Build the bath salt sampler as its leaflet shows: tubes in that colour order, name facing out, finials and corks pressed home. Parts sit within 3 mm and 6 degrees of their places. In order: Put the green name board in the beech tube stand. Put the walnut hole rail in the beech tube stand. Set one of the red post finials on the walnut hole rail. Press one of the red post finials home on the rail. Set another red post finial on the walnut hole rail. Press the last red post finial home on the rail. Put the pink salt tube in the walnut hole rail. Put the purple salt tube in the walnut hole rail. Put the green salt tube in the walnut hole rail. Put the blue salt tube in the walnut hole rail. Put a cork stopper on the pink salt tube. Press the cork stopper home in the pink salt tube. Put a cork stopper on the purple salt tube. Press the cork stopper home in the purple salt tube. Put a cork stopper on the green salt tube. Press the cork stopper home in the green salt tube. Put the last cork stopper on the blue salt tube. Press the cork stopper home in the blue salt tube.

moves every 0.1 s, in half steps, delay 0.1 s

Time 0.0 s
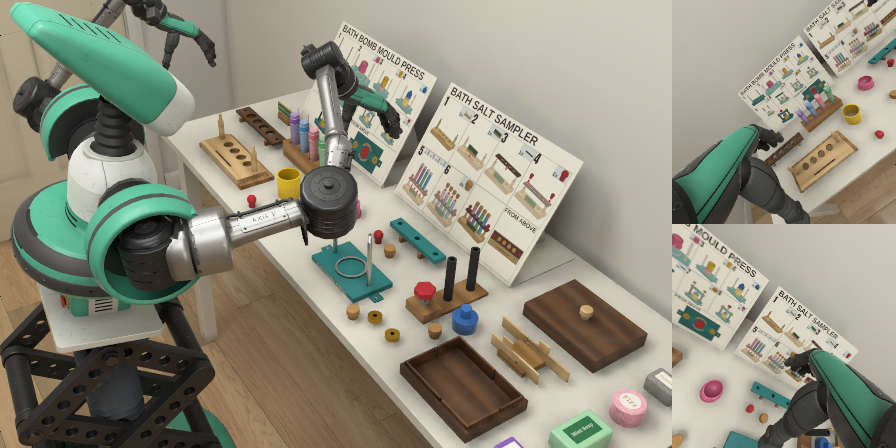C536 R516699610500600500589501546096t515488623i521606624m504606625r487607622l472604602e499678518 L414692682501600500411501455096t515512623i521394624m504394625r487393622l472396602e335701650

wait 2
Li501500500r500511501l500502501
Li502500500m501500500r500542494l502524507
Lm502500500r502564467l506554496
Li502500500r503551448l507561468
Lr502524456l504538454
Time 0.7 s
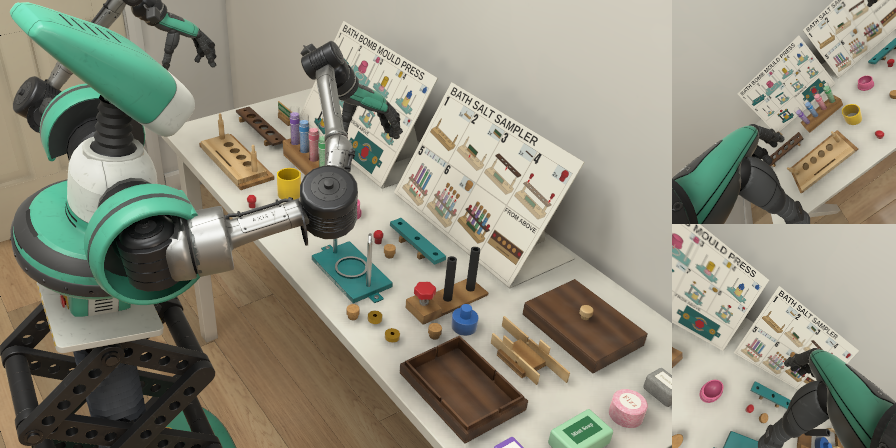C536 R516699610500600500589501546096t515488623i521606624m504606625r487607622l472604602e499678518 L414692682501600500411501455096t515512623i523395624m505394625r488437614l474422609e335701650

Lr501504479l502512463
Ll500500483
Lr500499495l501500494
B503500495
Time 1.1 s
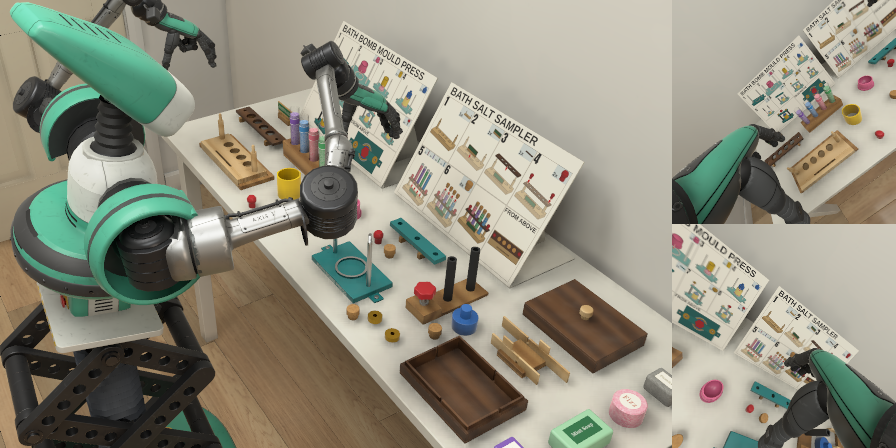C536 R516699610500600500589501546096t515488623i521606624m504606625r487607622l472604602e499678518 L414692682501600500411501455096t515512623i524395624m506394625r490461571l479461562e335701650

Lr500500498 B511498484
Lr500500499 B520497470
B528495459
B531495453
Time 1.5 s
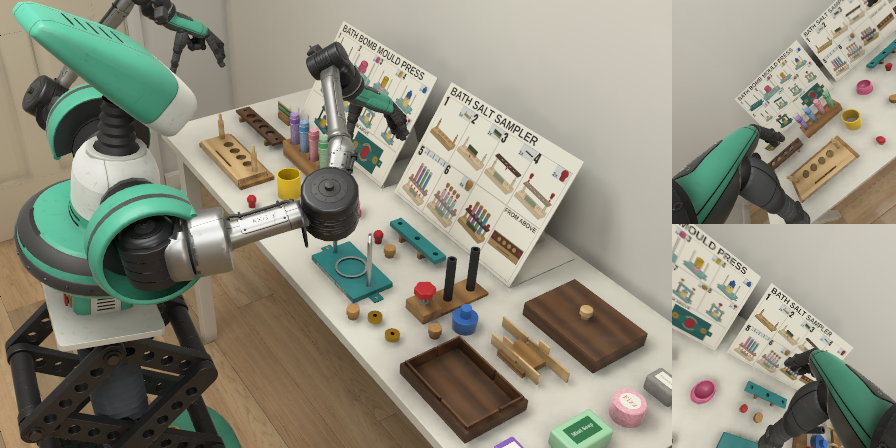C536 R519698607500600500590500543096t515488623i521606624m504606625r487607622l472604602e502678515 L419692682501600500410501457096t515512623i524395624m506394625r490460567l479461559e343701653

L504500500 B530494456
B523496465
R492494498 B513498479
hold
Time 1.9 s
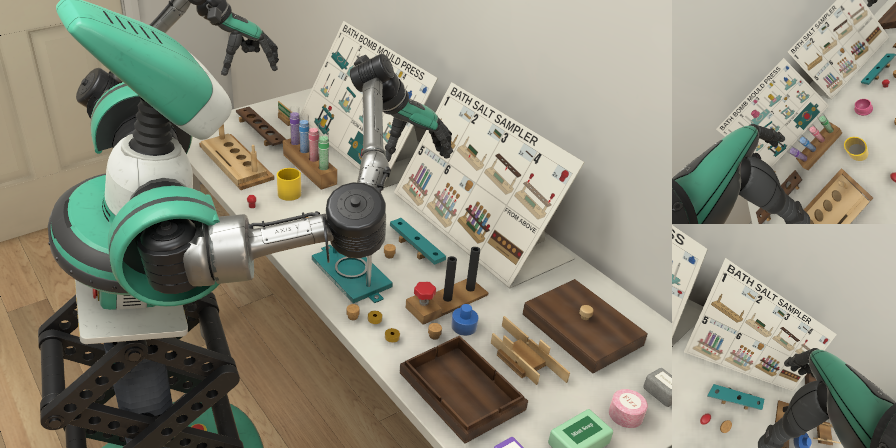C536 R542700594499600500595501531096t515488623i521606624m504606625r487607622l472604602e510678505 L453692680500600500405500469096t515512623i524395624m506394625r490460566l479461559e369701661

hold
hold
hold
hold
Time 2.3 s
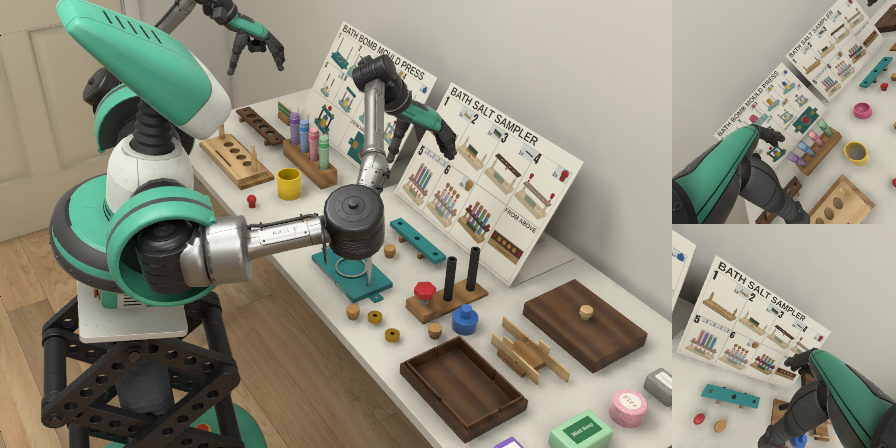C536 R542699592500600500596500530096t515488623i521606624m504606625r487607622l472604602e510678503 L454692680501600500404501471096t515512623i524395624m506394625r490460566l479461559e371701662

hold
hold
R497498496 L497500501i500502501
R503500486 L501508512t500494501i500509501m500506500
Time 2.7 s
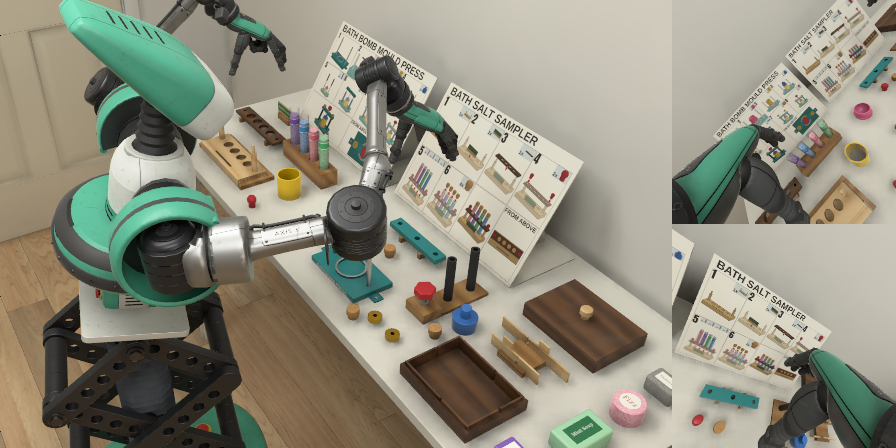C536 R543699592499600500596501529096t515488623i521606624m504606625r487607622l472604602e510678503 L455692680501600500404501471096t515512623i524395624m506394625r490460566l479461559e371701662

R511500470 L506516528t500489501i500514501m500512500
R518500451 L508526547500498500500t500489501i500512500m500512500
R525498432 L510534561500496500500t500488500i500510499m500512500
R530500414 L511546580500492500500t500487500i500511500m500512500
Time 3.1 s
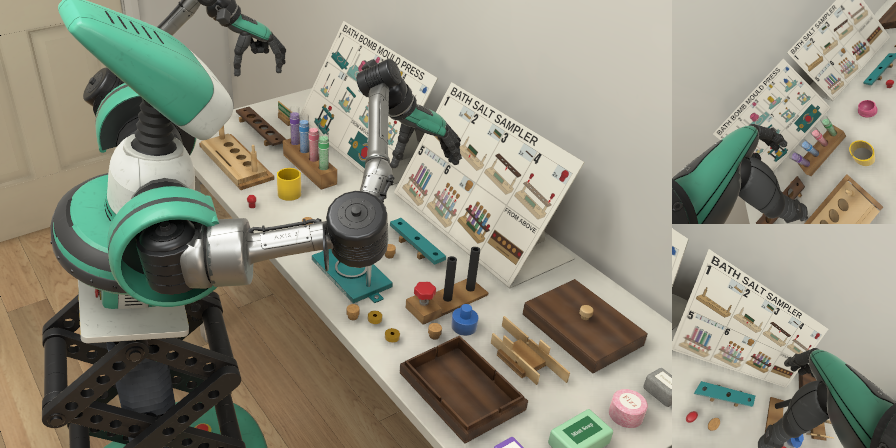C536 R544699588500600500596500529096t515488623i521606624m504606625r487607622l472604602e511679498 L455694684501600500404501471085t515504624i524406626m506402625r490460566l479461559e371702662

R532500400 L514552592500490500500t500487500i500512500m500512500
R536500393 L516554598501488498500t500487500i500513500m500512500
R538498389 L517554596503486499500t500489500i500512500m500512500
R537498391 L515556595503484499500t500490500i500505500m500512500e513480511
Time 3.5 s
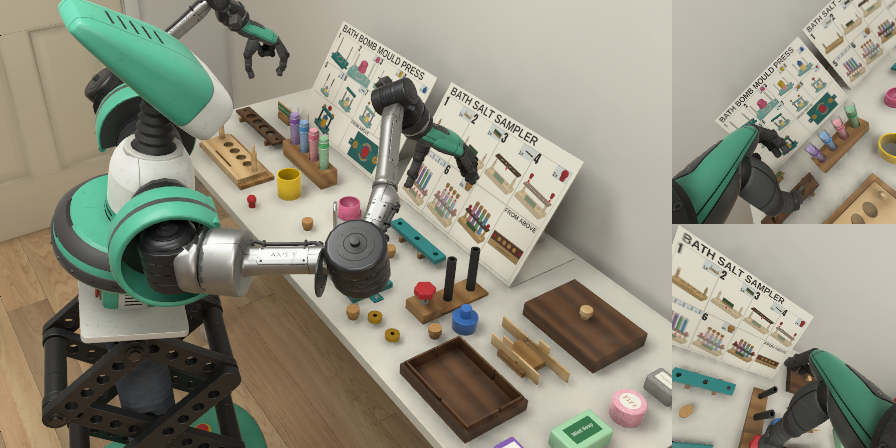C536 R551699567500600500596500530096t515488623i521606624m504606625r487607622l472604602e510681482 L458705702500600499406500465052t515487624i524422625m506419625r490460566l479461559e372701663

R537500391 L515556595502484501500t500491500i500505500m500505500
R534500392 L514554597500484500500t500498500m500505500
R537500391 L514554597503484499500t500497500
R537500391 L515556599503486499500t500493499i499504500m500505499r500500499
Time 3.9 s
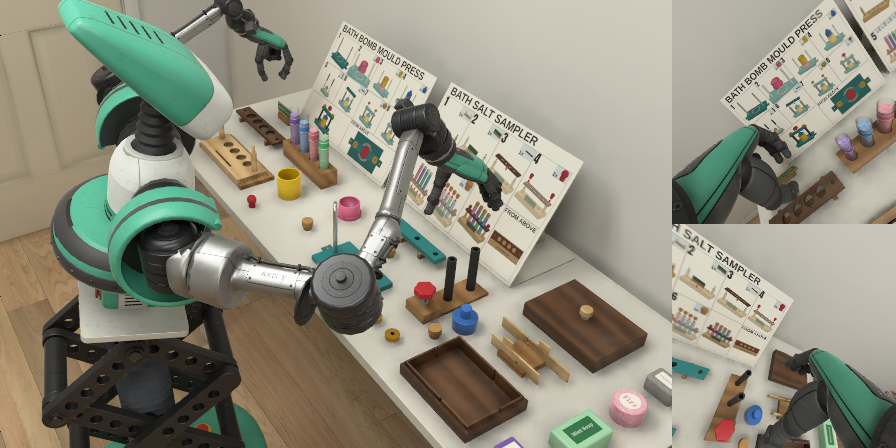C536 R559699546500600500596500530096t515488623i521606624m504606625r487607622l472604602e505683465 L461716722500600499411499455033t515477624i524430625m506429625r490460566l479461559e376697666

R536498393 L516558598503488499500t500499500i500501500m500501500
R530498405 L517562596501492498500t500499500
R526500421 L514570588503494499500t500502500
R519500445 L508574560t500501500i500499500
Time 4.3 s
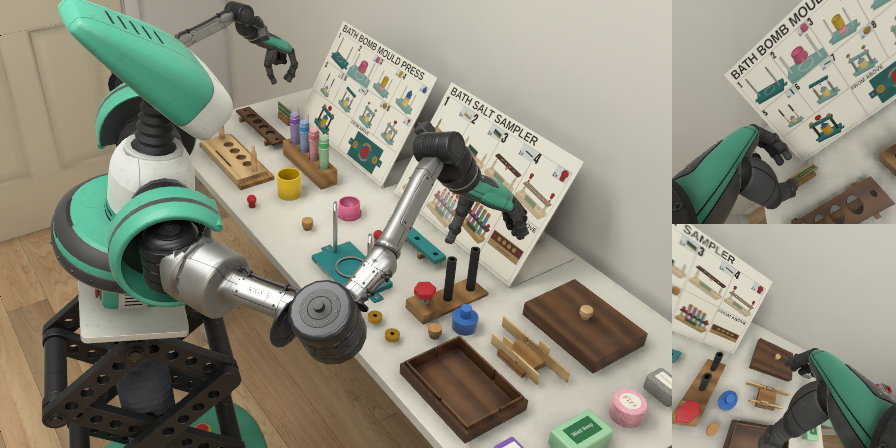C536 R565699525499600500595500530096t515488623i521606624m504606625r487607622l472604602e499685452 L464728741500600499414499448027t515474624i524432625m506432625r490460566l479461559e386690670

R514500462 L503574530
R505500480 L500560509
L501542503501498498500
L500520500
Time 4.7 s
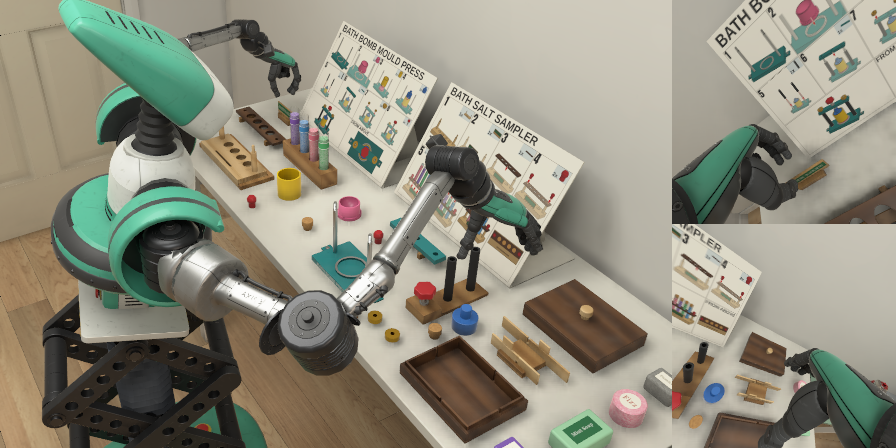C536 R569699516499600500595501530096t515488623i521606624m504606625r487607622l472604602e496685448 L465743749499600500415499447029t515475624i524431625m506432625r490460566l479461559e394686672

R500498500 L500508500
hold
hold
hold
hold
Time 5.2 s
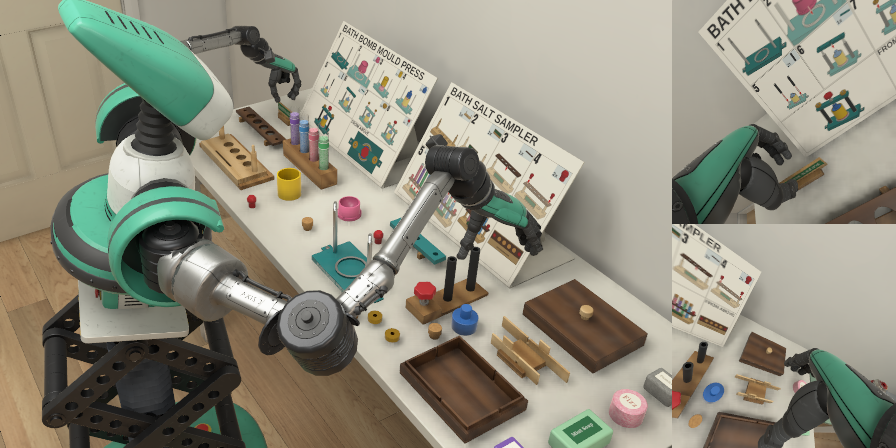C536 R569699516499600500596501530096t515488623i521606624m504606625r487607622l472604602e496685448 L465745749500600500416500446029t515475624i524431625m506432625r490460566l479461559e394687672

hold
L501498498
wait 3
L501516498t500496500i500505500m500505500
L503532495500502500500
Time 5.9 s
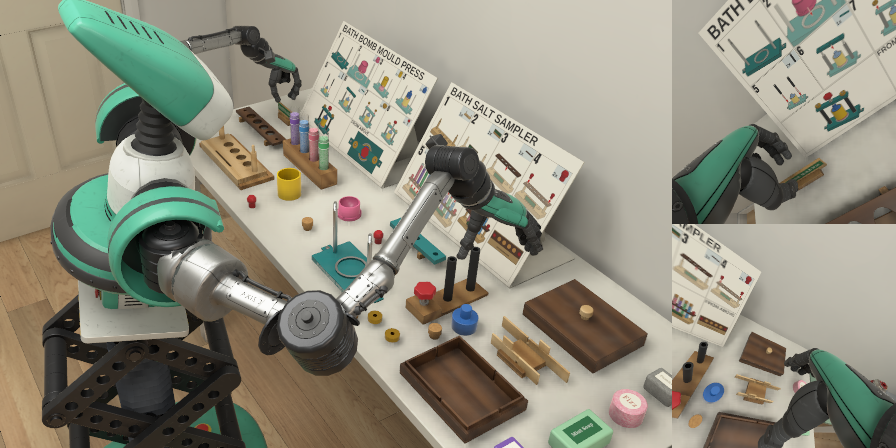C536 R569699516499600500596501530096t515488623i521606624m504606625r487607622l472604602e496685448 L465745749500600500416500446029t515475624i524431625m506432625r490460566l479461559e394687672

L500540496t500496500i500505500m500505500
L499534497t500496500i500505500m500505500
L500526500t500496500i500505500m501505500
L500518500i500505500m501505500
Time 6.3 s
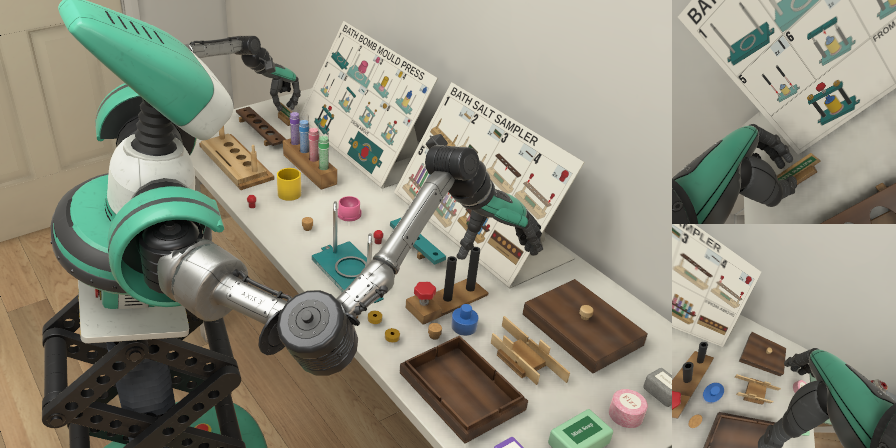C536 R569699516499600500596501530096t515488623i521606624m504606625r487607622l472604602e496685448 L466753748500600500415500447017t515470624i524438626m506439626r490460566l479461559e395687672

L500510500t500496500i500505500m500505500
L498506499t500496500i500505500m500506500
Lt500496500i500506500m500506500
Lt500496500i500506500m500505500
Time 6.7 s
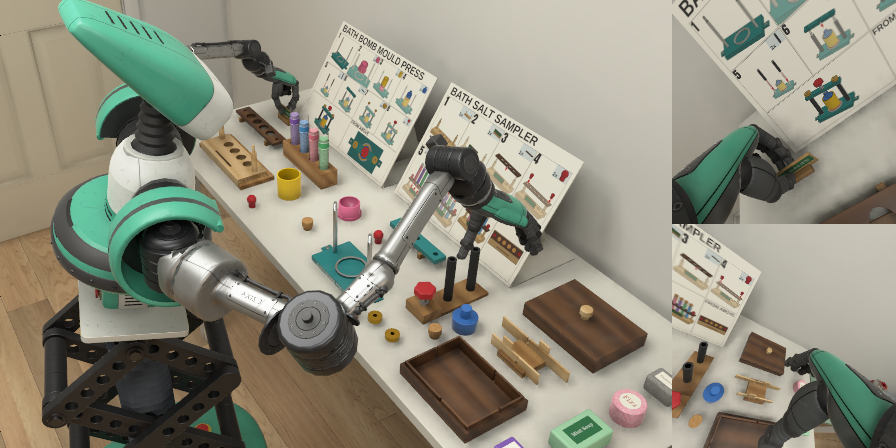C536 R569699516499600500596501530096t515488623i521606624m504606625r487607622l472604602e496685448 L466755748500600500415500447006t515465624i524444626m506445626r490460566l479461559e396687672

Lt500496500m500501499
Lt500499500i500502499m500502499
Lt501484494i497509496m499509495r500500499l500499499
Lt504469485i495516492m498517491r500500497l500500498
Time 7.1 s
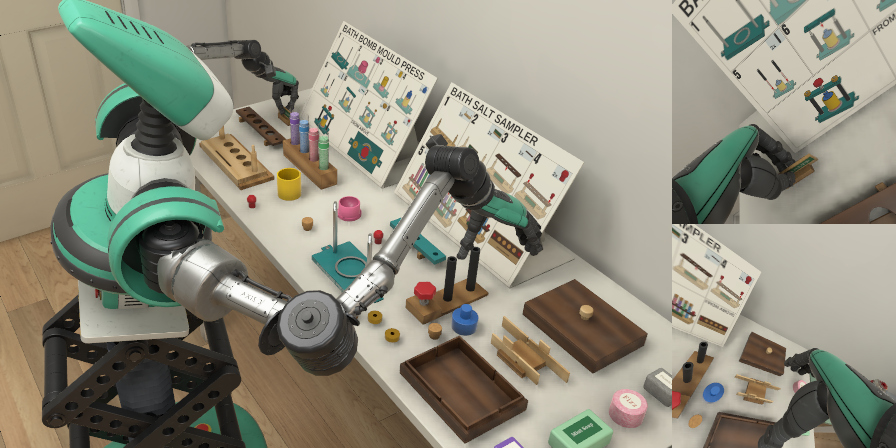C536 R569699516499600500596501530096t515488623i521606624m504606625r487607622l472604602e496685448 L466755748500600500415500447002t515464625i524447626m507447626r490460566l479461559e396687672

L500498500t506460476i494522489m497521487l501500497
L498490499i496522489r500500497l501500497
L498478499i499523488m497521487r500500497
L498458499i496522488r500500497l500500498
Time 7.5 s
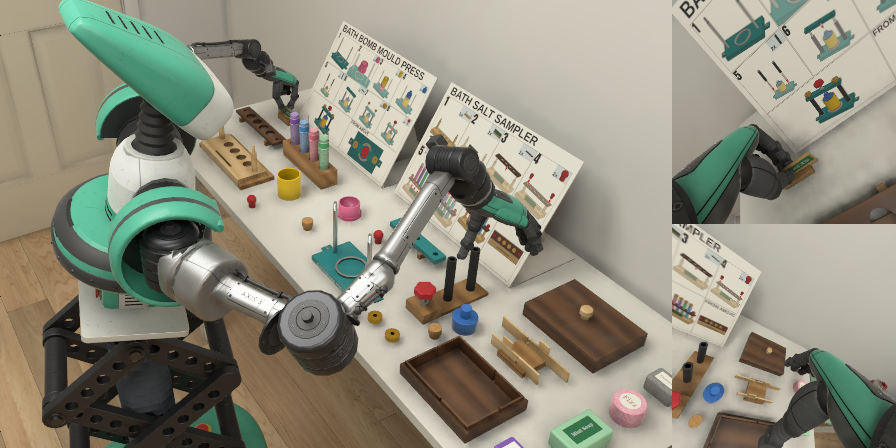C536 R569699516499600500596501530096t515488623i521606624m504606625r487607622l472604602e496685448 L466754748500600500415500447000t516461623i522448626m507448625r490460563l479461556e396687672

L499438497m497522486r500500497l500500498
L495418488
L485416472t504463478r500499497l500499498
L467442441
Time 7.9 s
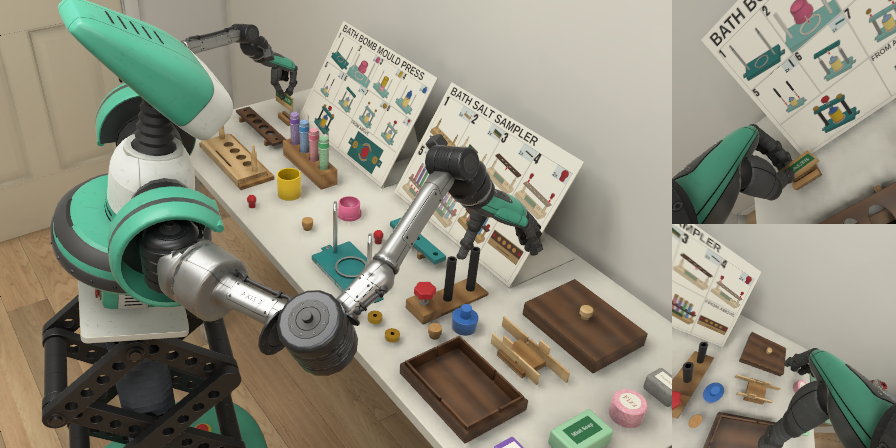C536 R569699516499600500596501530096t515488623i521606624m504606625r487607622l472604602e496685448 L465743747500600500415500447000t516460623i523448625m506448625r490460559l479461554e392688671

L449474414
L438492400r500499499l500499499
L438496397
L438498395
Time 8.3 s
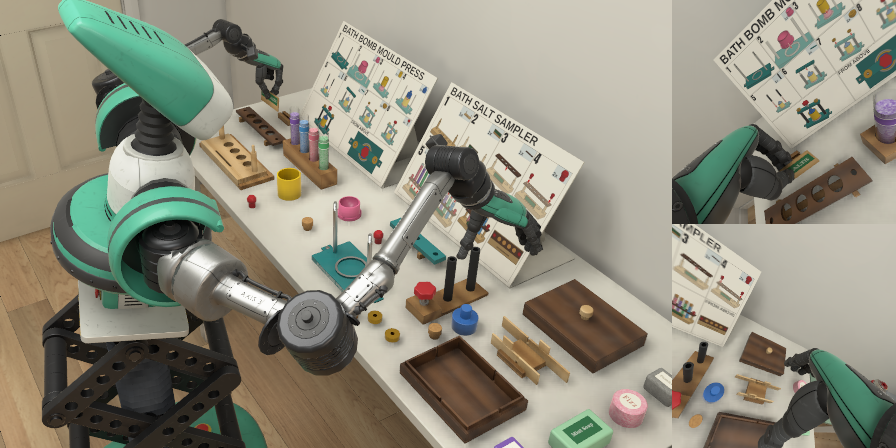C536 R568699516499600500596501530096t515488623i521606624m504606625r487607622l472604602e496685448 L455736730500600501415501447000t516460623i523448625m506449625r490459557l478459552e375701664

L438500395i495522489r499499499l500499499
L438500395
L438502395e437540421
L438500395e442530419
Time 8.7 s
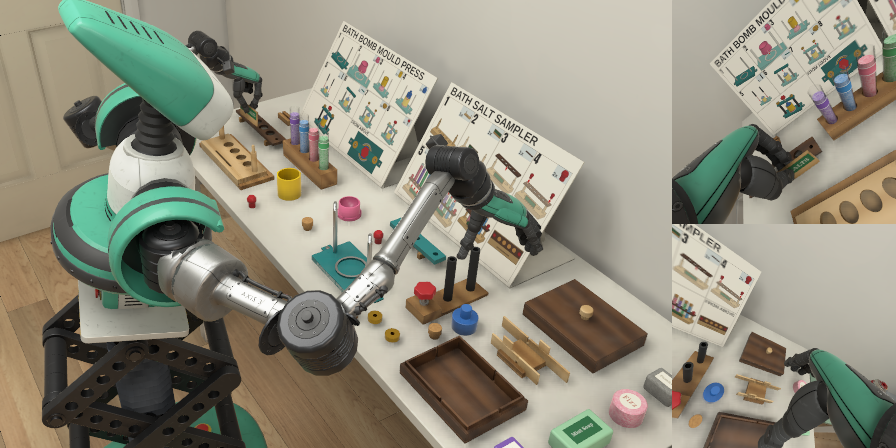C536 R569699516499600500596501530096t515488623i521606624m504606625r487607622l472604602e496685448 L443735710500600501416501446000t516460623i523448626m506448625r490458556l478458551e361714650

L441502399e445526414
L450514412
L462526434
R500500500 L479534462
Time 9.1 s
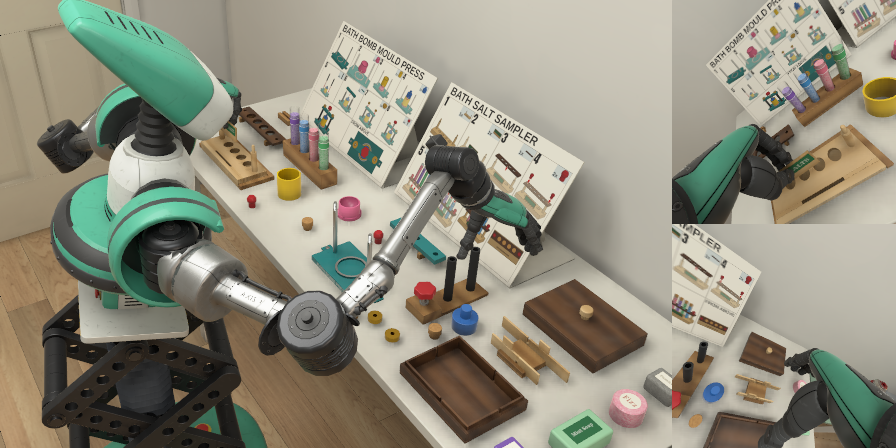C536 R569699516499600500596501530096t515488623i521606624m504606625r487607622l472604602e496685448 L432736693500600501416501446000t516461623i523448626m506448625r490458556l478458551e350720633

L493534483
L500522496t503463478r500499499
hold
hold
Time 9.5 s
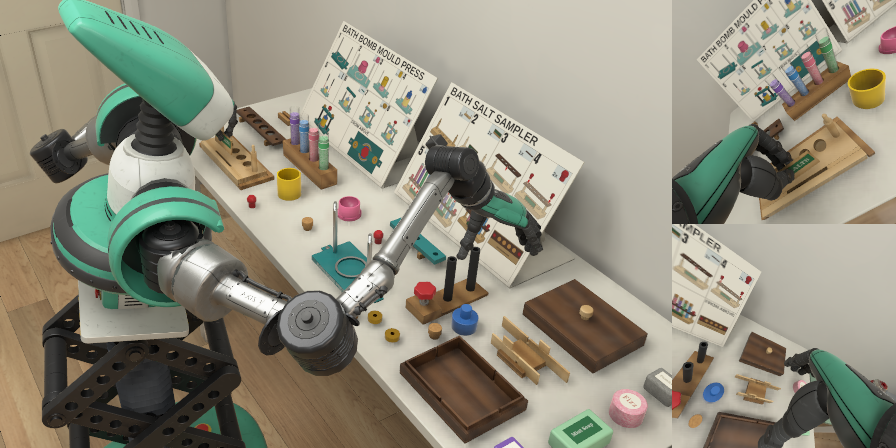C536 R569699516499600500596501530096t515488623i521606624m504606625r487607622l472604602e496685448 L430743688500600500415500447000t516461623i523448626m506448625r490458556l478458551e348722626

L498500499
hold
L497510496507502504500
L496528489521504513500
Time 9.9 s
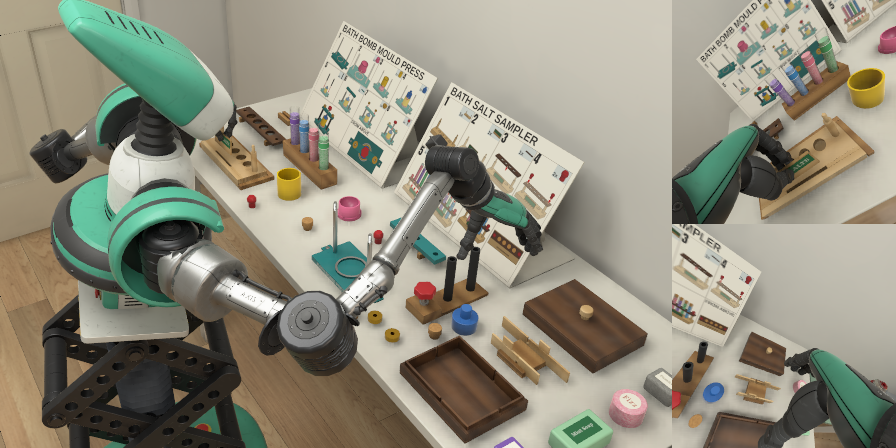C536 R569699516499600500596501530096t515488623i521606624m504606625r487607622l472604602e496685448 L430743688500600500415500447000t516460623i523448626m506448625r490457556l478458551e348722626

L497536487522506518500
L501526494515504514500
L504514500505502507500
L504508502
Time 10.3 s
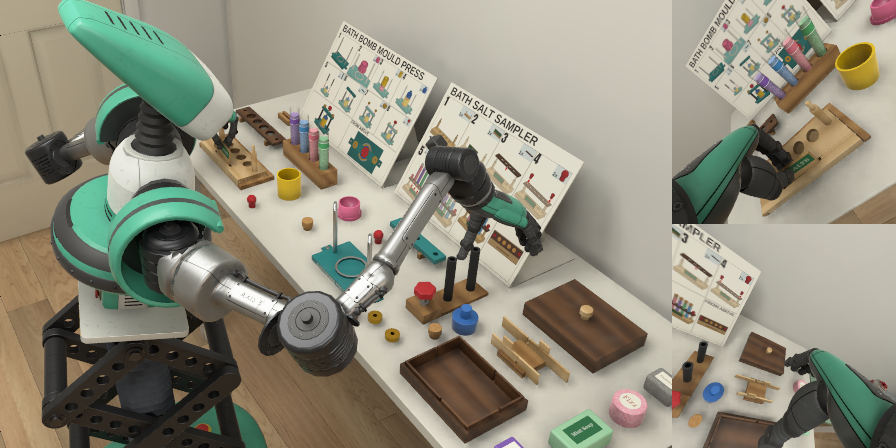C536 R569699516499600500596501530096t515488623i521606624m504606625r487607622l472604602e496685448 L429748687490599512414498449000t516460623i523448626m506448625r490457556l478458551e346721623

L504506502
L504506502
hold
L503504499501500498500t503463479
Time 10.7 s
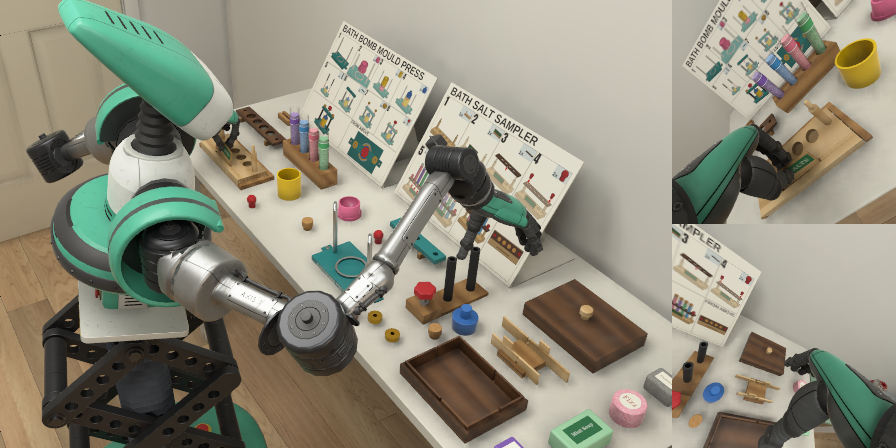C536 R569699516499600500596501530096t515488623i521606624m504606625r487607622l472604602e496685448 L430750687489599512414497449000t515460623i523448626m506448626r490457556l478458551e346721624

L501504498501500494500
L500506496501500489500
L496508494503500486500
L494512495503500486500
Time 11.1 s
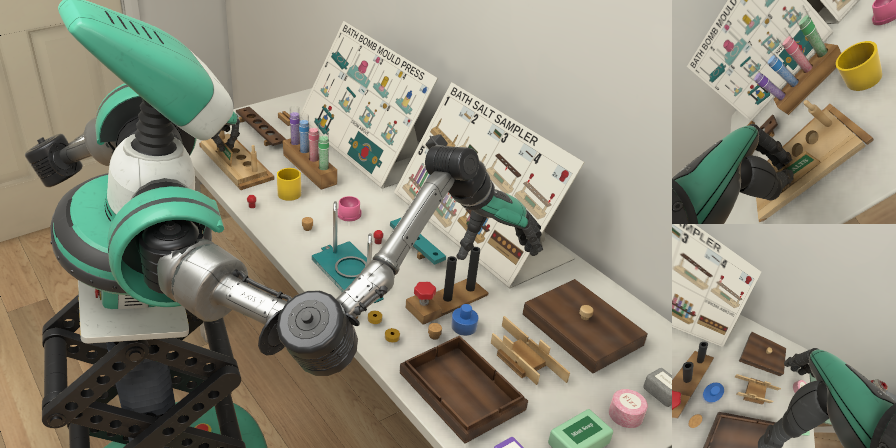C536 R569699516499600500596501530096t515488623i521606624m504606625r487607622l472604602e496685448 L430750687494599513414502449000t514460623i523448626m506448626r490457556l478458551e346722622

L495514497498500486500
L493518501494502486500
L494520504491502487500
L493522505491500491500t507463478
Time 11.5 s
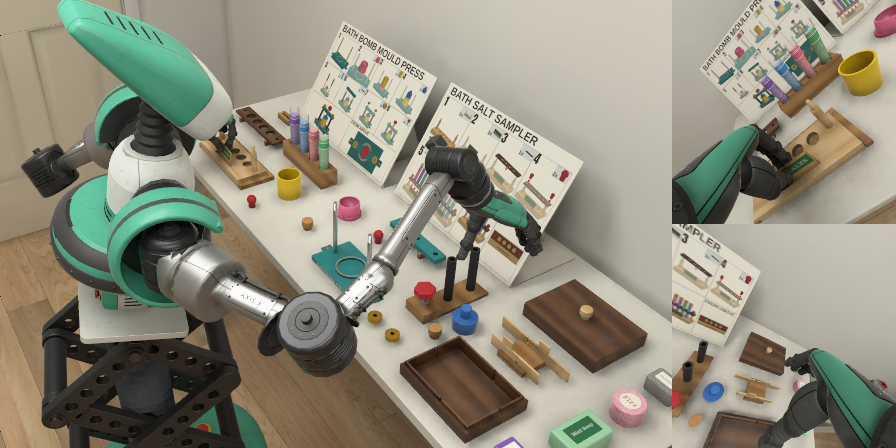C536 R568699515499600500596501530096t515488623i521606624m504606625r487607622l472604602e496685448 L429751687505599512414510450000t514460623i524448626m506448626r490457556l478458551e346725616

L496524504492500494500
hold
L496522503
hold
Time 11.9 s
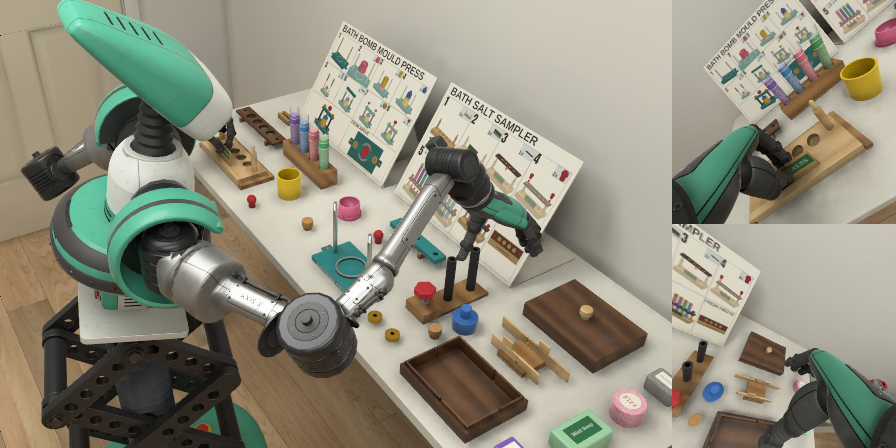C536 R568699515499600500596501530096t515488623i521606624m504606625r487607622l472604602e496685448 L429751687509599509415513450000t515460623i524448626m506448626r490457556l478458551e346726615

hold
L496510503
L496496503
L498482504
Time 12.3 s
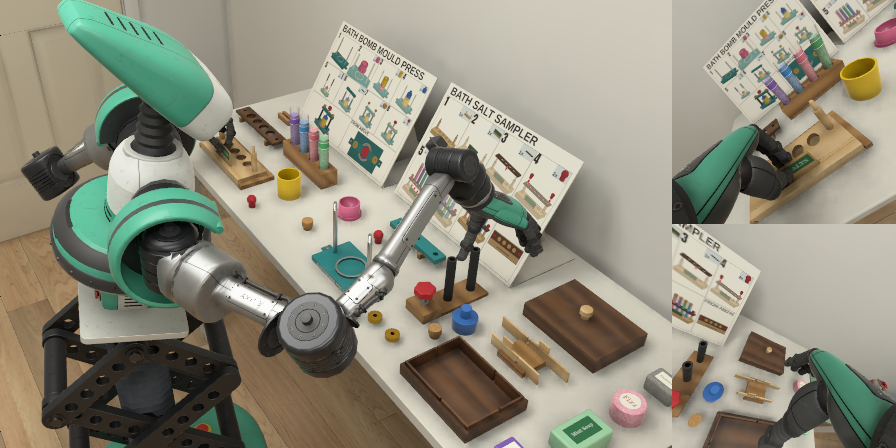C536 R569699515499600500596501530096t515488623i521606624m504606625r487607622l472604602e496685448 L429751687509599509414512450000t515460623i524448626m506448626r490457556l478458551e346726615

L499468502
L499464497
L499468497
L499482497499500502500
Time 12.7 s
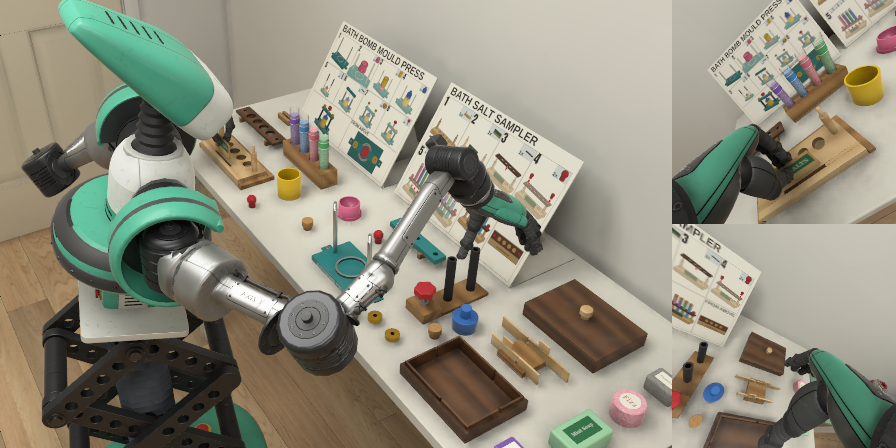C536 R568699516499600500596501530096t515488623i521606624m504606625r487607622l472604602e496685448 L428745687509599508415512449000t515460623i524448626m506448626r490457556l478458551e346725616

hold
hold
hold
L502514496512496508500
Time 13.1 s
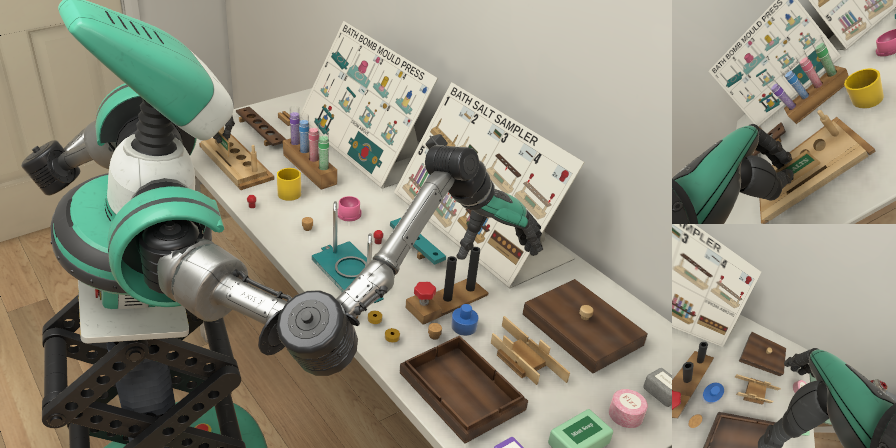C536 R569699516499600500596501530096t515488623i521606624m504606625r487607622l472604602e496685448 L428744687508599508415511449000t515460623i524448626m506448626r490457556l478458551e345724617

L504528493522494518500
L505526494519496516500e492488494
L505516498508498511500
L504510502
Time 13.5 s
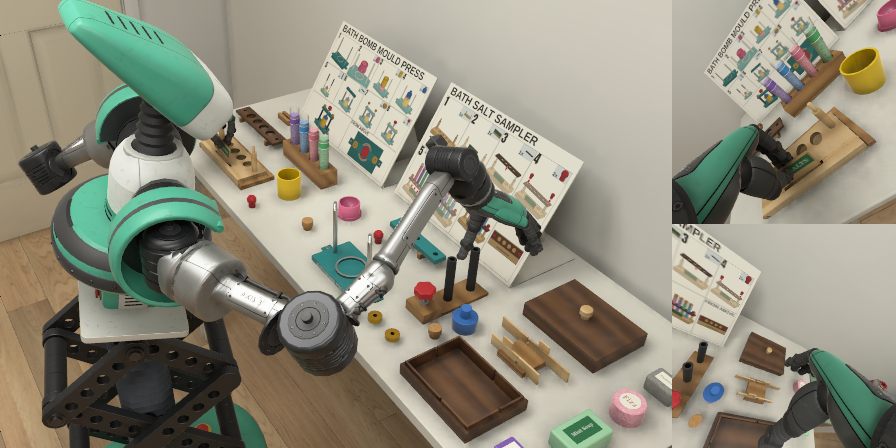C536 R569699516499600500596501530096t515488623i521606624m504606625r487607622l472604602e496685448 L429748686499598518415509448000t515460623i524448626m506448626r490457556l478458551e344723616

L502508501
L504506502
L504504500
L504504500501500498500
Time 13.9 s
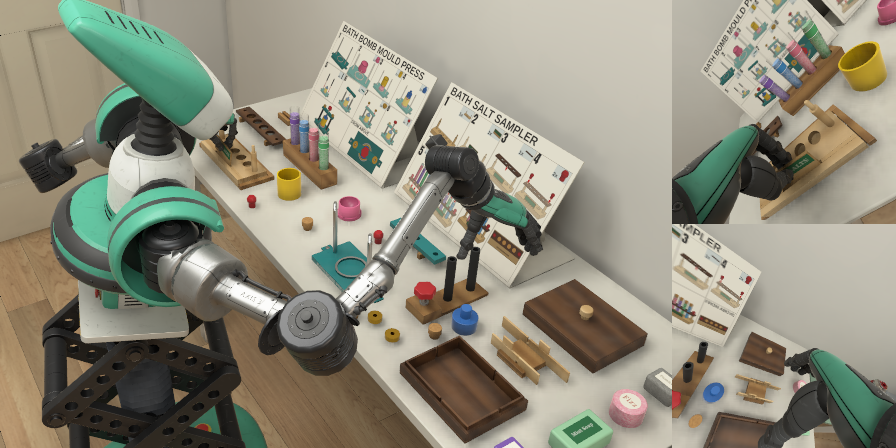C536 R569699516499600500596501530096t515488623i521606624m504606625r487607622l472604602e496685448 L429749687497598518415507448000t515460623i524448626m506448626r490457556l478458551e344723617

L503504499503500495500
L499506497502500492500
L498506495502500487500
L496508496501500485500
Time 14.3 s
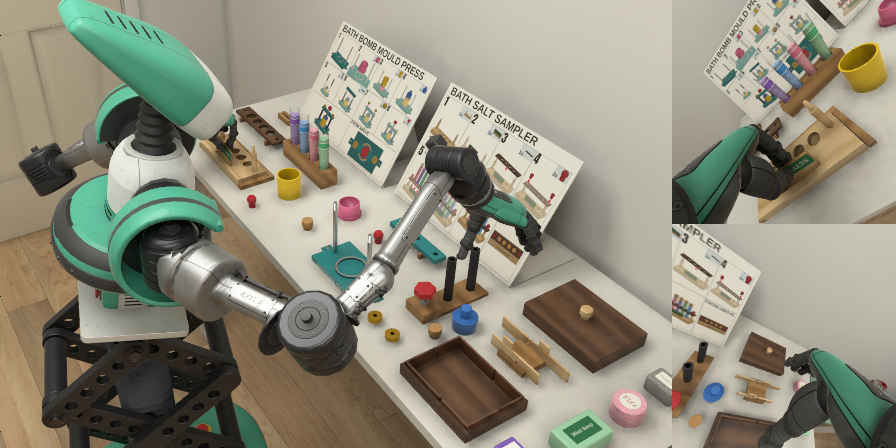C536 R568699516499600500596501530096t515488623i521606624m504606625r487607622l472604602e496685448 L430751686501598520415511448000t515460623i524448626m506447626r490457556l478458551e345724615

L495510497501502485500
L495512502498502486500
L494510504494500486500
L494508504490500488500
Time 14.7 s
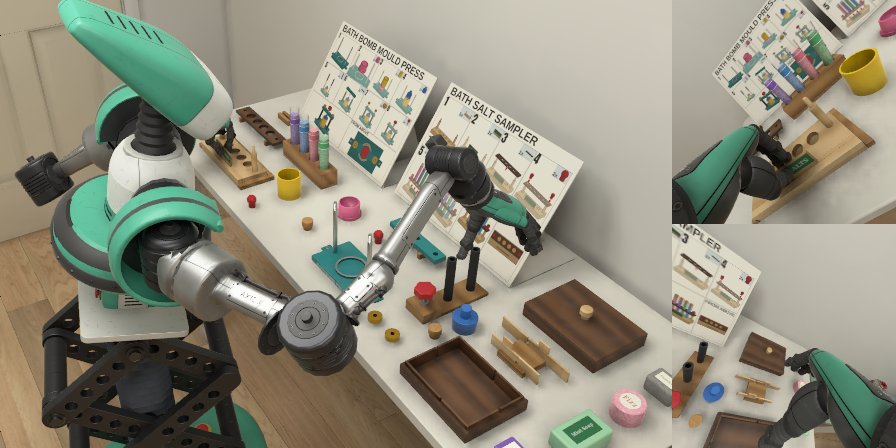C536 R568699516499600500596501530096t515488623i521606624m504606625r487607622l472604602e496685448 L429753686511598519417520448000t515460623i524448626m506448626r490457556l478458551e344725608

L495506506493500492500
L497504505496500496500
hold
hold
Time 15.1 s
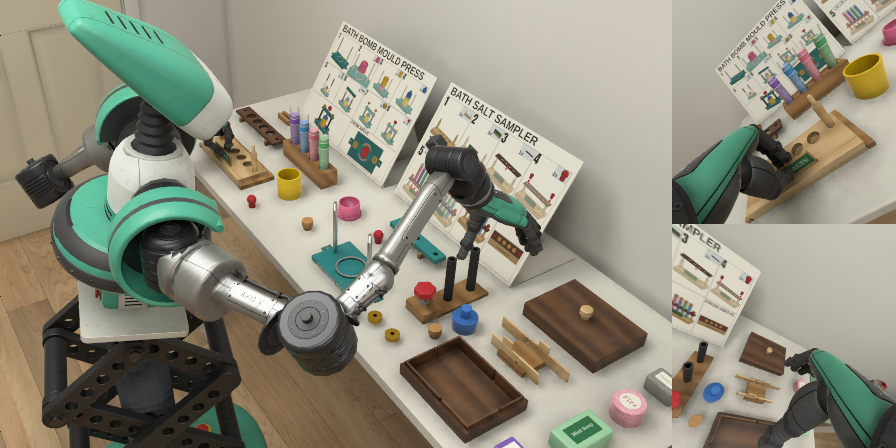C536 R569699516499600500596501530096t515488623i521606624m504606625r487607622l472604602e496685448 L428754687516598515418522447000t515460623i524448626m506448626r490457556l478458551e345726607

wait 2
Lt502480491i497512495m499512493
L500498500t499500500i500501500m500501500
Lt500501500i500499500m500499500
L500498500t500501500i499498500m499498500
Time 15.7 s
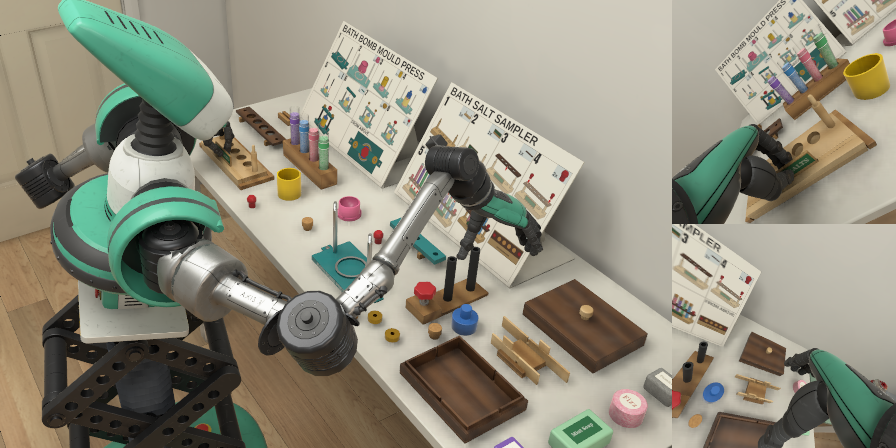C536 R569699516499600500596501530096t515488623i521606624m504606625r487607622l472604602e496685448 L428753687516598515418522447000t515462623i524447626m507447627r490457556l478458551e345726607

L500496500t500501499i499498499m499498499
Lt500502499i500497499m500498499
L500492500t500509500i501488500m500491499r500501504l500501503
L500486500t500514501i500486500m500486500r500501503
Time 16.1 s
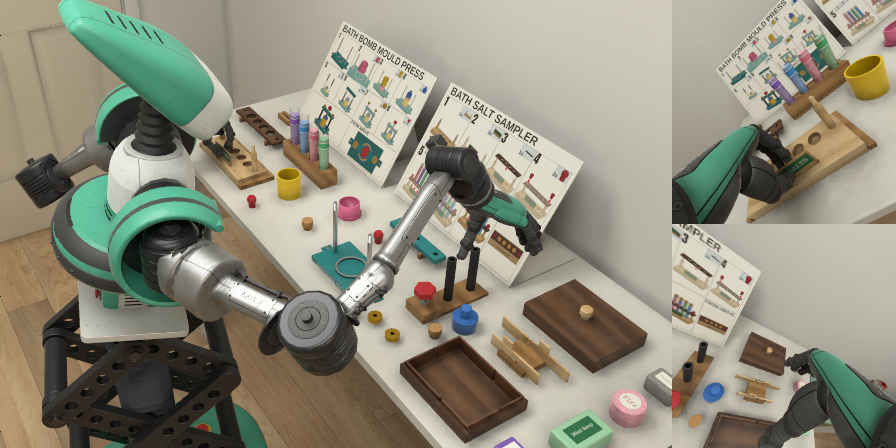C536 R569699516499600500596501530096t515488623i521606624m504606625r487607622l472604602e496685448 L428753687516598515418522447005t515464623i524444625m506444626r490457556l478458551e345726607

L500474500t500518502i500483500m500483500r500502507l501502506
L502464501t500518501i500484500m500483500r500501504l501501503
L506450514t500518501i500483500m500483500l500500503
L513446531499500502500t500514500i500486500m500486500r500500502l500500502
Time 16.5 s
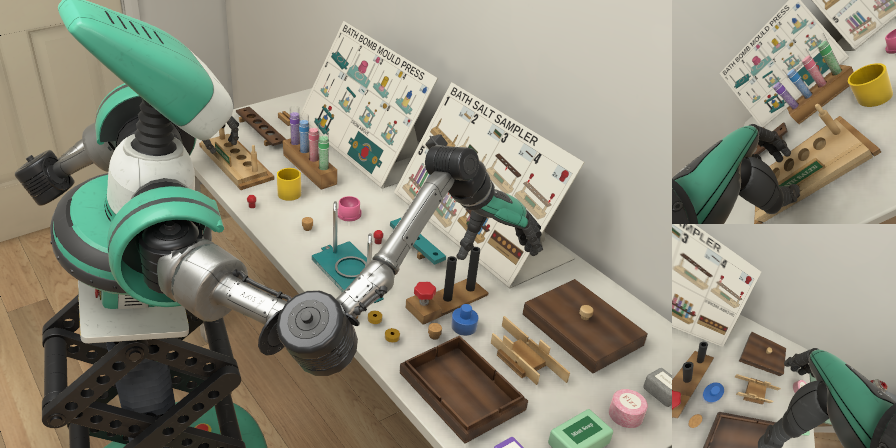C536 R569699516499600500596501530096t515488623i521606624m504606625r487607622l472604602e496685448 L429747687516598515418522447046t515484624i524423626m506424626r490459562l478460556e344725609

L526462560497500505500t500507500r500500502
L537484583494500508500i500497500r500500502
L542496595491500509500r500500502l501500501
L542500595490500511500
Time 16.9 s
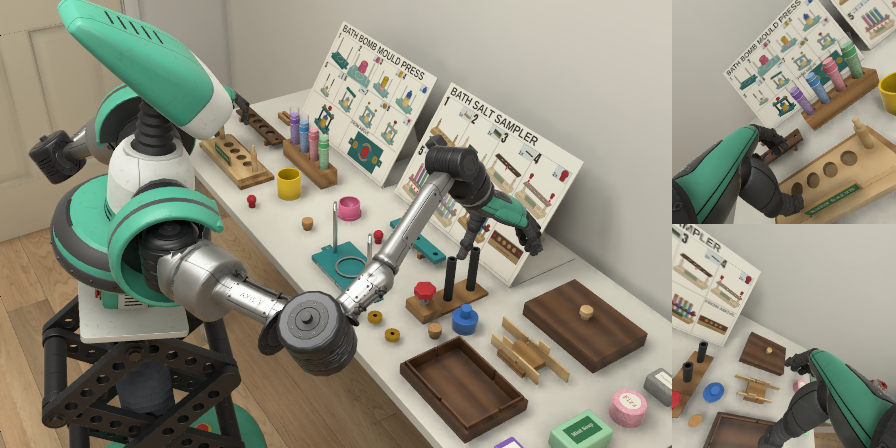C536 R569699516499600500596501530096t515488623i521606624m504606625r487607622l472604602e496685448 L434741700513599512417517447067t515494625i524412626m506413626r490459564l478460558e347722625

L541500592489500513500e552454607
L541500592491500513500l500501501
L542500595491500513500
L540504594493500510500
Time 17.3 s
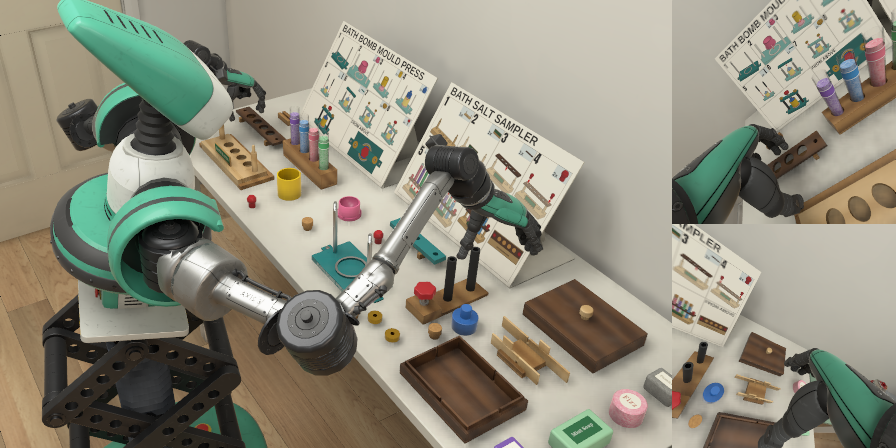C536 R569699516499600500596500530096t515488623i521606624m504606625r487607622l472604602e496685448 L442740718504600503416506446066t515494625i524413626m506413626r490459566l479461559e358714647

L534516580495500506500
L524530559
L512536533
L504534513
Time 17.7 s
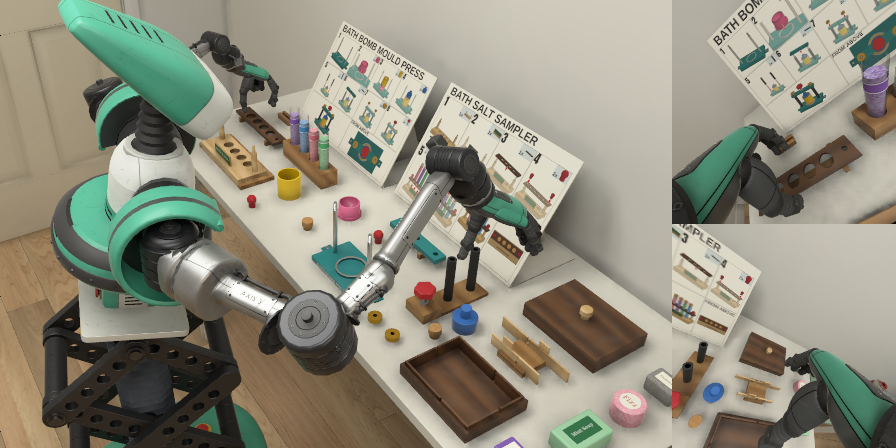C536 R569699516499600500596501530096t515488623i521606624m504606625r487607622l472604602e496685448 L449744733500600499415500447066t515494625i524413626m506413626r490459566l478461560e370706660

L499522502
hold
hold
hold
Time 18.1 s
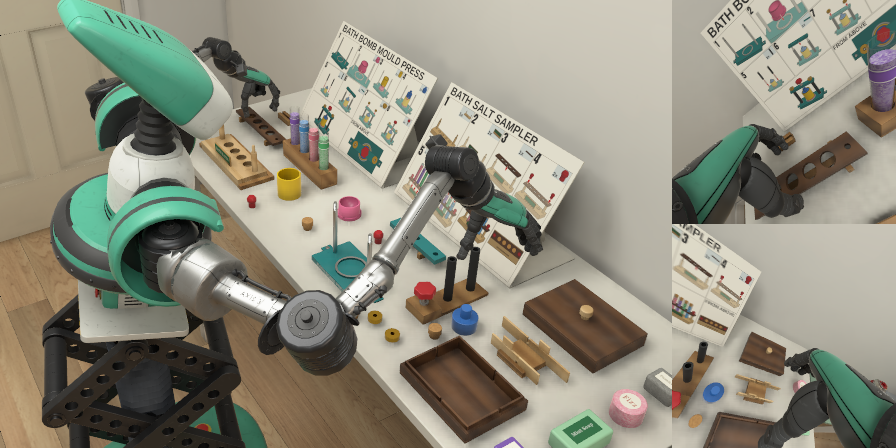C536 R569699516499600500596501530096t515488623i521606624m504606625r487607622l472604602e496685448 L449748734501600500416500446066t515494625i524413626m506413626r490459566l478461560e371706661

L498520499t500496500i500504500m500505500
L499540497501500503500e496498498
L499546497t500496500m500505500
L499536497t500496500i500504500m500505500
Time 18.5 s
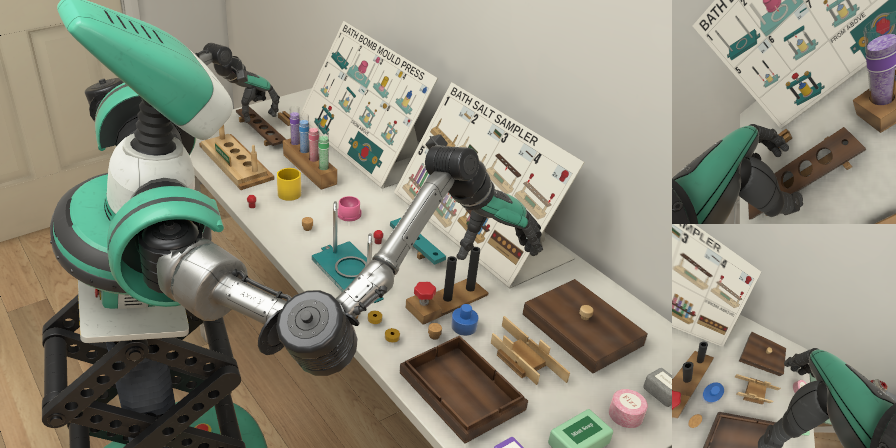C536 R569699516499600500596501530096t515488623i521606624m504606625r487607622l472604602e496685448 L449753733499600500416500446060t515491625i524416626m506417626r490459566l478461560e371706660

L498524499t500496500i500504500m500505500
L500516500t500496500i500505500m500505500
L500510500t500496500i500505500m500506500
L500506500t500496500i500505500m500506500
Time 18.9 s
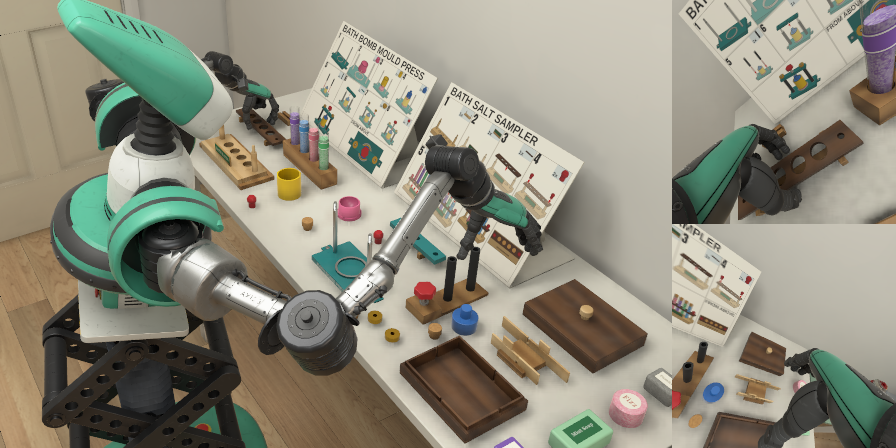C536 R569699516499600500596501530096t515488623i521606624m504606625r487607622l472604602e496685448 L449758733499600500416499446050t515486625i524421626m506423626r490459566l478461560e371706660

Lt500496500i500506500m500506500
Lt500496500i500506500m500506500
Lt500501500i500506500m500501500
Li500507500
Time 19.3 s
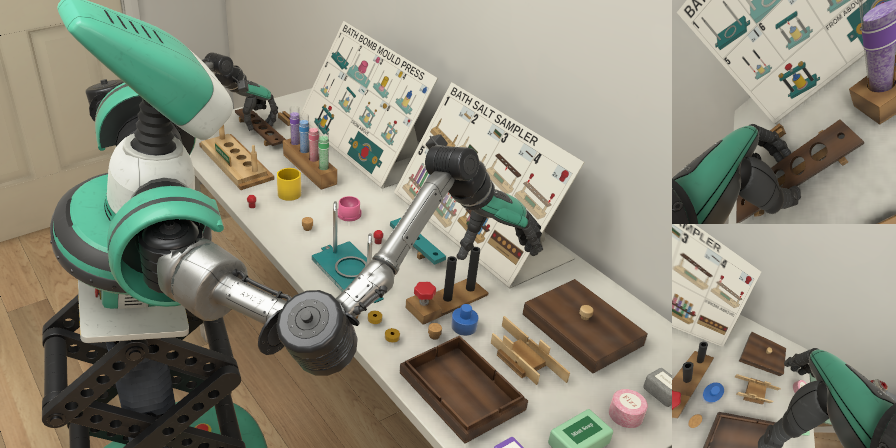C536 R569699516499600500596501530096t515488623i521606624m504606625r487607622l472604602e496685448 L449758733499600500416500446042t515484625i524427626m506428626r490459566l478461560e371707660

Lt500493499i499503499m500504498
L500496500t501484497i499505498m500507497r500500497l501499498
L500488500t502478496i499506498m500509497
L500472500i499508498r500500497l501499497
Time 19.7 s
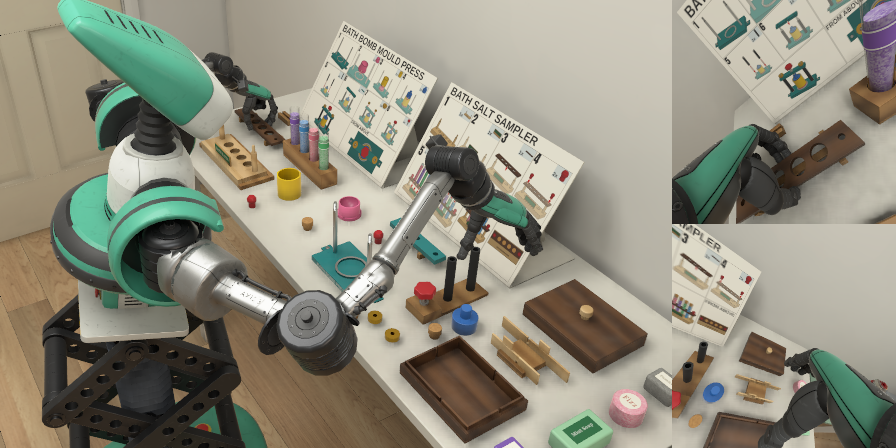C536 R569699516499600500596501530096t515488623i521606624m504606625r487607622l472604602e496685448 L449758733499600500416499446040t515483624i524429625m506429625r490459564l479461558e371707660

L500456500t501481497m500509498r500500497l501500498
L497440492t501482497i499509498l500500498
L495428479r500500497l500500498
L488430456e473504482
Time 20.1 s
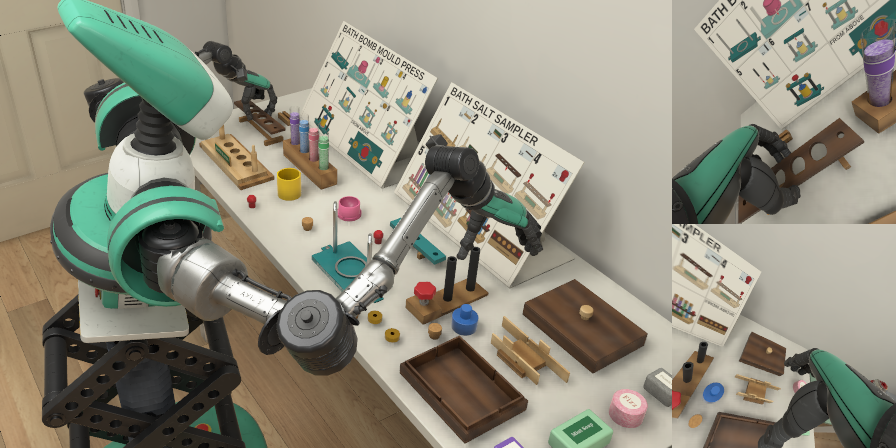C536 R569699516499600500596501530096t515488623i521606624m504606625r487607622l472604602e496685448 L448748732500600500416500446039t515483624i524429625m507429626r490459561l479460556e370706660

L481442430m499510497r500499497l500499498e460514469
L474456413e454522459
L472462408r500499497l500499498e455524455
L473466406e456520453
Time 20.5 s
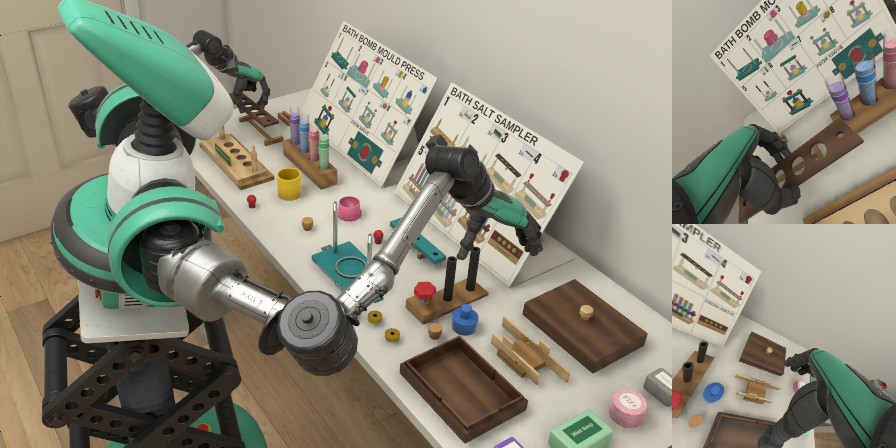C536 R569699516499600500596501530096t515488623i521606624m504606625r487607622l472604602e496685448 L445738721500600501416500446039t515483624i524429625m506429626r490459558l478459553e363709654

L474472404r500499498l500499498e460522451
L476482410e464522451
L478494419e468518453
L482504437e475514461
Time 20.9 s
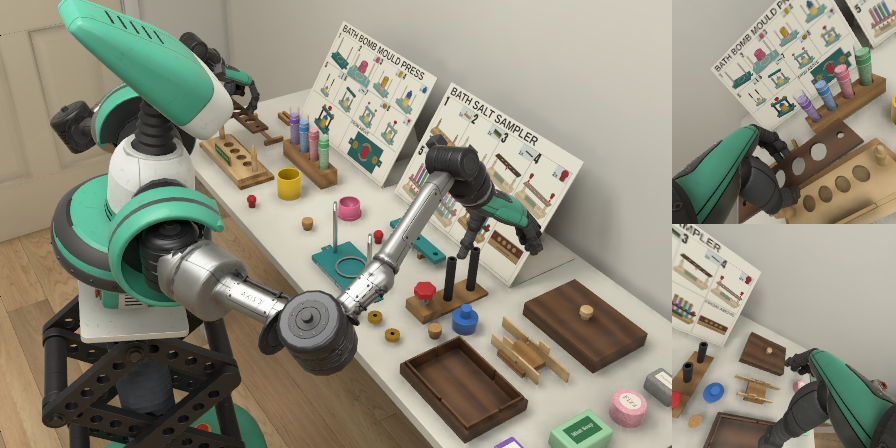C536 R569699516499600500596501530096t515488623i521606624m504606625r487607622l472604602e496685448 L439732700500600502416501446039t515483624i524429625m506429626r490458556l478458551e355714644

L488510456e481508470
L495508475
L497504487
L499500497
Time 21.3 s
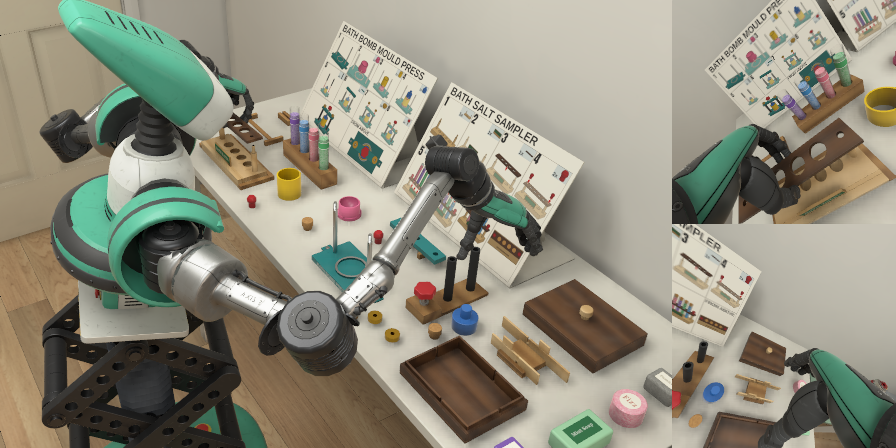C536 R569699516499600500596501530096t515488623i521606624m504606625r487607622l472604602e496685448 L437734692499600501416500446039t515483624i524429625m506429626r490458556l478458551e351716638

hold
L500500500
hold
L504508500504502500500
L506514501509504500500
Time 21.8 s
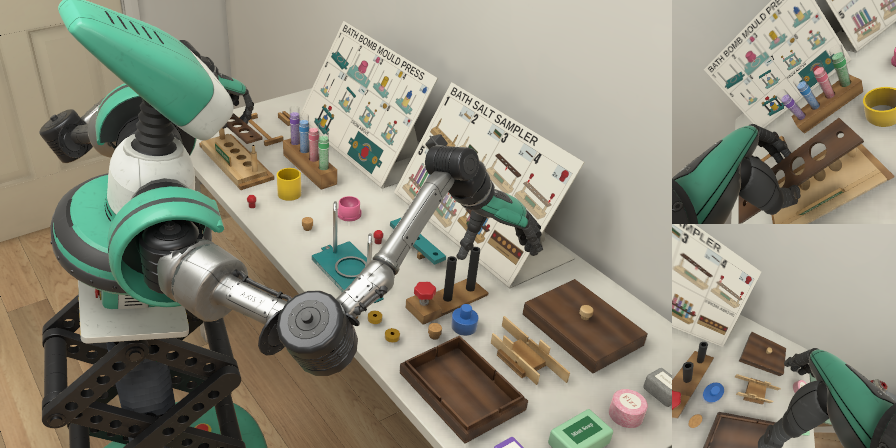C536 R569699516499600500596501530096t515488623i521606624m504606625r487607622l472604602e496685448 L437734692499600501416500446039t515483624i524429625m506429626r490458556l478458551e351716638

L506516501509502500500
L503512499
L501508498
L501506498
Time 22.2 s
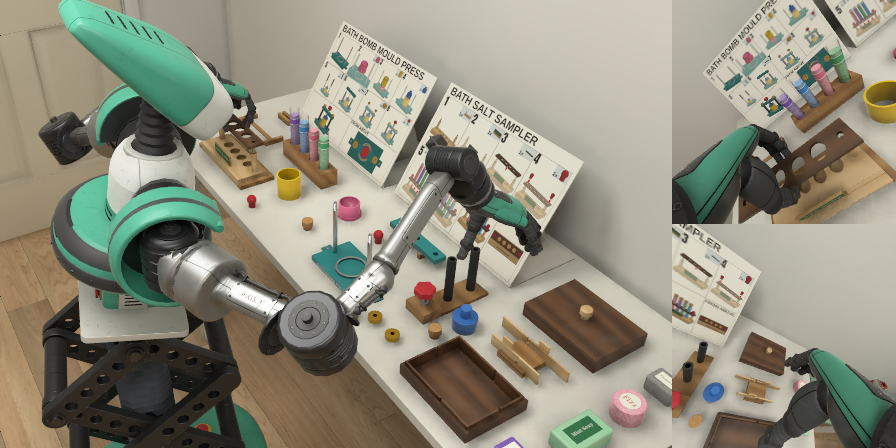C536 R569699516499600500596501530096t515488623i521606624m504606625r487607622l472604602e496685448 L438737693499600505415502447039t515483624i524429625m506429626r490458556l478458551e350716636

L502504501
L501502503
L498500504
L496502503
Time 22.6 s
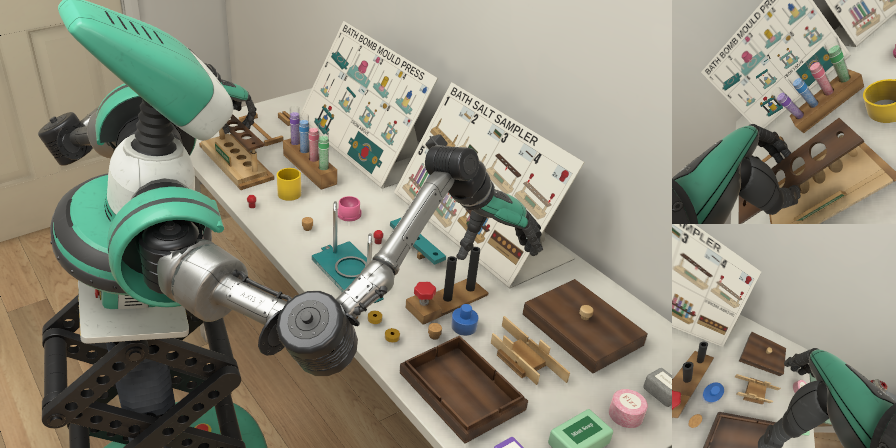C536 R569699516499600500596501530096t515488623i521606624m504606625r487607622l472604602e496685448 L438738693499600505415502447039t515483624i524429625m506429625r490458556l478458551e350717636

L496502500
L497502496
L499500497
L503502499
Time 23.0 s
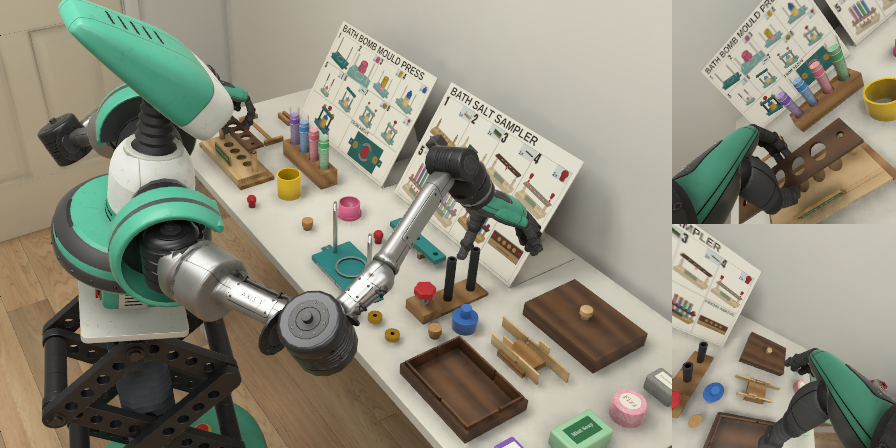C536 R569699516499600500596501530096t515488623i521606624m504606625r487607622l472604602e496685448 L438738692499600505415502447039t515483624i524429625m506429625r490458556l478458551e350717636

hold
L502504501
hold
hold
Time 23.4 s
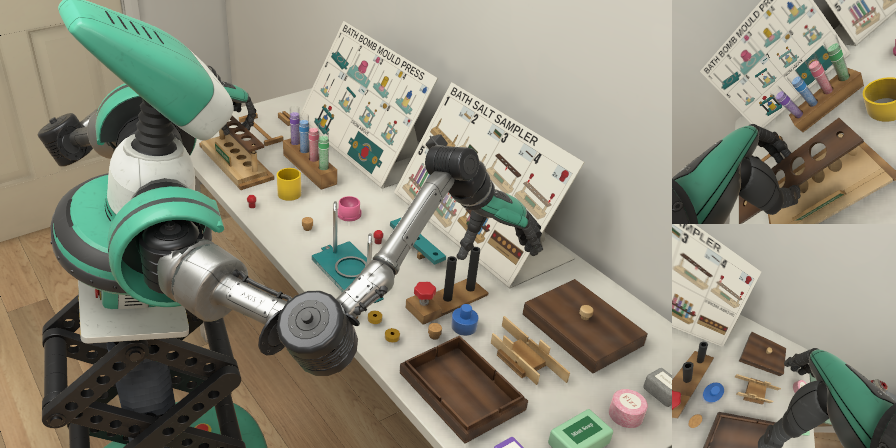C536 R569699516499600500596501530096t515488623i521606624m504606625r487607622l472604602e496685448 L438739692499600505415502447039t515483624i524429625m506429625r490458556l478458551e350717636

hold
L500504500
L500510500t500482497i499508499r499499500
L498514499
L498514499
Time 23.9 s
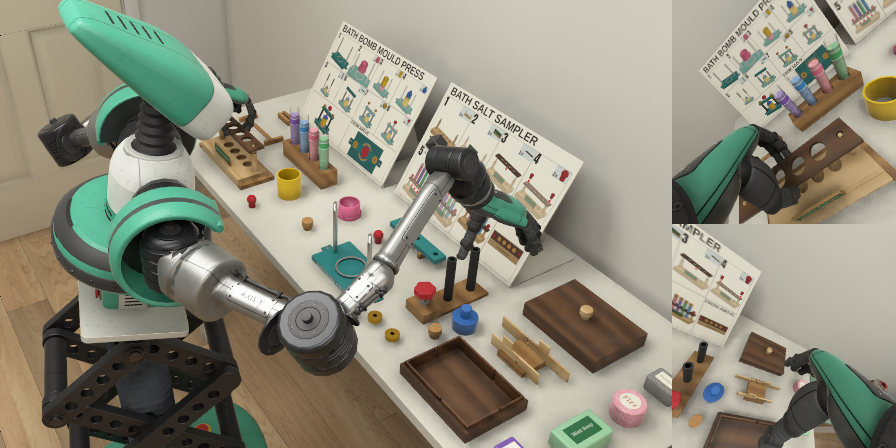C536 R569699516499600500596501530096t515488623i521606624m504606625r487607622l472604602e496685448 L438740693499600505415502447039t515483624i524429625m506429625r490458556l478458551e350717635

L500512500
L500508500
L500504500
hold
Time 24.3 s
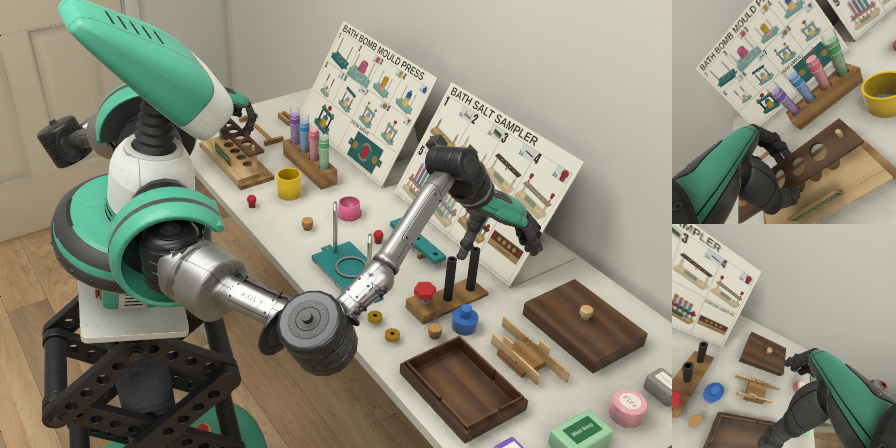C536 R569699516499600500596501530096t515488623i521606624m504606625r487607622l472604602e496685448 L438742693499600505415502447039t514483624i523429626m506429625r489457556l478458551e350718635

hold
Lt500491499i500504499m500505498
Lt500499500i500500501m500501500
L500500500t500501500i500499500m500499500
L500498500t500501500i500498500m500498500
Lt500502500i500498499m500498500
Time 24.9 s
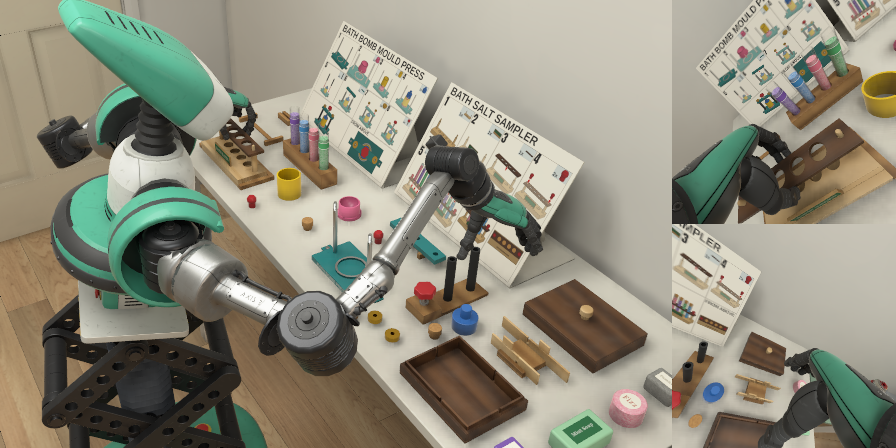C536 R569699516499600500596501530096t515488623i521606624m504606625r487607622l472604602e496685448 L438742692499600505415502447041t514484624i524428626m506428626r489457556l478458551e350718635

L500496500t500502500i500497500m500497500
L500490500t500507500i500490500m500490500r500502503l501502502
L500482500t500508500i500488500m500488500r501503504l500501503
L503472499t501505500r500500505l501502506
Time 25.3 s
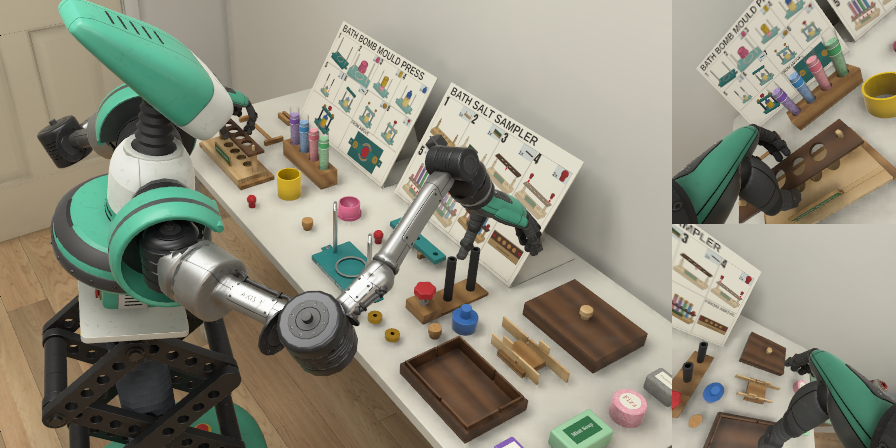C536 R569699516499600500596501530096t515488623i521606624m504606625r487607622l472604602e496685448 L438742693499600505415502447049t514488625i524423626m506424626r490458557l478459551e350718635

L507464495r500500503
L525456486500502500500r500500502l500500503
L545454478499506502500r500500502l500500502
L565456468499510502500t500499500r500500502l500500502
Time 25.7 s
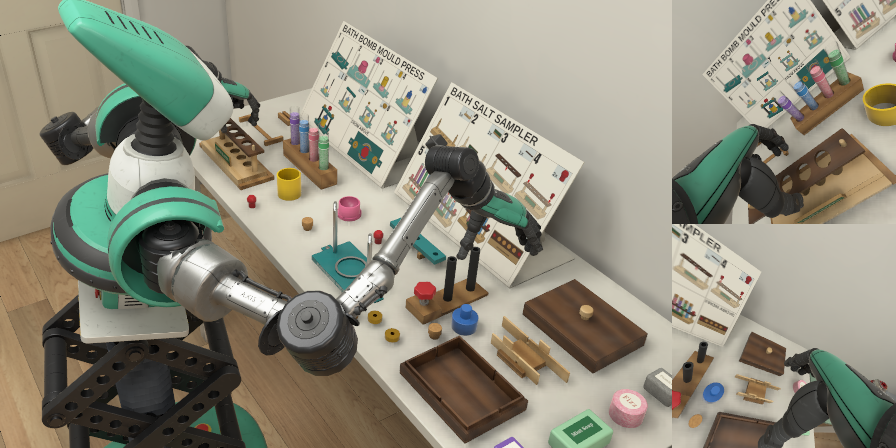C536 R568699516499600500596501530096t515488623i521606624m504606625r487607622l472604602e496685448 L440735691499600505415502448063t515493625i524414626m506414626r490459562l479460557e351716638

L577460463497514501500r500500502e540470563
L581464460498518499500r500500502e541462561
L578466461498522499500r500500502
L575466462498524499500
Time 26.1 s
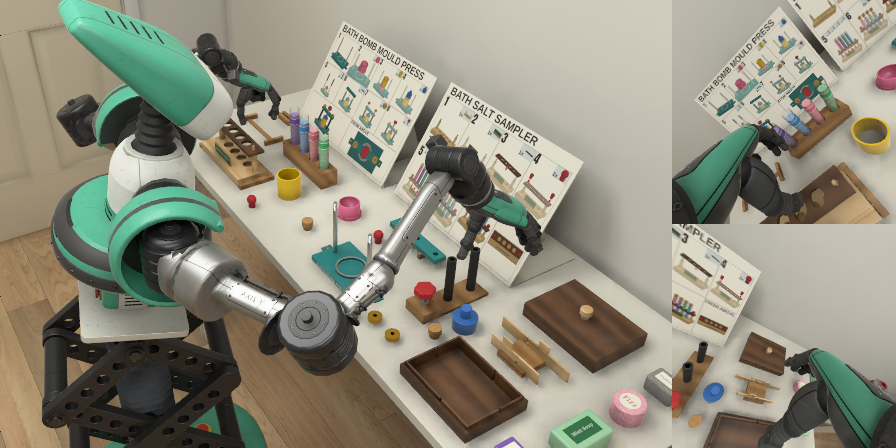C536 R569699516499600500596501530096t515488623i521606624m504606625r487607622l472604602e496685448 L455726684499600504410501456063t515492625i524414626m506414626r490459564l478461559e359711650

L575466462498524499500r500501501
L580470462498522499500r500501501
L580478462498520499500
L574486463498516499500
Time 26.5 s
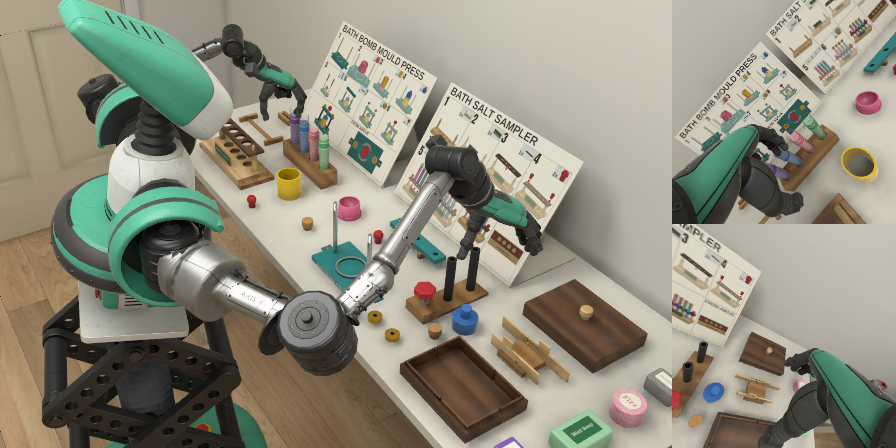C536 R569699516499600500596501530096t515488623i521606624m504606625r487607622l472604602e496685448 L471720677500600503404501471063t515492625i524414626m506414626r490460566l478460559e370703661

L564492467498512499500
L548496475
L535496484
L518498491
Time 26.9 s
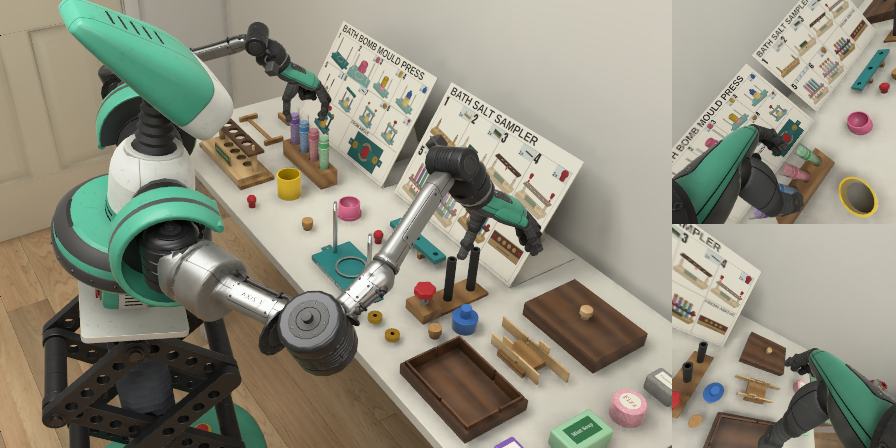C536 R569699516499600500596501530096t515488623i521606624m504606625r487607622l472604602e496685448 L484718670500600502402500480063t515492625i524414626m506414626r490460566l478460559e380695667

hold
hold
hold
hold
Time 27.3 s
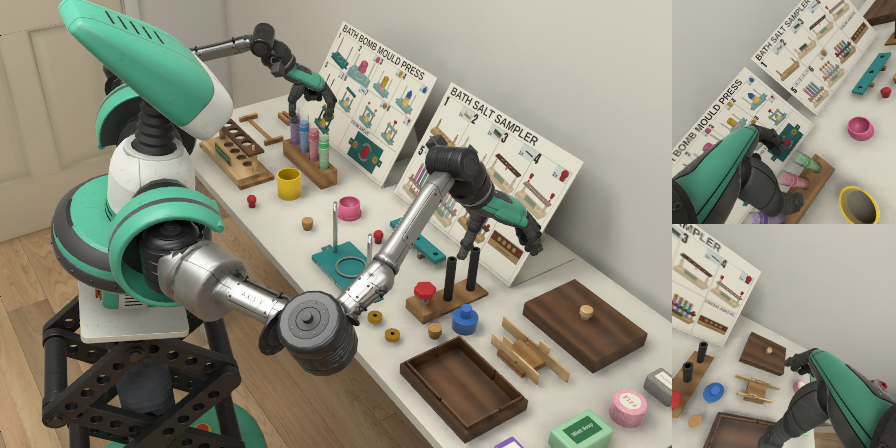C536 R569699516499600500596501530096t515488623i521606624m504606625r487607622l472604602e496685448 L487718669500600502402501479063t515492625i524414626m506414626r490460566l478460559e382693668

hold
B498495500
B493485500
B487474501
B482466502
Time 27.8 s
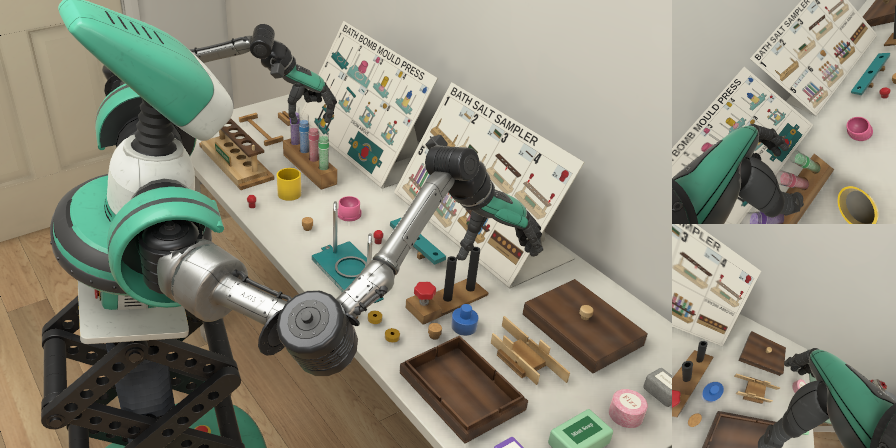C536 R568699515499600499596501530096t515488623i521606624m504606625r487607622l472604602e496685446 L486719668500600502402501479063t515492625i524414626m506414626r490460566l478460559e381693666

B479459502
B477455502
B476455503
B477457503
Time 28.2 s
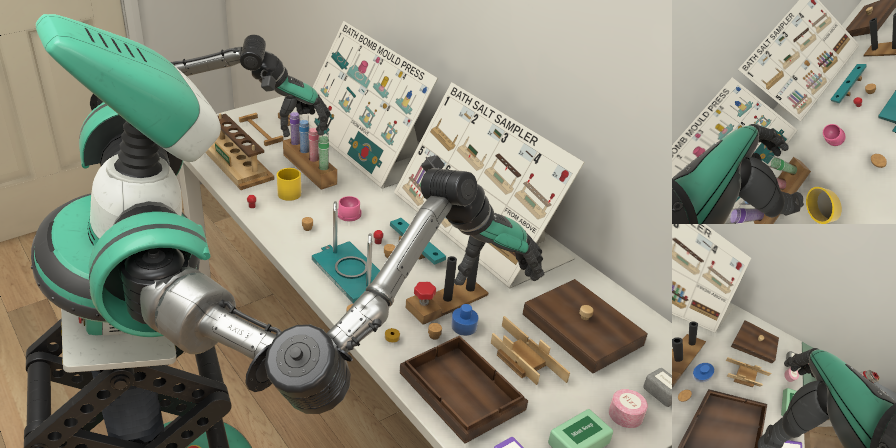C536 R565699497499600500595501530096t515488623i521606624m504606625r487607622l472604602e493685429 L482718649500600502402501479063t515492625i524414626m506414626r490460566l478460559e377693648

B480462502
B485469501
B489479501
B495489501
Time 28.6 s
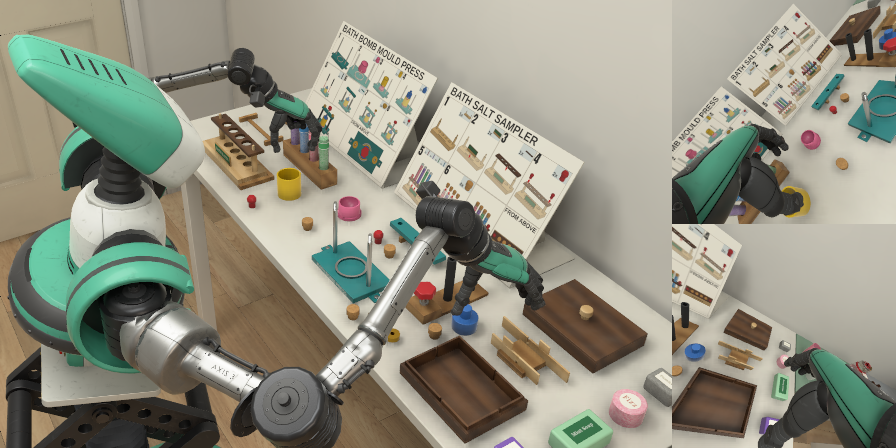C536 R562699480499600500595500531096t515488623i521606624m504606625r487607622l472604602e490685413 L478717632500600503402501478063t515492625i524414626m506414626r490460566l478460559e373693631

hold
hold
hold
hold
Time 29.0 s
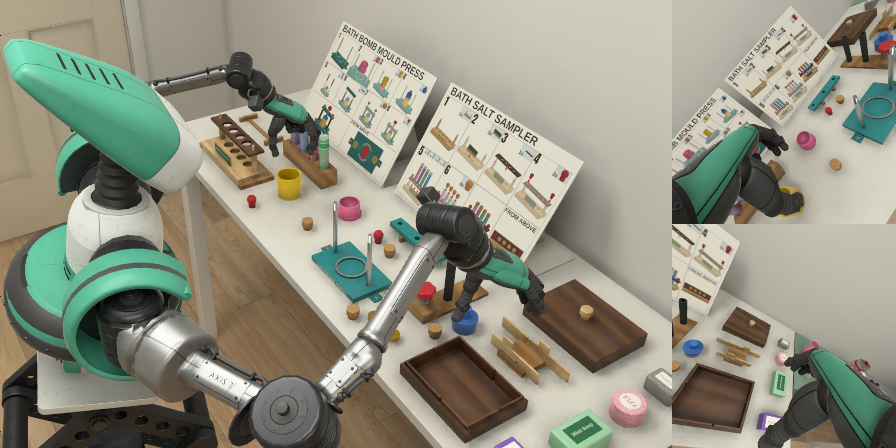C536 R562699478499600500595501531096t515488623i521606624m504606625r487607622l472604602e490685410 L478718630500600502402501478063t515492625i524414626m506414626r490460566l478460559e373693628

hold
hold
hold
L510504512t500498500i500501500m500502500
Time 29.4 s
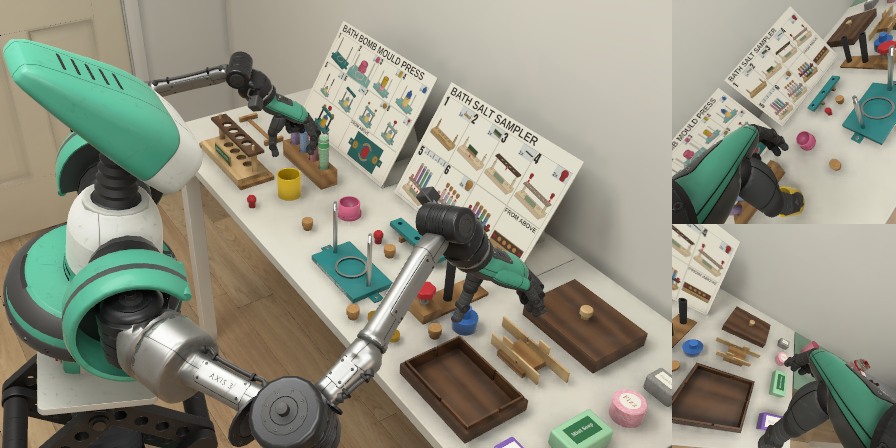C536 R562699478499600500595501531096t515488623i521606624m504606625r487607622l472604602e490685410 L478718630500600502402501478063t515492625i524414626m506414626r490460566l478460559e373693628

L521508522t500493500i500507500m500508500
L535516533500502500500t500499500i500503500m500504500
L548520542500504500500t500494500i500502500m500503499r500500499
L563526552500508500500t500499500i500502500m500503500r500499500
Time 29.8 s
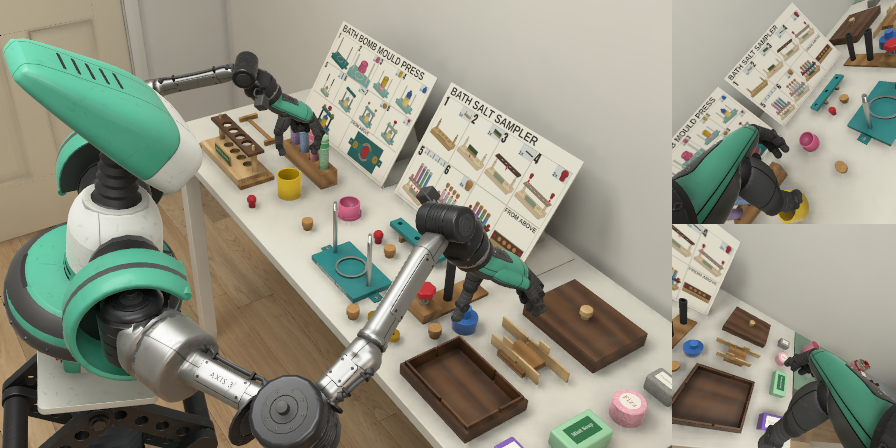C536 R562699478499600500595501531096t515488623i521606624m504606625r487607622l472604602e490685410 L482719634500600502402501479054t515488625i524419626m506420626r490460566l478460559e376691629

L575528556498512499500t500496500i500505500m500505500r500499500
L583530540498516499500t500496500r500500501
L587530514501516498500i500505500
L581530478501518498500t500496499i500502499m500503499r500501500
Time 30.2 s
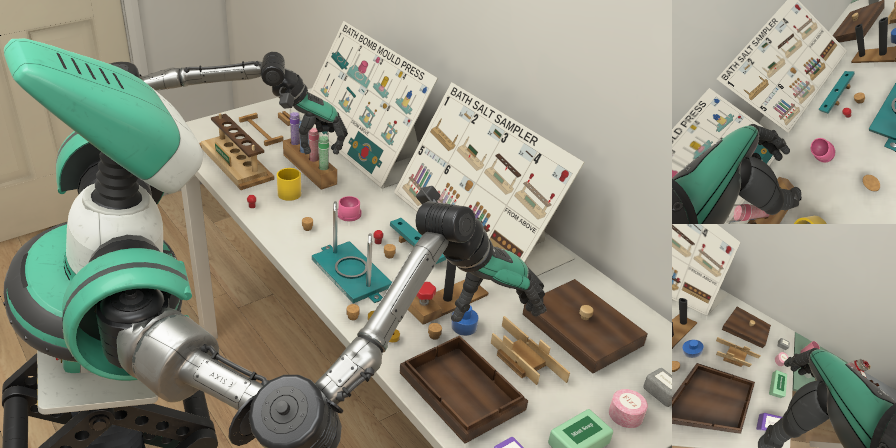C536 R562699478499600500595501531096t515488623i521606624m504606625r487607622l472604602e490685410 L496725644499600501401500487047t515485625i524422626m506424626r490459566l478460559e389682632

L571530448499518497500t500490498i500506499m500506498r500500497l501500498
L558528429498518499500t500499500i500502500m500501500r500500499l501500500
L550530418498518499500i500499501m500498501
L548530414498518499500r500500501e553474488
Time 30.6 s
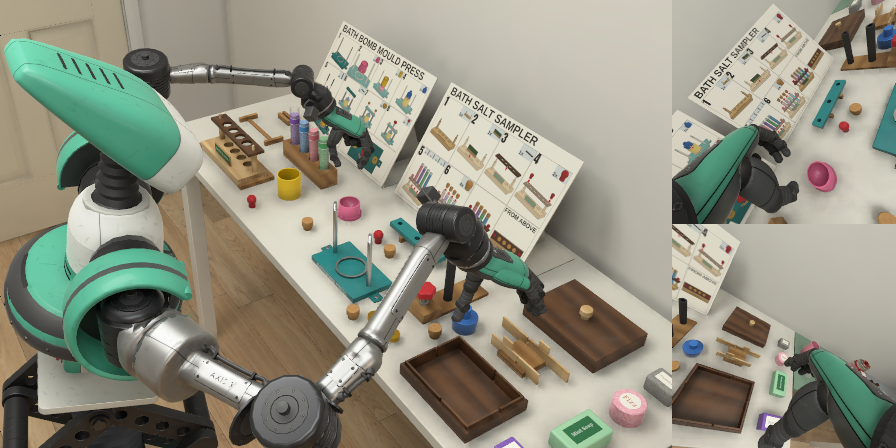C536 R562699478499600500595501531096t515488623i521606624m504606625r487607622l472604602e490685410 L511731636500600501400500499035t515477623i524427625m506428624r490460565l479460558e403676632

L547530412498516499500i500499500r500500501
L547530412500512500500
L544534412500510500500
L535544430e557486480
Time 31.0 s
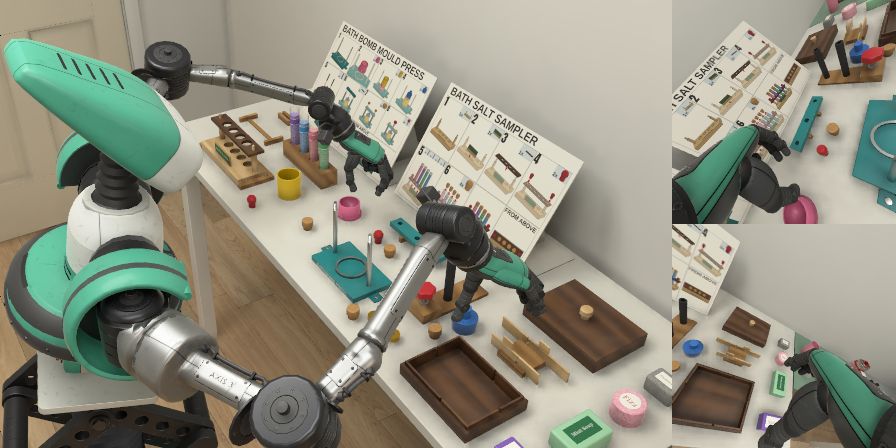C536 R562699478499600500595501531096t515488623i521606624m504606625r487607622l472604602e490685410 L521737618499600500401499510041t515481624i524425626m506425625r490460566l479460559e415671629

L523550454e545490482
L511546479e528498489
L504536493e516504495
L500518500
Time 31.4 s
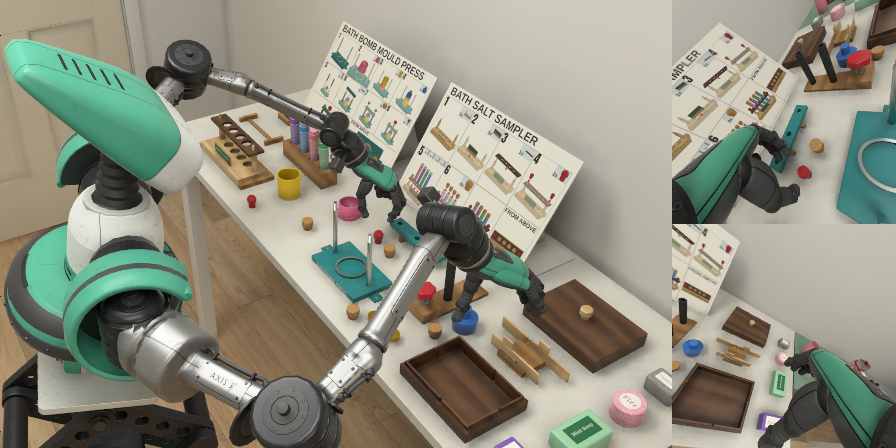C536 R562699478499600500595501531096t515488623i521606624m504606625r487607622l472604602e490685410 L526746607499600500401499513041t515481624i524425625m506425625r490460566l479460559e425670626

hold
L500500500
hold
hold
hold
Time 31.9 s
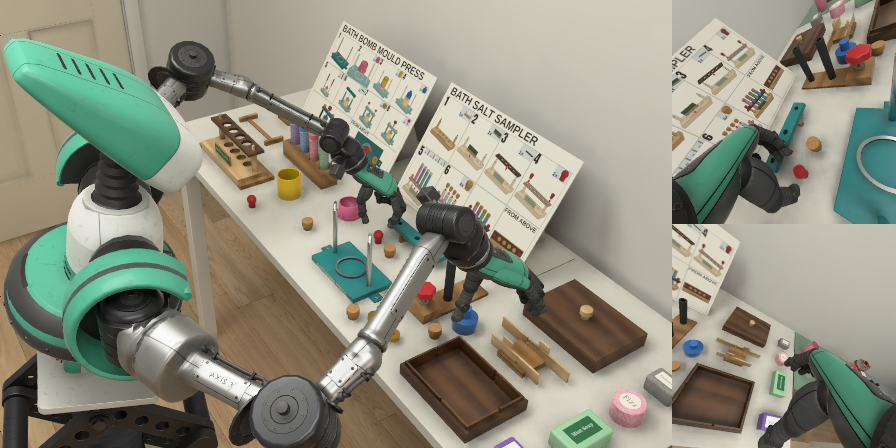C536 R562699478499600500595501531096t515488623i521606624m504606625r487607622l472604602e490685410 L526749607500600500401500513041t515481624i524425625m506425625r490460566l479460559e426670625

hold
L497500501
hold
hold
L498498499
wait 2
L503512495t500495500i500505500m500505500
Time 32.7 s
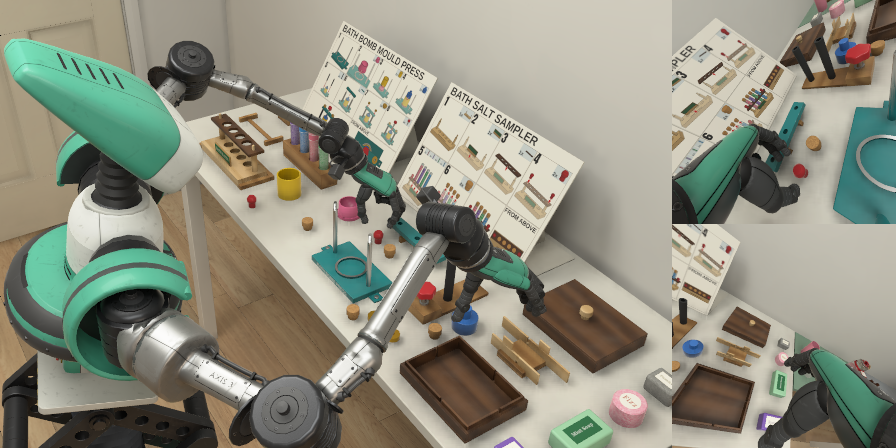C536 R562699478499600500595501531096t515488623i521606624m504606625r487607622l472604602e490685410 L526749607500600500401500513041t515481624i524425625m506425625r490460566l479460559e425670625

L507524490
L504532491t500495500i500505500m500505500
L502530496t500496500i500505500m500505500e513502496
L500524500499500497500t500496500i500505500m500505500e511496496
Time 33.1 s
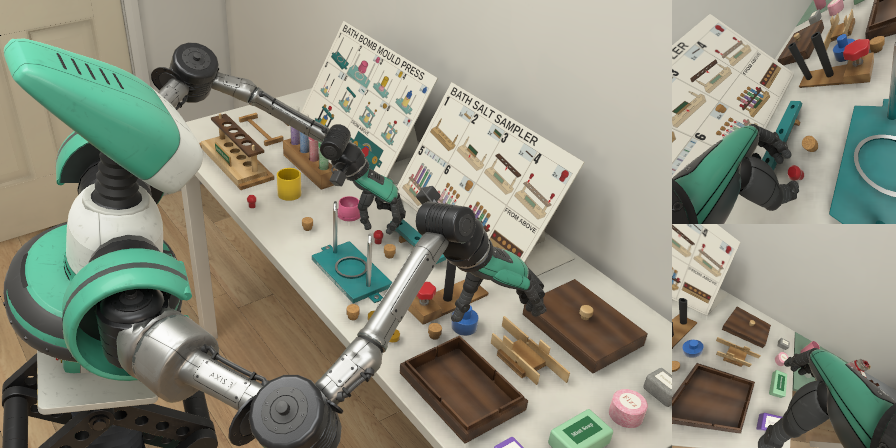C536 R562699478499600500595501531096t515488623i521606624m504606625r487607622l472604602e490685410 L527752606499600500401499513033t515477624i524430626m506429625r490460566l479460559e428671625

L499518502t500496500i500506500m500505500e509496496
L499510502t499496500i500506500m500505500e505498498
Lt499496500i500506500m500505500e505498498
L500502500t500496500i500506500m500506500
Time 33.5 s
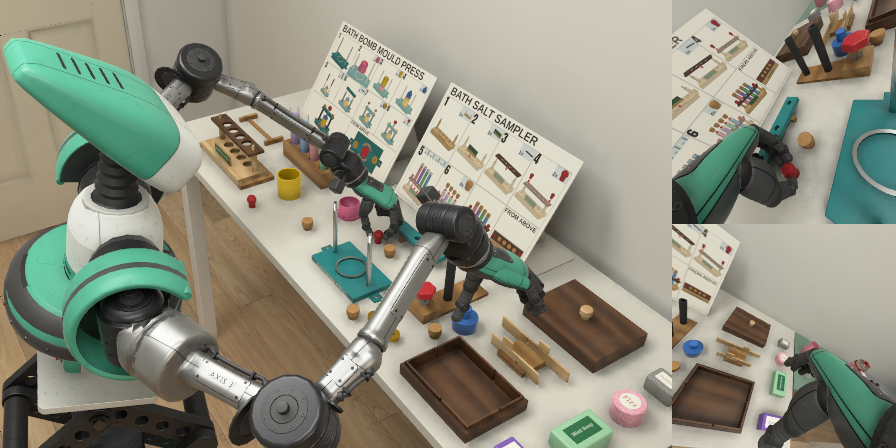C536 R562699478499600500595501531096t515488623i521606624m504606625r487607622l472604602e490685410 L527757606500600500401501513021t515472624i524437626m506436626r490460566l479460559e429670624

Lt500501500i500501500m500506500
Lt501496499i499503499m500501499
Lt501490497i499505498m500502498r500500499l500500499
Lt501484496i499507498m500504497r500500497l500500497
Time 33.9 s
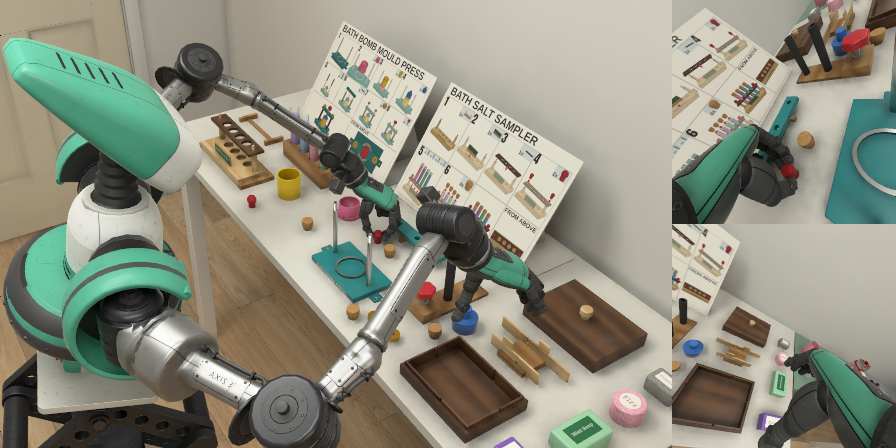C536 R562699478499600500595501531096t515488623i521606624m504606625r487607622l472604602e490685410 L527757606501600500401501513018t515473625i524439626m506440626r490460566l479460559e430670624

L500494500t501488497i499506498m500504498
L500484500r500500497
L501468498t501489497m500505498r500500497l501499498
L501452498l501499498
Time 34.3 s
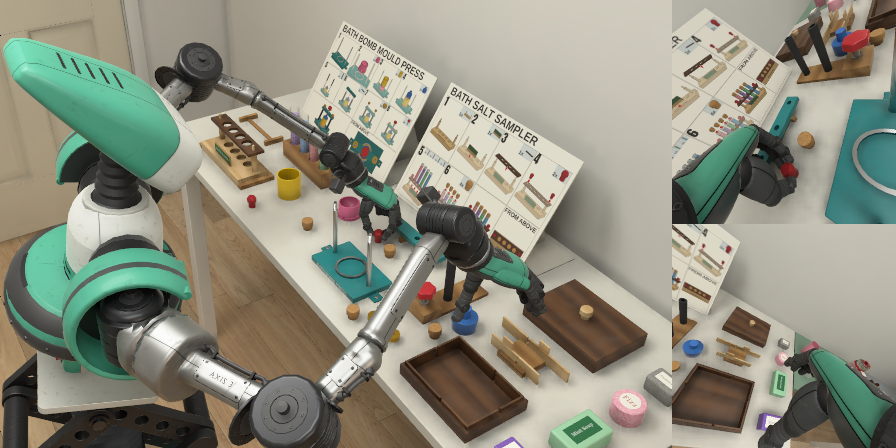C536 R562699478499600500595501531096t515488623i521606624m504606625r487607622l472604602e490685410 L527756606500600500401501513016t515470624i524440626m506439625r490460563l479460556e429670624

L499432502t501488497i499507498r500500497l500499498
L495414506r500500497l500500498
L477418524l500500498
L451444549t501487497r500499497l500500498
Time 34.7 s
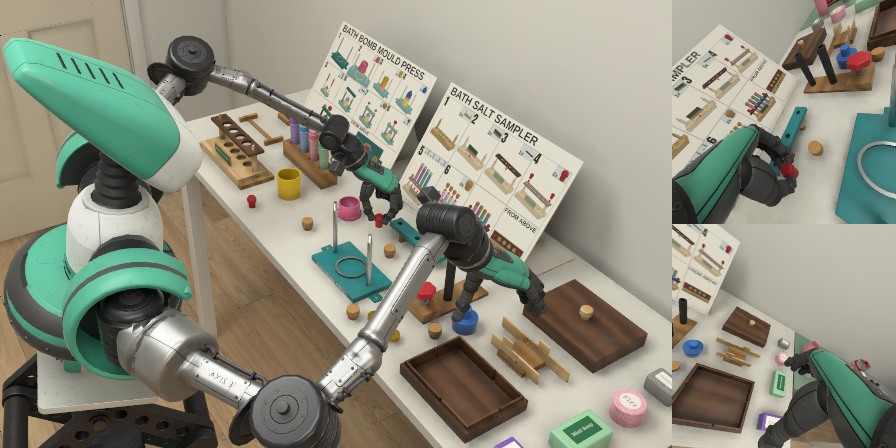C536 R562699478499600500595501531096t515488623i521606624m504606625r487607622l472604602e490685410 L527744607501600500401501513016t515470624i524440626m506439625r490460560l479459554e425666625

L431470571499496502500t502485496i498508498m500506498l500499498
L425484579499492502500i498508497
L425490579499490502500m500507497r499499499l500499499
L426492577502490501500
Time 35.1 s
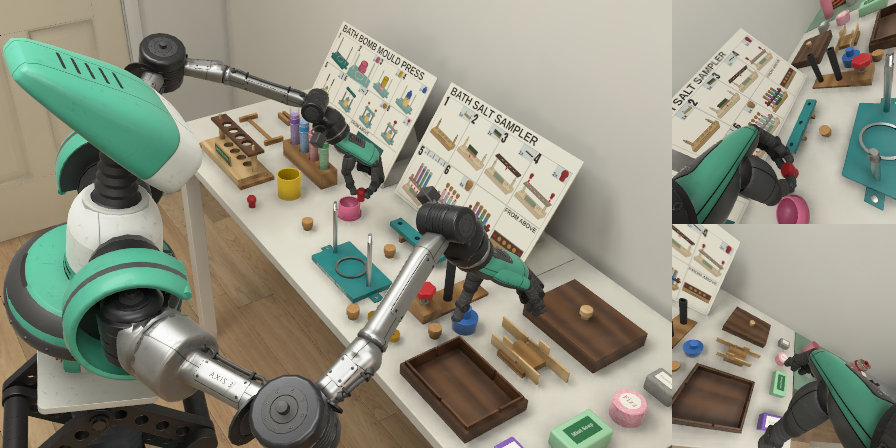C536 R562699478499600500595501531096t515488623i521606624m504606625r487607622l472604602e490685410 L515735619501600500401501510016t515470624i524439626m506439625r490459557l478459551e409668630

L427492575502488501500
L429490574500486500500r500498499
L428492576499484502500
L429492574501482503500
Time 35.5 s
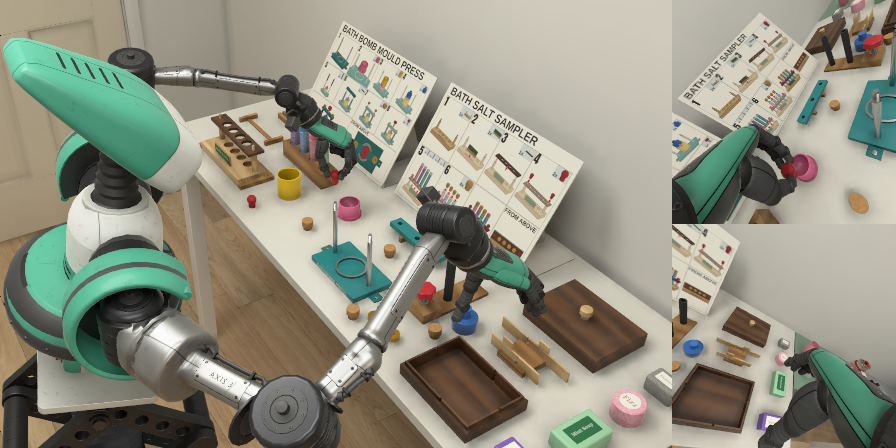C536 R562699478499600500595501531096t515488623i521606624m504606625r487607622l472604602e490685410 L500734634501600500400501502016t515470624i524440626m507440625r490458556l478458551e392678632

L432492573501480503500
L432492573502480501500
L432492573502482501500
L432492573501480503500e463548484
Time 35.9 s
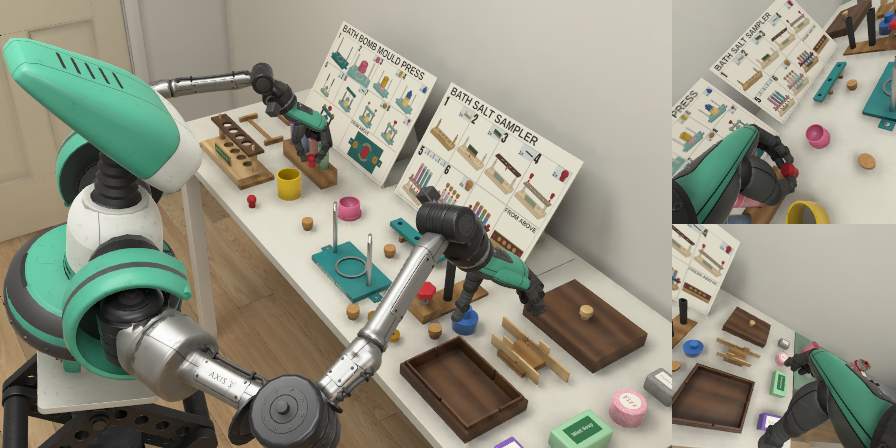C536 R562699478499600500595501531096t515488623i521606624m504606625r487607622l472604602e490685410 L486732649501600500401501489016t515470624i524440626m507440625r490457556l478458551e380692630

L432492573501480503500
L432492573501480503500
L432490573502480501500
L431492575502480501500
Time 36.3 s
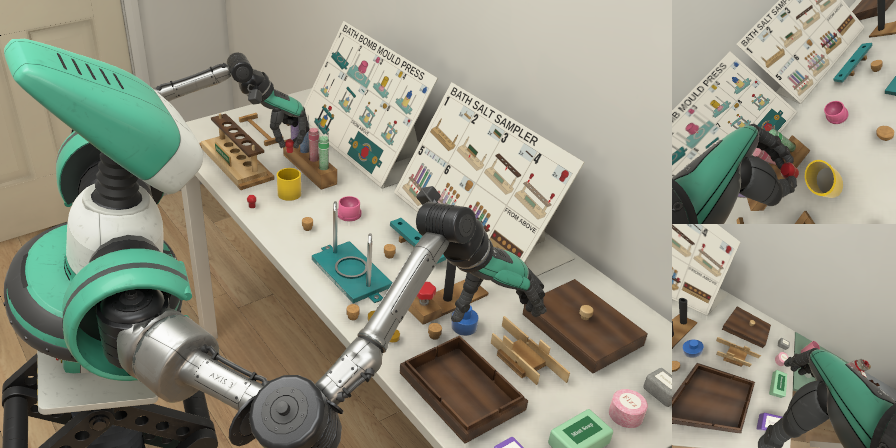C536 R562699478499600500595501531096t515488623i521606624m504606625r487607622l472604602e490685410 L474731661501600500403501477016t515470624i524440626m507440625r490457556l478458551e373701627

L431492575502480501500
L431492575500482500500
L429492574499482502500e489502495
L429490574501482503500
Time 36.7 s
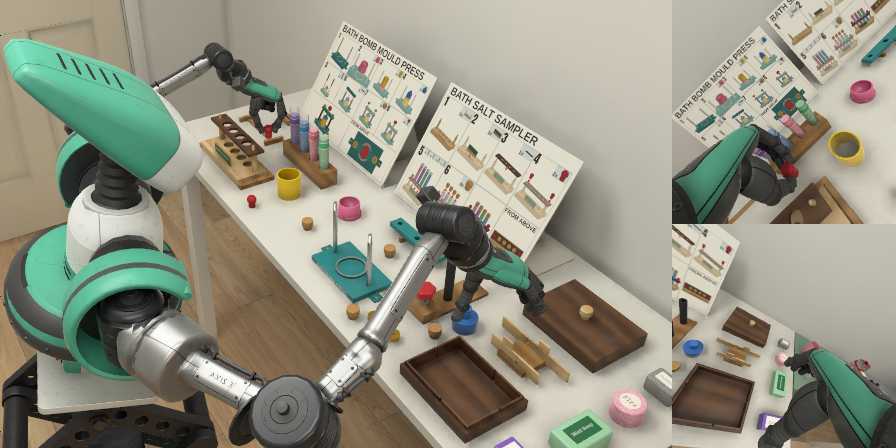C536 R562699478499600500595501531096t515488623i521606624m504606625r487607622l472604602e490685410 L460729676501600500407501464016t515470624i524440626m507440625r490457556l478458551e370706624

L429490574502484501500
L428490576502486501500
L426490579502488501500
L426488581502490501500
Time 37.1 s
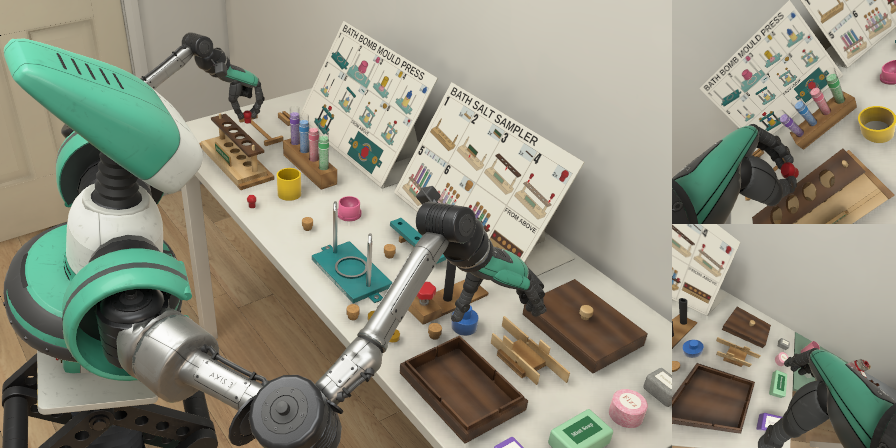C536 R562699478499600500595501531096t515488623i521606624m504606625r487607622l472604602e490685410 L443728692501600500412500453016t515470624i524440626m507440625r490457556l478458551e369706624

L429492574502492501500
L439494563502494501500
L452498550
L466502537
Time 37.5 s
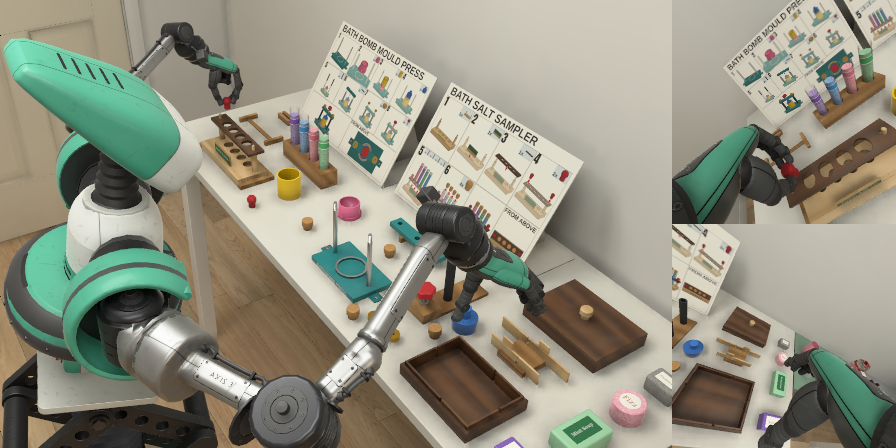C536 R562699478499600500595501531096t515488623i521606624m504606625r487607622l472604602e490685410 L429726707501600500415501448016t515470624i524440626m507440625r490457556l478458551e371703626

L479504523
hold
hold
hold
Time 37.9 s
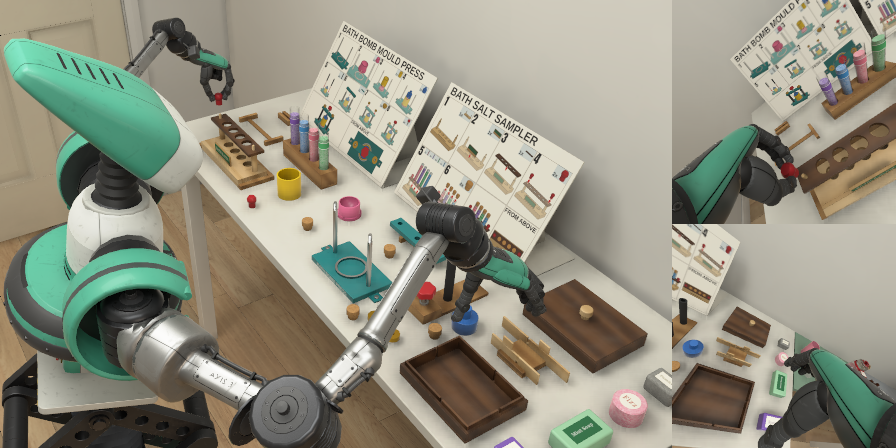C536 R562699478499600500595501531096t515488623i521606624m504606625r487607622l472604602e490685410 L424727712501600500415501447016t515470624i524440626m507440625r490457556l478458551e373700627

hold
L499518493499498502500
L499536488497500501500e487514491
L499536493
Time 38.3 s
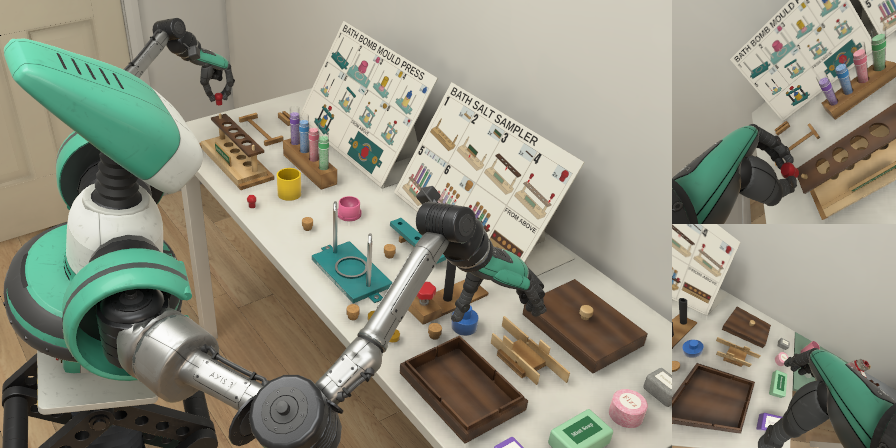C536 R562699478499600500595501531096t515488623i521606624m504606625r487607622l472604602e490685410 L425728712500600500415500447016t515470624i524440626m507440625r490457556l478458551e373701627

L499520502
L502512505
L502510505
L501508503
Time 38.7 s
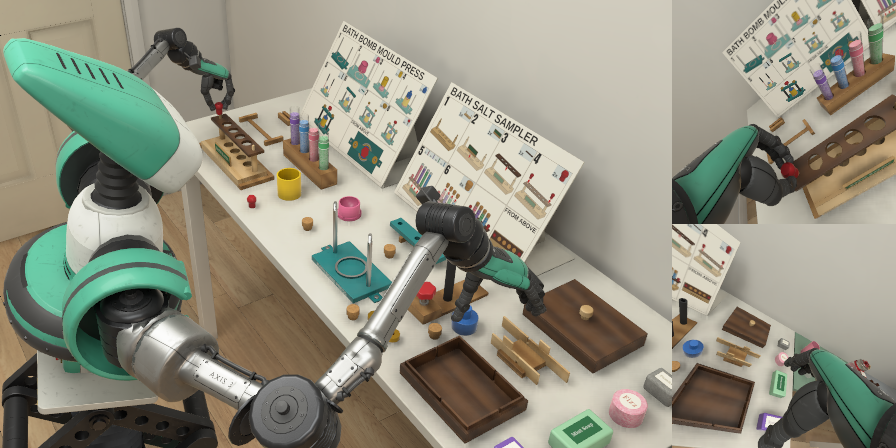C536 R562699478499600500595501531096t515488623i521606624m504606625r487607622l472604602e490685410 L424734712500600499415499447016t515470624i524440626m507440625r490457556l478458551e372702626

L498508499
L499506497
hold
hold
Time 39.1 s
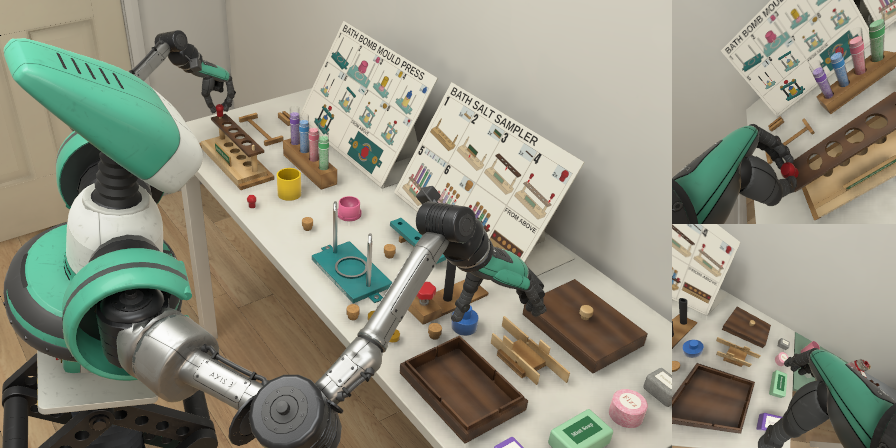C536 R562699478499600500595501531096t515488623i521606624m504606625r487607622l472604602e490685410 L425735712500600499415500447015t515470624i524440626m507440625r490457556l478458551e372702626

hold
Lt500492498i499504499m500503499
L500502500t500499500i500501500m500501500
L500504500t500501500i500499500m500499500
L500504500t500502500i500498500m500499500
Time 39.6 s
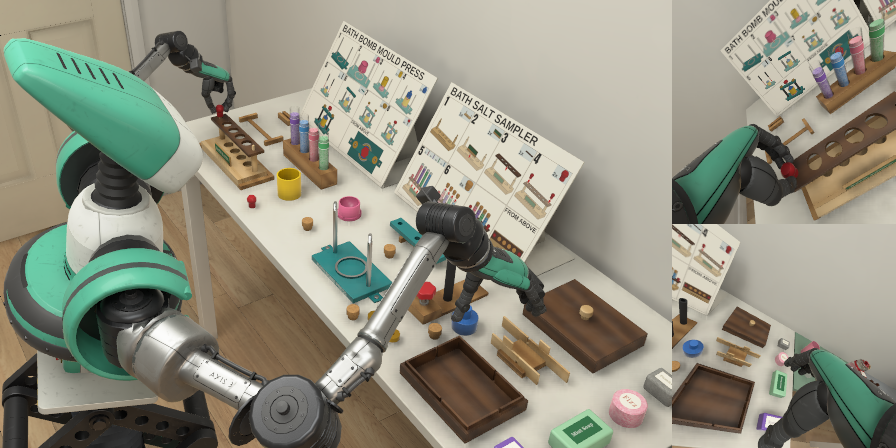C536 R562699478499600500595501531096t515488623i521606624m504606625r487607622l472604602e490685410 L425735712500600499415500447017t515471625i524439626m507439625r490457556l478458551e372702626

Lt500502500i500498500m500498500
L498502499t500502500i500497500m500497500
L500500500t500502500m500497500
L500494500t501500500i500497500m500497500r500501502l500501501
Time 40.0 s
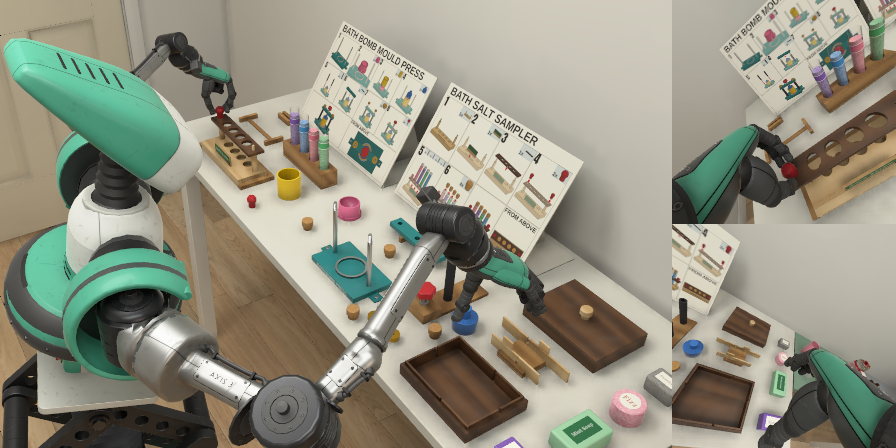C536 R562699478499600500595501531096t515488623i521606624m504606625r487607622l472604602e490685410 L425736712500600499415500447021t515473625i524437626m507437625r490457556l478458551e372703626

L502476501500498500500r500503503l501503503
L504462502502498501500t500499500r500502506l500501504
L518470509r500501504l500501503
L528492516l500499504
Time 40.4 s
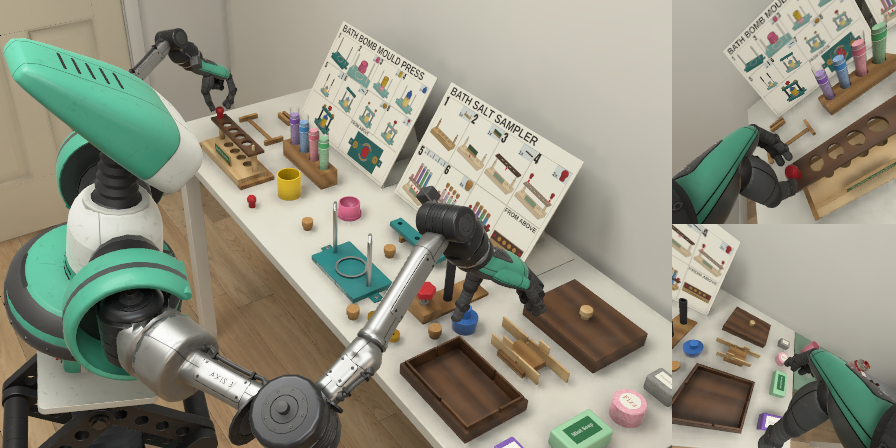C536 R562699478499600500595501531096t515488623i521606624m504606625r487607622l472604602e490685410 L425733712500600499416500446025t515473625i524434626m507434625r490460559l478460553e372702626

L521512515r500500502l501501504
L507520508r500500502l501501504
L499524502r500500502
L497528501r500500502
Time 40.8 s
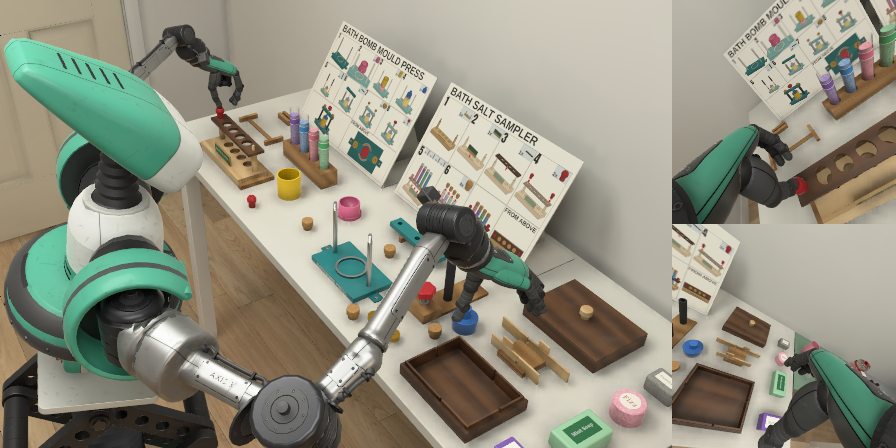C536 R562699478499600500595501531096t515488623i521606624m504606625r487607622l472604602e490685410 L429732714499600500415500447025t515474625i524434626m507434625r490460563l479461558e375697628

L496532503t501499500r500500502
L496528503r500500502
L496512504
L495494502t503499500
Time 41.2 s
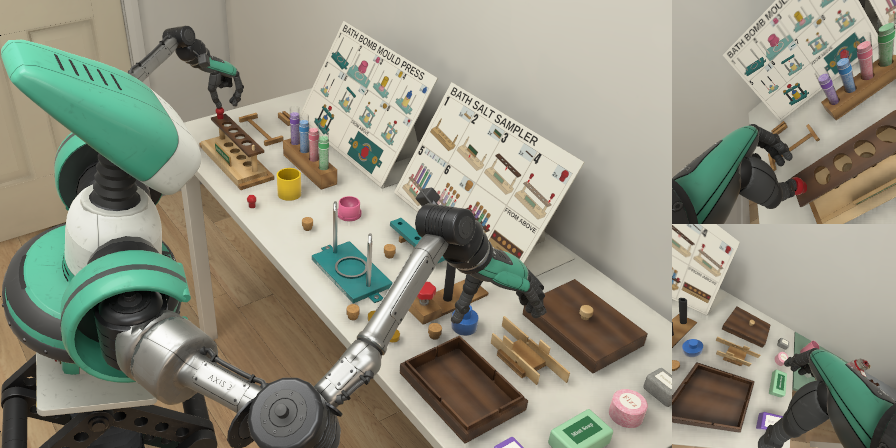C536 R562699477499600500595500531096t515488623i521606624m504606625r487607622l472604602e490685410 L429733714499600501415500447025t513473624i524434626m507434625r490460565l479461559e376697628

L483488494t503499500
L472490484
L475508483t499500500
L488524492
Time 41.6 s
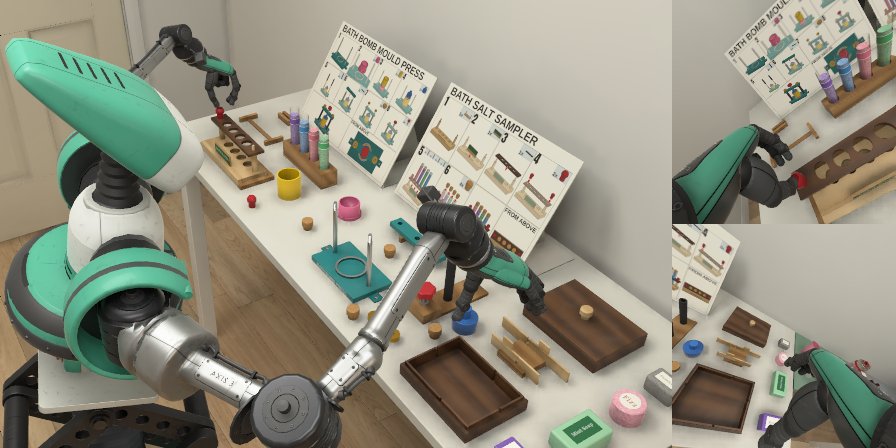C536 R562699479499600500595501531096t515488623i521606624m504606625r487607622l472604602e490685410 L426731713500600500416499446024t516472624i524434626m507434625r490460566l479461559e373701627

L498528499e493504496
L501520503
L500508500
hold
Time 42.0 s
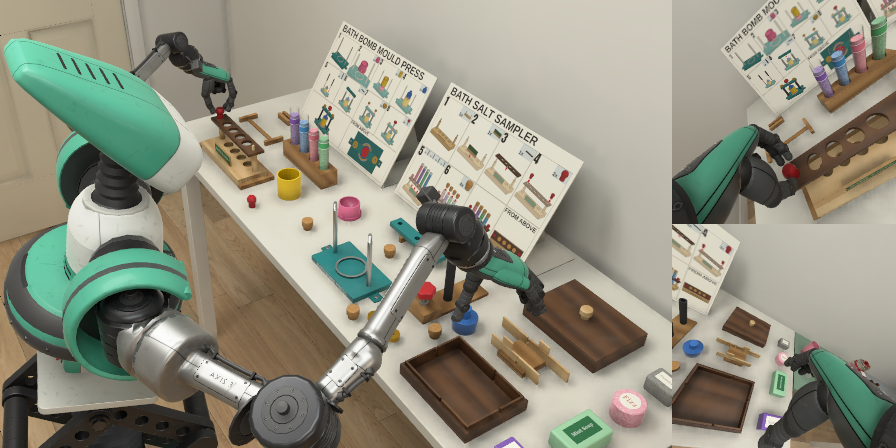C536 R562699478499600500595501531096t515488623i521606624m504606625r487607622l472604602e490685410 L425736712499600500415499447024t515472624i524434626m507434625r490460566l479461559e372703626

hold
L500500500
Lt500497500i500505500m500503500
Lt500495500i500507500m500505500
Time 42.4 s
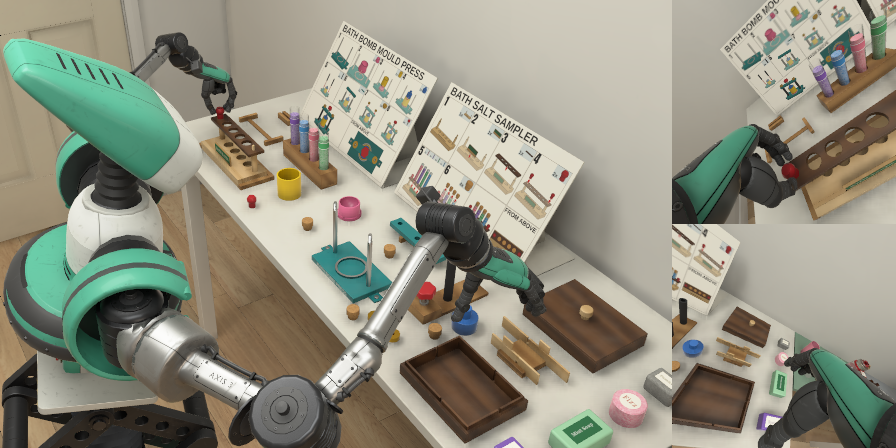C536 R562699478499600500595501531096t515488623i521606624m504606625r487607622l472604602e490685410 L425736712500600500415500447024t515472624i524434626m507434625r490460566l479461559e372703626

L500500500i500507499m500505500
Lt500501500i500507499m500506500
L500502500t500495499i499504499m499502499
Lt501487496i498506498m499505497r500500498l500500498
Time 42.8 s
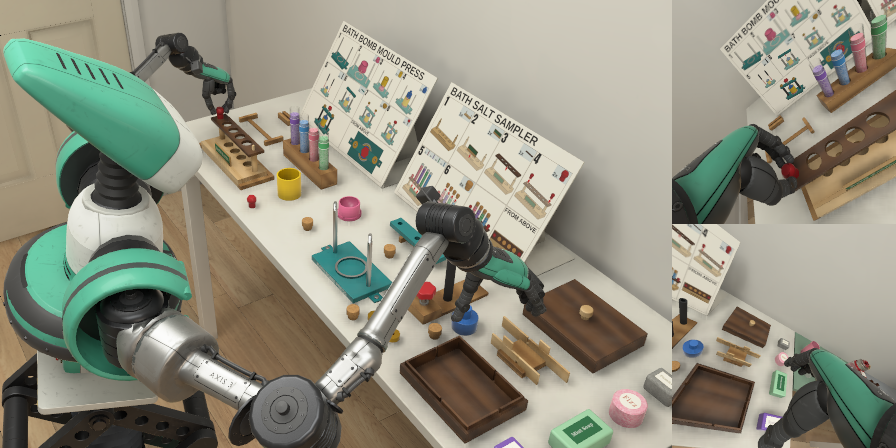C536 R562699478499600500595501531096t515488623i521606624m504606625r487607622l472604602e490685410 L425736712500600500415500447018t515471625i525440626m507438626r490460566l479461559e372703626

Lt502478493i498508497m499507496r500500497
Lt502478492i498509496m500508496l501500497
Lt502479493i498510496m500509496r500500497
Lr500500497l501499497
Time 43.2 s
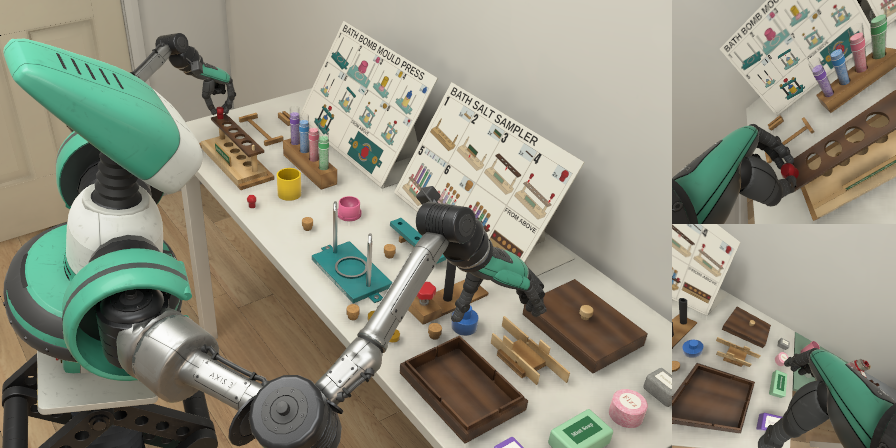C536 R562699478499600500595501531096t515488623i521606624m504606625r487607622l472604602e490685410 L425737712500600500415500447015t515469624i524440626m506439625r490460563l479461557e372703626

L500498500
L500496500r500500497l500500498
L500492500l500500498
L500488500r500499497l500500498
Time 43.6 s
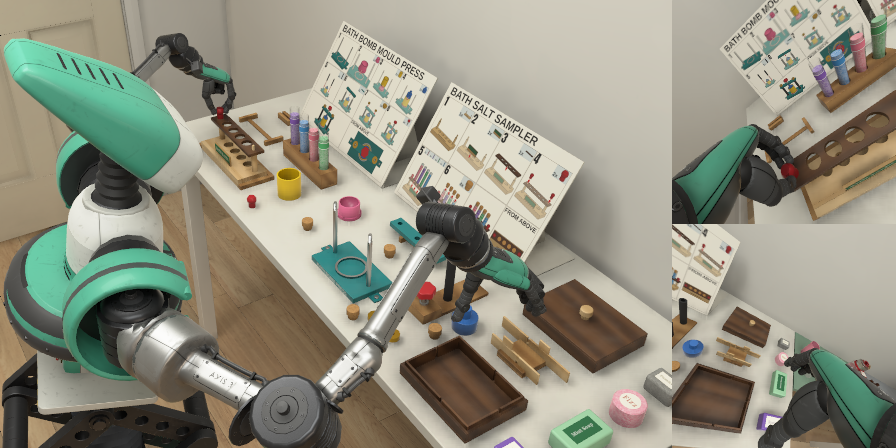C536 R562699478499600500595501531096t515488623i521606624m504606625r487607622l472604602e490685410 L425736712500600500416500447015t515469624i524440625m506439625r490460560l479460554e372703626

hold
hold
Lr499499499l500499499
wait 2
L500502500t501490497i499505498m500505498
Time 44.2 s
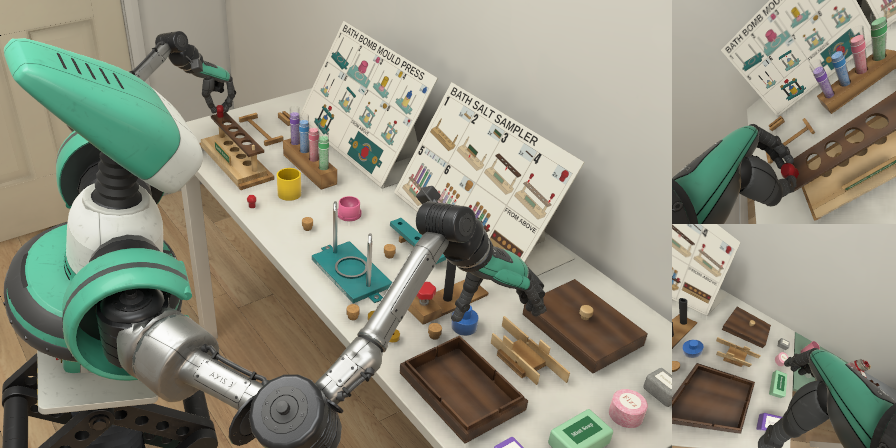C536 R562699478499600500595501531096t515488623i521606624m504606625r487607622l472604602e490685410 L425735712500600500416500447015t515469624i524440625m506439625r490459557l479460552e372703626

L500508500t501500500i500501500m500501500r501500500l500501500
L500508500t500501500i500499500m500499500
Lt500501500i500498500m500498500
Lt500501500i500497500m500497500
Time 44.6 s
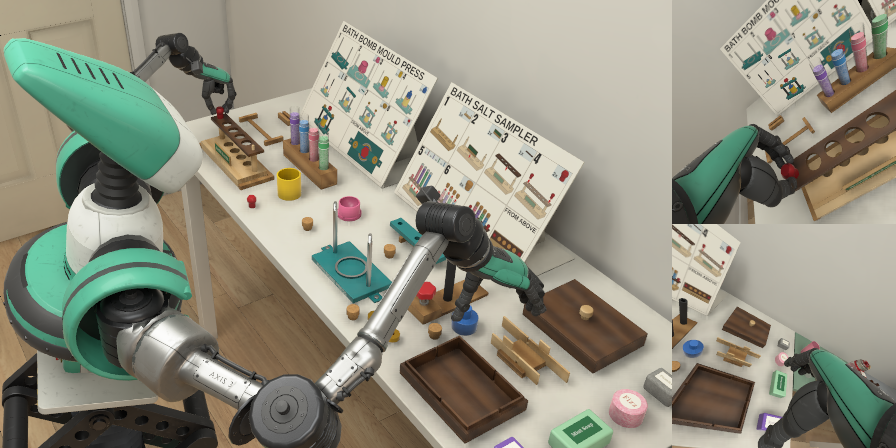C536 R562699478499600500595501531096t515488623i521606624m504606625r487607622l472604602e490685410 L425736712500600500416500447018t515472624i524439625m506438625r491458557l478460552e372703626

Lt500502500i500497500m500497500
L498498499t500508500i500490500m500492500r499501502l501500502
L498494499t500512500i500487500m500489500r499501506l501501505
L500490500t500508500
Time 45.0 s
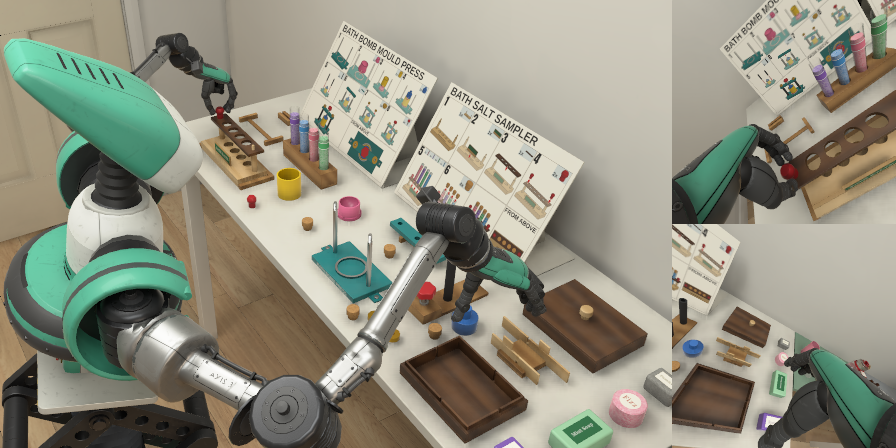C536 R562699478499600500595501531096t515488623i521606624m504606625r487607622l472604602e490685410 L425736712500600500415500447030t515476624i524432625m506431625r490459558l479460553e372703626

L500484500
L502474496m500498500r500500502l500500502
L504466488r500500502l500500502
L513468466r500500502
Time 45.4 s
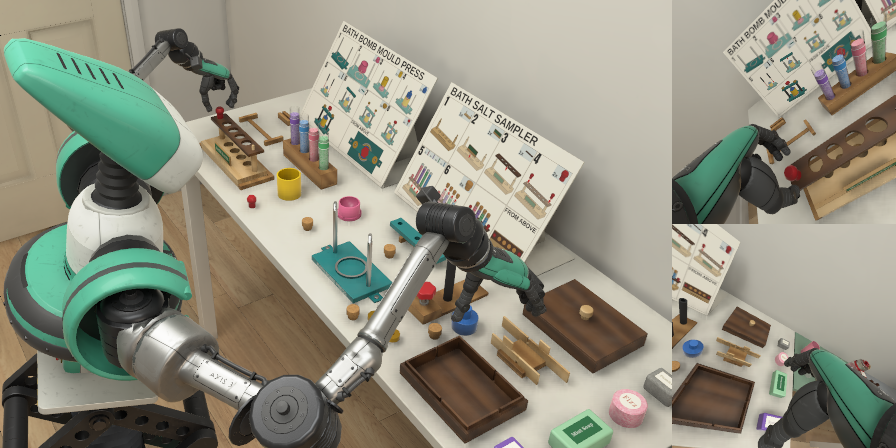C536 R562699478499600500595501531096t515488623i521606624m504606625r487607622l472604602e490685410 L425733712500600500416500446043t515482624i524424625m507424625r490459563l479461557e372702626

L521478441r500500502l500500502
L530492419500504500500
L534500405498506499500e466542470
L538506398497508501500e468534470
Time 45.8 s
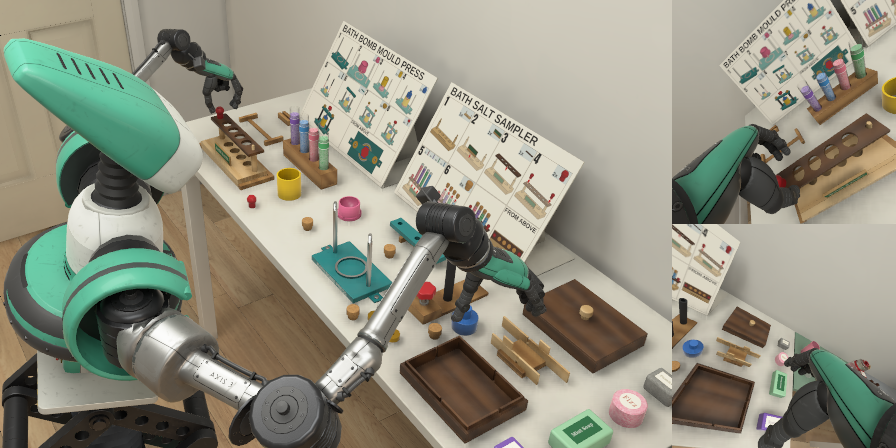C536 R562699478499600500595501531096t515488623i521606624m504606625r487607622l472604602e490685410 L430729699500600501415500448044t515482624i524424625m507424625r490459565l478461559e368708623

L539508396497510501500e471532470
L538506398498512499500e476528472
L538506398498512499500
L538506398498510499500
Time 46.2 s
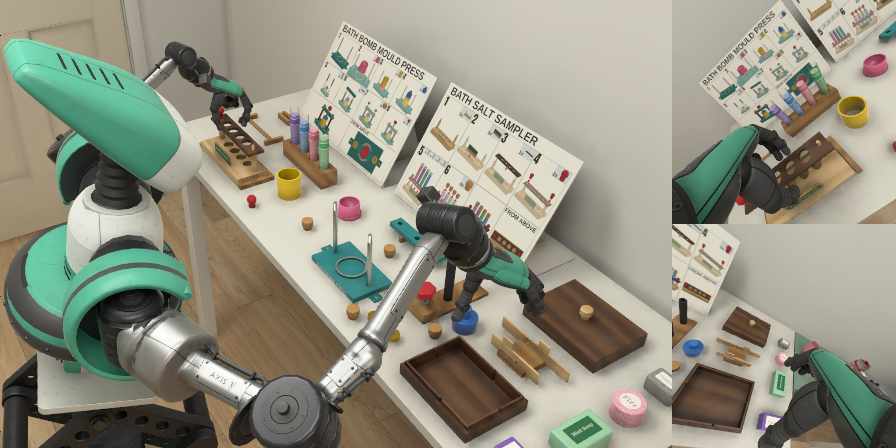C536 R562699478499600500595501531096t515488623i521606624m504606625r487607622l472604602e490685410 L436730681499600501412500452044t515482624i524424625m507424625r490459565l478461560e361715616

L540510399498510499500
L537518400498510499500
L537528400497510501500
L535538403
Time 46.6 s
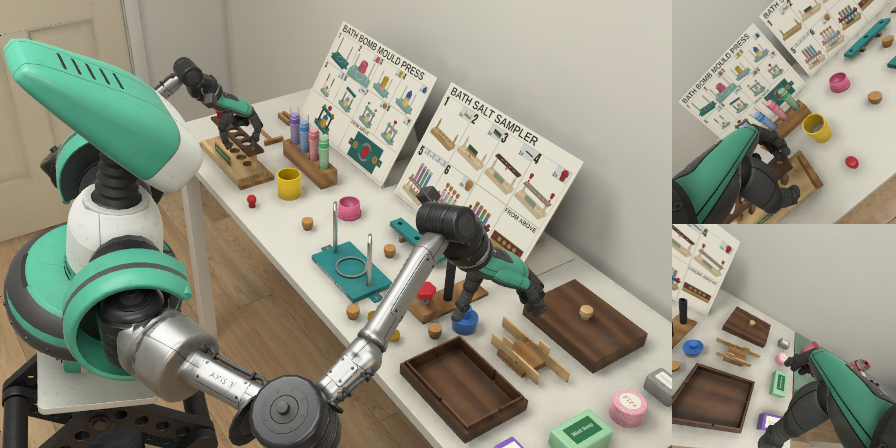C536 R562699478499600500595501531096t515488623i521606624m504606625r487607622l472604602e490685410 L445733659500600501409500459044t515482624i524424625m507424625r490459565l478461560e358720611

L534546410496504498500e485512477
L525554432
L515558456498502499500
L508550479
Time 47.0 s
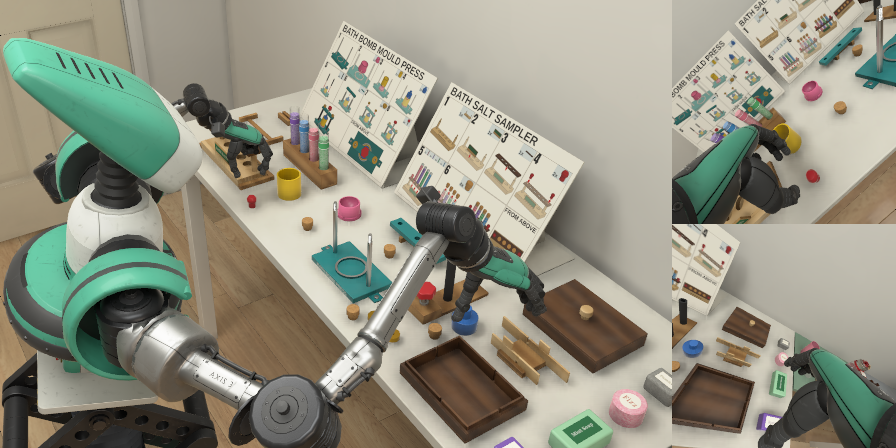C536 R562699478499600500595501531096t515488623i521606624m504606625r487607622l472604602e490685410 L451741644500600500408500461044t515482624i524424625m507424625r490459565l478461560e355723607

L504538493
L500520500
hold
hold
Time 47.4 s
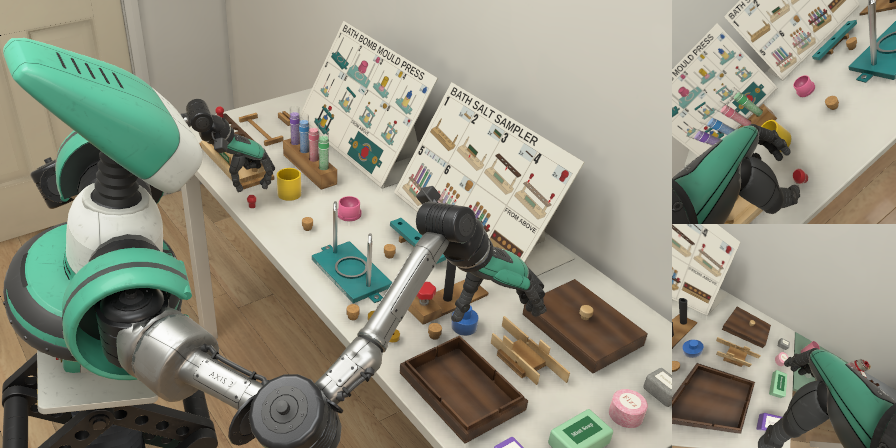C536 R562699478499600500595501531096t515488623i521606624m504606625r487607622l472604602e490685410 L452749641500600500408499462044t515482624i524424625m507424625r490459565l478461560e354724604

L496512498t500497500i500503500m500503500
L496526500501500498500t500495500i500505500m500505500
L496534500t500495500i500505500m500505500
L498532499t500495500i500505500m500505500
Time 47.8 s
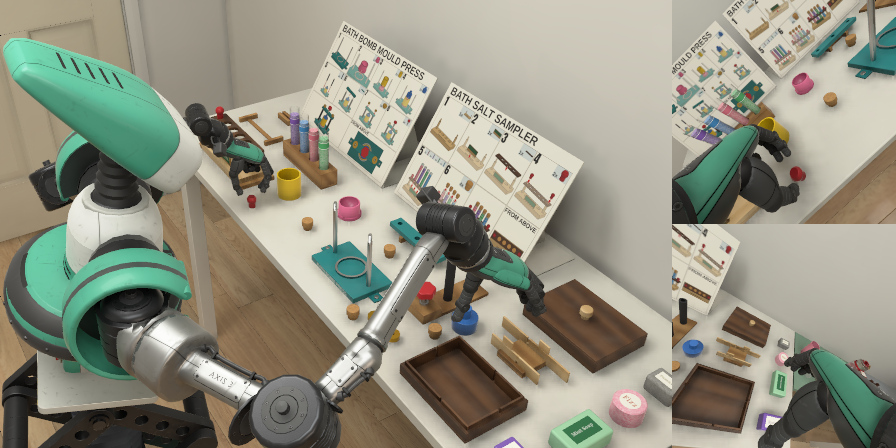C536 R562699478499600500595501531096t515488623i521606624m504606625r487607622l472604602e490685410 L451752641500600500408500462037t515479624i524427625m507427625r490459565l478461560e353725603

L500526500t500496500i500505500m500505500
L500518500t500496500i500505500m500505500
L500510500t500496500i500505500m500505500
Lt500495500i500505500m500505500
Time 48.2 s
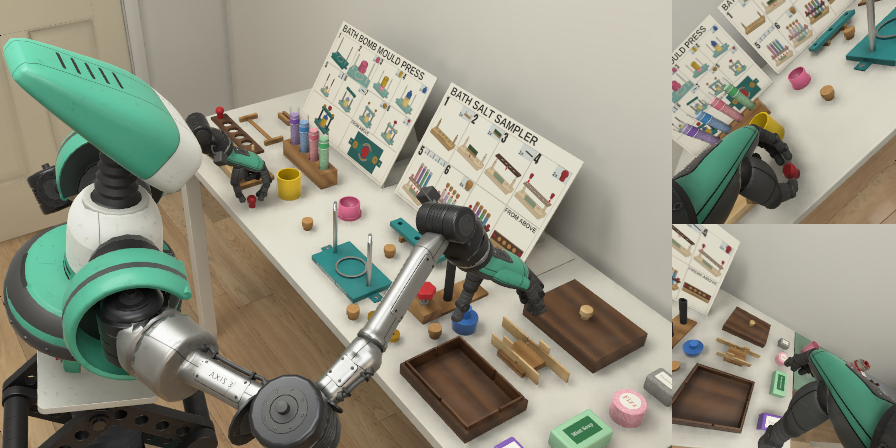C536 R562699478499600500595501531096t515488623i521606624m504606625r487607622l472604602e490685410 L451757641500600500408500462026t515474625i524433625m506433625r490459565l478461560e353726601

L500502500t500495500i500506500m500505500
Lt500495500i500506500m500505500
Lt500500499i500506500m500505500
Lt501494498i499502499m500502499
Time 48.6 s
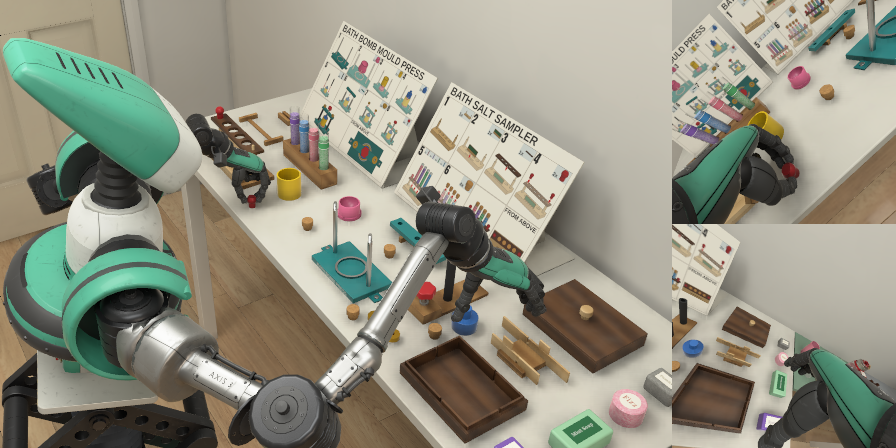C536 R562699478499600500595501531096t515488623i521606624m504606625r487607622l472604602e490685410 L451758641500600500408500462018t515471625i525439626m507438626r490459565l478461560e352727601

Lt501488497i498504498m499503498r500500498l501499498
L498496499t502482495i498505497m499504497r500500497
L498486499t501485496m500506497l501499497
L500472500i499508497m500507497r500500497
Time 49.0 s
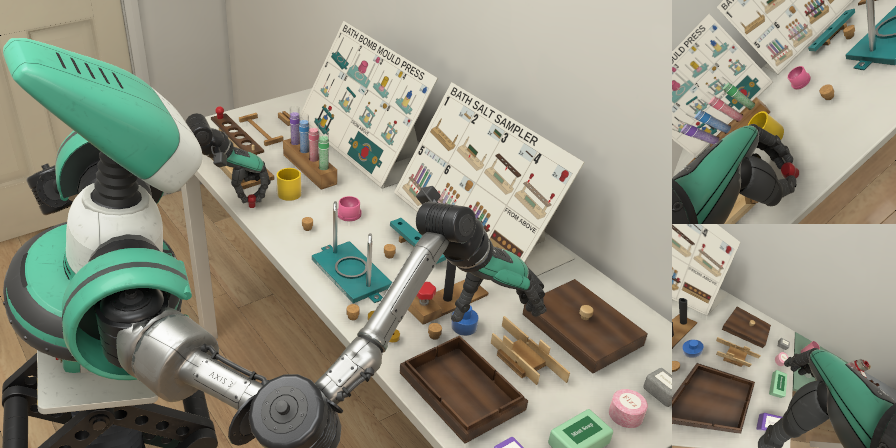C536 R562699478499600500595501531096t515488623i521606624m504606625r487607622l472604602e490685410 L451757641500600500408500462016t515469624i524438625m506438625r490459563l479460558e352727601

L501456503r500500497l501500498
L501440516i499508498l500500498
L500430536500498500500r500500497l500500498
L498428553500494500500
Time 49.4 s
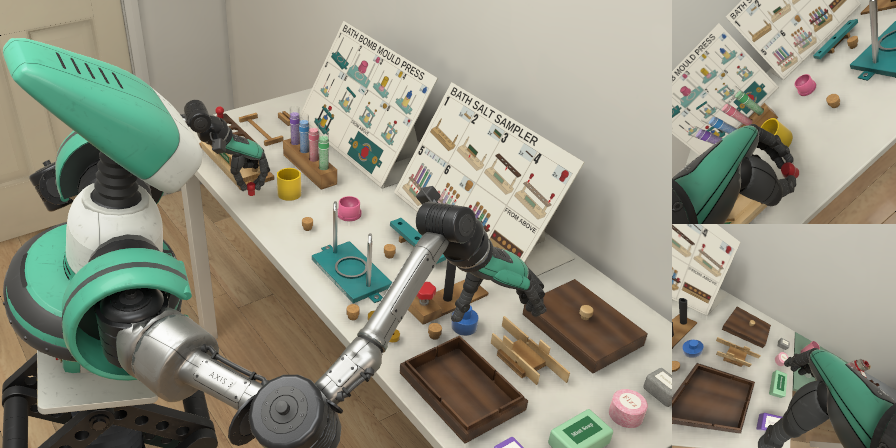C536 R562699478499600500595501531096t515488623i521606624m504606625r487607622l472604602e490685410 L451750642500600500408500462016t515469624i524439625m506439625r490459561l479460555e354725603

L499430564500490500500r500499497l500499498e524468546
L498434571500486500500
L498438575501484503500
L499448573502484501500r500499498l500499498
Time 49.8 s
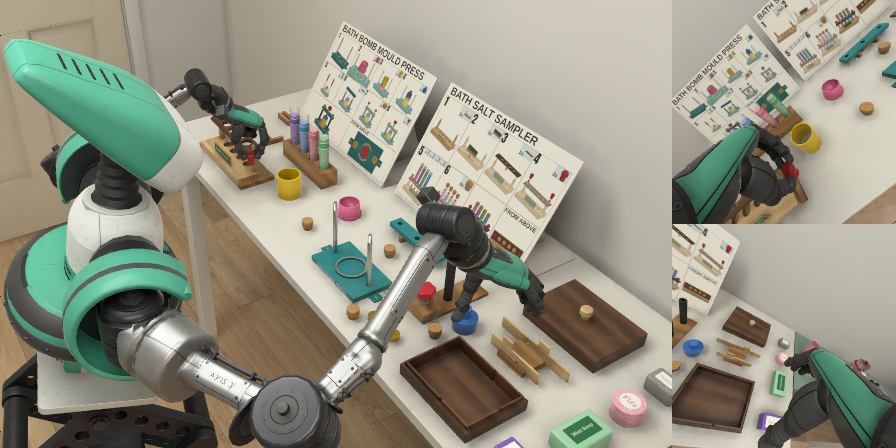C536 R562699478499600500595501531096t515488623i521606624m504606625r487607622l472604602e490685410 L451734656501600500411500455016t515469624i524439625m506439625r490459558l478459553e358720611

L498466566500486500500
L496484556500490500500
L498496544
L500502527
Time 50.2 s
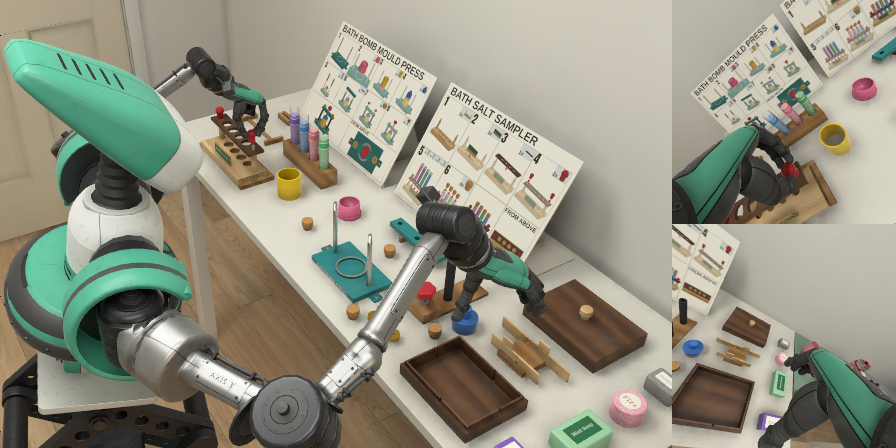C536 R562699478499600500595501531096t515488623i521606624m504606625r487607622l472604602e490685410 L450728668500600499415500448016t515469624i524439625m506439625r490458556l478458551e363715618

L499502511
L499500502
hold
hold
L501512498
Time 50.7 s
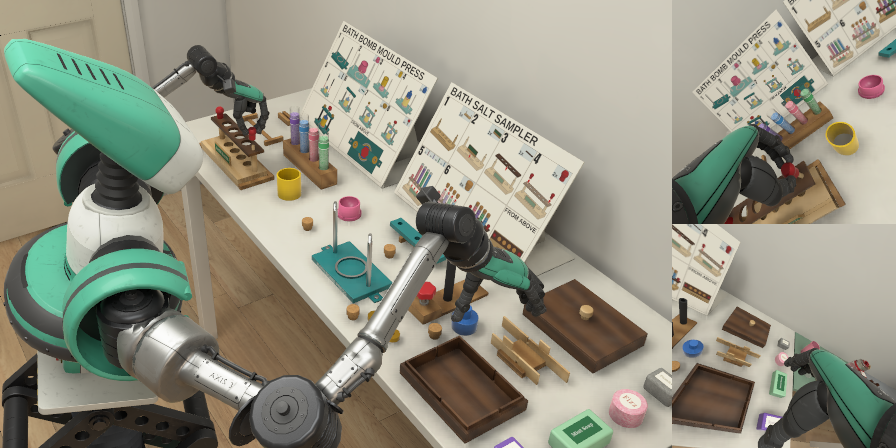C536 R562699478499600500595501531096t515488623i521606624m504606625r487607622l472604602e490685410 L450728671500600500415500447016t515469624i524439625m506439625r490458556l478458551e364714619

L499522497503500499500
L498522499
L498516504
L501512507
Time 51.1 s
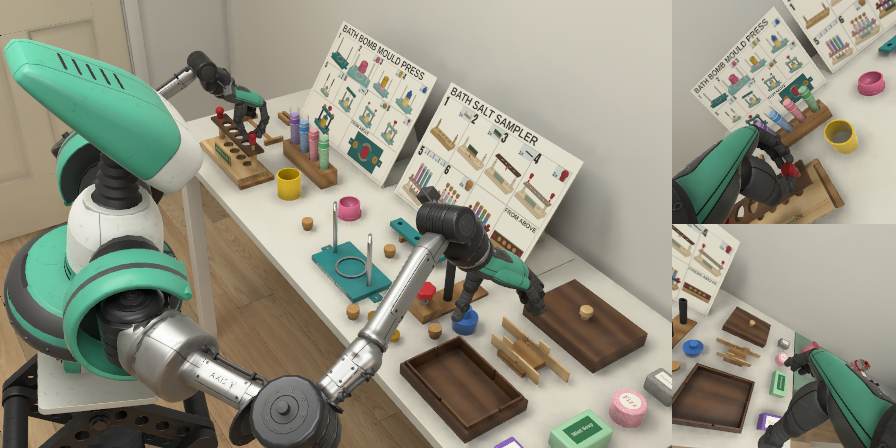C536 R562699478499600500595501531096t515488623i521606624m504606625r487607622l472604602e490685410 L450732671500600501415501447016t515469624i524439625m506439625r490458556l478458551e363715617

L502510505
L501510503
L500508500
hold
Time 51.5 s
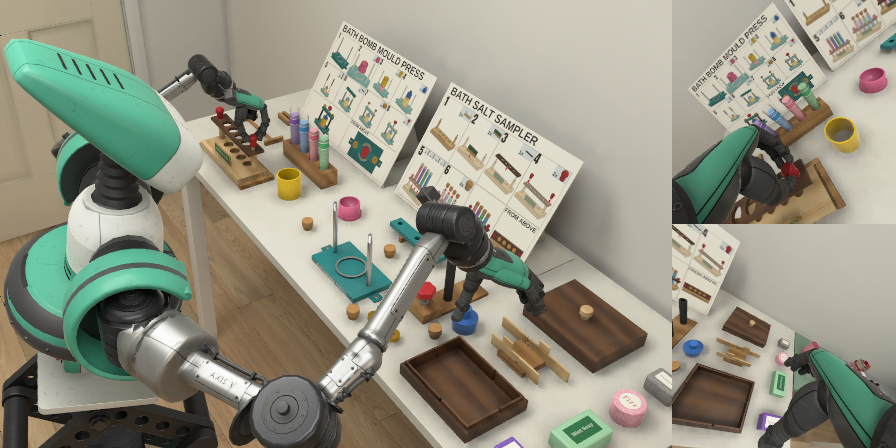C536 R562699478499600500595501531096t515488623i521606624m504606625r487607622l472604602e490685410 L450734672500600501415501447016t515469624i524439625m506439625r490458556l478458551e363716617

hold
L500500500
hold
hold
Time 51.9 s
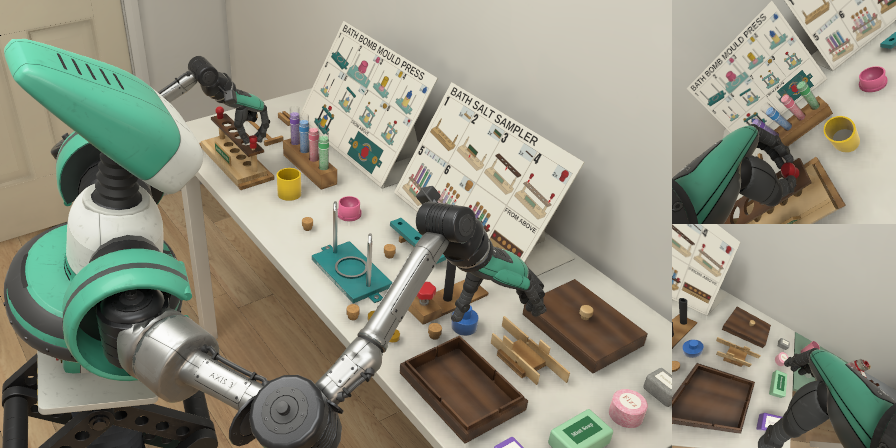C536 R562699478499600500595501531096t515488623i521606624m504606625r487607622l472604602e490685410 L450735672500600501415501447016t515469624i524439625m506439625r490458556l478458551e363716617

L498500499t501493499i499504499m500504499
L498502499t500501500i500501500m500501500
L500504500i500499500m500499500
Lt500501500i500498500m500498500
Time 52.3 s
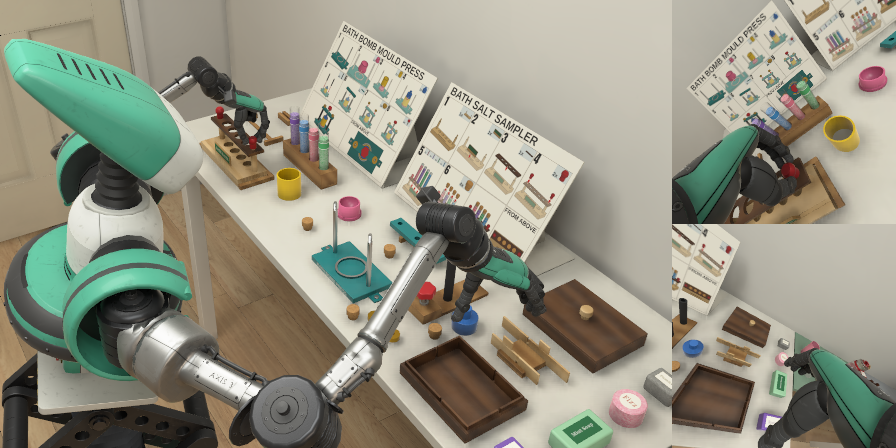C536 R562699478499600500595501531096t515488623i521606624m504606625r487607622l472604602e490685410 L450735672500600501415501447018t515471625i524439626m506438625r490458556l478458551e363716617

L500502500t500501500i500497500m500497500
Lt500502500i500497500m500497500
hold
L500496500t501500500i500498500r500500503l500502504
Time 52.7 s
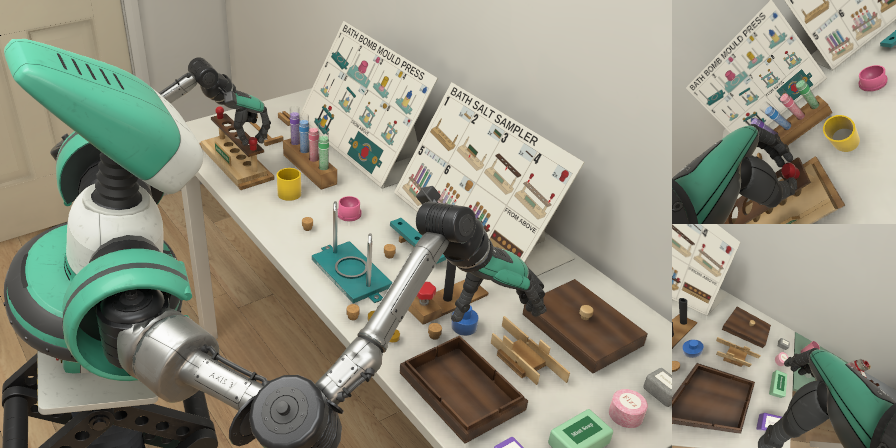C536 R562699478499600500595501531096t515488623i521606624m504606625r487607622l472604602e490685410 L450736672500600501415501447023t514473624i524435626m506435625r490458556l478458551e363716617

L500478500499498502500m500499500r500501503l500501503
L504464502r500502507l501502506
L518472509r500500504e512472520
L528494516i499500500r500501503l500500503
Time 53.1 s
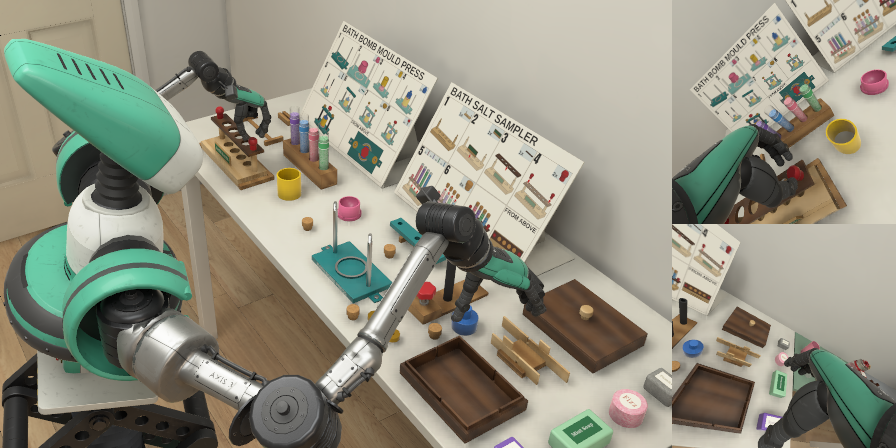C536 R562699478499600500595501531096t515488623i521606624m504606625r487607622l472604602e490685410 L450732672500600501415500447024t515472624i524434626m506434625r490459560l478460555e364715618

L522512513r500500502l500500502
L510520507
L500522500r500500502
L497528501r500500502l501500501
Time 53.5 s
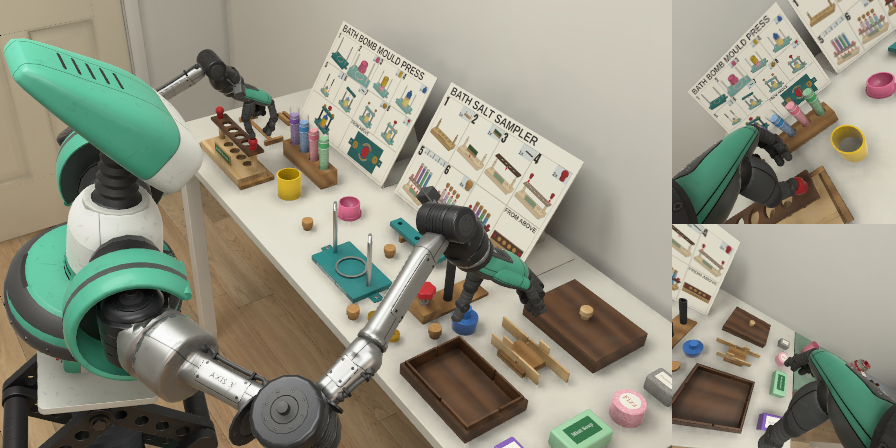C536 R562699478499600500595501531096t515488623i521606624m504606625r487607622l472604602e490685410 L454732674500600501415500447024t515473624i523434626m506434625r490460564l478461559e366711621

L498530504
L500526504
L498510504
L496494503
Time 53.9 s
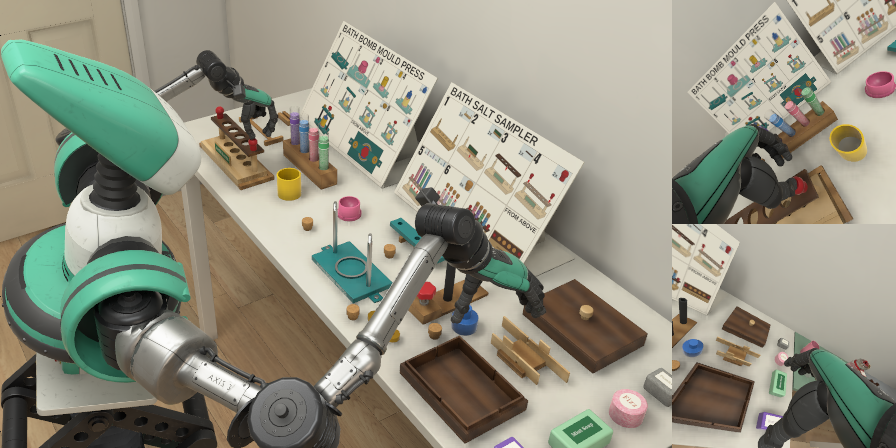C536 R562699477499600500595500531096t515488623i521606624m504606625r487607622l472604602e490685410 L454732674499600501415500447024t514473624i523434626m506434625r490460566l479461559e366711621

L485488495
L472488484t500501500
L475506483
L487524491
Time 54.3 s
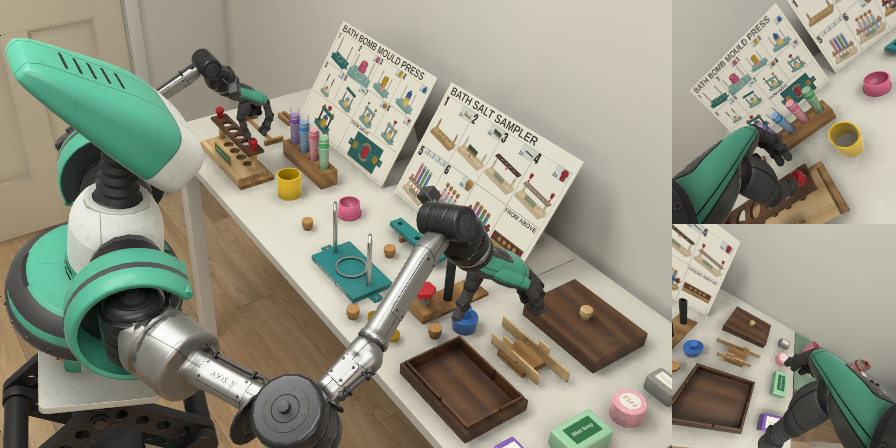C536 R562699478499600500595501531096t515488623i521606624m504606625r487607622l472604602e490685410 L451731673500600501416500447024t515473624i523434626m506434625r490460566l479461559e365713619

L498530499
L502522501
L502508501t500499500
hold
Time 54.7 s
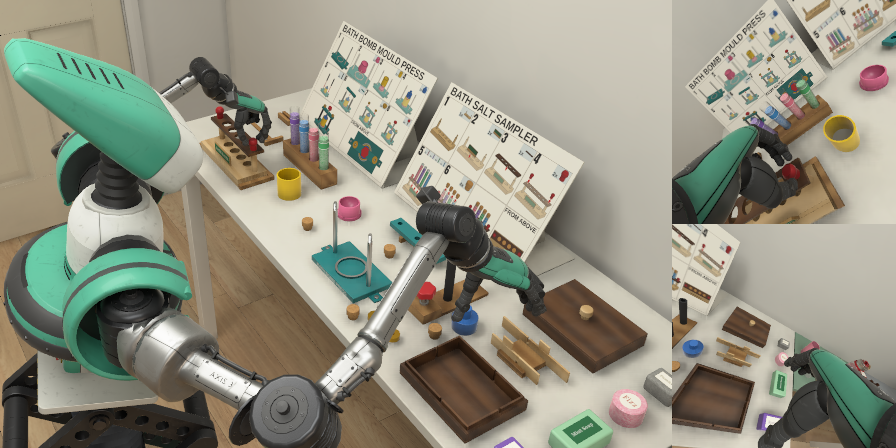C536 R562699478499600500595501531096t515488623i521606624m504606625r487607622l472604602e490685410 L450736672499600501415500447025t515473624i523434626m506434625r490460566l479461559e363716617

hold
L500500500t500495500i500506500m500505500
L500502500t500495500
Lt500499500i500506500m500505500
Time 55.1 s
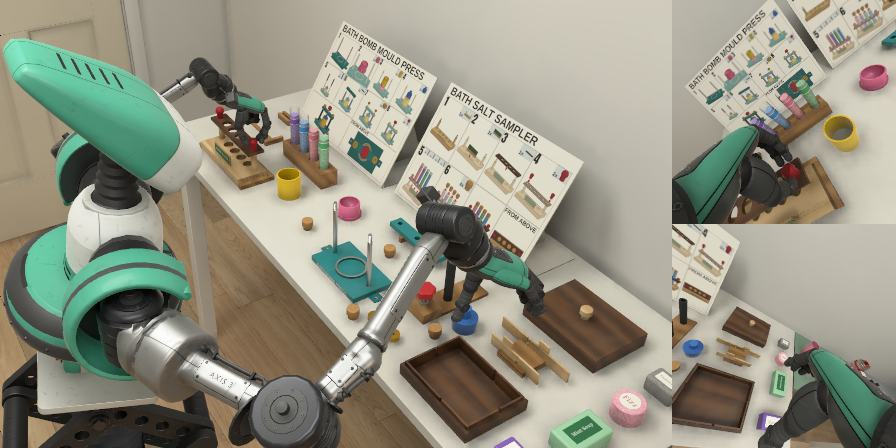C536 R562699478499600500595501531096t515488623i521606624m504606625r487607622l472604602e490685410 L450736672500600501415500447023t515472624i523435626m506435625r490460566l479461559e363716617

Lt500501500i500507500m500506500
Lt500494499i500503499m500502499
Lt501485496i499506497m500505497r500500498l500500498
Lt502478493i498508496m500507496r500500497
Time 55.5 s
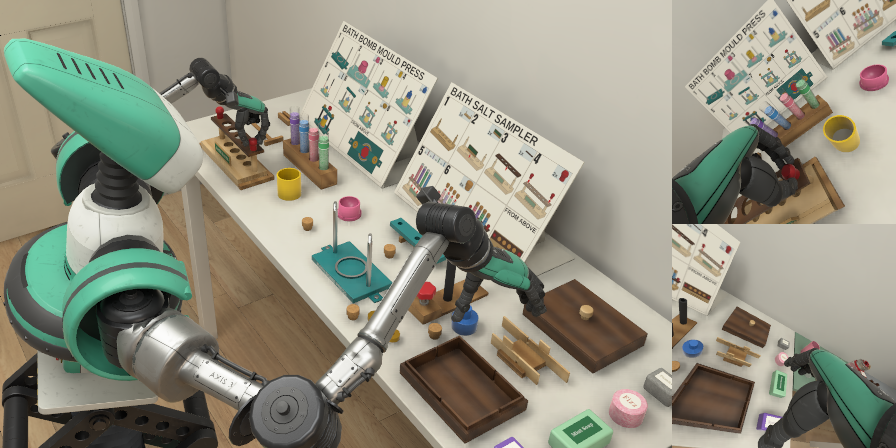C536 R562699478499600500595501531096t515488623i521606624m504606625r487607622l472604602e490685410 L450736672500600501415500447017t515472625i524440626m506439626r490460566l479461559e363716617

Lt502477492i498509496m499508496l500500497
L500496500t502479493i498510497m499509496r500500497
L500492500r500500497l501499498
L500490500i498511496l501499498
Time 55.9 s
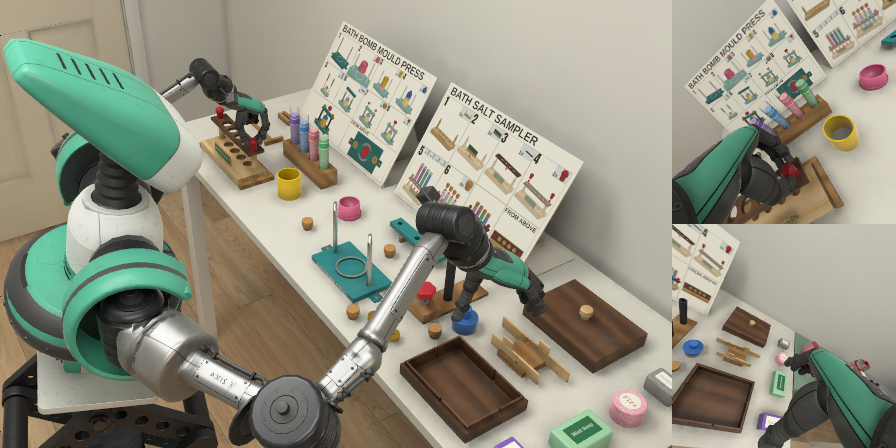C536 R562699478499600500595501531096t515488623i521606624m504606625r487607622l472604602e490685410 L450736672499600501415500447015t515469624i524440626m506439625r490460562l479461556e363716617

L500490500r500500497l501499498
hold
Lr500499497l500500498
hold
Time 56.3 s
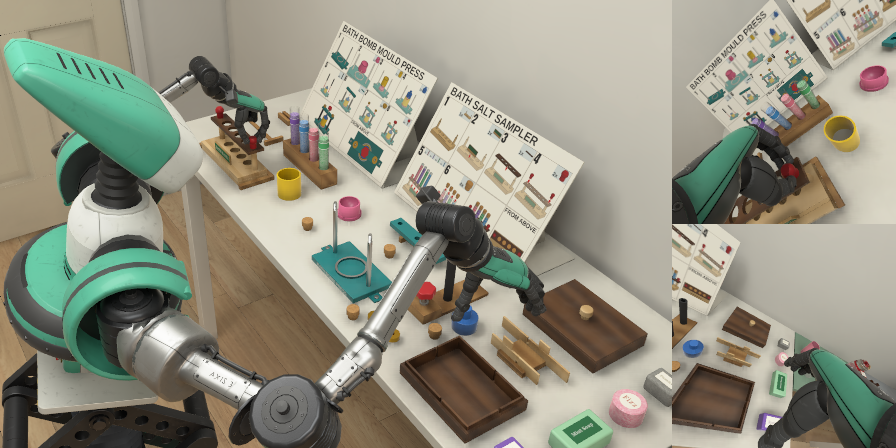C536 R562699478499600500595501531096t515488623i521606624m504606625r487607622l472604602e490685410 L450735672500600501415500447015t515469624i523440625m506439625r491460559l479460554e363715617

Ll500500498
Lt502484495i499508497m500507497
L500502500t501495499i500503499m500502499l500499500
L500508500t500501500i500499500m500499500r500500501l500500501
L500508500t500501500m500499500
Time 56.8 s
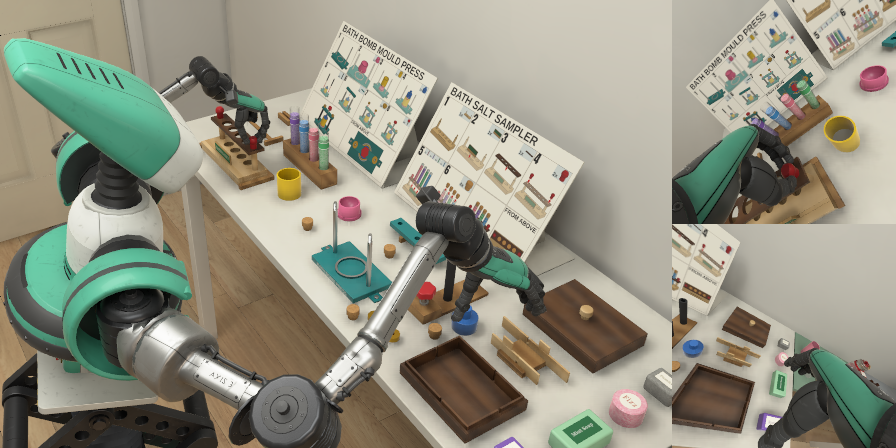C536 R562699478499600500595501531096t515488623i521606624m504606625r487607622l472604602e490685410 L450735672500600501415500447016t515470624i524439625m506438625r491459557l479459552e363715617

L498506499t499502500i499498500m500498500
L498502499t499502500i499498500m500498500
L498500499t500505500i500493500m500494500r500501501l500500501
L500496500t500510500i500487499m500489500r499500503l500501504
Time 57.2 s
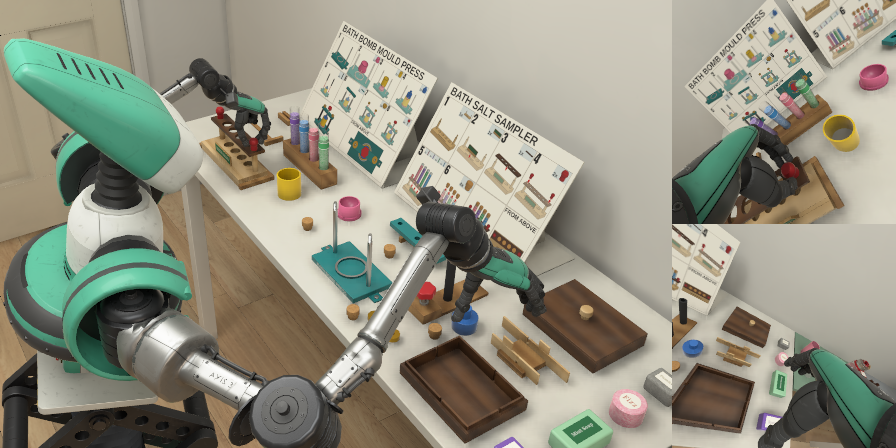C536 R562699478499600500595501531096t515488623i521606624m504606625r487607622l472604602e490685410 L450736672500600501415500447022t515473625i523436626m506436625r491459558l479460553e363716617

L500494500t500510500i500486499m500488500r499500504
L500488500i500492500r500500503l500501504
L500482500r500500502
L502472501r500500502
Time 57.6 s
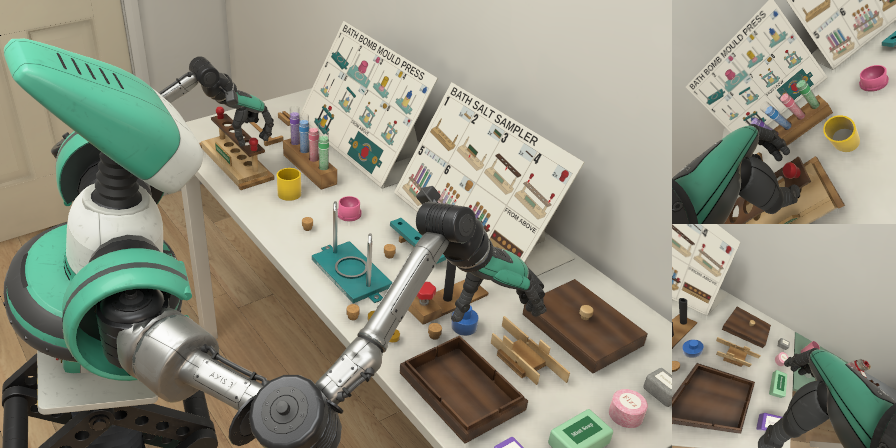C536 R562699478499600500595501531096t515488623i521606624m504606625r487607622l472604602e490685410 L450735672500600501415500447045t515483625i523423625m506424625r490459562l478461557e363716617

L508464502r500500502l501500502e506478514
L524456505r500500502
L546452507r500500502
L572452514
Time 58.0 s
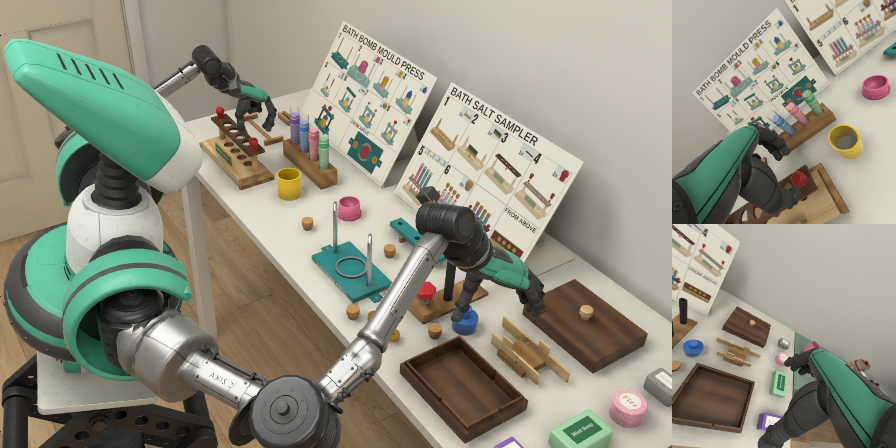C536 R562699478499600500595501531096t515488623i521606624m504606625r487607622l472604602e490685410 L453727673500600501415500447045t515483625i523423625m506423625r490459565l479461559e365712620

L592460517
L602470520
L602478520
L591488519
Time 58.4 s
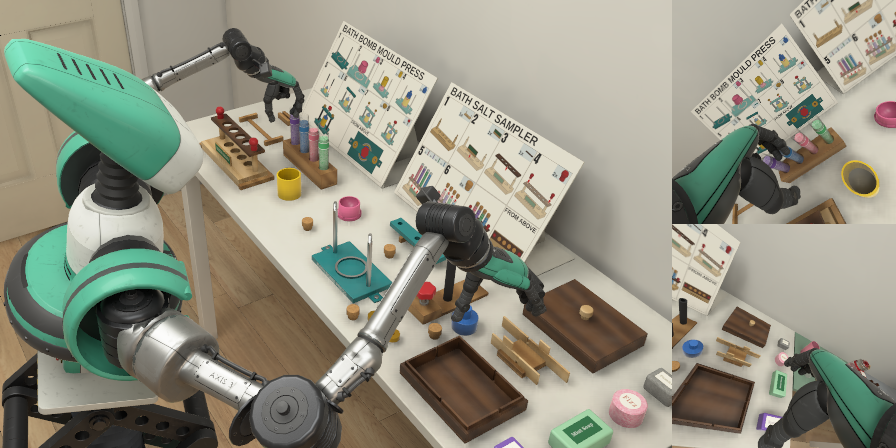C536 R562699478499600500595501531096t515488623i521606624m504606625r487607622l472604602e490685410 L472720676499600500415499447045t515483625i523423625m506423625r490459566l479461560e376696629

L575498515
L555508510499498497500
L537512507
L518510505
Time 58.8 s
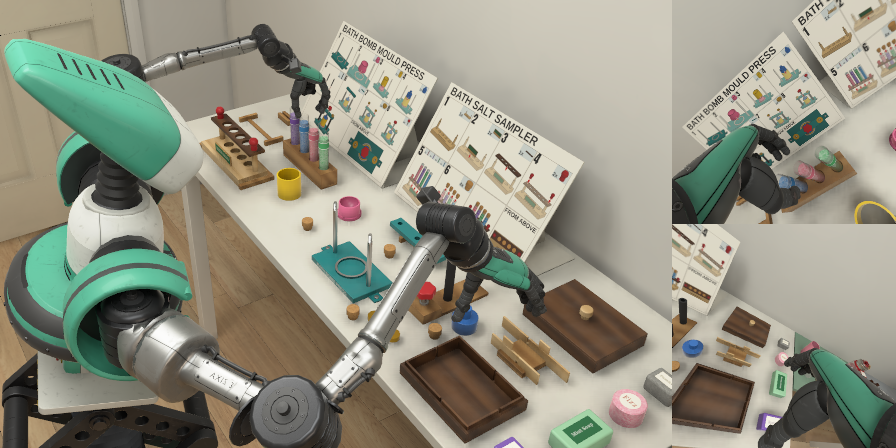C536 R562699478499600500595501531096t515488623i521606624m504606625r487607622l472604602e490685410 L485719679499600500415500447045t515483625i523423625m506423625r490459566l479461560e388679632

hold
hold
hold
L500514496t500495500i500505500m501505500
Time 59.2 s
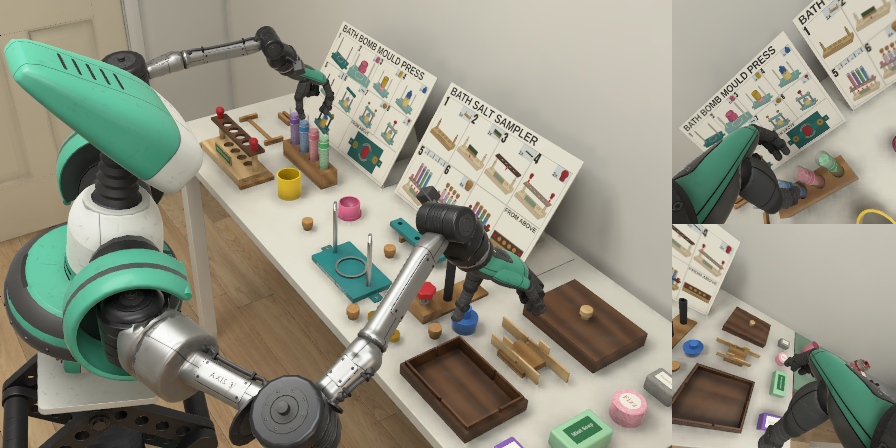C536 R562699478499600500595501531096t515488623i521606624m504606625r487607622l472604602e490685410 L488720679500600500416500446045t515483625i523423625m506423625r490459566l479461560e390678632

L502528492
L500538491t500495500i500505500m500505500
L500532496t500495500i500505500m500505500
L500526500t500495500i500505500m500505500
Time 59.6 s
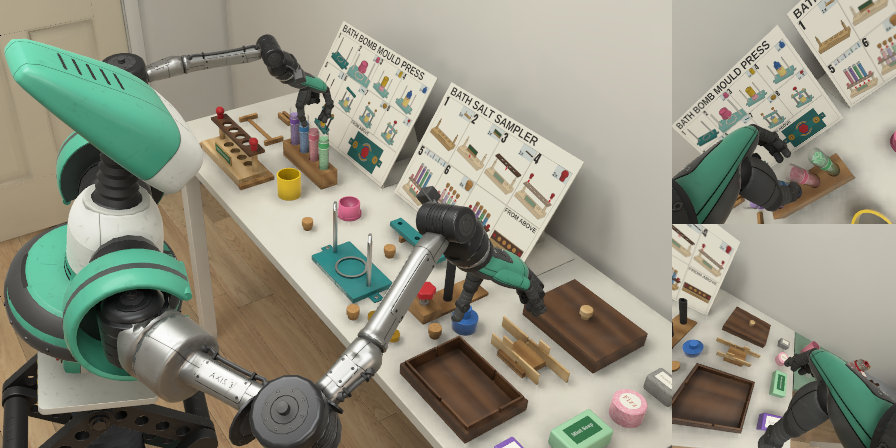C536 R562699478499600500595501531096t515488623i521606624m504606625r487607622l472604602e490685410 L488726678500600500416500446035t515479625i523428625m506428625r490459566l479461560e390679632

L500518500t500495500i500505500m500505500
L500510500t500495500i500505500m500505500
L498506499t500495500i500505500m500505500
Lt500495500i500505500m500505500
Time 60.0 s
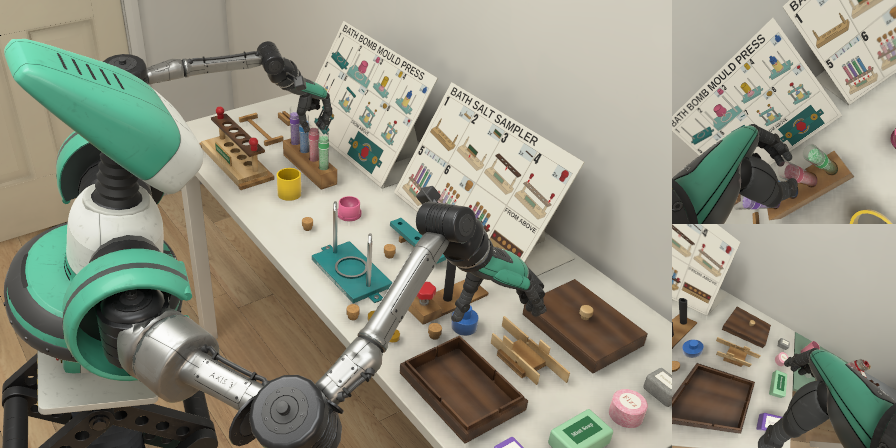C536 R562699478499600500595501531096t515488623i521606624m504606625r487607622l472604602e490685410 L488729678500600500416500446023t515473625i524435626m506435625r490459566l479461560e390680632

Lt500500499i500506500m500503500
Lt500496499i500502499m500502499
Lt501489497i499504498m500504498r500500499l500500498
Lt502482495i499505498m499506497r500500497l500500497
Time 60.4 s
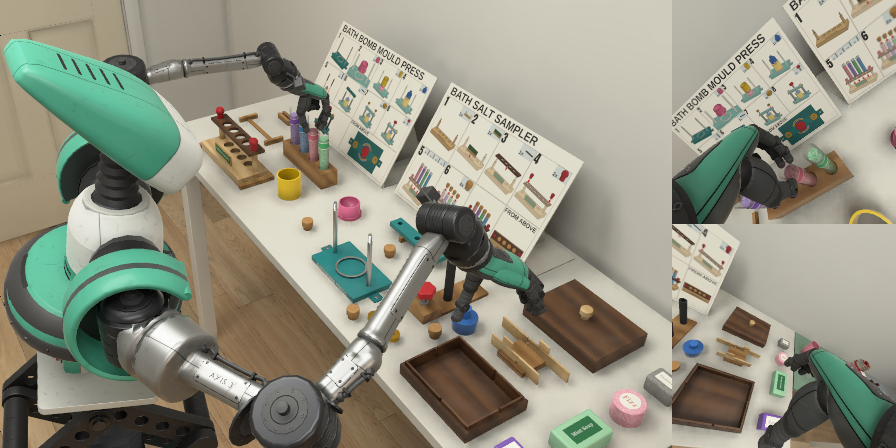C536 R562699478499600500595501531096t515488623i521606624m504606625r487607622l472604602e490685410 L488729678500600500416500446020t515473625i524438625m506437625r490459565l479461560e389680632

L500494500t501486496i499505498m499505498l501500497
L500484500r500500497l501500497
L500468500m500506498r500500497
L500450500l500500498
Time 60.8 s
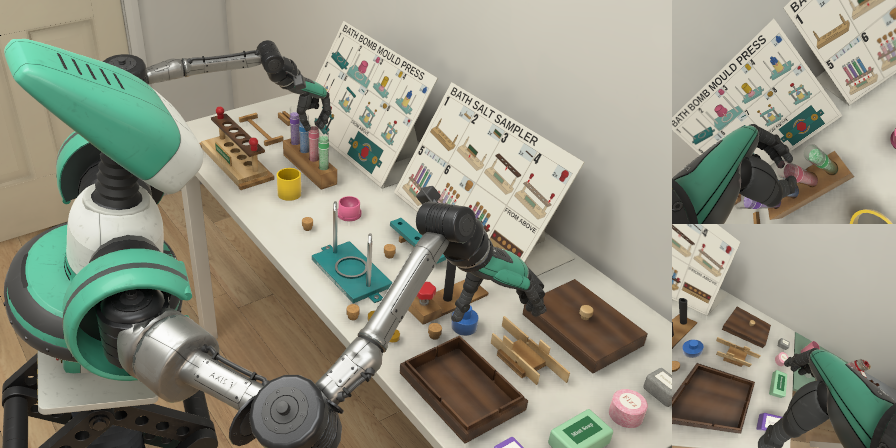C536 R562699478499600500595501531096t515488623i521606624m504606625r487607622l472604602e490685410 L488728678500600500416500446018t515470624i524437625m506437625r490459562l479461556e390680632

L500430500i499506499r500500497l500500498
L500410500t501486496i499507498m500508497l500500498
L481410497t501484496i499508498r500499497l500499498
L449426490t501484495i499509497m500509496l500499498
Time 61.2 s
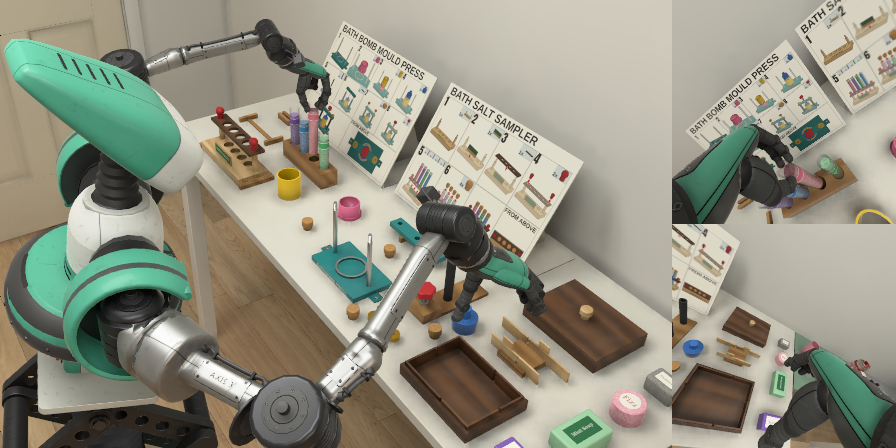C536 R562699478499600500595501531096t515488623i521606624m504606625r487607622l472604602e490685410 L488713678500600500416500446018t515470624i524438625m506437625r490460559l479461553e390677632

L416452498
L398474516500502500500r499499498l500499499
L394490536e455572491
L397496549
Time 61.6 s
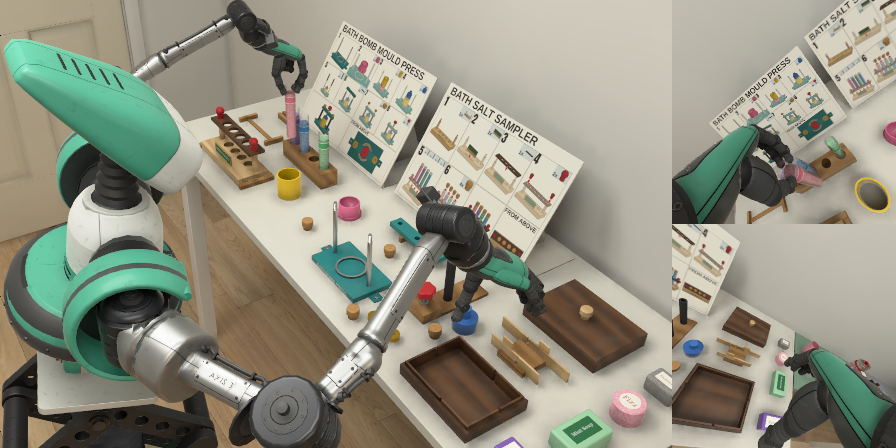C536 R562699478499600500595501531096t515488623i521606624m504606625r487607622l472604602e490685410 L474704678501600500416501446017t515470624i524438625m506437625r490459557l479460552e382686631

L401496558
L403496563
L404498566
L404498566502500501500
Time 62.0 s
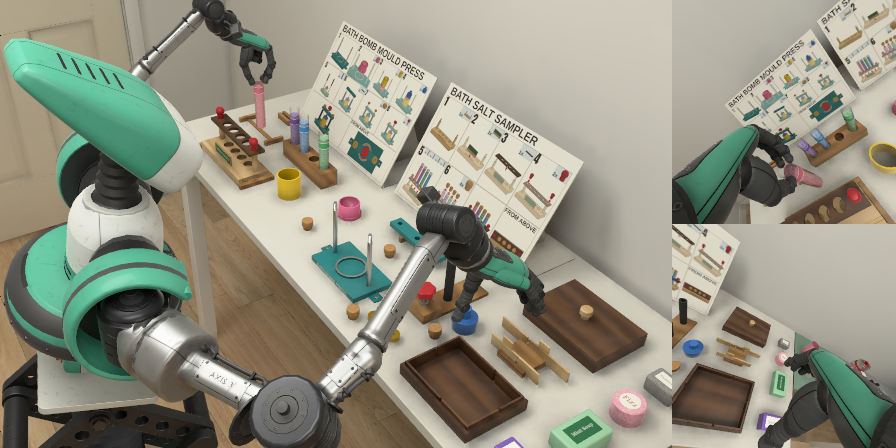C536 R562699478499600500595501531096t515488623i521606624m504606625r487607622l472604602e490685410 L451704691501600500415501447017t515470624i524438625m506437625r490458556l478459551e377695629

L411500561
L421502550
L439506537
L457508523
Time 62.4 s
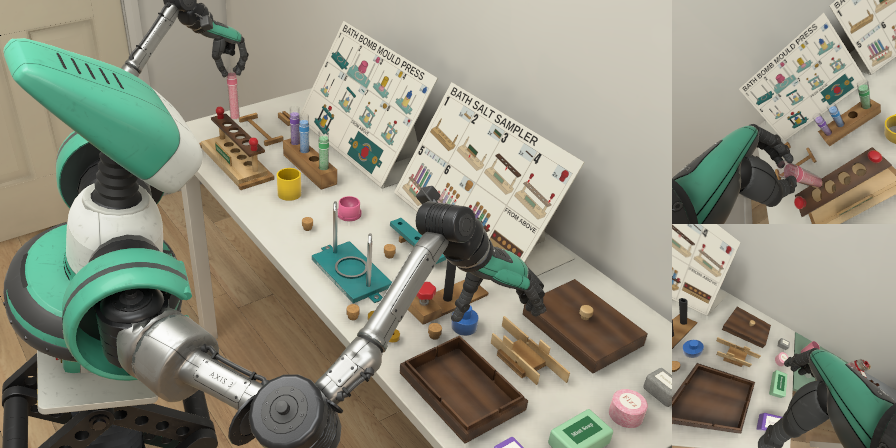C536 R562699478499600500595501531096t515488623i521606624m504606625r487607622l472604602e490685410 L434704702501600500415501447017t515470624i524438625m506437625r490458556l478459551e376697629

L473508513
hold
hold
hold
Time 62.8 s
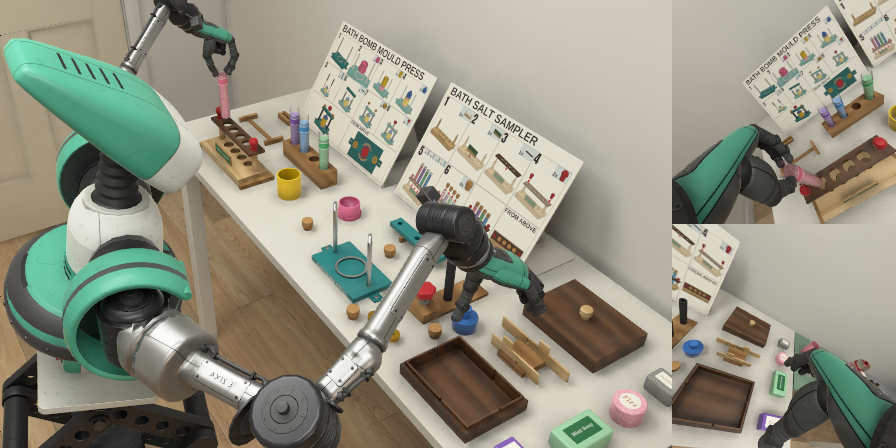C536 R562699478499600500595501531096t515488623i521606624m504606625r487607622l472604602e490685410 L429706704501600500415501447017t515470624i524438625m506437625r490458556l478459551e376698628

L503508495502500501500
L505516489504500502500
L504520493
L503514499
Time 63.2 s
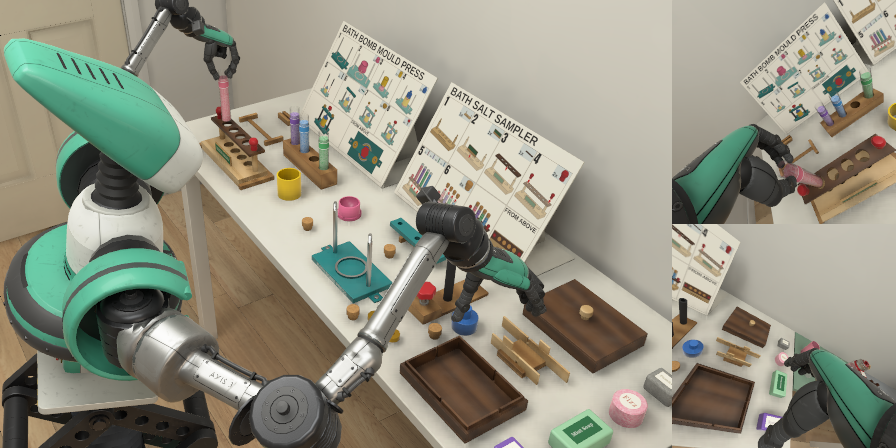C536 R562699478499600500595501531096t515488623i521606624m504606625r487607622l472604602e490685410 L430708703500600502415501447017t515470624i524438625m506437625r490458556l478459551e375700628

L501512503
L501510503
L499508502
L500508500
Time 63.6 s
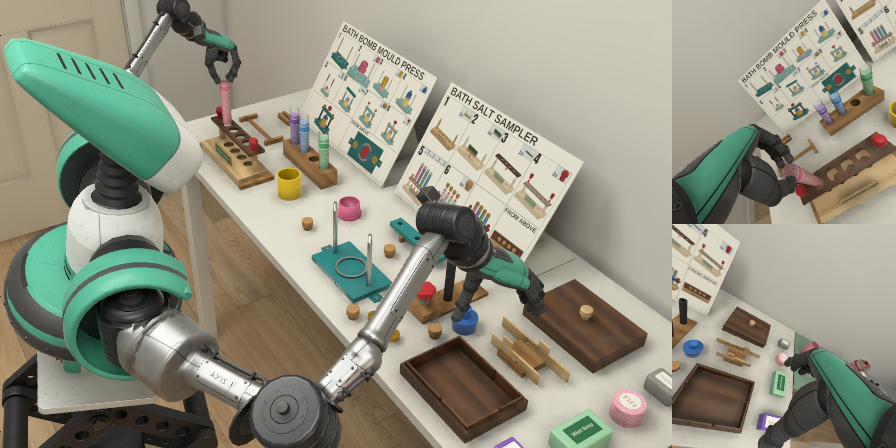C536 R562699478499600500595501531096t515488623i521606624m504606625r487607622l472604602e490685410 L430711704500600502415501447017t515470624i524438625m506437625r490458556l478459551e375702627

hold
hold
hold
L498516499e491504496
L498534499
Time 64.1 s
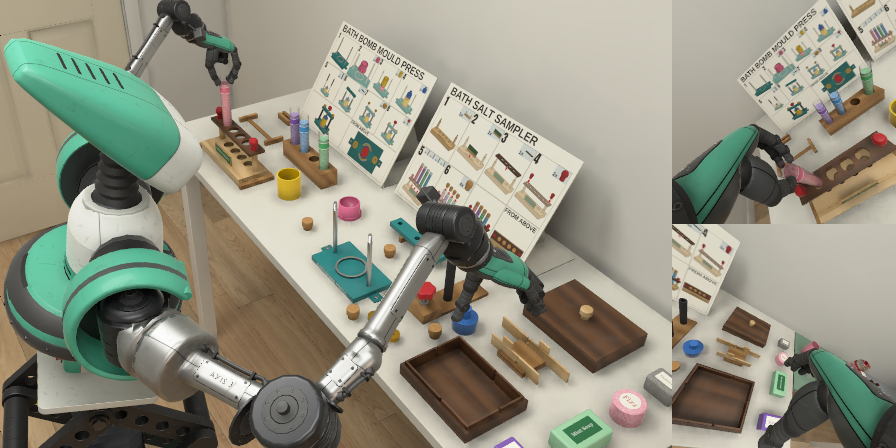C536 R562699478499600500595501531096t515488623i521606624m504606625r487607622l472604602e490685410 L430712704500600502415501447017t515470624i524438625m506437625r490458556l478459551e375702627

L498550499
L500552500
L500546500
L501536498
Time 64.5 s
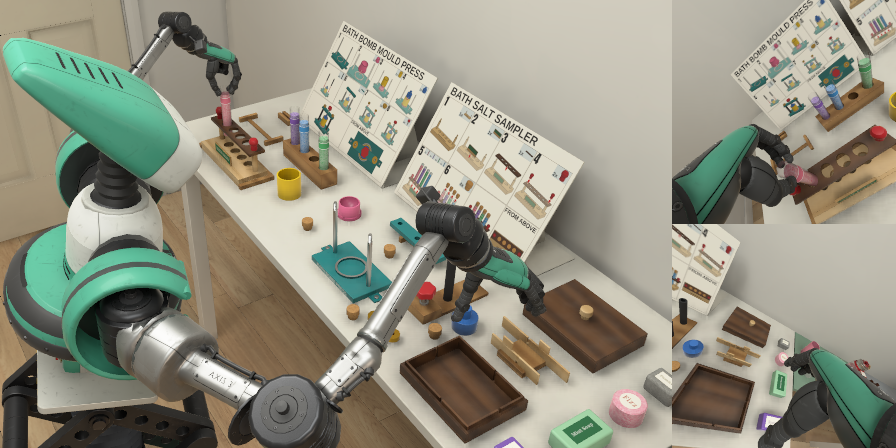C536 R562699478499600500595501531096t515488623i521606624m504606625r487607622l472604602e490685410 L430720704500600502415501447017t515470624i524438625m506437625r490458556l478459551e373706625

L499526497
L498520499
L500518500
L500518500
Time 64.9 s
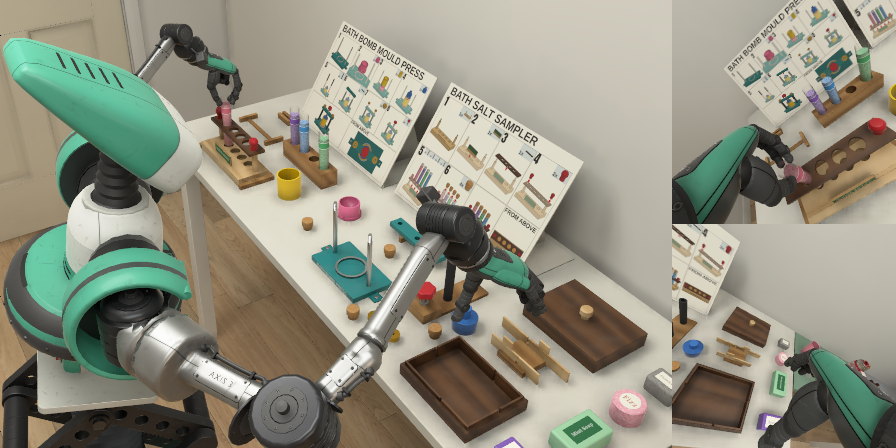C536 R562699478499600500595501531096t515488623i521606624m504606625r487607622l472604602e490685410 L430726704500600502415501447017t515470624i524438625m506437625r490458556l478459551e372709624

L500510500
hold
hold
Lt501488496i498506498m500506497r500499500l500499500
Lt500496499i499502499m500502499l500499500
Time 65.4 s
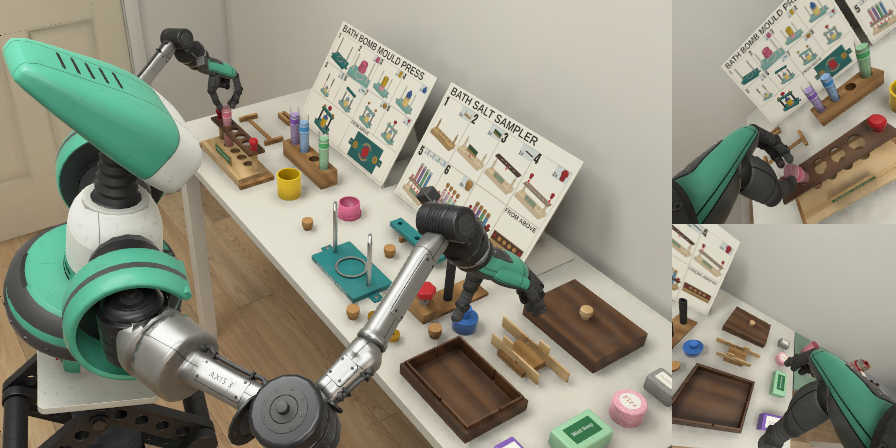C536 R562699478499600500595501531096t515488623i521606624m504606625r487607622l472604602e490685410 L430729704500600502415501447018t515470624i524438625m506437625r490458556l478459551e372710624

L500498500t500501500i500499500m500499500r500501500l500501500
L500496500t500501500i501499500m500499500r500501500l500501500
Lt500501500i501498500m500498500
L500494500t500502500i500498500m500498500
L498490499t500505500i500494500m500494500r500500501l501500501
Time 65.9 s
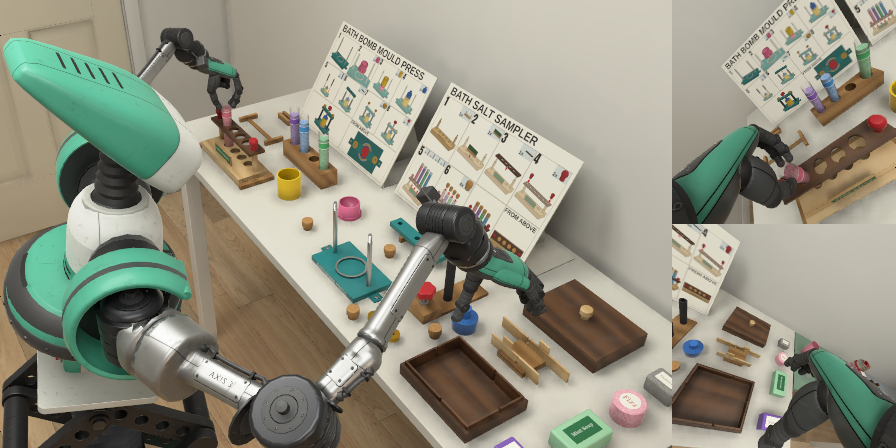C536 R562699478499600500595501531096t515488623i521606624m504606625r487607622l472604602e490685410 L430729704500600502415501447022t515473624i525437625m506435625r490459556l478459551e372710624

L498484499t500510500i499488500m500489500r500501502l501502503
L501476498r500501506l501501505
L507466499r500501504
L521460497r500500503l500500502
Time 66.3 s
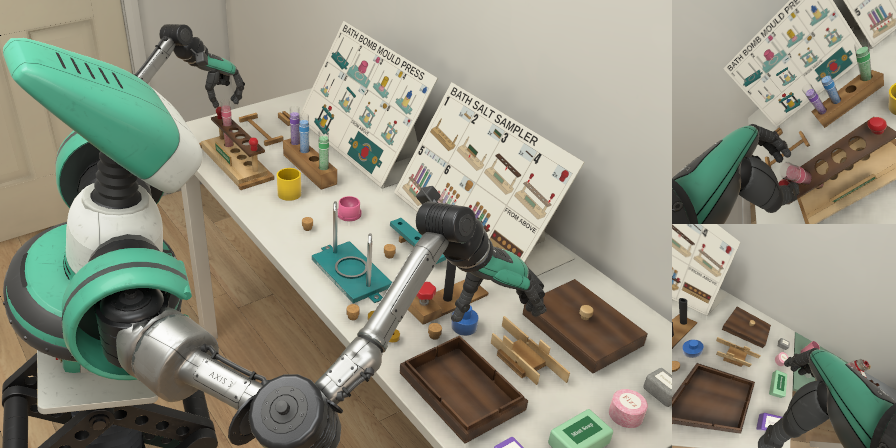C536 R562699478499600500595501531096t515488623i521606624m504606625r487607622l472604602e490685410 L430726704500600502415501447040t515481624i524426625m506425625r490460559l478461554e372709624

L542460497r500500502l500500502
L568472494498500499500r500500502
L588488490r500500502
L597500490r500500502l501500502
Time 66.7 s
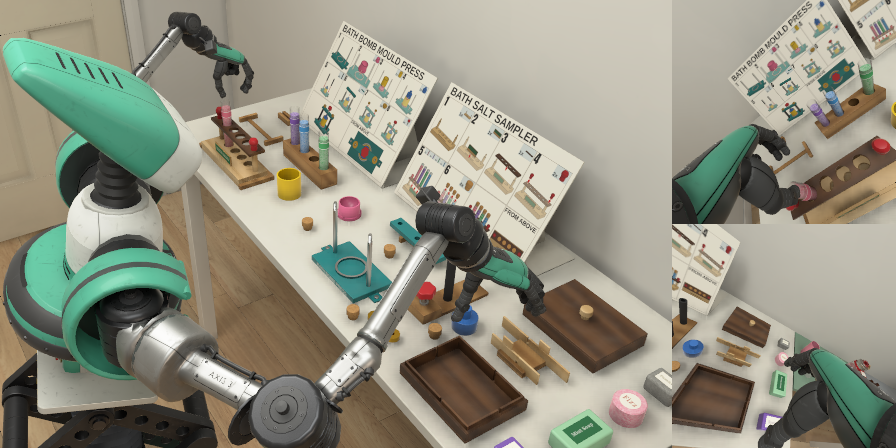C536 R562699478499600500595501531096t515488623i521606624m504606625r487607622l472604602e490685410 L438718703500600502415501447044t515483624i524424625m506424625r490460563l478461557e375703627

L598502491498500499500r500500502
L598502491498498499500r500500502
L597502490
L586506489e545422509
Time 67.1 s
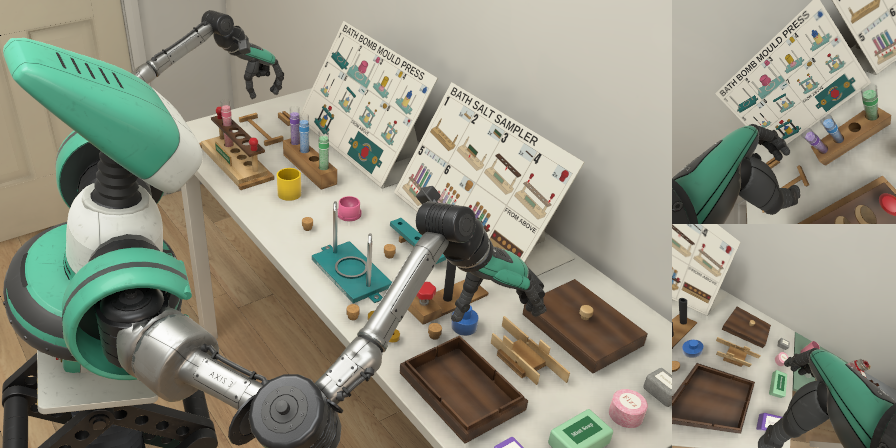C536 R562699478499600500595501531096t515488623i521606624m504606625r487607622l472604602e490685410 L458718701499600500415500447044t515483624i524424625m506424625r490460565l479461559e381689631

L571508493498500499500e547444504
L549512496e539470502
L535512497e527482500
L516508499
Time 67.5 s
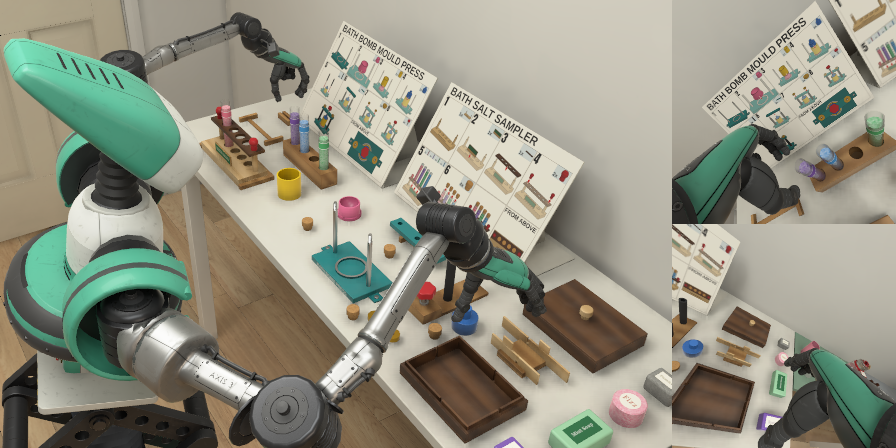C536 R562699478499600500595501531096t515488623i521606624m504606625r487607622l472604602e490685410 L473719699499600499415499447044t515483624i524424625m506424625r490460566l479461559e390677632

hold
hold
hold
L500514496501500498500t500497500i500502500m500502500
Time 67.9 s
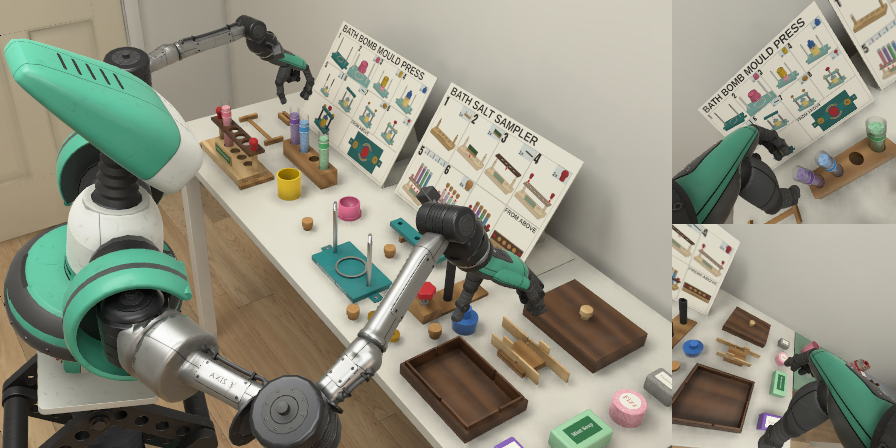C536 R562699478499600500595501531096t515488623i521606624m504606625r487607622l472604602e490685410 L475720699499600500415499447044t515483624i524424625m506424625r490460566l479461559e392676632

L502528492t500495500i500504500m500505500
L499536493
L499532497t500496500i500504500m500505500
L498526499t500496500i500504500m500505500
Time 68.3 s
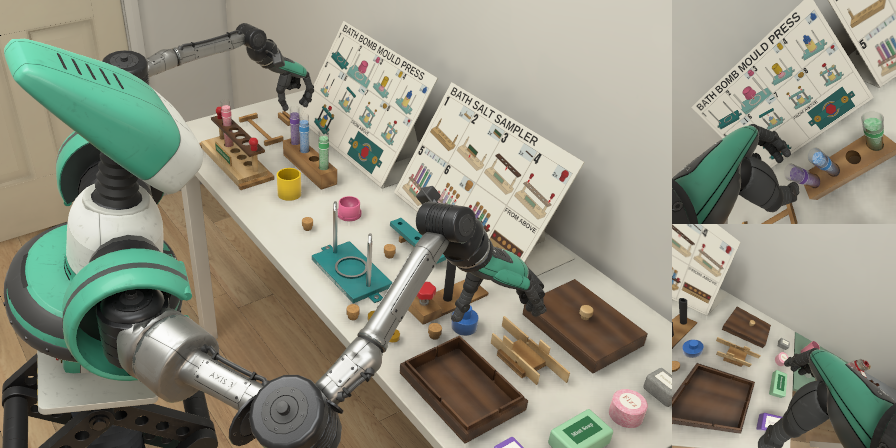C536 R562699478499600500595501531096t515488623i521606624m504606625r487607622l472604602e490685410 L475726698500600500415500447036t515479624i524428625m506428625r490460566l479461559e391678632

L500520500i500504500m500505500
L500512500t500496500i500504500m500505500
Lt500496500i500504500m500505500
Lt500496500i500504500m500505500
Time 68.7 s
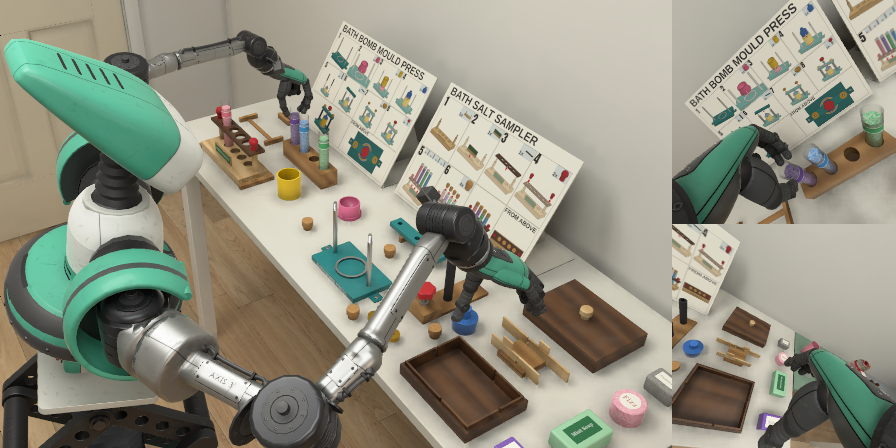C536 R562699478499600500595501531096t515488623i521606624m504606625r487607622l472604602e490685410 L475729698500600500415500447026t515474624i524432625m506434625r490460566l479461559e391678632

Lt500496500i500504500m500505500
L500500500t500501500i500504500m500501500
Lt500501500i500504501m500499500
Li500504501
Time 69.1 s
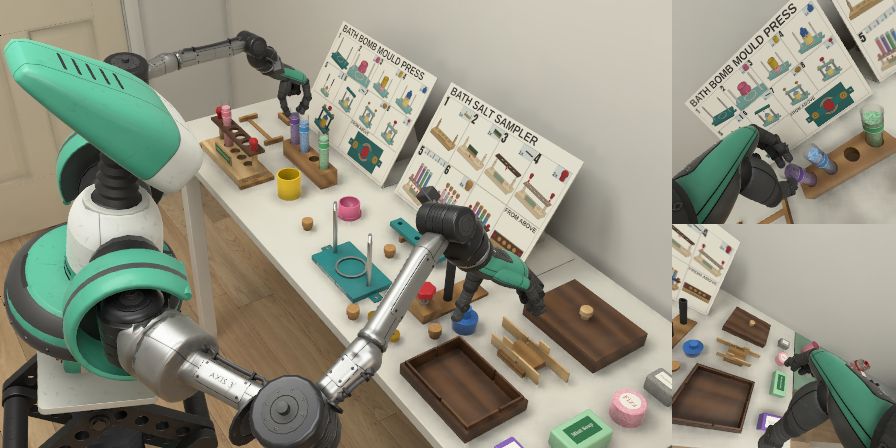C536 R562699478499600500595501531096t515488623i521606624m504606625r487607622l472604602e490685410 L475729698500600500415500447021t515473625i524437625m506437626r490460566l479461559e390678632

Lt500497500i499500500m500501500
Lt501491498i499502498m500505498r500500499l500500499
L498494499t501488497i499503498m500506498r500500497l500500497
L498486499t501491497l501500497
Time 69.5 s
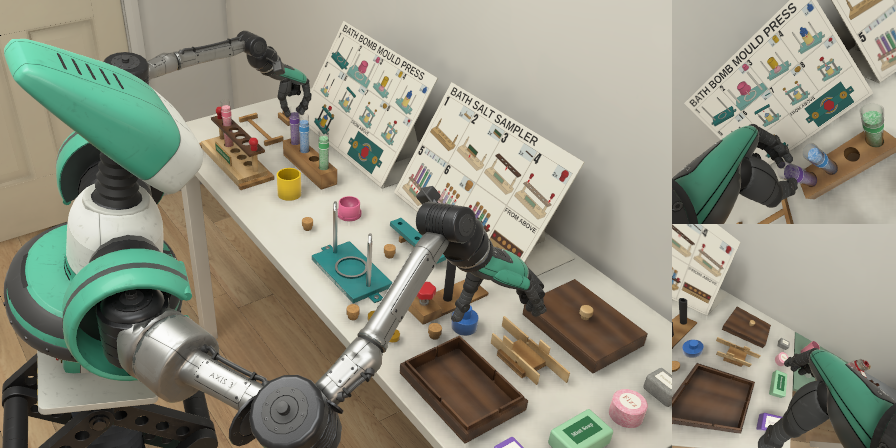C536 R562699478499600500595501531096t515488623i521606624m504606625r487607622l472604602e490685410 L475729698500600500415500447020t515473625i523438626m506437625r490460566l479461559e391678632

L500470500t500490497i500505498r500500497
L501454498t500489497i499506498m499506498r500500497l501499498
L501432498l500500498
L500414500t501487497i499506498m500507497r500500497l500500498
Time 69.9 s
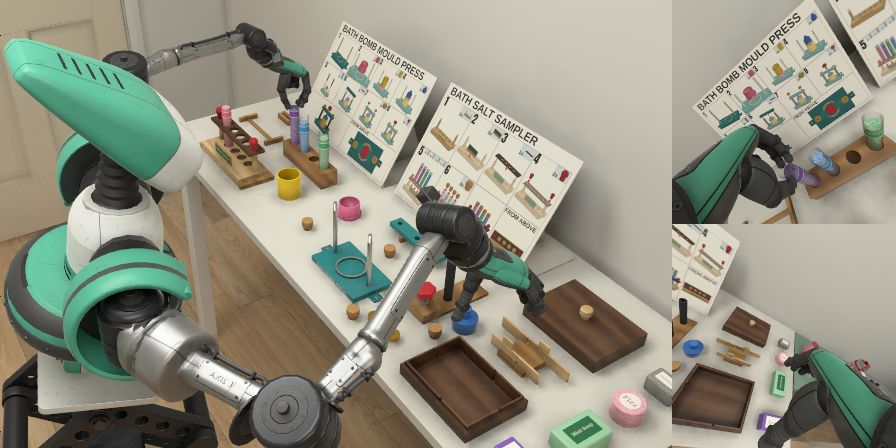C536 R562699478499600500595501531096t515488623i521606624m504606625r487607622l472604602e490685410 L475723698500600500415500447018t515471624i524438625m506438625r490460561l479460555e390678632

L484410501t501486496i499507498m500507497r500499497l500500498
L456422498502500501500t501484496i499508498m500508497l500499498
L424448495r500499498l500499498
L403472494r500499498l500499498
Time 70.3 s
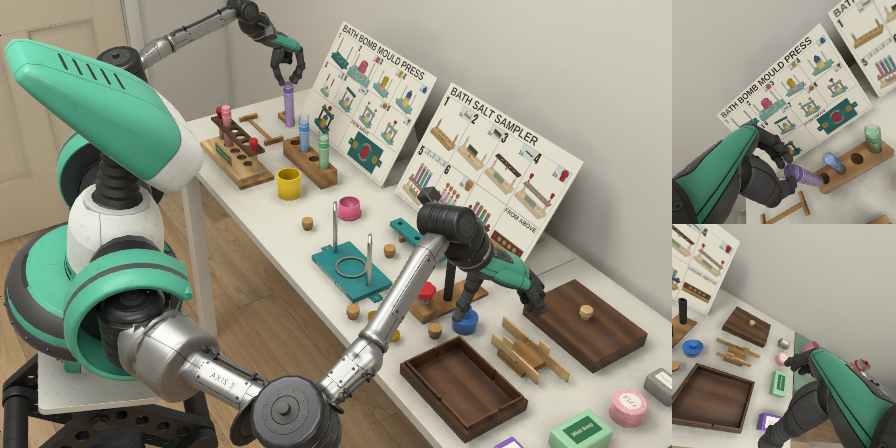C536 R562699478499600500595501531096t515488623i521606624m504606625r487607622l472604602e490685410 L470707698500600501415501447018t515471624i524438625m506438625r490459558l479460553e389675631

L394490494
L392496493e469604487
L401500493499500502500r499499499l500499499e475580483
L411502494
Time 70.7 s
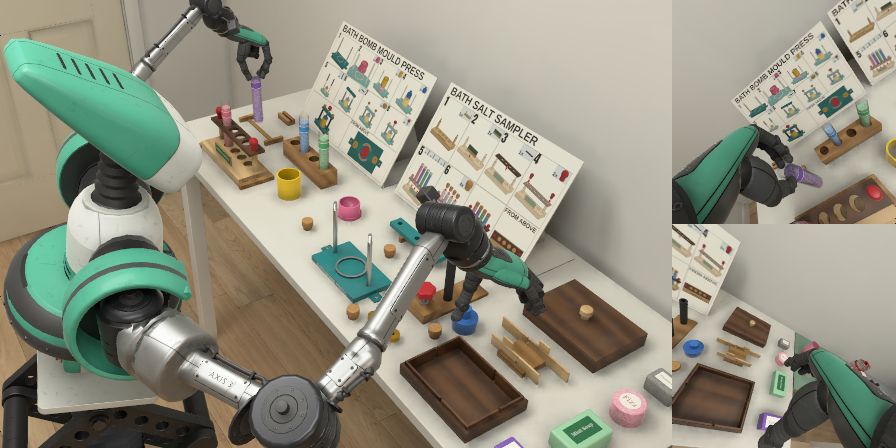C536 R562699478499600500595501531096t515488623i521606624m504606625r487607622l472604602e490685410 L449704697501600501416502446017t515471624i524438625m506438625r490458557l478459551e380695630

L431504494
L453508496
L472508497
hold
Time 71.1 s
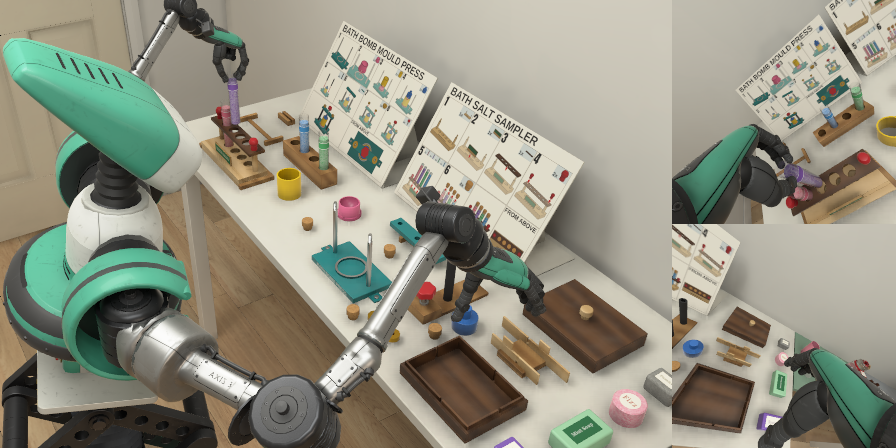C536 R562699478499600500595501531096t515488623i521606624m504606625r487607622l472604602e490685410 L436706696501600500416501446017t515471624i524438625m506438625r490458556l478458551e377704627

L496502500
L500500500
hold
hold
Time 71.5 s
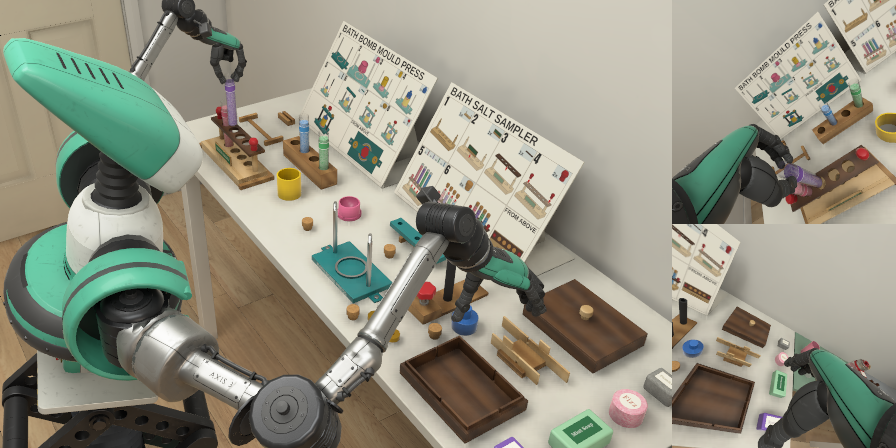C536 R562699478499600500595501531096t515488623i521606624m504606625r487607622l472604602e490685410 L435706696500600500416500446017t515471624i524438625m506438625r490458556l478458551e377705627

hold
L499508497502500501500
L499514497503500499500
L498516499t500485495r500499500
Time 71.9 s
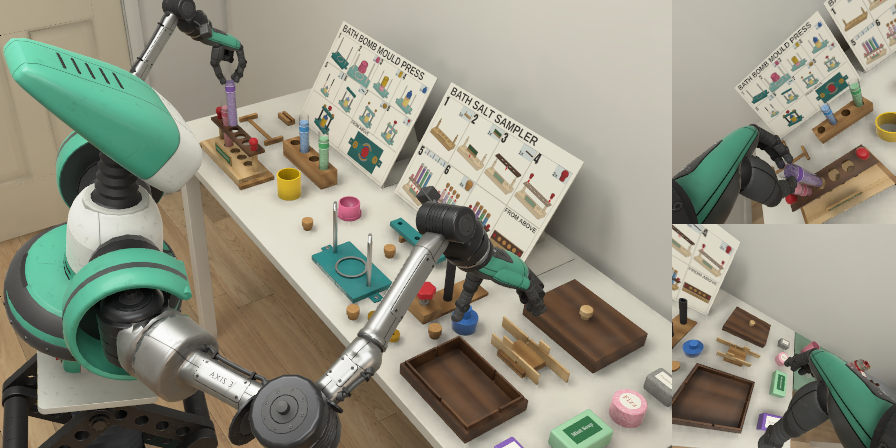C536 R562699478499600500595501531096t515488623i521606624m504606625r487607622l472604602e490685410 L435707696500600501416500446017t515471624i524438625m506438625r490458556l478458551e377706627

L499512502
L501512503
L501512503
L499510502
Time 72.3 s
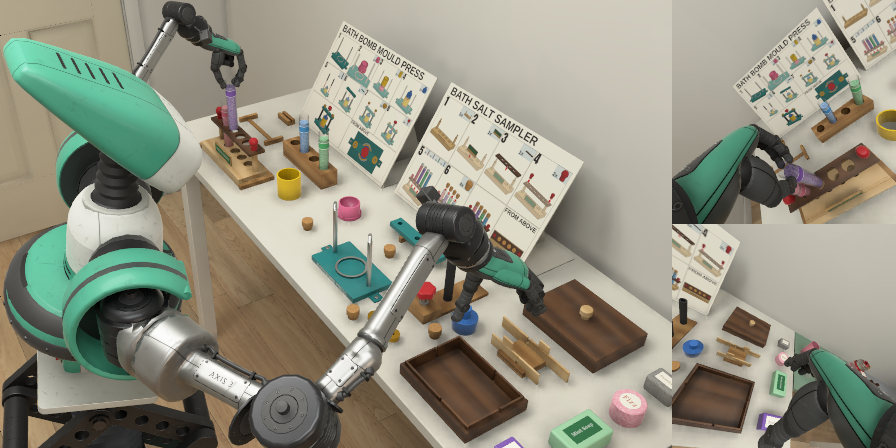C536 R562699478499600500595501531096t515488623i521606624m504606625r487607622l472604602e490685410 L435710696500600501416501446017t515471624i524438625m506438625r490457556l478458551e376708626

L500508500
hold
hold
hold
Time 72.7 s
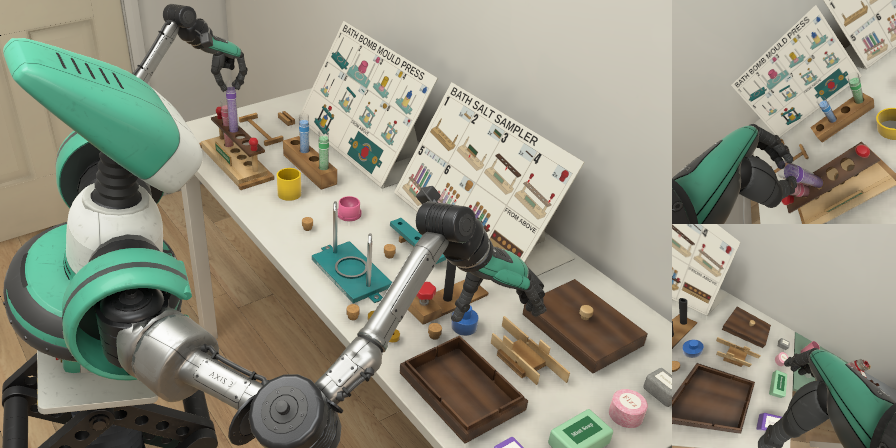C536 R562699478499600500595501531096t515488623i521606624m504606625r487607622l472604602e490685410 L435712696500600501416501446017t515471624i524438625m506438625r490457556l478458551e376709626

L498516499
L498534499
L498552499
L500552500
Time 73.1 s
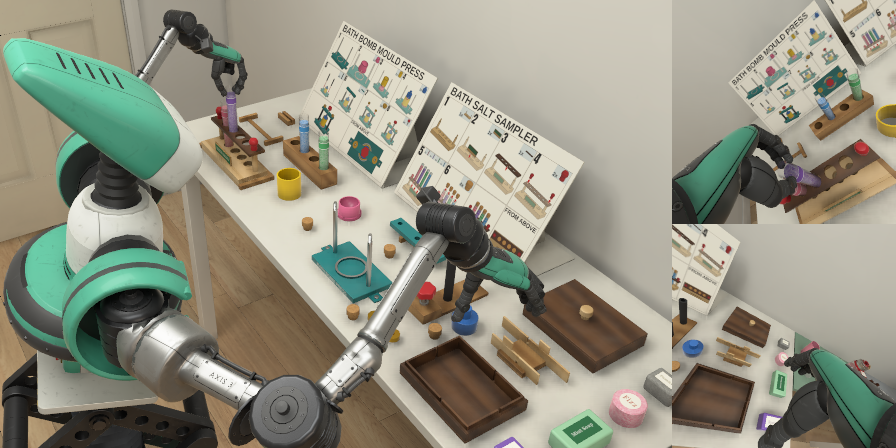C536 R562699478499600500595501531096t515488623i521606624m504606625r487607622l472604602e490685410 L435715696500600501416501446017t515471624i524438625m506438625r490457556l478458551e376711625

L500546500
L500534500
L501526498
L499522497
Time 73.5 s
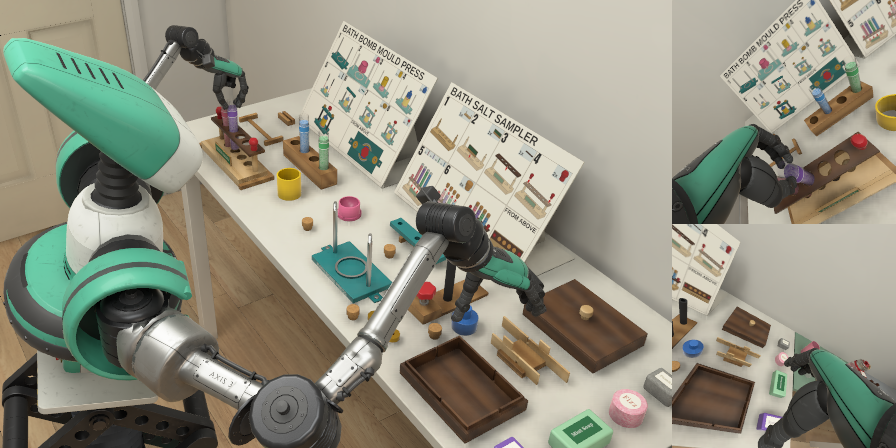C536 R562699478499600500595501531096t515488623i521606624m504606625r487607622l472604602e490685410 L435725696500600501416501446017t515471624i524438625m506438625r490457556l478458551e375716623

L498518499
L500516500
L500510500
hold
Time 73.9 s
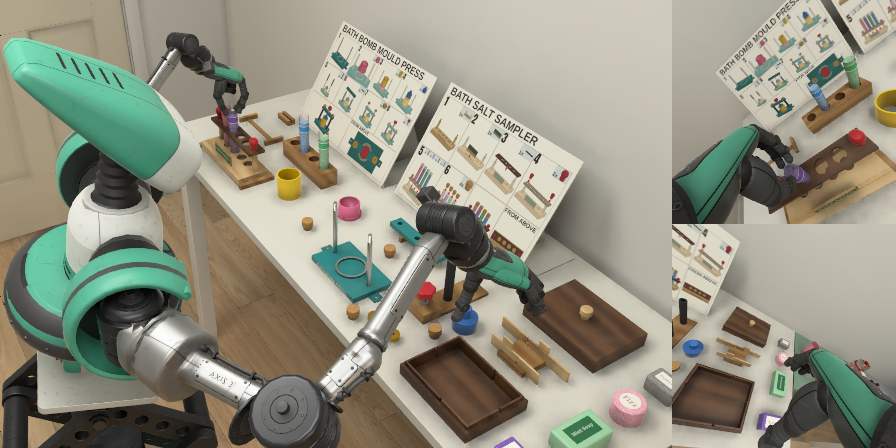C536 R562699478499600500595501531096t515488623i521606624m504606625r487607622l472604602e490685410 L435729696500600501416501446017t515471624i524438625m506438625r490457556l478458551e375718621

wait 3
Lt499489497i499506498m500506497
Lt500496499i500502499m500502499
L500498500t500501500i500499500m500499500
Lt500501500i500498500m500499500
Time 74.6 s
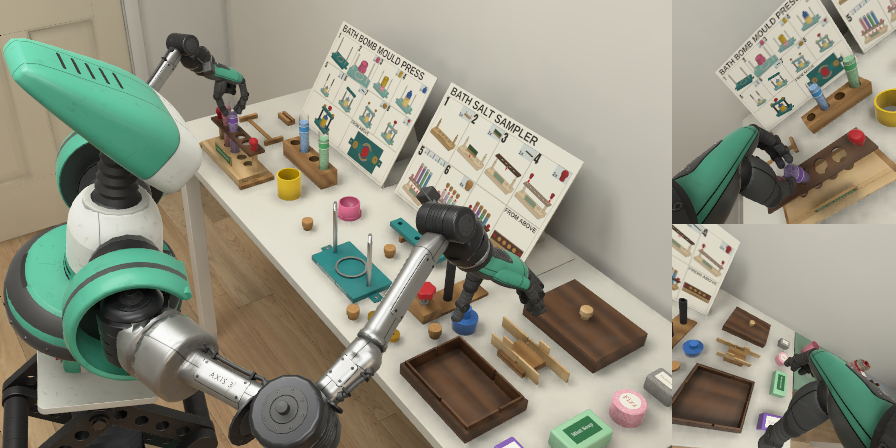C536 R562699478499600500595501531096t515488623i521606624m504606625r487607622l472604602e490685410 L435729696500600501416501446018t515471624i524438625m506438625r490457556l478458551e375719621

L500496500t500501500i500498500m500498500
L500494500t500502500i500498500m500498500
L500490500t500506500i500494500m500493500r500501501l500501501
L500484500t500511500i500488500m500488500r500500503
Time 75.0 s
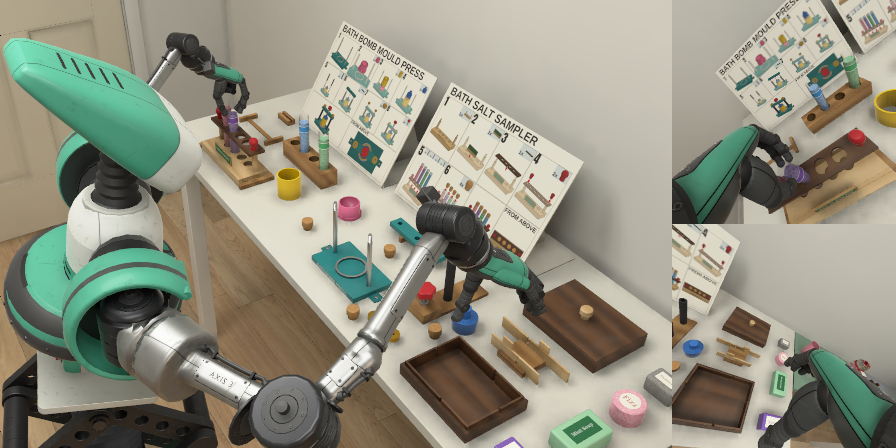C536 R562699478499600500595501531096t515488623i521606624m504606625r487607622l472604602e490685410 L435728696500600501416501446023t515473624i524436625m506436625r490457556l478458551e375718621

L500472500t500508500r500501504l501502505
L504462500t500505500r500503505l501501503e499476511
L526456497r500502506l501501506
L553460493
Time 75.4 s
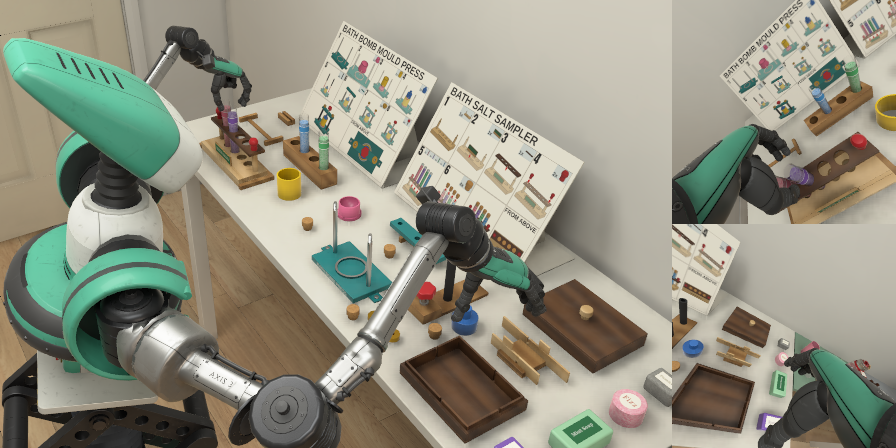C536 R562699478499600500595501531096t515488623i521606624m504606625r487607622l472604602e490685410 L436723696500600501416501446043t515482624i524424625m506424625r490459560l478460554e375716623

L584474484r500499503l500501504
L604492476r500500502l500500502
L613502467
L612502460498500499500
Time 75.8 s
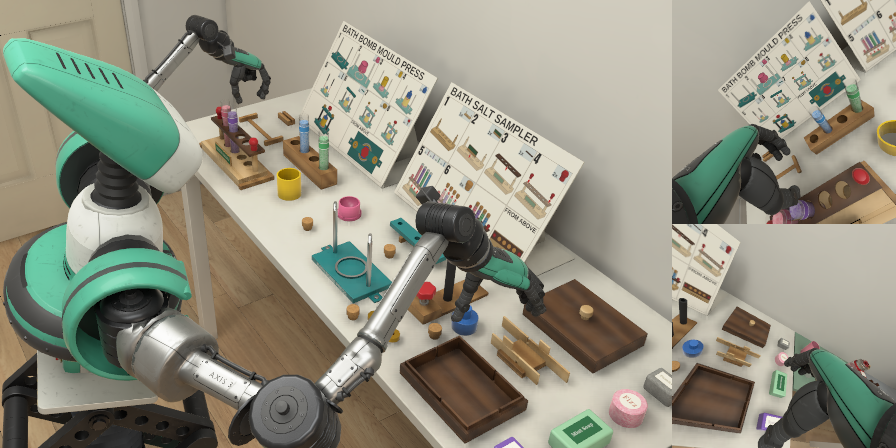C536 R562699478499600500595501531096t515488623i521606624m504606625r487607622l472604602e490685410 L448718694500600501416501446045t515483624i524424625m506424625r490459565l478461559e378707627

L609500452
L606502446
L600502438e517380511
L593502435499500497500e532372503
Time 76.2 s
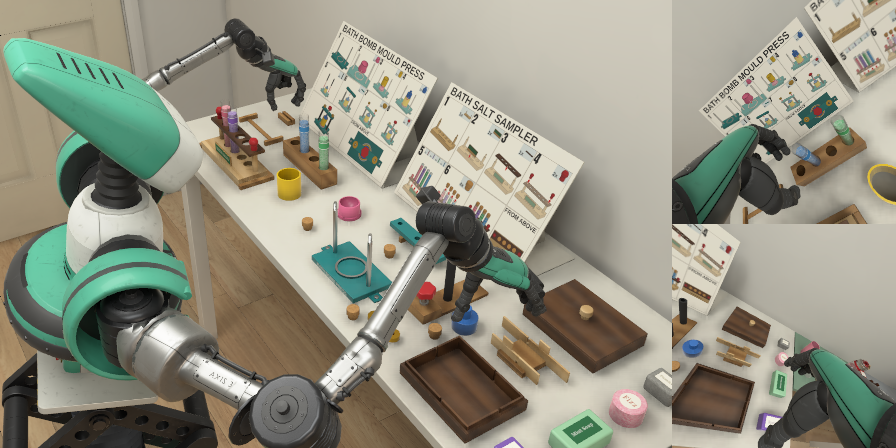C536 R562699478499600500595501531096t515488623i521606624m504606625r487607622l472604602e490685410 L473718685499600501416500446045t515483624i524424625m506424625r490460566l478461559e382692631

L582506436e542398497
L569508443e540438496
L547510459
L532512471
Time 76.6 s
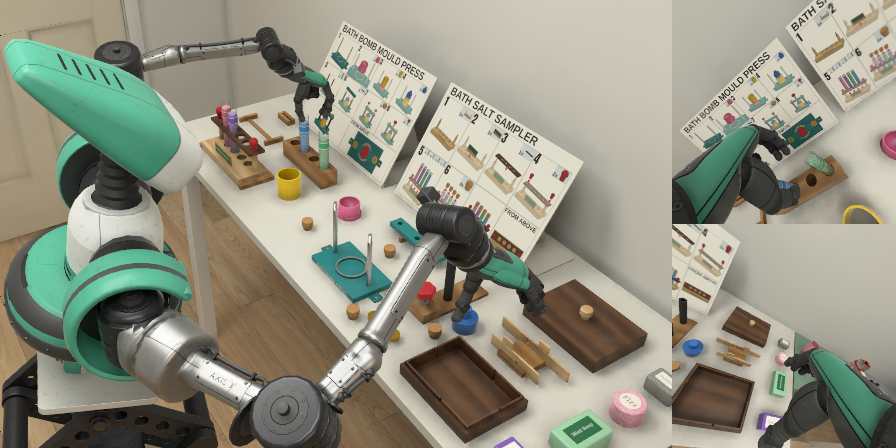C536 R562699478499600500595501531096t515488623i521606624m504606625r487607622l472604602e490685410 L489719672499600501416500446045t515483624i524424625m506424625r490460566l478461559e389671630

L514510485498500499500
hold
hold
hold
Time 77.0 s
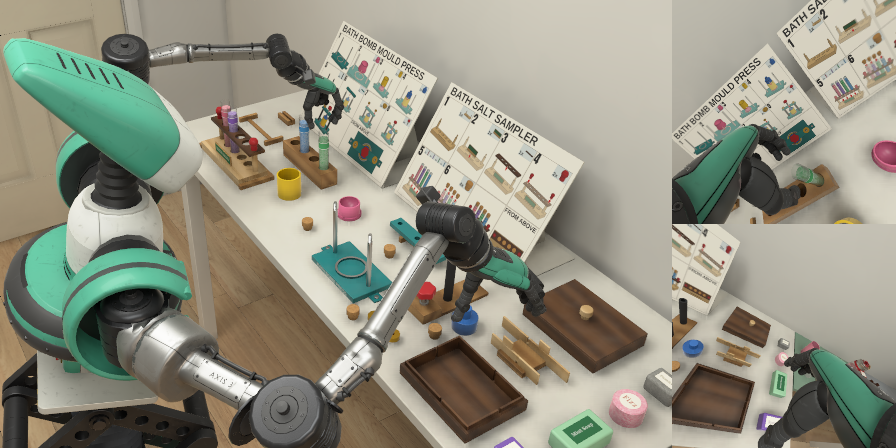C536 R562699478499600500595501531096t515488623i521606624m504606625r487607622l472604602e490685410 L494721669500600500415500447045t515483624i524424625m506424625r490460566l478461559e392668630

L504514497t500495500i500505500m500505500
L506528496
L504536496m500505500
L501532498t500496500i500504500m500505500
L500524500i500504500m500505500
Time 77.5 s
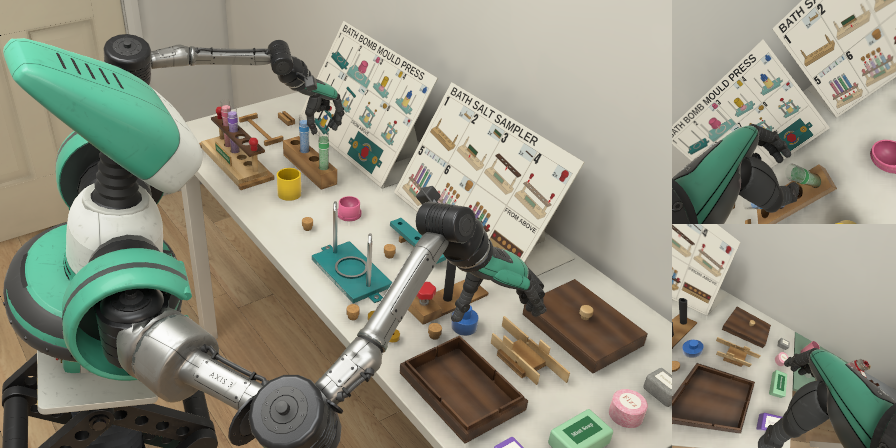C536 R562699478499600500595501531096t515488623i521606624m504606625r487607622l472604602e490685410 L495725668500600500415500447036t515479624i524428625m506428625r490460566l478461559e393668630

L498518499t500497500i500504500m500505500
L500510500t500496500i500504500m500505500
L500506500t500496500i500504500m500505500
Lt500496500i500504500m500505500
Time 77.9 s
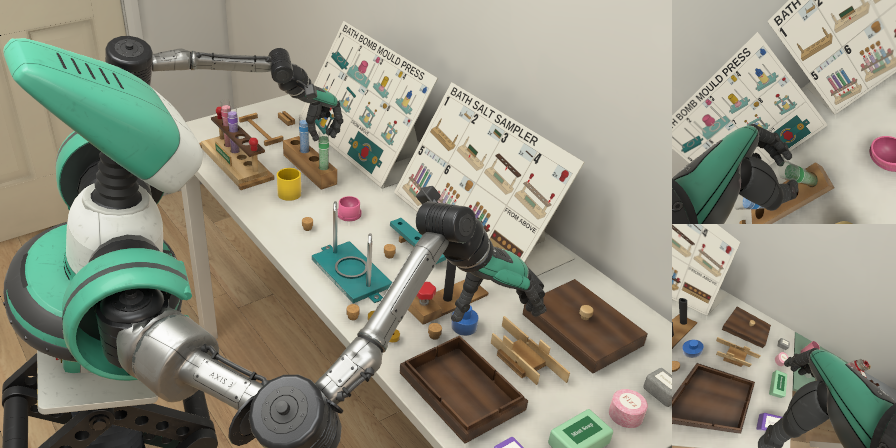C536 R562699478499600500595501531096t515488623i521606624m504606625r487607622l472604602e490685410 L495729668500600500415500447028t515476624i524433625m506434625r490460566l478461559e393669631

Lt500496500i500504500m500505500
L498500499t500501500i500504500m500501500
Li500505500
Lt500497499i499500500m500502499
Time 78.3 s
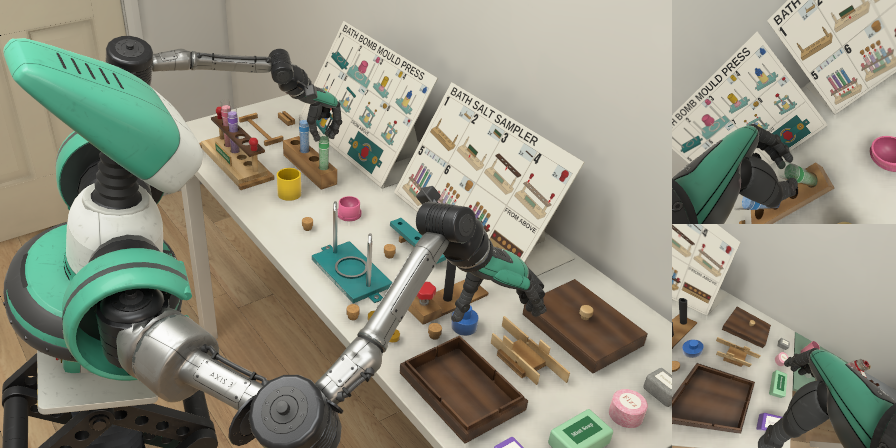C536 R562699478499600500595501531096t515488623i521606624m504606625r487607622l472604602e490685410 L495729668500600500415500447021t515473625i524438625m506438626r490460566l478461559e394669631

Lt501489498i499502499m500505498r500500499l501500499
Lt501486497i499502499m500506498r500500497l501500497
Lt501490498
L500498500t500490498i499505499r500500497
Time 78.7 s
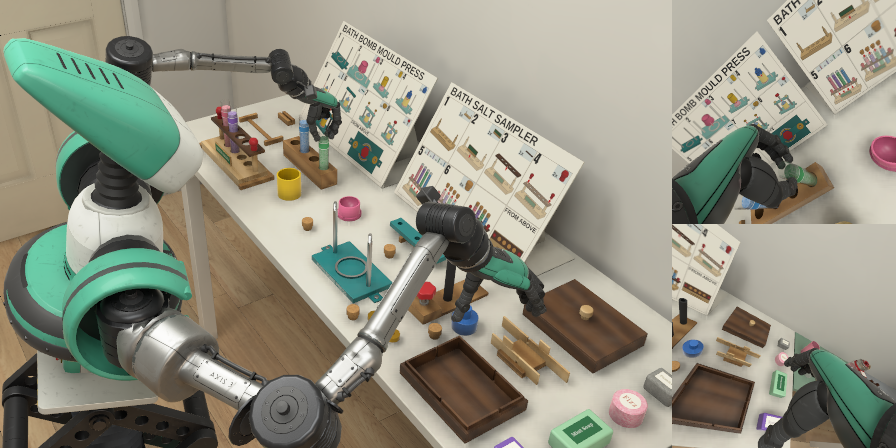C536 R562699478499600500595501531096t515488623i521606624m504606625r487607622l472604602e490685410 L495729668500600500415500447019t515472624i524438625m506439625r490460565l479461558e393669631

L500490500t501488497i499506498m499507497r500500497l500500498
L500478500l501500498
L500458500r500500497l501499498
L500438500r500499497l500499498
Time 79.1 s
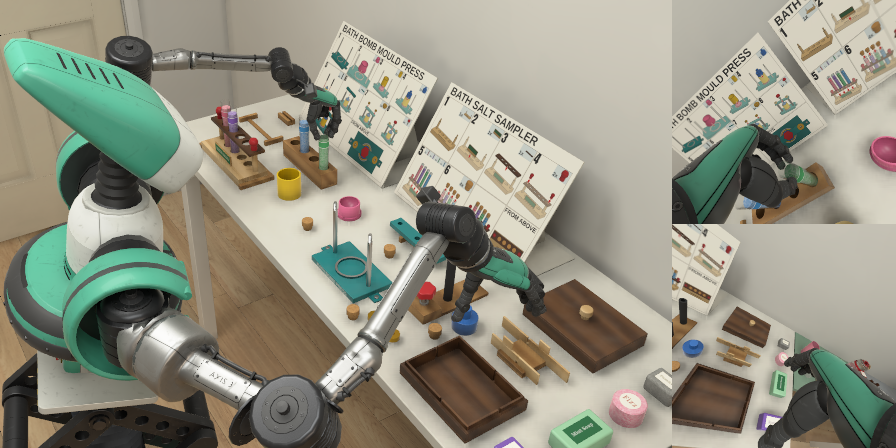C536 R562699478499600500595501531096t515488623i521606624m504606625r487607622l472604602e490685410 L495729668500600500415500447018t515472624i524438625m506439625r490460561l479460556e393669630

L500414500t501487496i499506498l500500498
L492402503t501485496i499507498m500507497r500499497l500500498
L461416516t501484495i499508497m500508496l500499498
L425444529t501483495r500499498
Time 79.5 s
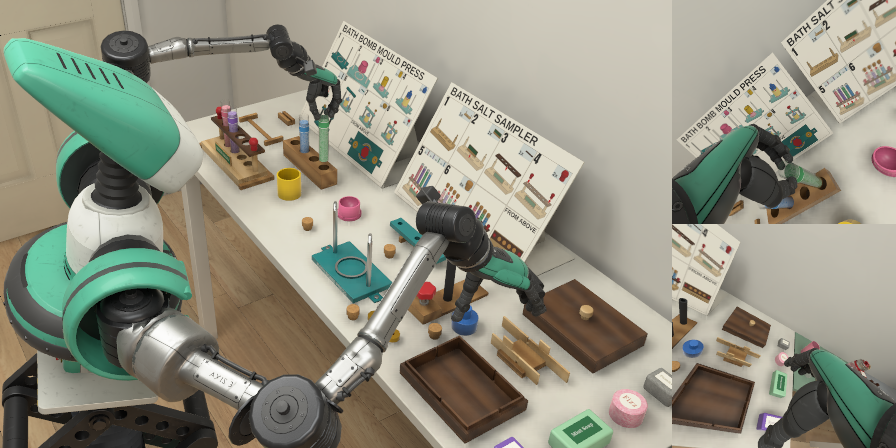C536 R562699478499600500595501531096t515488623i521606624m504606625r487607622l472604602e490685410 L494712668500600500415500447018t515471624i524438625m506440625r490459558l479460553e392666629

L399472536
L393486538m500508497r500499499l500499499e462662508
L393494538e490664497
L390500541501500503500e498630486
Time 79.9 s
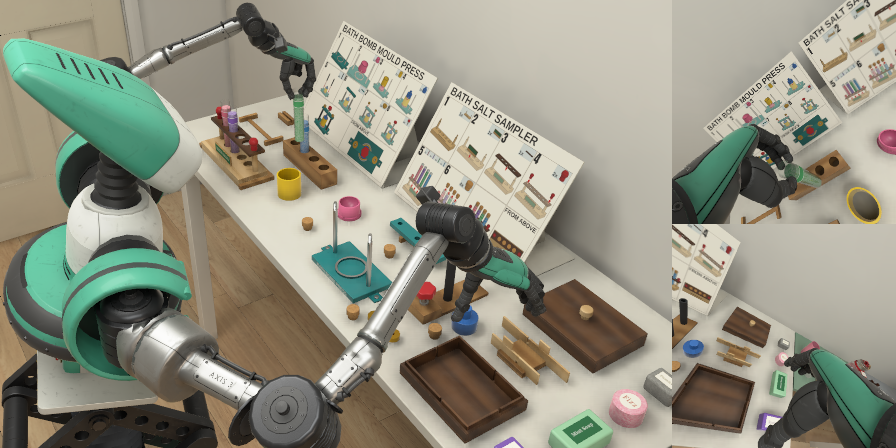C536 R562699478499600500595501531096t515488623i521606624m504606625r487607622l472604602e490685410 L476704675501600500416501446017t515471624i524438625m506440625r490458556l478458551e383686631

L388498540e488578483
L386500539e484552483
L397500536e487534487
L415504531e489524490
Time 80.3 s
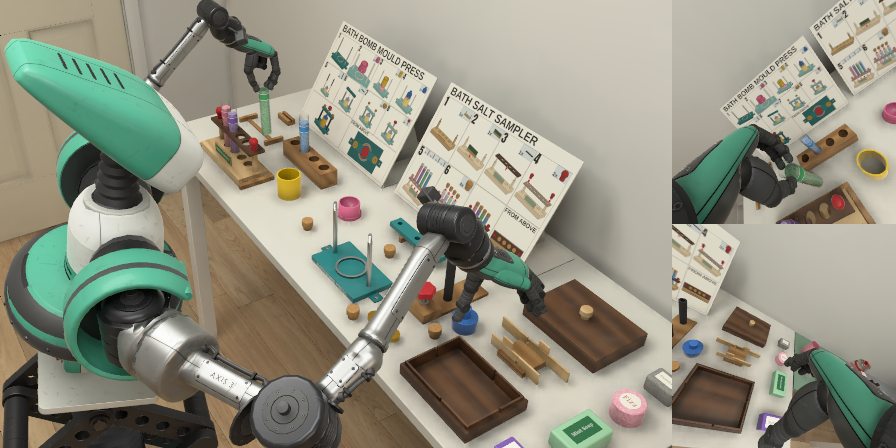C536 R562699478499600500595501531096t515488623i521606624m504606625r487607622l472604602e490685410 L454704683501600500416501446017t515471624i524438625m506440625r490458556l478458551e381706628

L441508524
L462510514
L481506506
L492502503
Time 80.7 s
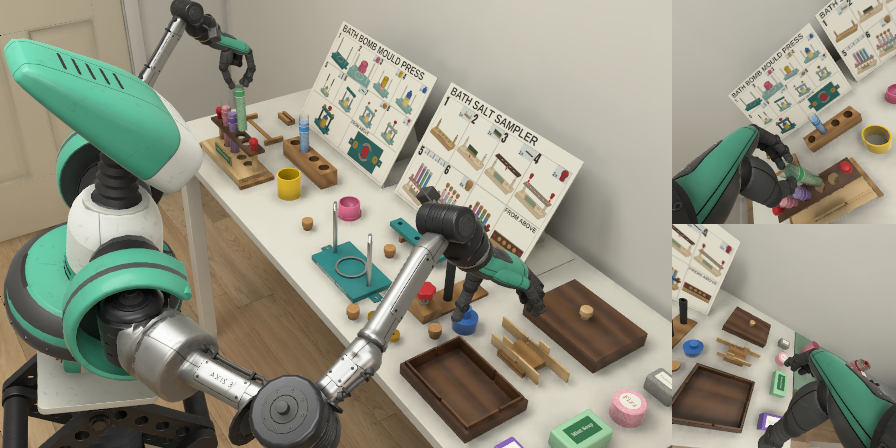C536 R562699478499600500595501531096t515488623i521606624m504606625r487607622l472604602e490685410 L442706687501600500416501447017t515471624i524438625m506440625r490458556l478458551e380711626

hold
hold
hold
L501508498
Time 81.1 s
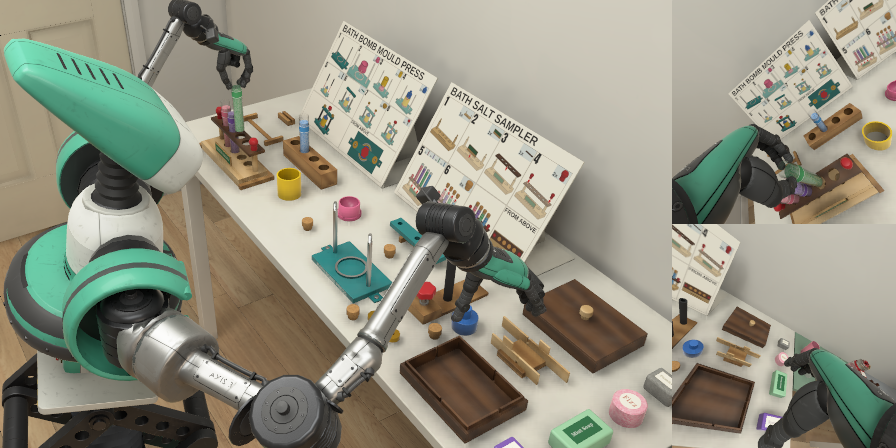C536 R562699478499600500595501531096t515488623i521606624m504606625r487607622l472604602e490685410 L440706688500600500416500446017t515471624i524438625m506440625r490458556l478458551e380711626

L501514498
L500516500
L501512503502500501500
L501512503
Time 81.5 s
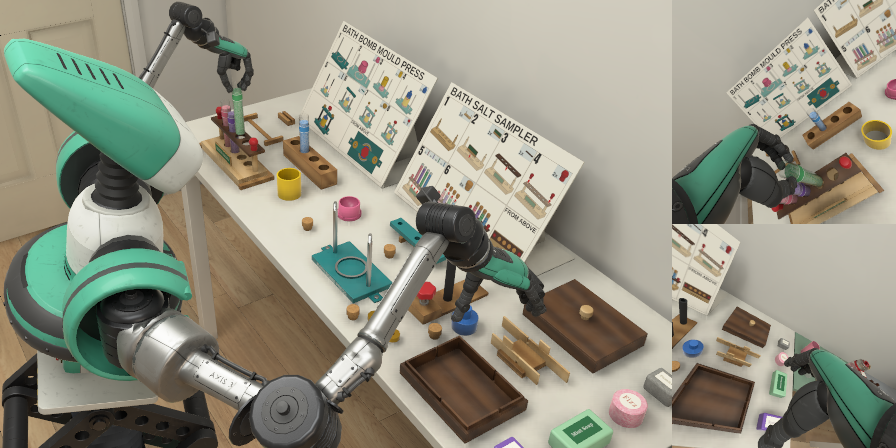C536 R562699478499600500595501531096t515488623i521606624m504606625r487607622l472604602e490685410 L440709688500600500416500446017t515471624i524438625m506440625r490458556l478458551e380712626

L501512503
L500510500
L500508500
hold
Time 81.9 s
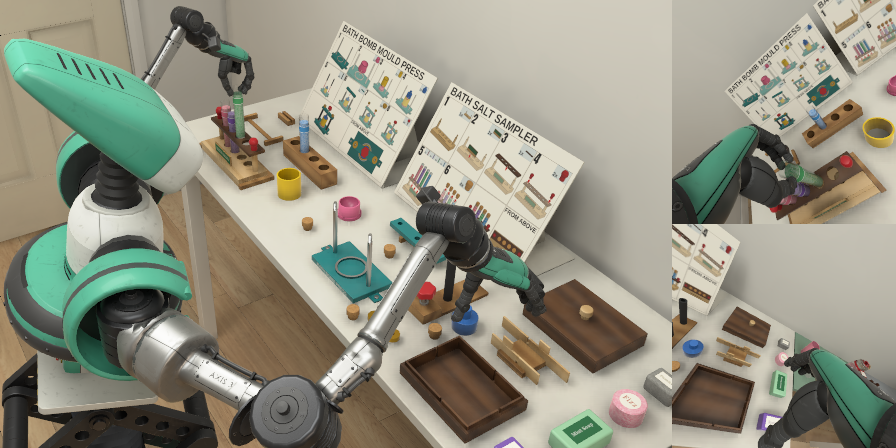C536 R562699478499600500595501531096t515488623i521606624m504606625r487607622l472604602e490685410 L441711688500600501416500446017t515471624i524438625m506440625r490458556l478458551e379714625

hold
Lt500484496r499499500
hold
hold
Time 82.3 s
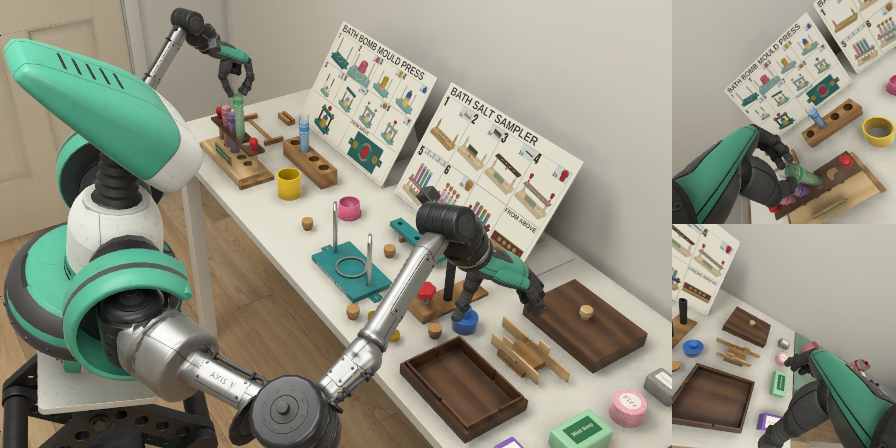C536 R562699478499600500595501531096t515488623i521606624m504606625r487607622l472604602e490685410 L441712688500600501416500446017t515471624i524438625m506440625r490458556l478458551e379714625

L498516499
L498534499
L500550500
L500552500
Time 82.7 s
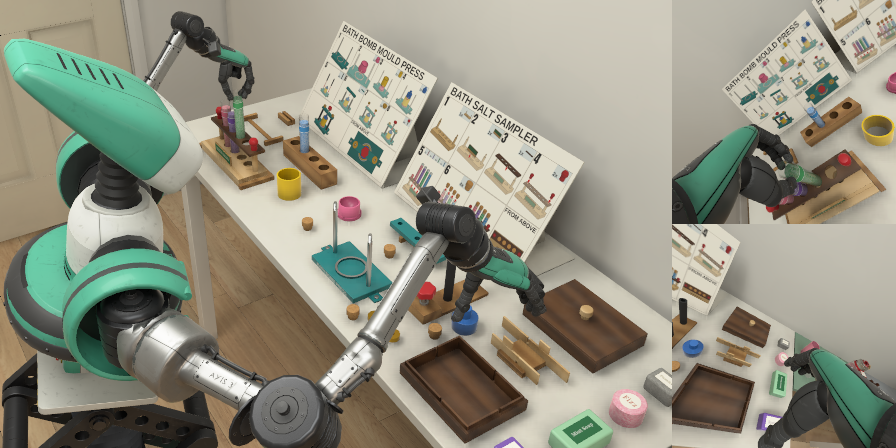C536 R562699478499600500595501531096t515488623i521606624m504606625r487607622l472604602e490685410 L440714688500600501416500446017t514471624i524438625m506440625r490457556l478458551e379716624

L498548499
L498536499
L500524500
L501520498
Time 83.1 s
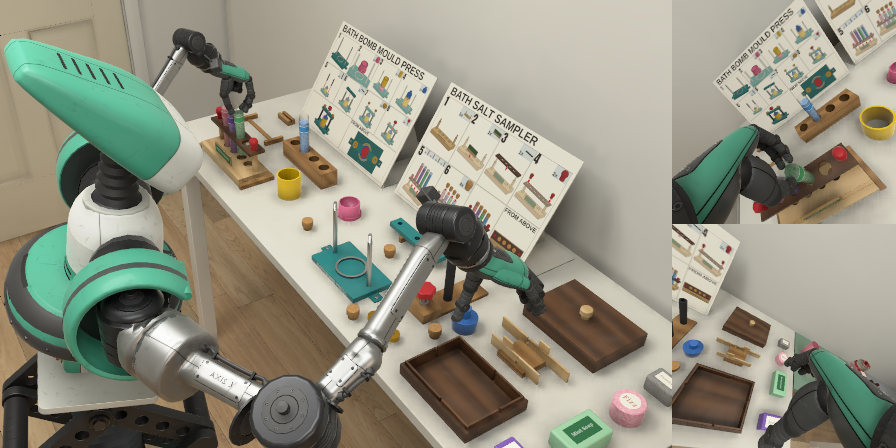C536 R562699478499600500595501531096t515488623i521606624m504606625r487607622l472604602e490685410 L440725688500600501416500446017t514471624i524438625m506440625r490457556l478458551e378722621

L500518500
L500518500
L500510500
Lt502483495
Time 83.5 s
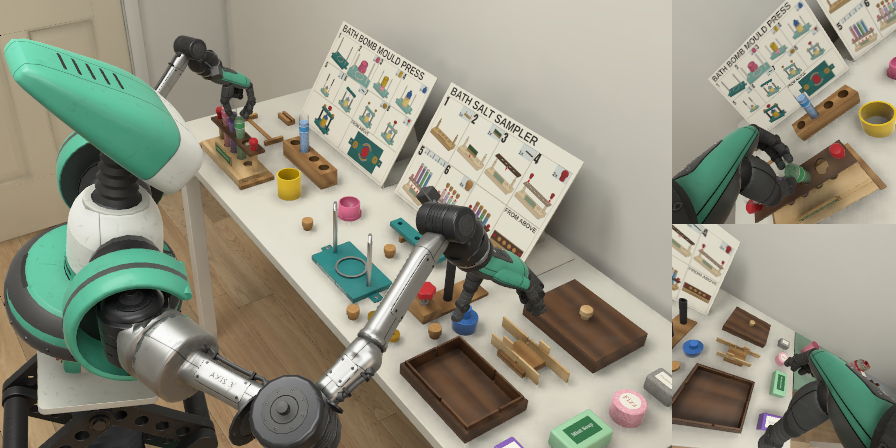C536 R562699478499600500595501531096t515488623i521606624m504606625r487607622l472604602e490685410 L440729688499600501416500446017t514471624i524438625m506440625r490457556l478458551e378724619

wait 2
Lt501492498i499504499m500504498
Lt499500500i500501500m500501500
L500498500t500501500i500499500m500499500
Lt500501500i500498500m500498500
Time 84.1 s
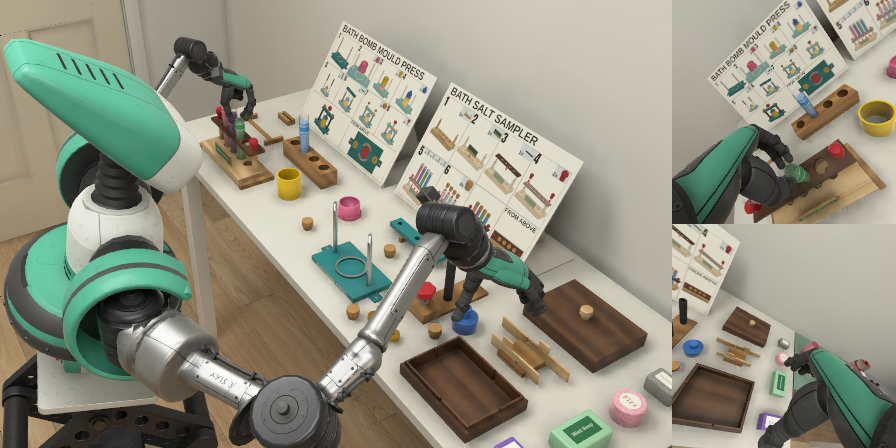C536 R562699478499600500595501531096t515488623i521606624m504606625r487607622l472604602e490685410 L440729688499600501416500446019t514472624i524438625m506439625r490457556l478458551e378724619

L500496500t500501500i500497500m500498500
Lt500502500i500497500m500497500
L498490499t500508500i500492500m500490500r500501504l500502503
L498484499t501510500i500489500m500487500l500501503
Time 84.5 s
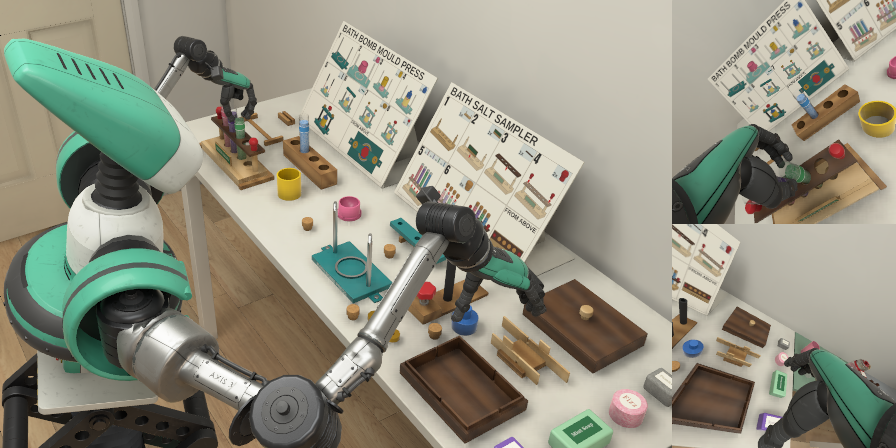C536 R562699478499600500595501531096t515488623i521606624m504606625r487607622l472604602e490685410 L440729688499600501416500446025t514474625i524434625m506436626r490457556l478458551e378724619

L500472500t501508500r500502507l501502506
L506462501l501501503
L527458500t500501500r500499503
L551460501r500500502l500500502
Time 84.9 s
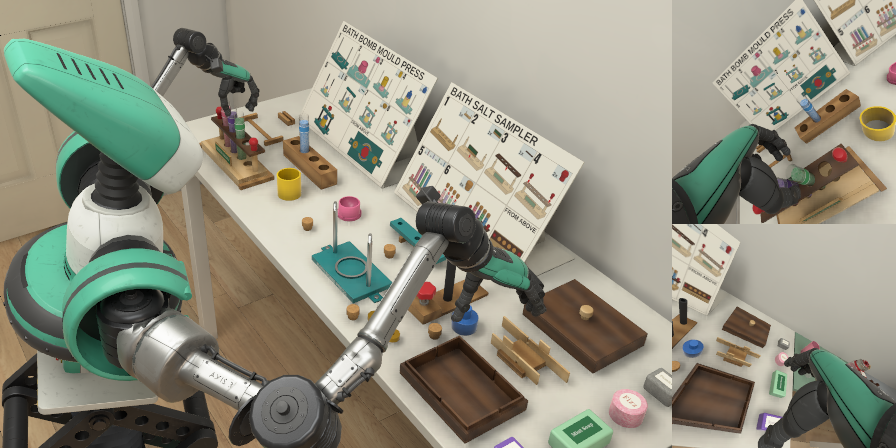C536 R562699478499600500595501531096t515488623i521606624m504606625r487607622l472604602e490685410 L441723688500600501416500446044t515483625i524424625m506424626r490459563l478460556e379721621

L582474501r500500502
L603490500498500499500r500501503
L603500500r500501501l500500501e521434529
L594502500r500501501l501500501
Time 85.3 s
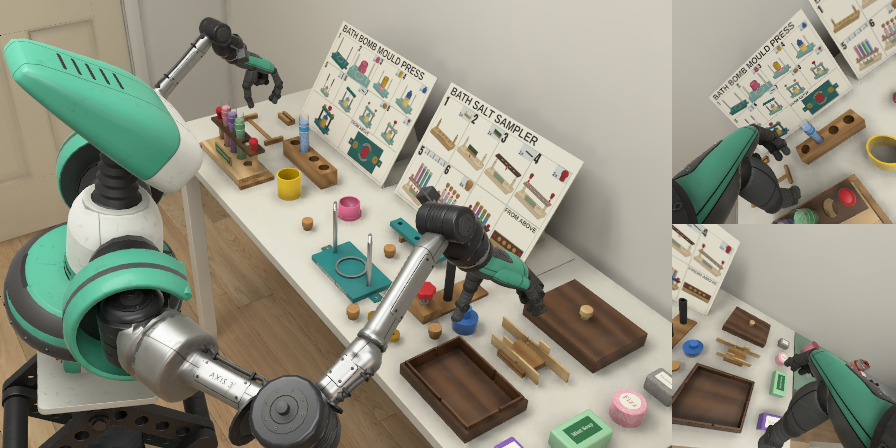C536 R562699478499600500595501531096t515488623i521606624m504606625r487607622l472604602e490685410 L458718688499600500415499447045t515483625i524424625m506424626r490459566l478460558e383711627

L584504502e524438519
L574506504e536460513
L565506504l500501501e553498506
L555508503
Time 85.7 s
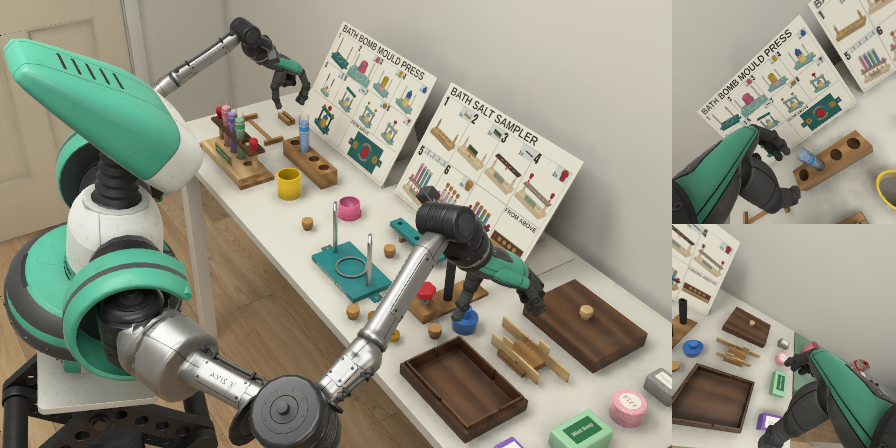C536 R562699478500600500595500531096t515488623i521606624m504606625r487607622l472604602e490685410 L473719689499600500415499447045t515483625i524424625m506424626r490460566l479460559e388699631

L543510499
L522508500
L507502499
hold
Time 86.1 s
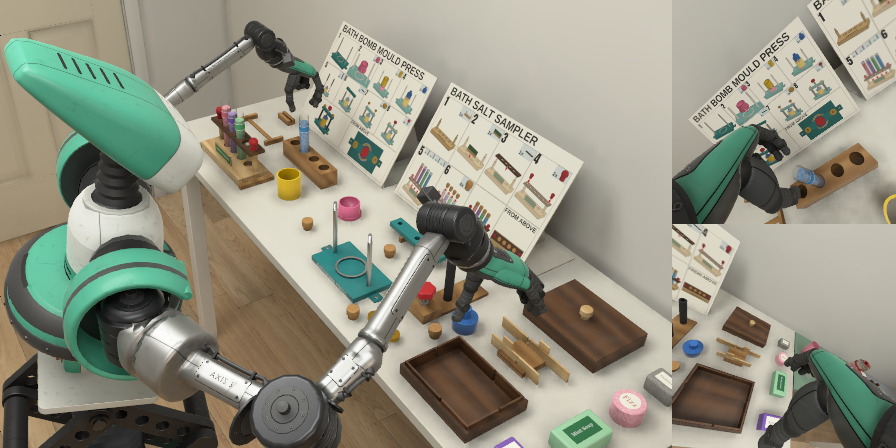C536 R562699478499600500595501531096t515488623i521606624m504606625r487607622l472604602e490685410 L481721689499600500415499447045t515483625i524424625m506424626r490460566l478461560e397702631

hold
hold
L500516496t500494500i500505501m500506500
L502530492
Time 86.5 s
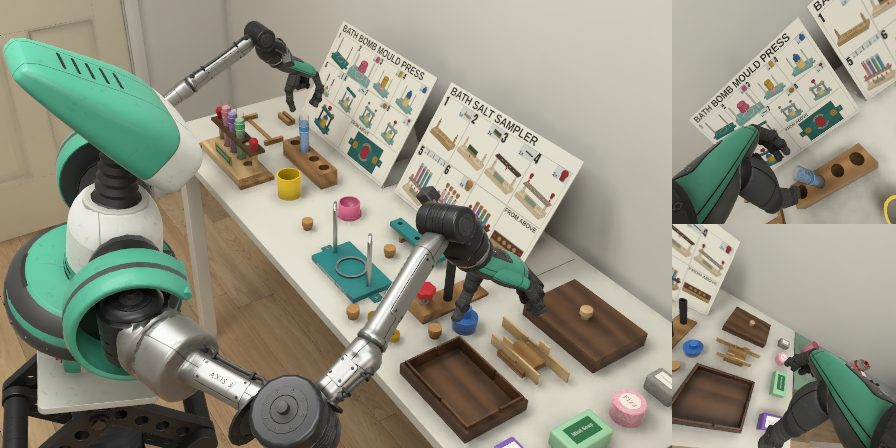C536 R562699478499600500595501531096t515488623i521606624m504606625r487607622l472604602e490685410 L481721689500600500415500447045t515483625i524424625m506424626r490460566l478461560e397702631

L502536492t500494500i500505500m500506500
L500532496t500495500i500507500m500506500
L498526499t500495500i500507500m500506500
L500518500t500495500i500506500m500506500
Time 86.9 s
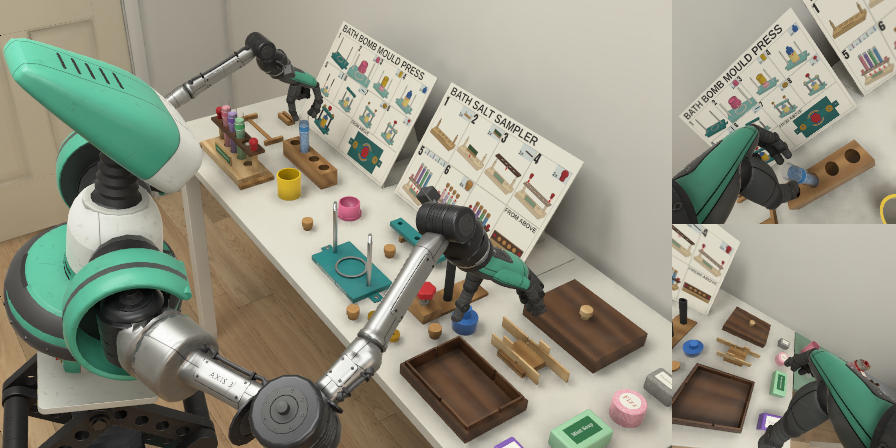C536 R562699478499600500595501531096t515488623i521606624m504606625r487607622l472604602e490685410 L481728688500600500415500447029t515476625i524432626m506432626r490460566l478461560e394703631

L500510500t500495500i500507500m500506500
L500506500t500494500i500507500m500506500
L500502500t500499500i500507500m500501500
Lt500495499i499503499m500502499
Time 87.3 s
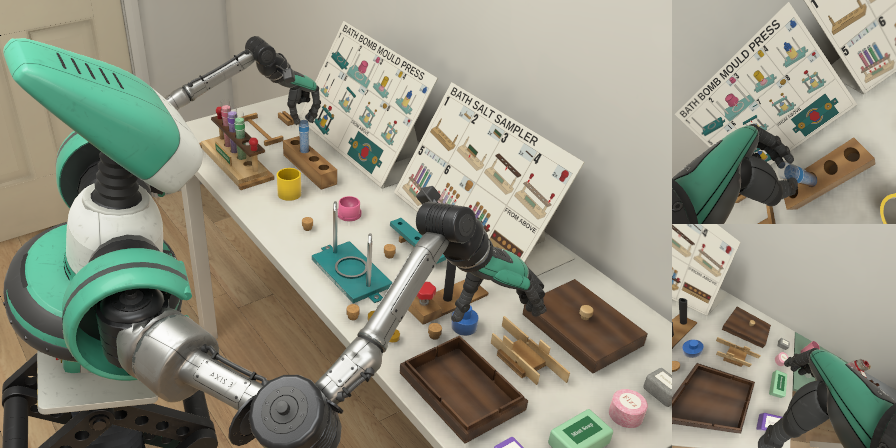C536 R562699478499600500595501531096t515488623i521606624m504606625r487607622l472604602e490685410 L482729688500600500415500447019t515473625i524439626m506438626r490460566l478461560e394704631

Lt501488496i498504497m500505497r500499498l501499498
Lt502482494i498506497m500508496r500500497
Lt501486496i499506498m500507497l501500497
L500494500r500500497l501500497
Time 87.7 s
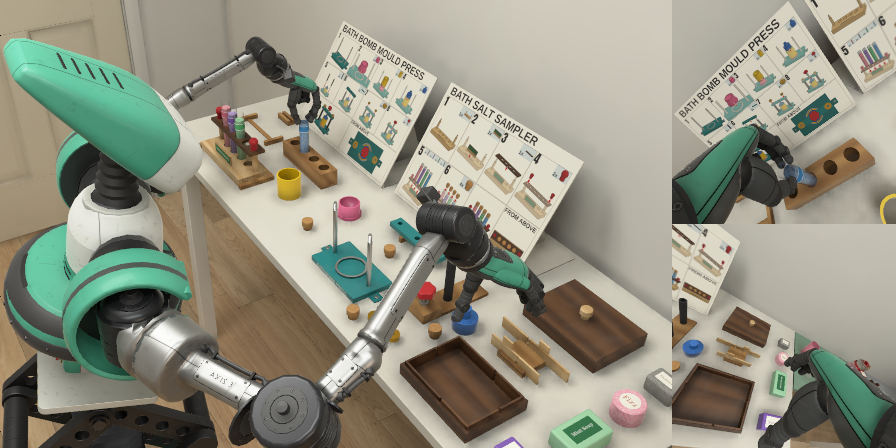C536 R562699478499600500595501531096t515488623i521606624m504606625r487607622l472604602e490685410 L482730688500600500415500447017t515471624i524439625m506438625r490460564l479460558e394704630

L498486499t500488497r500500497
L500470500r500500497l500500498
L500452500r500500497l500500498
L500432500
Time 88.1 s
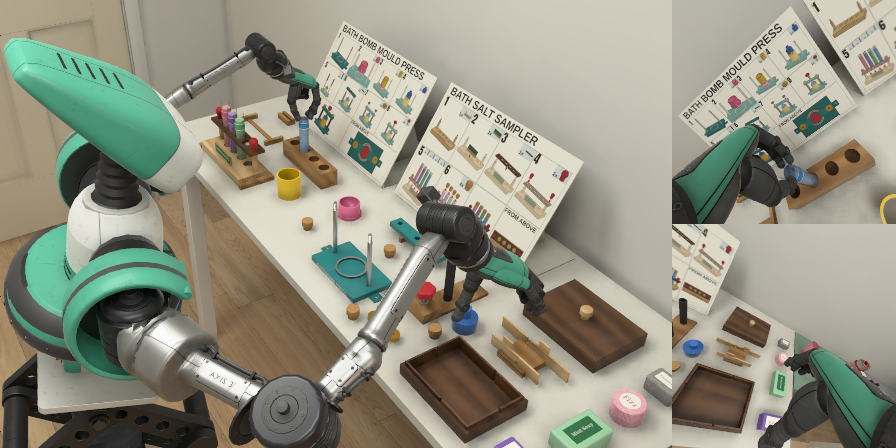C536 R562699478499600500595501531096t515488623i521606624m504606625r487607622l472604602e490685410 L482726688500600500415500447017t515471624i524440626m506438625r490460561l479461555e394703631

L500414500t501486496i499507498m499508497r500499497l500499498
L487406500t501484496l500499498
L465408503t502482494i498508497m499509496r500499498
L436420506500498500500r500499498l500499499
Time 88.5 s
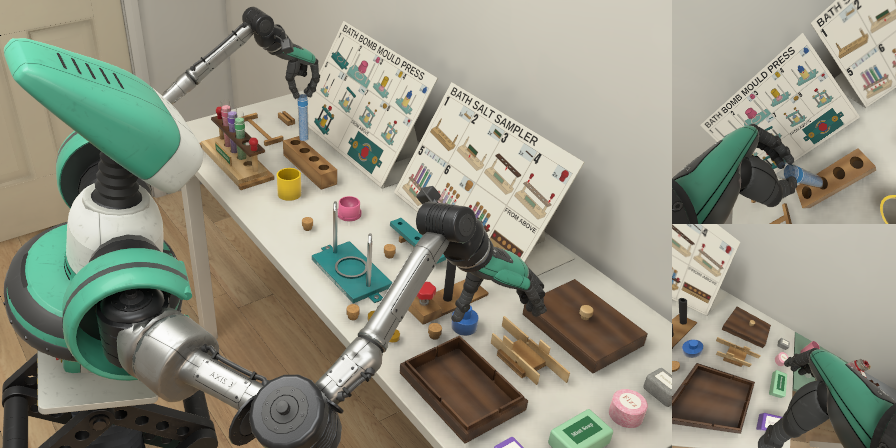C536 R562699478499600500595501531096t515488623i521606624m504606625r487607622l472604602e490685410 L480710688500600500415500447017t515471624i524440626m506438625r490460558l479460552e399700632

L416434507l500499499
L409446503t501483495r500499499e429462498
L413448499e447488494
L419450493
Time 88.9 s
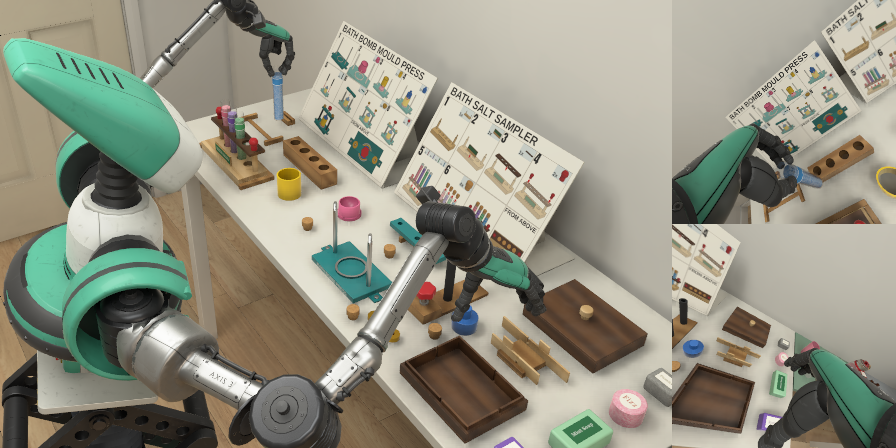C536 R562699478499600500595501531096t515488623i521606624m504606625r487607622l472604602e490685410 L464697689500600500416500446016t516470624i524440625m505438625r490459556l478459551e389693632

L415456482r499498499
L419472470
L440516459
L468554457499500502500
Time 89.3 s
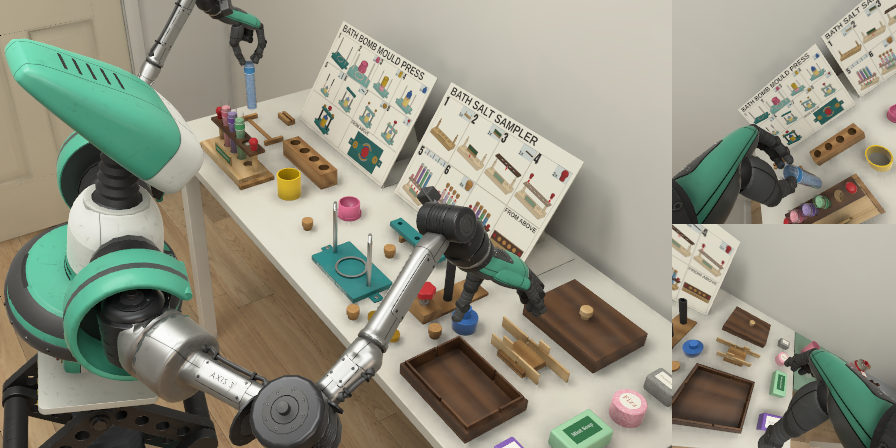C536 R562699478499600500595501531096t515488623i521606624m504606625r487607622l472604602e490685410 L450689686501600500416501446017t515470624i524440625m505438625r490457556l478458551e387699631

L488574471
L499570488
L502556496
L501536498
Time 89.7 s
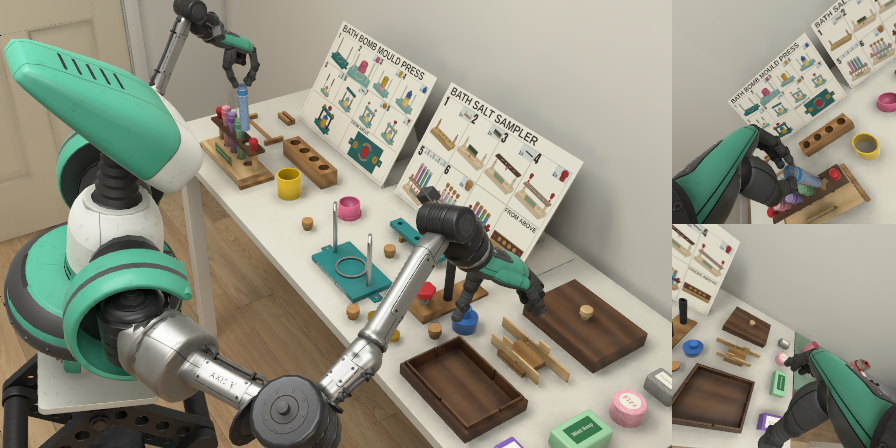C536 R562699478499600500595501531096t515488623i521606624m504606625r487607622l472604602e490685410 L445703680501600500416500446017t515470624i524440625m505438625r490457556l478458551e389716626

L501516498t500483495
L501504498
hold
hold
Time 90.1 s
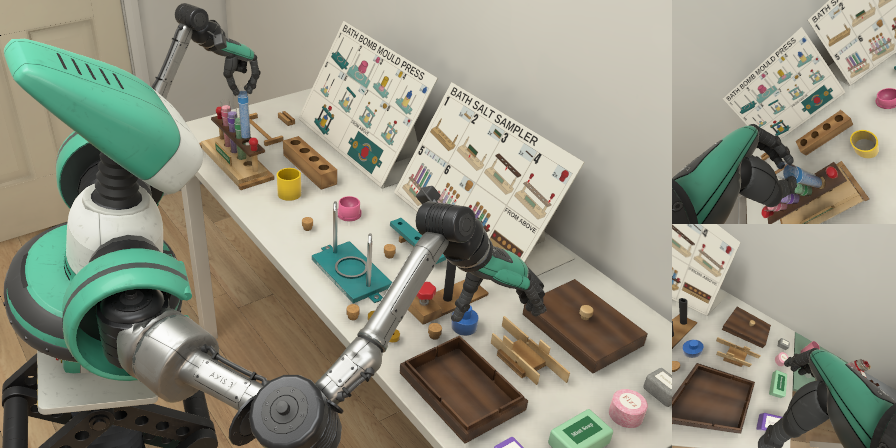C536 R562699478499600500595501531096t515488623i521606624m504606625r487607622l472604602e490685410 L445706680500600500416500446017t515470624i524440625m505438625r490457556l478458551e389719625

L502508496501500503500
L505514494503500504500
L505516494503500504500
L503514499
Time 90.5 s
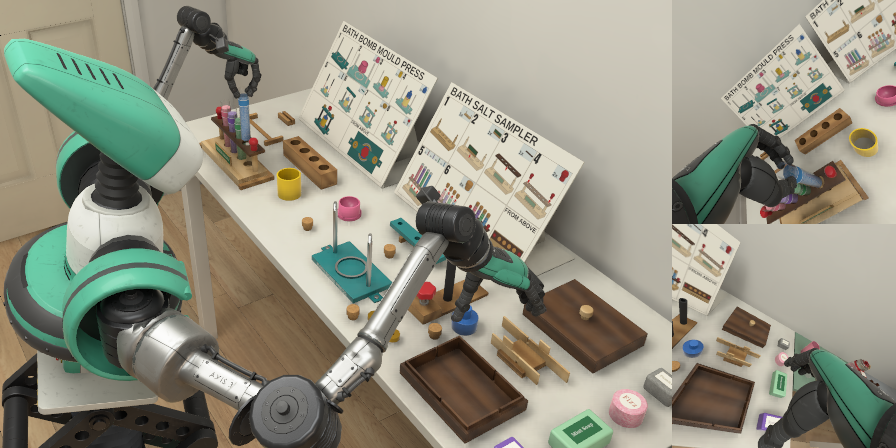C536 R562699478499600500595501531096t515488623i521606624m504606625r487607622l472604602e490685410 L446708679499600501416499446017t515471624i524440625m505438625r490457556l478458551e389720624

L501512503
L500510504
L499508502
L498508499
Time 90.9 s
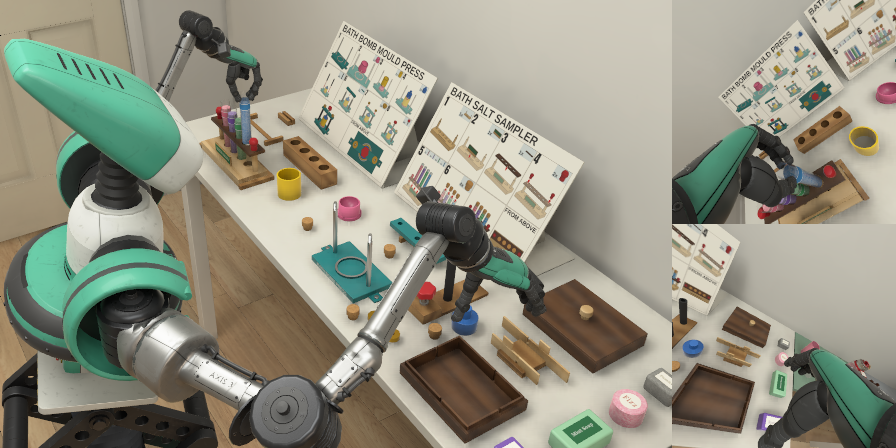C536 R562699478499600500595501531096t515488623i521606624m504606625r487607622l472604602e490685410 L446711680498600501416499446017t515471624i524440625m505438625r490457556l478458551e389721623

hold
hold
hold
L500516500
L500534500
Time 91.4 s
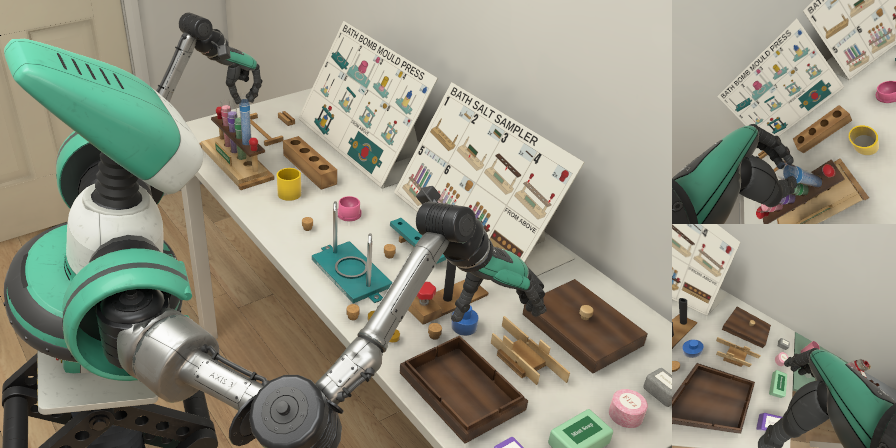C536 R562699478499600500595501531096t515488623i521606624m504606625r487607622l472604602e490685410 L446712680498600501416499446017t515471624i524440625m505438625r490457556l478458551e389722623

L500550500
L498552499
L498546499
L499534497
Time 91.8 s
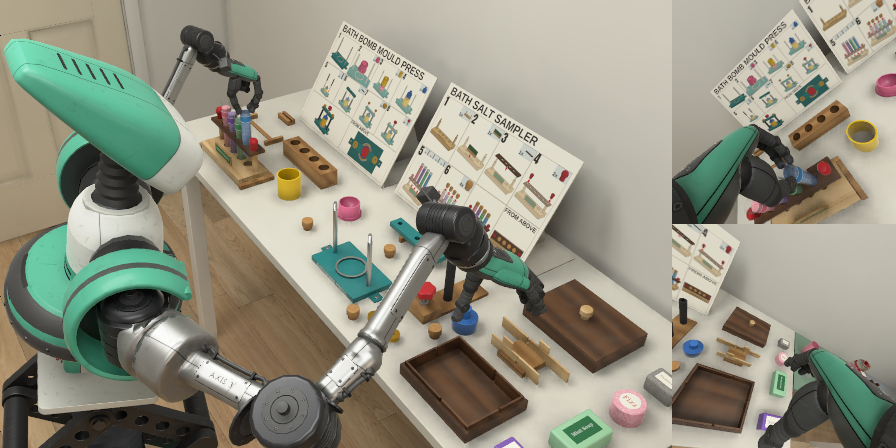C536 R562699478499600500595501531096t515488623i521606624m504606625r487607622l472604602e490685410 L446719680498600501416499446017t515471624i524440625m505438625r490457556l478458551e388728619

L501526498
L500522500
L500520500
L500516500
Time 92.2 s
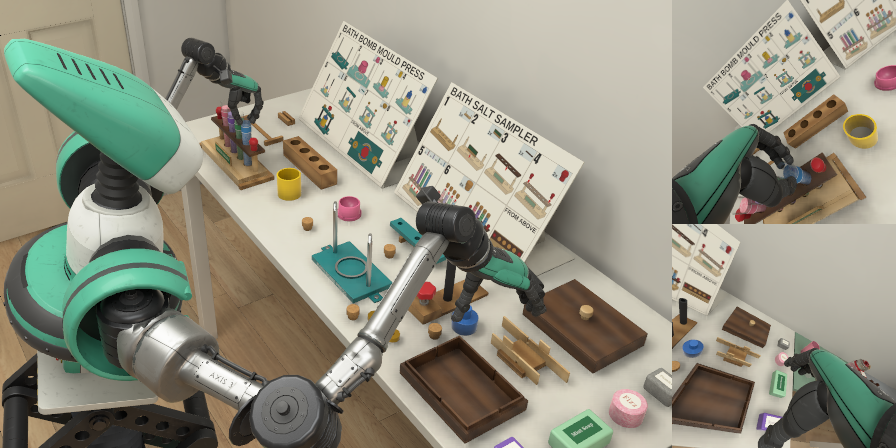C536 R562699478499600500595501531096t515488623i521606624m504606625r487607622l472604602e490685410 L446727679498600501416499446017t515471624i524440625m505438625r490457556l478458551e387731617

L500510500t499483495
hold
hold
Lt500491498i499504499m500505498
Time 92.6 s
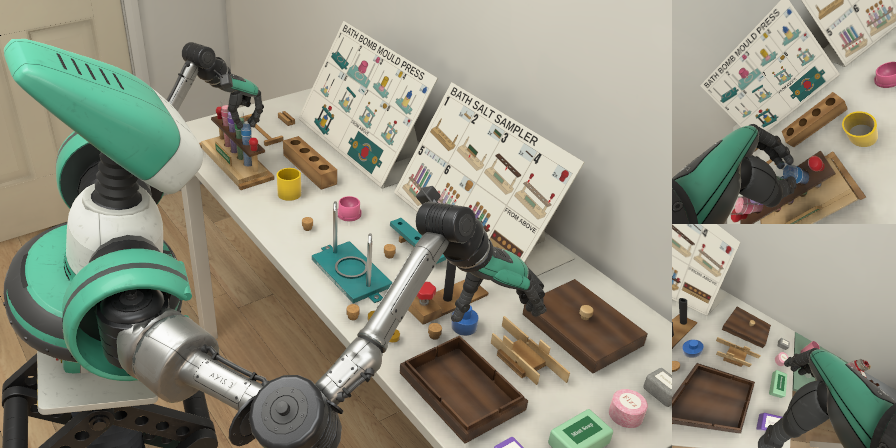C536 R562699478499600500595501531096t515488623i521606624m504606625r487607622l472604602e490685410 L446729679498600501416499446017t514471624i524441625m505438625r490457556l478458551e387732616

L500500500t501500500i500499500m500501500
Lt501501500m500499500
L500498500t501501500i500498500m500498500
Lt500501500i500498500m500498500
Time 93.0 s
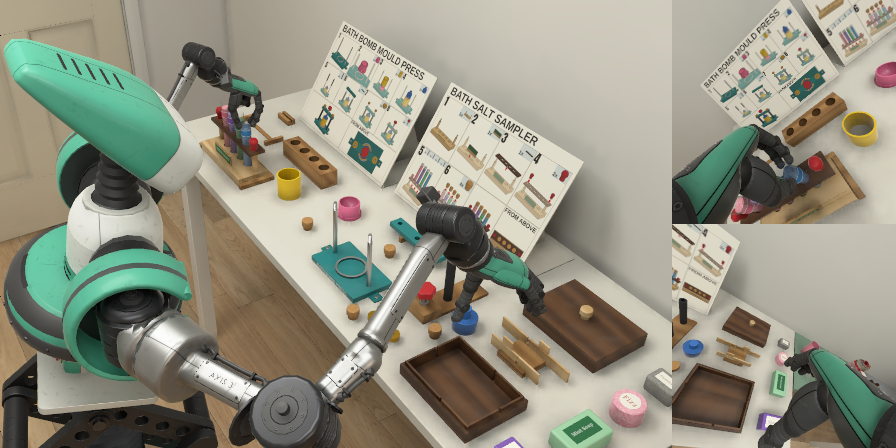C536 R562699478499600500595501531096t515488623i521606624m504606625r487607622l472604602e490685410 L446729679498600501416499446019t514473624i524439625m505437625r490457556l478458551e387732616

L500494500t500502500i500497500m500497500
L500490500t500508500i500490500m500492500r500502504l501502502
L500482500t501511500i500486500m501488500r500501504l501503503
L500472500t501508500i500488500r500502507l500502505
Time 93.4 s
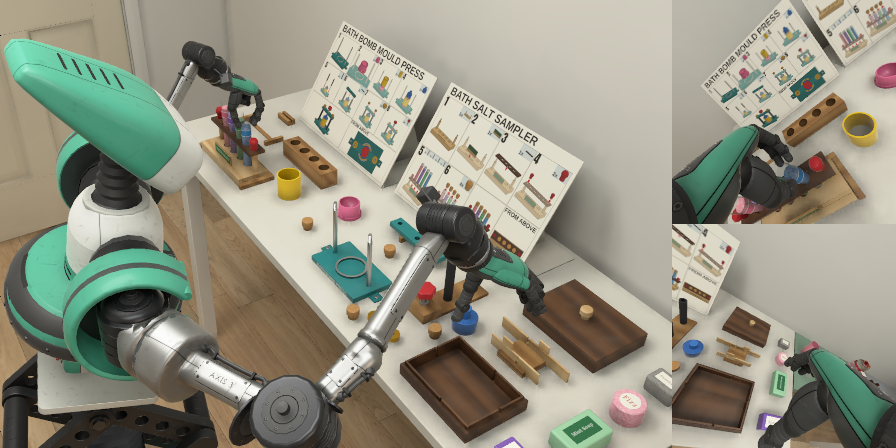C536 R562699478499600500595501531096t515488623i521606624m504606625r487607622l472604602e490685410 L446728679498600501416499446027t514475624i524435625m505433625r490457556l478459551e387732616

L503464495r500500504
L516462481r500500504l500500502
L536468464r500500502l501500502
L556488443r500500502
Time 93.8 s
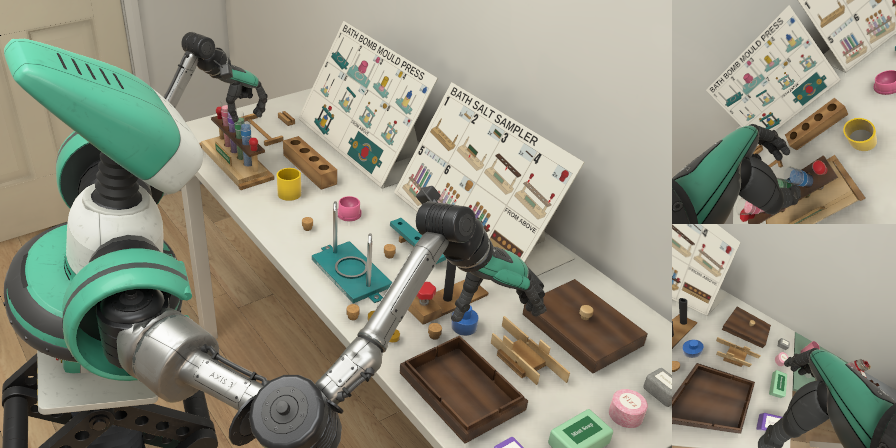C536 R562699478499600500595501531096t515488623i521606624m504606625r487607622l472604602e490685410 L447722678498600501416499446045t515483624i524423625m506423625r490459563l478461556e388729619

L570508428501498498500r500500502l501500502
L577520422501496498500
L577520422498496499500r500501501l500500502
L577522422498496499500r500501501
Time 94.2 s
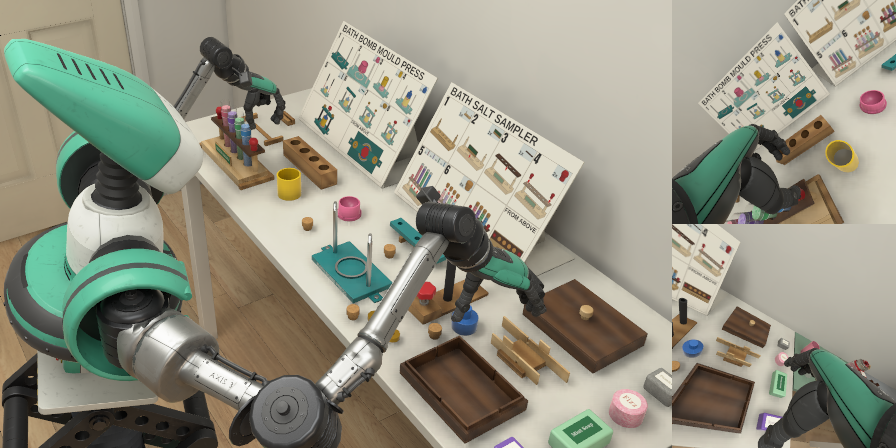C536 R562699478499600500595501531096t515488623i521606624m504606625r487607622l472604602e490685410 L460722665498600502417500444046t515483624i524423625m506423625r490459565l479461558e391731618

L575520421498496499500
L575520421499494497500
L577520422499494497500
L577522422499494497500
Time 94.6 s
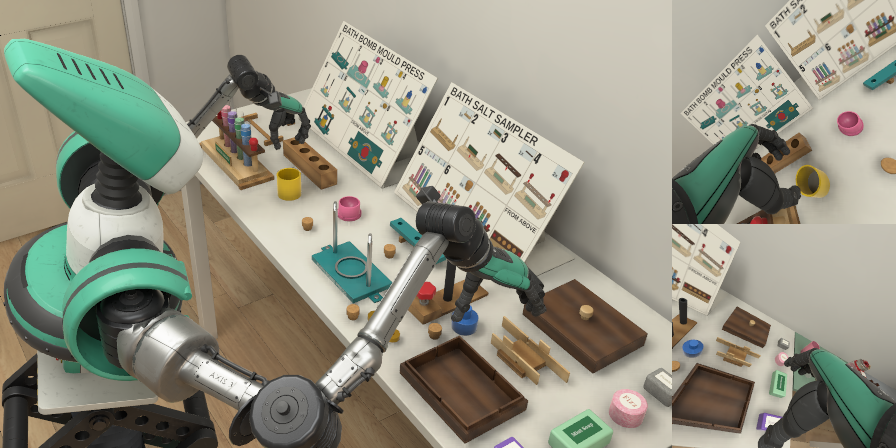C536 R562699478499600500595501531096t515488623i521606624m504606625r487607622l472604602e490685410 L476726650498600501419499442046t515483624i524423625m506423625r490460566l478461560e396733617

L576520424498494499500
L574520423499494497500
L574520423499494497500
L574520423499494497500
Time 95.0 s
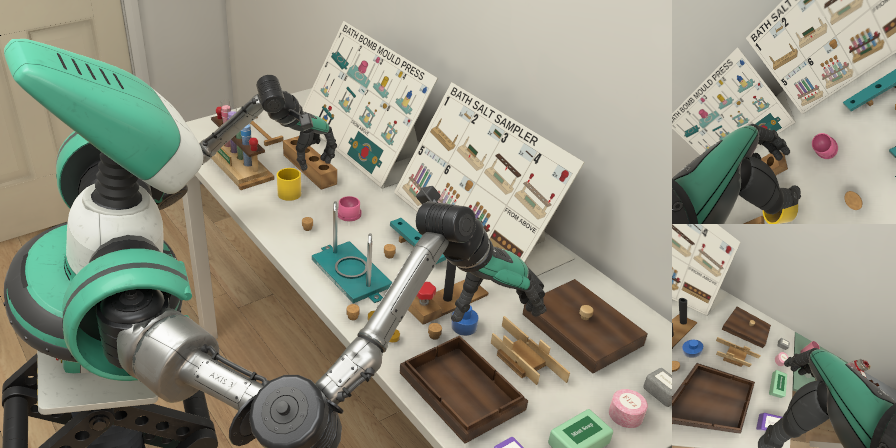C536 R562699478499600500595501531096t515488623i521606624m504606625r487607622l472604602e490685410 L492730634499600501422500438046t515483624i524423625m506423625r490460566l478461560e406733616

L576520424498494499500
L577520422498494499500
L577520422501494498500
L577520422501496498500
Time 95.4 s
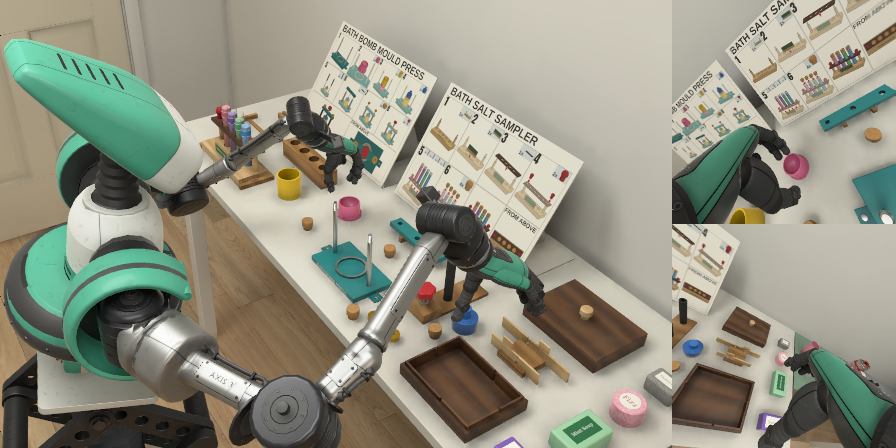C536 R562699478499600500595501531096t515488623i521606624m504606625r487607622l472604602e490685410 L507734618499600500424499435046t515483624i524423625m506423625r490460566l478461560e420735611

L577520422499496497500
L577520422
L573524427
L556538443
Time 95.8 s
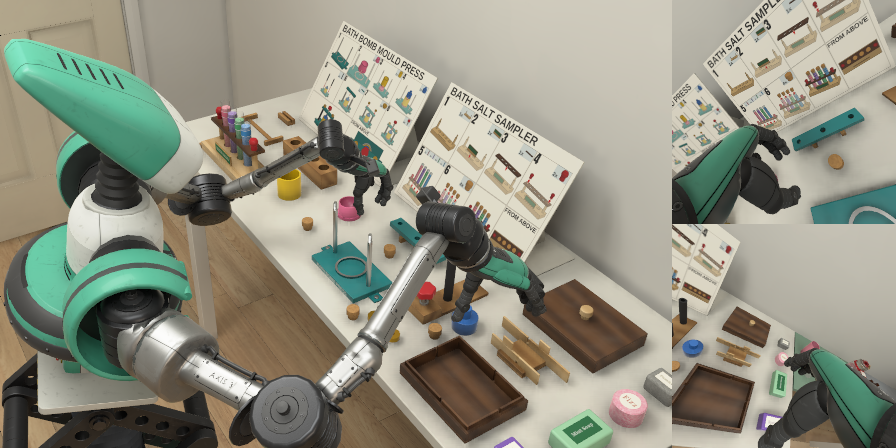C536 R562699478499600500595501531096t515488623i521606624m504606625r487607622l472604602e490685410 L523738603500600500426500432046t515483624i524423625m506423625r490460566l478461560e434735602

L536548464
L515548483
L504538496
L500520500
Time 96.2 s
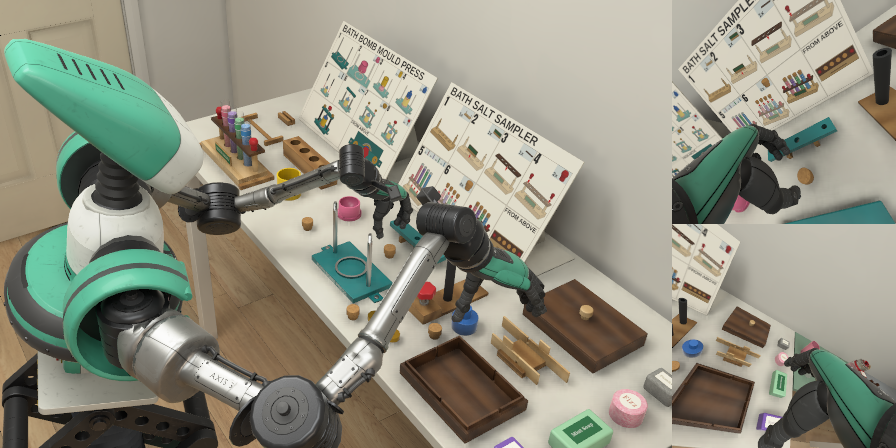C536 R562699478499600500595501531096t515488623i521606624m504606625r487607622l472604602e490685410 L532747594500600500426500433046t515483624i524423625m506423625r490460566l478461560e439736596

L497508501500498500500
hold
hold
L500498500
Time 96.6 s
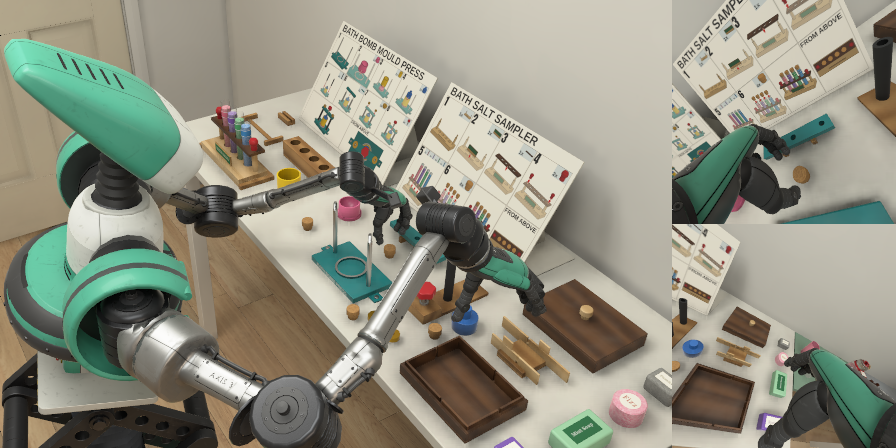C536 R562699478499600500595501531096t515488623i521606624m504606625r487607622l472604602e490685410 L532750594500600500427500432046t515483624i524423625m506423625r490460566l478461560e438737595

L501506498t500495500i500505500m500505500
L503518495
L502530492t500495500i500505500m500505500
L501532494t500495500i500505500m500505500
L499528497i500505500m500505500
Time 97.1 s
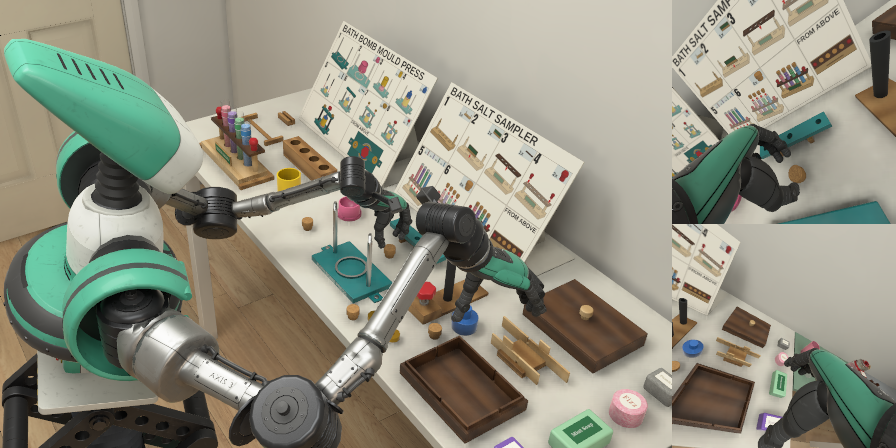C536 R562699478499600500595501531096t515488623i521606624m504606625r487607622l472604602e490685410 L532753593500600500427500432036t515479625i524428625m506428625r490460566l478461560e437738594

L500522500t500496500i500505500m500505500e491502504
L500514500t500495500i500505500m500505500
Lt500495500i500505500m500505500
L500502500t500495500i500505500m500505500
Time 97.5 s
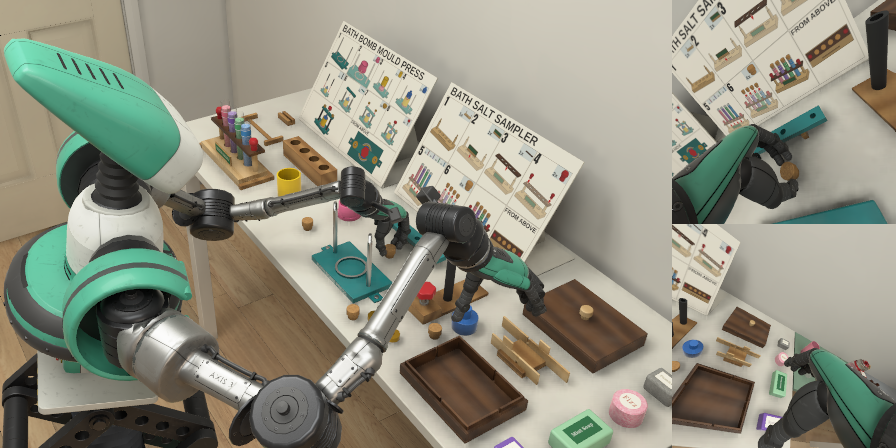C536 R562699478499600500595501531096t515488623i521606624m504606625r487607622l472604602e490685410 L532758593500600500427500432025t515474625i524434625m506434625r490460566l478461560e435739595

L500500500t499500500i500505500m500501500
Lt500498499i500501500m500501499
Lt500492498i499502499m500504498r500500499l501500499
Lt501486497i499503499m500506498r500500497l501500497
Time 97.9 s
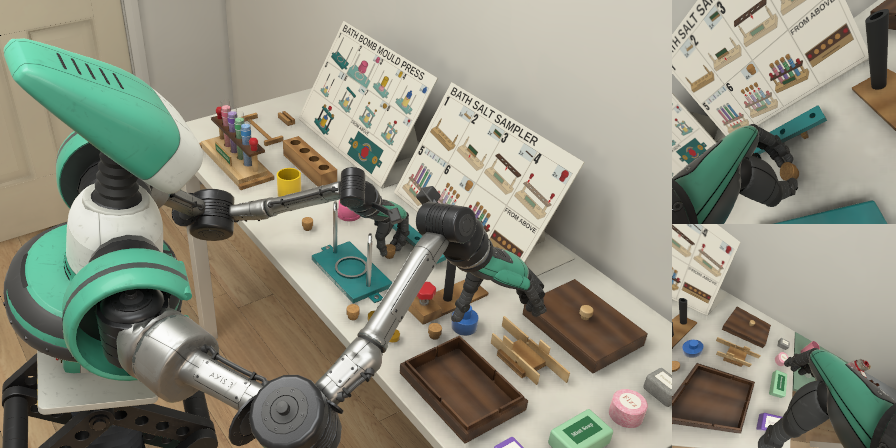C536 R562699478499600500595501531096t515488623i521606624m504606625r487607622l472604602e490685410 L532758593500600500427500432021t515473625i524438626m506436626r490460566l478461560e435739595

Lt501488497
L499490502i499505498r500500497l501500497
L499480502r500500497l501499497
L500458500m500507497
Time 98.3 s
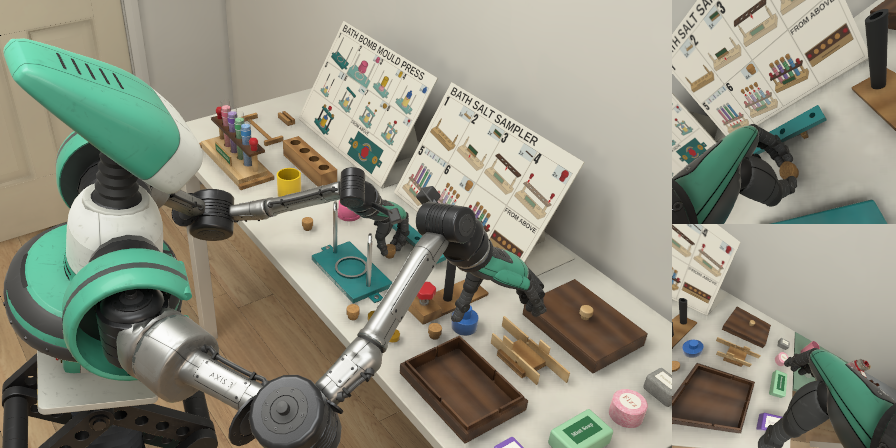C536 R562699478499600500595501531096t515488623i521606624m504606625r487607622l472604602e490685410 L532758593500600500427500432019t515470624i524437626m506436626r490460563l479461557e435739595

L500440500t501489497r500500497l500500498
L496420504r500499497l500500498
L486410515t501488497l500500498
L462424539r500499497l500499498
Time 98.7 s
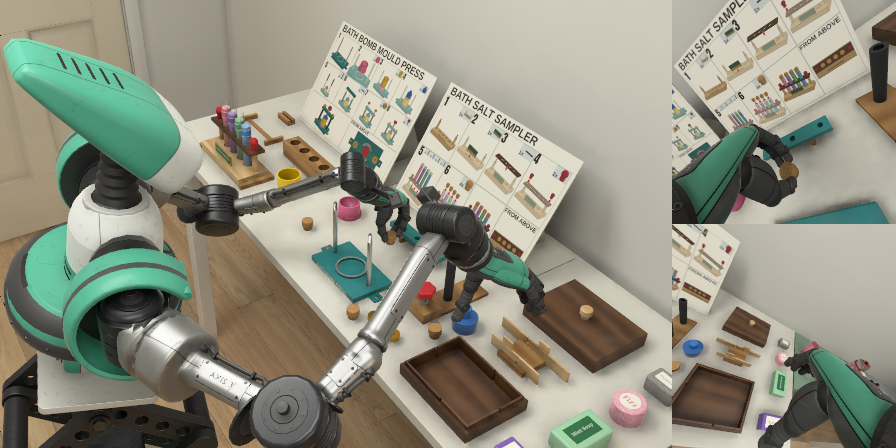C536 R562699478499600500595501531096t515488623i521606624m504606625r487607622l472604602e490685410 L532749593500600500427500432019t515471624i523438625m507437625r490460560l479461554e439736595

L441448564500502500500t501487497i499506499
L426470579t501486496m499507498r500499498l500499499
L422476584i499506498m499508497l500499499
L422478584499502502500r500499499e432496551
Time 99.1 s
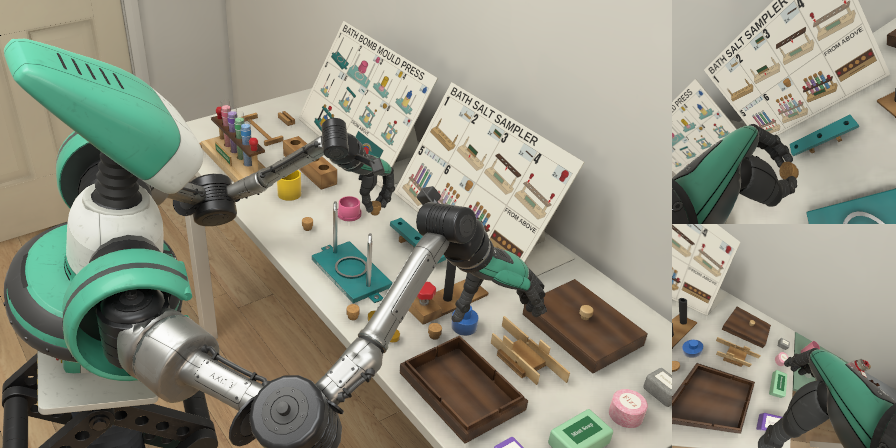C536 R562699478499600500595501531096t515488623i521606624m504606625r487607622l472604602e490685410 L522735604501600500426501433019t515471624i523438625m506437625r490459557l479460552e434734603

L422476584499504502500r499499499l500499499
L424476585499504502500
L425478583500504500500
L425478583502506501500
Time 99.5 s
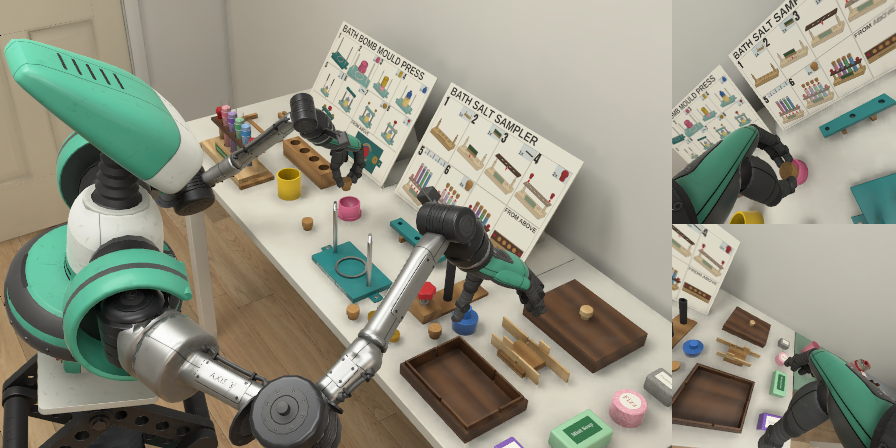C536 R562699478499600500595501531096t515488623i521606624m504606625r487607622l472604602e490685410 L508731619501600500425500434018t515471624i523438625m506437625r490458556l478458551e419733612

L422478584502506501500
L422476584499506502500
L425476583499504502500
L425476583499504502500
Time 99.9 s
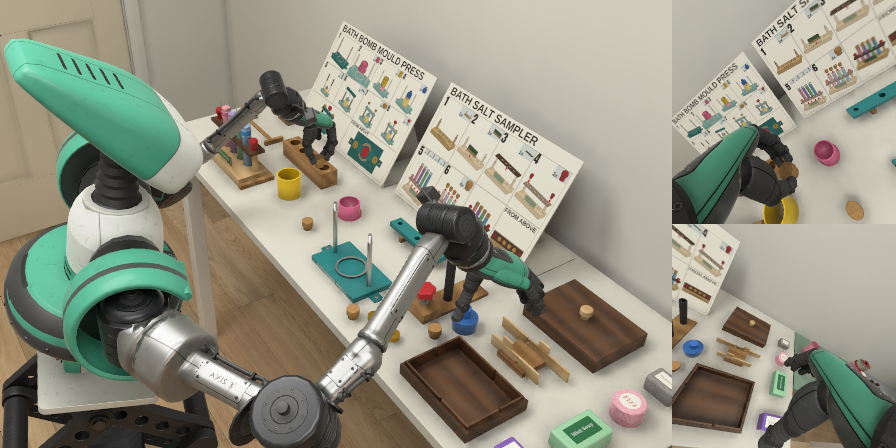C536 R562699478499600500595501531096t515488623i521606624m504606625r487607622l472604602e490685410 L490726638501600500422500437018t515471624i523438625m506437625r489457556l478458551e406732617

L425478583502506501500
L424478585502506501500
L424476585502506501500
L422476584
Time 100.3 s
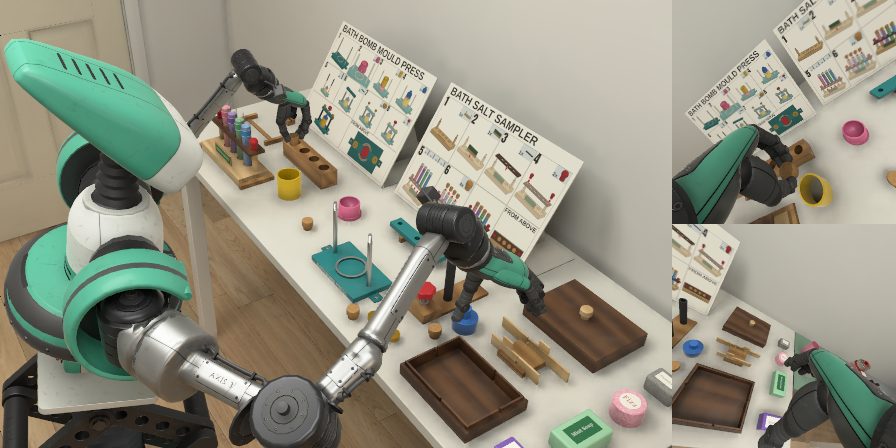C536 R562699478499600500595501531096t515488623i521606624m504606625r487607622l472604602e490685410 L475722655501600500420501440018t515471624i523438625m506437625r489457556l478458551e397730619

L423478582499504502500
L425478583499504502500
L424480585500504500500
L421484586502504501500
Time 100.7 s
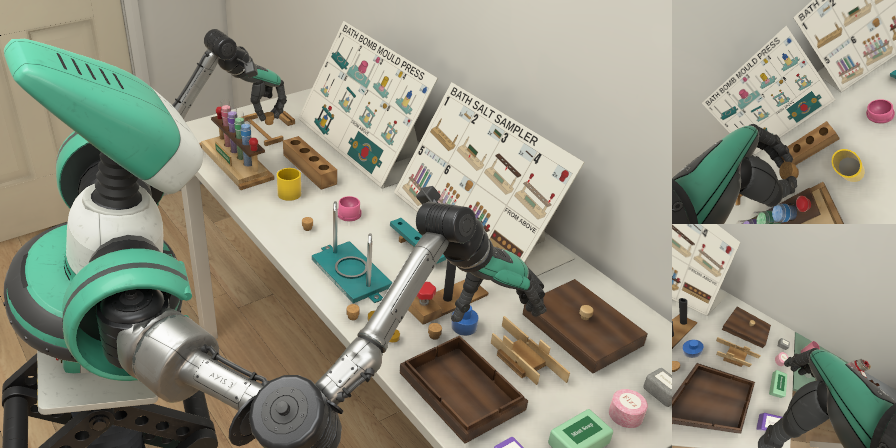C536 R562699478499600500595501531096t515488623i521606624m504606625r487607622l472604602e490685410 L459717672500600499418500443018t515471624i523438625m506437625r489457556l478458551e392726621

L421492586502504501500
L421496586
L424498585502502501500
L431500575
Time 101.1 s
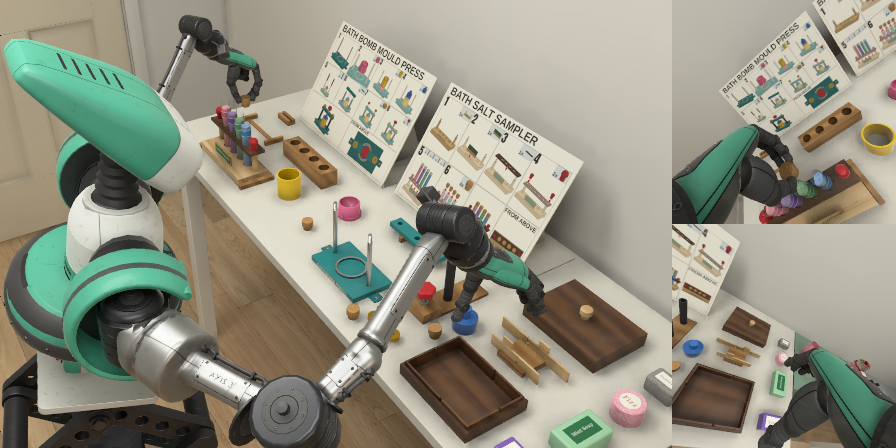C536 R562699478499600500595501531096t515488623i521606624m504606625r487607622l472604602e490685410 L443715689500600499416500445018t515471624i523438625m506437625r489457556l478458551e389721624

L443502561
L460506545
L474508529
L488506514
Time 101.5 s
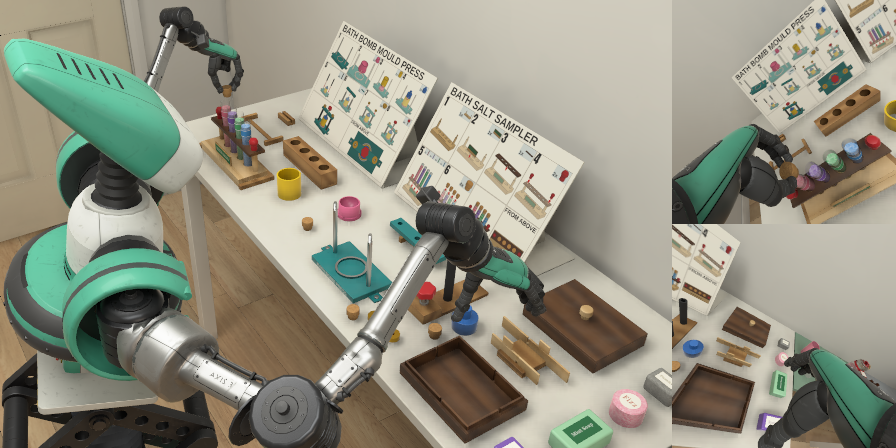C536 R562699478499600500595501531096t515488623i521606624m504606625r487607622l472604602e490685410 L432716702500600499416500446018t515471624i523438625m506437625r489457556l478458551e387714627

L496502504
hold
hold
L500500500
L501506498
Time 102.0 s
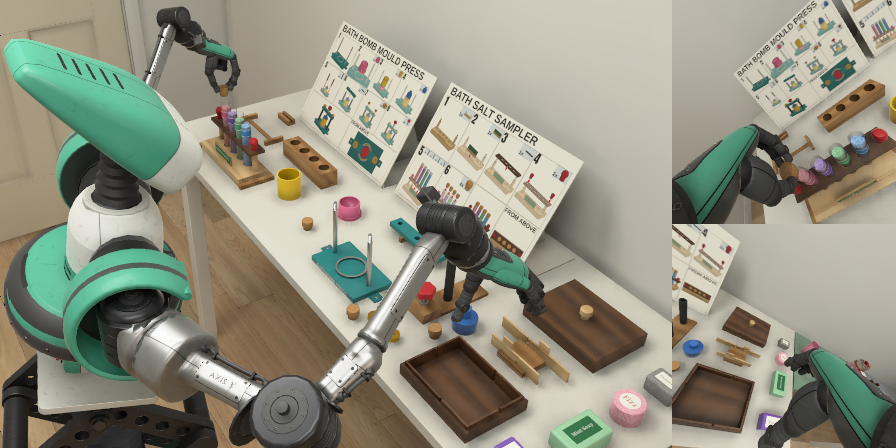C536 R562699478499600500595501531096t515488623i521606624m504606625r487607622l472604602e490685410 L430717704500600500416500446018t515471624i523438625m506437625r489457556l478458551e387714627

L504514493500500504500
L505518494
L503514499501500503500
L503512504
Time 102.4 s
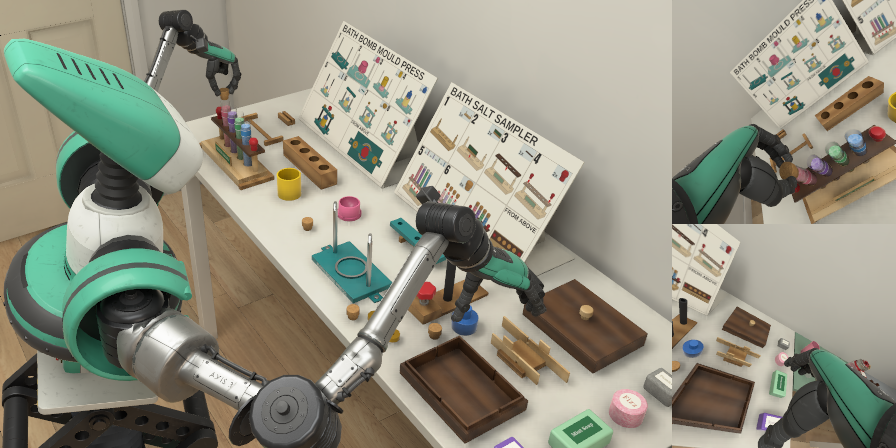C536 R562699478499600500595501531096t515488623i521606624m504606625r487607622l472604602e490685410 L430719703498600500416499446018t515471624i523438625m506437625r489457556l478458551e387715626

L502512505
L500512504
L499510502
L498506499
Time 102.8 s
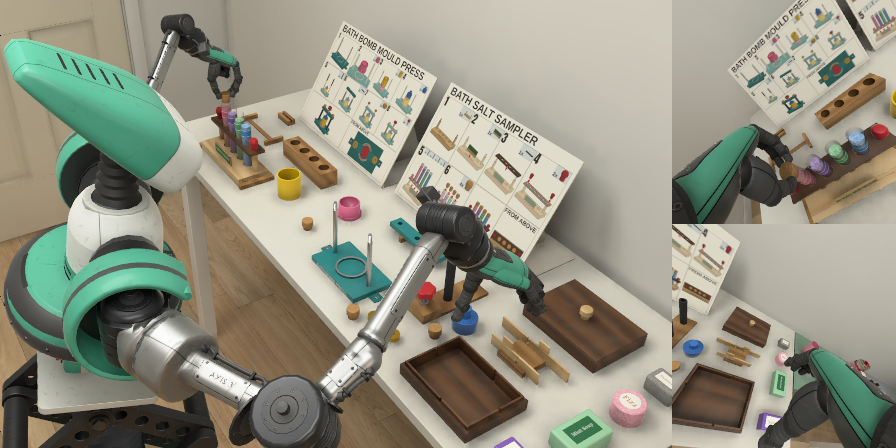C536 R562699478499600500595501531096t515488623i521606624m504606625r487607622l472604602e490685410 L431722704498600500416498446018t515471624i523438625m506437625r489457556l478458551e387716626

L499502497
hold
hold
hold
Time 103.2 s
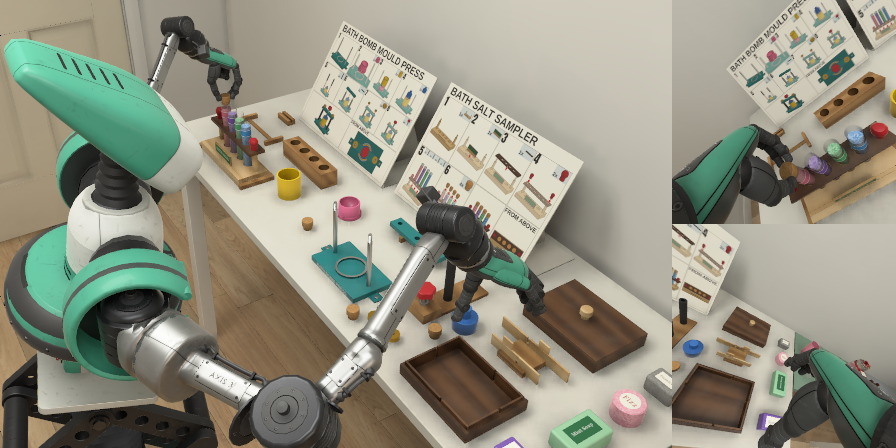C536 R562699478499600500595501531096t515488623i521606624m504606625r487607622l472604602e490685410 L431723704498600500416499446018t515471624i523438625m506437625r489457556l478458551e387717625

L500500500t500493498i500503499m500504498
L500502500t500499500i500501500m500501500
Lt500501500i500499500m500499500
L500502500t500501500i500498500m500498500
L500502500t500502500i500497500m500497500
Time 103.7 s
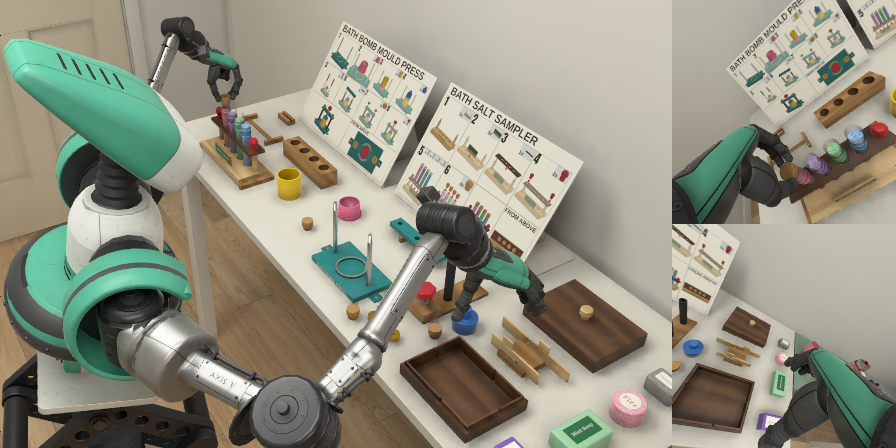C536 R562699478499600500595501531096t515488623i521606624m504606625r487607622l472604602e490685410 L431723704498600500416499446021t515473625i524437625m506436626r489457556l478458551e387717625

L500504500t500502500i500497500m500497500
L500500500t500503500
L500496500t500502500i500498500m500498500r500501502l500501501
L497480501499502497500t500501500i500498500r501503503l501503503
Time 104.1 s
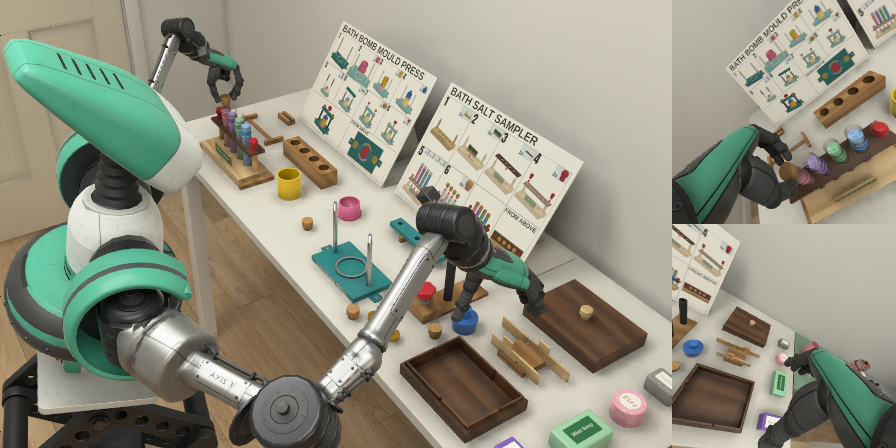C536 R562699478499600500595501531096t515488623i521606624m504606625r487607622l472604602e490685410 L431723704498600500416499446027t515475625i524434625m506433626r489457556l478458551e387717625

L499470502r500502506l500501504
L514476512499500497500r500501504l501501503
L531496518r500500503l501500505
L525510517r500500502
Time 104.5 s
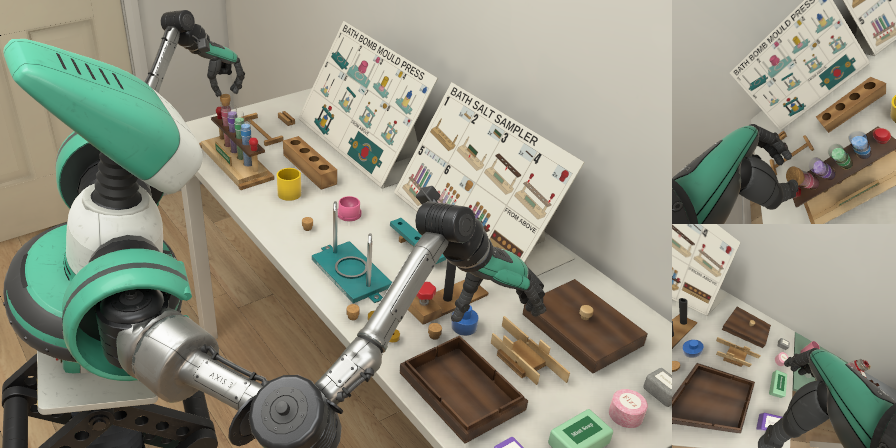C536 R562699478499600500595501531096t515488623i521606624m504606625r487607622l472604602e490685410 L433719705499600500416499447029t515475625i524432625m506432626r490460561l478460555e388714627

L510520507r500500502l500500504
L500524500r500500502
L498530499t500499500r500500502
L501532503r500500502
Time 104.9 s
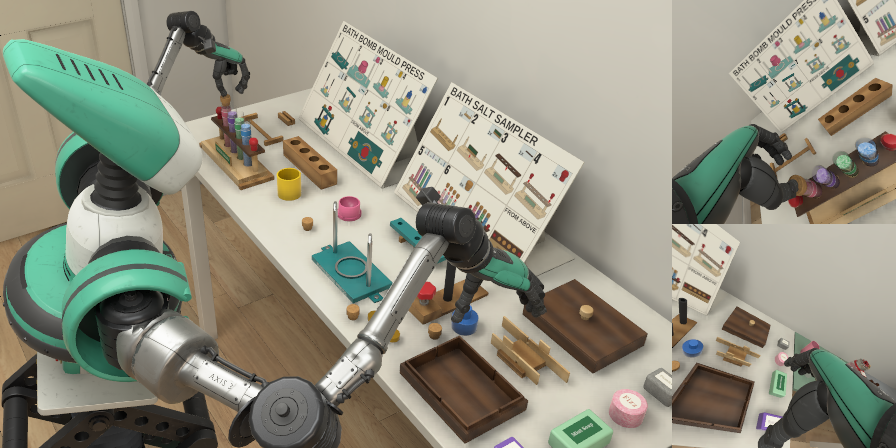C536 R562699478499600500595500531096t515488623i521606624m504606625r487607622l472604602e490685410 L435721706500600500416500446028t515475624i524432625m506432626r490460564l478461559e389712628

L502530505r500500502
L502512505
L499496502t500501501
L486490493
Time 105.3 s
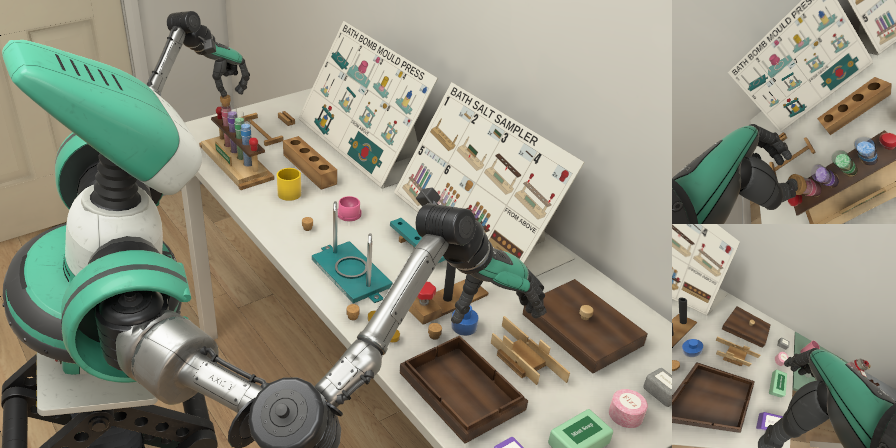C536 R562699478499600500595501531096t515488623i521606624m504606625r487607622l472604602e490685410 L435721706499600500416499446028t515474624i524432625m506432626r490460566l478461559e389712628

L471490481t500501500
L473506482
L487522491
L498526499
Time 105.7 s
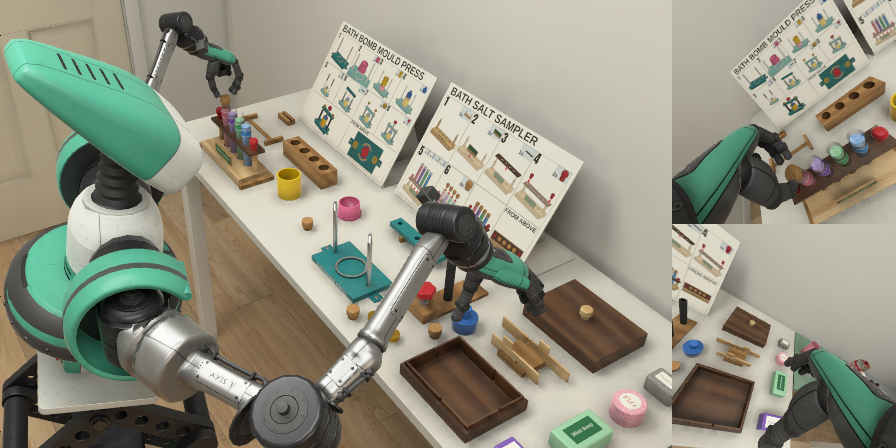C536 R562699478499600500595501531096t515488623i521606624m504606625r487607622l472604602e490685410 L431720704500600500416500446029t515475624i524432625m506432626r490460566l478461559e387715626

L501518503
Lt500499500
hold
hold
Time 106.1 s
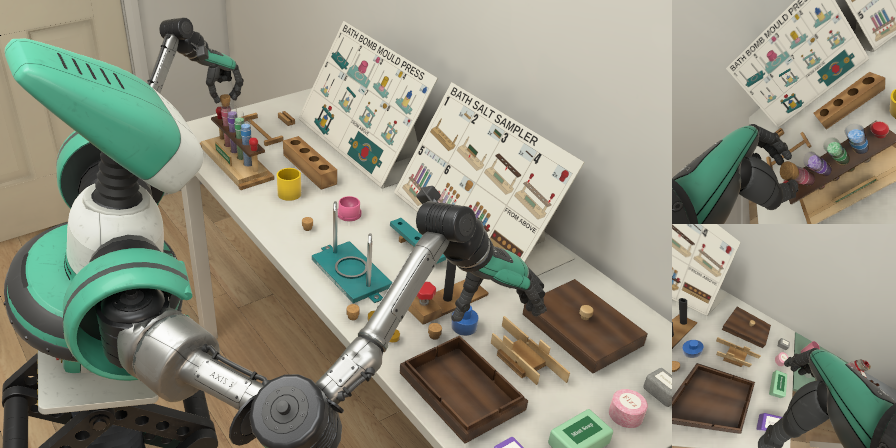C536 R562699478499600500595501531096t515488623i521606624m504606625r487607622l472604602e490685410 L430724704500600500416500446029t515475624i524432625m506432626r490460566l478461559e387717625

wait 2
L500502500t500495500i500504500m500506500
hold
Lt500495500i500504500m500506500
Lt500501500i500504500m500501499
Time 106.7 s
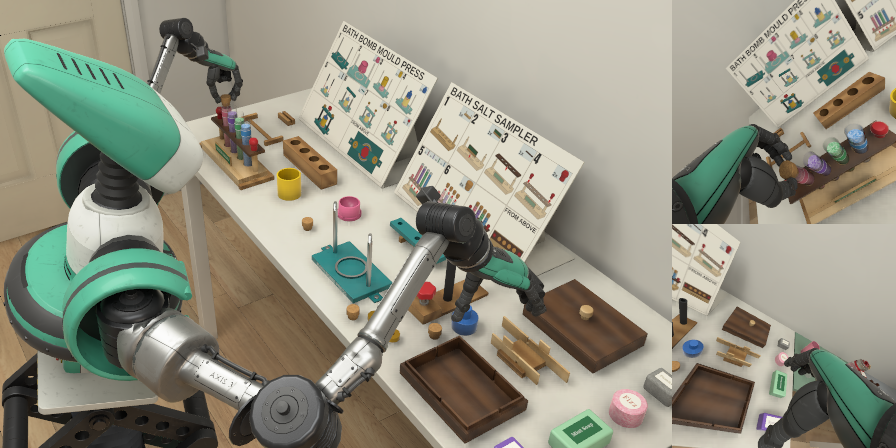C536 R562699478499600500595501531096t515488623i521606624m504606625r487607622l472604602e490685410 L430724704500600500416499446022t515472625i524435625m506435626r490460566l478461559e387717625

Li500504500
Lt500495499i500501500m500503499
Lt501486497i499502499m500506498r500499498l501500499
Lt501487497r500500497l501500497
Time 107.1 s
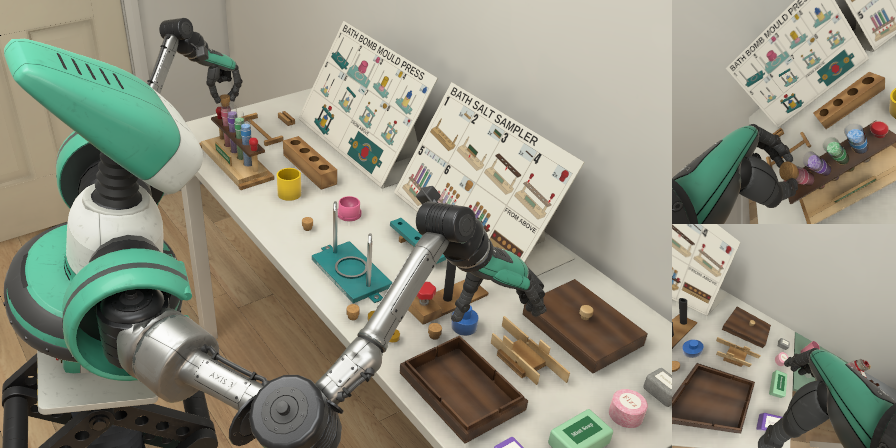C536 R562699478499600500595501531096t515488623i521606624m504606625r487607622l472604602e490685410 L430724704500600500416500446021t515473625i524437625m506437625r490460566l478461559e387717625

L500496500t501488497i499504499m500507498
L500494500t501487496i499506498m500508497r500500497
L500490500t501486496r500500497l501500498
Li499507498m500509497l501500498
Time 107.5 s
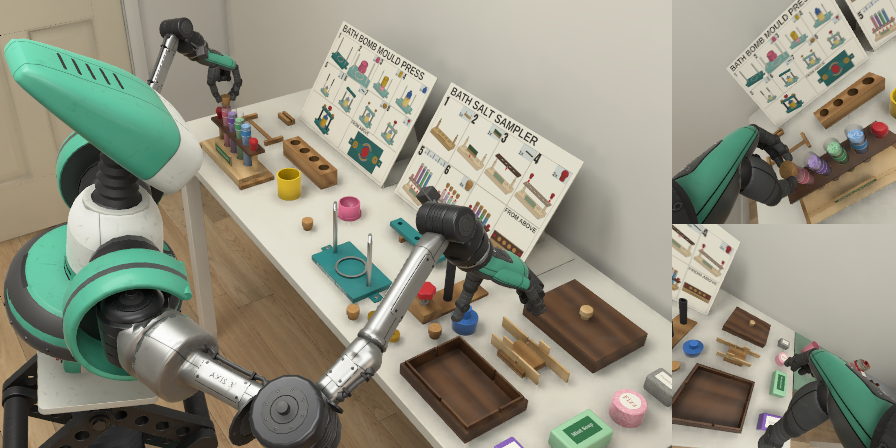C536 R562699478499600500595501531096t515488623i521606624m504606625r487607622l472604602e490685410 L430724704500600500416499446019t515470624i523436625m506437626r490460563l479461557e387717625

L498494499t501485496r500500497l500500498
Ll500500498
Lt501484495m499509496r500499497l500500498
L500498500l500499498
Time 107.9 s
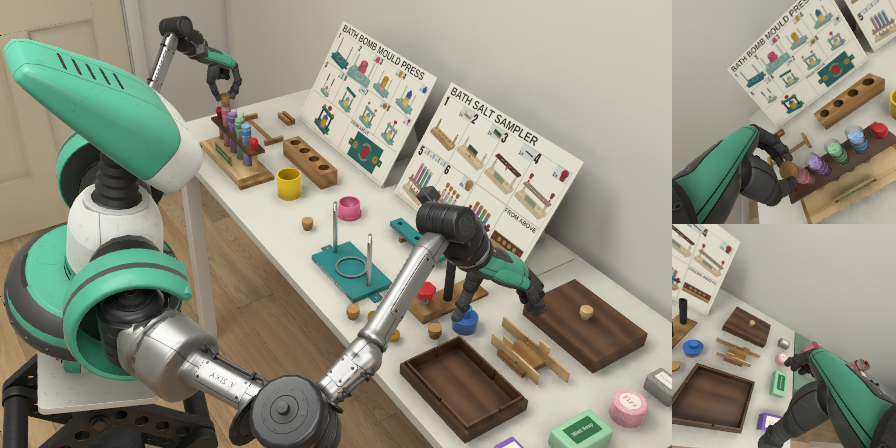C536 R562699478499600500595501531096t515488623i521606624m504606625r487607622l472604602e490685410 L430723704500600500416499446019t515470624i523437625m506437626r490460560l479460554e387717625

Lt501487496i499505498m500507497
L501504498t500496499i500502499m501502499r500500501l500500501
L501510498t500501500i500499500m501499500
L500510500t500501500i500499500m500499500r500501501
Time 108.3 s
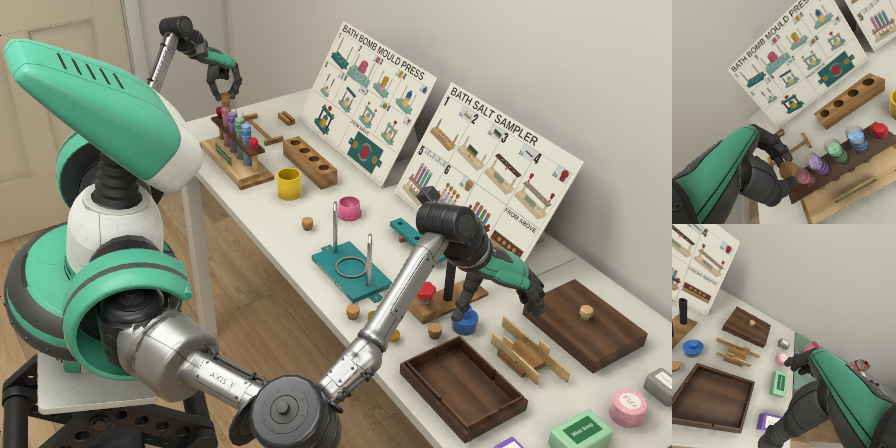C536 R562699478499600500595501531096t515488623i521606624m504606625r487607622l472604602e490685410 L430723704500600500416500446019t515471624i523437625m506437625r490459558l479460552e387717625

Lt500502500i500498500m500498500
Lt500502500i500497500m500498500
Lt500505500i500494500m500493500r500500501l500500501
L500498500t500510500i500489500m500489500r500500502l501501502
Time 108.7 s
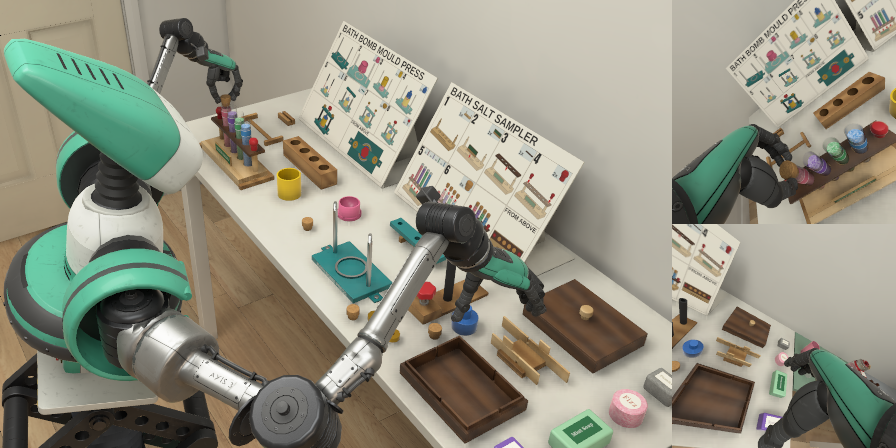C536 R562699478499600500595501531096t515488623i521606624m504606625r487607622l472604602e490685410 L430724704500600500416500446024t515473625i524434625m507435626r490460559l479460554e387718625

L500494500m500489500l501502503
L500488500m500494500r500499504
L499482497l500500502
L502474496r499499503l500500502
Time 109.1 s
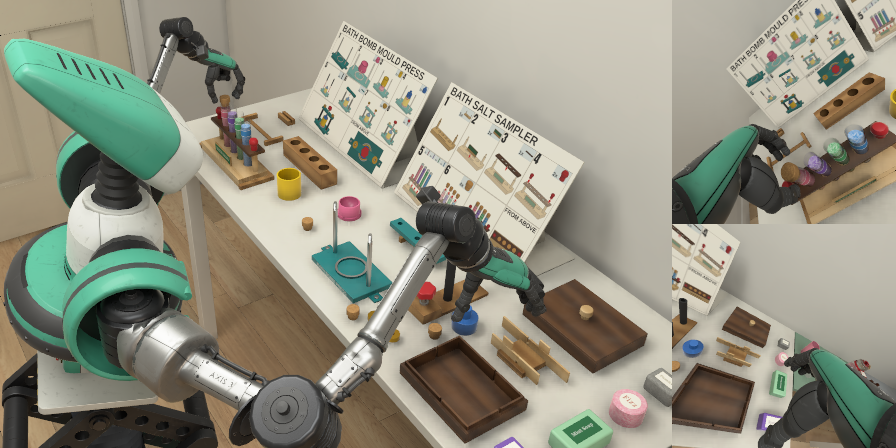C536 R562699478499600500595501531096t515488623i521606624m504606625r487607622l472604602e490685410 L431723704500600500416499446044t515482625i524424625m507423626r491460562l479462556e387717625

L505466489
L521470468r500500502l500500501
L535482444l500499501
L549496424
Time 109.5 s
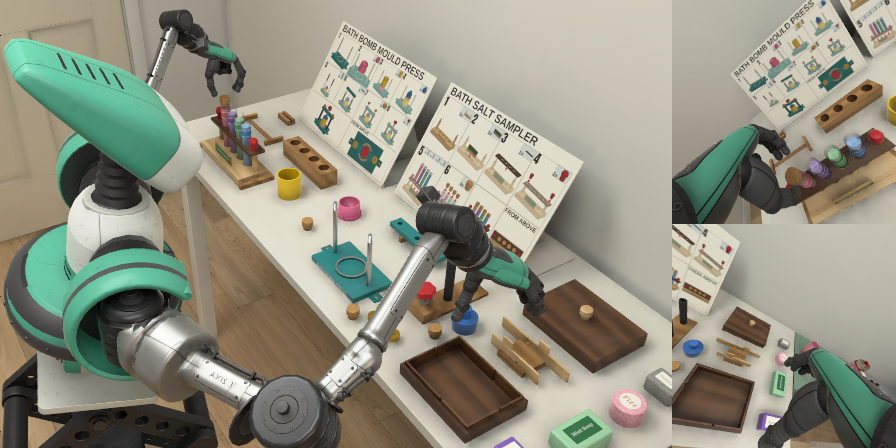C536 R562699478499600500595501531096t515488623i521606624m504606625r487607622l472604602e490685410 L432717701500600500416500446045t515483624i524423625m507423626r490459565l479462558e388716626

L557506410
L560512403498502499500
L562518404
L561524405
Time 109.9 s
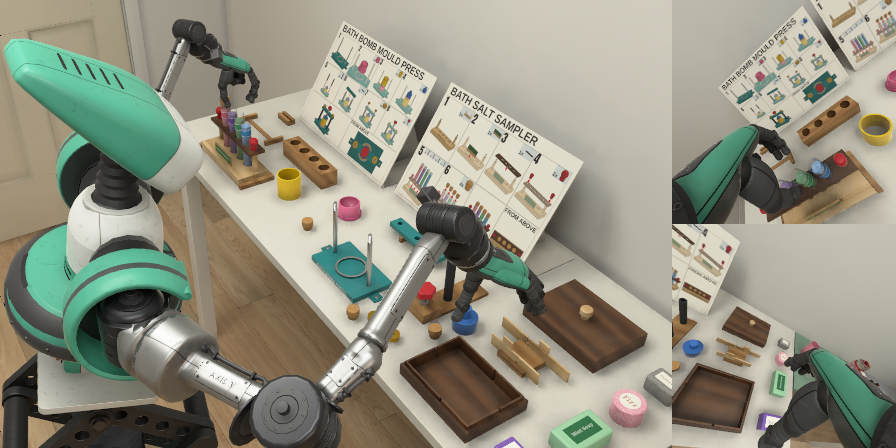C536 R562699478499600500595501531096t515488623i521606624m504606625r487607622l472604602e490685410 L443718684500600501416500446045t515483624i524423625m507423626r490459566l479461559e389725621

L561530405
L558532406
L558534406
L557534408
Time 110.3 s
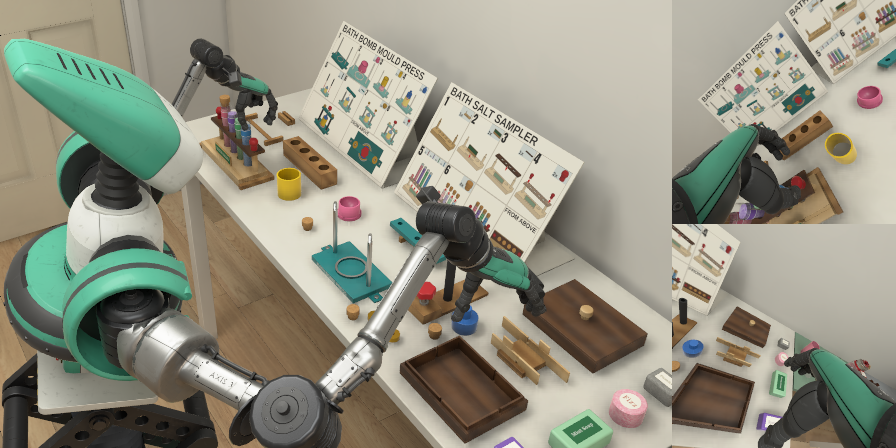C536 R562699478499600500595501531096t515488623i521606624m504606625r487607622l472604602e490685410 L455723666500600500415500447045t515483624i524423625m507423626r490459566l479461559e391734615

L557534408
L557534408
L557534408
L559534409
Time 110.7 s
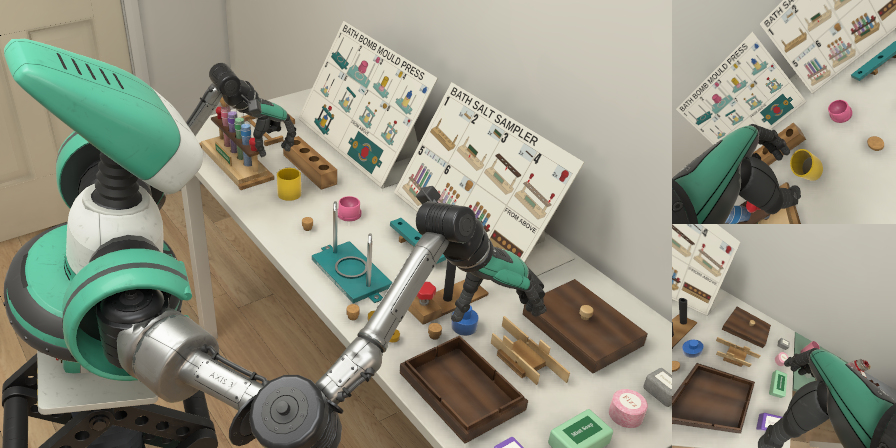C536 R562699478499600500595501531096t515488623i521606624m504606625r487607622l472604602e490685410 L467730647499600500416500446045t515483624i524423625m507423626r490459566l479461559e392740609

L559534409
L557534408
L554538411
L540548433
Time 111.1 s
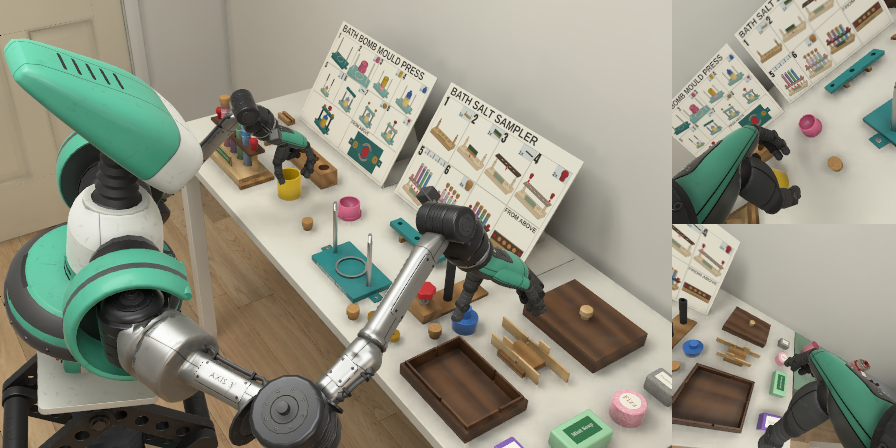C536 R562699478499600500595501531096t515488623i521606624m504606625r487607622l472604602e490685410 L479737629499600500416500446045t515483624i524423625m507423626r490459566l479461559e396744605

L525556459
L512550481
L504538493
L500520500
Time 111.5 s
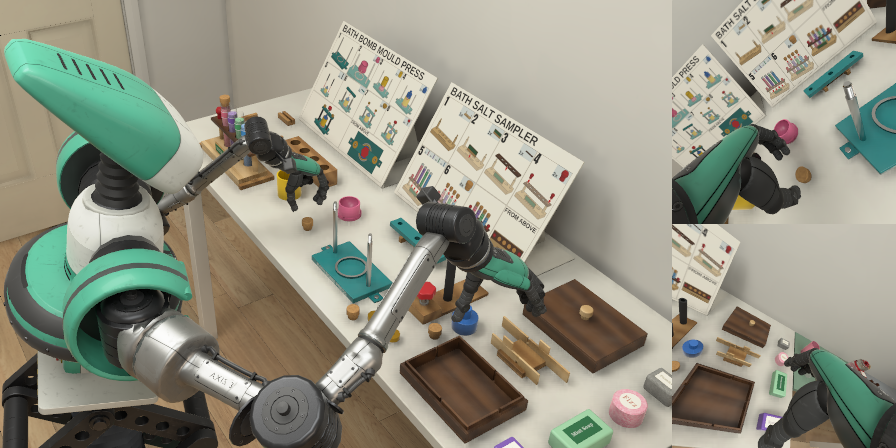C536 R562699478499600500595501531096t515488623i521606624m504606625r487607622l472604602e490685410 L485747619499600500415500447045t515483624i524423625m507423626r490459566l479461559e395747601

L499508502
hold
hold
hold
L500514500499500497500t500495500i500504501m500506500
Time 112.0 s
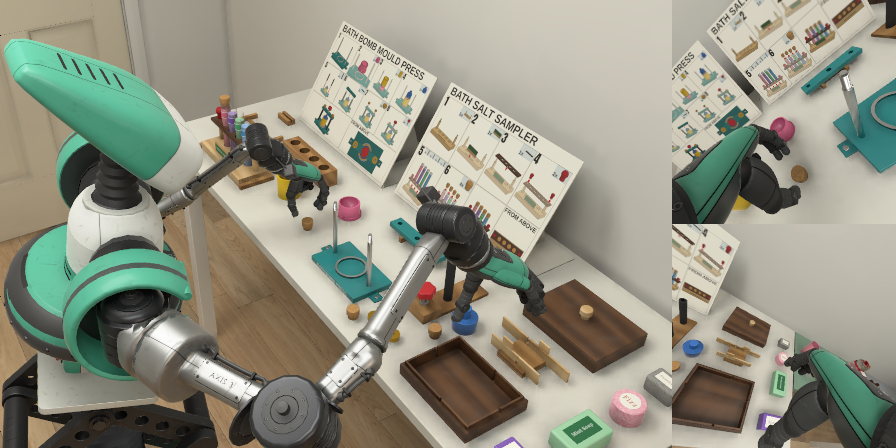C536 R562699478499600500595501531096t515488623i521606624m504606625r487607622l472604602e490685410 L485750619500600500415500447045t515483624i524423625m507423626r490459566l479461559e394748600

L501528498
L501534498t500495500i500505500m500506500
L500530500t500495500i500507500m500506500
L500524500t500496500i500507500m500506500
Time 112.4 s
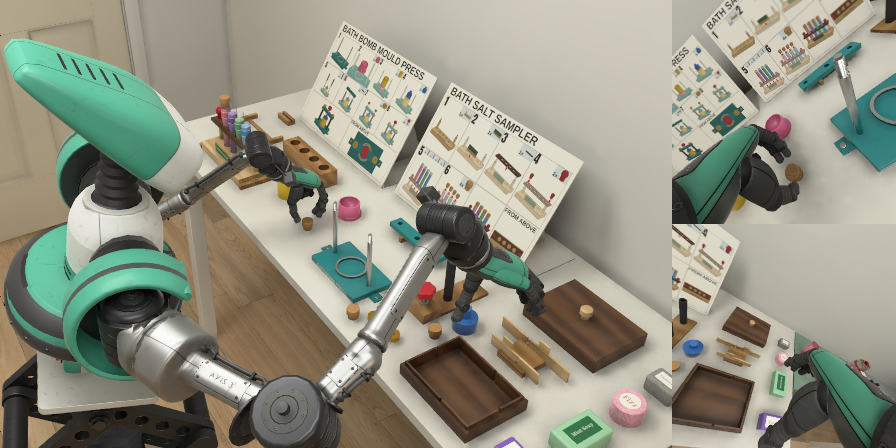C536 R562699478499600500595501531096t515488623i521606624m504606625r487607622l472604602e490685410 L486755618501600500415500447035t515478625i524428626m507429626r490459566l479461559e391749598

L500520500t500496500i500506500m500506500
L500512500t500495500i500507500m500506500
L500506500t500495500i500507500m500506500
Lt500495500i500506500m500506500
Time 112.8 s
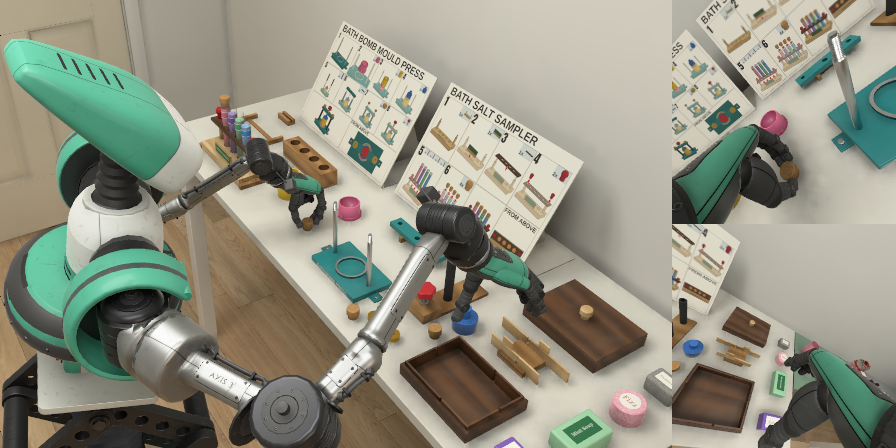C536 R562699478499600500595501531096t515488623i521606624m504606625r487607622l472604602e490685410 L486759619501600500415500447022t515473625i524436626m507437626r490459566l479461559e390749597

Lt500497499i500503499m500502499
Lt500491497i499504498m499504497r500500499l500500499
Lt501485495i499506497m499506496r500500497l501500497
Lt501484496i499507498
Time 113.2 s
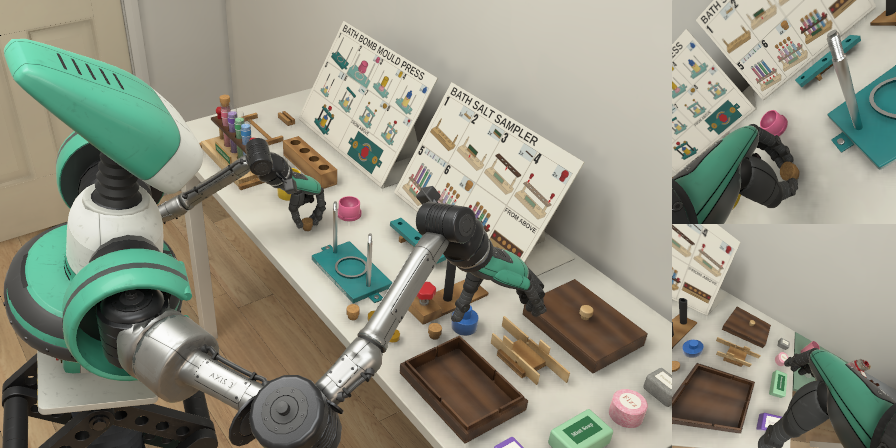C536 R562699478499600500595501531096t515488623i521606624m504606625r487607622l472604602e490685410 L486759619501600500415500447020t515473624i524438626m506438625r490459565l479461559e390749597

L500494500m500507498r500500497
L500484500i498508498m500506498r500500497l501500498
L500468500l500500498
L498450499m500507497r500500497l500500498
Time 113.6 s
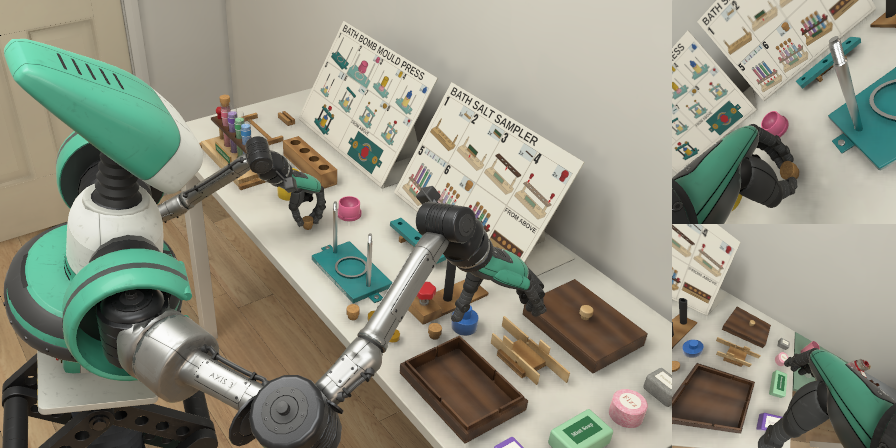C536 R562699478499600500595501531096t515488623i521606624m504606625r487607622l472604602e490685410 L486757619501600500415500447018t515472624i524438626m506439625r490459561l479461555e390749597

L496430503l500500498
L496410509r499500497l500499498
L484410528
L465424556
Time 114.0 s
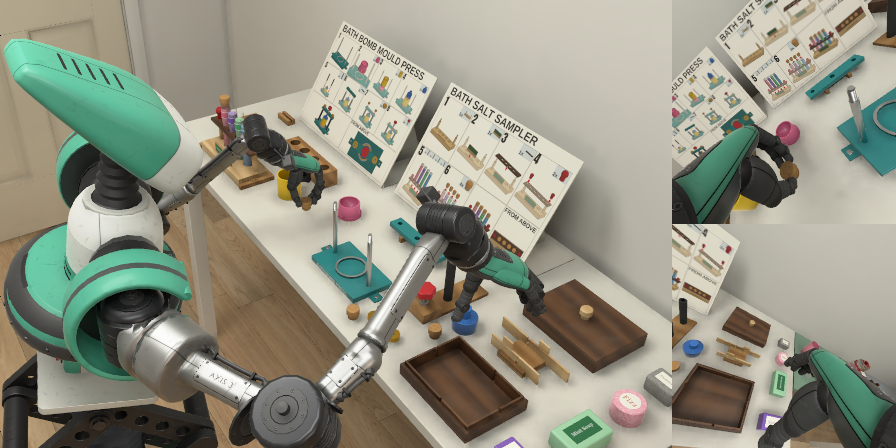C536 R562699478499600500595501531096t515488623i521606624m504606625r487607622l472604602e490685410 L485742620501600500415501447018t515472624i524438626m506439625r490460558l479460553e396747602

L446444580r500499498l500499499
L440454593
L439460595
L440462593r500498499l500499499e465464534
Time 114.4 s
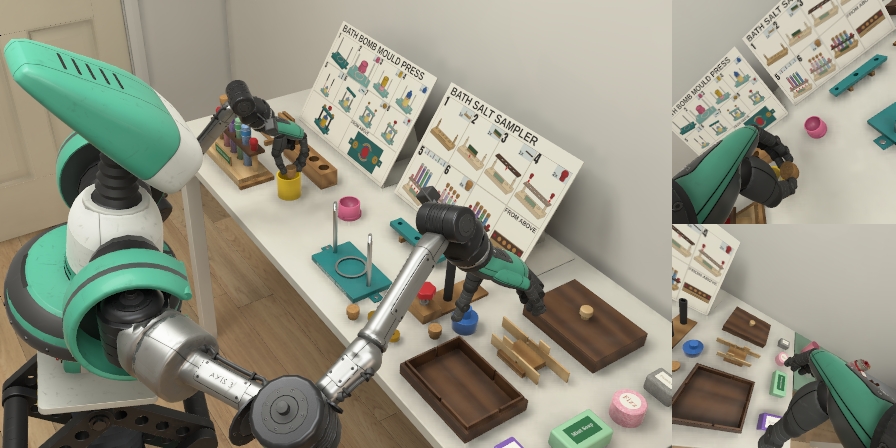C536 R562699478499600500595501531096t515488623i521606624m504606625r487607622l472604602e490685410 L475731636501600499415501447018t515472624i524438626m506439625r490459557l478459552e396742607

L440462593e463460537
L439458595502498501500e475462532
L439460595e476460530
L439460595e470452534
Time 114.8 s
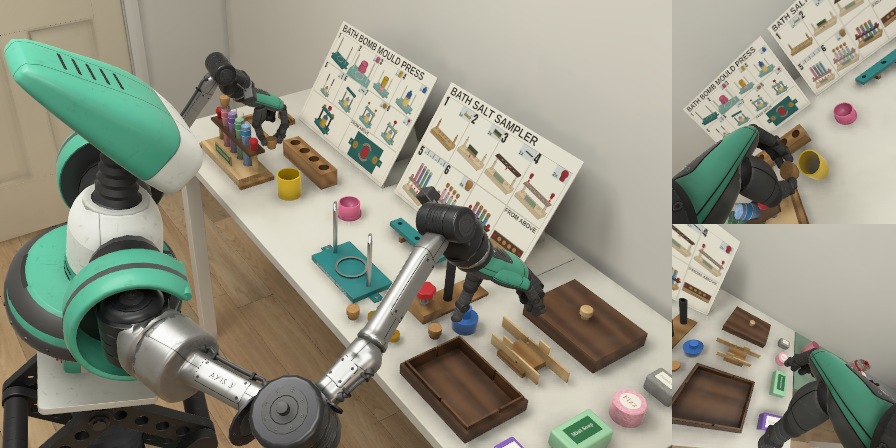C536 R562699478499600500595501531096t515488623i521606624m504606625r487607622l472604602e490685410 L462723654501600499416501446018t515472624i524438626m506439625r490457556l478458551e390736614

L439464595e476454530
L438468596502500501500
L438476596
L435490597
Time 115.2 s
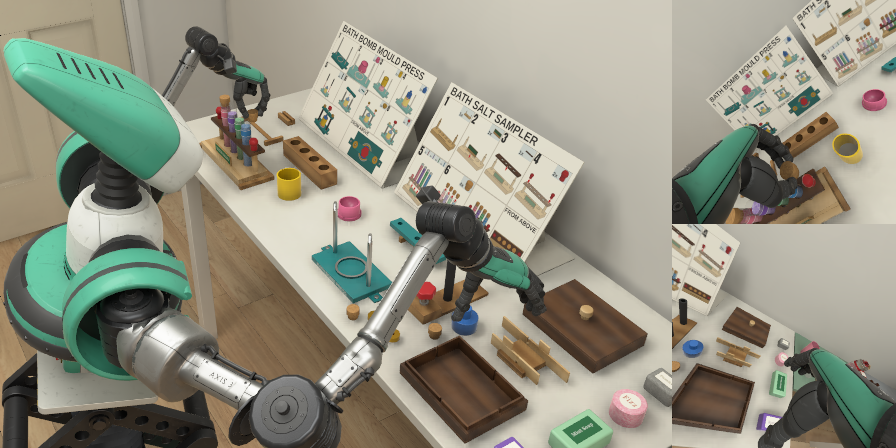C536 R562699478499600500595501531096t515488623i521606624m504606625r487607622l472604602e490685410 L450716674501600499416500446018t515472624i524438626m506439625r490457556l478458551e386727620

L441498591
L448502581
L460506563
L472508542
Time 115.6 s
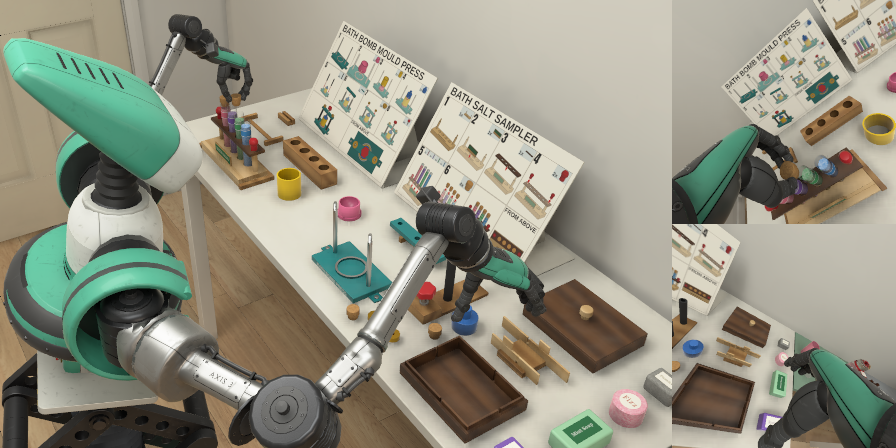C536 R562699478499600500595501531096t515488623i521606624m504606625r487607622l472604602e490685410 L438716691501600499415500447018t515472624i524438626m506439625r490457556l478458551e385720623

L484508523
L493506510
hold
hold
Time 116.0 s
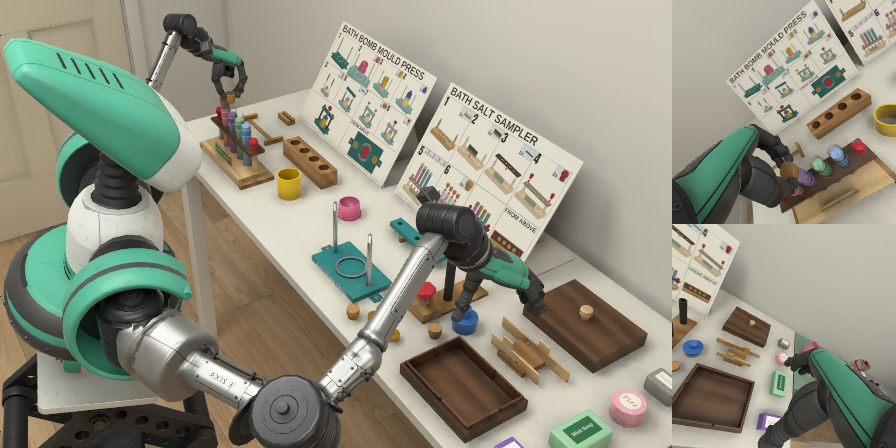C536 R562699478499600500595501531096t515488623i521606624m504606625r487607622l472604602e490685410 L435717696501600500416500446018t515472624i524438626m506439625r490457556l478458551e384718624

hold
L501506498501500503500
L501512498
L500514500501500503500
L501512503
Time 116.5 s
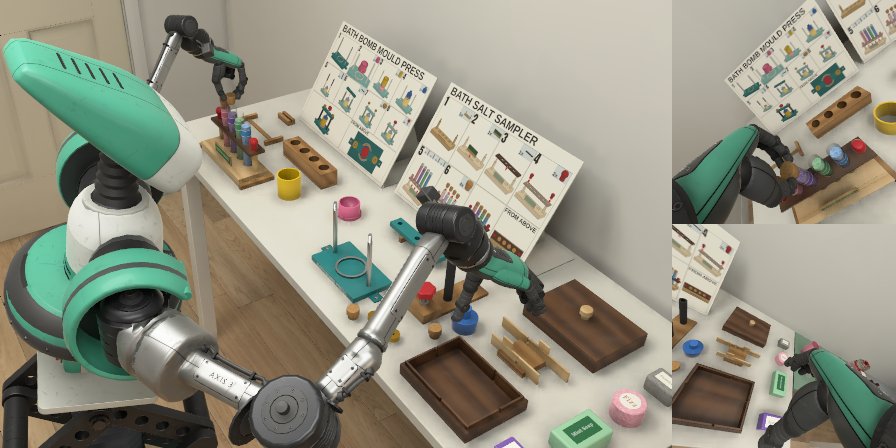C536 R562699478499600500595501531096t515488623i521606624m504606625r487607622l472604602e490685410 L435719695499600500416500446018t515472624i524438626m506439625r490457556l478458551e384718624

L500512504i499509497m500506498
L500512504
L501510503
L500508500
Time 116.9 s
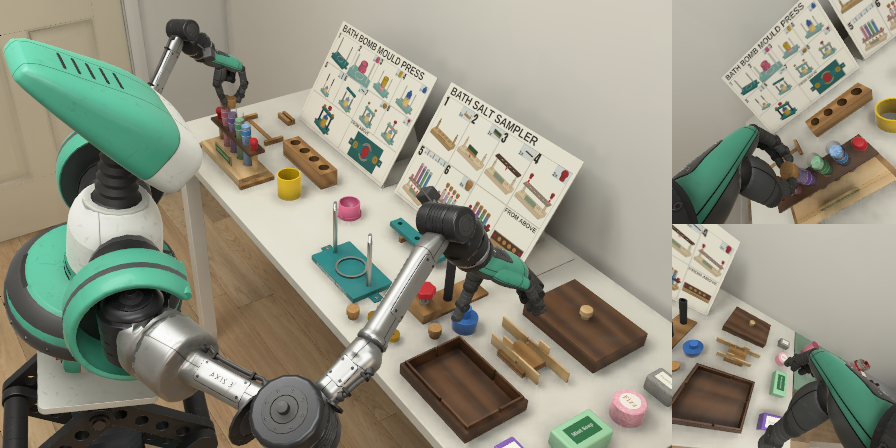C536 R562699478499600500595501531096t515488623i521606624m504606625r487607622l472604602e490685410 L435721696499600500416499446018t515472624i524439626m507439625r490457556l478458551e384719624

hold
hold
hold
L500502500t501493498i499504499m500503499
L500504500t500499500i500501500m500501500
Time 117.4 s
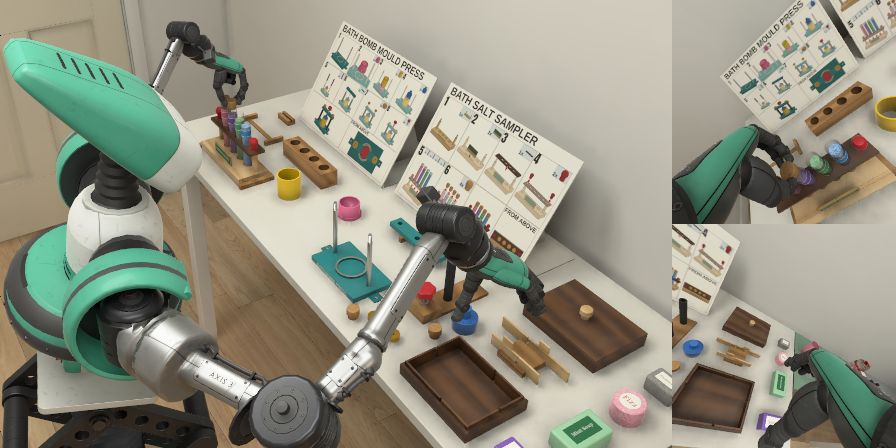C536 R562699478499600500595501531096t515488623i521606624m504606625r487607622l472604602e490685410 L435722696499600501416499446018t515472624i524439626m507439625r490457556l478458551e384720623

Lt500501500i500499500m500499500
L500502500t500501500i500498500m500498500
L500502500t500502500i500497500m500497500
Lt500502500i500497500m500497500
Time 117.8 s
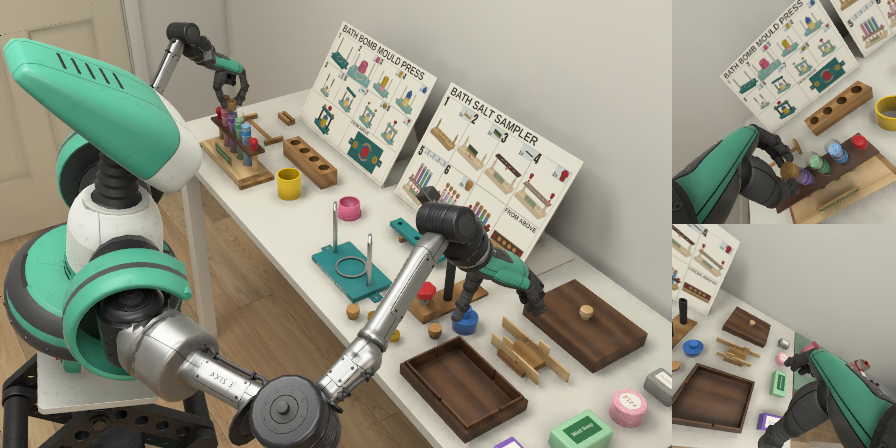C536 R562699478499600500595501531096t515488623i521606624m504606625r487607622l472604602e490685410 L436723696499600500416499446021t515474625i525437626m507438626r490457556l478458551e384720623

Lt500503500i500495500m500495500r500501504l500501503
L498496499t500501500i499496500
L499482497t500499500r500502507l501502506
L501468498499500497500t500499500l501501503
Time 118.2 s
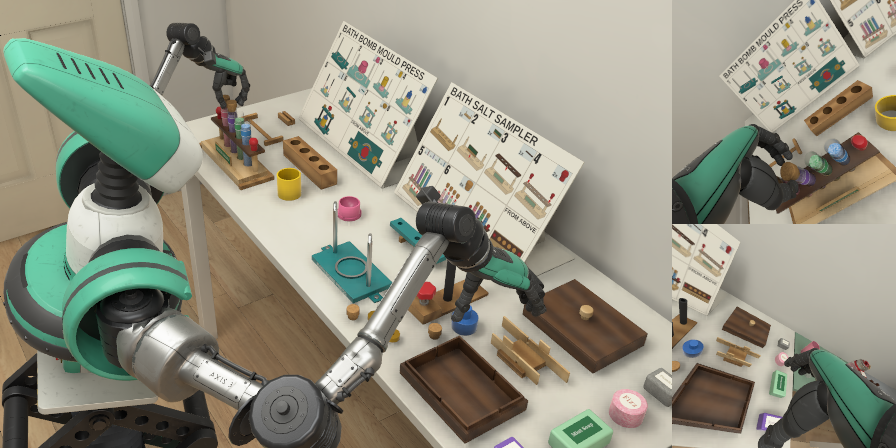C536 R562699478499600500595501531096t515488623i521606624m504606625r487607622l472604602e490685410 L435723696499600500416499446029t515476625i524432626m507432626r490458559l478459553e384721623

L516476508r500499503l500500503
L529494519r500500502l500500502
L525512517r500500502
L512518508
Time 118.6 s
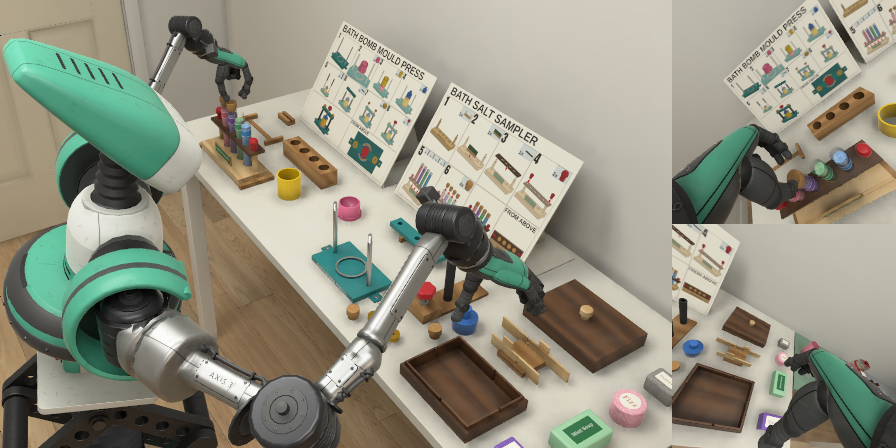C536 R562699478499600500595501531096t515488623i521606624m504606625r487607622l472604602e490685410 L438719698500600500415500447029t515475625i524431626m507431626r490458563l478460557e385717625

L502522501r500501501l501500501
L498528499r500501501
L499532502
L500528504l500501501
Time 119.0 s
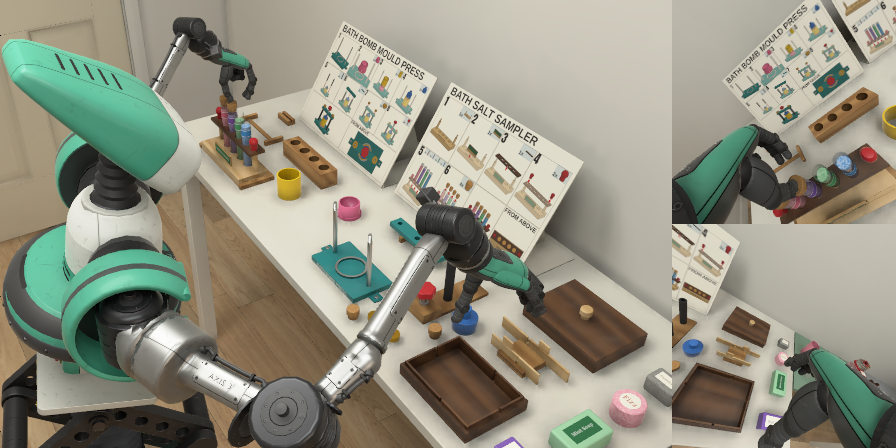C536 R562699477499600500595500531096t515488623i521606624m504606625r487607622l472604602e490685410 L440720698500600501416500446029t515475624i524431626m507431626r490460565l479460559e386717625

L502512505
L499494502
L486488493
L470490480
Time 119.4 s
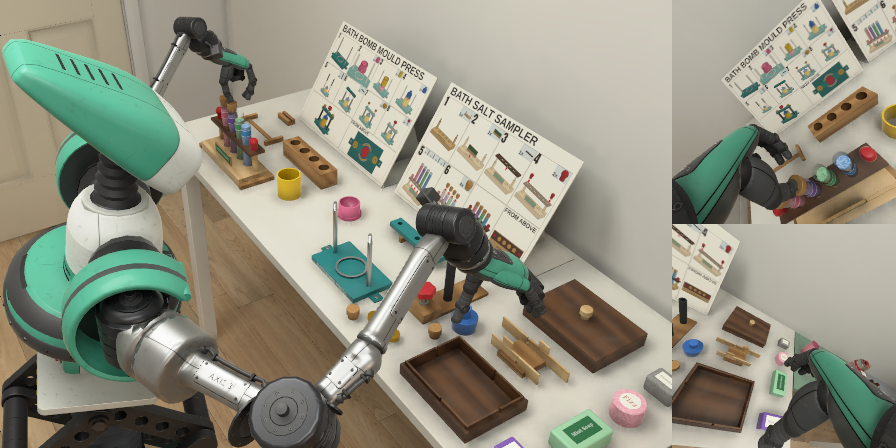C536 R562699478499600500595501531096t515488623i521606624m504606625r487607622l472604602e490685410 L440720698499600500416499446029t515475624i524431626m507431626r490460566l479461559e386716626

L471506481
L487520491
L498524499
L502518501
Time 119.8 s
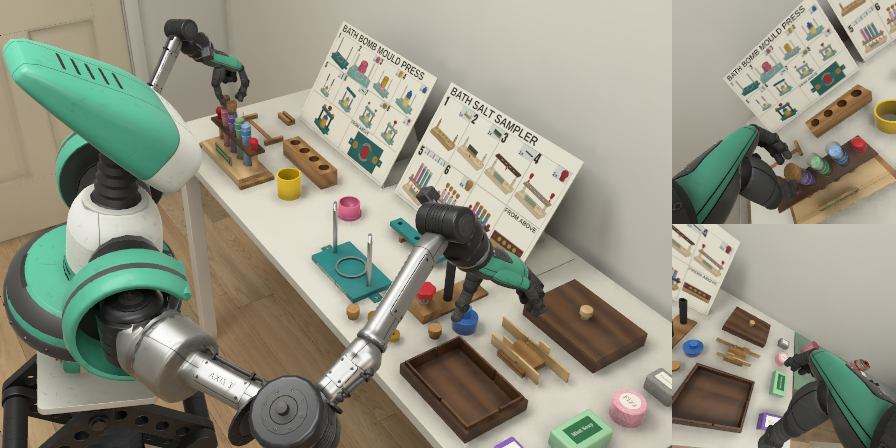C536 R562699478499600500595501531096t515488623i521606624m504606625r487607622l472604602e490685410 L435721696500600500416500446029t515475624i524431626m507431626r490460566l479461560e385720623

hold
hold
hold
L500500500
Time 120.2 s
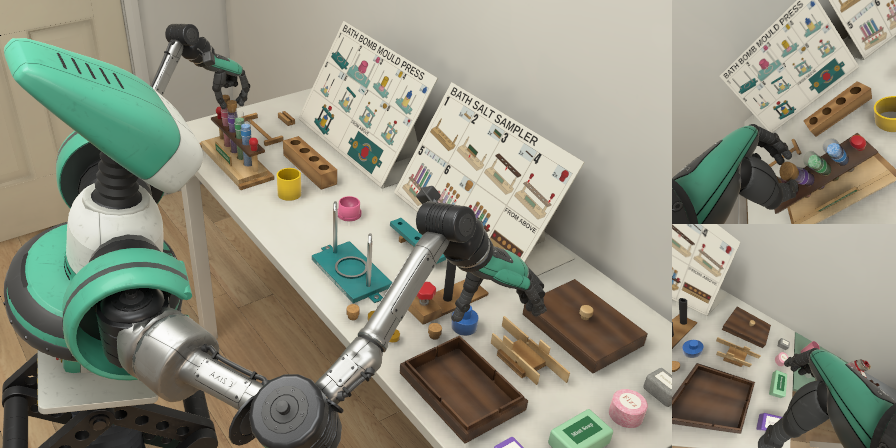C536 R562699478499600500595501531096t515488623i521606624m504606625r487607622l472604602e490685410 L435724696500600500416500446029t515475624i524431626m507431626r490460566l479461560e384721623

hold
hold
L500500500
L500500500
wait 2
L500502500t500495500i500507500m499506500
hold
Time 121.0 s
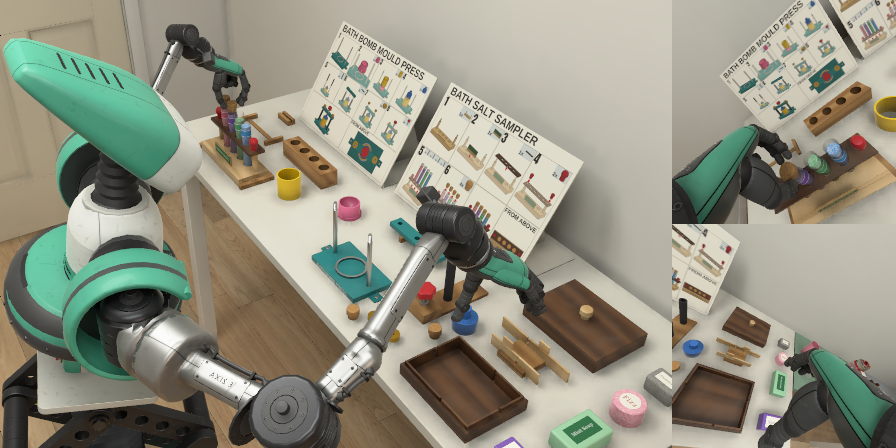C536 R562699478499600500595501531096t515488623i521606624m504606625r487607622l472604602e490685410 L436724696500600500416500446029t515475624i524431626m507431626r490460566l479461560e385721623

Lt500495500i500507499m500506499
Lt500500499i500508499m500501499
Lt501495499i500504499m500503499
Lt501486496i499506498m500506497r500499498l500499498
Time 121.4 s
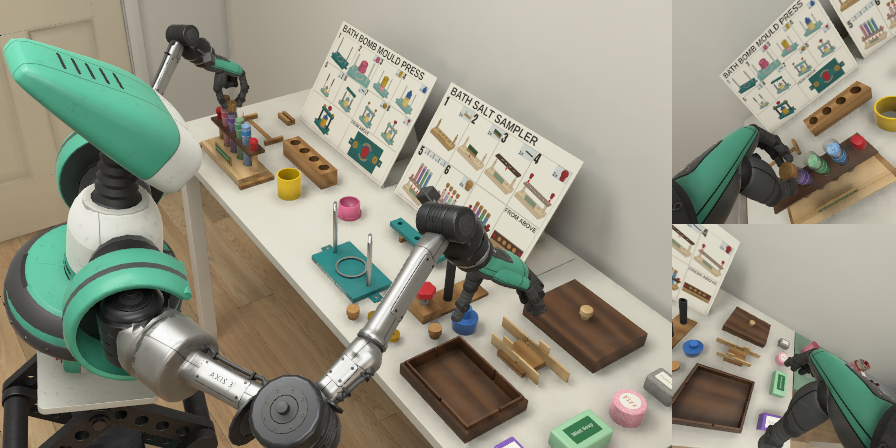C536 R562699478499600500595501531096t515488623i521606624m504606625r487607622l472604602e490685410 L436724696500600500416500446021t515473625i524438626m506436626r490460566l479461560e385721622

Lt502479494i498507497m500509497r500500497l501500497
Lt502484496i498506498m500507498l501499497
Lr500500497l501499497
L498498499i499507498m499508497r500500497
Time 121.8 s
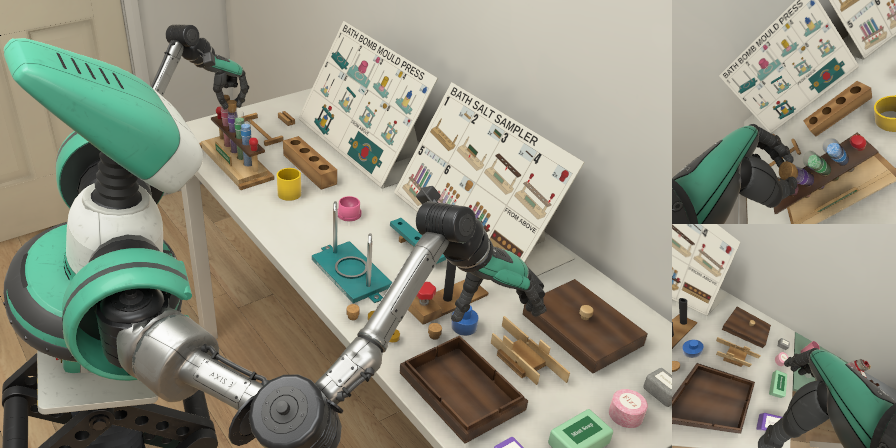C536 R562699478499600500595501531096t515488623i521606624m504606625r487607622l472604602e490685410 L436724696500600500416500446018t515471624i524439625m507437625r490460563l479461557e385722622

L498498499t501485496r500500497l500500498
Li499508497r500500497l500500498
Lt501484495l500500498
Lr500499497l500499498
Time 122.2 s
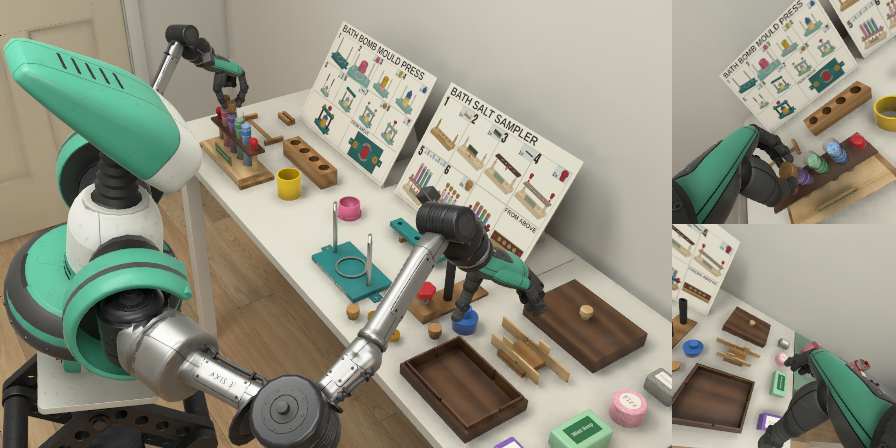C536 R562699478499600500595501531096t515488623i521606624m504606625r487607622l472604602e490685410 L435724696500600500416500446018t515471624i524439626m506437625r490460560l479460554e384722622

Lt501483495l500499498
Li498508498m500509496
L500496500t501483495r499499499l500499499
L500492500i498509497
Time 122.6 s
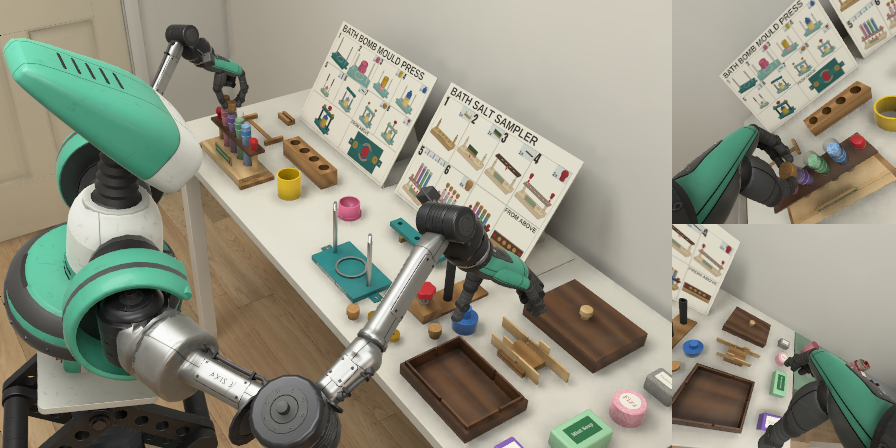C536 R562699478499600500595501531096t515488623i521606624m504606625r487607622l472604602e490685410 L435724696500600500416500446018t515471624i524439626m506437625r491459557l479459552e384722622

L500490500t501482494r499499499
L498490499
Lt501481494m500510496r500498499
hold
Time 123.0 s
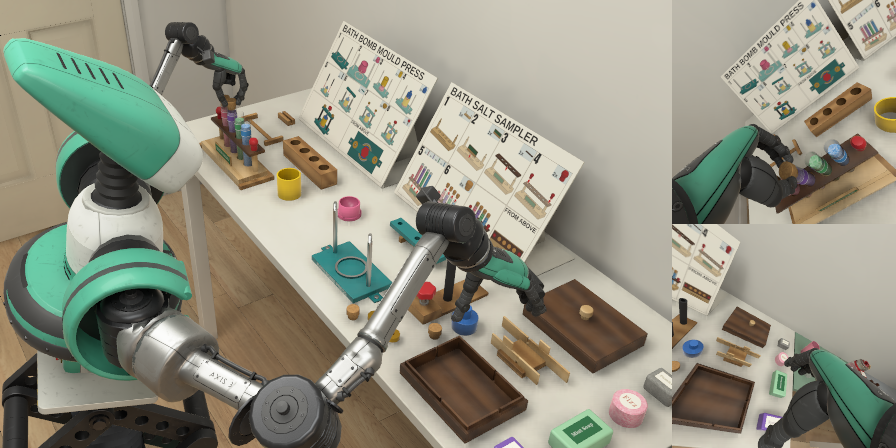C536 R562699478499600500595501531096t515488623i521606624m504606625r487607622l472604602e490685410 L435722696500600500416500446018t515471624i524439625m506437625r490458556l478458551e385721623

Lt501480494i498510497
hold
L500500500t500485496i499507498m500508497
L500506500t500495499i500502499m500503499
L500510500t500501500i500499500m500499500
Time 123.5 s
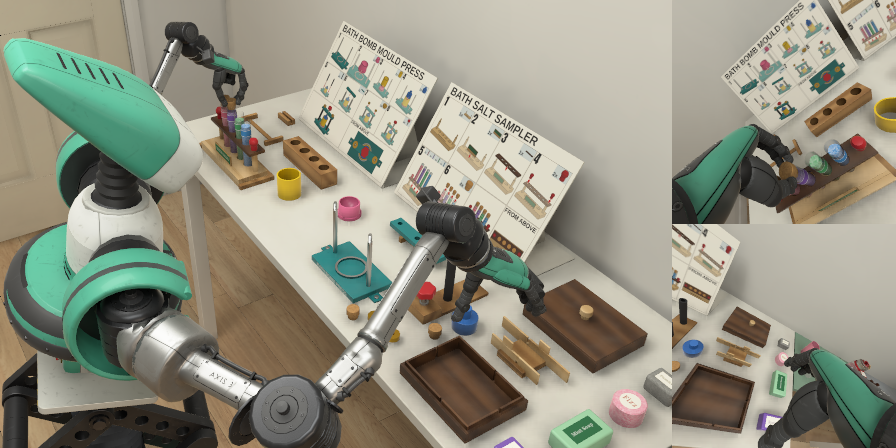C536 R562699478499600500595501531096t515488623i521606624m504606625r487607622l472604602e490685410 L435722696500600500416500446018t515471624i524439626m506437625r490457556l478458551e385721623

L501510498t500501500i500498500
Lt500501500i500498500m500498500
Lt500502500i500498500m500498500
L500498500t500505500i500493500m500494500r500501501l500501501
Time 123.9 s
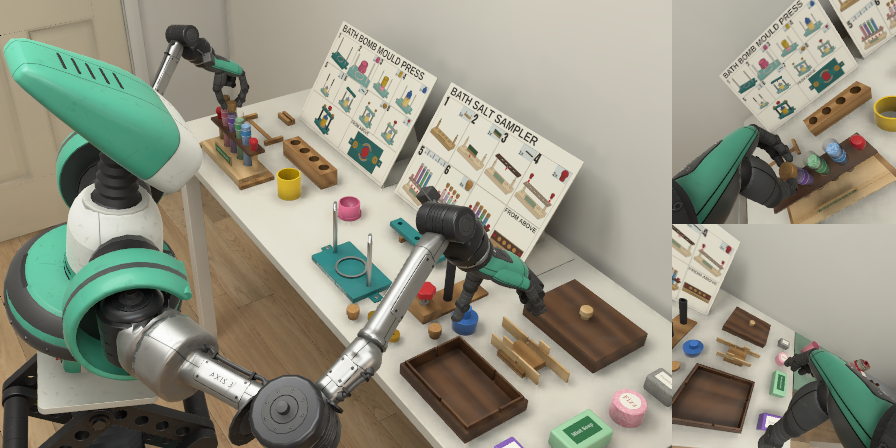C536 R562699478499600500595501531096t515488623i521606624m504606625r487607622l472604602e490685410 L435724696500600500416500446023t515473625i524437626m506435626r490457556l478458551e385722622

L499496502t500511500i500488500m500489500r500500503l500500503
L500494500t500509500i500488500m500489500r500501504l501502505
L498490499r500502507l500501503
L501482498l501502505
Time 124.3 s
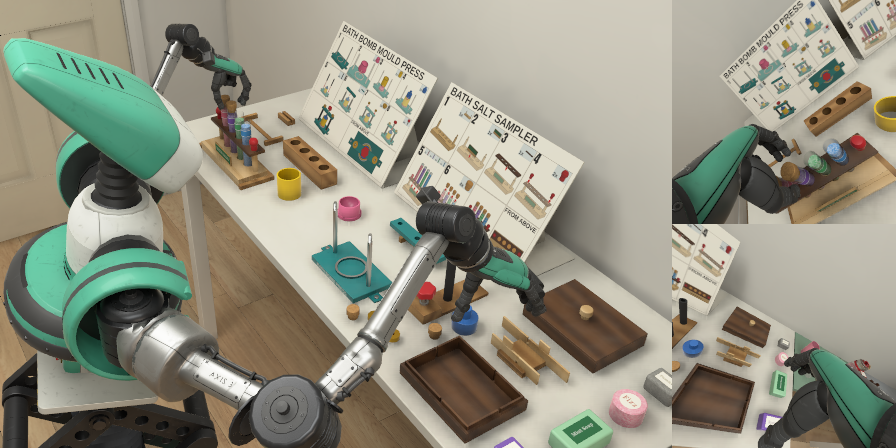C536 R562699478499600500595501531096t515488623i521606624m504606625r487607622l472604602e490685410 L435723696500600500416500446044t515483625i524425626m506424626r490458559l478459555e385721623

L502472496r500500503
L507464490r500500502l501501503
L522466469r500500502
L542474447500498500500l500500501
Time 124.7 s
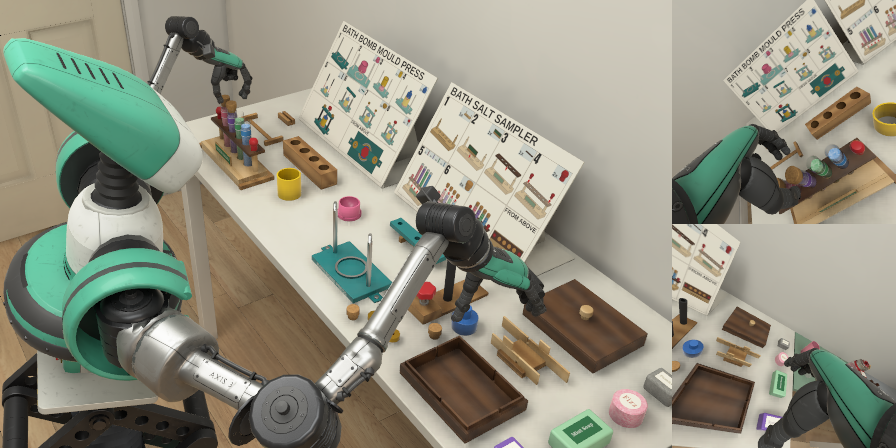C536 R562699478499600500595501531096t515488623i521606624m504606625r487607622l472604602e490685410 L436719695500600500416500446046t515484625i524423626m506422626r490459564l479461559e385719624

L558486424r500501501
L568494413501498498500
L572498406501498498500e504526487
L573500404502496496500e505520489
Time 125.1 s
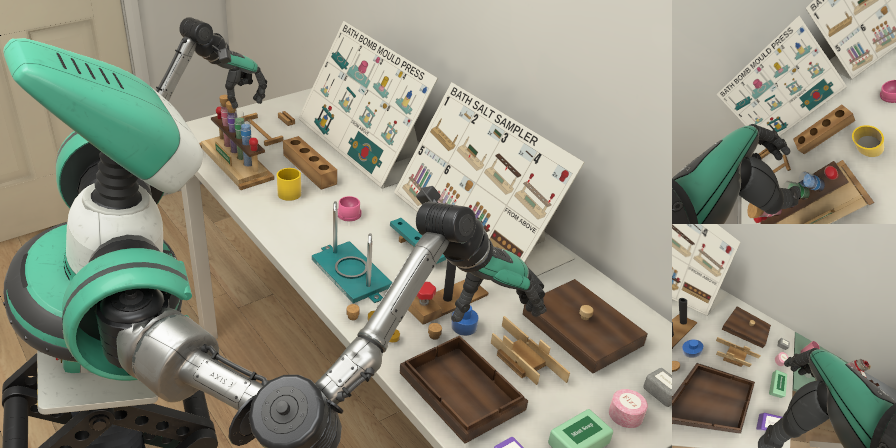C536 R562699478499600500595501531096t515488623i521606624m504606625r487607622l472604602e490685410 L448715679500600501416501445046t515484625i524423626m506422626r490460566l479461559e386722622

L573498404500496496500
L574498407500496496500
L574498407500496496500
L572498406502496496500
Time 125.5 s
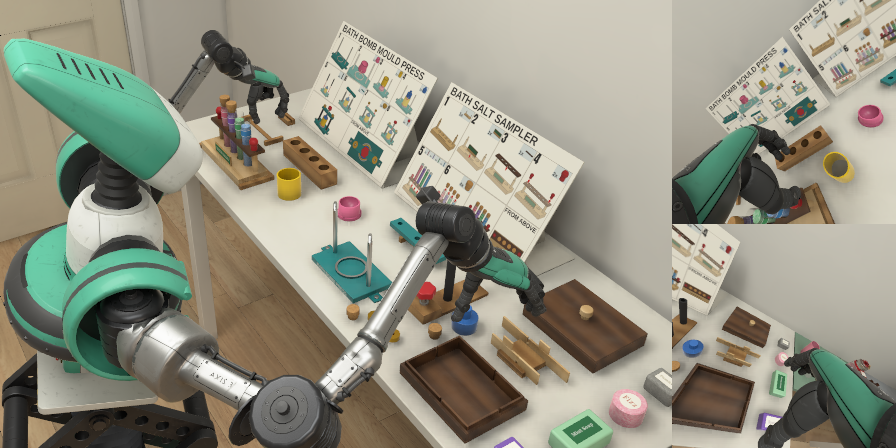C536 R562699478499600500595501531096t515488623i521606624m504606625r487607622l472604602e490685410 L463714661502600503418503442046t515484625i524423626m506422626r490460566l479461559e388726621

L572498406502496496500
L572498406502496496500
L572498406
L570498410499498497500
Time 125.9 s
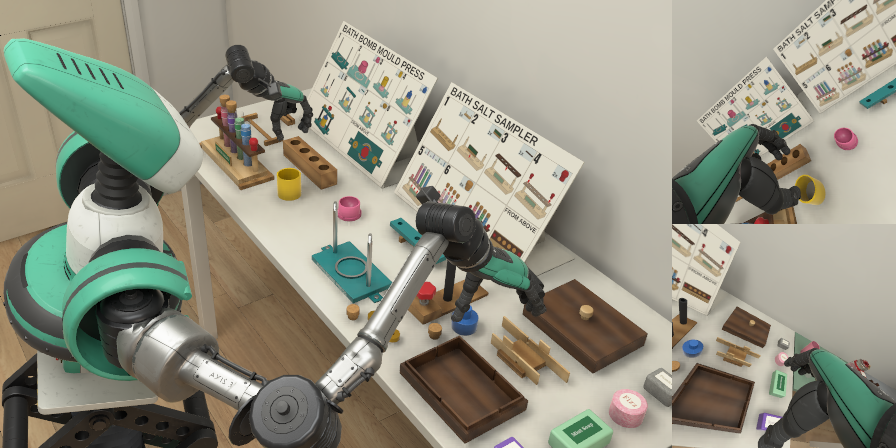C536 R562699478499600500595501531096t515488623i521606624m504606625r487607622l472604602e490685410 L478714642504600505420506440046t515484625i524423626m506422626r490460566l479461559e393724622

L563498420499498497500
L554498433
L539498450
L525498468
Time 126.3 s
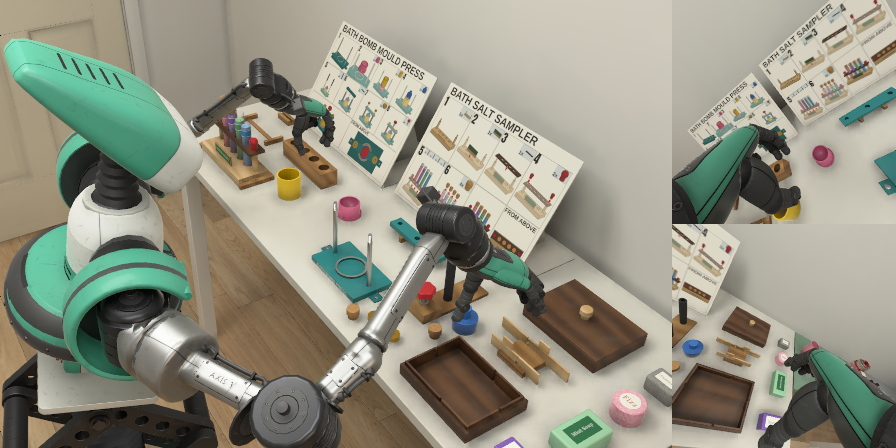C536 R562699478499600500595501531096t515488623i521606624m504606625r487607622l472604602e490685410 L489714628504600505421507439046t515484625i524423626m506422626r490460566l479461559e402720625

L513498484
hold
hold
L500500500
hold
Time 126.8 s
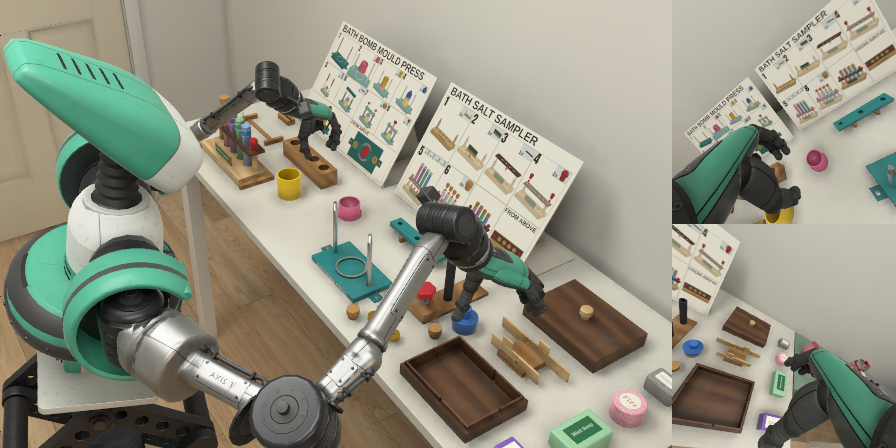C536 R562699478499600500595501531096t515488623i521606624m504606625r487607622l472604602e490685410 L493713623505600505421507439046t515484625i524423626m506422626r490460566l479461559e407720624

B499496500
B496487500
B492475500
B488466500
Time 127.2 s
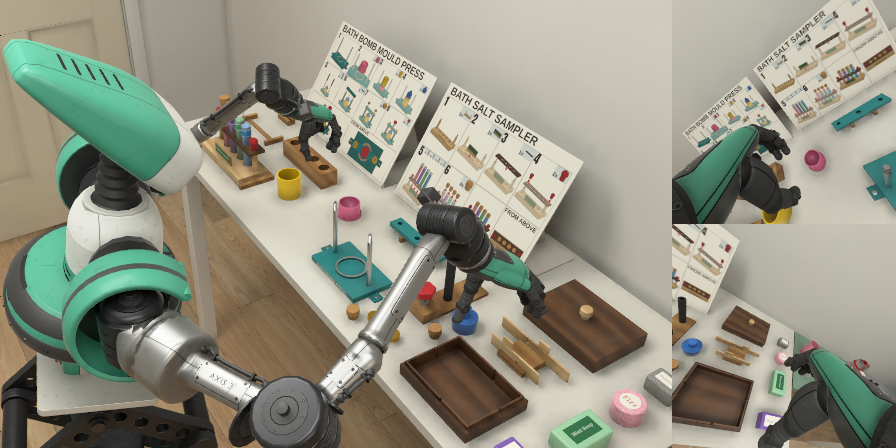C536 R562699476499600499595501531096t515488623i521606624m504606625r487607622l472604602e490685408 L493714621505600504421506439046t515484625i524423626m506422626r490460566l479461559e407720622

B487462500
B489466500
B492476500
B496489500
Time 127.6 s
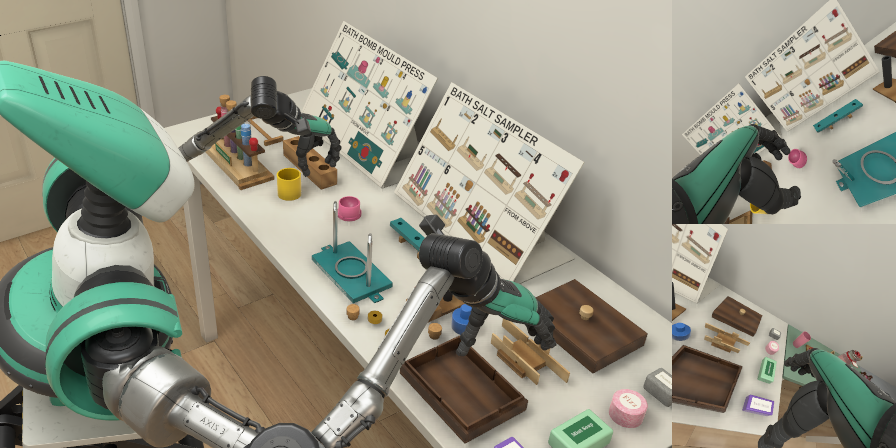C536 R562699459499600501595500531096t515488623i521606624m504606625r487607622l472604602e490685393 L493713604505600505421507440046t515484625i524423626m506422626r490460566l479461559e407720608

hold
hold
hold
hold
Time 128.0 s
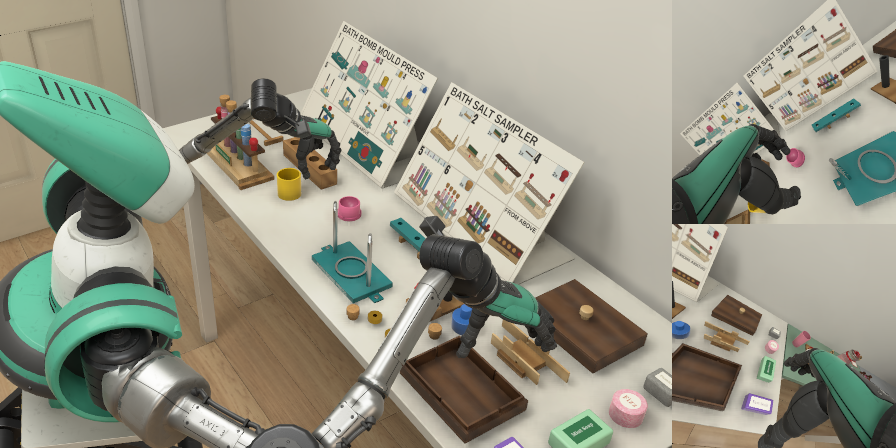C536 R561699459499600500595501531096t515488623i521606624m504606625r487607622l472604602e490685390 L493714604505600504421507439046t515484625i524423626m506422626r490460566l479461559e406720605

hold
hold
hold
L512502495
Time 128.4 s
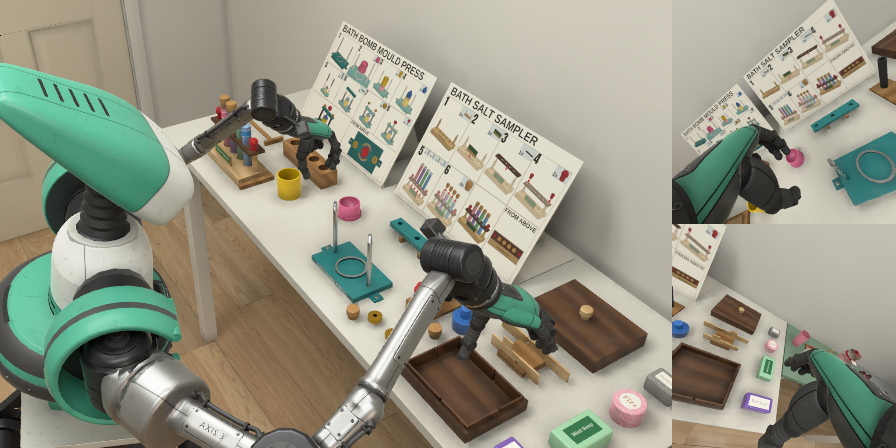C536 R562699458499600500595501531096t515488623i521606624m504606625r487607622l472604602e490685390 L493714603505600505421507439046t515484625i524423626m506422626r490460566l479461559e406720605

L527504487
L546508476
L559510467
L573514456501498498500
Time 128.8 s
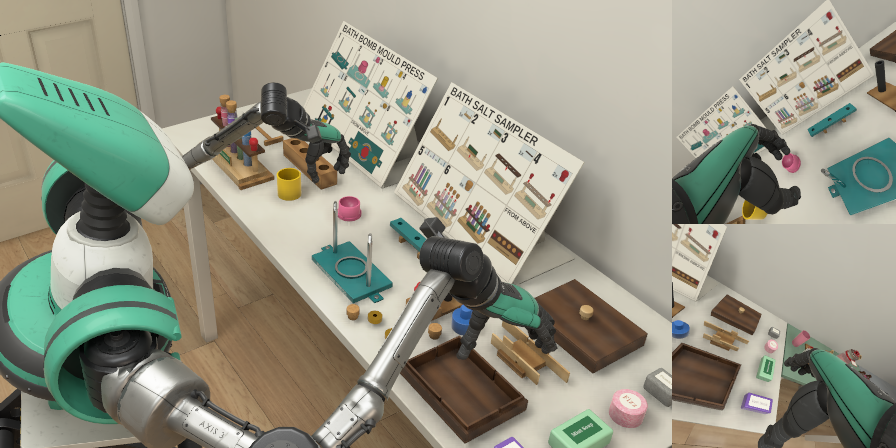C536 R561699458499600500595501531096t515488623i521606624m504606625r487607622l472604602e490685390 L499715600505600504421506439046t515484625i524423626m506422626r490460566l479461559e411720604

L584516448
L589518439502496496500
L587518434
L582518430503496495500
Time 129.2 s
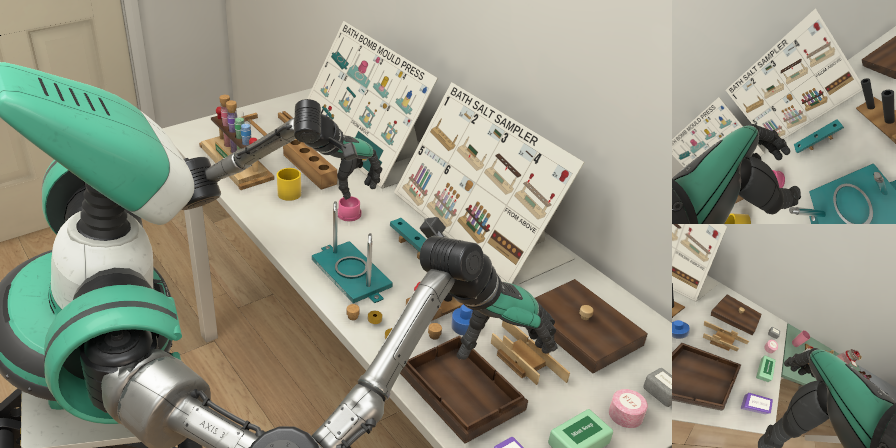C536 R562699459499600500595501531096t515488623i521606624m504606625r487607622l472604602e490685390 L514718591505600505422507438046t515484625i524423626m506422626r490460566l479461559e427721598

L579516428503496495500
L574518423503496495500
L568518418502496496500
L562518412502496496500
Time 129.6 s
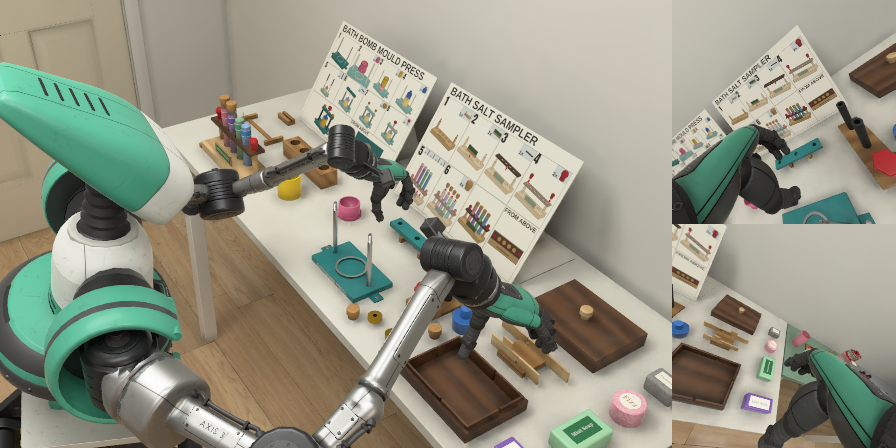C536 R562699459499600500595501531096t515488623i521606624m504606625r487607622l472604602e490685390 L532722575507599507424510436046t515484625i524423626m506422626r490460566l479461559e442721587

L557516408502496496500
L552520405502496496500e548492441
L544524403502496496500
L536536406
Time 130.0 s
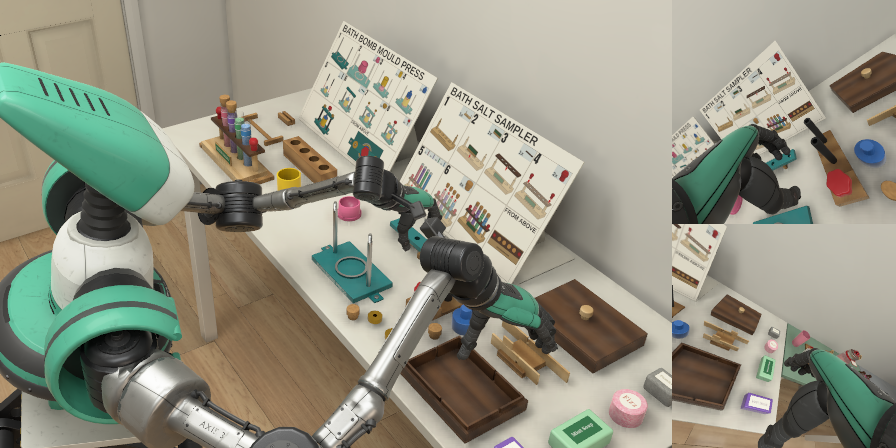C536 R562699458499600500595501531096t515488623i521606624m504606625r487607622l472604602e490685390 L542725558508599508426512434046t515484625i524423626m506422626r490460566l479461559e453720575

L528548409500498496500
L522560412
L516566419
L510570440
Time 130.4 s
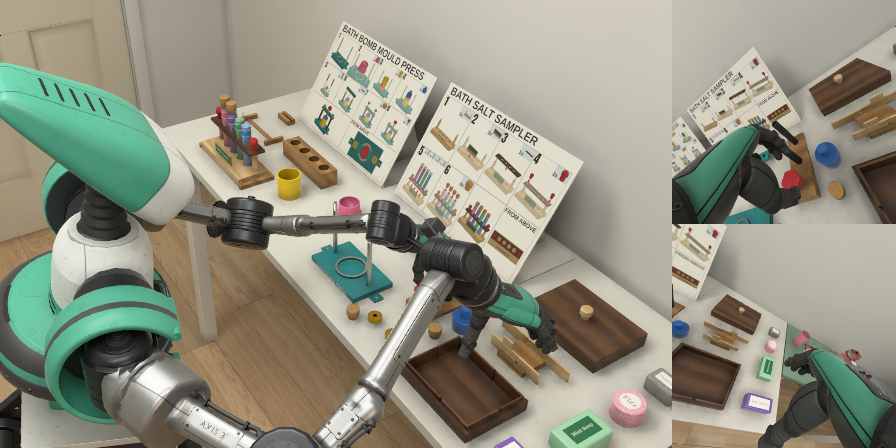C536 R562699458499600500595501531096t515488623i521606624m504606625r487607622l472604602e490685390 L549734540510599509427514433046t515484625i524423626m506422626r490460566l479461559e458722562

L505566464
L500554487e492514494
L499536497
L499518502
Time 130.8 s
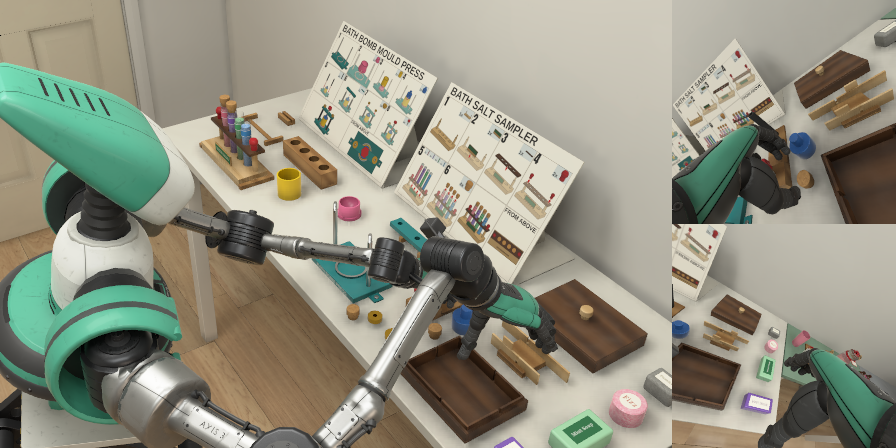C536 R562699458499600500595501531096t515488623i521606624m504606625r487607622l472604602e490685390 L550748531510599509427514433046t515484625i524423626m506422626r490460566l479461559e458725556

hold
L500500500
hold
hold
L501510494t500495500i500506500m500506500
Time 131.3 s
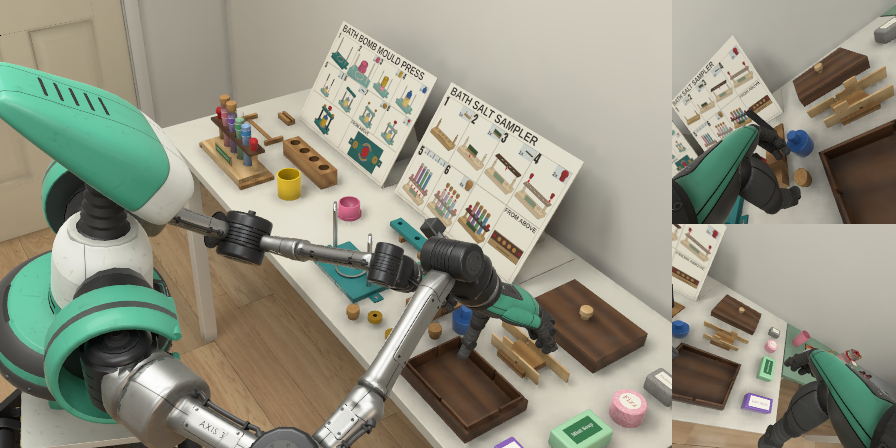C536 R562699458499600500595501531096t515488623i521606624m504606625r487607622l472604602e490685390 L550750531510599509427514433046t515484625i524423626m506422626r490460566l479461559e457726557

L504522488
L501532489t500495500i500506500m500506500
L500530496t500495500i500506500m500506500
L498526499t500495500i500506500m500506500
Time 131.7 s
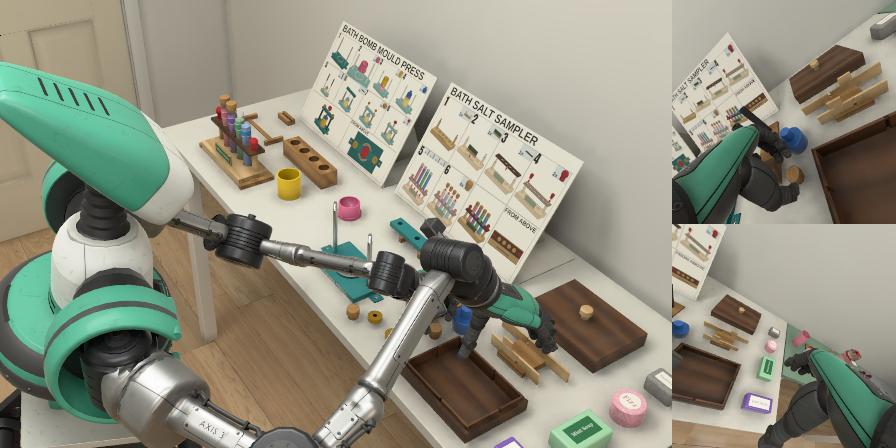C536 R562699458499600500595501531096t515488623i521606624m504606625r487607622l472604602e490685390 L551755530510599509427514433035t515479625i524429626m506429626r490460566l479461559e457727555

L500518500t500495500i500506500m500506500
L500510500t500495500i500506500m500506500
L500506500t500495500i500506500m500506500
Lt500495500i500506500m500506500
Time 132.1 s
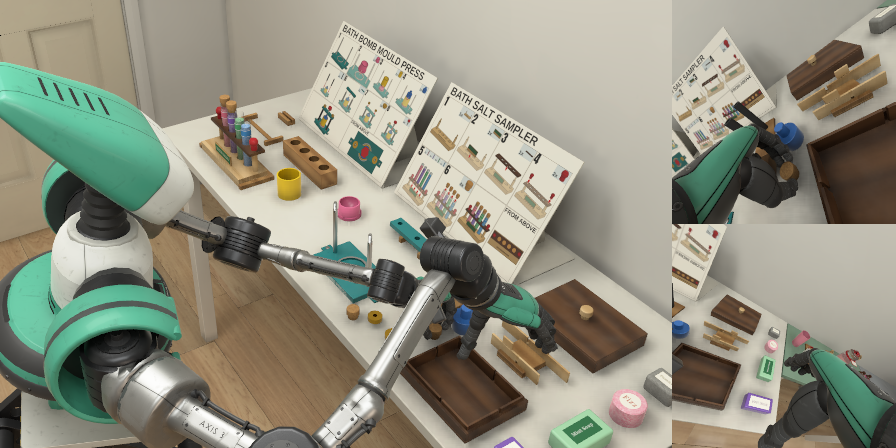C536 R562699458499600500595501531096t515488623i521606624m504606625r487607622l472604602e490685390 L551758530510599509427514433022t515473625i524437626m506436626r490460566l479461559e456728555

Lt500498499i499502499m500502499
Lt500493498i499504499m500504498r500500499l500500499
Lt501487496i498505498m500506497r500500497l501500497
Lt501484496i499507498m500507497
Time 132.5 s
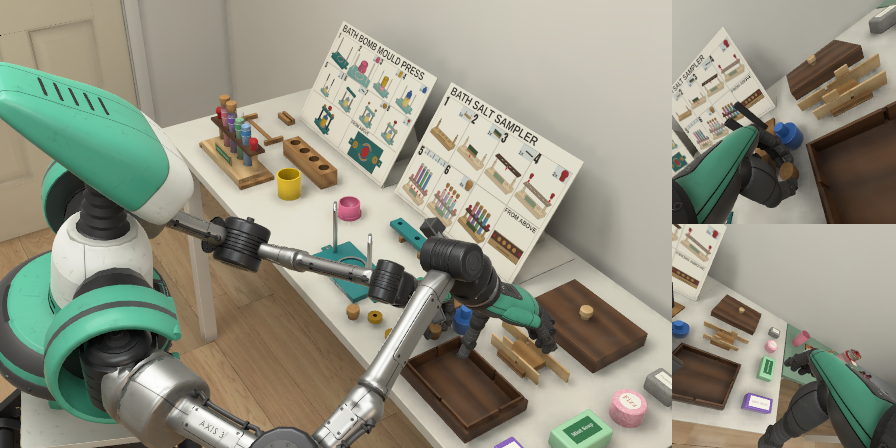C536 R562699458499600500595501531096t515488623i521606624m504606625r487607622l472604602e490685390 L551758530510599509427514433020t515473624i524439626m506438626r490460565l478461559e456729555

Lr500500497l501499497
L499498502r500500497l501499497
L499490502
L499480502r500500497l500500498
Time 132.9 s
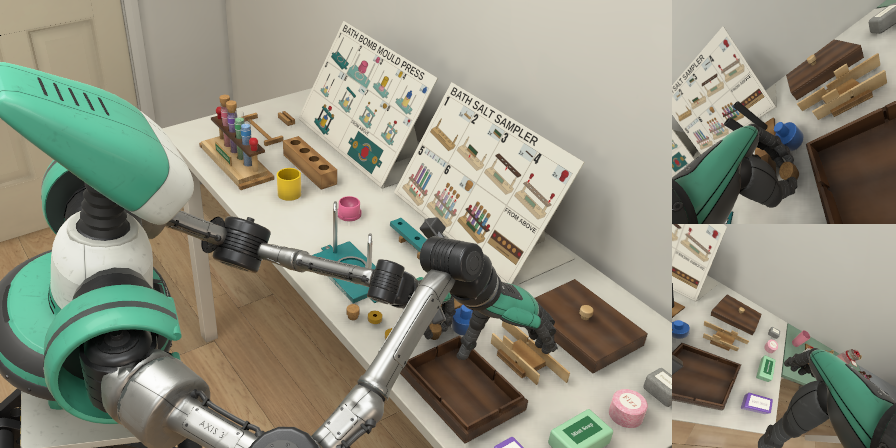C536 R562699458499600500595501531096t515488623i521606624m504606625r487607622l472604602e490685390 L551758530510599509427514433018t515472624i524439626m507438626r490460561l479460555e456729555

L500460500
L500442500r500499497l500500498
L498420504
L493410514e517466515
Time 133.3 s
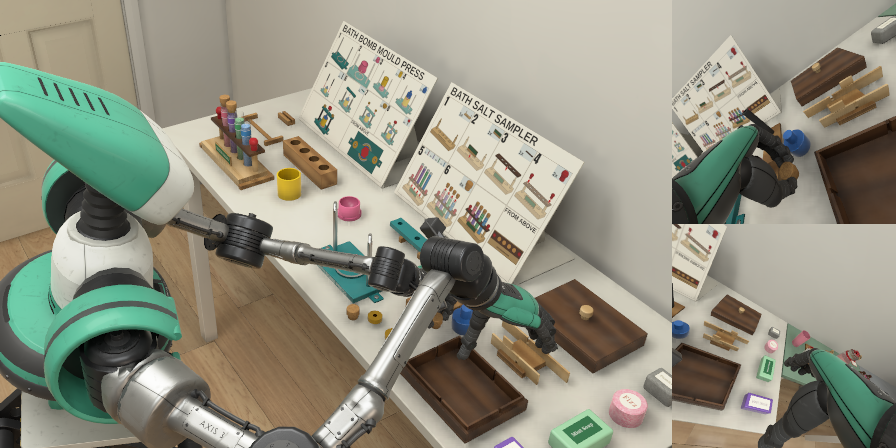C536 R562699458499600500595501531096t515488623i521606624m504606625r487607622l472604602e490685390 L551749530511599509427514433018t515472624i524439626m507438626r490460558l479460553e457727555

L481416542502500501500r499499499l500499499e505474538
L468436573
L456454592
L453458597r500499499l500499499
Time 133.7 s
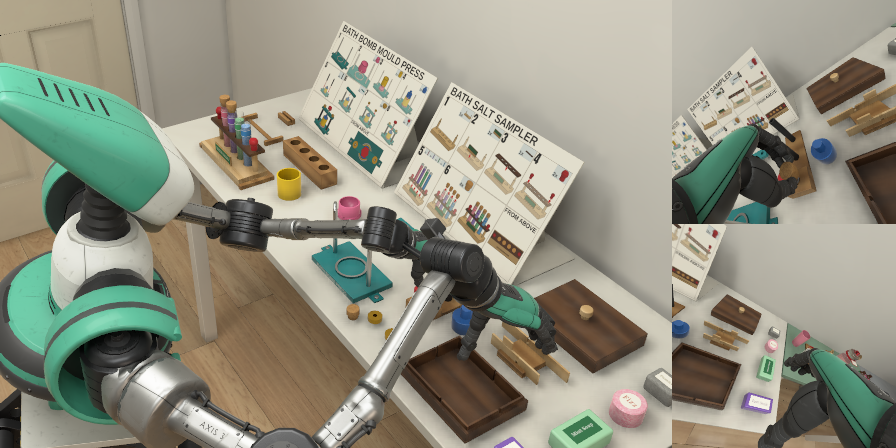C536 R562699458499600500595501531096t515488623i521606624m504606625r487607622l472604602e490685390 L546734540510599510427514433018t515472624i524439626m507438626r490459557l478459552e458722562

L449462597499502502500
L450464596
L447466596e452496570
L447468596502502501500
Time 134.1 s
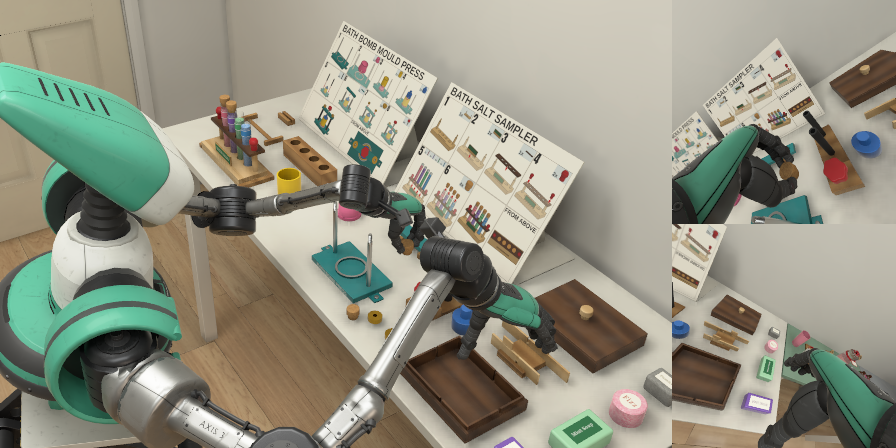C536 R562699458499600500595501531096t515488623i521606624m504606625r487607622l472604602e490685390 L536727559510599509426514434018t515472624i524439626m507438626r490458556l478458551e450724576

L444476597502504501500
L443486596
L440490597499504502500
L441492596
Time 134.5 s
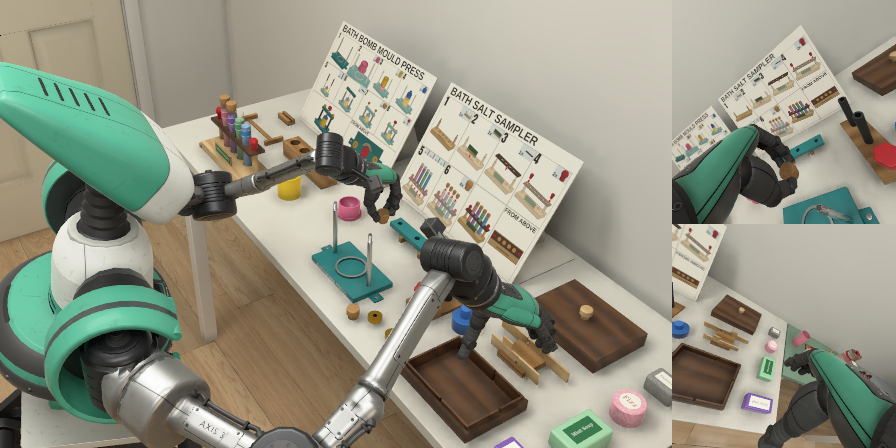C536 R562699459499600500595501531096t515488623i521606624m504606625r487607622l472604602e490685390 L526723577511599510425514435018t515472624i524439626m507438626r490458556l478458551e438723589

L439492595500504500500e416490552
L437494594500504500500
L435492595500504500500
L435494593499504502500
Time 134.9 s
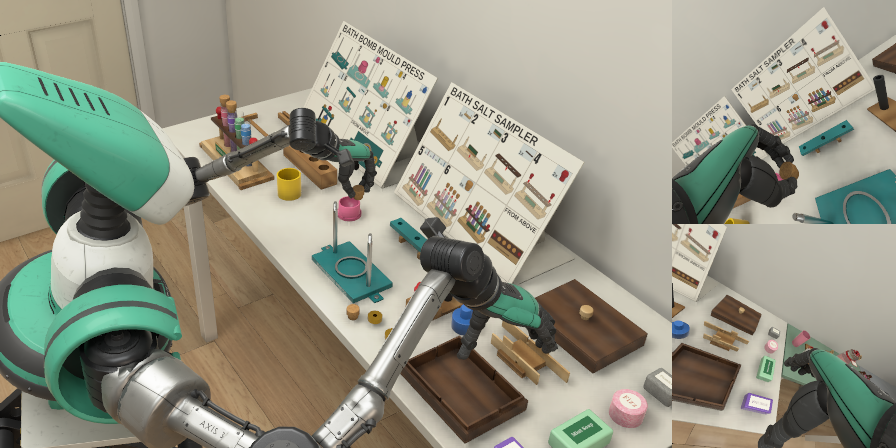C536 R562699459499600500595501531096t515488623i521606624m504606625r487607622l472604602e490685390 L512721598511599509423514438018t515472624i524439626m507438626r490458556l478458551e421722600

L435492593
L434492592500504500500
L432492591500504500500
L432492591502504501500
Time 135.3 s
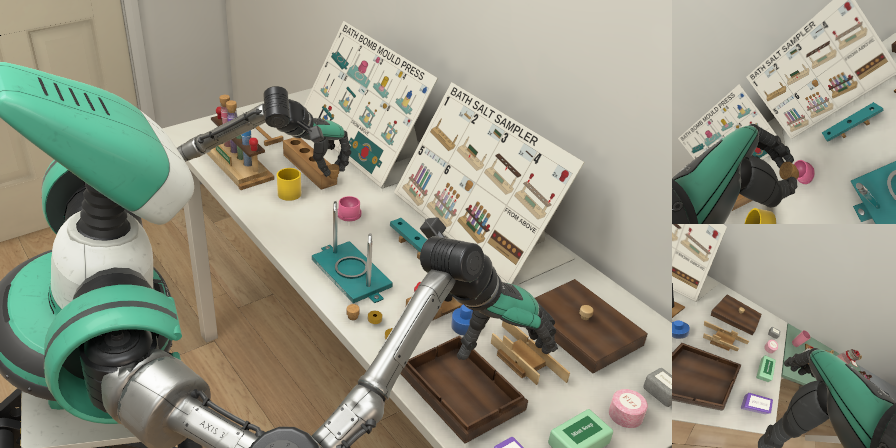C536 R562699459499600500595501531096t515488623i521606624m504606625r487607622l472604602e490685390 L499720617511599508421514440018t515472624i524439626m507438626r490458556l478458551e402718606

L433492589502504501500
L433492589500504500500
L430492590
L430492590499502502500
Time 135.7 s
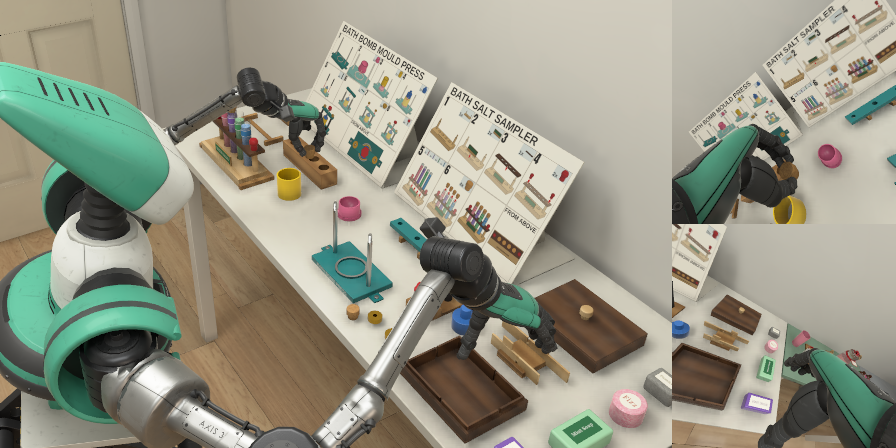C536 R562699458499600500595501531096t515488623i521606624m504606625r487607622l472604602e490685390 L485718635512599508419514443018t515472624i524439626m507438626r490458556l478458551e388716606

L428492589501504503500
L428492589502504501500
L426492588
L427492587500502500500
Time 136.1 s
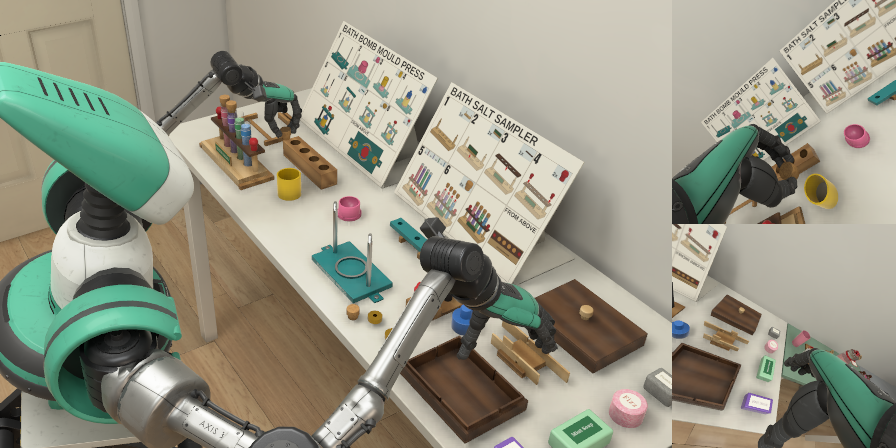C536 R562699458499600500595501531096t515488623i521606624m504606625r487607622l472604602e490685390 L470717653512599508418514445018t515472624i524439626m507438626r490458556l478458551e384720604

L427492587
L425492588502502501500
L425492588
L426492584
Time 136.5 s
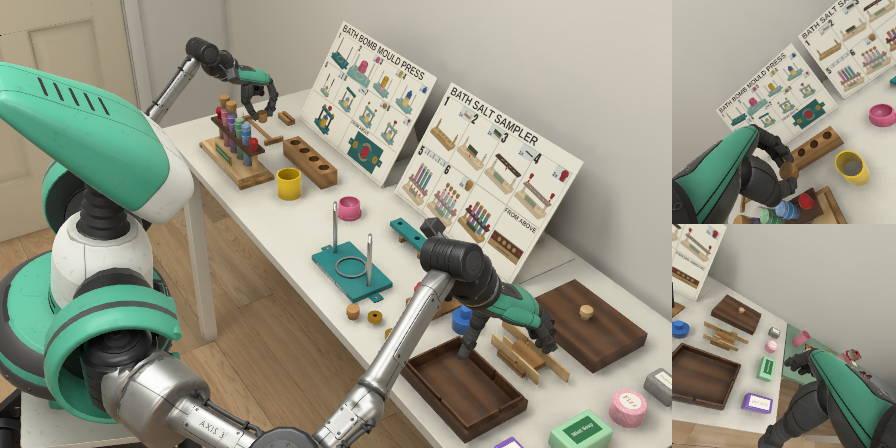C536 R562699459499600500595501531096t515488623i521606624m504606625r487607622l472604602e490685390 L455716671512599507417514446018t515472624i524439626m507438626r490458556l478458551e383718604

L434494574
L444498562
L461502543
L474504529502500501500
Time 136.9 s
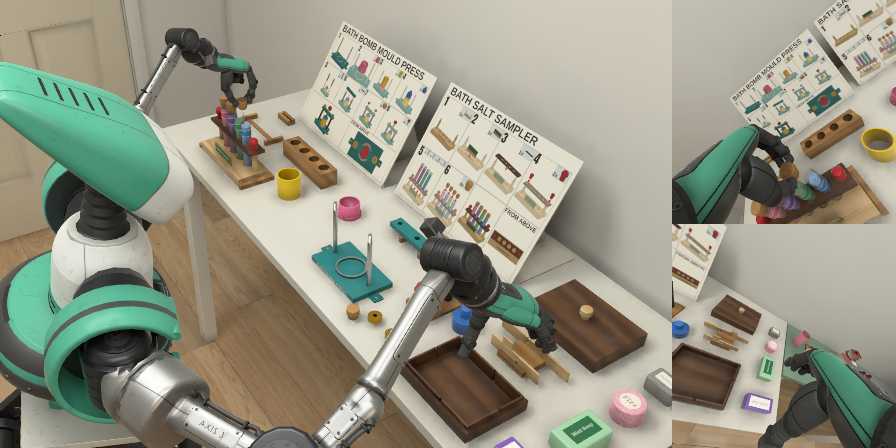C536 R561699459499600500595501531096t515488623i521606624m504606625r487607622l472604602e490685390 L443715685512599507417514446018t515472624i524439626m507438626r490458556l478458551e382713606

L486504515
hold
hold
hold
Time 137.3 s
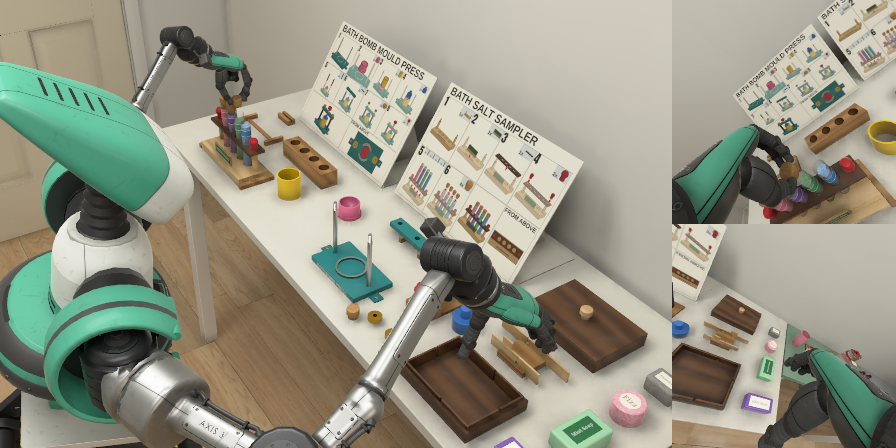C536 R562699458499600500595501531096t515488623i521606624m504606625r487607622l472604602e490685390 L440716688512599508417514446018t515472624i524439626m507438626r490458556l478458551e382712607

hold
L502512496499500502500
L502524492
L503526495
L502516501
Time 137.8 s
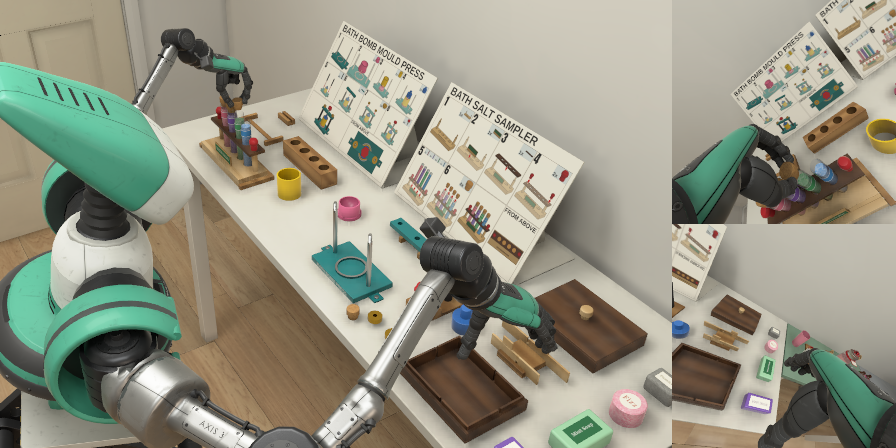C536 R562699458499600500595501531096t515488623i521606624m504606625r487607622l472604602e490685390 L440718687511599508417513446018t515472624i524439626m507438626r490458556l478458551e382713606

L501510507
L501510507t502486496i498507497r500499499
L501510503498500499500
L500508500
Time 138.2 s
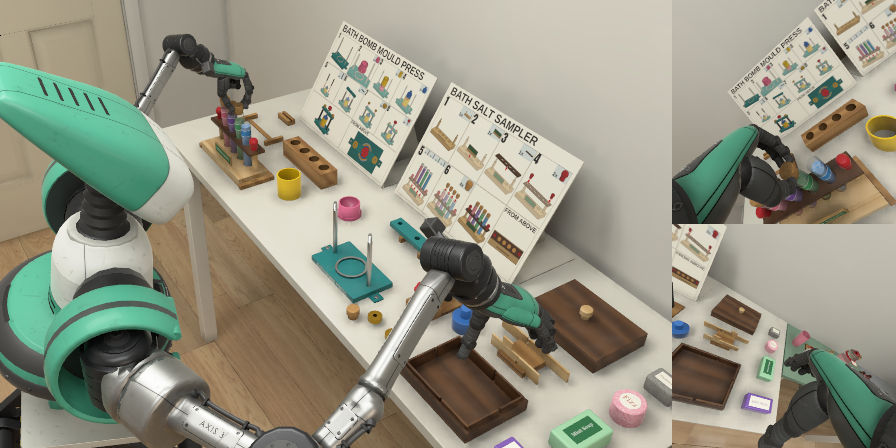C536 R562699459499600500595501531096t515488623i521606624m504606625r487607622l472604602e490685390 L441721688511599508417513446018t515472624i524439626m507438626r490458556l478458551e382714606

L499506497
hold
L500500500
hold
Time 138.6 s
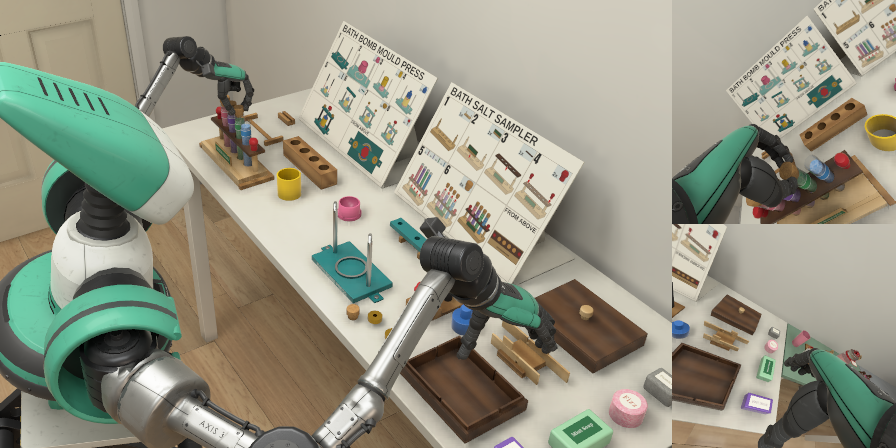C536 R562699459499600500595501531096t515488623i521606624m504606625r487607622l472604602e490685390 L441723687511599507417513446018t516472624i524439625m507438625r490457556l478458551e383715606

hold
L500500500t501493498i500504499m500504498
L500502500t500499500i500501500m500501500
L500504500t500501500i500499500m500499500
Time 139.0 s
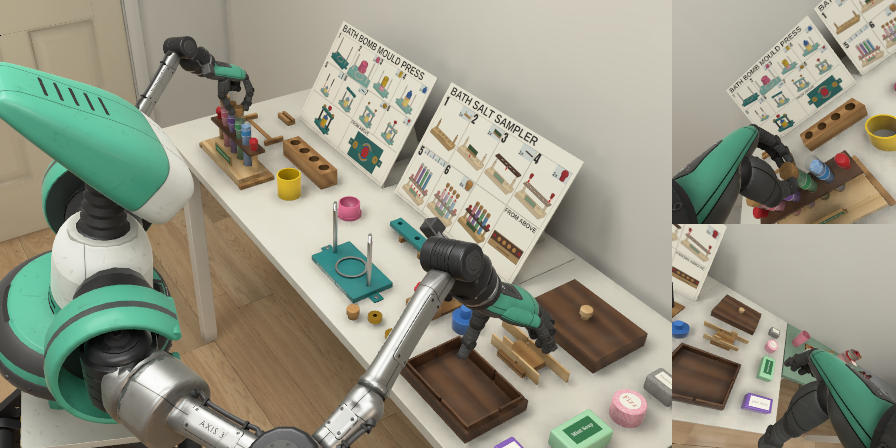C536 R562699459499600500595501531096t515488623i521606624m504606625r487607622l472604602e490685390 L441723688511599507417513446019t516472624i524439625m507438625r490457556l478458551e383715606

Lt500501500i499498500m500498500
L498502499t500501500i500497500m500497500
L498502499t500502500i500497500m500497500
Lt500503500i500497500m500497500
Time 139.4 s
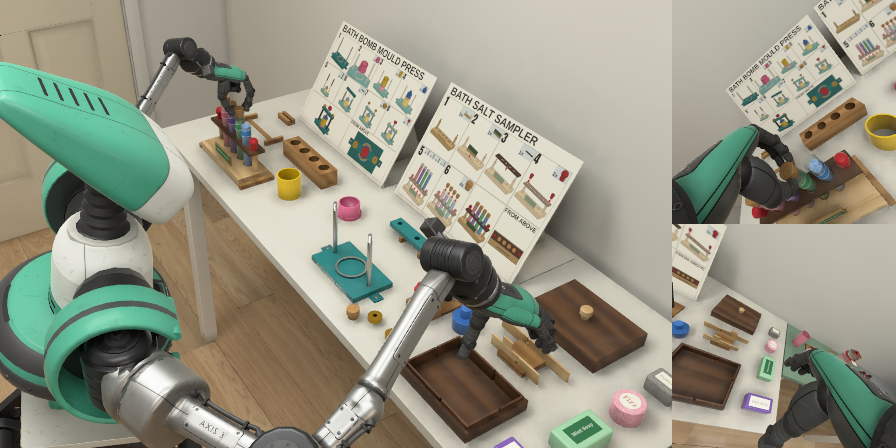C536 R562699458499600500595501531096t515488623i521606624m504606625r487607622l472604602e490685390 L441724688511599507417513446024t516474625i524436625m507435626r490457556l478458551e383715606

L502496501499502502500t500502500i500496500m500496500r500502502l500501502
L504480500493502514500t499500500r500501503l500501503
L507468504487502522500r500502507l501502506
L519474512488500519500l500501504
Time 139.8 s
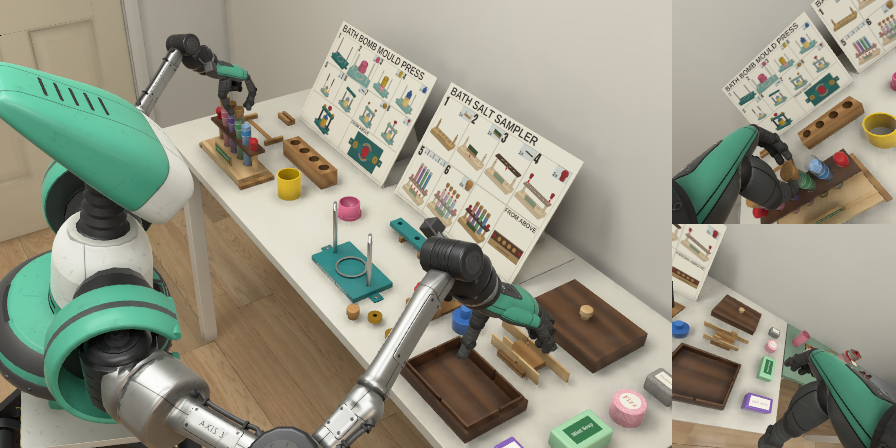C536 R561699459499600500595501531096t515488623i521606624m504606625r487607622l472604602e490685390 L441722688505600504416506447030t515476625i524432625m507431626r490459558l478459553e383712607

L528494521t500499500l500500503
L521512517r500500502l500500502
L509520509m500501500r500500502
L501526503r500500502
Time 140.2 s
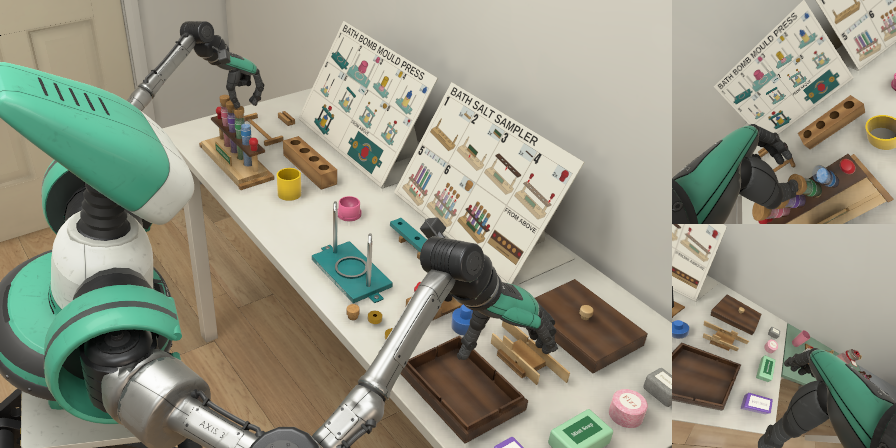C536 R562699458499600500595501531096t515488623i521606624m504606625r487607622l472604602e490685390 L445720690499600499415499447029t515475625i524432625m507431626r490460563l478460557e385699611

L501532503r500500502l501500501
L503534504
L504532506500500500500
L504514506l500501501
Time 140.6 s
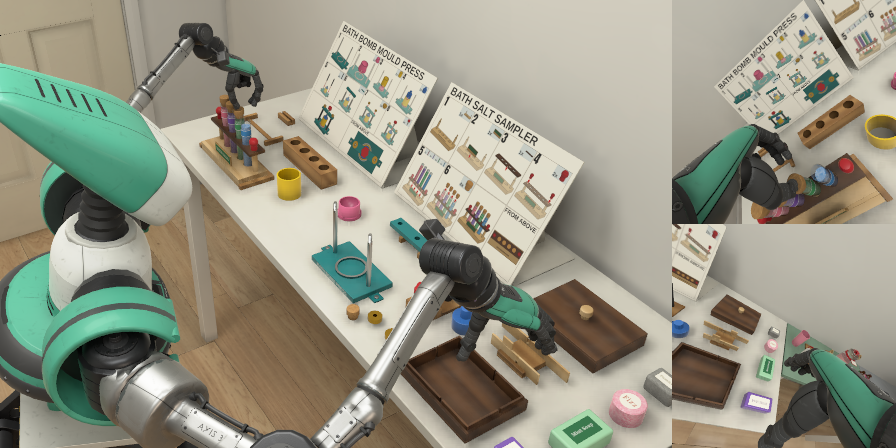C536 R561699458499600500595500531096t515488623i521606624m504606625r487607622l472604602e490685390 L445720690499600500416500446028t515475624i524432625m507432626r490460565l479460559e385700611

L500498504
L489492495
L475492483
L473508482
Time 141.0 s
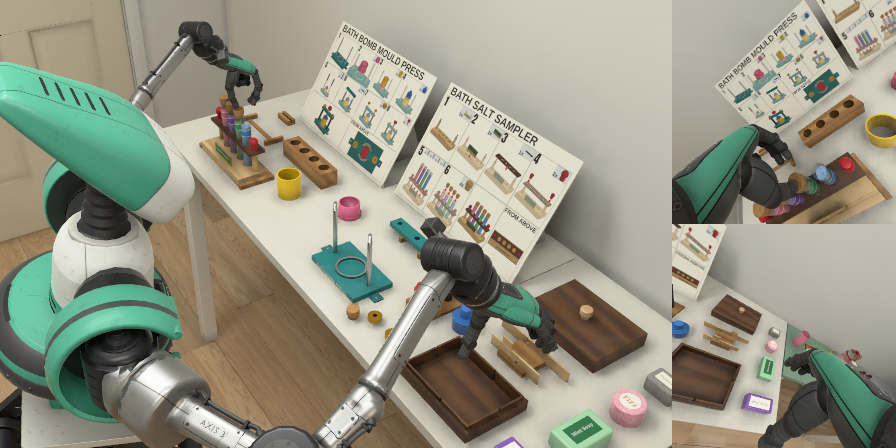C536 R562699459499600500595501531096t515488623i521606624m504606625r487607622l472604602e490685390 L443720689499600500416499446028t515475625i524432625m507432626r490460566l479461559e385700611

L485522490
L496526498
L502516501
L502506501
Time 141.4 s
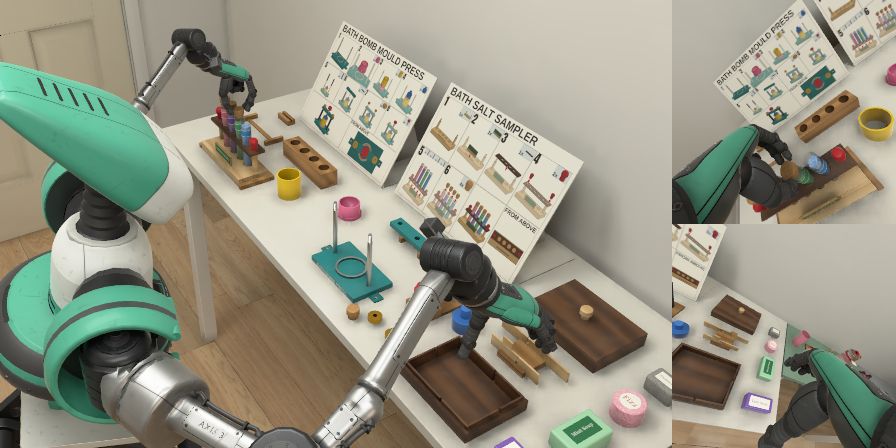C536 R561699458499600500595501531096t515488623i521606624m504606625r487607622l472604602e490685390 L440723688500600500416500446028t515475625i524432625m507432626r490460566l479461559e383707609

hold
hold
hold
hold
L500502500t500494500i500505500m500506500
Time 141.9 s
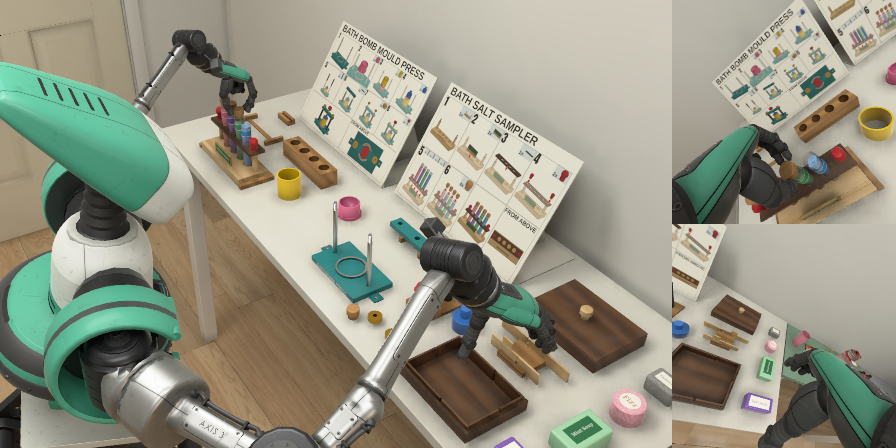C536 R561699458499600500595501531096t515488623i521606624m504606625r487607622l472604602e490685390 L441724688500600500416500446028t515475625i524432625m507432626r490460566l479461559e384707609

hold
Lt500494500i500505500m500506500
Lt500500499i500505500m500501500
Lt500495499i500502500m500503499
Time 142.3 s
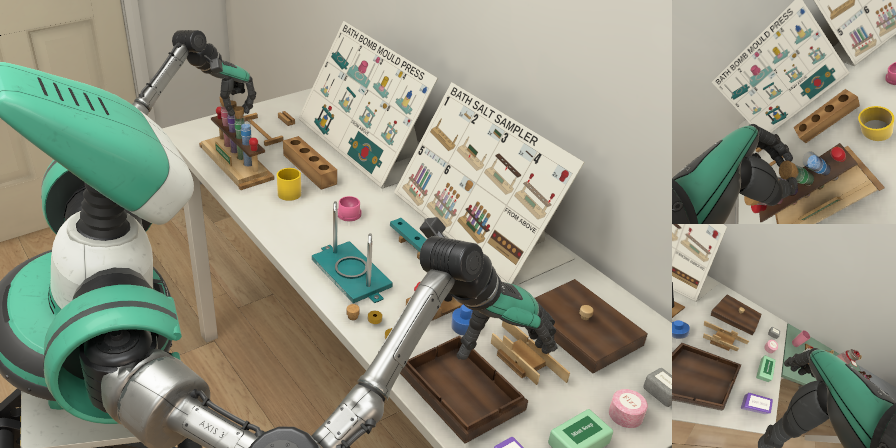C536 R561699458499600500595501531096t515488623i521606624m504606625r487607622l472604602e490685390 L441724688500600500416500446021t515472625i524436626m507436626r490460566l479461559e384707609

Lt501487496i499504498m499506497r500500499l500499499
Lt502479494i498507497m499509496r500500497l501500497
Lt502478493i498509497m499511496l501499497
L500496500r500500497
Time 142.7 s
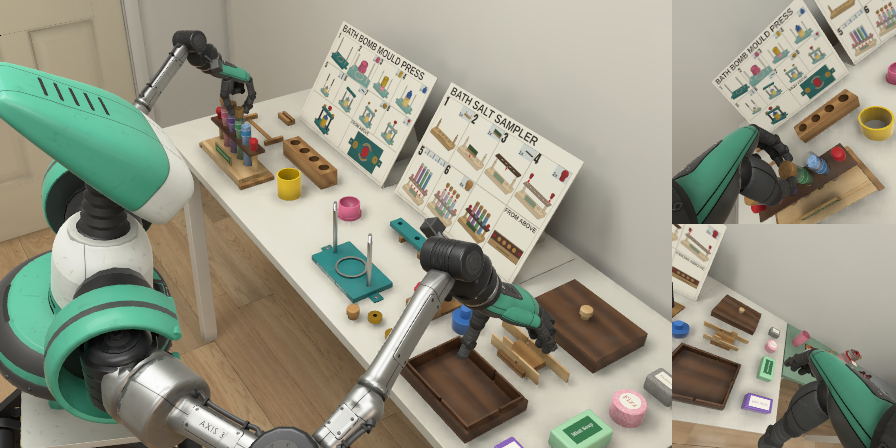C536 R562699459499600500595501531096t515488623i521606624m504606625r487607622l472604602e490685390 L441724688500600500416500446019t515470624i523437625m506437626r490460564l479461558e384707609

L500494500r500500497l501500498
L500490500m500511495l500500498
L500490500r500500497l500500498
hold
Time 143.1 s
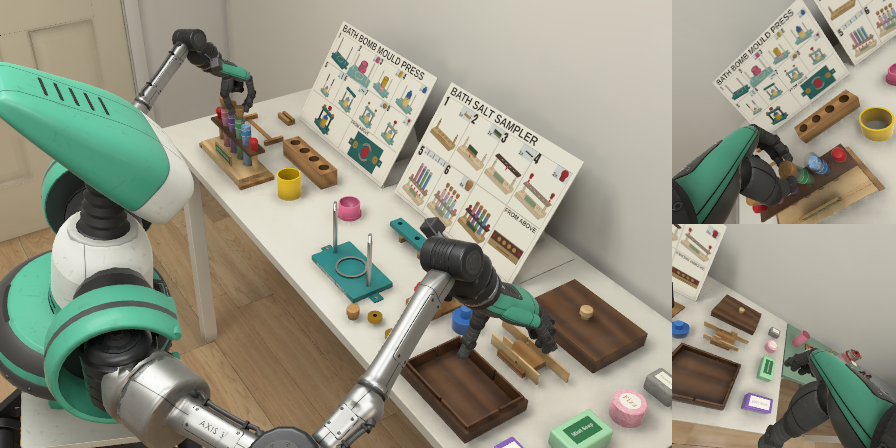C536 R562699459499600500595501531096t515488623i521606624m504606625r487607622l472604602e490685390 L441723688500600500416500446018t515470624i523437625m506437626r490460561l479460555e384707609

Lr500499497l500499498
hold
hold
L499506497t500490497i499505499m500505498
L499510497t500499500i500501500m500501500r500501501l500501501
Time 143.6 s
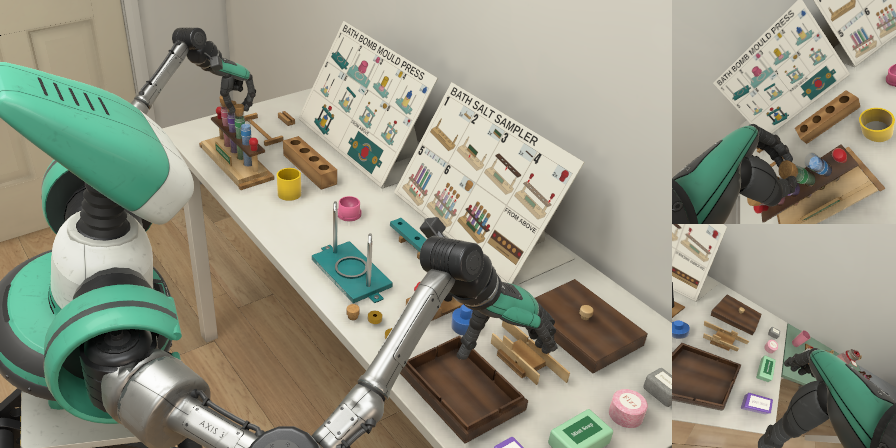C536 R562699459499600500595501531096t515488623i521606624m504606625r487607622l472604602e490685390 L441723688500600500416500446018t515470624i523437625m506437626r490459558l479459553e384706609

L500510500t500501500i500499500m500499500
Lt500501500i500498500m500498500
Lt500501500i500497500m500498500
Lt500502500i500497500m500497500
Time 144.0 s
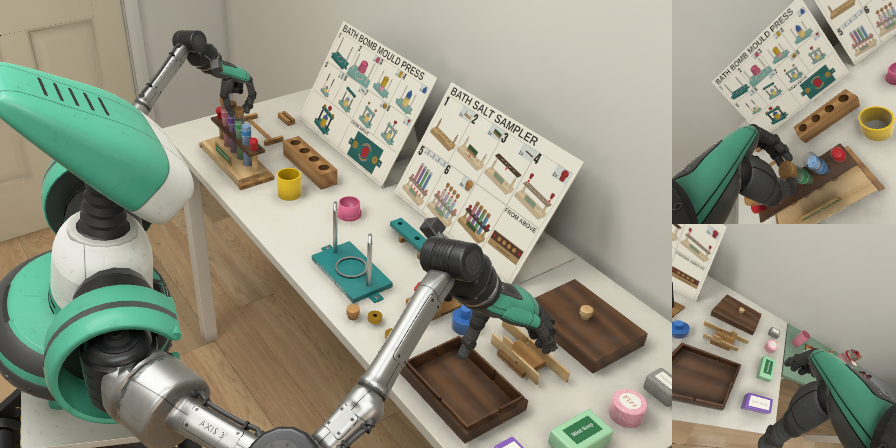C536 R562699458499600500595501531096t515488623i521606624m504606625r487607622l472604602e490685390 L441724688500600500416500446023t515472625i524435626m506435626r490460559l478460553e384707609

L498498499t500508500i500492500m500492500r500500502l500500502
L498494499t500511500i500489500m500489500
L500488500r500499504
L501482498r500500504l500500502
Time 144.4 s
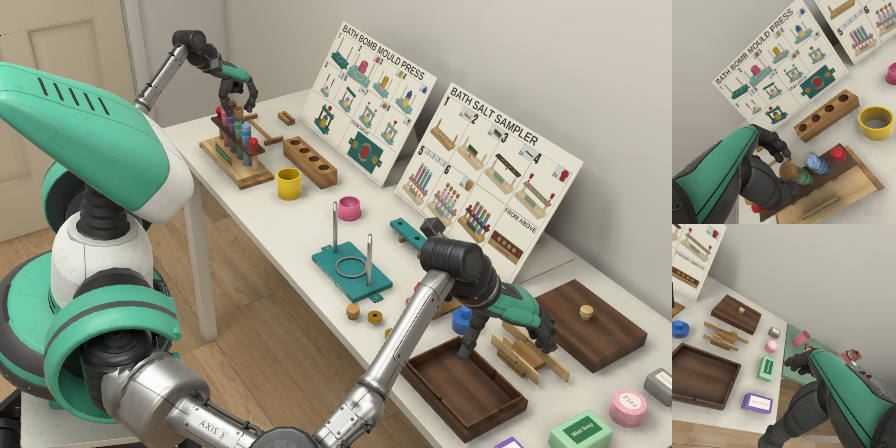C536 R562699459499600500595501531096t515488623i521606624m504606625r487607622l472604602e490685390 L441724688500600500416500446040t515481625i524426626m506426626r491460561l478460555e384707609

L503472495r500500504
L508466488m500500499
L521468468m500500499r500500502l501500502e493496501
L534476446
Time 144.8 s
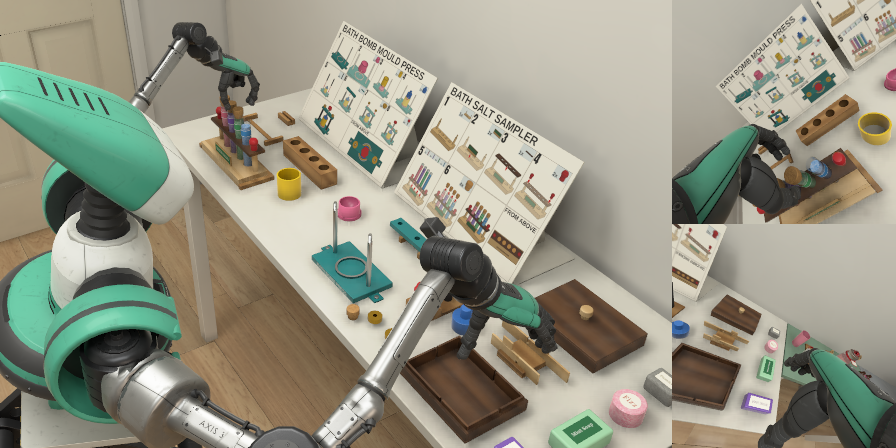C536 R562699459499600500595501531096t515488623i521606624m504606625r487607622l472604602e490685390 L441719687500600500416500446046t515484625i524423626m506423626r491460565l478460557e384705609

L545490420499498502500
L552496405500496500500l500500501
L555502395500496500500
L555502395500494500500
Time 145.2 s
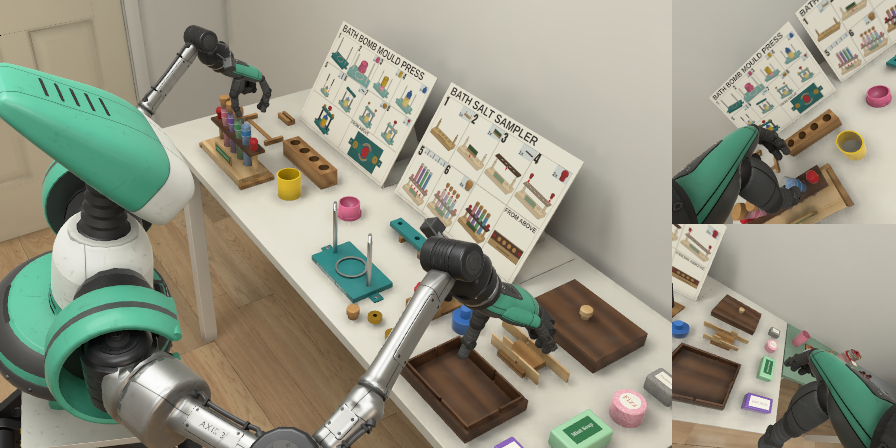C536 R562699458499600500595501531096t515488623i521606624m504606625r487607622l472604602e490685390 L450716673499600501416500445046t515484625i524423626m506423625r491460566l479460558e382711607

L555504395499494502500
L554504397499494502500
L554504397499492502500
L552502396499492502500
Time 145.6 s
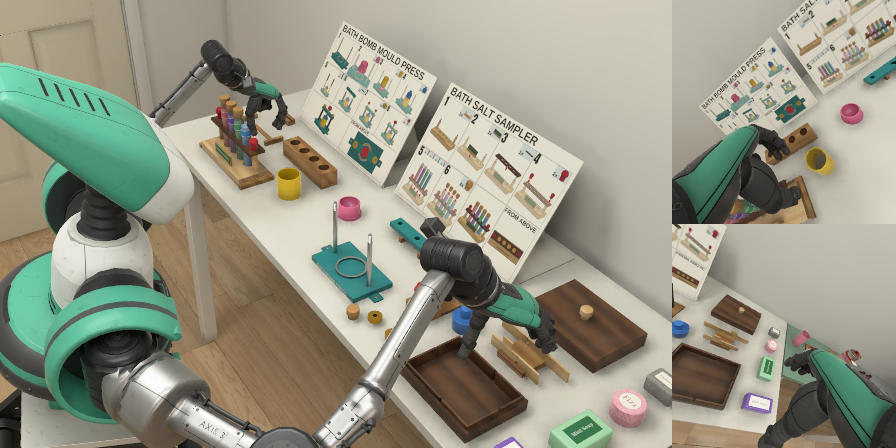C536 R562699458499600500595501531096t515488623i521606624m504606625r487607622l472604602e490685390 L461716652498600502419500442046t515484625i524423626m506423625r491460566l479460559e382717605

L552502396500492500500e503482508
L551502398500490500500e507472513
L550502400502490501500
L550502400501490503500
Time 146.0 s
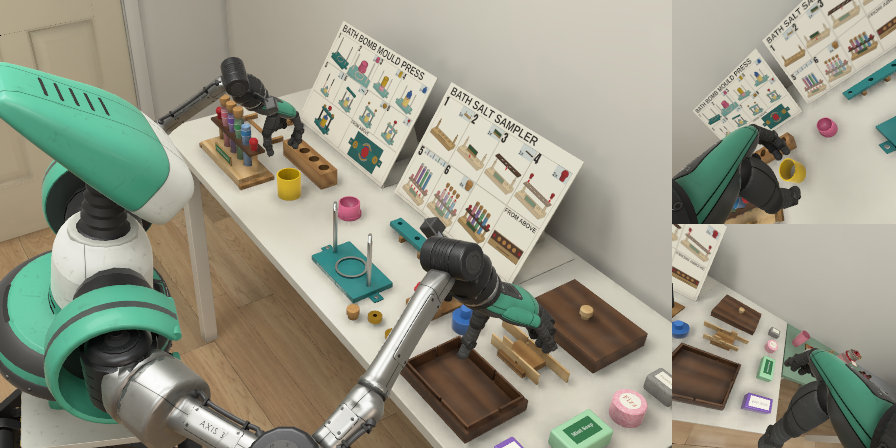C536 R562699459499600500595501531096t515488623i521606624m504606625r487607622l472604602e490685390 L471717631497600502423500436046t515484625i524423626m506423625r491460566l479460559e383714606

L547502407499492502500
L540502417500492500500
L538502420500492500500e558494509
L542502412500490500500e596540497
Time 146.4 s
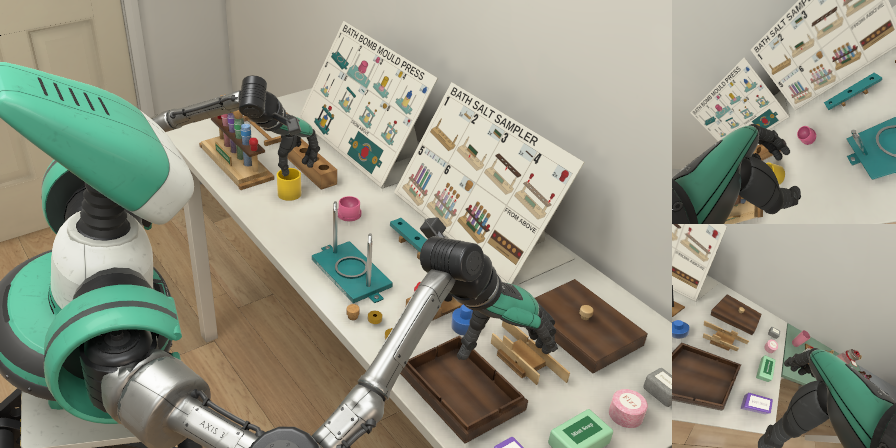C536 R562699458499600500595501531096t515488623i521606624m504606625r487607622l472604602e490685390 L482717611496600504428500431046t515484625i524423626m506423625r491460566l479460559e388702611

L552500401500490500500e615544489
L554500397502492501500e612514487
L549500397502492501500e606494484
L548502396501492503500e599470485
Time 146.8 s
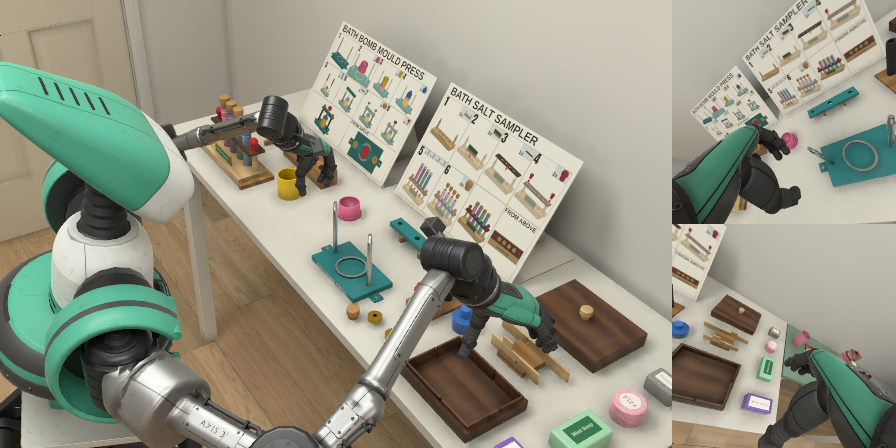C536 R562699459499600500595501531096t515488623i521606624m504606625r487607622l472604602e490685390 L492718591495600504432500426046t515484625i524423626m506423625r491460566l479460559e408708609

L548502396499492502500e595442485
L549502397500492500500e590424481
L547506398500494500500e590428469
L548506396500496500500e589438457
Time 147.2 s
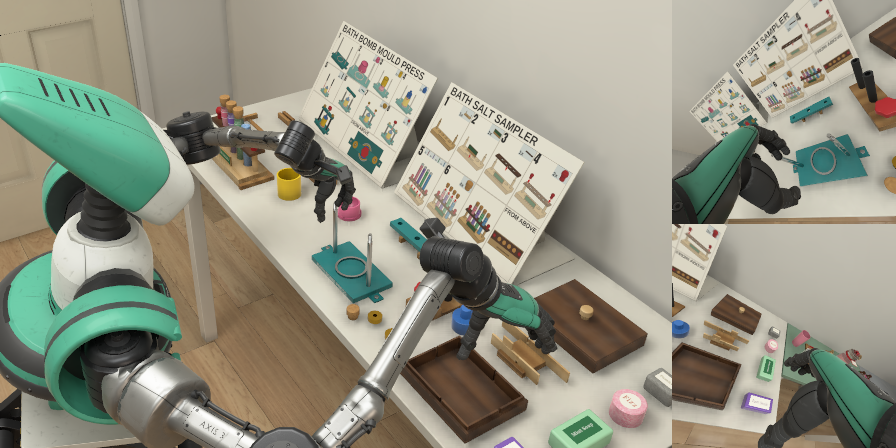C536 R561699458499600500595501531096t515488623i521606624m504606625r487607622l472604602e490685390 L500718572494600505436500423046t515484625i524423626m506423625r491460566l479460559e428698606

L541522400499496502500e581452451
L533550412e567464451
L525576428500498500500e549472460
L514596445e536482469
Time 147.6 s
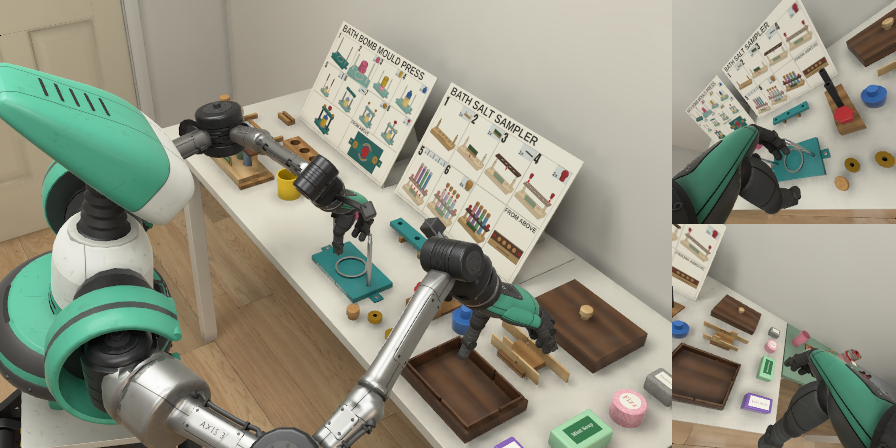C536 R562699458499600500595501531096t515488623i521606624m504606625r487607622l472604602e490685390 L510725550493600505439500421046t515484625i524423626m506423625r491460566l479460559e444688596

L505598462e522502479
L496590480e510522489
L495572493
L494554499
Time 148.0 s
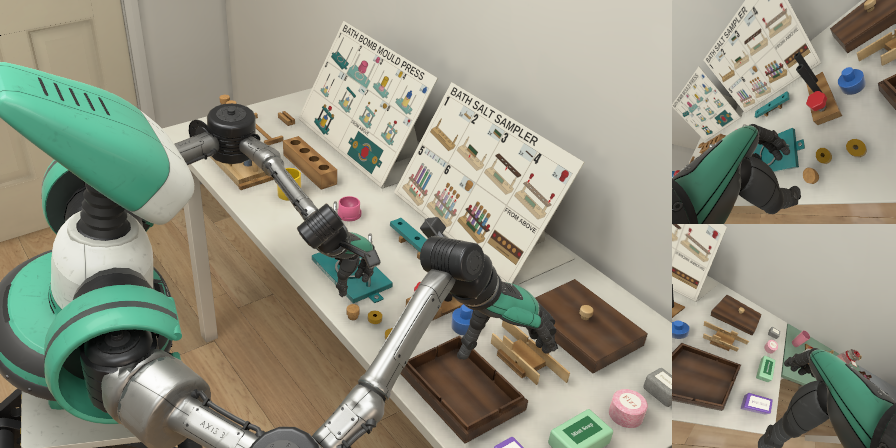C536 R562699458499600500595501531096t515488623i521606624m504606625r487607622l472604602e490685390 L511744544493600505439500421046t515484625i524423626m506423625r491460566l479460559e450687591

L497532501
L500514500
hold
hold
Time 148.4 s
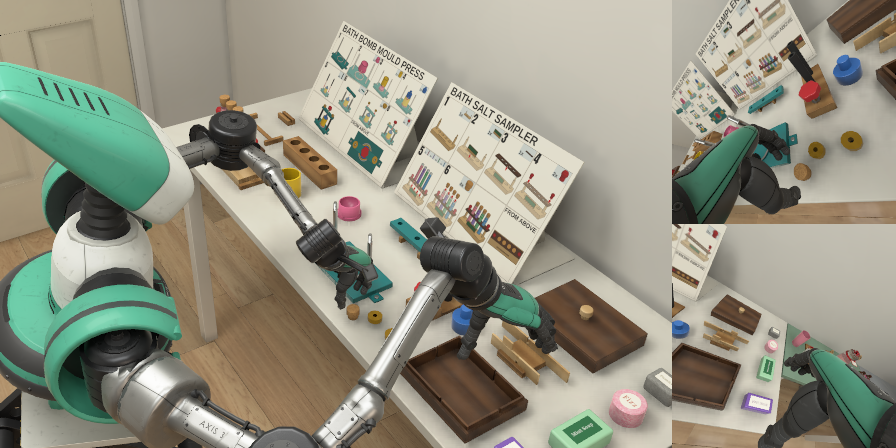C536 R562699459499600500595501531096t515488623i521606624m504606625r487607622l472604602e490685390 L511750544493600505439500421046t515484625i524423626m506423625r491460566l479460559e450691591

hold
L504512497t500494500i500506500m500505500
L507524495
L505532494i500506500m500505500
L502530496t500495500i500506500m500505500
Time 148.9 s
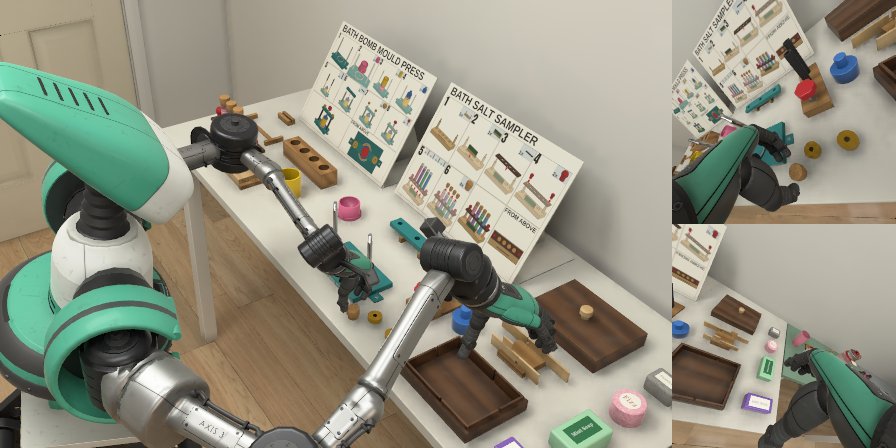C536 R562699458499600500595501531096t515488623i521606624m504606625r487607622l472604602e490685390 L512753543493600505439500421037t515479625i524428626m506427625r491460566l479460559e451692590

L498526499t500495500i500506500m500505500
L499518502t500495500i500506500m500505500
L499510502t500495500i500506500m500505500
L500506500t500495500i500506500m500505500
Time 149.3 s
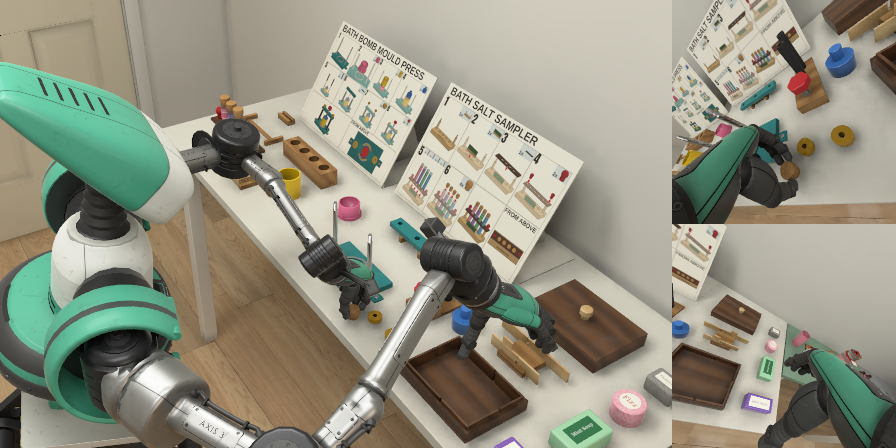C536 R562699458499600500595501531096t515488623i521606624m504606625r487607622l472604602e490685390 L512758543493600505439500421025t515474625i524435626m506433625r491460566l479460559e451695590

Lt500494499i500506499m500505500
Lt500500499i500501499m500505500
Lt501495499i499504499m500501500
Lt501488497i499506498m500503498r499499498l500500499
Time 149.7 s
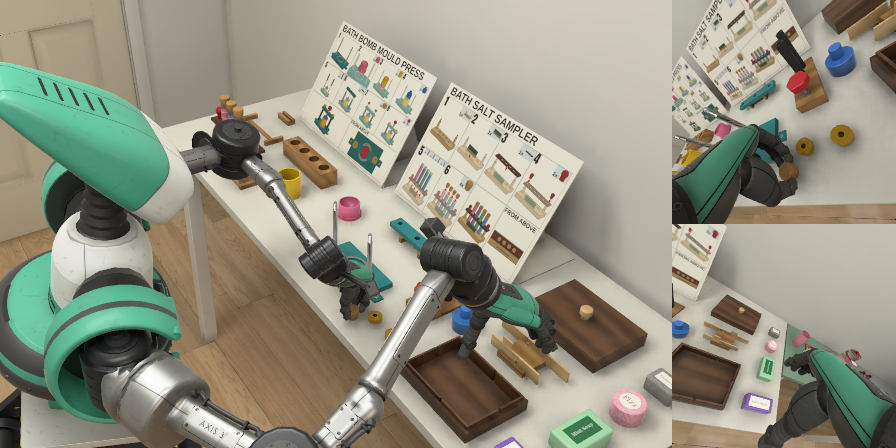C536 R562699458499600500595501531096t515488623i521606624m504606625r487607622l472604602e490685390 L512758543493600505439500421021t515473625i524438625m506437626r491460566l479460559e451695590

Lt501484496i499507498m500503497r500500497l500500497
L500494500t501488497i499506498m500503498l501500497
L500486500m500504498r500500497e502486501
L500470500r500500497l501499498
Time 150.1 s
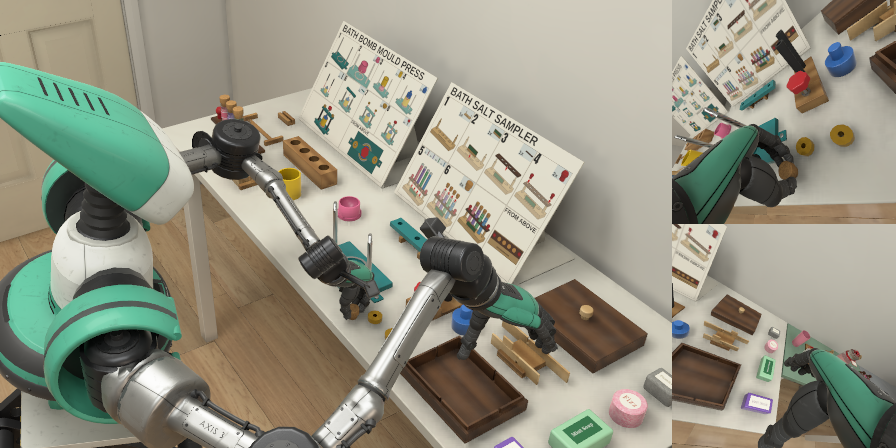C536 R562699458499600500595501531096t515488623i521606624m504606625r487607622l472604602e490685390 L512758543493600505439500421019t515471624i524438626m506436625r491460563l479460556e451695590

L500452500i499507498l500500498
L499430502t502488497r500500497l500500498
L497412505m500505498l500500498
L490406520r500499497l500499498e481452520
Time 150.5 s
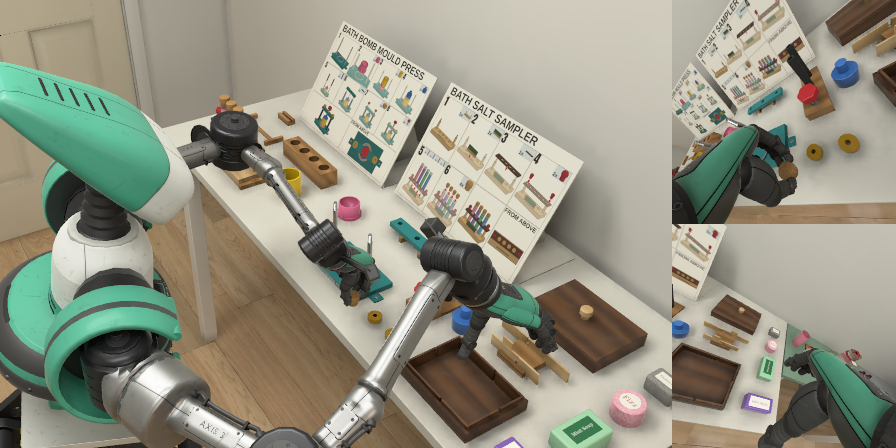C536 R562699458499600500595501531096t515488623i521606624m504606625r487607622l472604602e490685390 L512747543493600505439500421019t515471624i524438626m506436625r491460560l479460554e451691590

L478410543t502486496i498508498m499506498l500499498e464436531
L468426569t502485496e440442548
L460446585501502503500r499499499l500499499
L453464593499504502500i499509497r499499499l500499499
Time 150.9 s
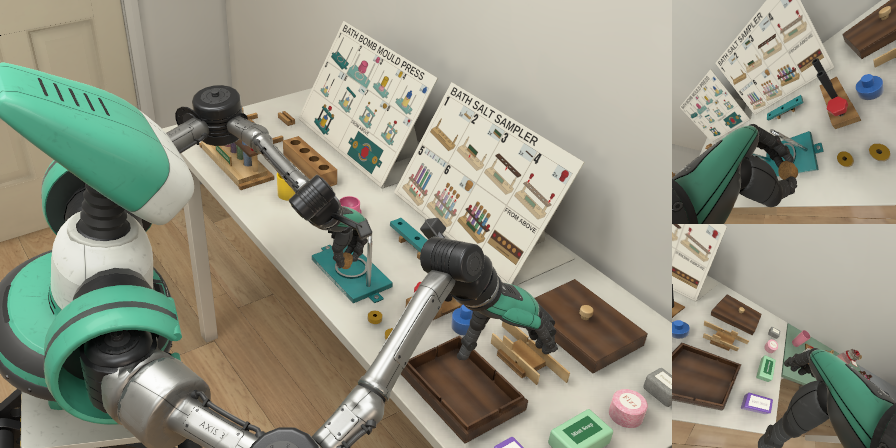C536 R562699458499600500595501531096t515488623i521606624m504606625r487607622l472604602e490685390 L507730553494600505439500421019t515471624i524438626m506437625r491459557l479459552e444680597

L452474597500506500500
L451482598500506500500
L453484597500506500500r500498499
L453484597500508500500e389506529
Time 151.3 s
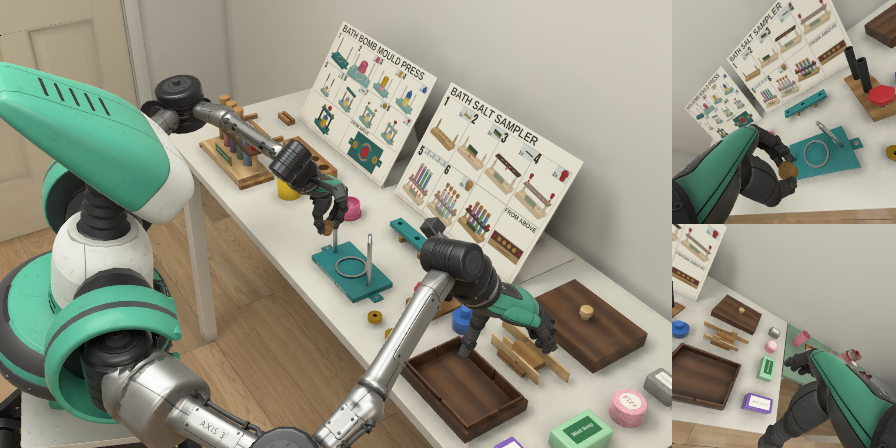C536 R562699459499600500595501531096t515488623i521606624m504606625r487607622l472604602e490685390 L497725572494600505435500424018t515471624i524439626m506437625r490458557l478458551e424680608

L453486597502508501500e388510522
L452488597501508503500
L452490597500508500500
L452490599500510500500
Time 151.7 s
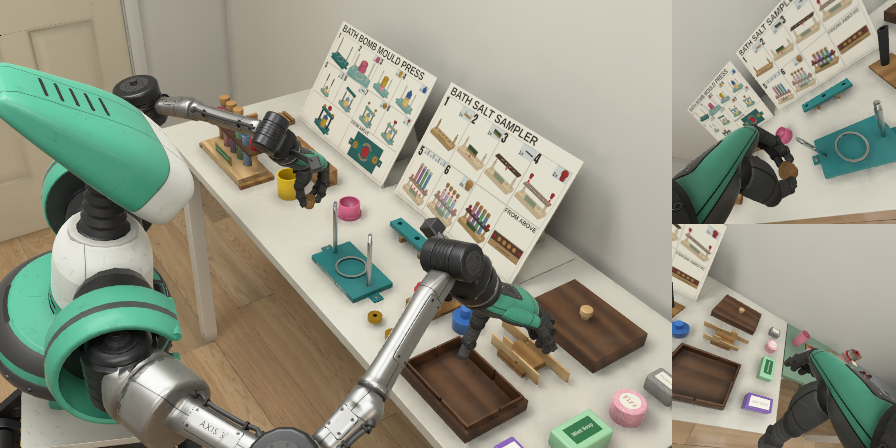C536 R562699458499600500595501531096t515488623i521606624m504606625r487607622l472604602e490685390 L488723592493600506431500427018t515471624i524439626m506437625r490457556l478458551e401682613

L452490599500510500500
L453490597500510500500
L452490595500510500500
L453490597501510498500
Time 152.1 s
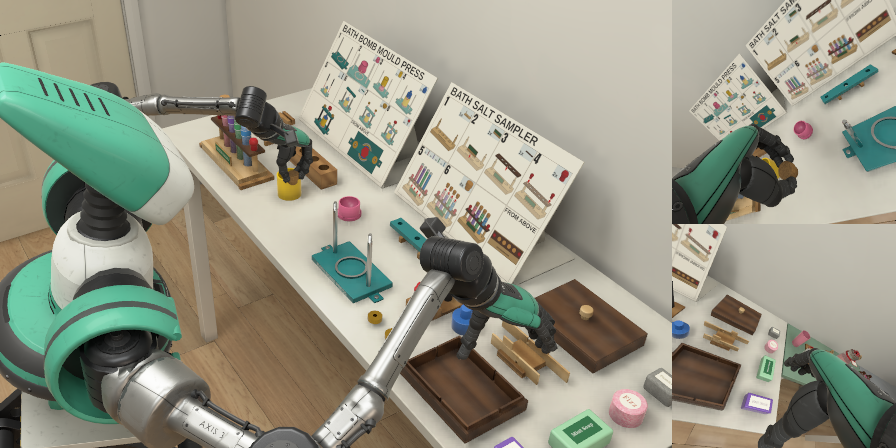C536 R561699458499600500595501531096t515488623i521606624m504606625r487607622l472604602e490685390 L478721612494600506426500433018t515471624i524439626m506437625r490457556l478458551e382686611

L453490597501510498500
L453492597500510500500
L453490597500510500500e461512485
L452490599500510500500e469514487
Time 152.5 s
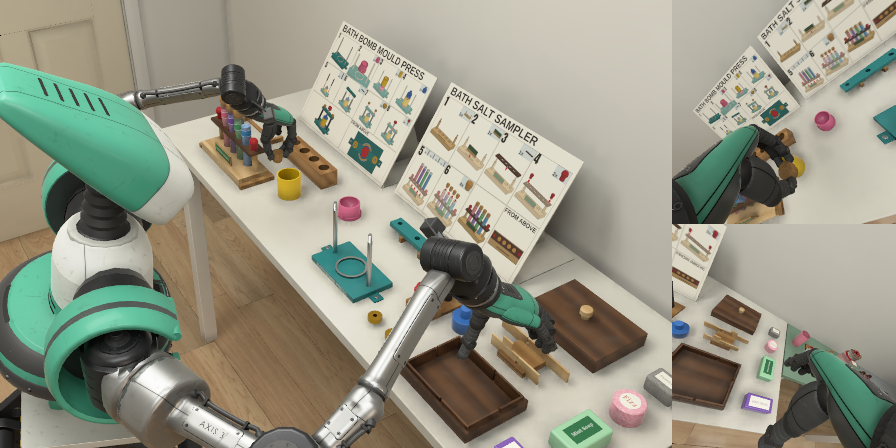C536 R561699458499600500595501531096t515488623i521606624m504606625r487607622l472604602e490685390 L469719632494600507422500438018t515471624i524439626m506437625r490457556l478458551e369687607

L452490599501508498500e479512489
L451490598501508498500
L452490599503508499500
L451490601502506501500
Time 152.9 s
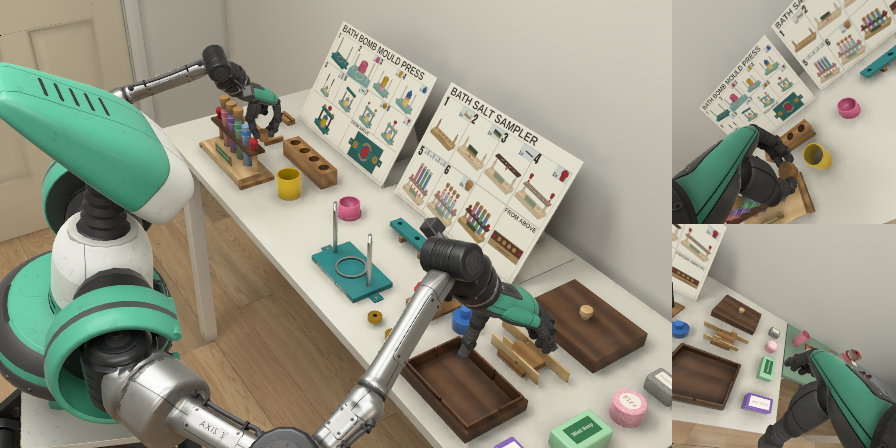C536 R561699459499600500595501531096t515488623i521606624m504606625r487607622l472604602e490685390 L459717652495600507418500443018t515471624i524439626m506437625r490457556l478458551e365690605

L451490601502504501500
L455492594
L461496581500502500500
L469502561
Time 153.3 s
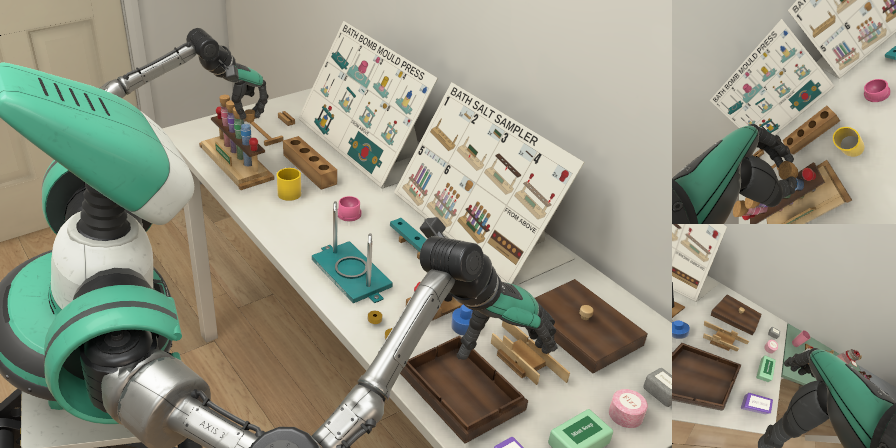C536 R561699459499600500595501531096t515488623i521606624m504606625r487607622l472604602e490685390 L449716672495600507416500445018t515471624i524439626m506437625r490457556l478458551e366689606

L478508543
L487508525503500499500
hold
hold
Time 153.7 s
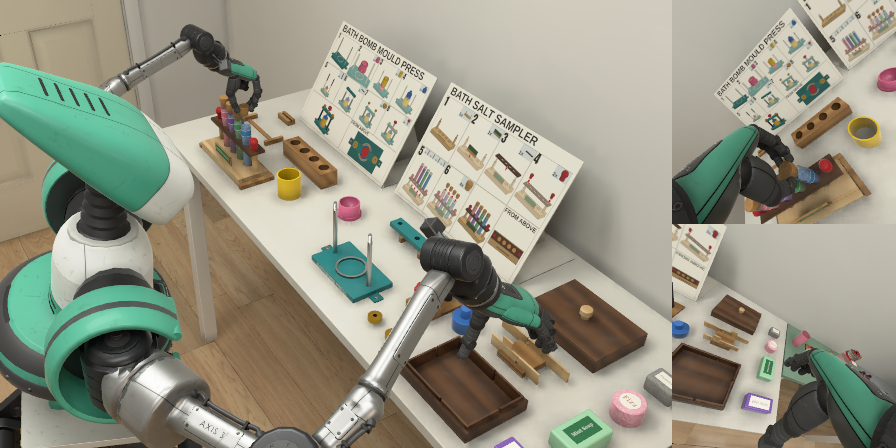C536 R562699459499600500595501531096t515488623i521606624m504606625r487607622l472604602e490685390 L445717680495600507416500446018t515471624i524439626m506437625r490457556l478458551e369688607

hold
L500500500
hold
L502506496499500502500
L504512493
L504514496497500501500
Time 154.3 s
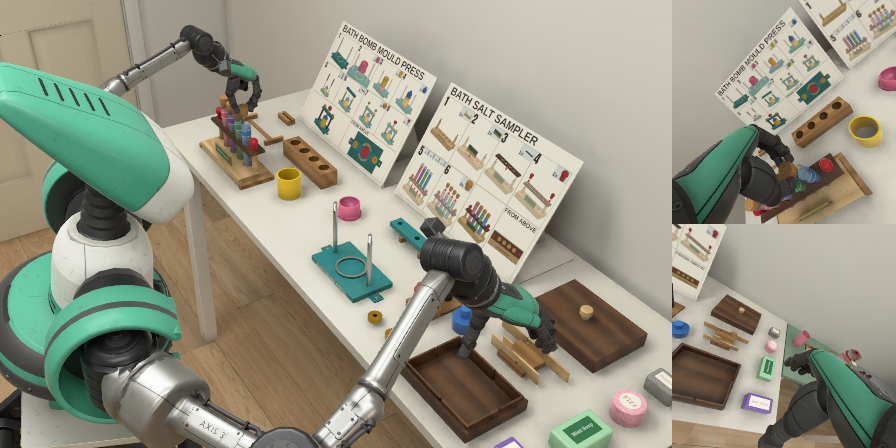C536 R562699459499600500595501531096t515488623i521606624m504606625r487607622l472604602e490685390 L445717680495600507416500446018t515471624i524439626m506437625r490457556l478458551e368688607

L503512504
L501510507
L499512506
L499510502
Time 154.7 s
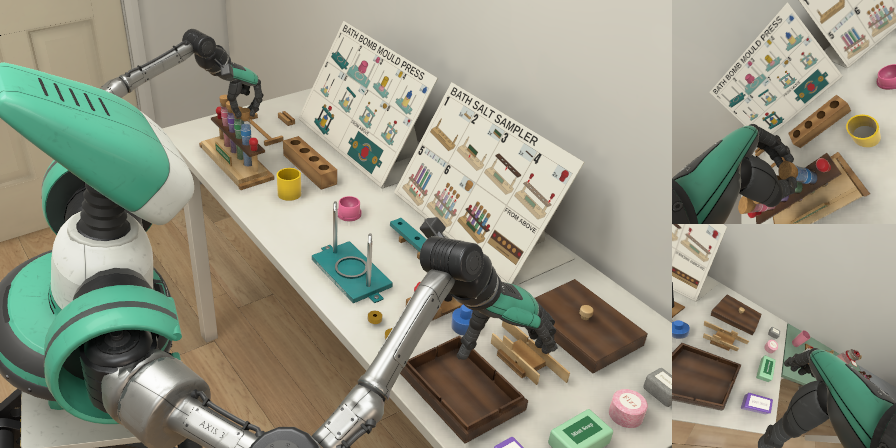C536 R562699459499600500595501531096t515488623i521606624m504606625r487607622l472604602e490685390 L446720680495600506416499446018t515471624i524439626m506437625r490457556l478458551e369688607

L500508500
L499506497
hold
hold
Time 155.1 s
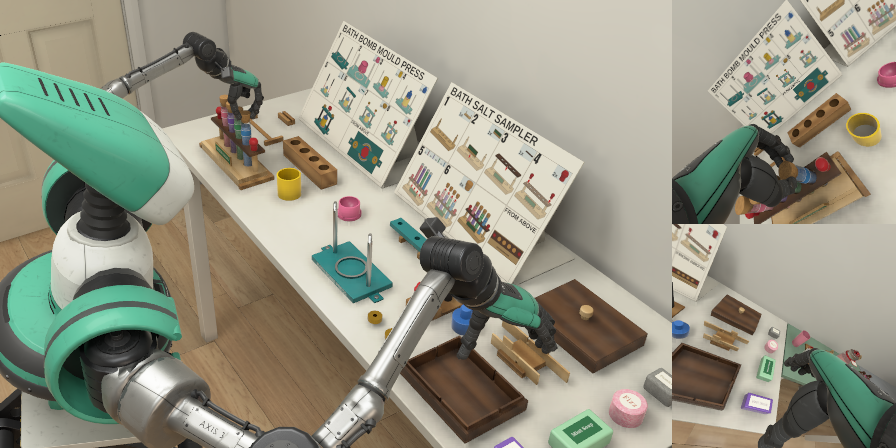C536 R562699458499600500595501531096t515488623i521606624m504606625r487607622l472604602e490685390 L446722680495600506416499446018t515471624i524439626m506437625r490457556l478458551e369688607

hold
L500500500t501493498i499505499m500503499
L500502500t500501500i500501500m500501500
Li500499500m500499500
L500502500t500501500i500498500m500498500
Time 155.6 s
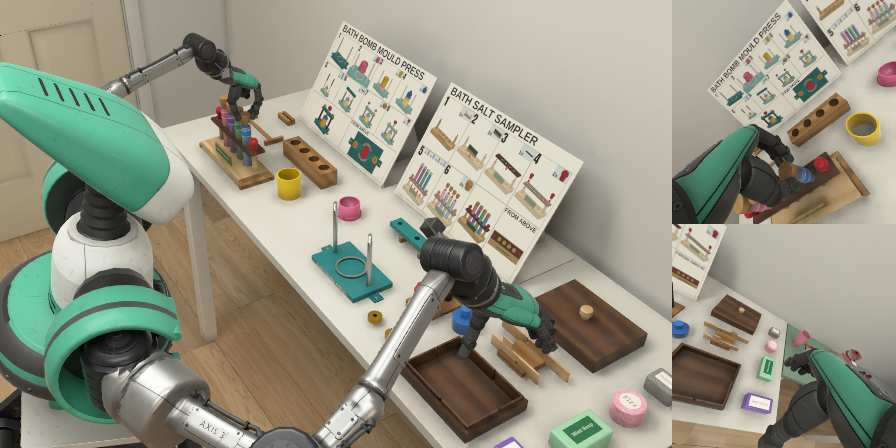C536 R562699458499600500595501531096t515488623i521606624m504606625r487607622l472604602e490685390 L446723680495600506416499446020t515472624i525438626m506437625r490457556l478458551e368688607

L500502500t500501500i500497500m500497500
Lt500502500i500497500m500497500
Lt500503500i500497500m500497500
L499496502t500502500i500495500r500502503l500501503
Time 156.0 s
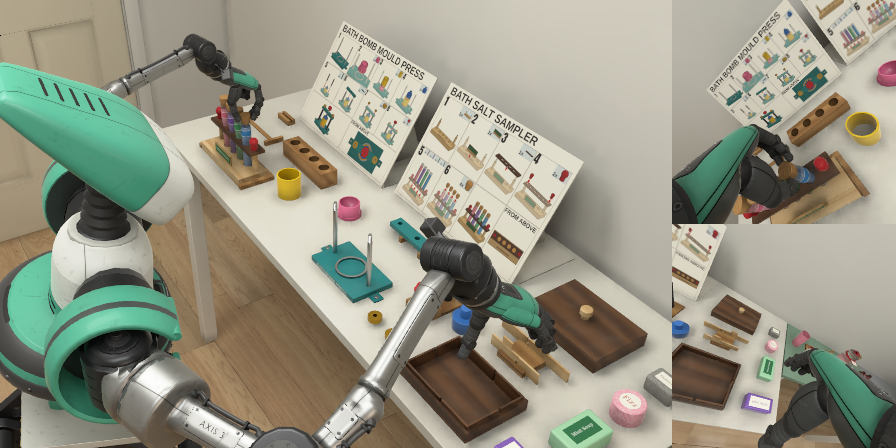C536 R562699458499600500595501531096t515488623i521606624m504606625r487607622l472604602e490685390 L446723680495600506416499446024t515474624i525435626m506434625r490457556l478458551e368688607

L496480503494502495500i499497500r500501503
L500464504489502490500r500502507l501502506
L514472512491502491500t501499500r500501504l500501503
L530492520l500500503
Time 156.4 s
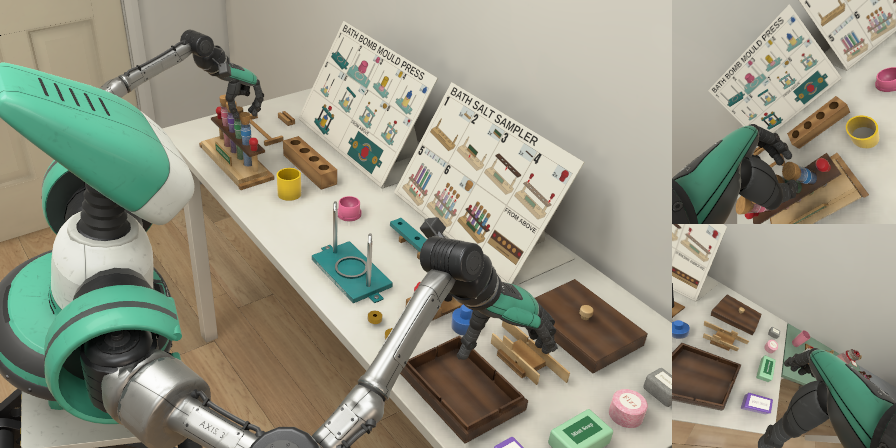C536 R562699459499600500595501531096t515488623i521606624m504606625r487607622l472604602e490685390 L446720680498600502416500446029t514476624i524431626m506432625r490458560l478460554e369688607

L525512517m501500500r500500502l500500502
L512520508
L499524502r500500502
L497532501r500500502l501500501
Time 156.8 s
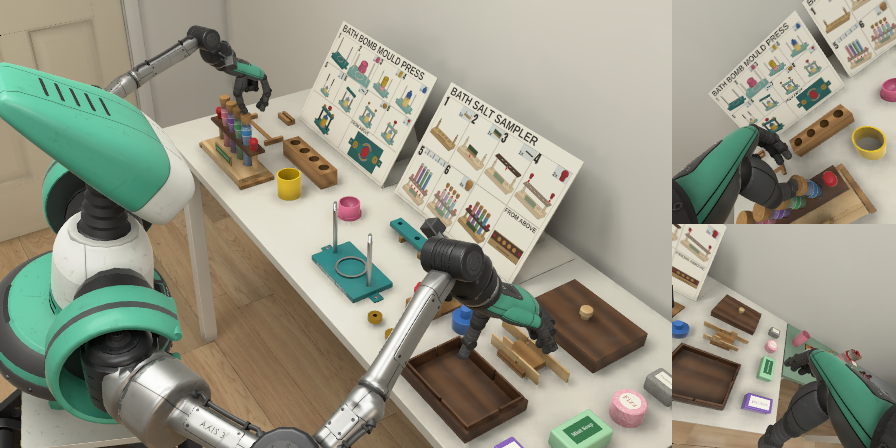C536 R562699458499600500595501531096t515488623i521606624m504606625r487607622l472604602e490685390 L451719683500600501415500447028t515474624i524431626m506432625r490459564l478460558e375687609

L498534504t499501500
L497530505t499502501
L496514507t499504501r500501501l500501501
L495496506
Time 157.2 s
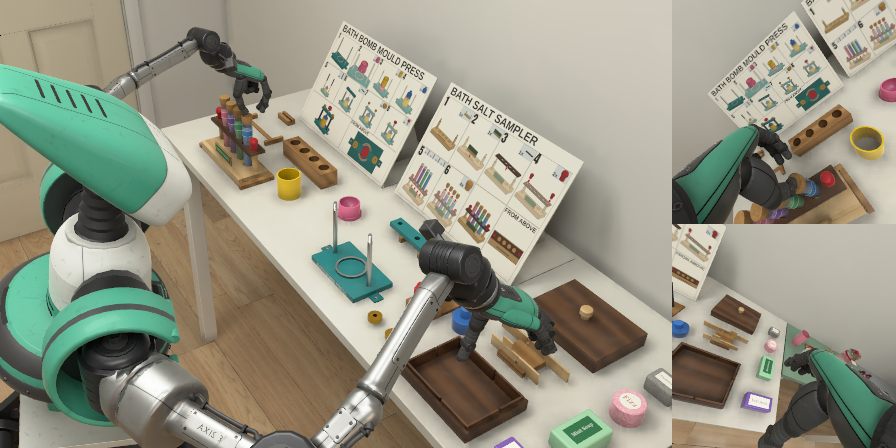C536 R561699457499600500595500531096t515488623i521606624m504606625r487607622l472604602e490685390 L451720682500600501415500447026t515472623i524431626m507432625r490459565l479460559e375687609

L482490495t500504501
L469492482t500502501e460514487
L471506481t501500500e465514489
L487522489t500499500e479510492
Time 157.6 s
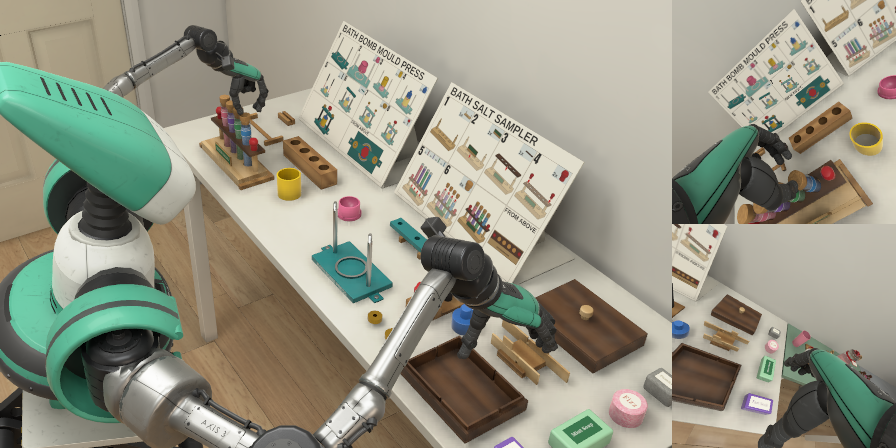C536 R562699459499600500595501531096t515488623i521606624m504606625r487607622l472604602e490685390 L447719681499600501415500447030t515477625i524431626m507432625r490460566l479461560e371687608

L498524499e493502496
L499520502t500499500
hold
hold
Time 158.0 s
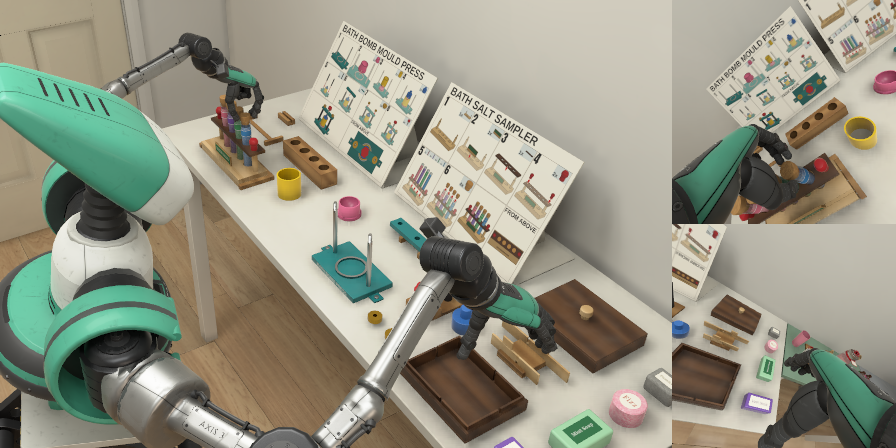C536 R562699459499600500595501531096t515488623i521606624m504606625r487607622l472604602e490685390 L446723680500600501415500447029t515476624i524431626m507432625r490460566l479461560e369689607

hold
L500500500t500495500i500507499m500504500
L500502500
Lt500495500i500506500m500504501
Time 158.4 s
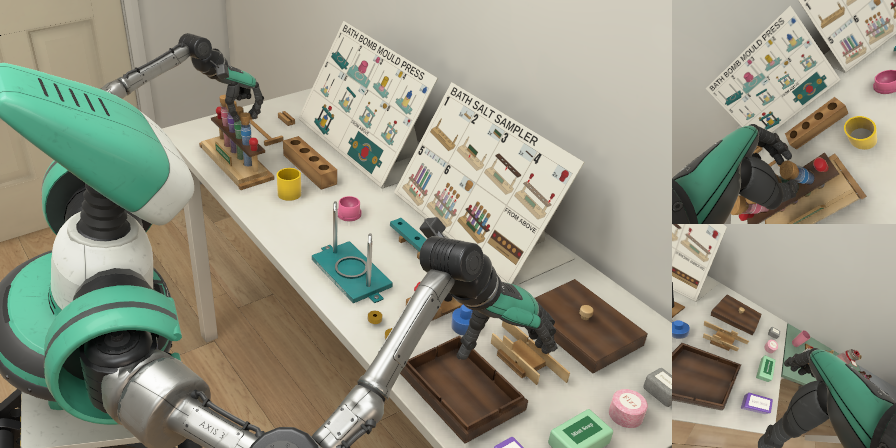C536 R561699458499600500595501531096t515488623i521606624m504606625r487607622l472604602e490685390 L446723680500600501415500447027t515474624i524433626m507433625r490460566l479461560e369689607

Lt500500499i499500500m500505500
Li500499500m500505500
Lt501494499i500504499m500502499
Lt501485497i500507498m499503498r500500498l500499498
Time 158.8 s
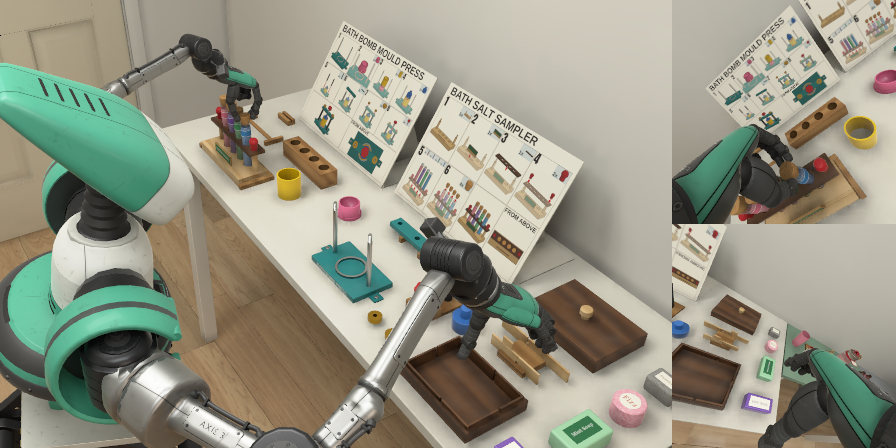C536 R562699458499600500595501531096t515488623i521606624m504606625r487607622l472604602e490685390 L446723680500600501415500447022t515473624i523436626m507437626r490460566l479461560e369689607

Lt501487497m499502498r500500497l501500497
L500496500t501488497m499505498r500500497l501499497
L500494500t501487496i498507498m500506497r500500497l501499497
L500490500t501486496i498508498m500507497r500500497
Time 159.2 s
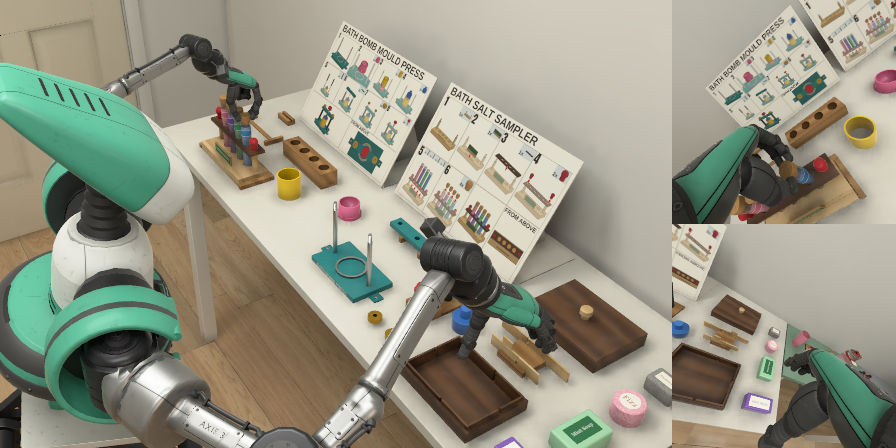C536 R562699458499600500595501531096t515488623i521606624m504606625r487607622l472604602e490685390 L446723680500600501415500447019t515471624i524437625m506436625r490460564l479461557e369689607

L500490500r500500497l500500498
Lt502485496r500500497l500500498
Ll500500498
Lt502484495i499509497m500507497r500499497l500499498
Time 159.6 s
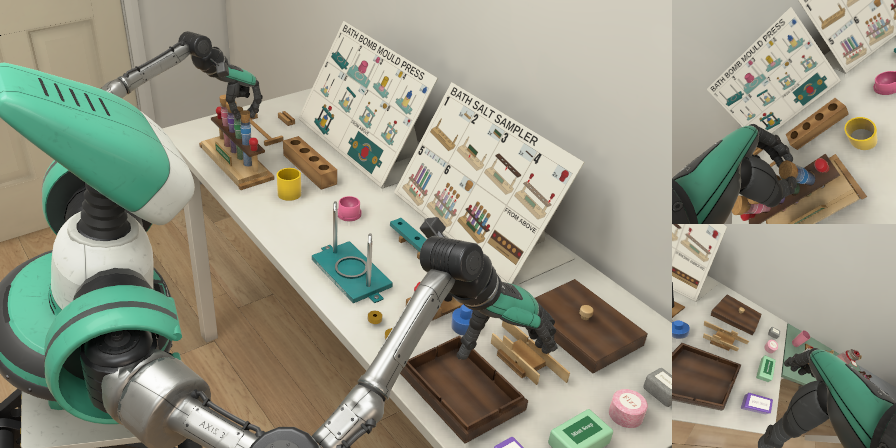C536 R562699459499600500595501531096t515488623i521606624m504606625r487607622l472604602e490685390 L446722680500600501415500447019t515471624i524437626m506437625r490460560l479460554e369689607

Lt502482495i498511497m500508497l500499498
L500500500t501485496i499508498m500507498
L500506500t500495499i499503499m500502499r500501501l500501500
L500510500t500501500i500499500m500499500l500501501
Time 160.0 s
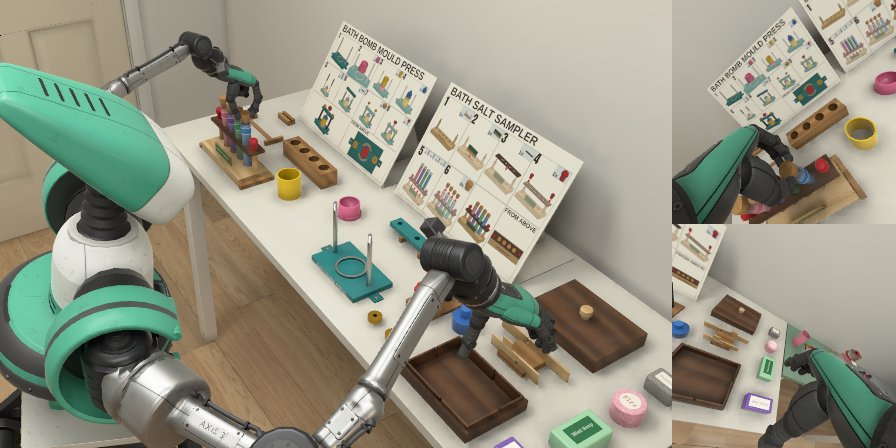C536 R562699459499600500595501531096t515488623i521606624m504606625r487607622l472604602e490685390 L446722680500600501415500447018t515470624i524438626m506437625r490459557l478459552e369689607

L498508499t500501500i500498500m500499500
L498504499t500502500i500498500m500498500
Lt500502500i500497500m500498500
L500500500t500506500i500493500m500494500r500500502l501500501
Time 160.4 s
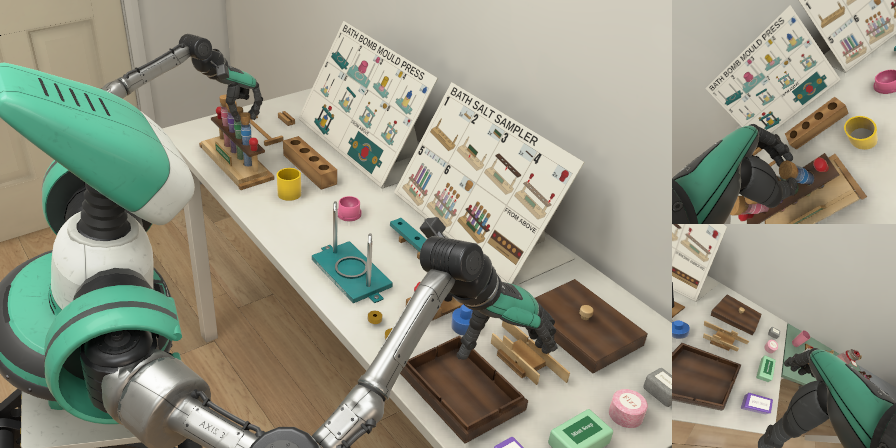C536 R562699459499600500595501531096t515488623i521606624m504606625r487607622l472604602e490685390 L446723680500600501415500447023t514473624i524435626m506435625r490460558l478460553e369689607

L500496500t501510500i500489500m500489500l501501504
L500494500t501515500i500485500m500485500r500500505
L501488498t500514500i500485500m500485500r500499504
L500482500r500499503l500500502
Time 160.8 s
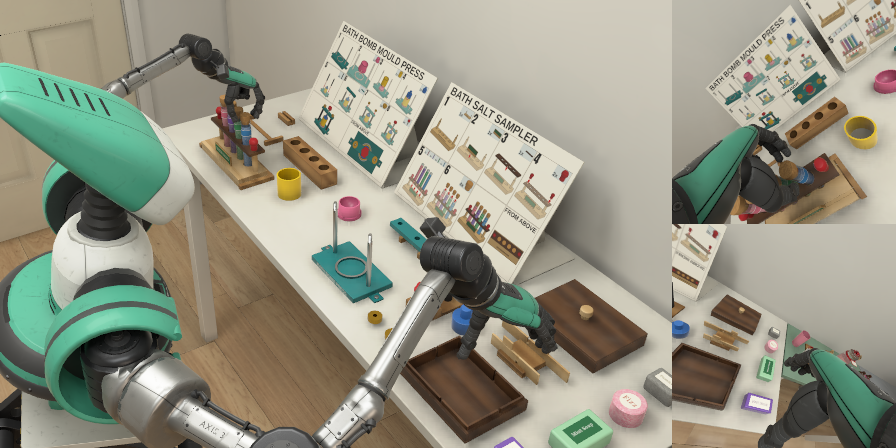C536 R562699459499600500595501531096t515488623i521606624m504606625r487607622l472604602e490685390 L446723680500600501415500447043t515482625i524424626m506424625r491461561l479461556e369689607

L497474501r500500502l500500502
L494468504r500500502
L482460509l500500502
L466454519
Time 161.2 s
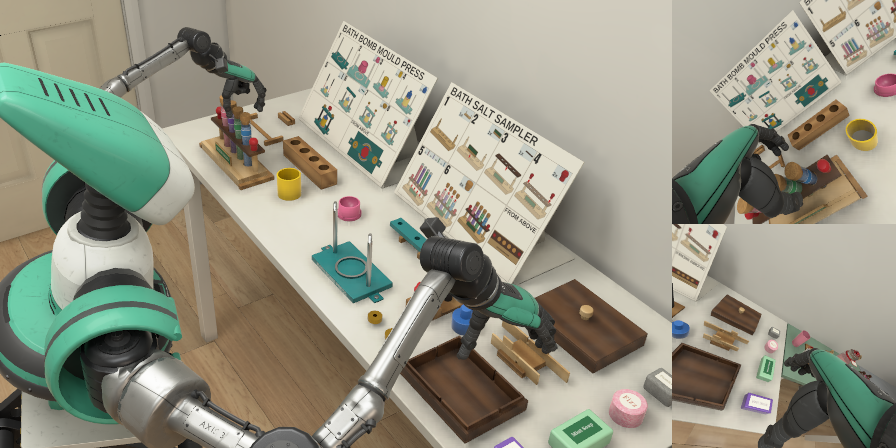C536 R562699459499600500595501531096t515488623i521606624m504606625r487607622l472604602e490685390 L445718680500600501415500447062t515492624i524414626m506414625r491460565l479461558e370688607

L444454530
L429456538
L421460541
L422462539
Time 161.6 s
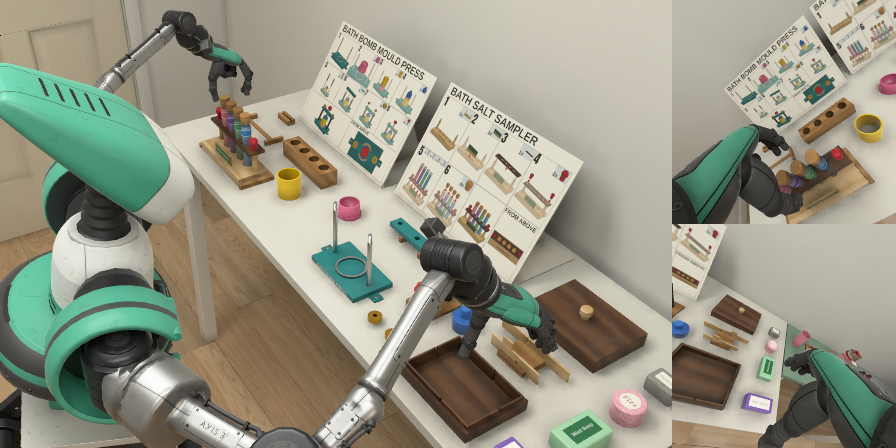C536 R562699458499600500595501531096t515488623i521606624m504606625r487607622l472604602e490685390 L435709686500600501415500447063t515492624i524414626m506414625r491460566l479461560e371687608

L431466535
L444470530
L460478522502498501500
L472486515
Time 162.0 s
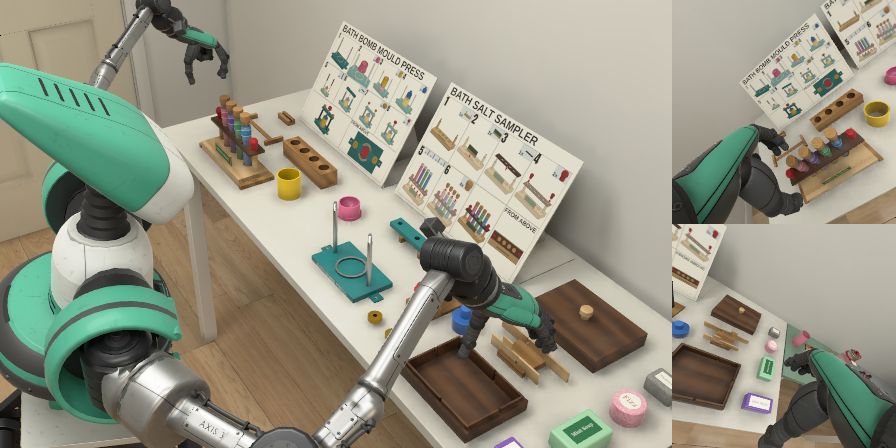C536 R561699459499600500595501531096t515488623i521606624m504606625r487607622l472604602e490685390 L422703692500600500415501447063t515492624i524414626m506414625r491460566l479461560e374685609

L485492508
hold
hold
hold
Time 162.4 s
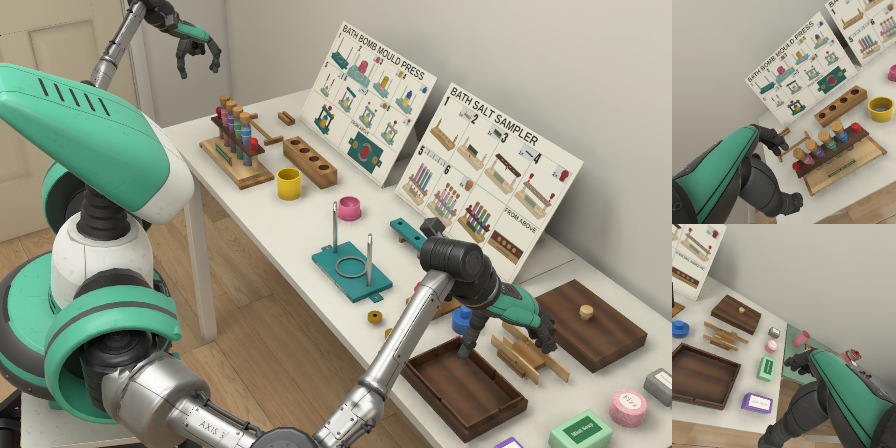C536 R561699458499600500595501531096t515488623i521606624m504606625r487607622l472604602e490685390 L417701695500600501416501446063t515492624i524414626m506414625r491460566l479461560e376684610

hold
hold
hold
hold
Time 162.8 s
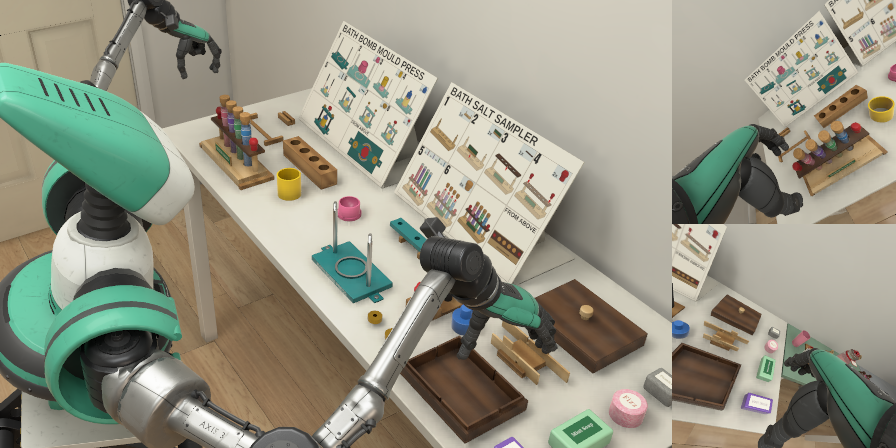C536 R562699458499600500595501531096t515488623i521606624m504606625r487607622l472604602e490685390 L418701695500600501416500446063t515492624i524414626m506414625r491460566l479461560e376684610

hold
hold
hold
hold
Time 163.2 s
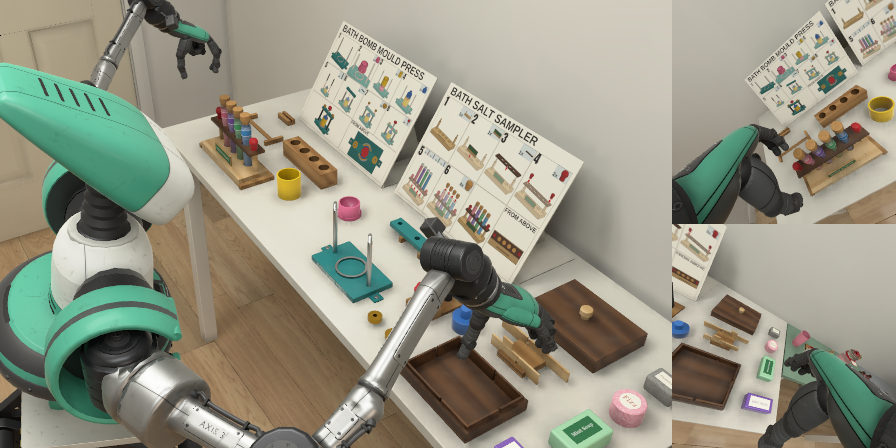C536 R562699459499600500595501531096t515488623i521606624m504606625r487607622l472604602e490685390 L418701695500600501416500446063t515492624i524414626m506414625r491460566l479461560e376684610

done
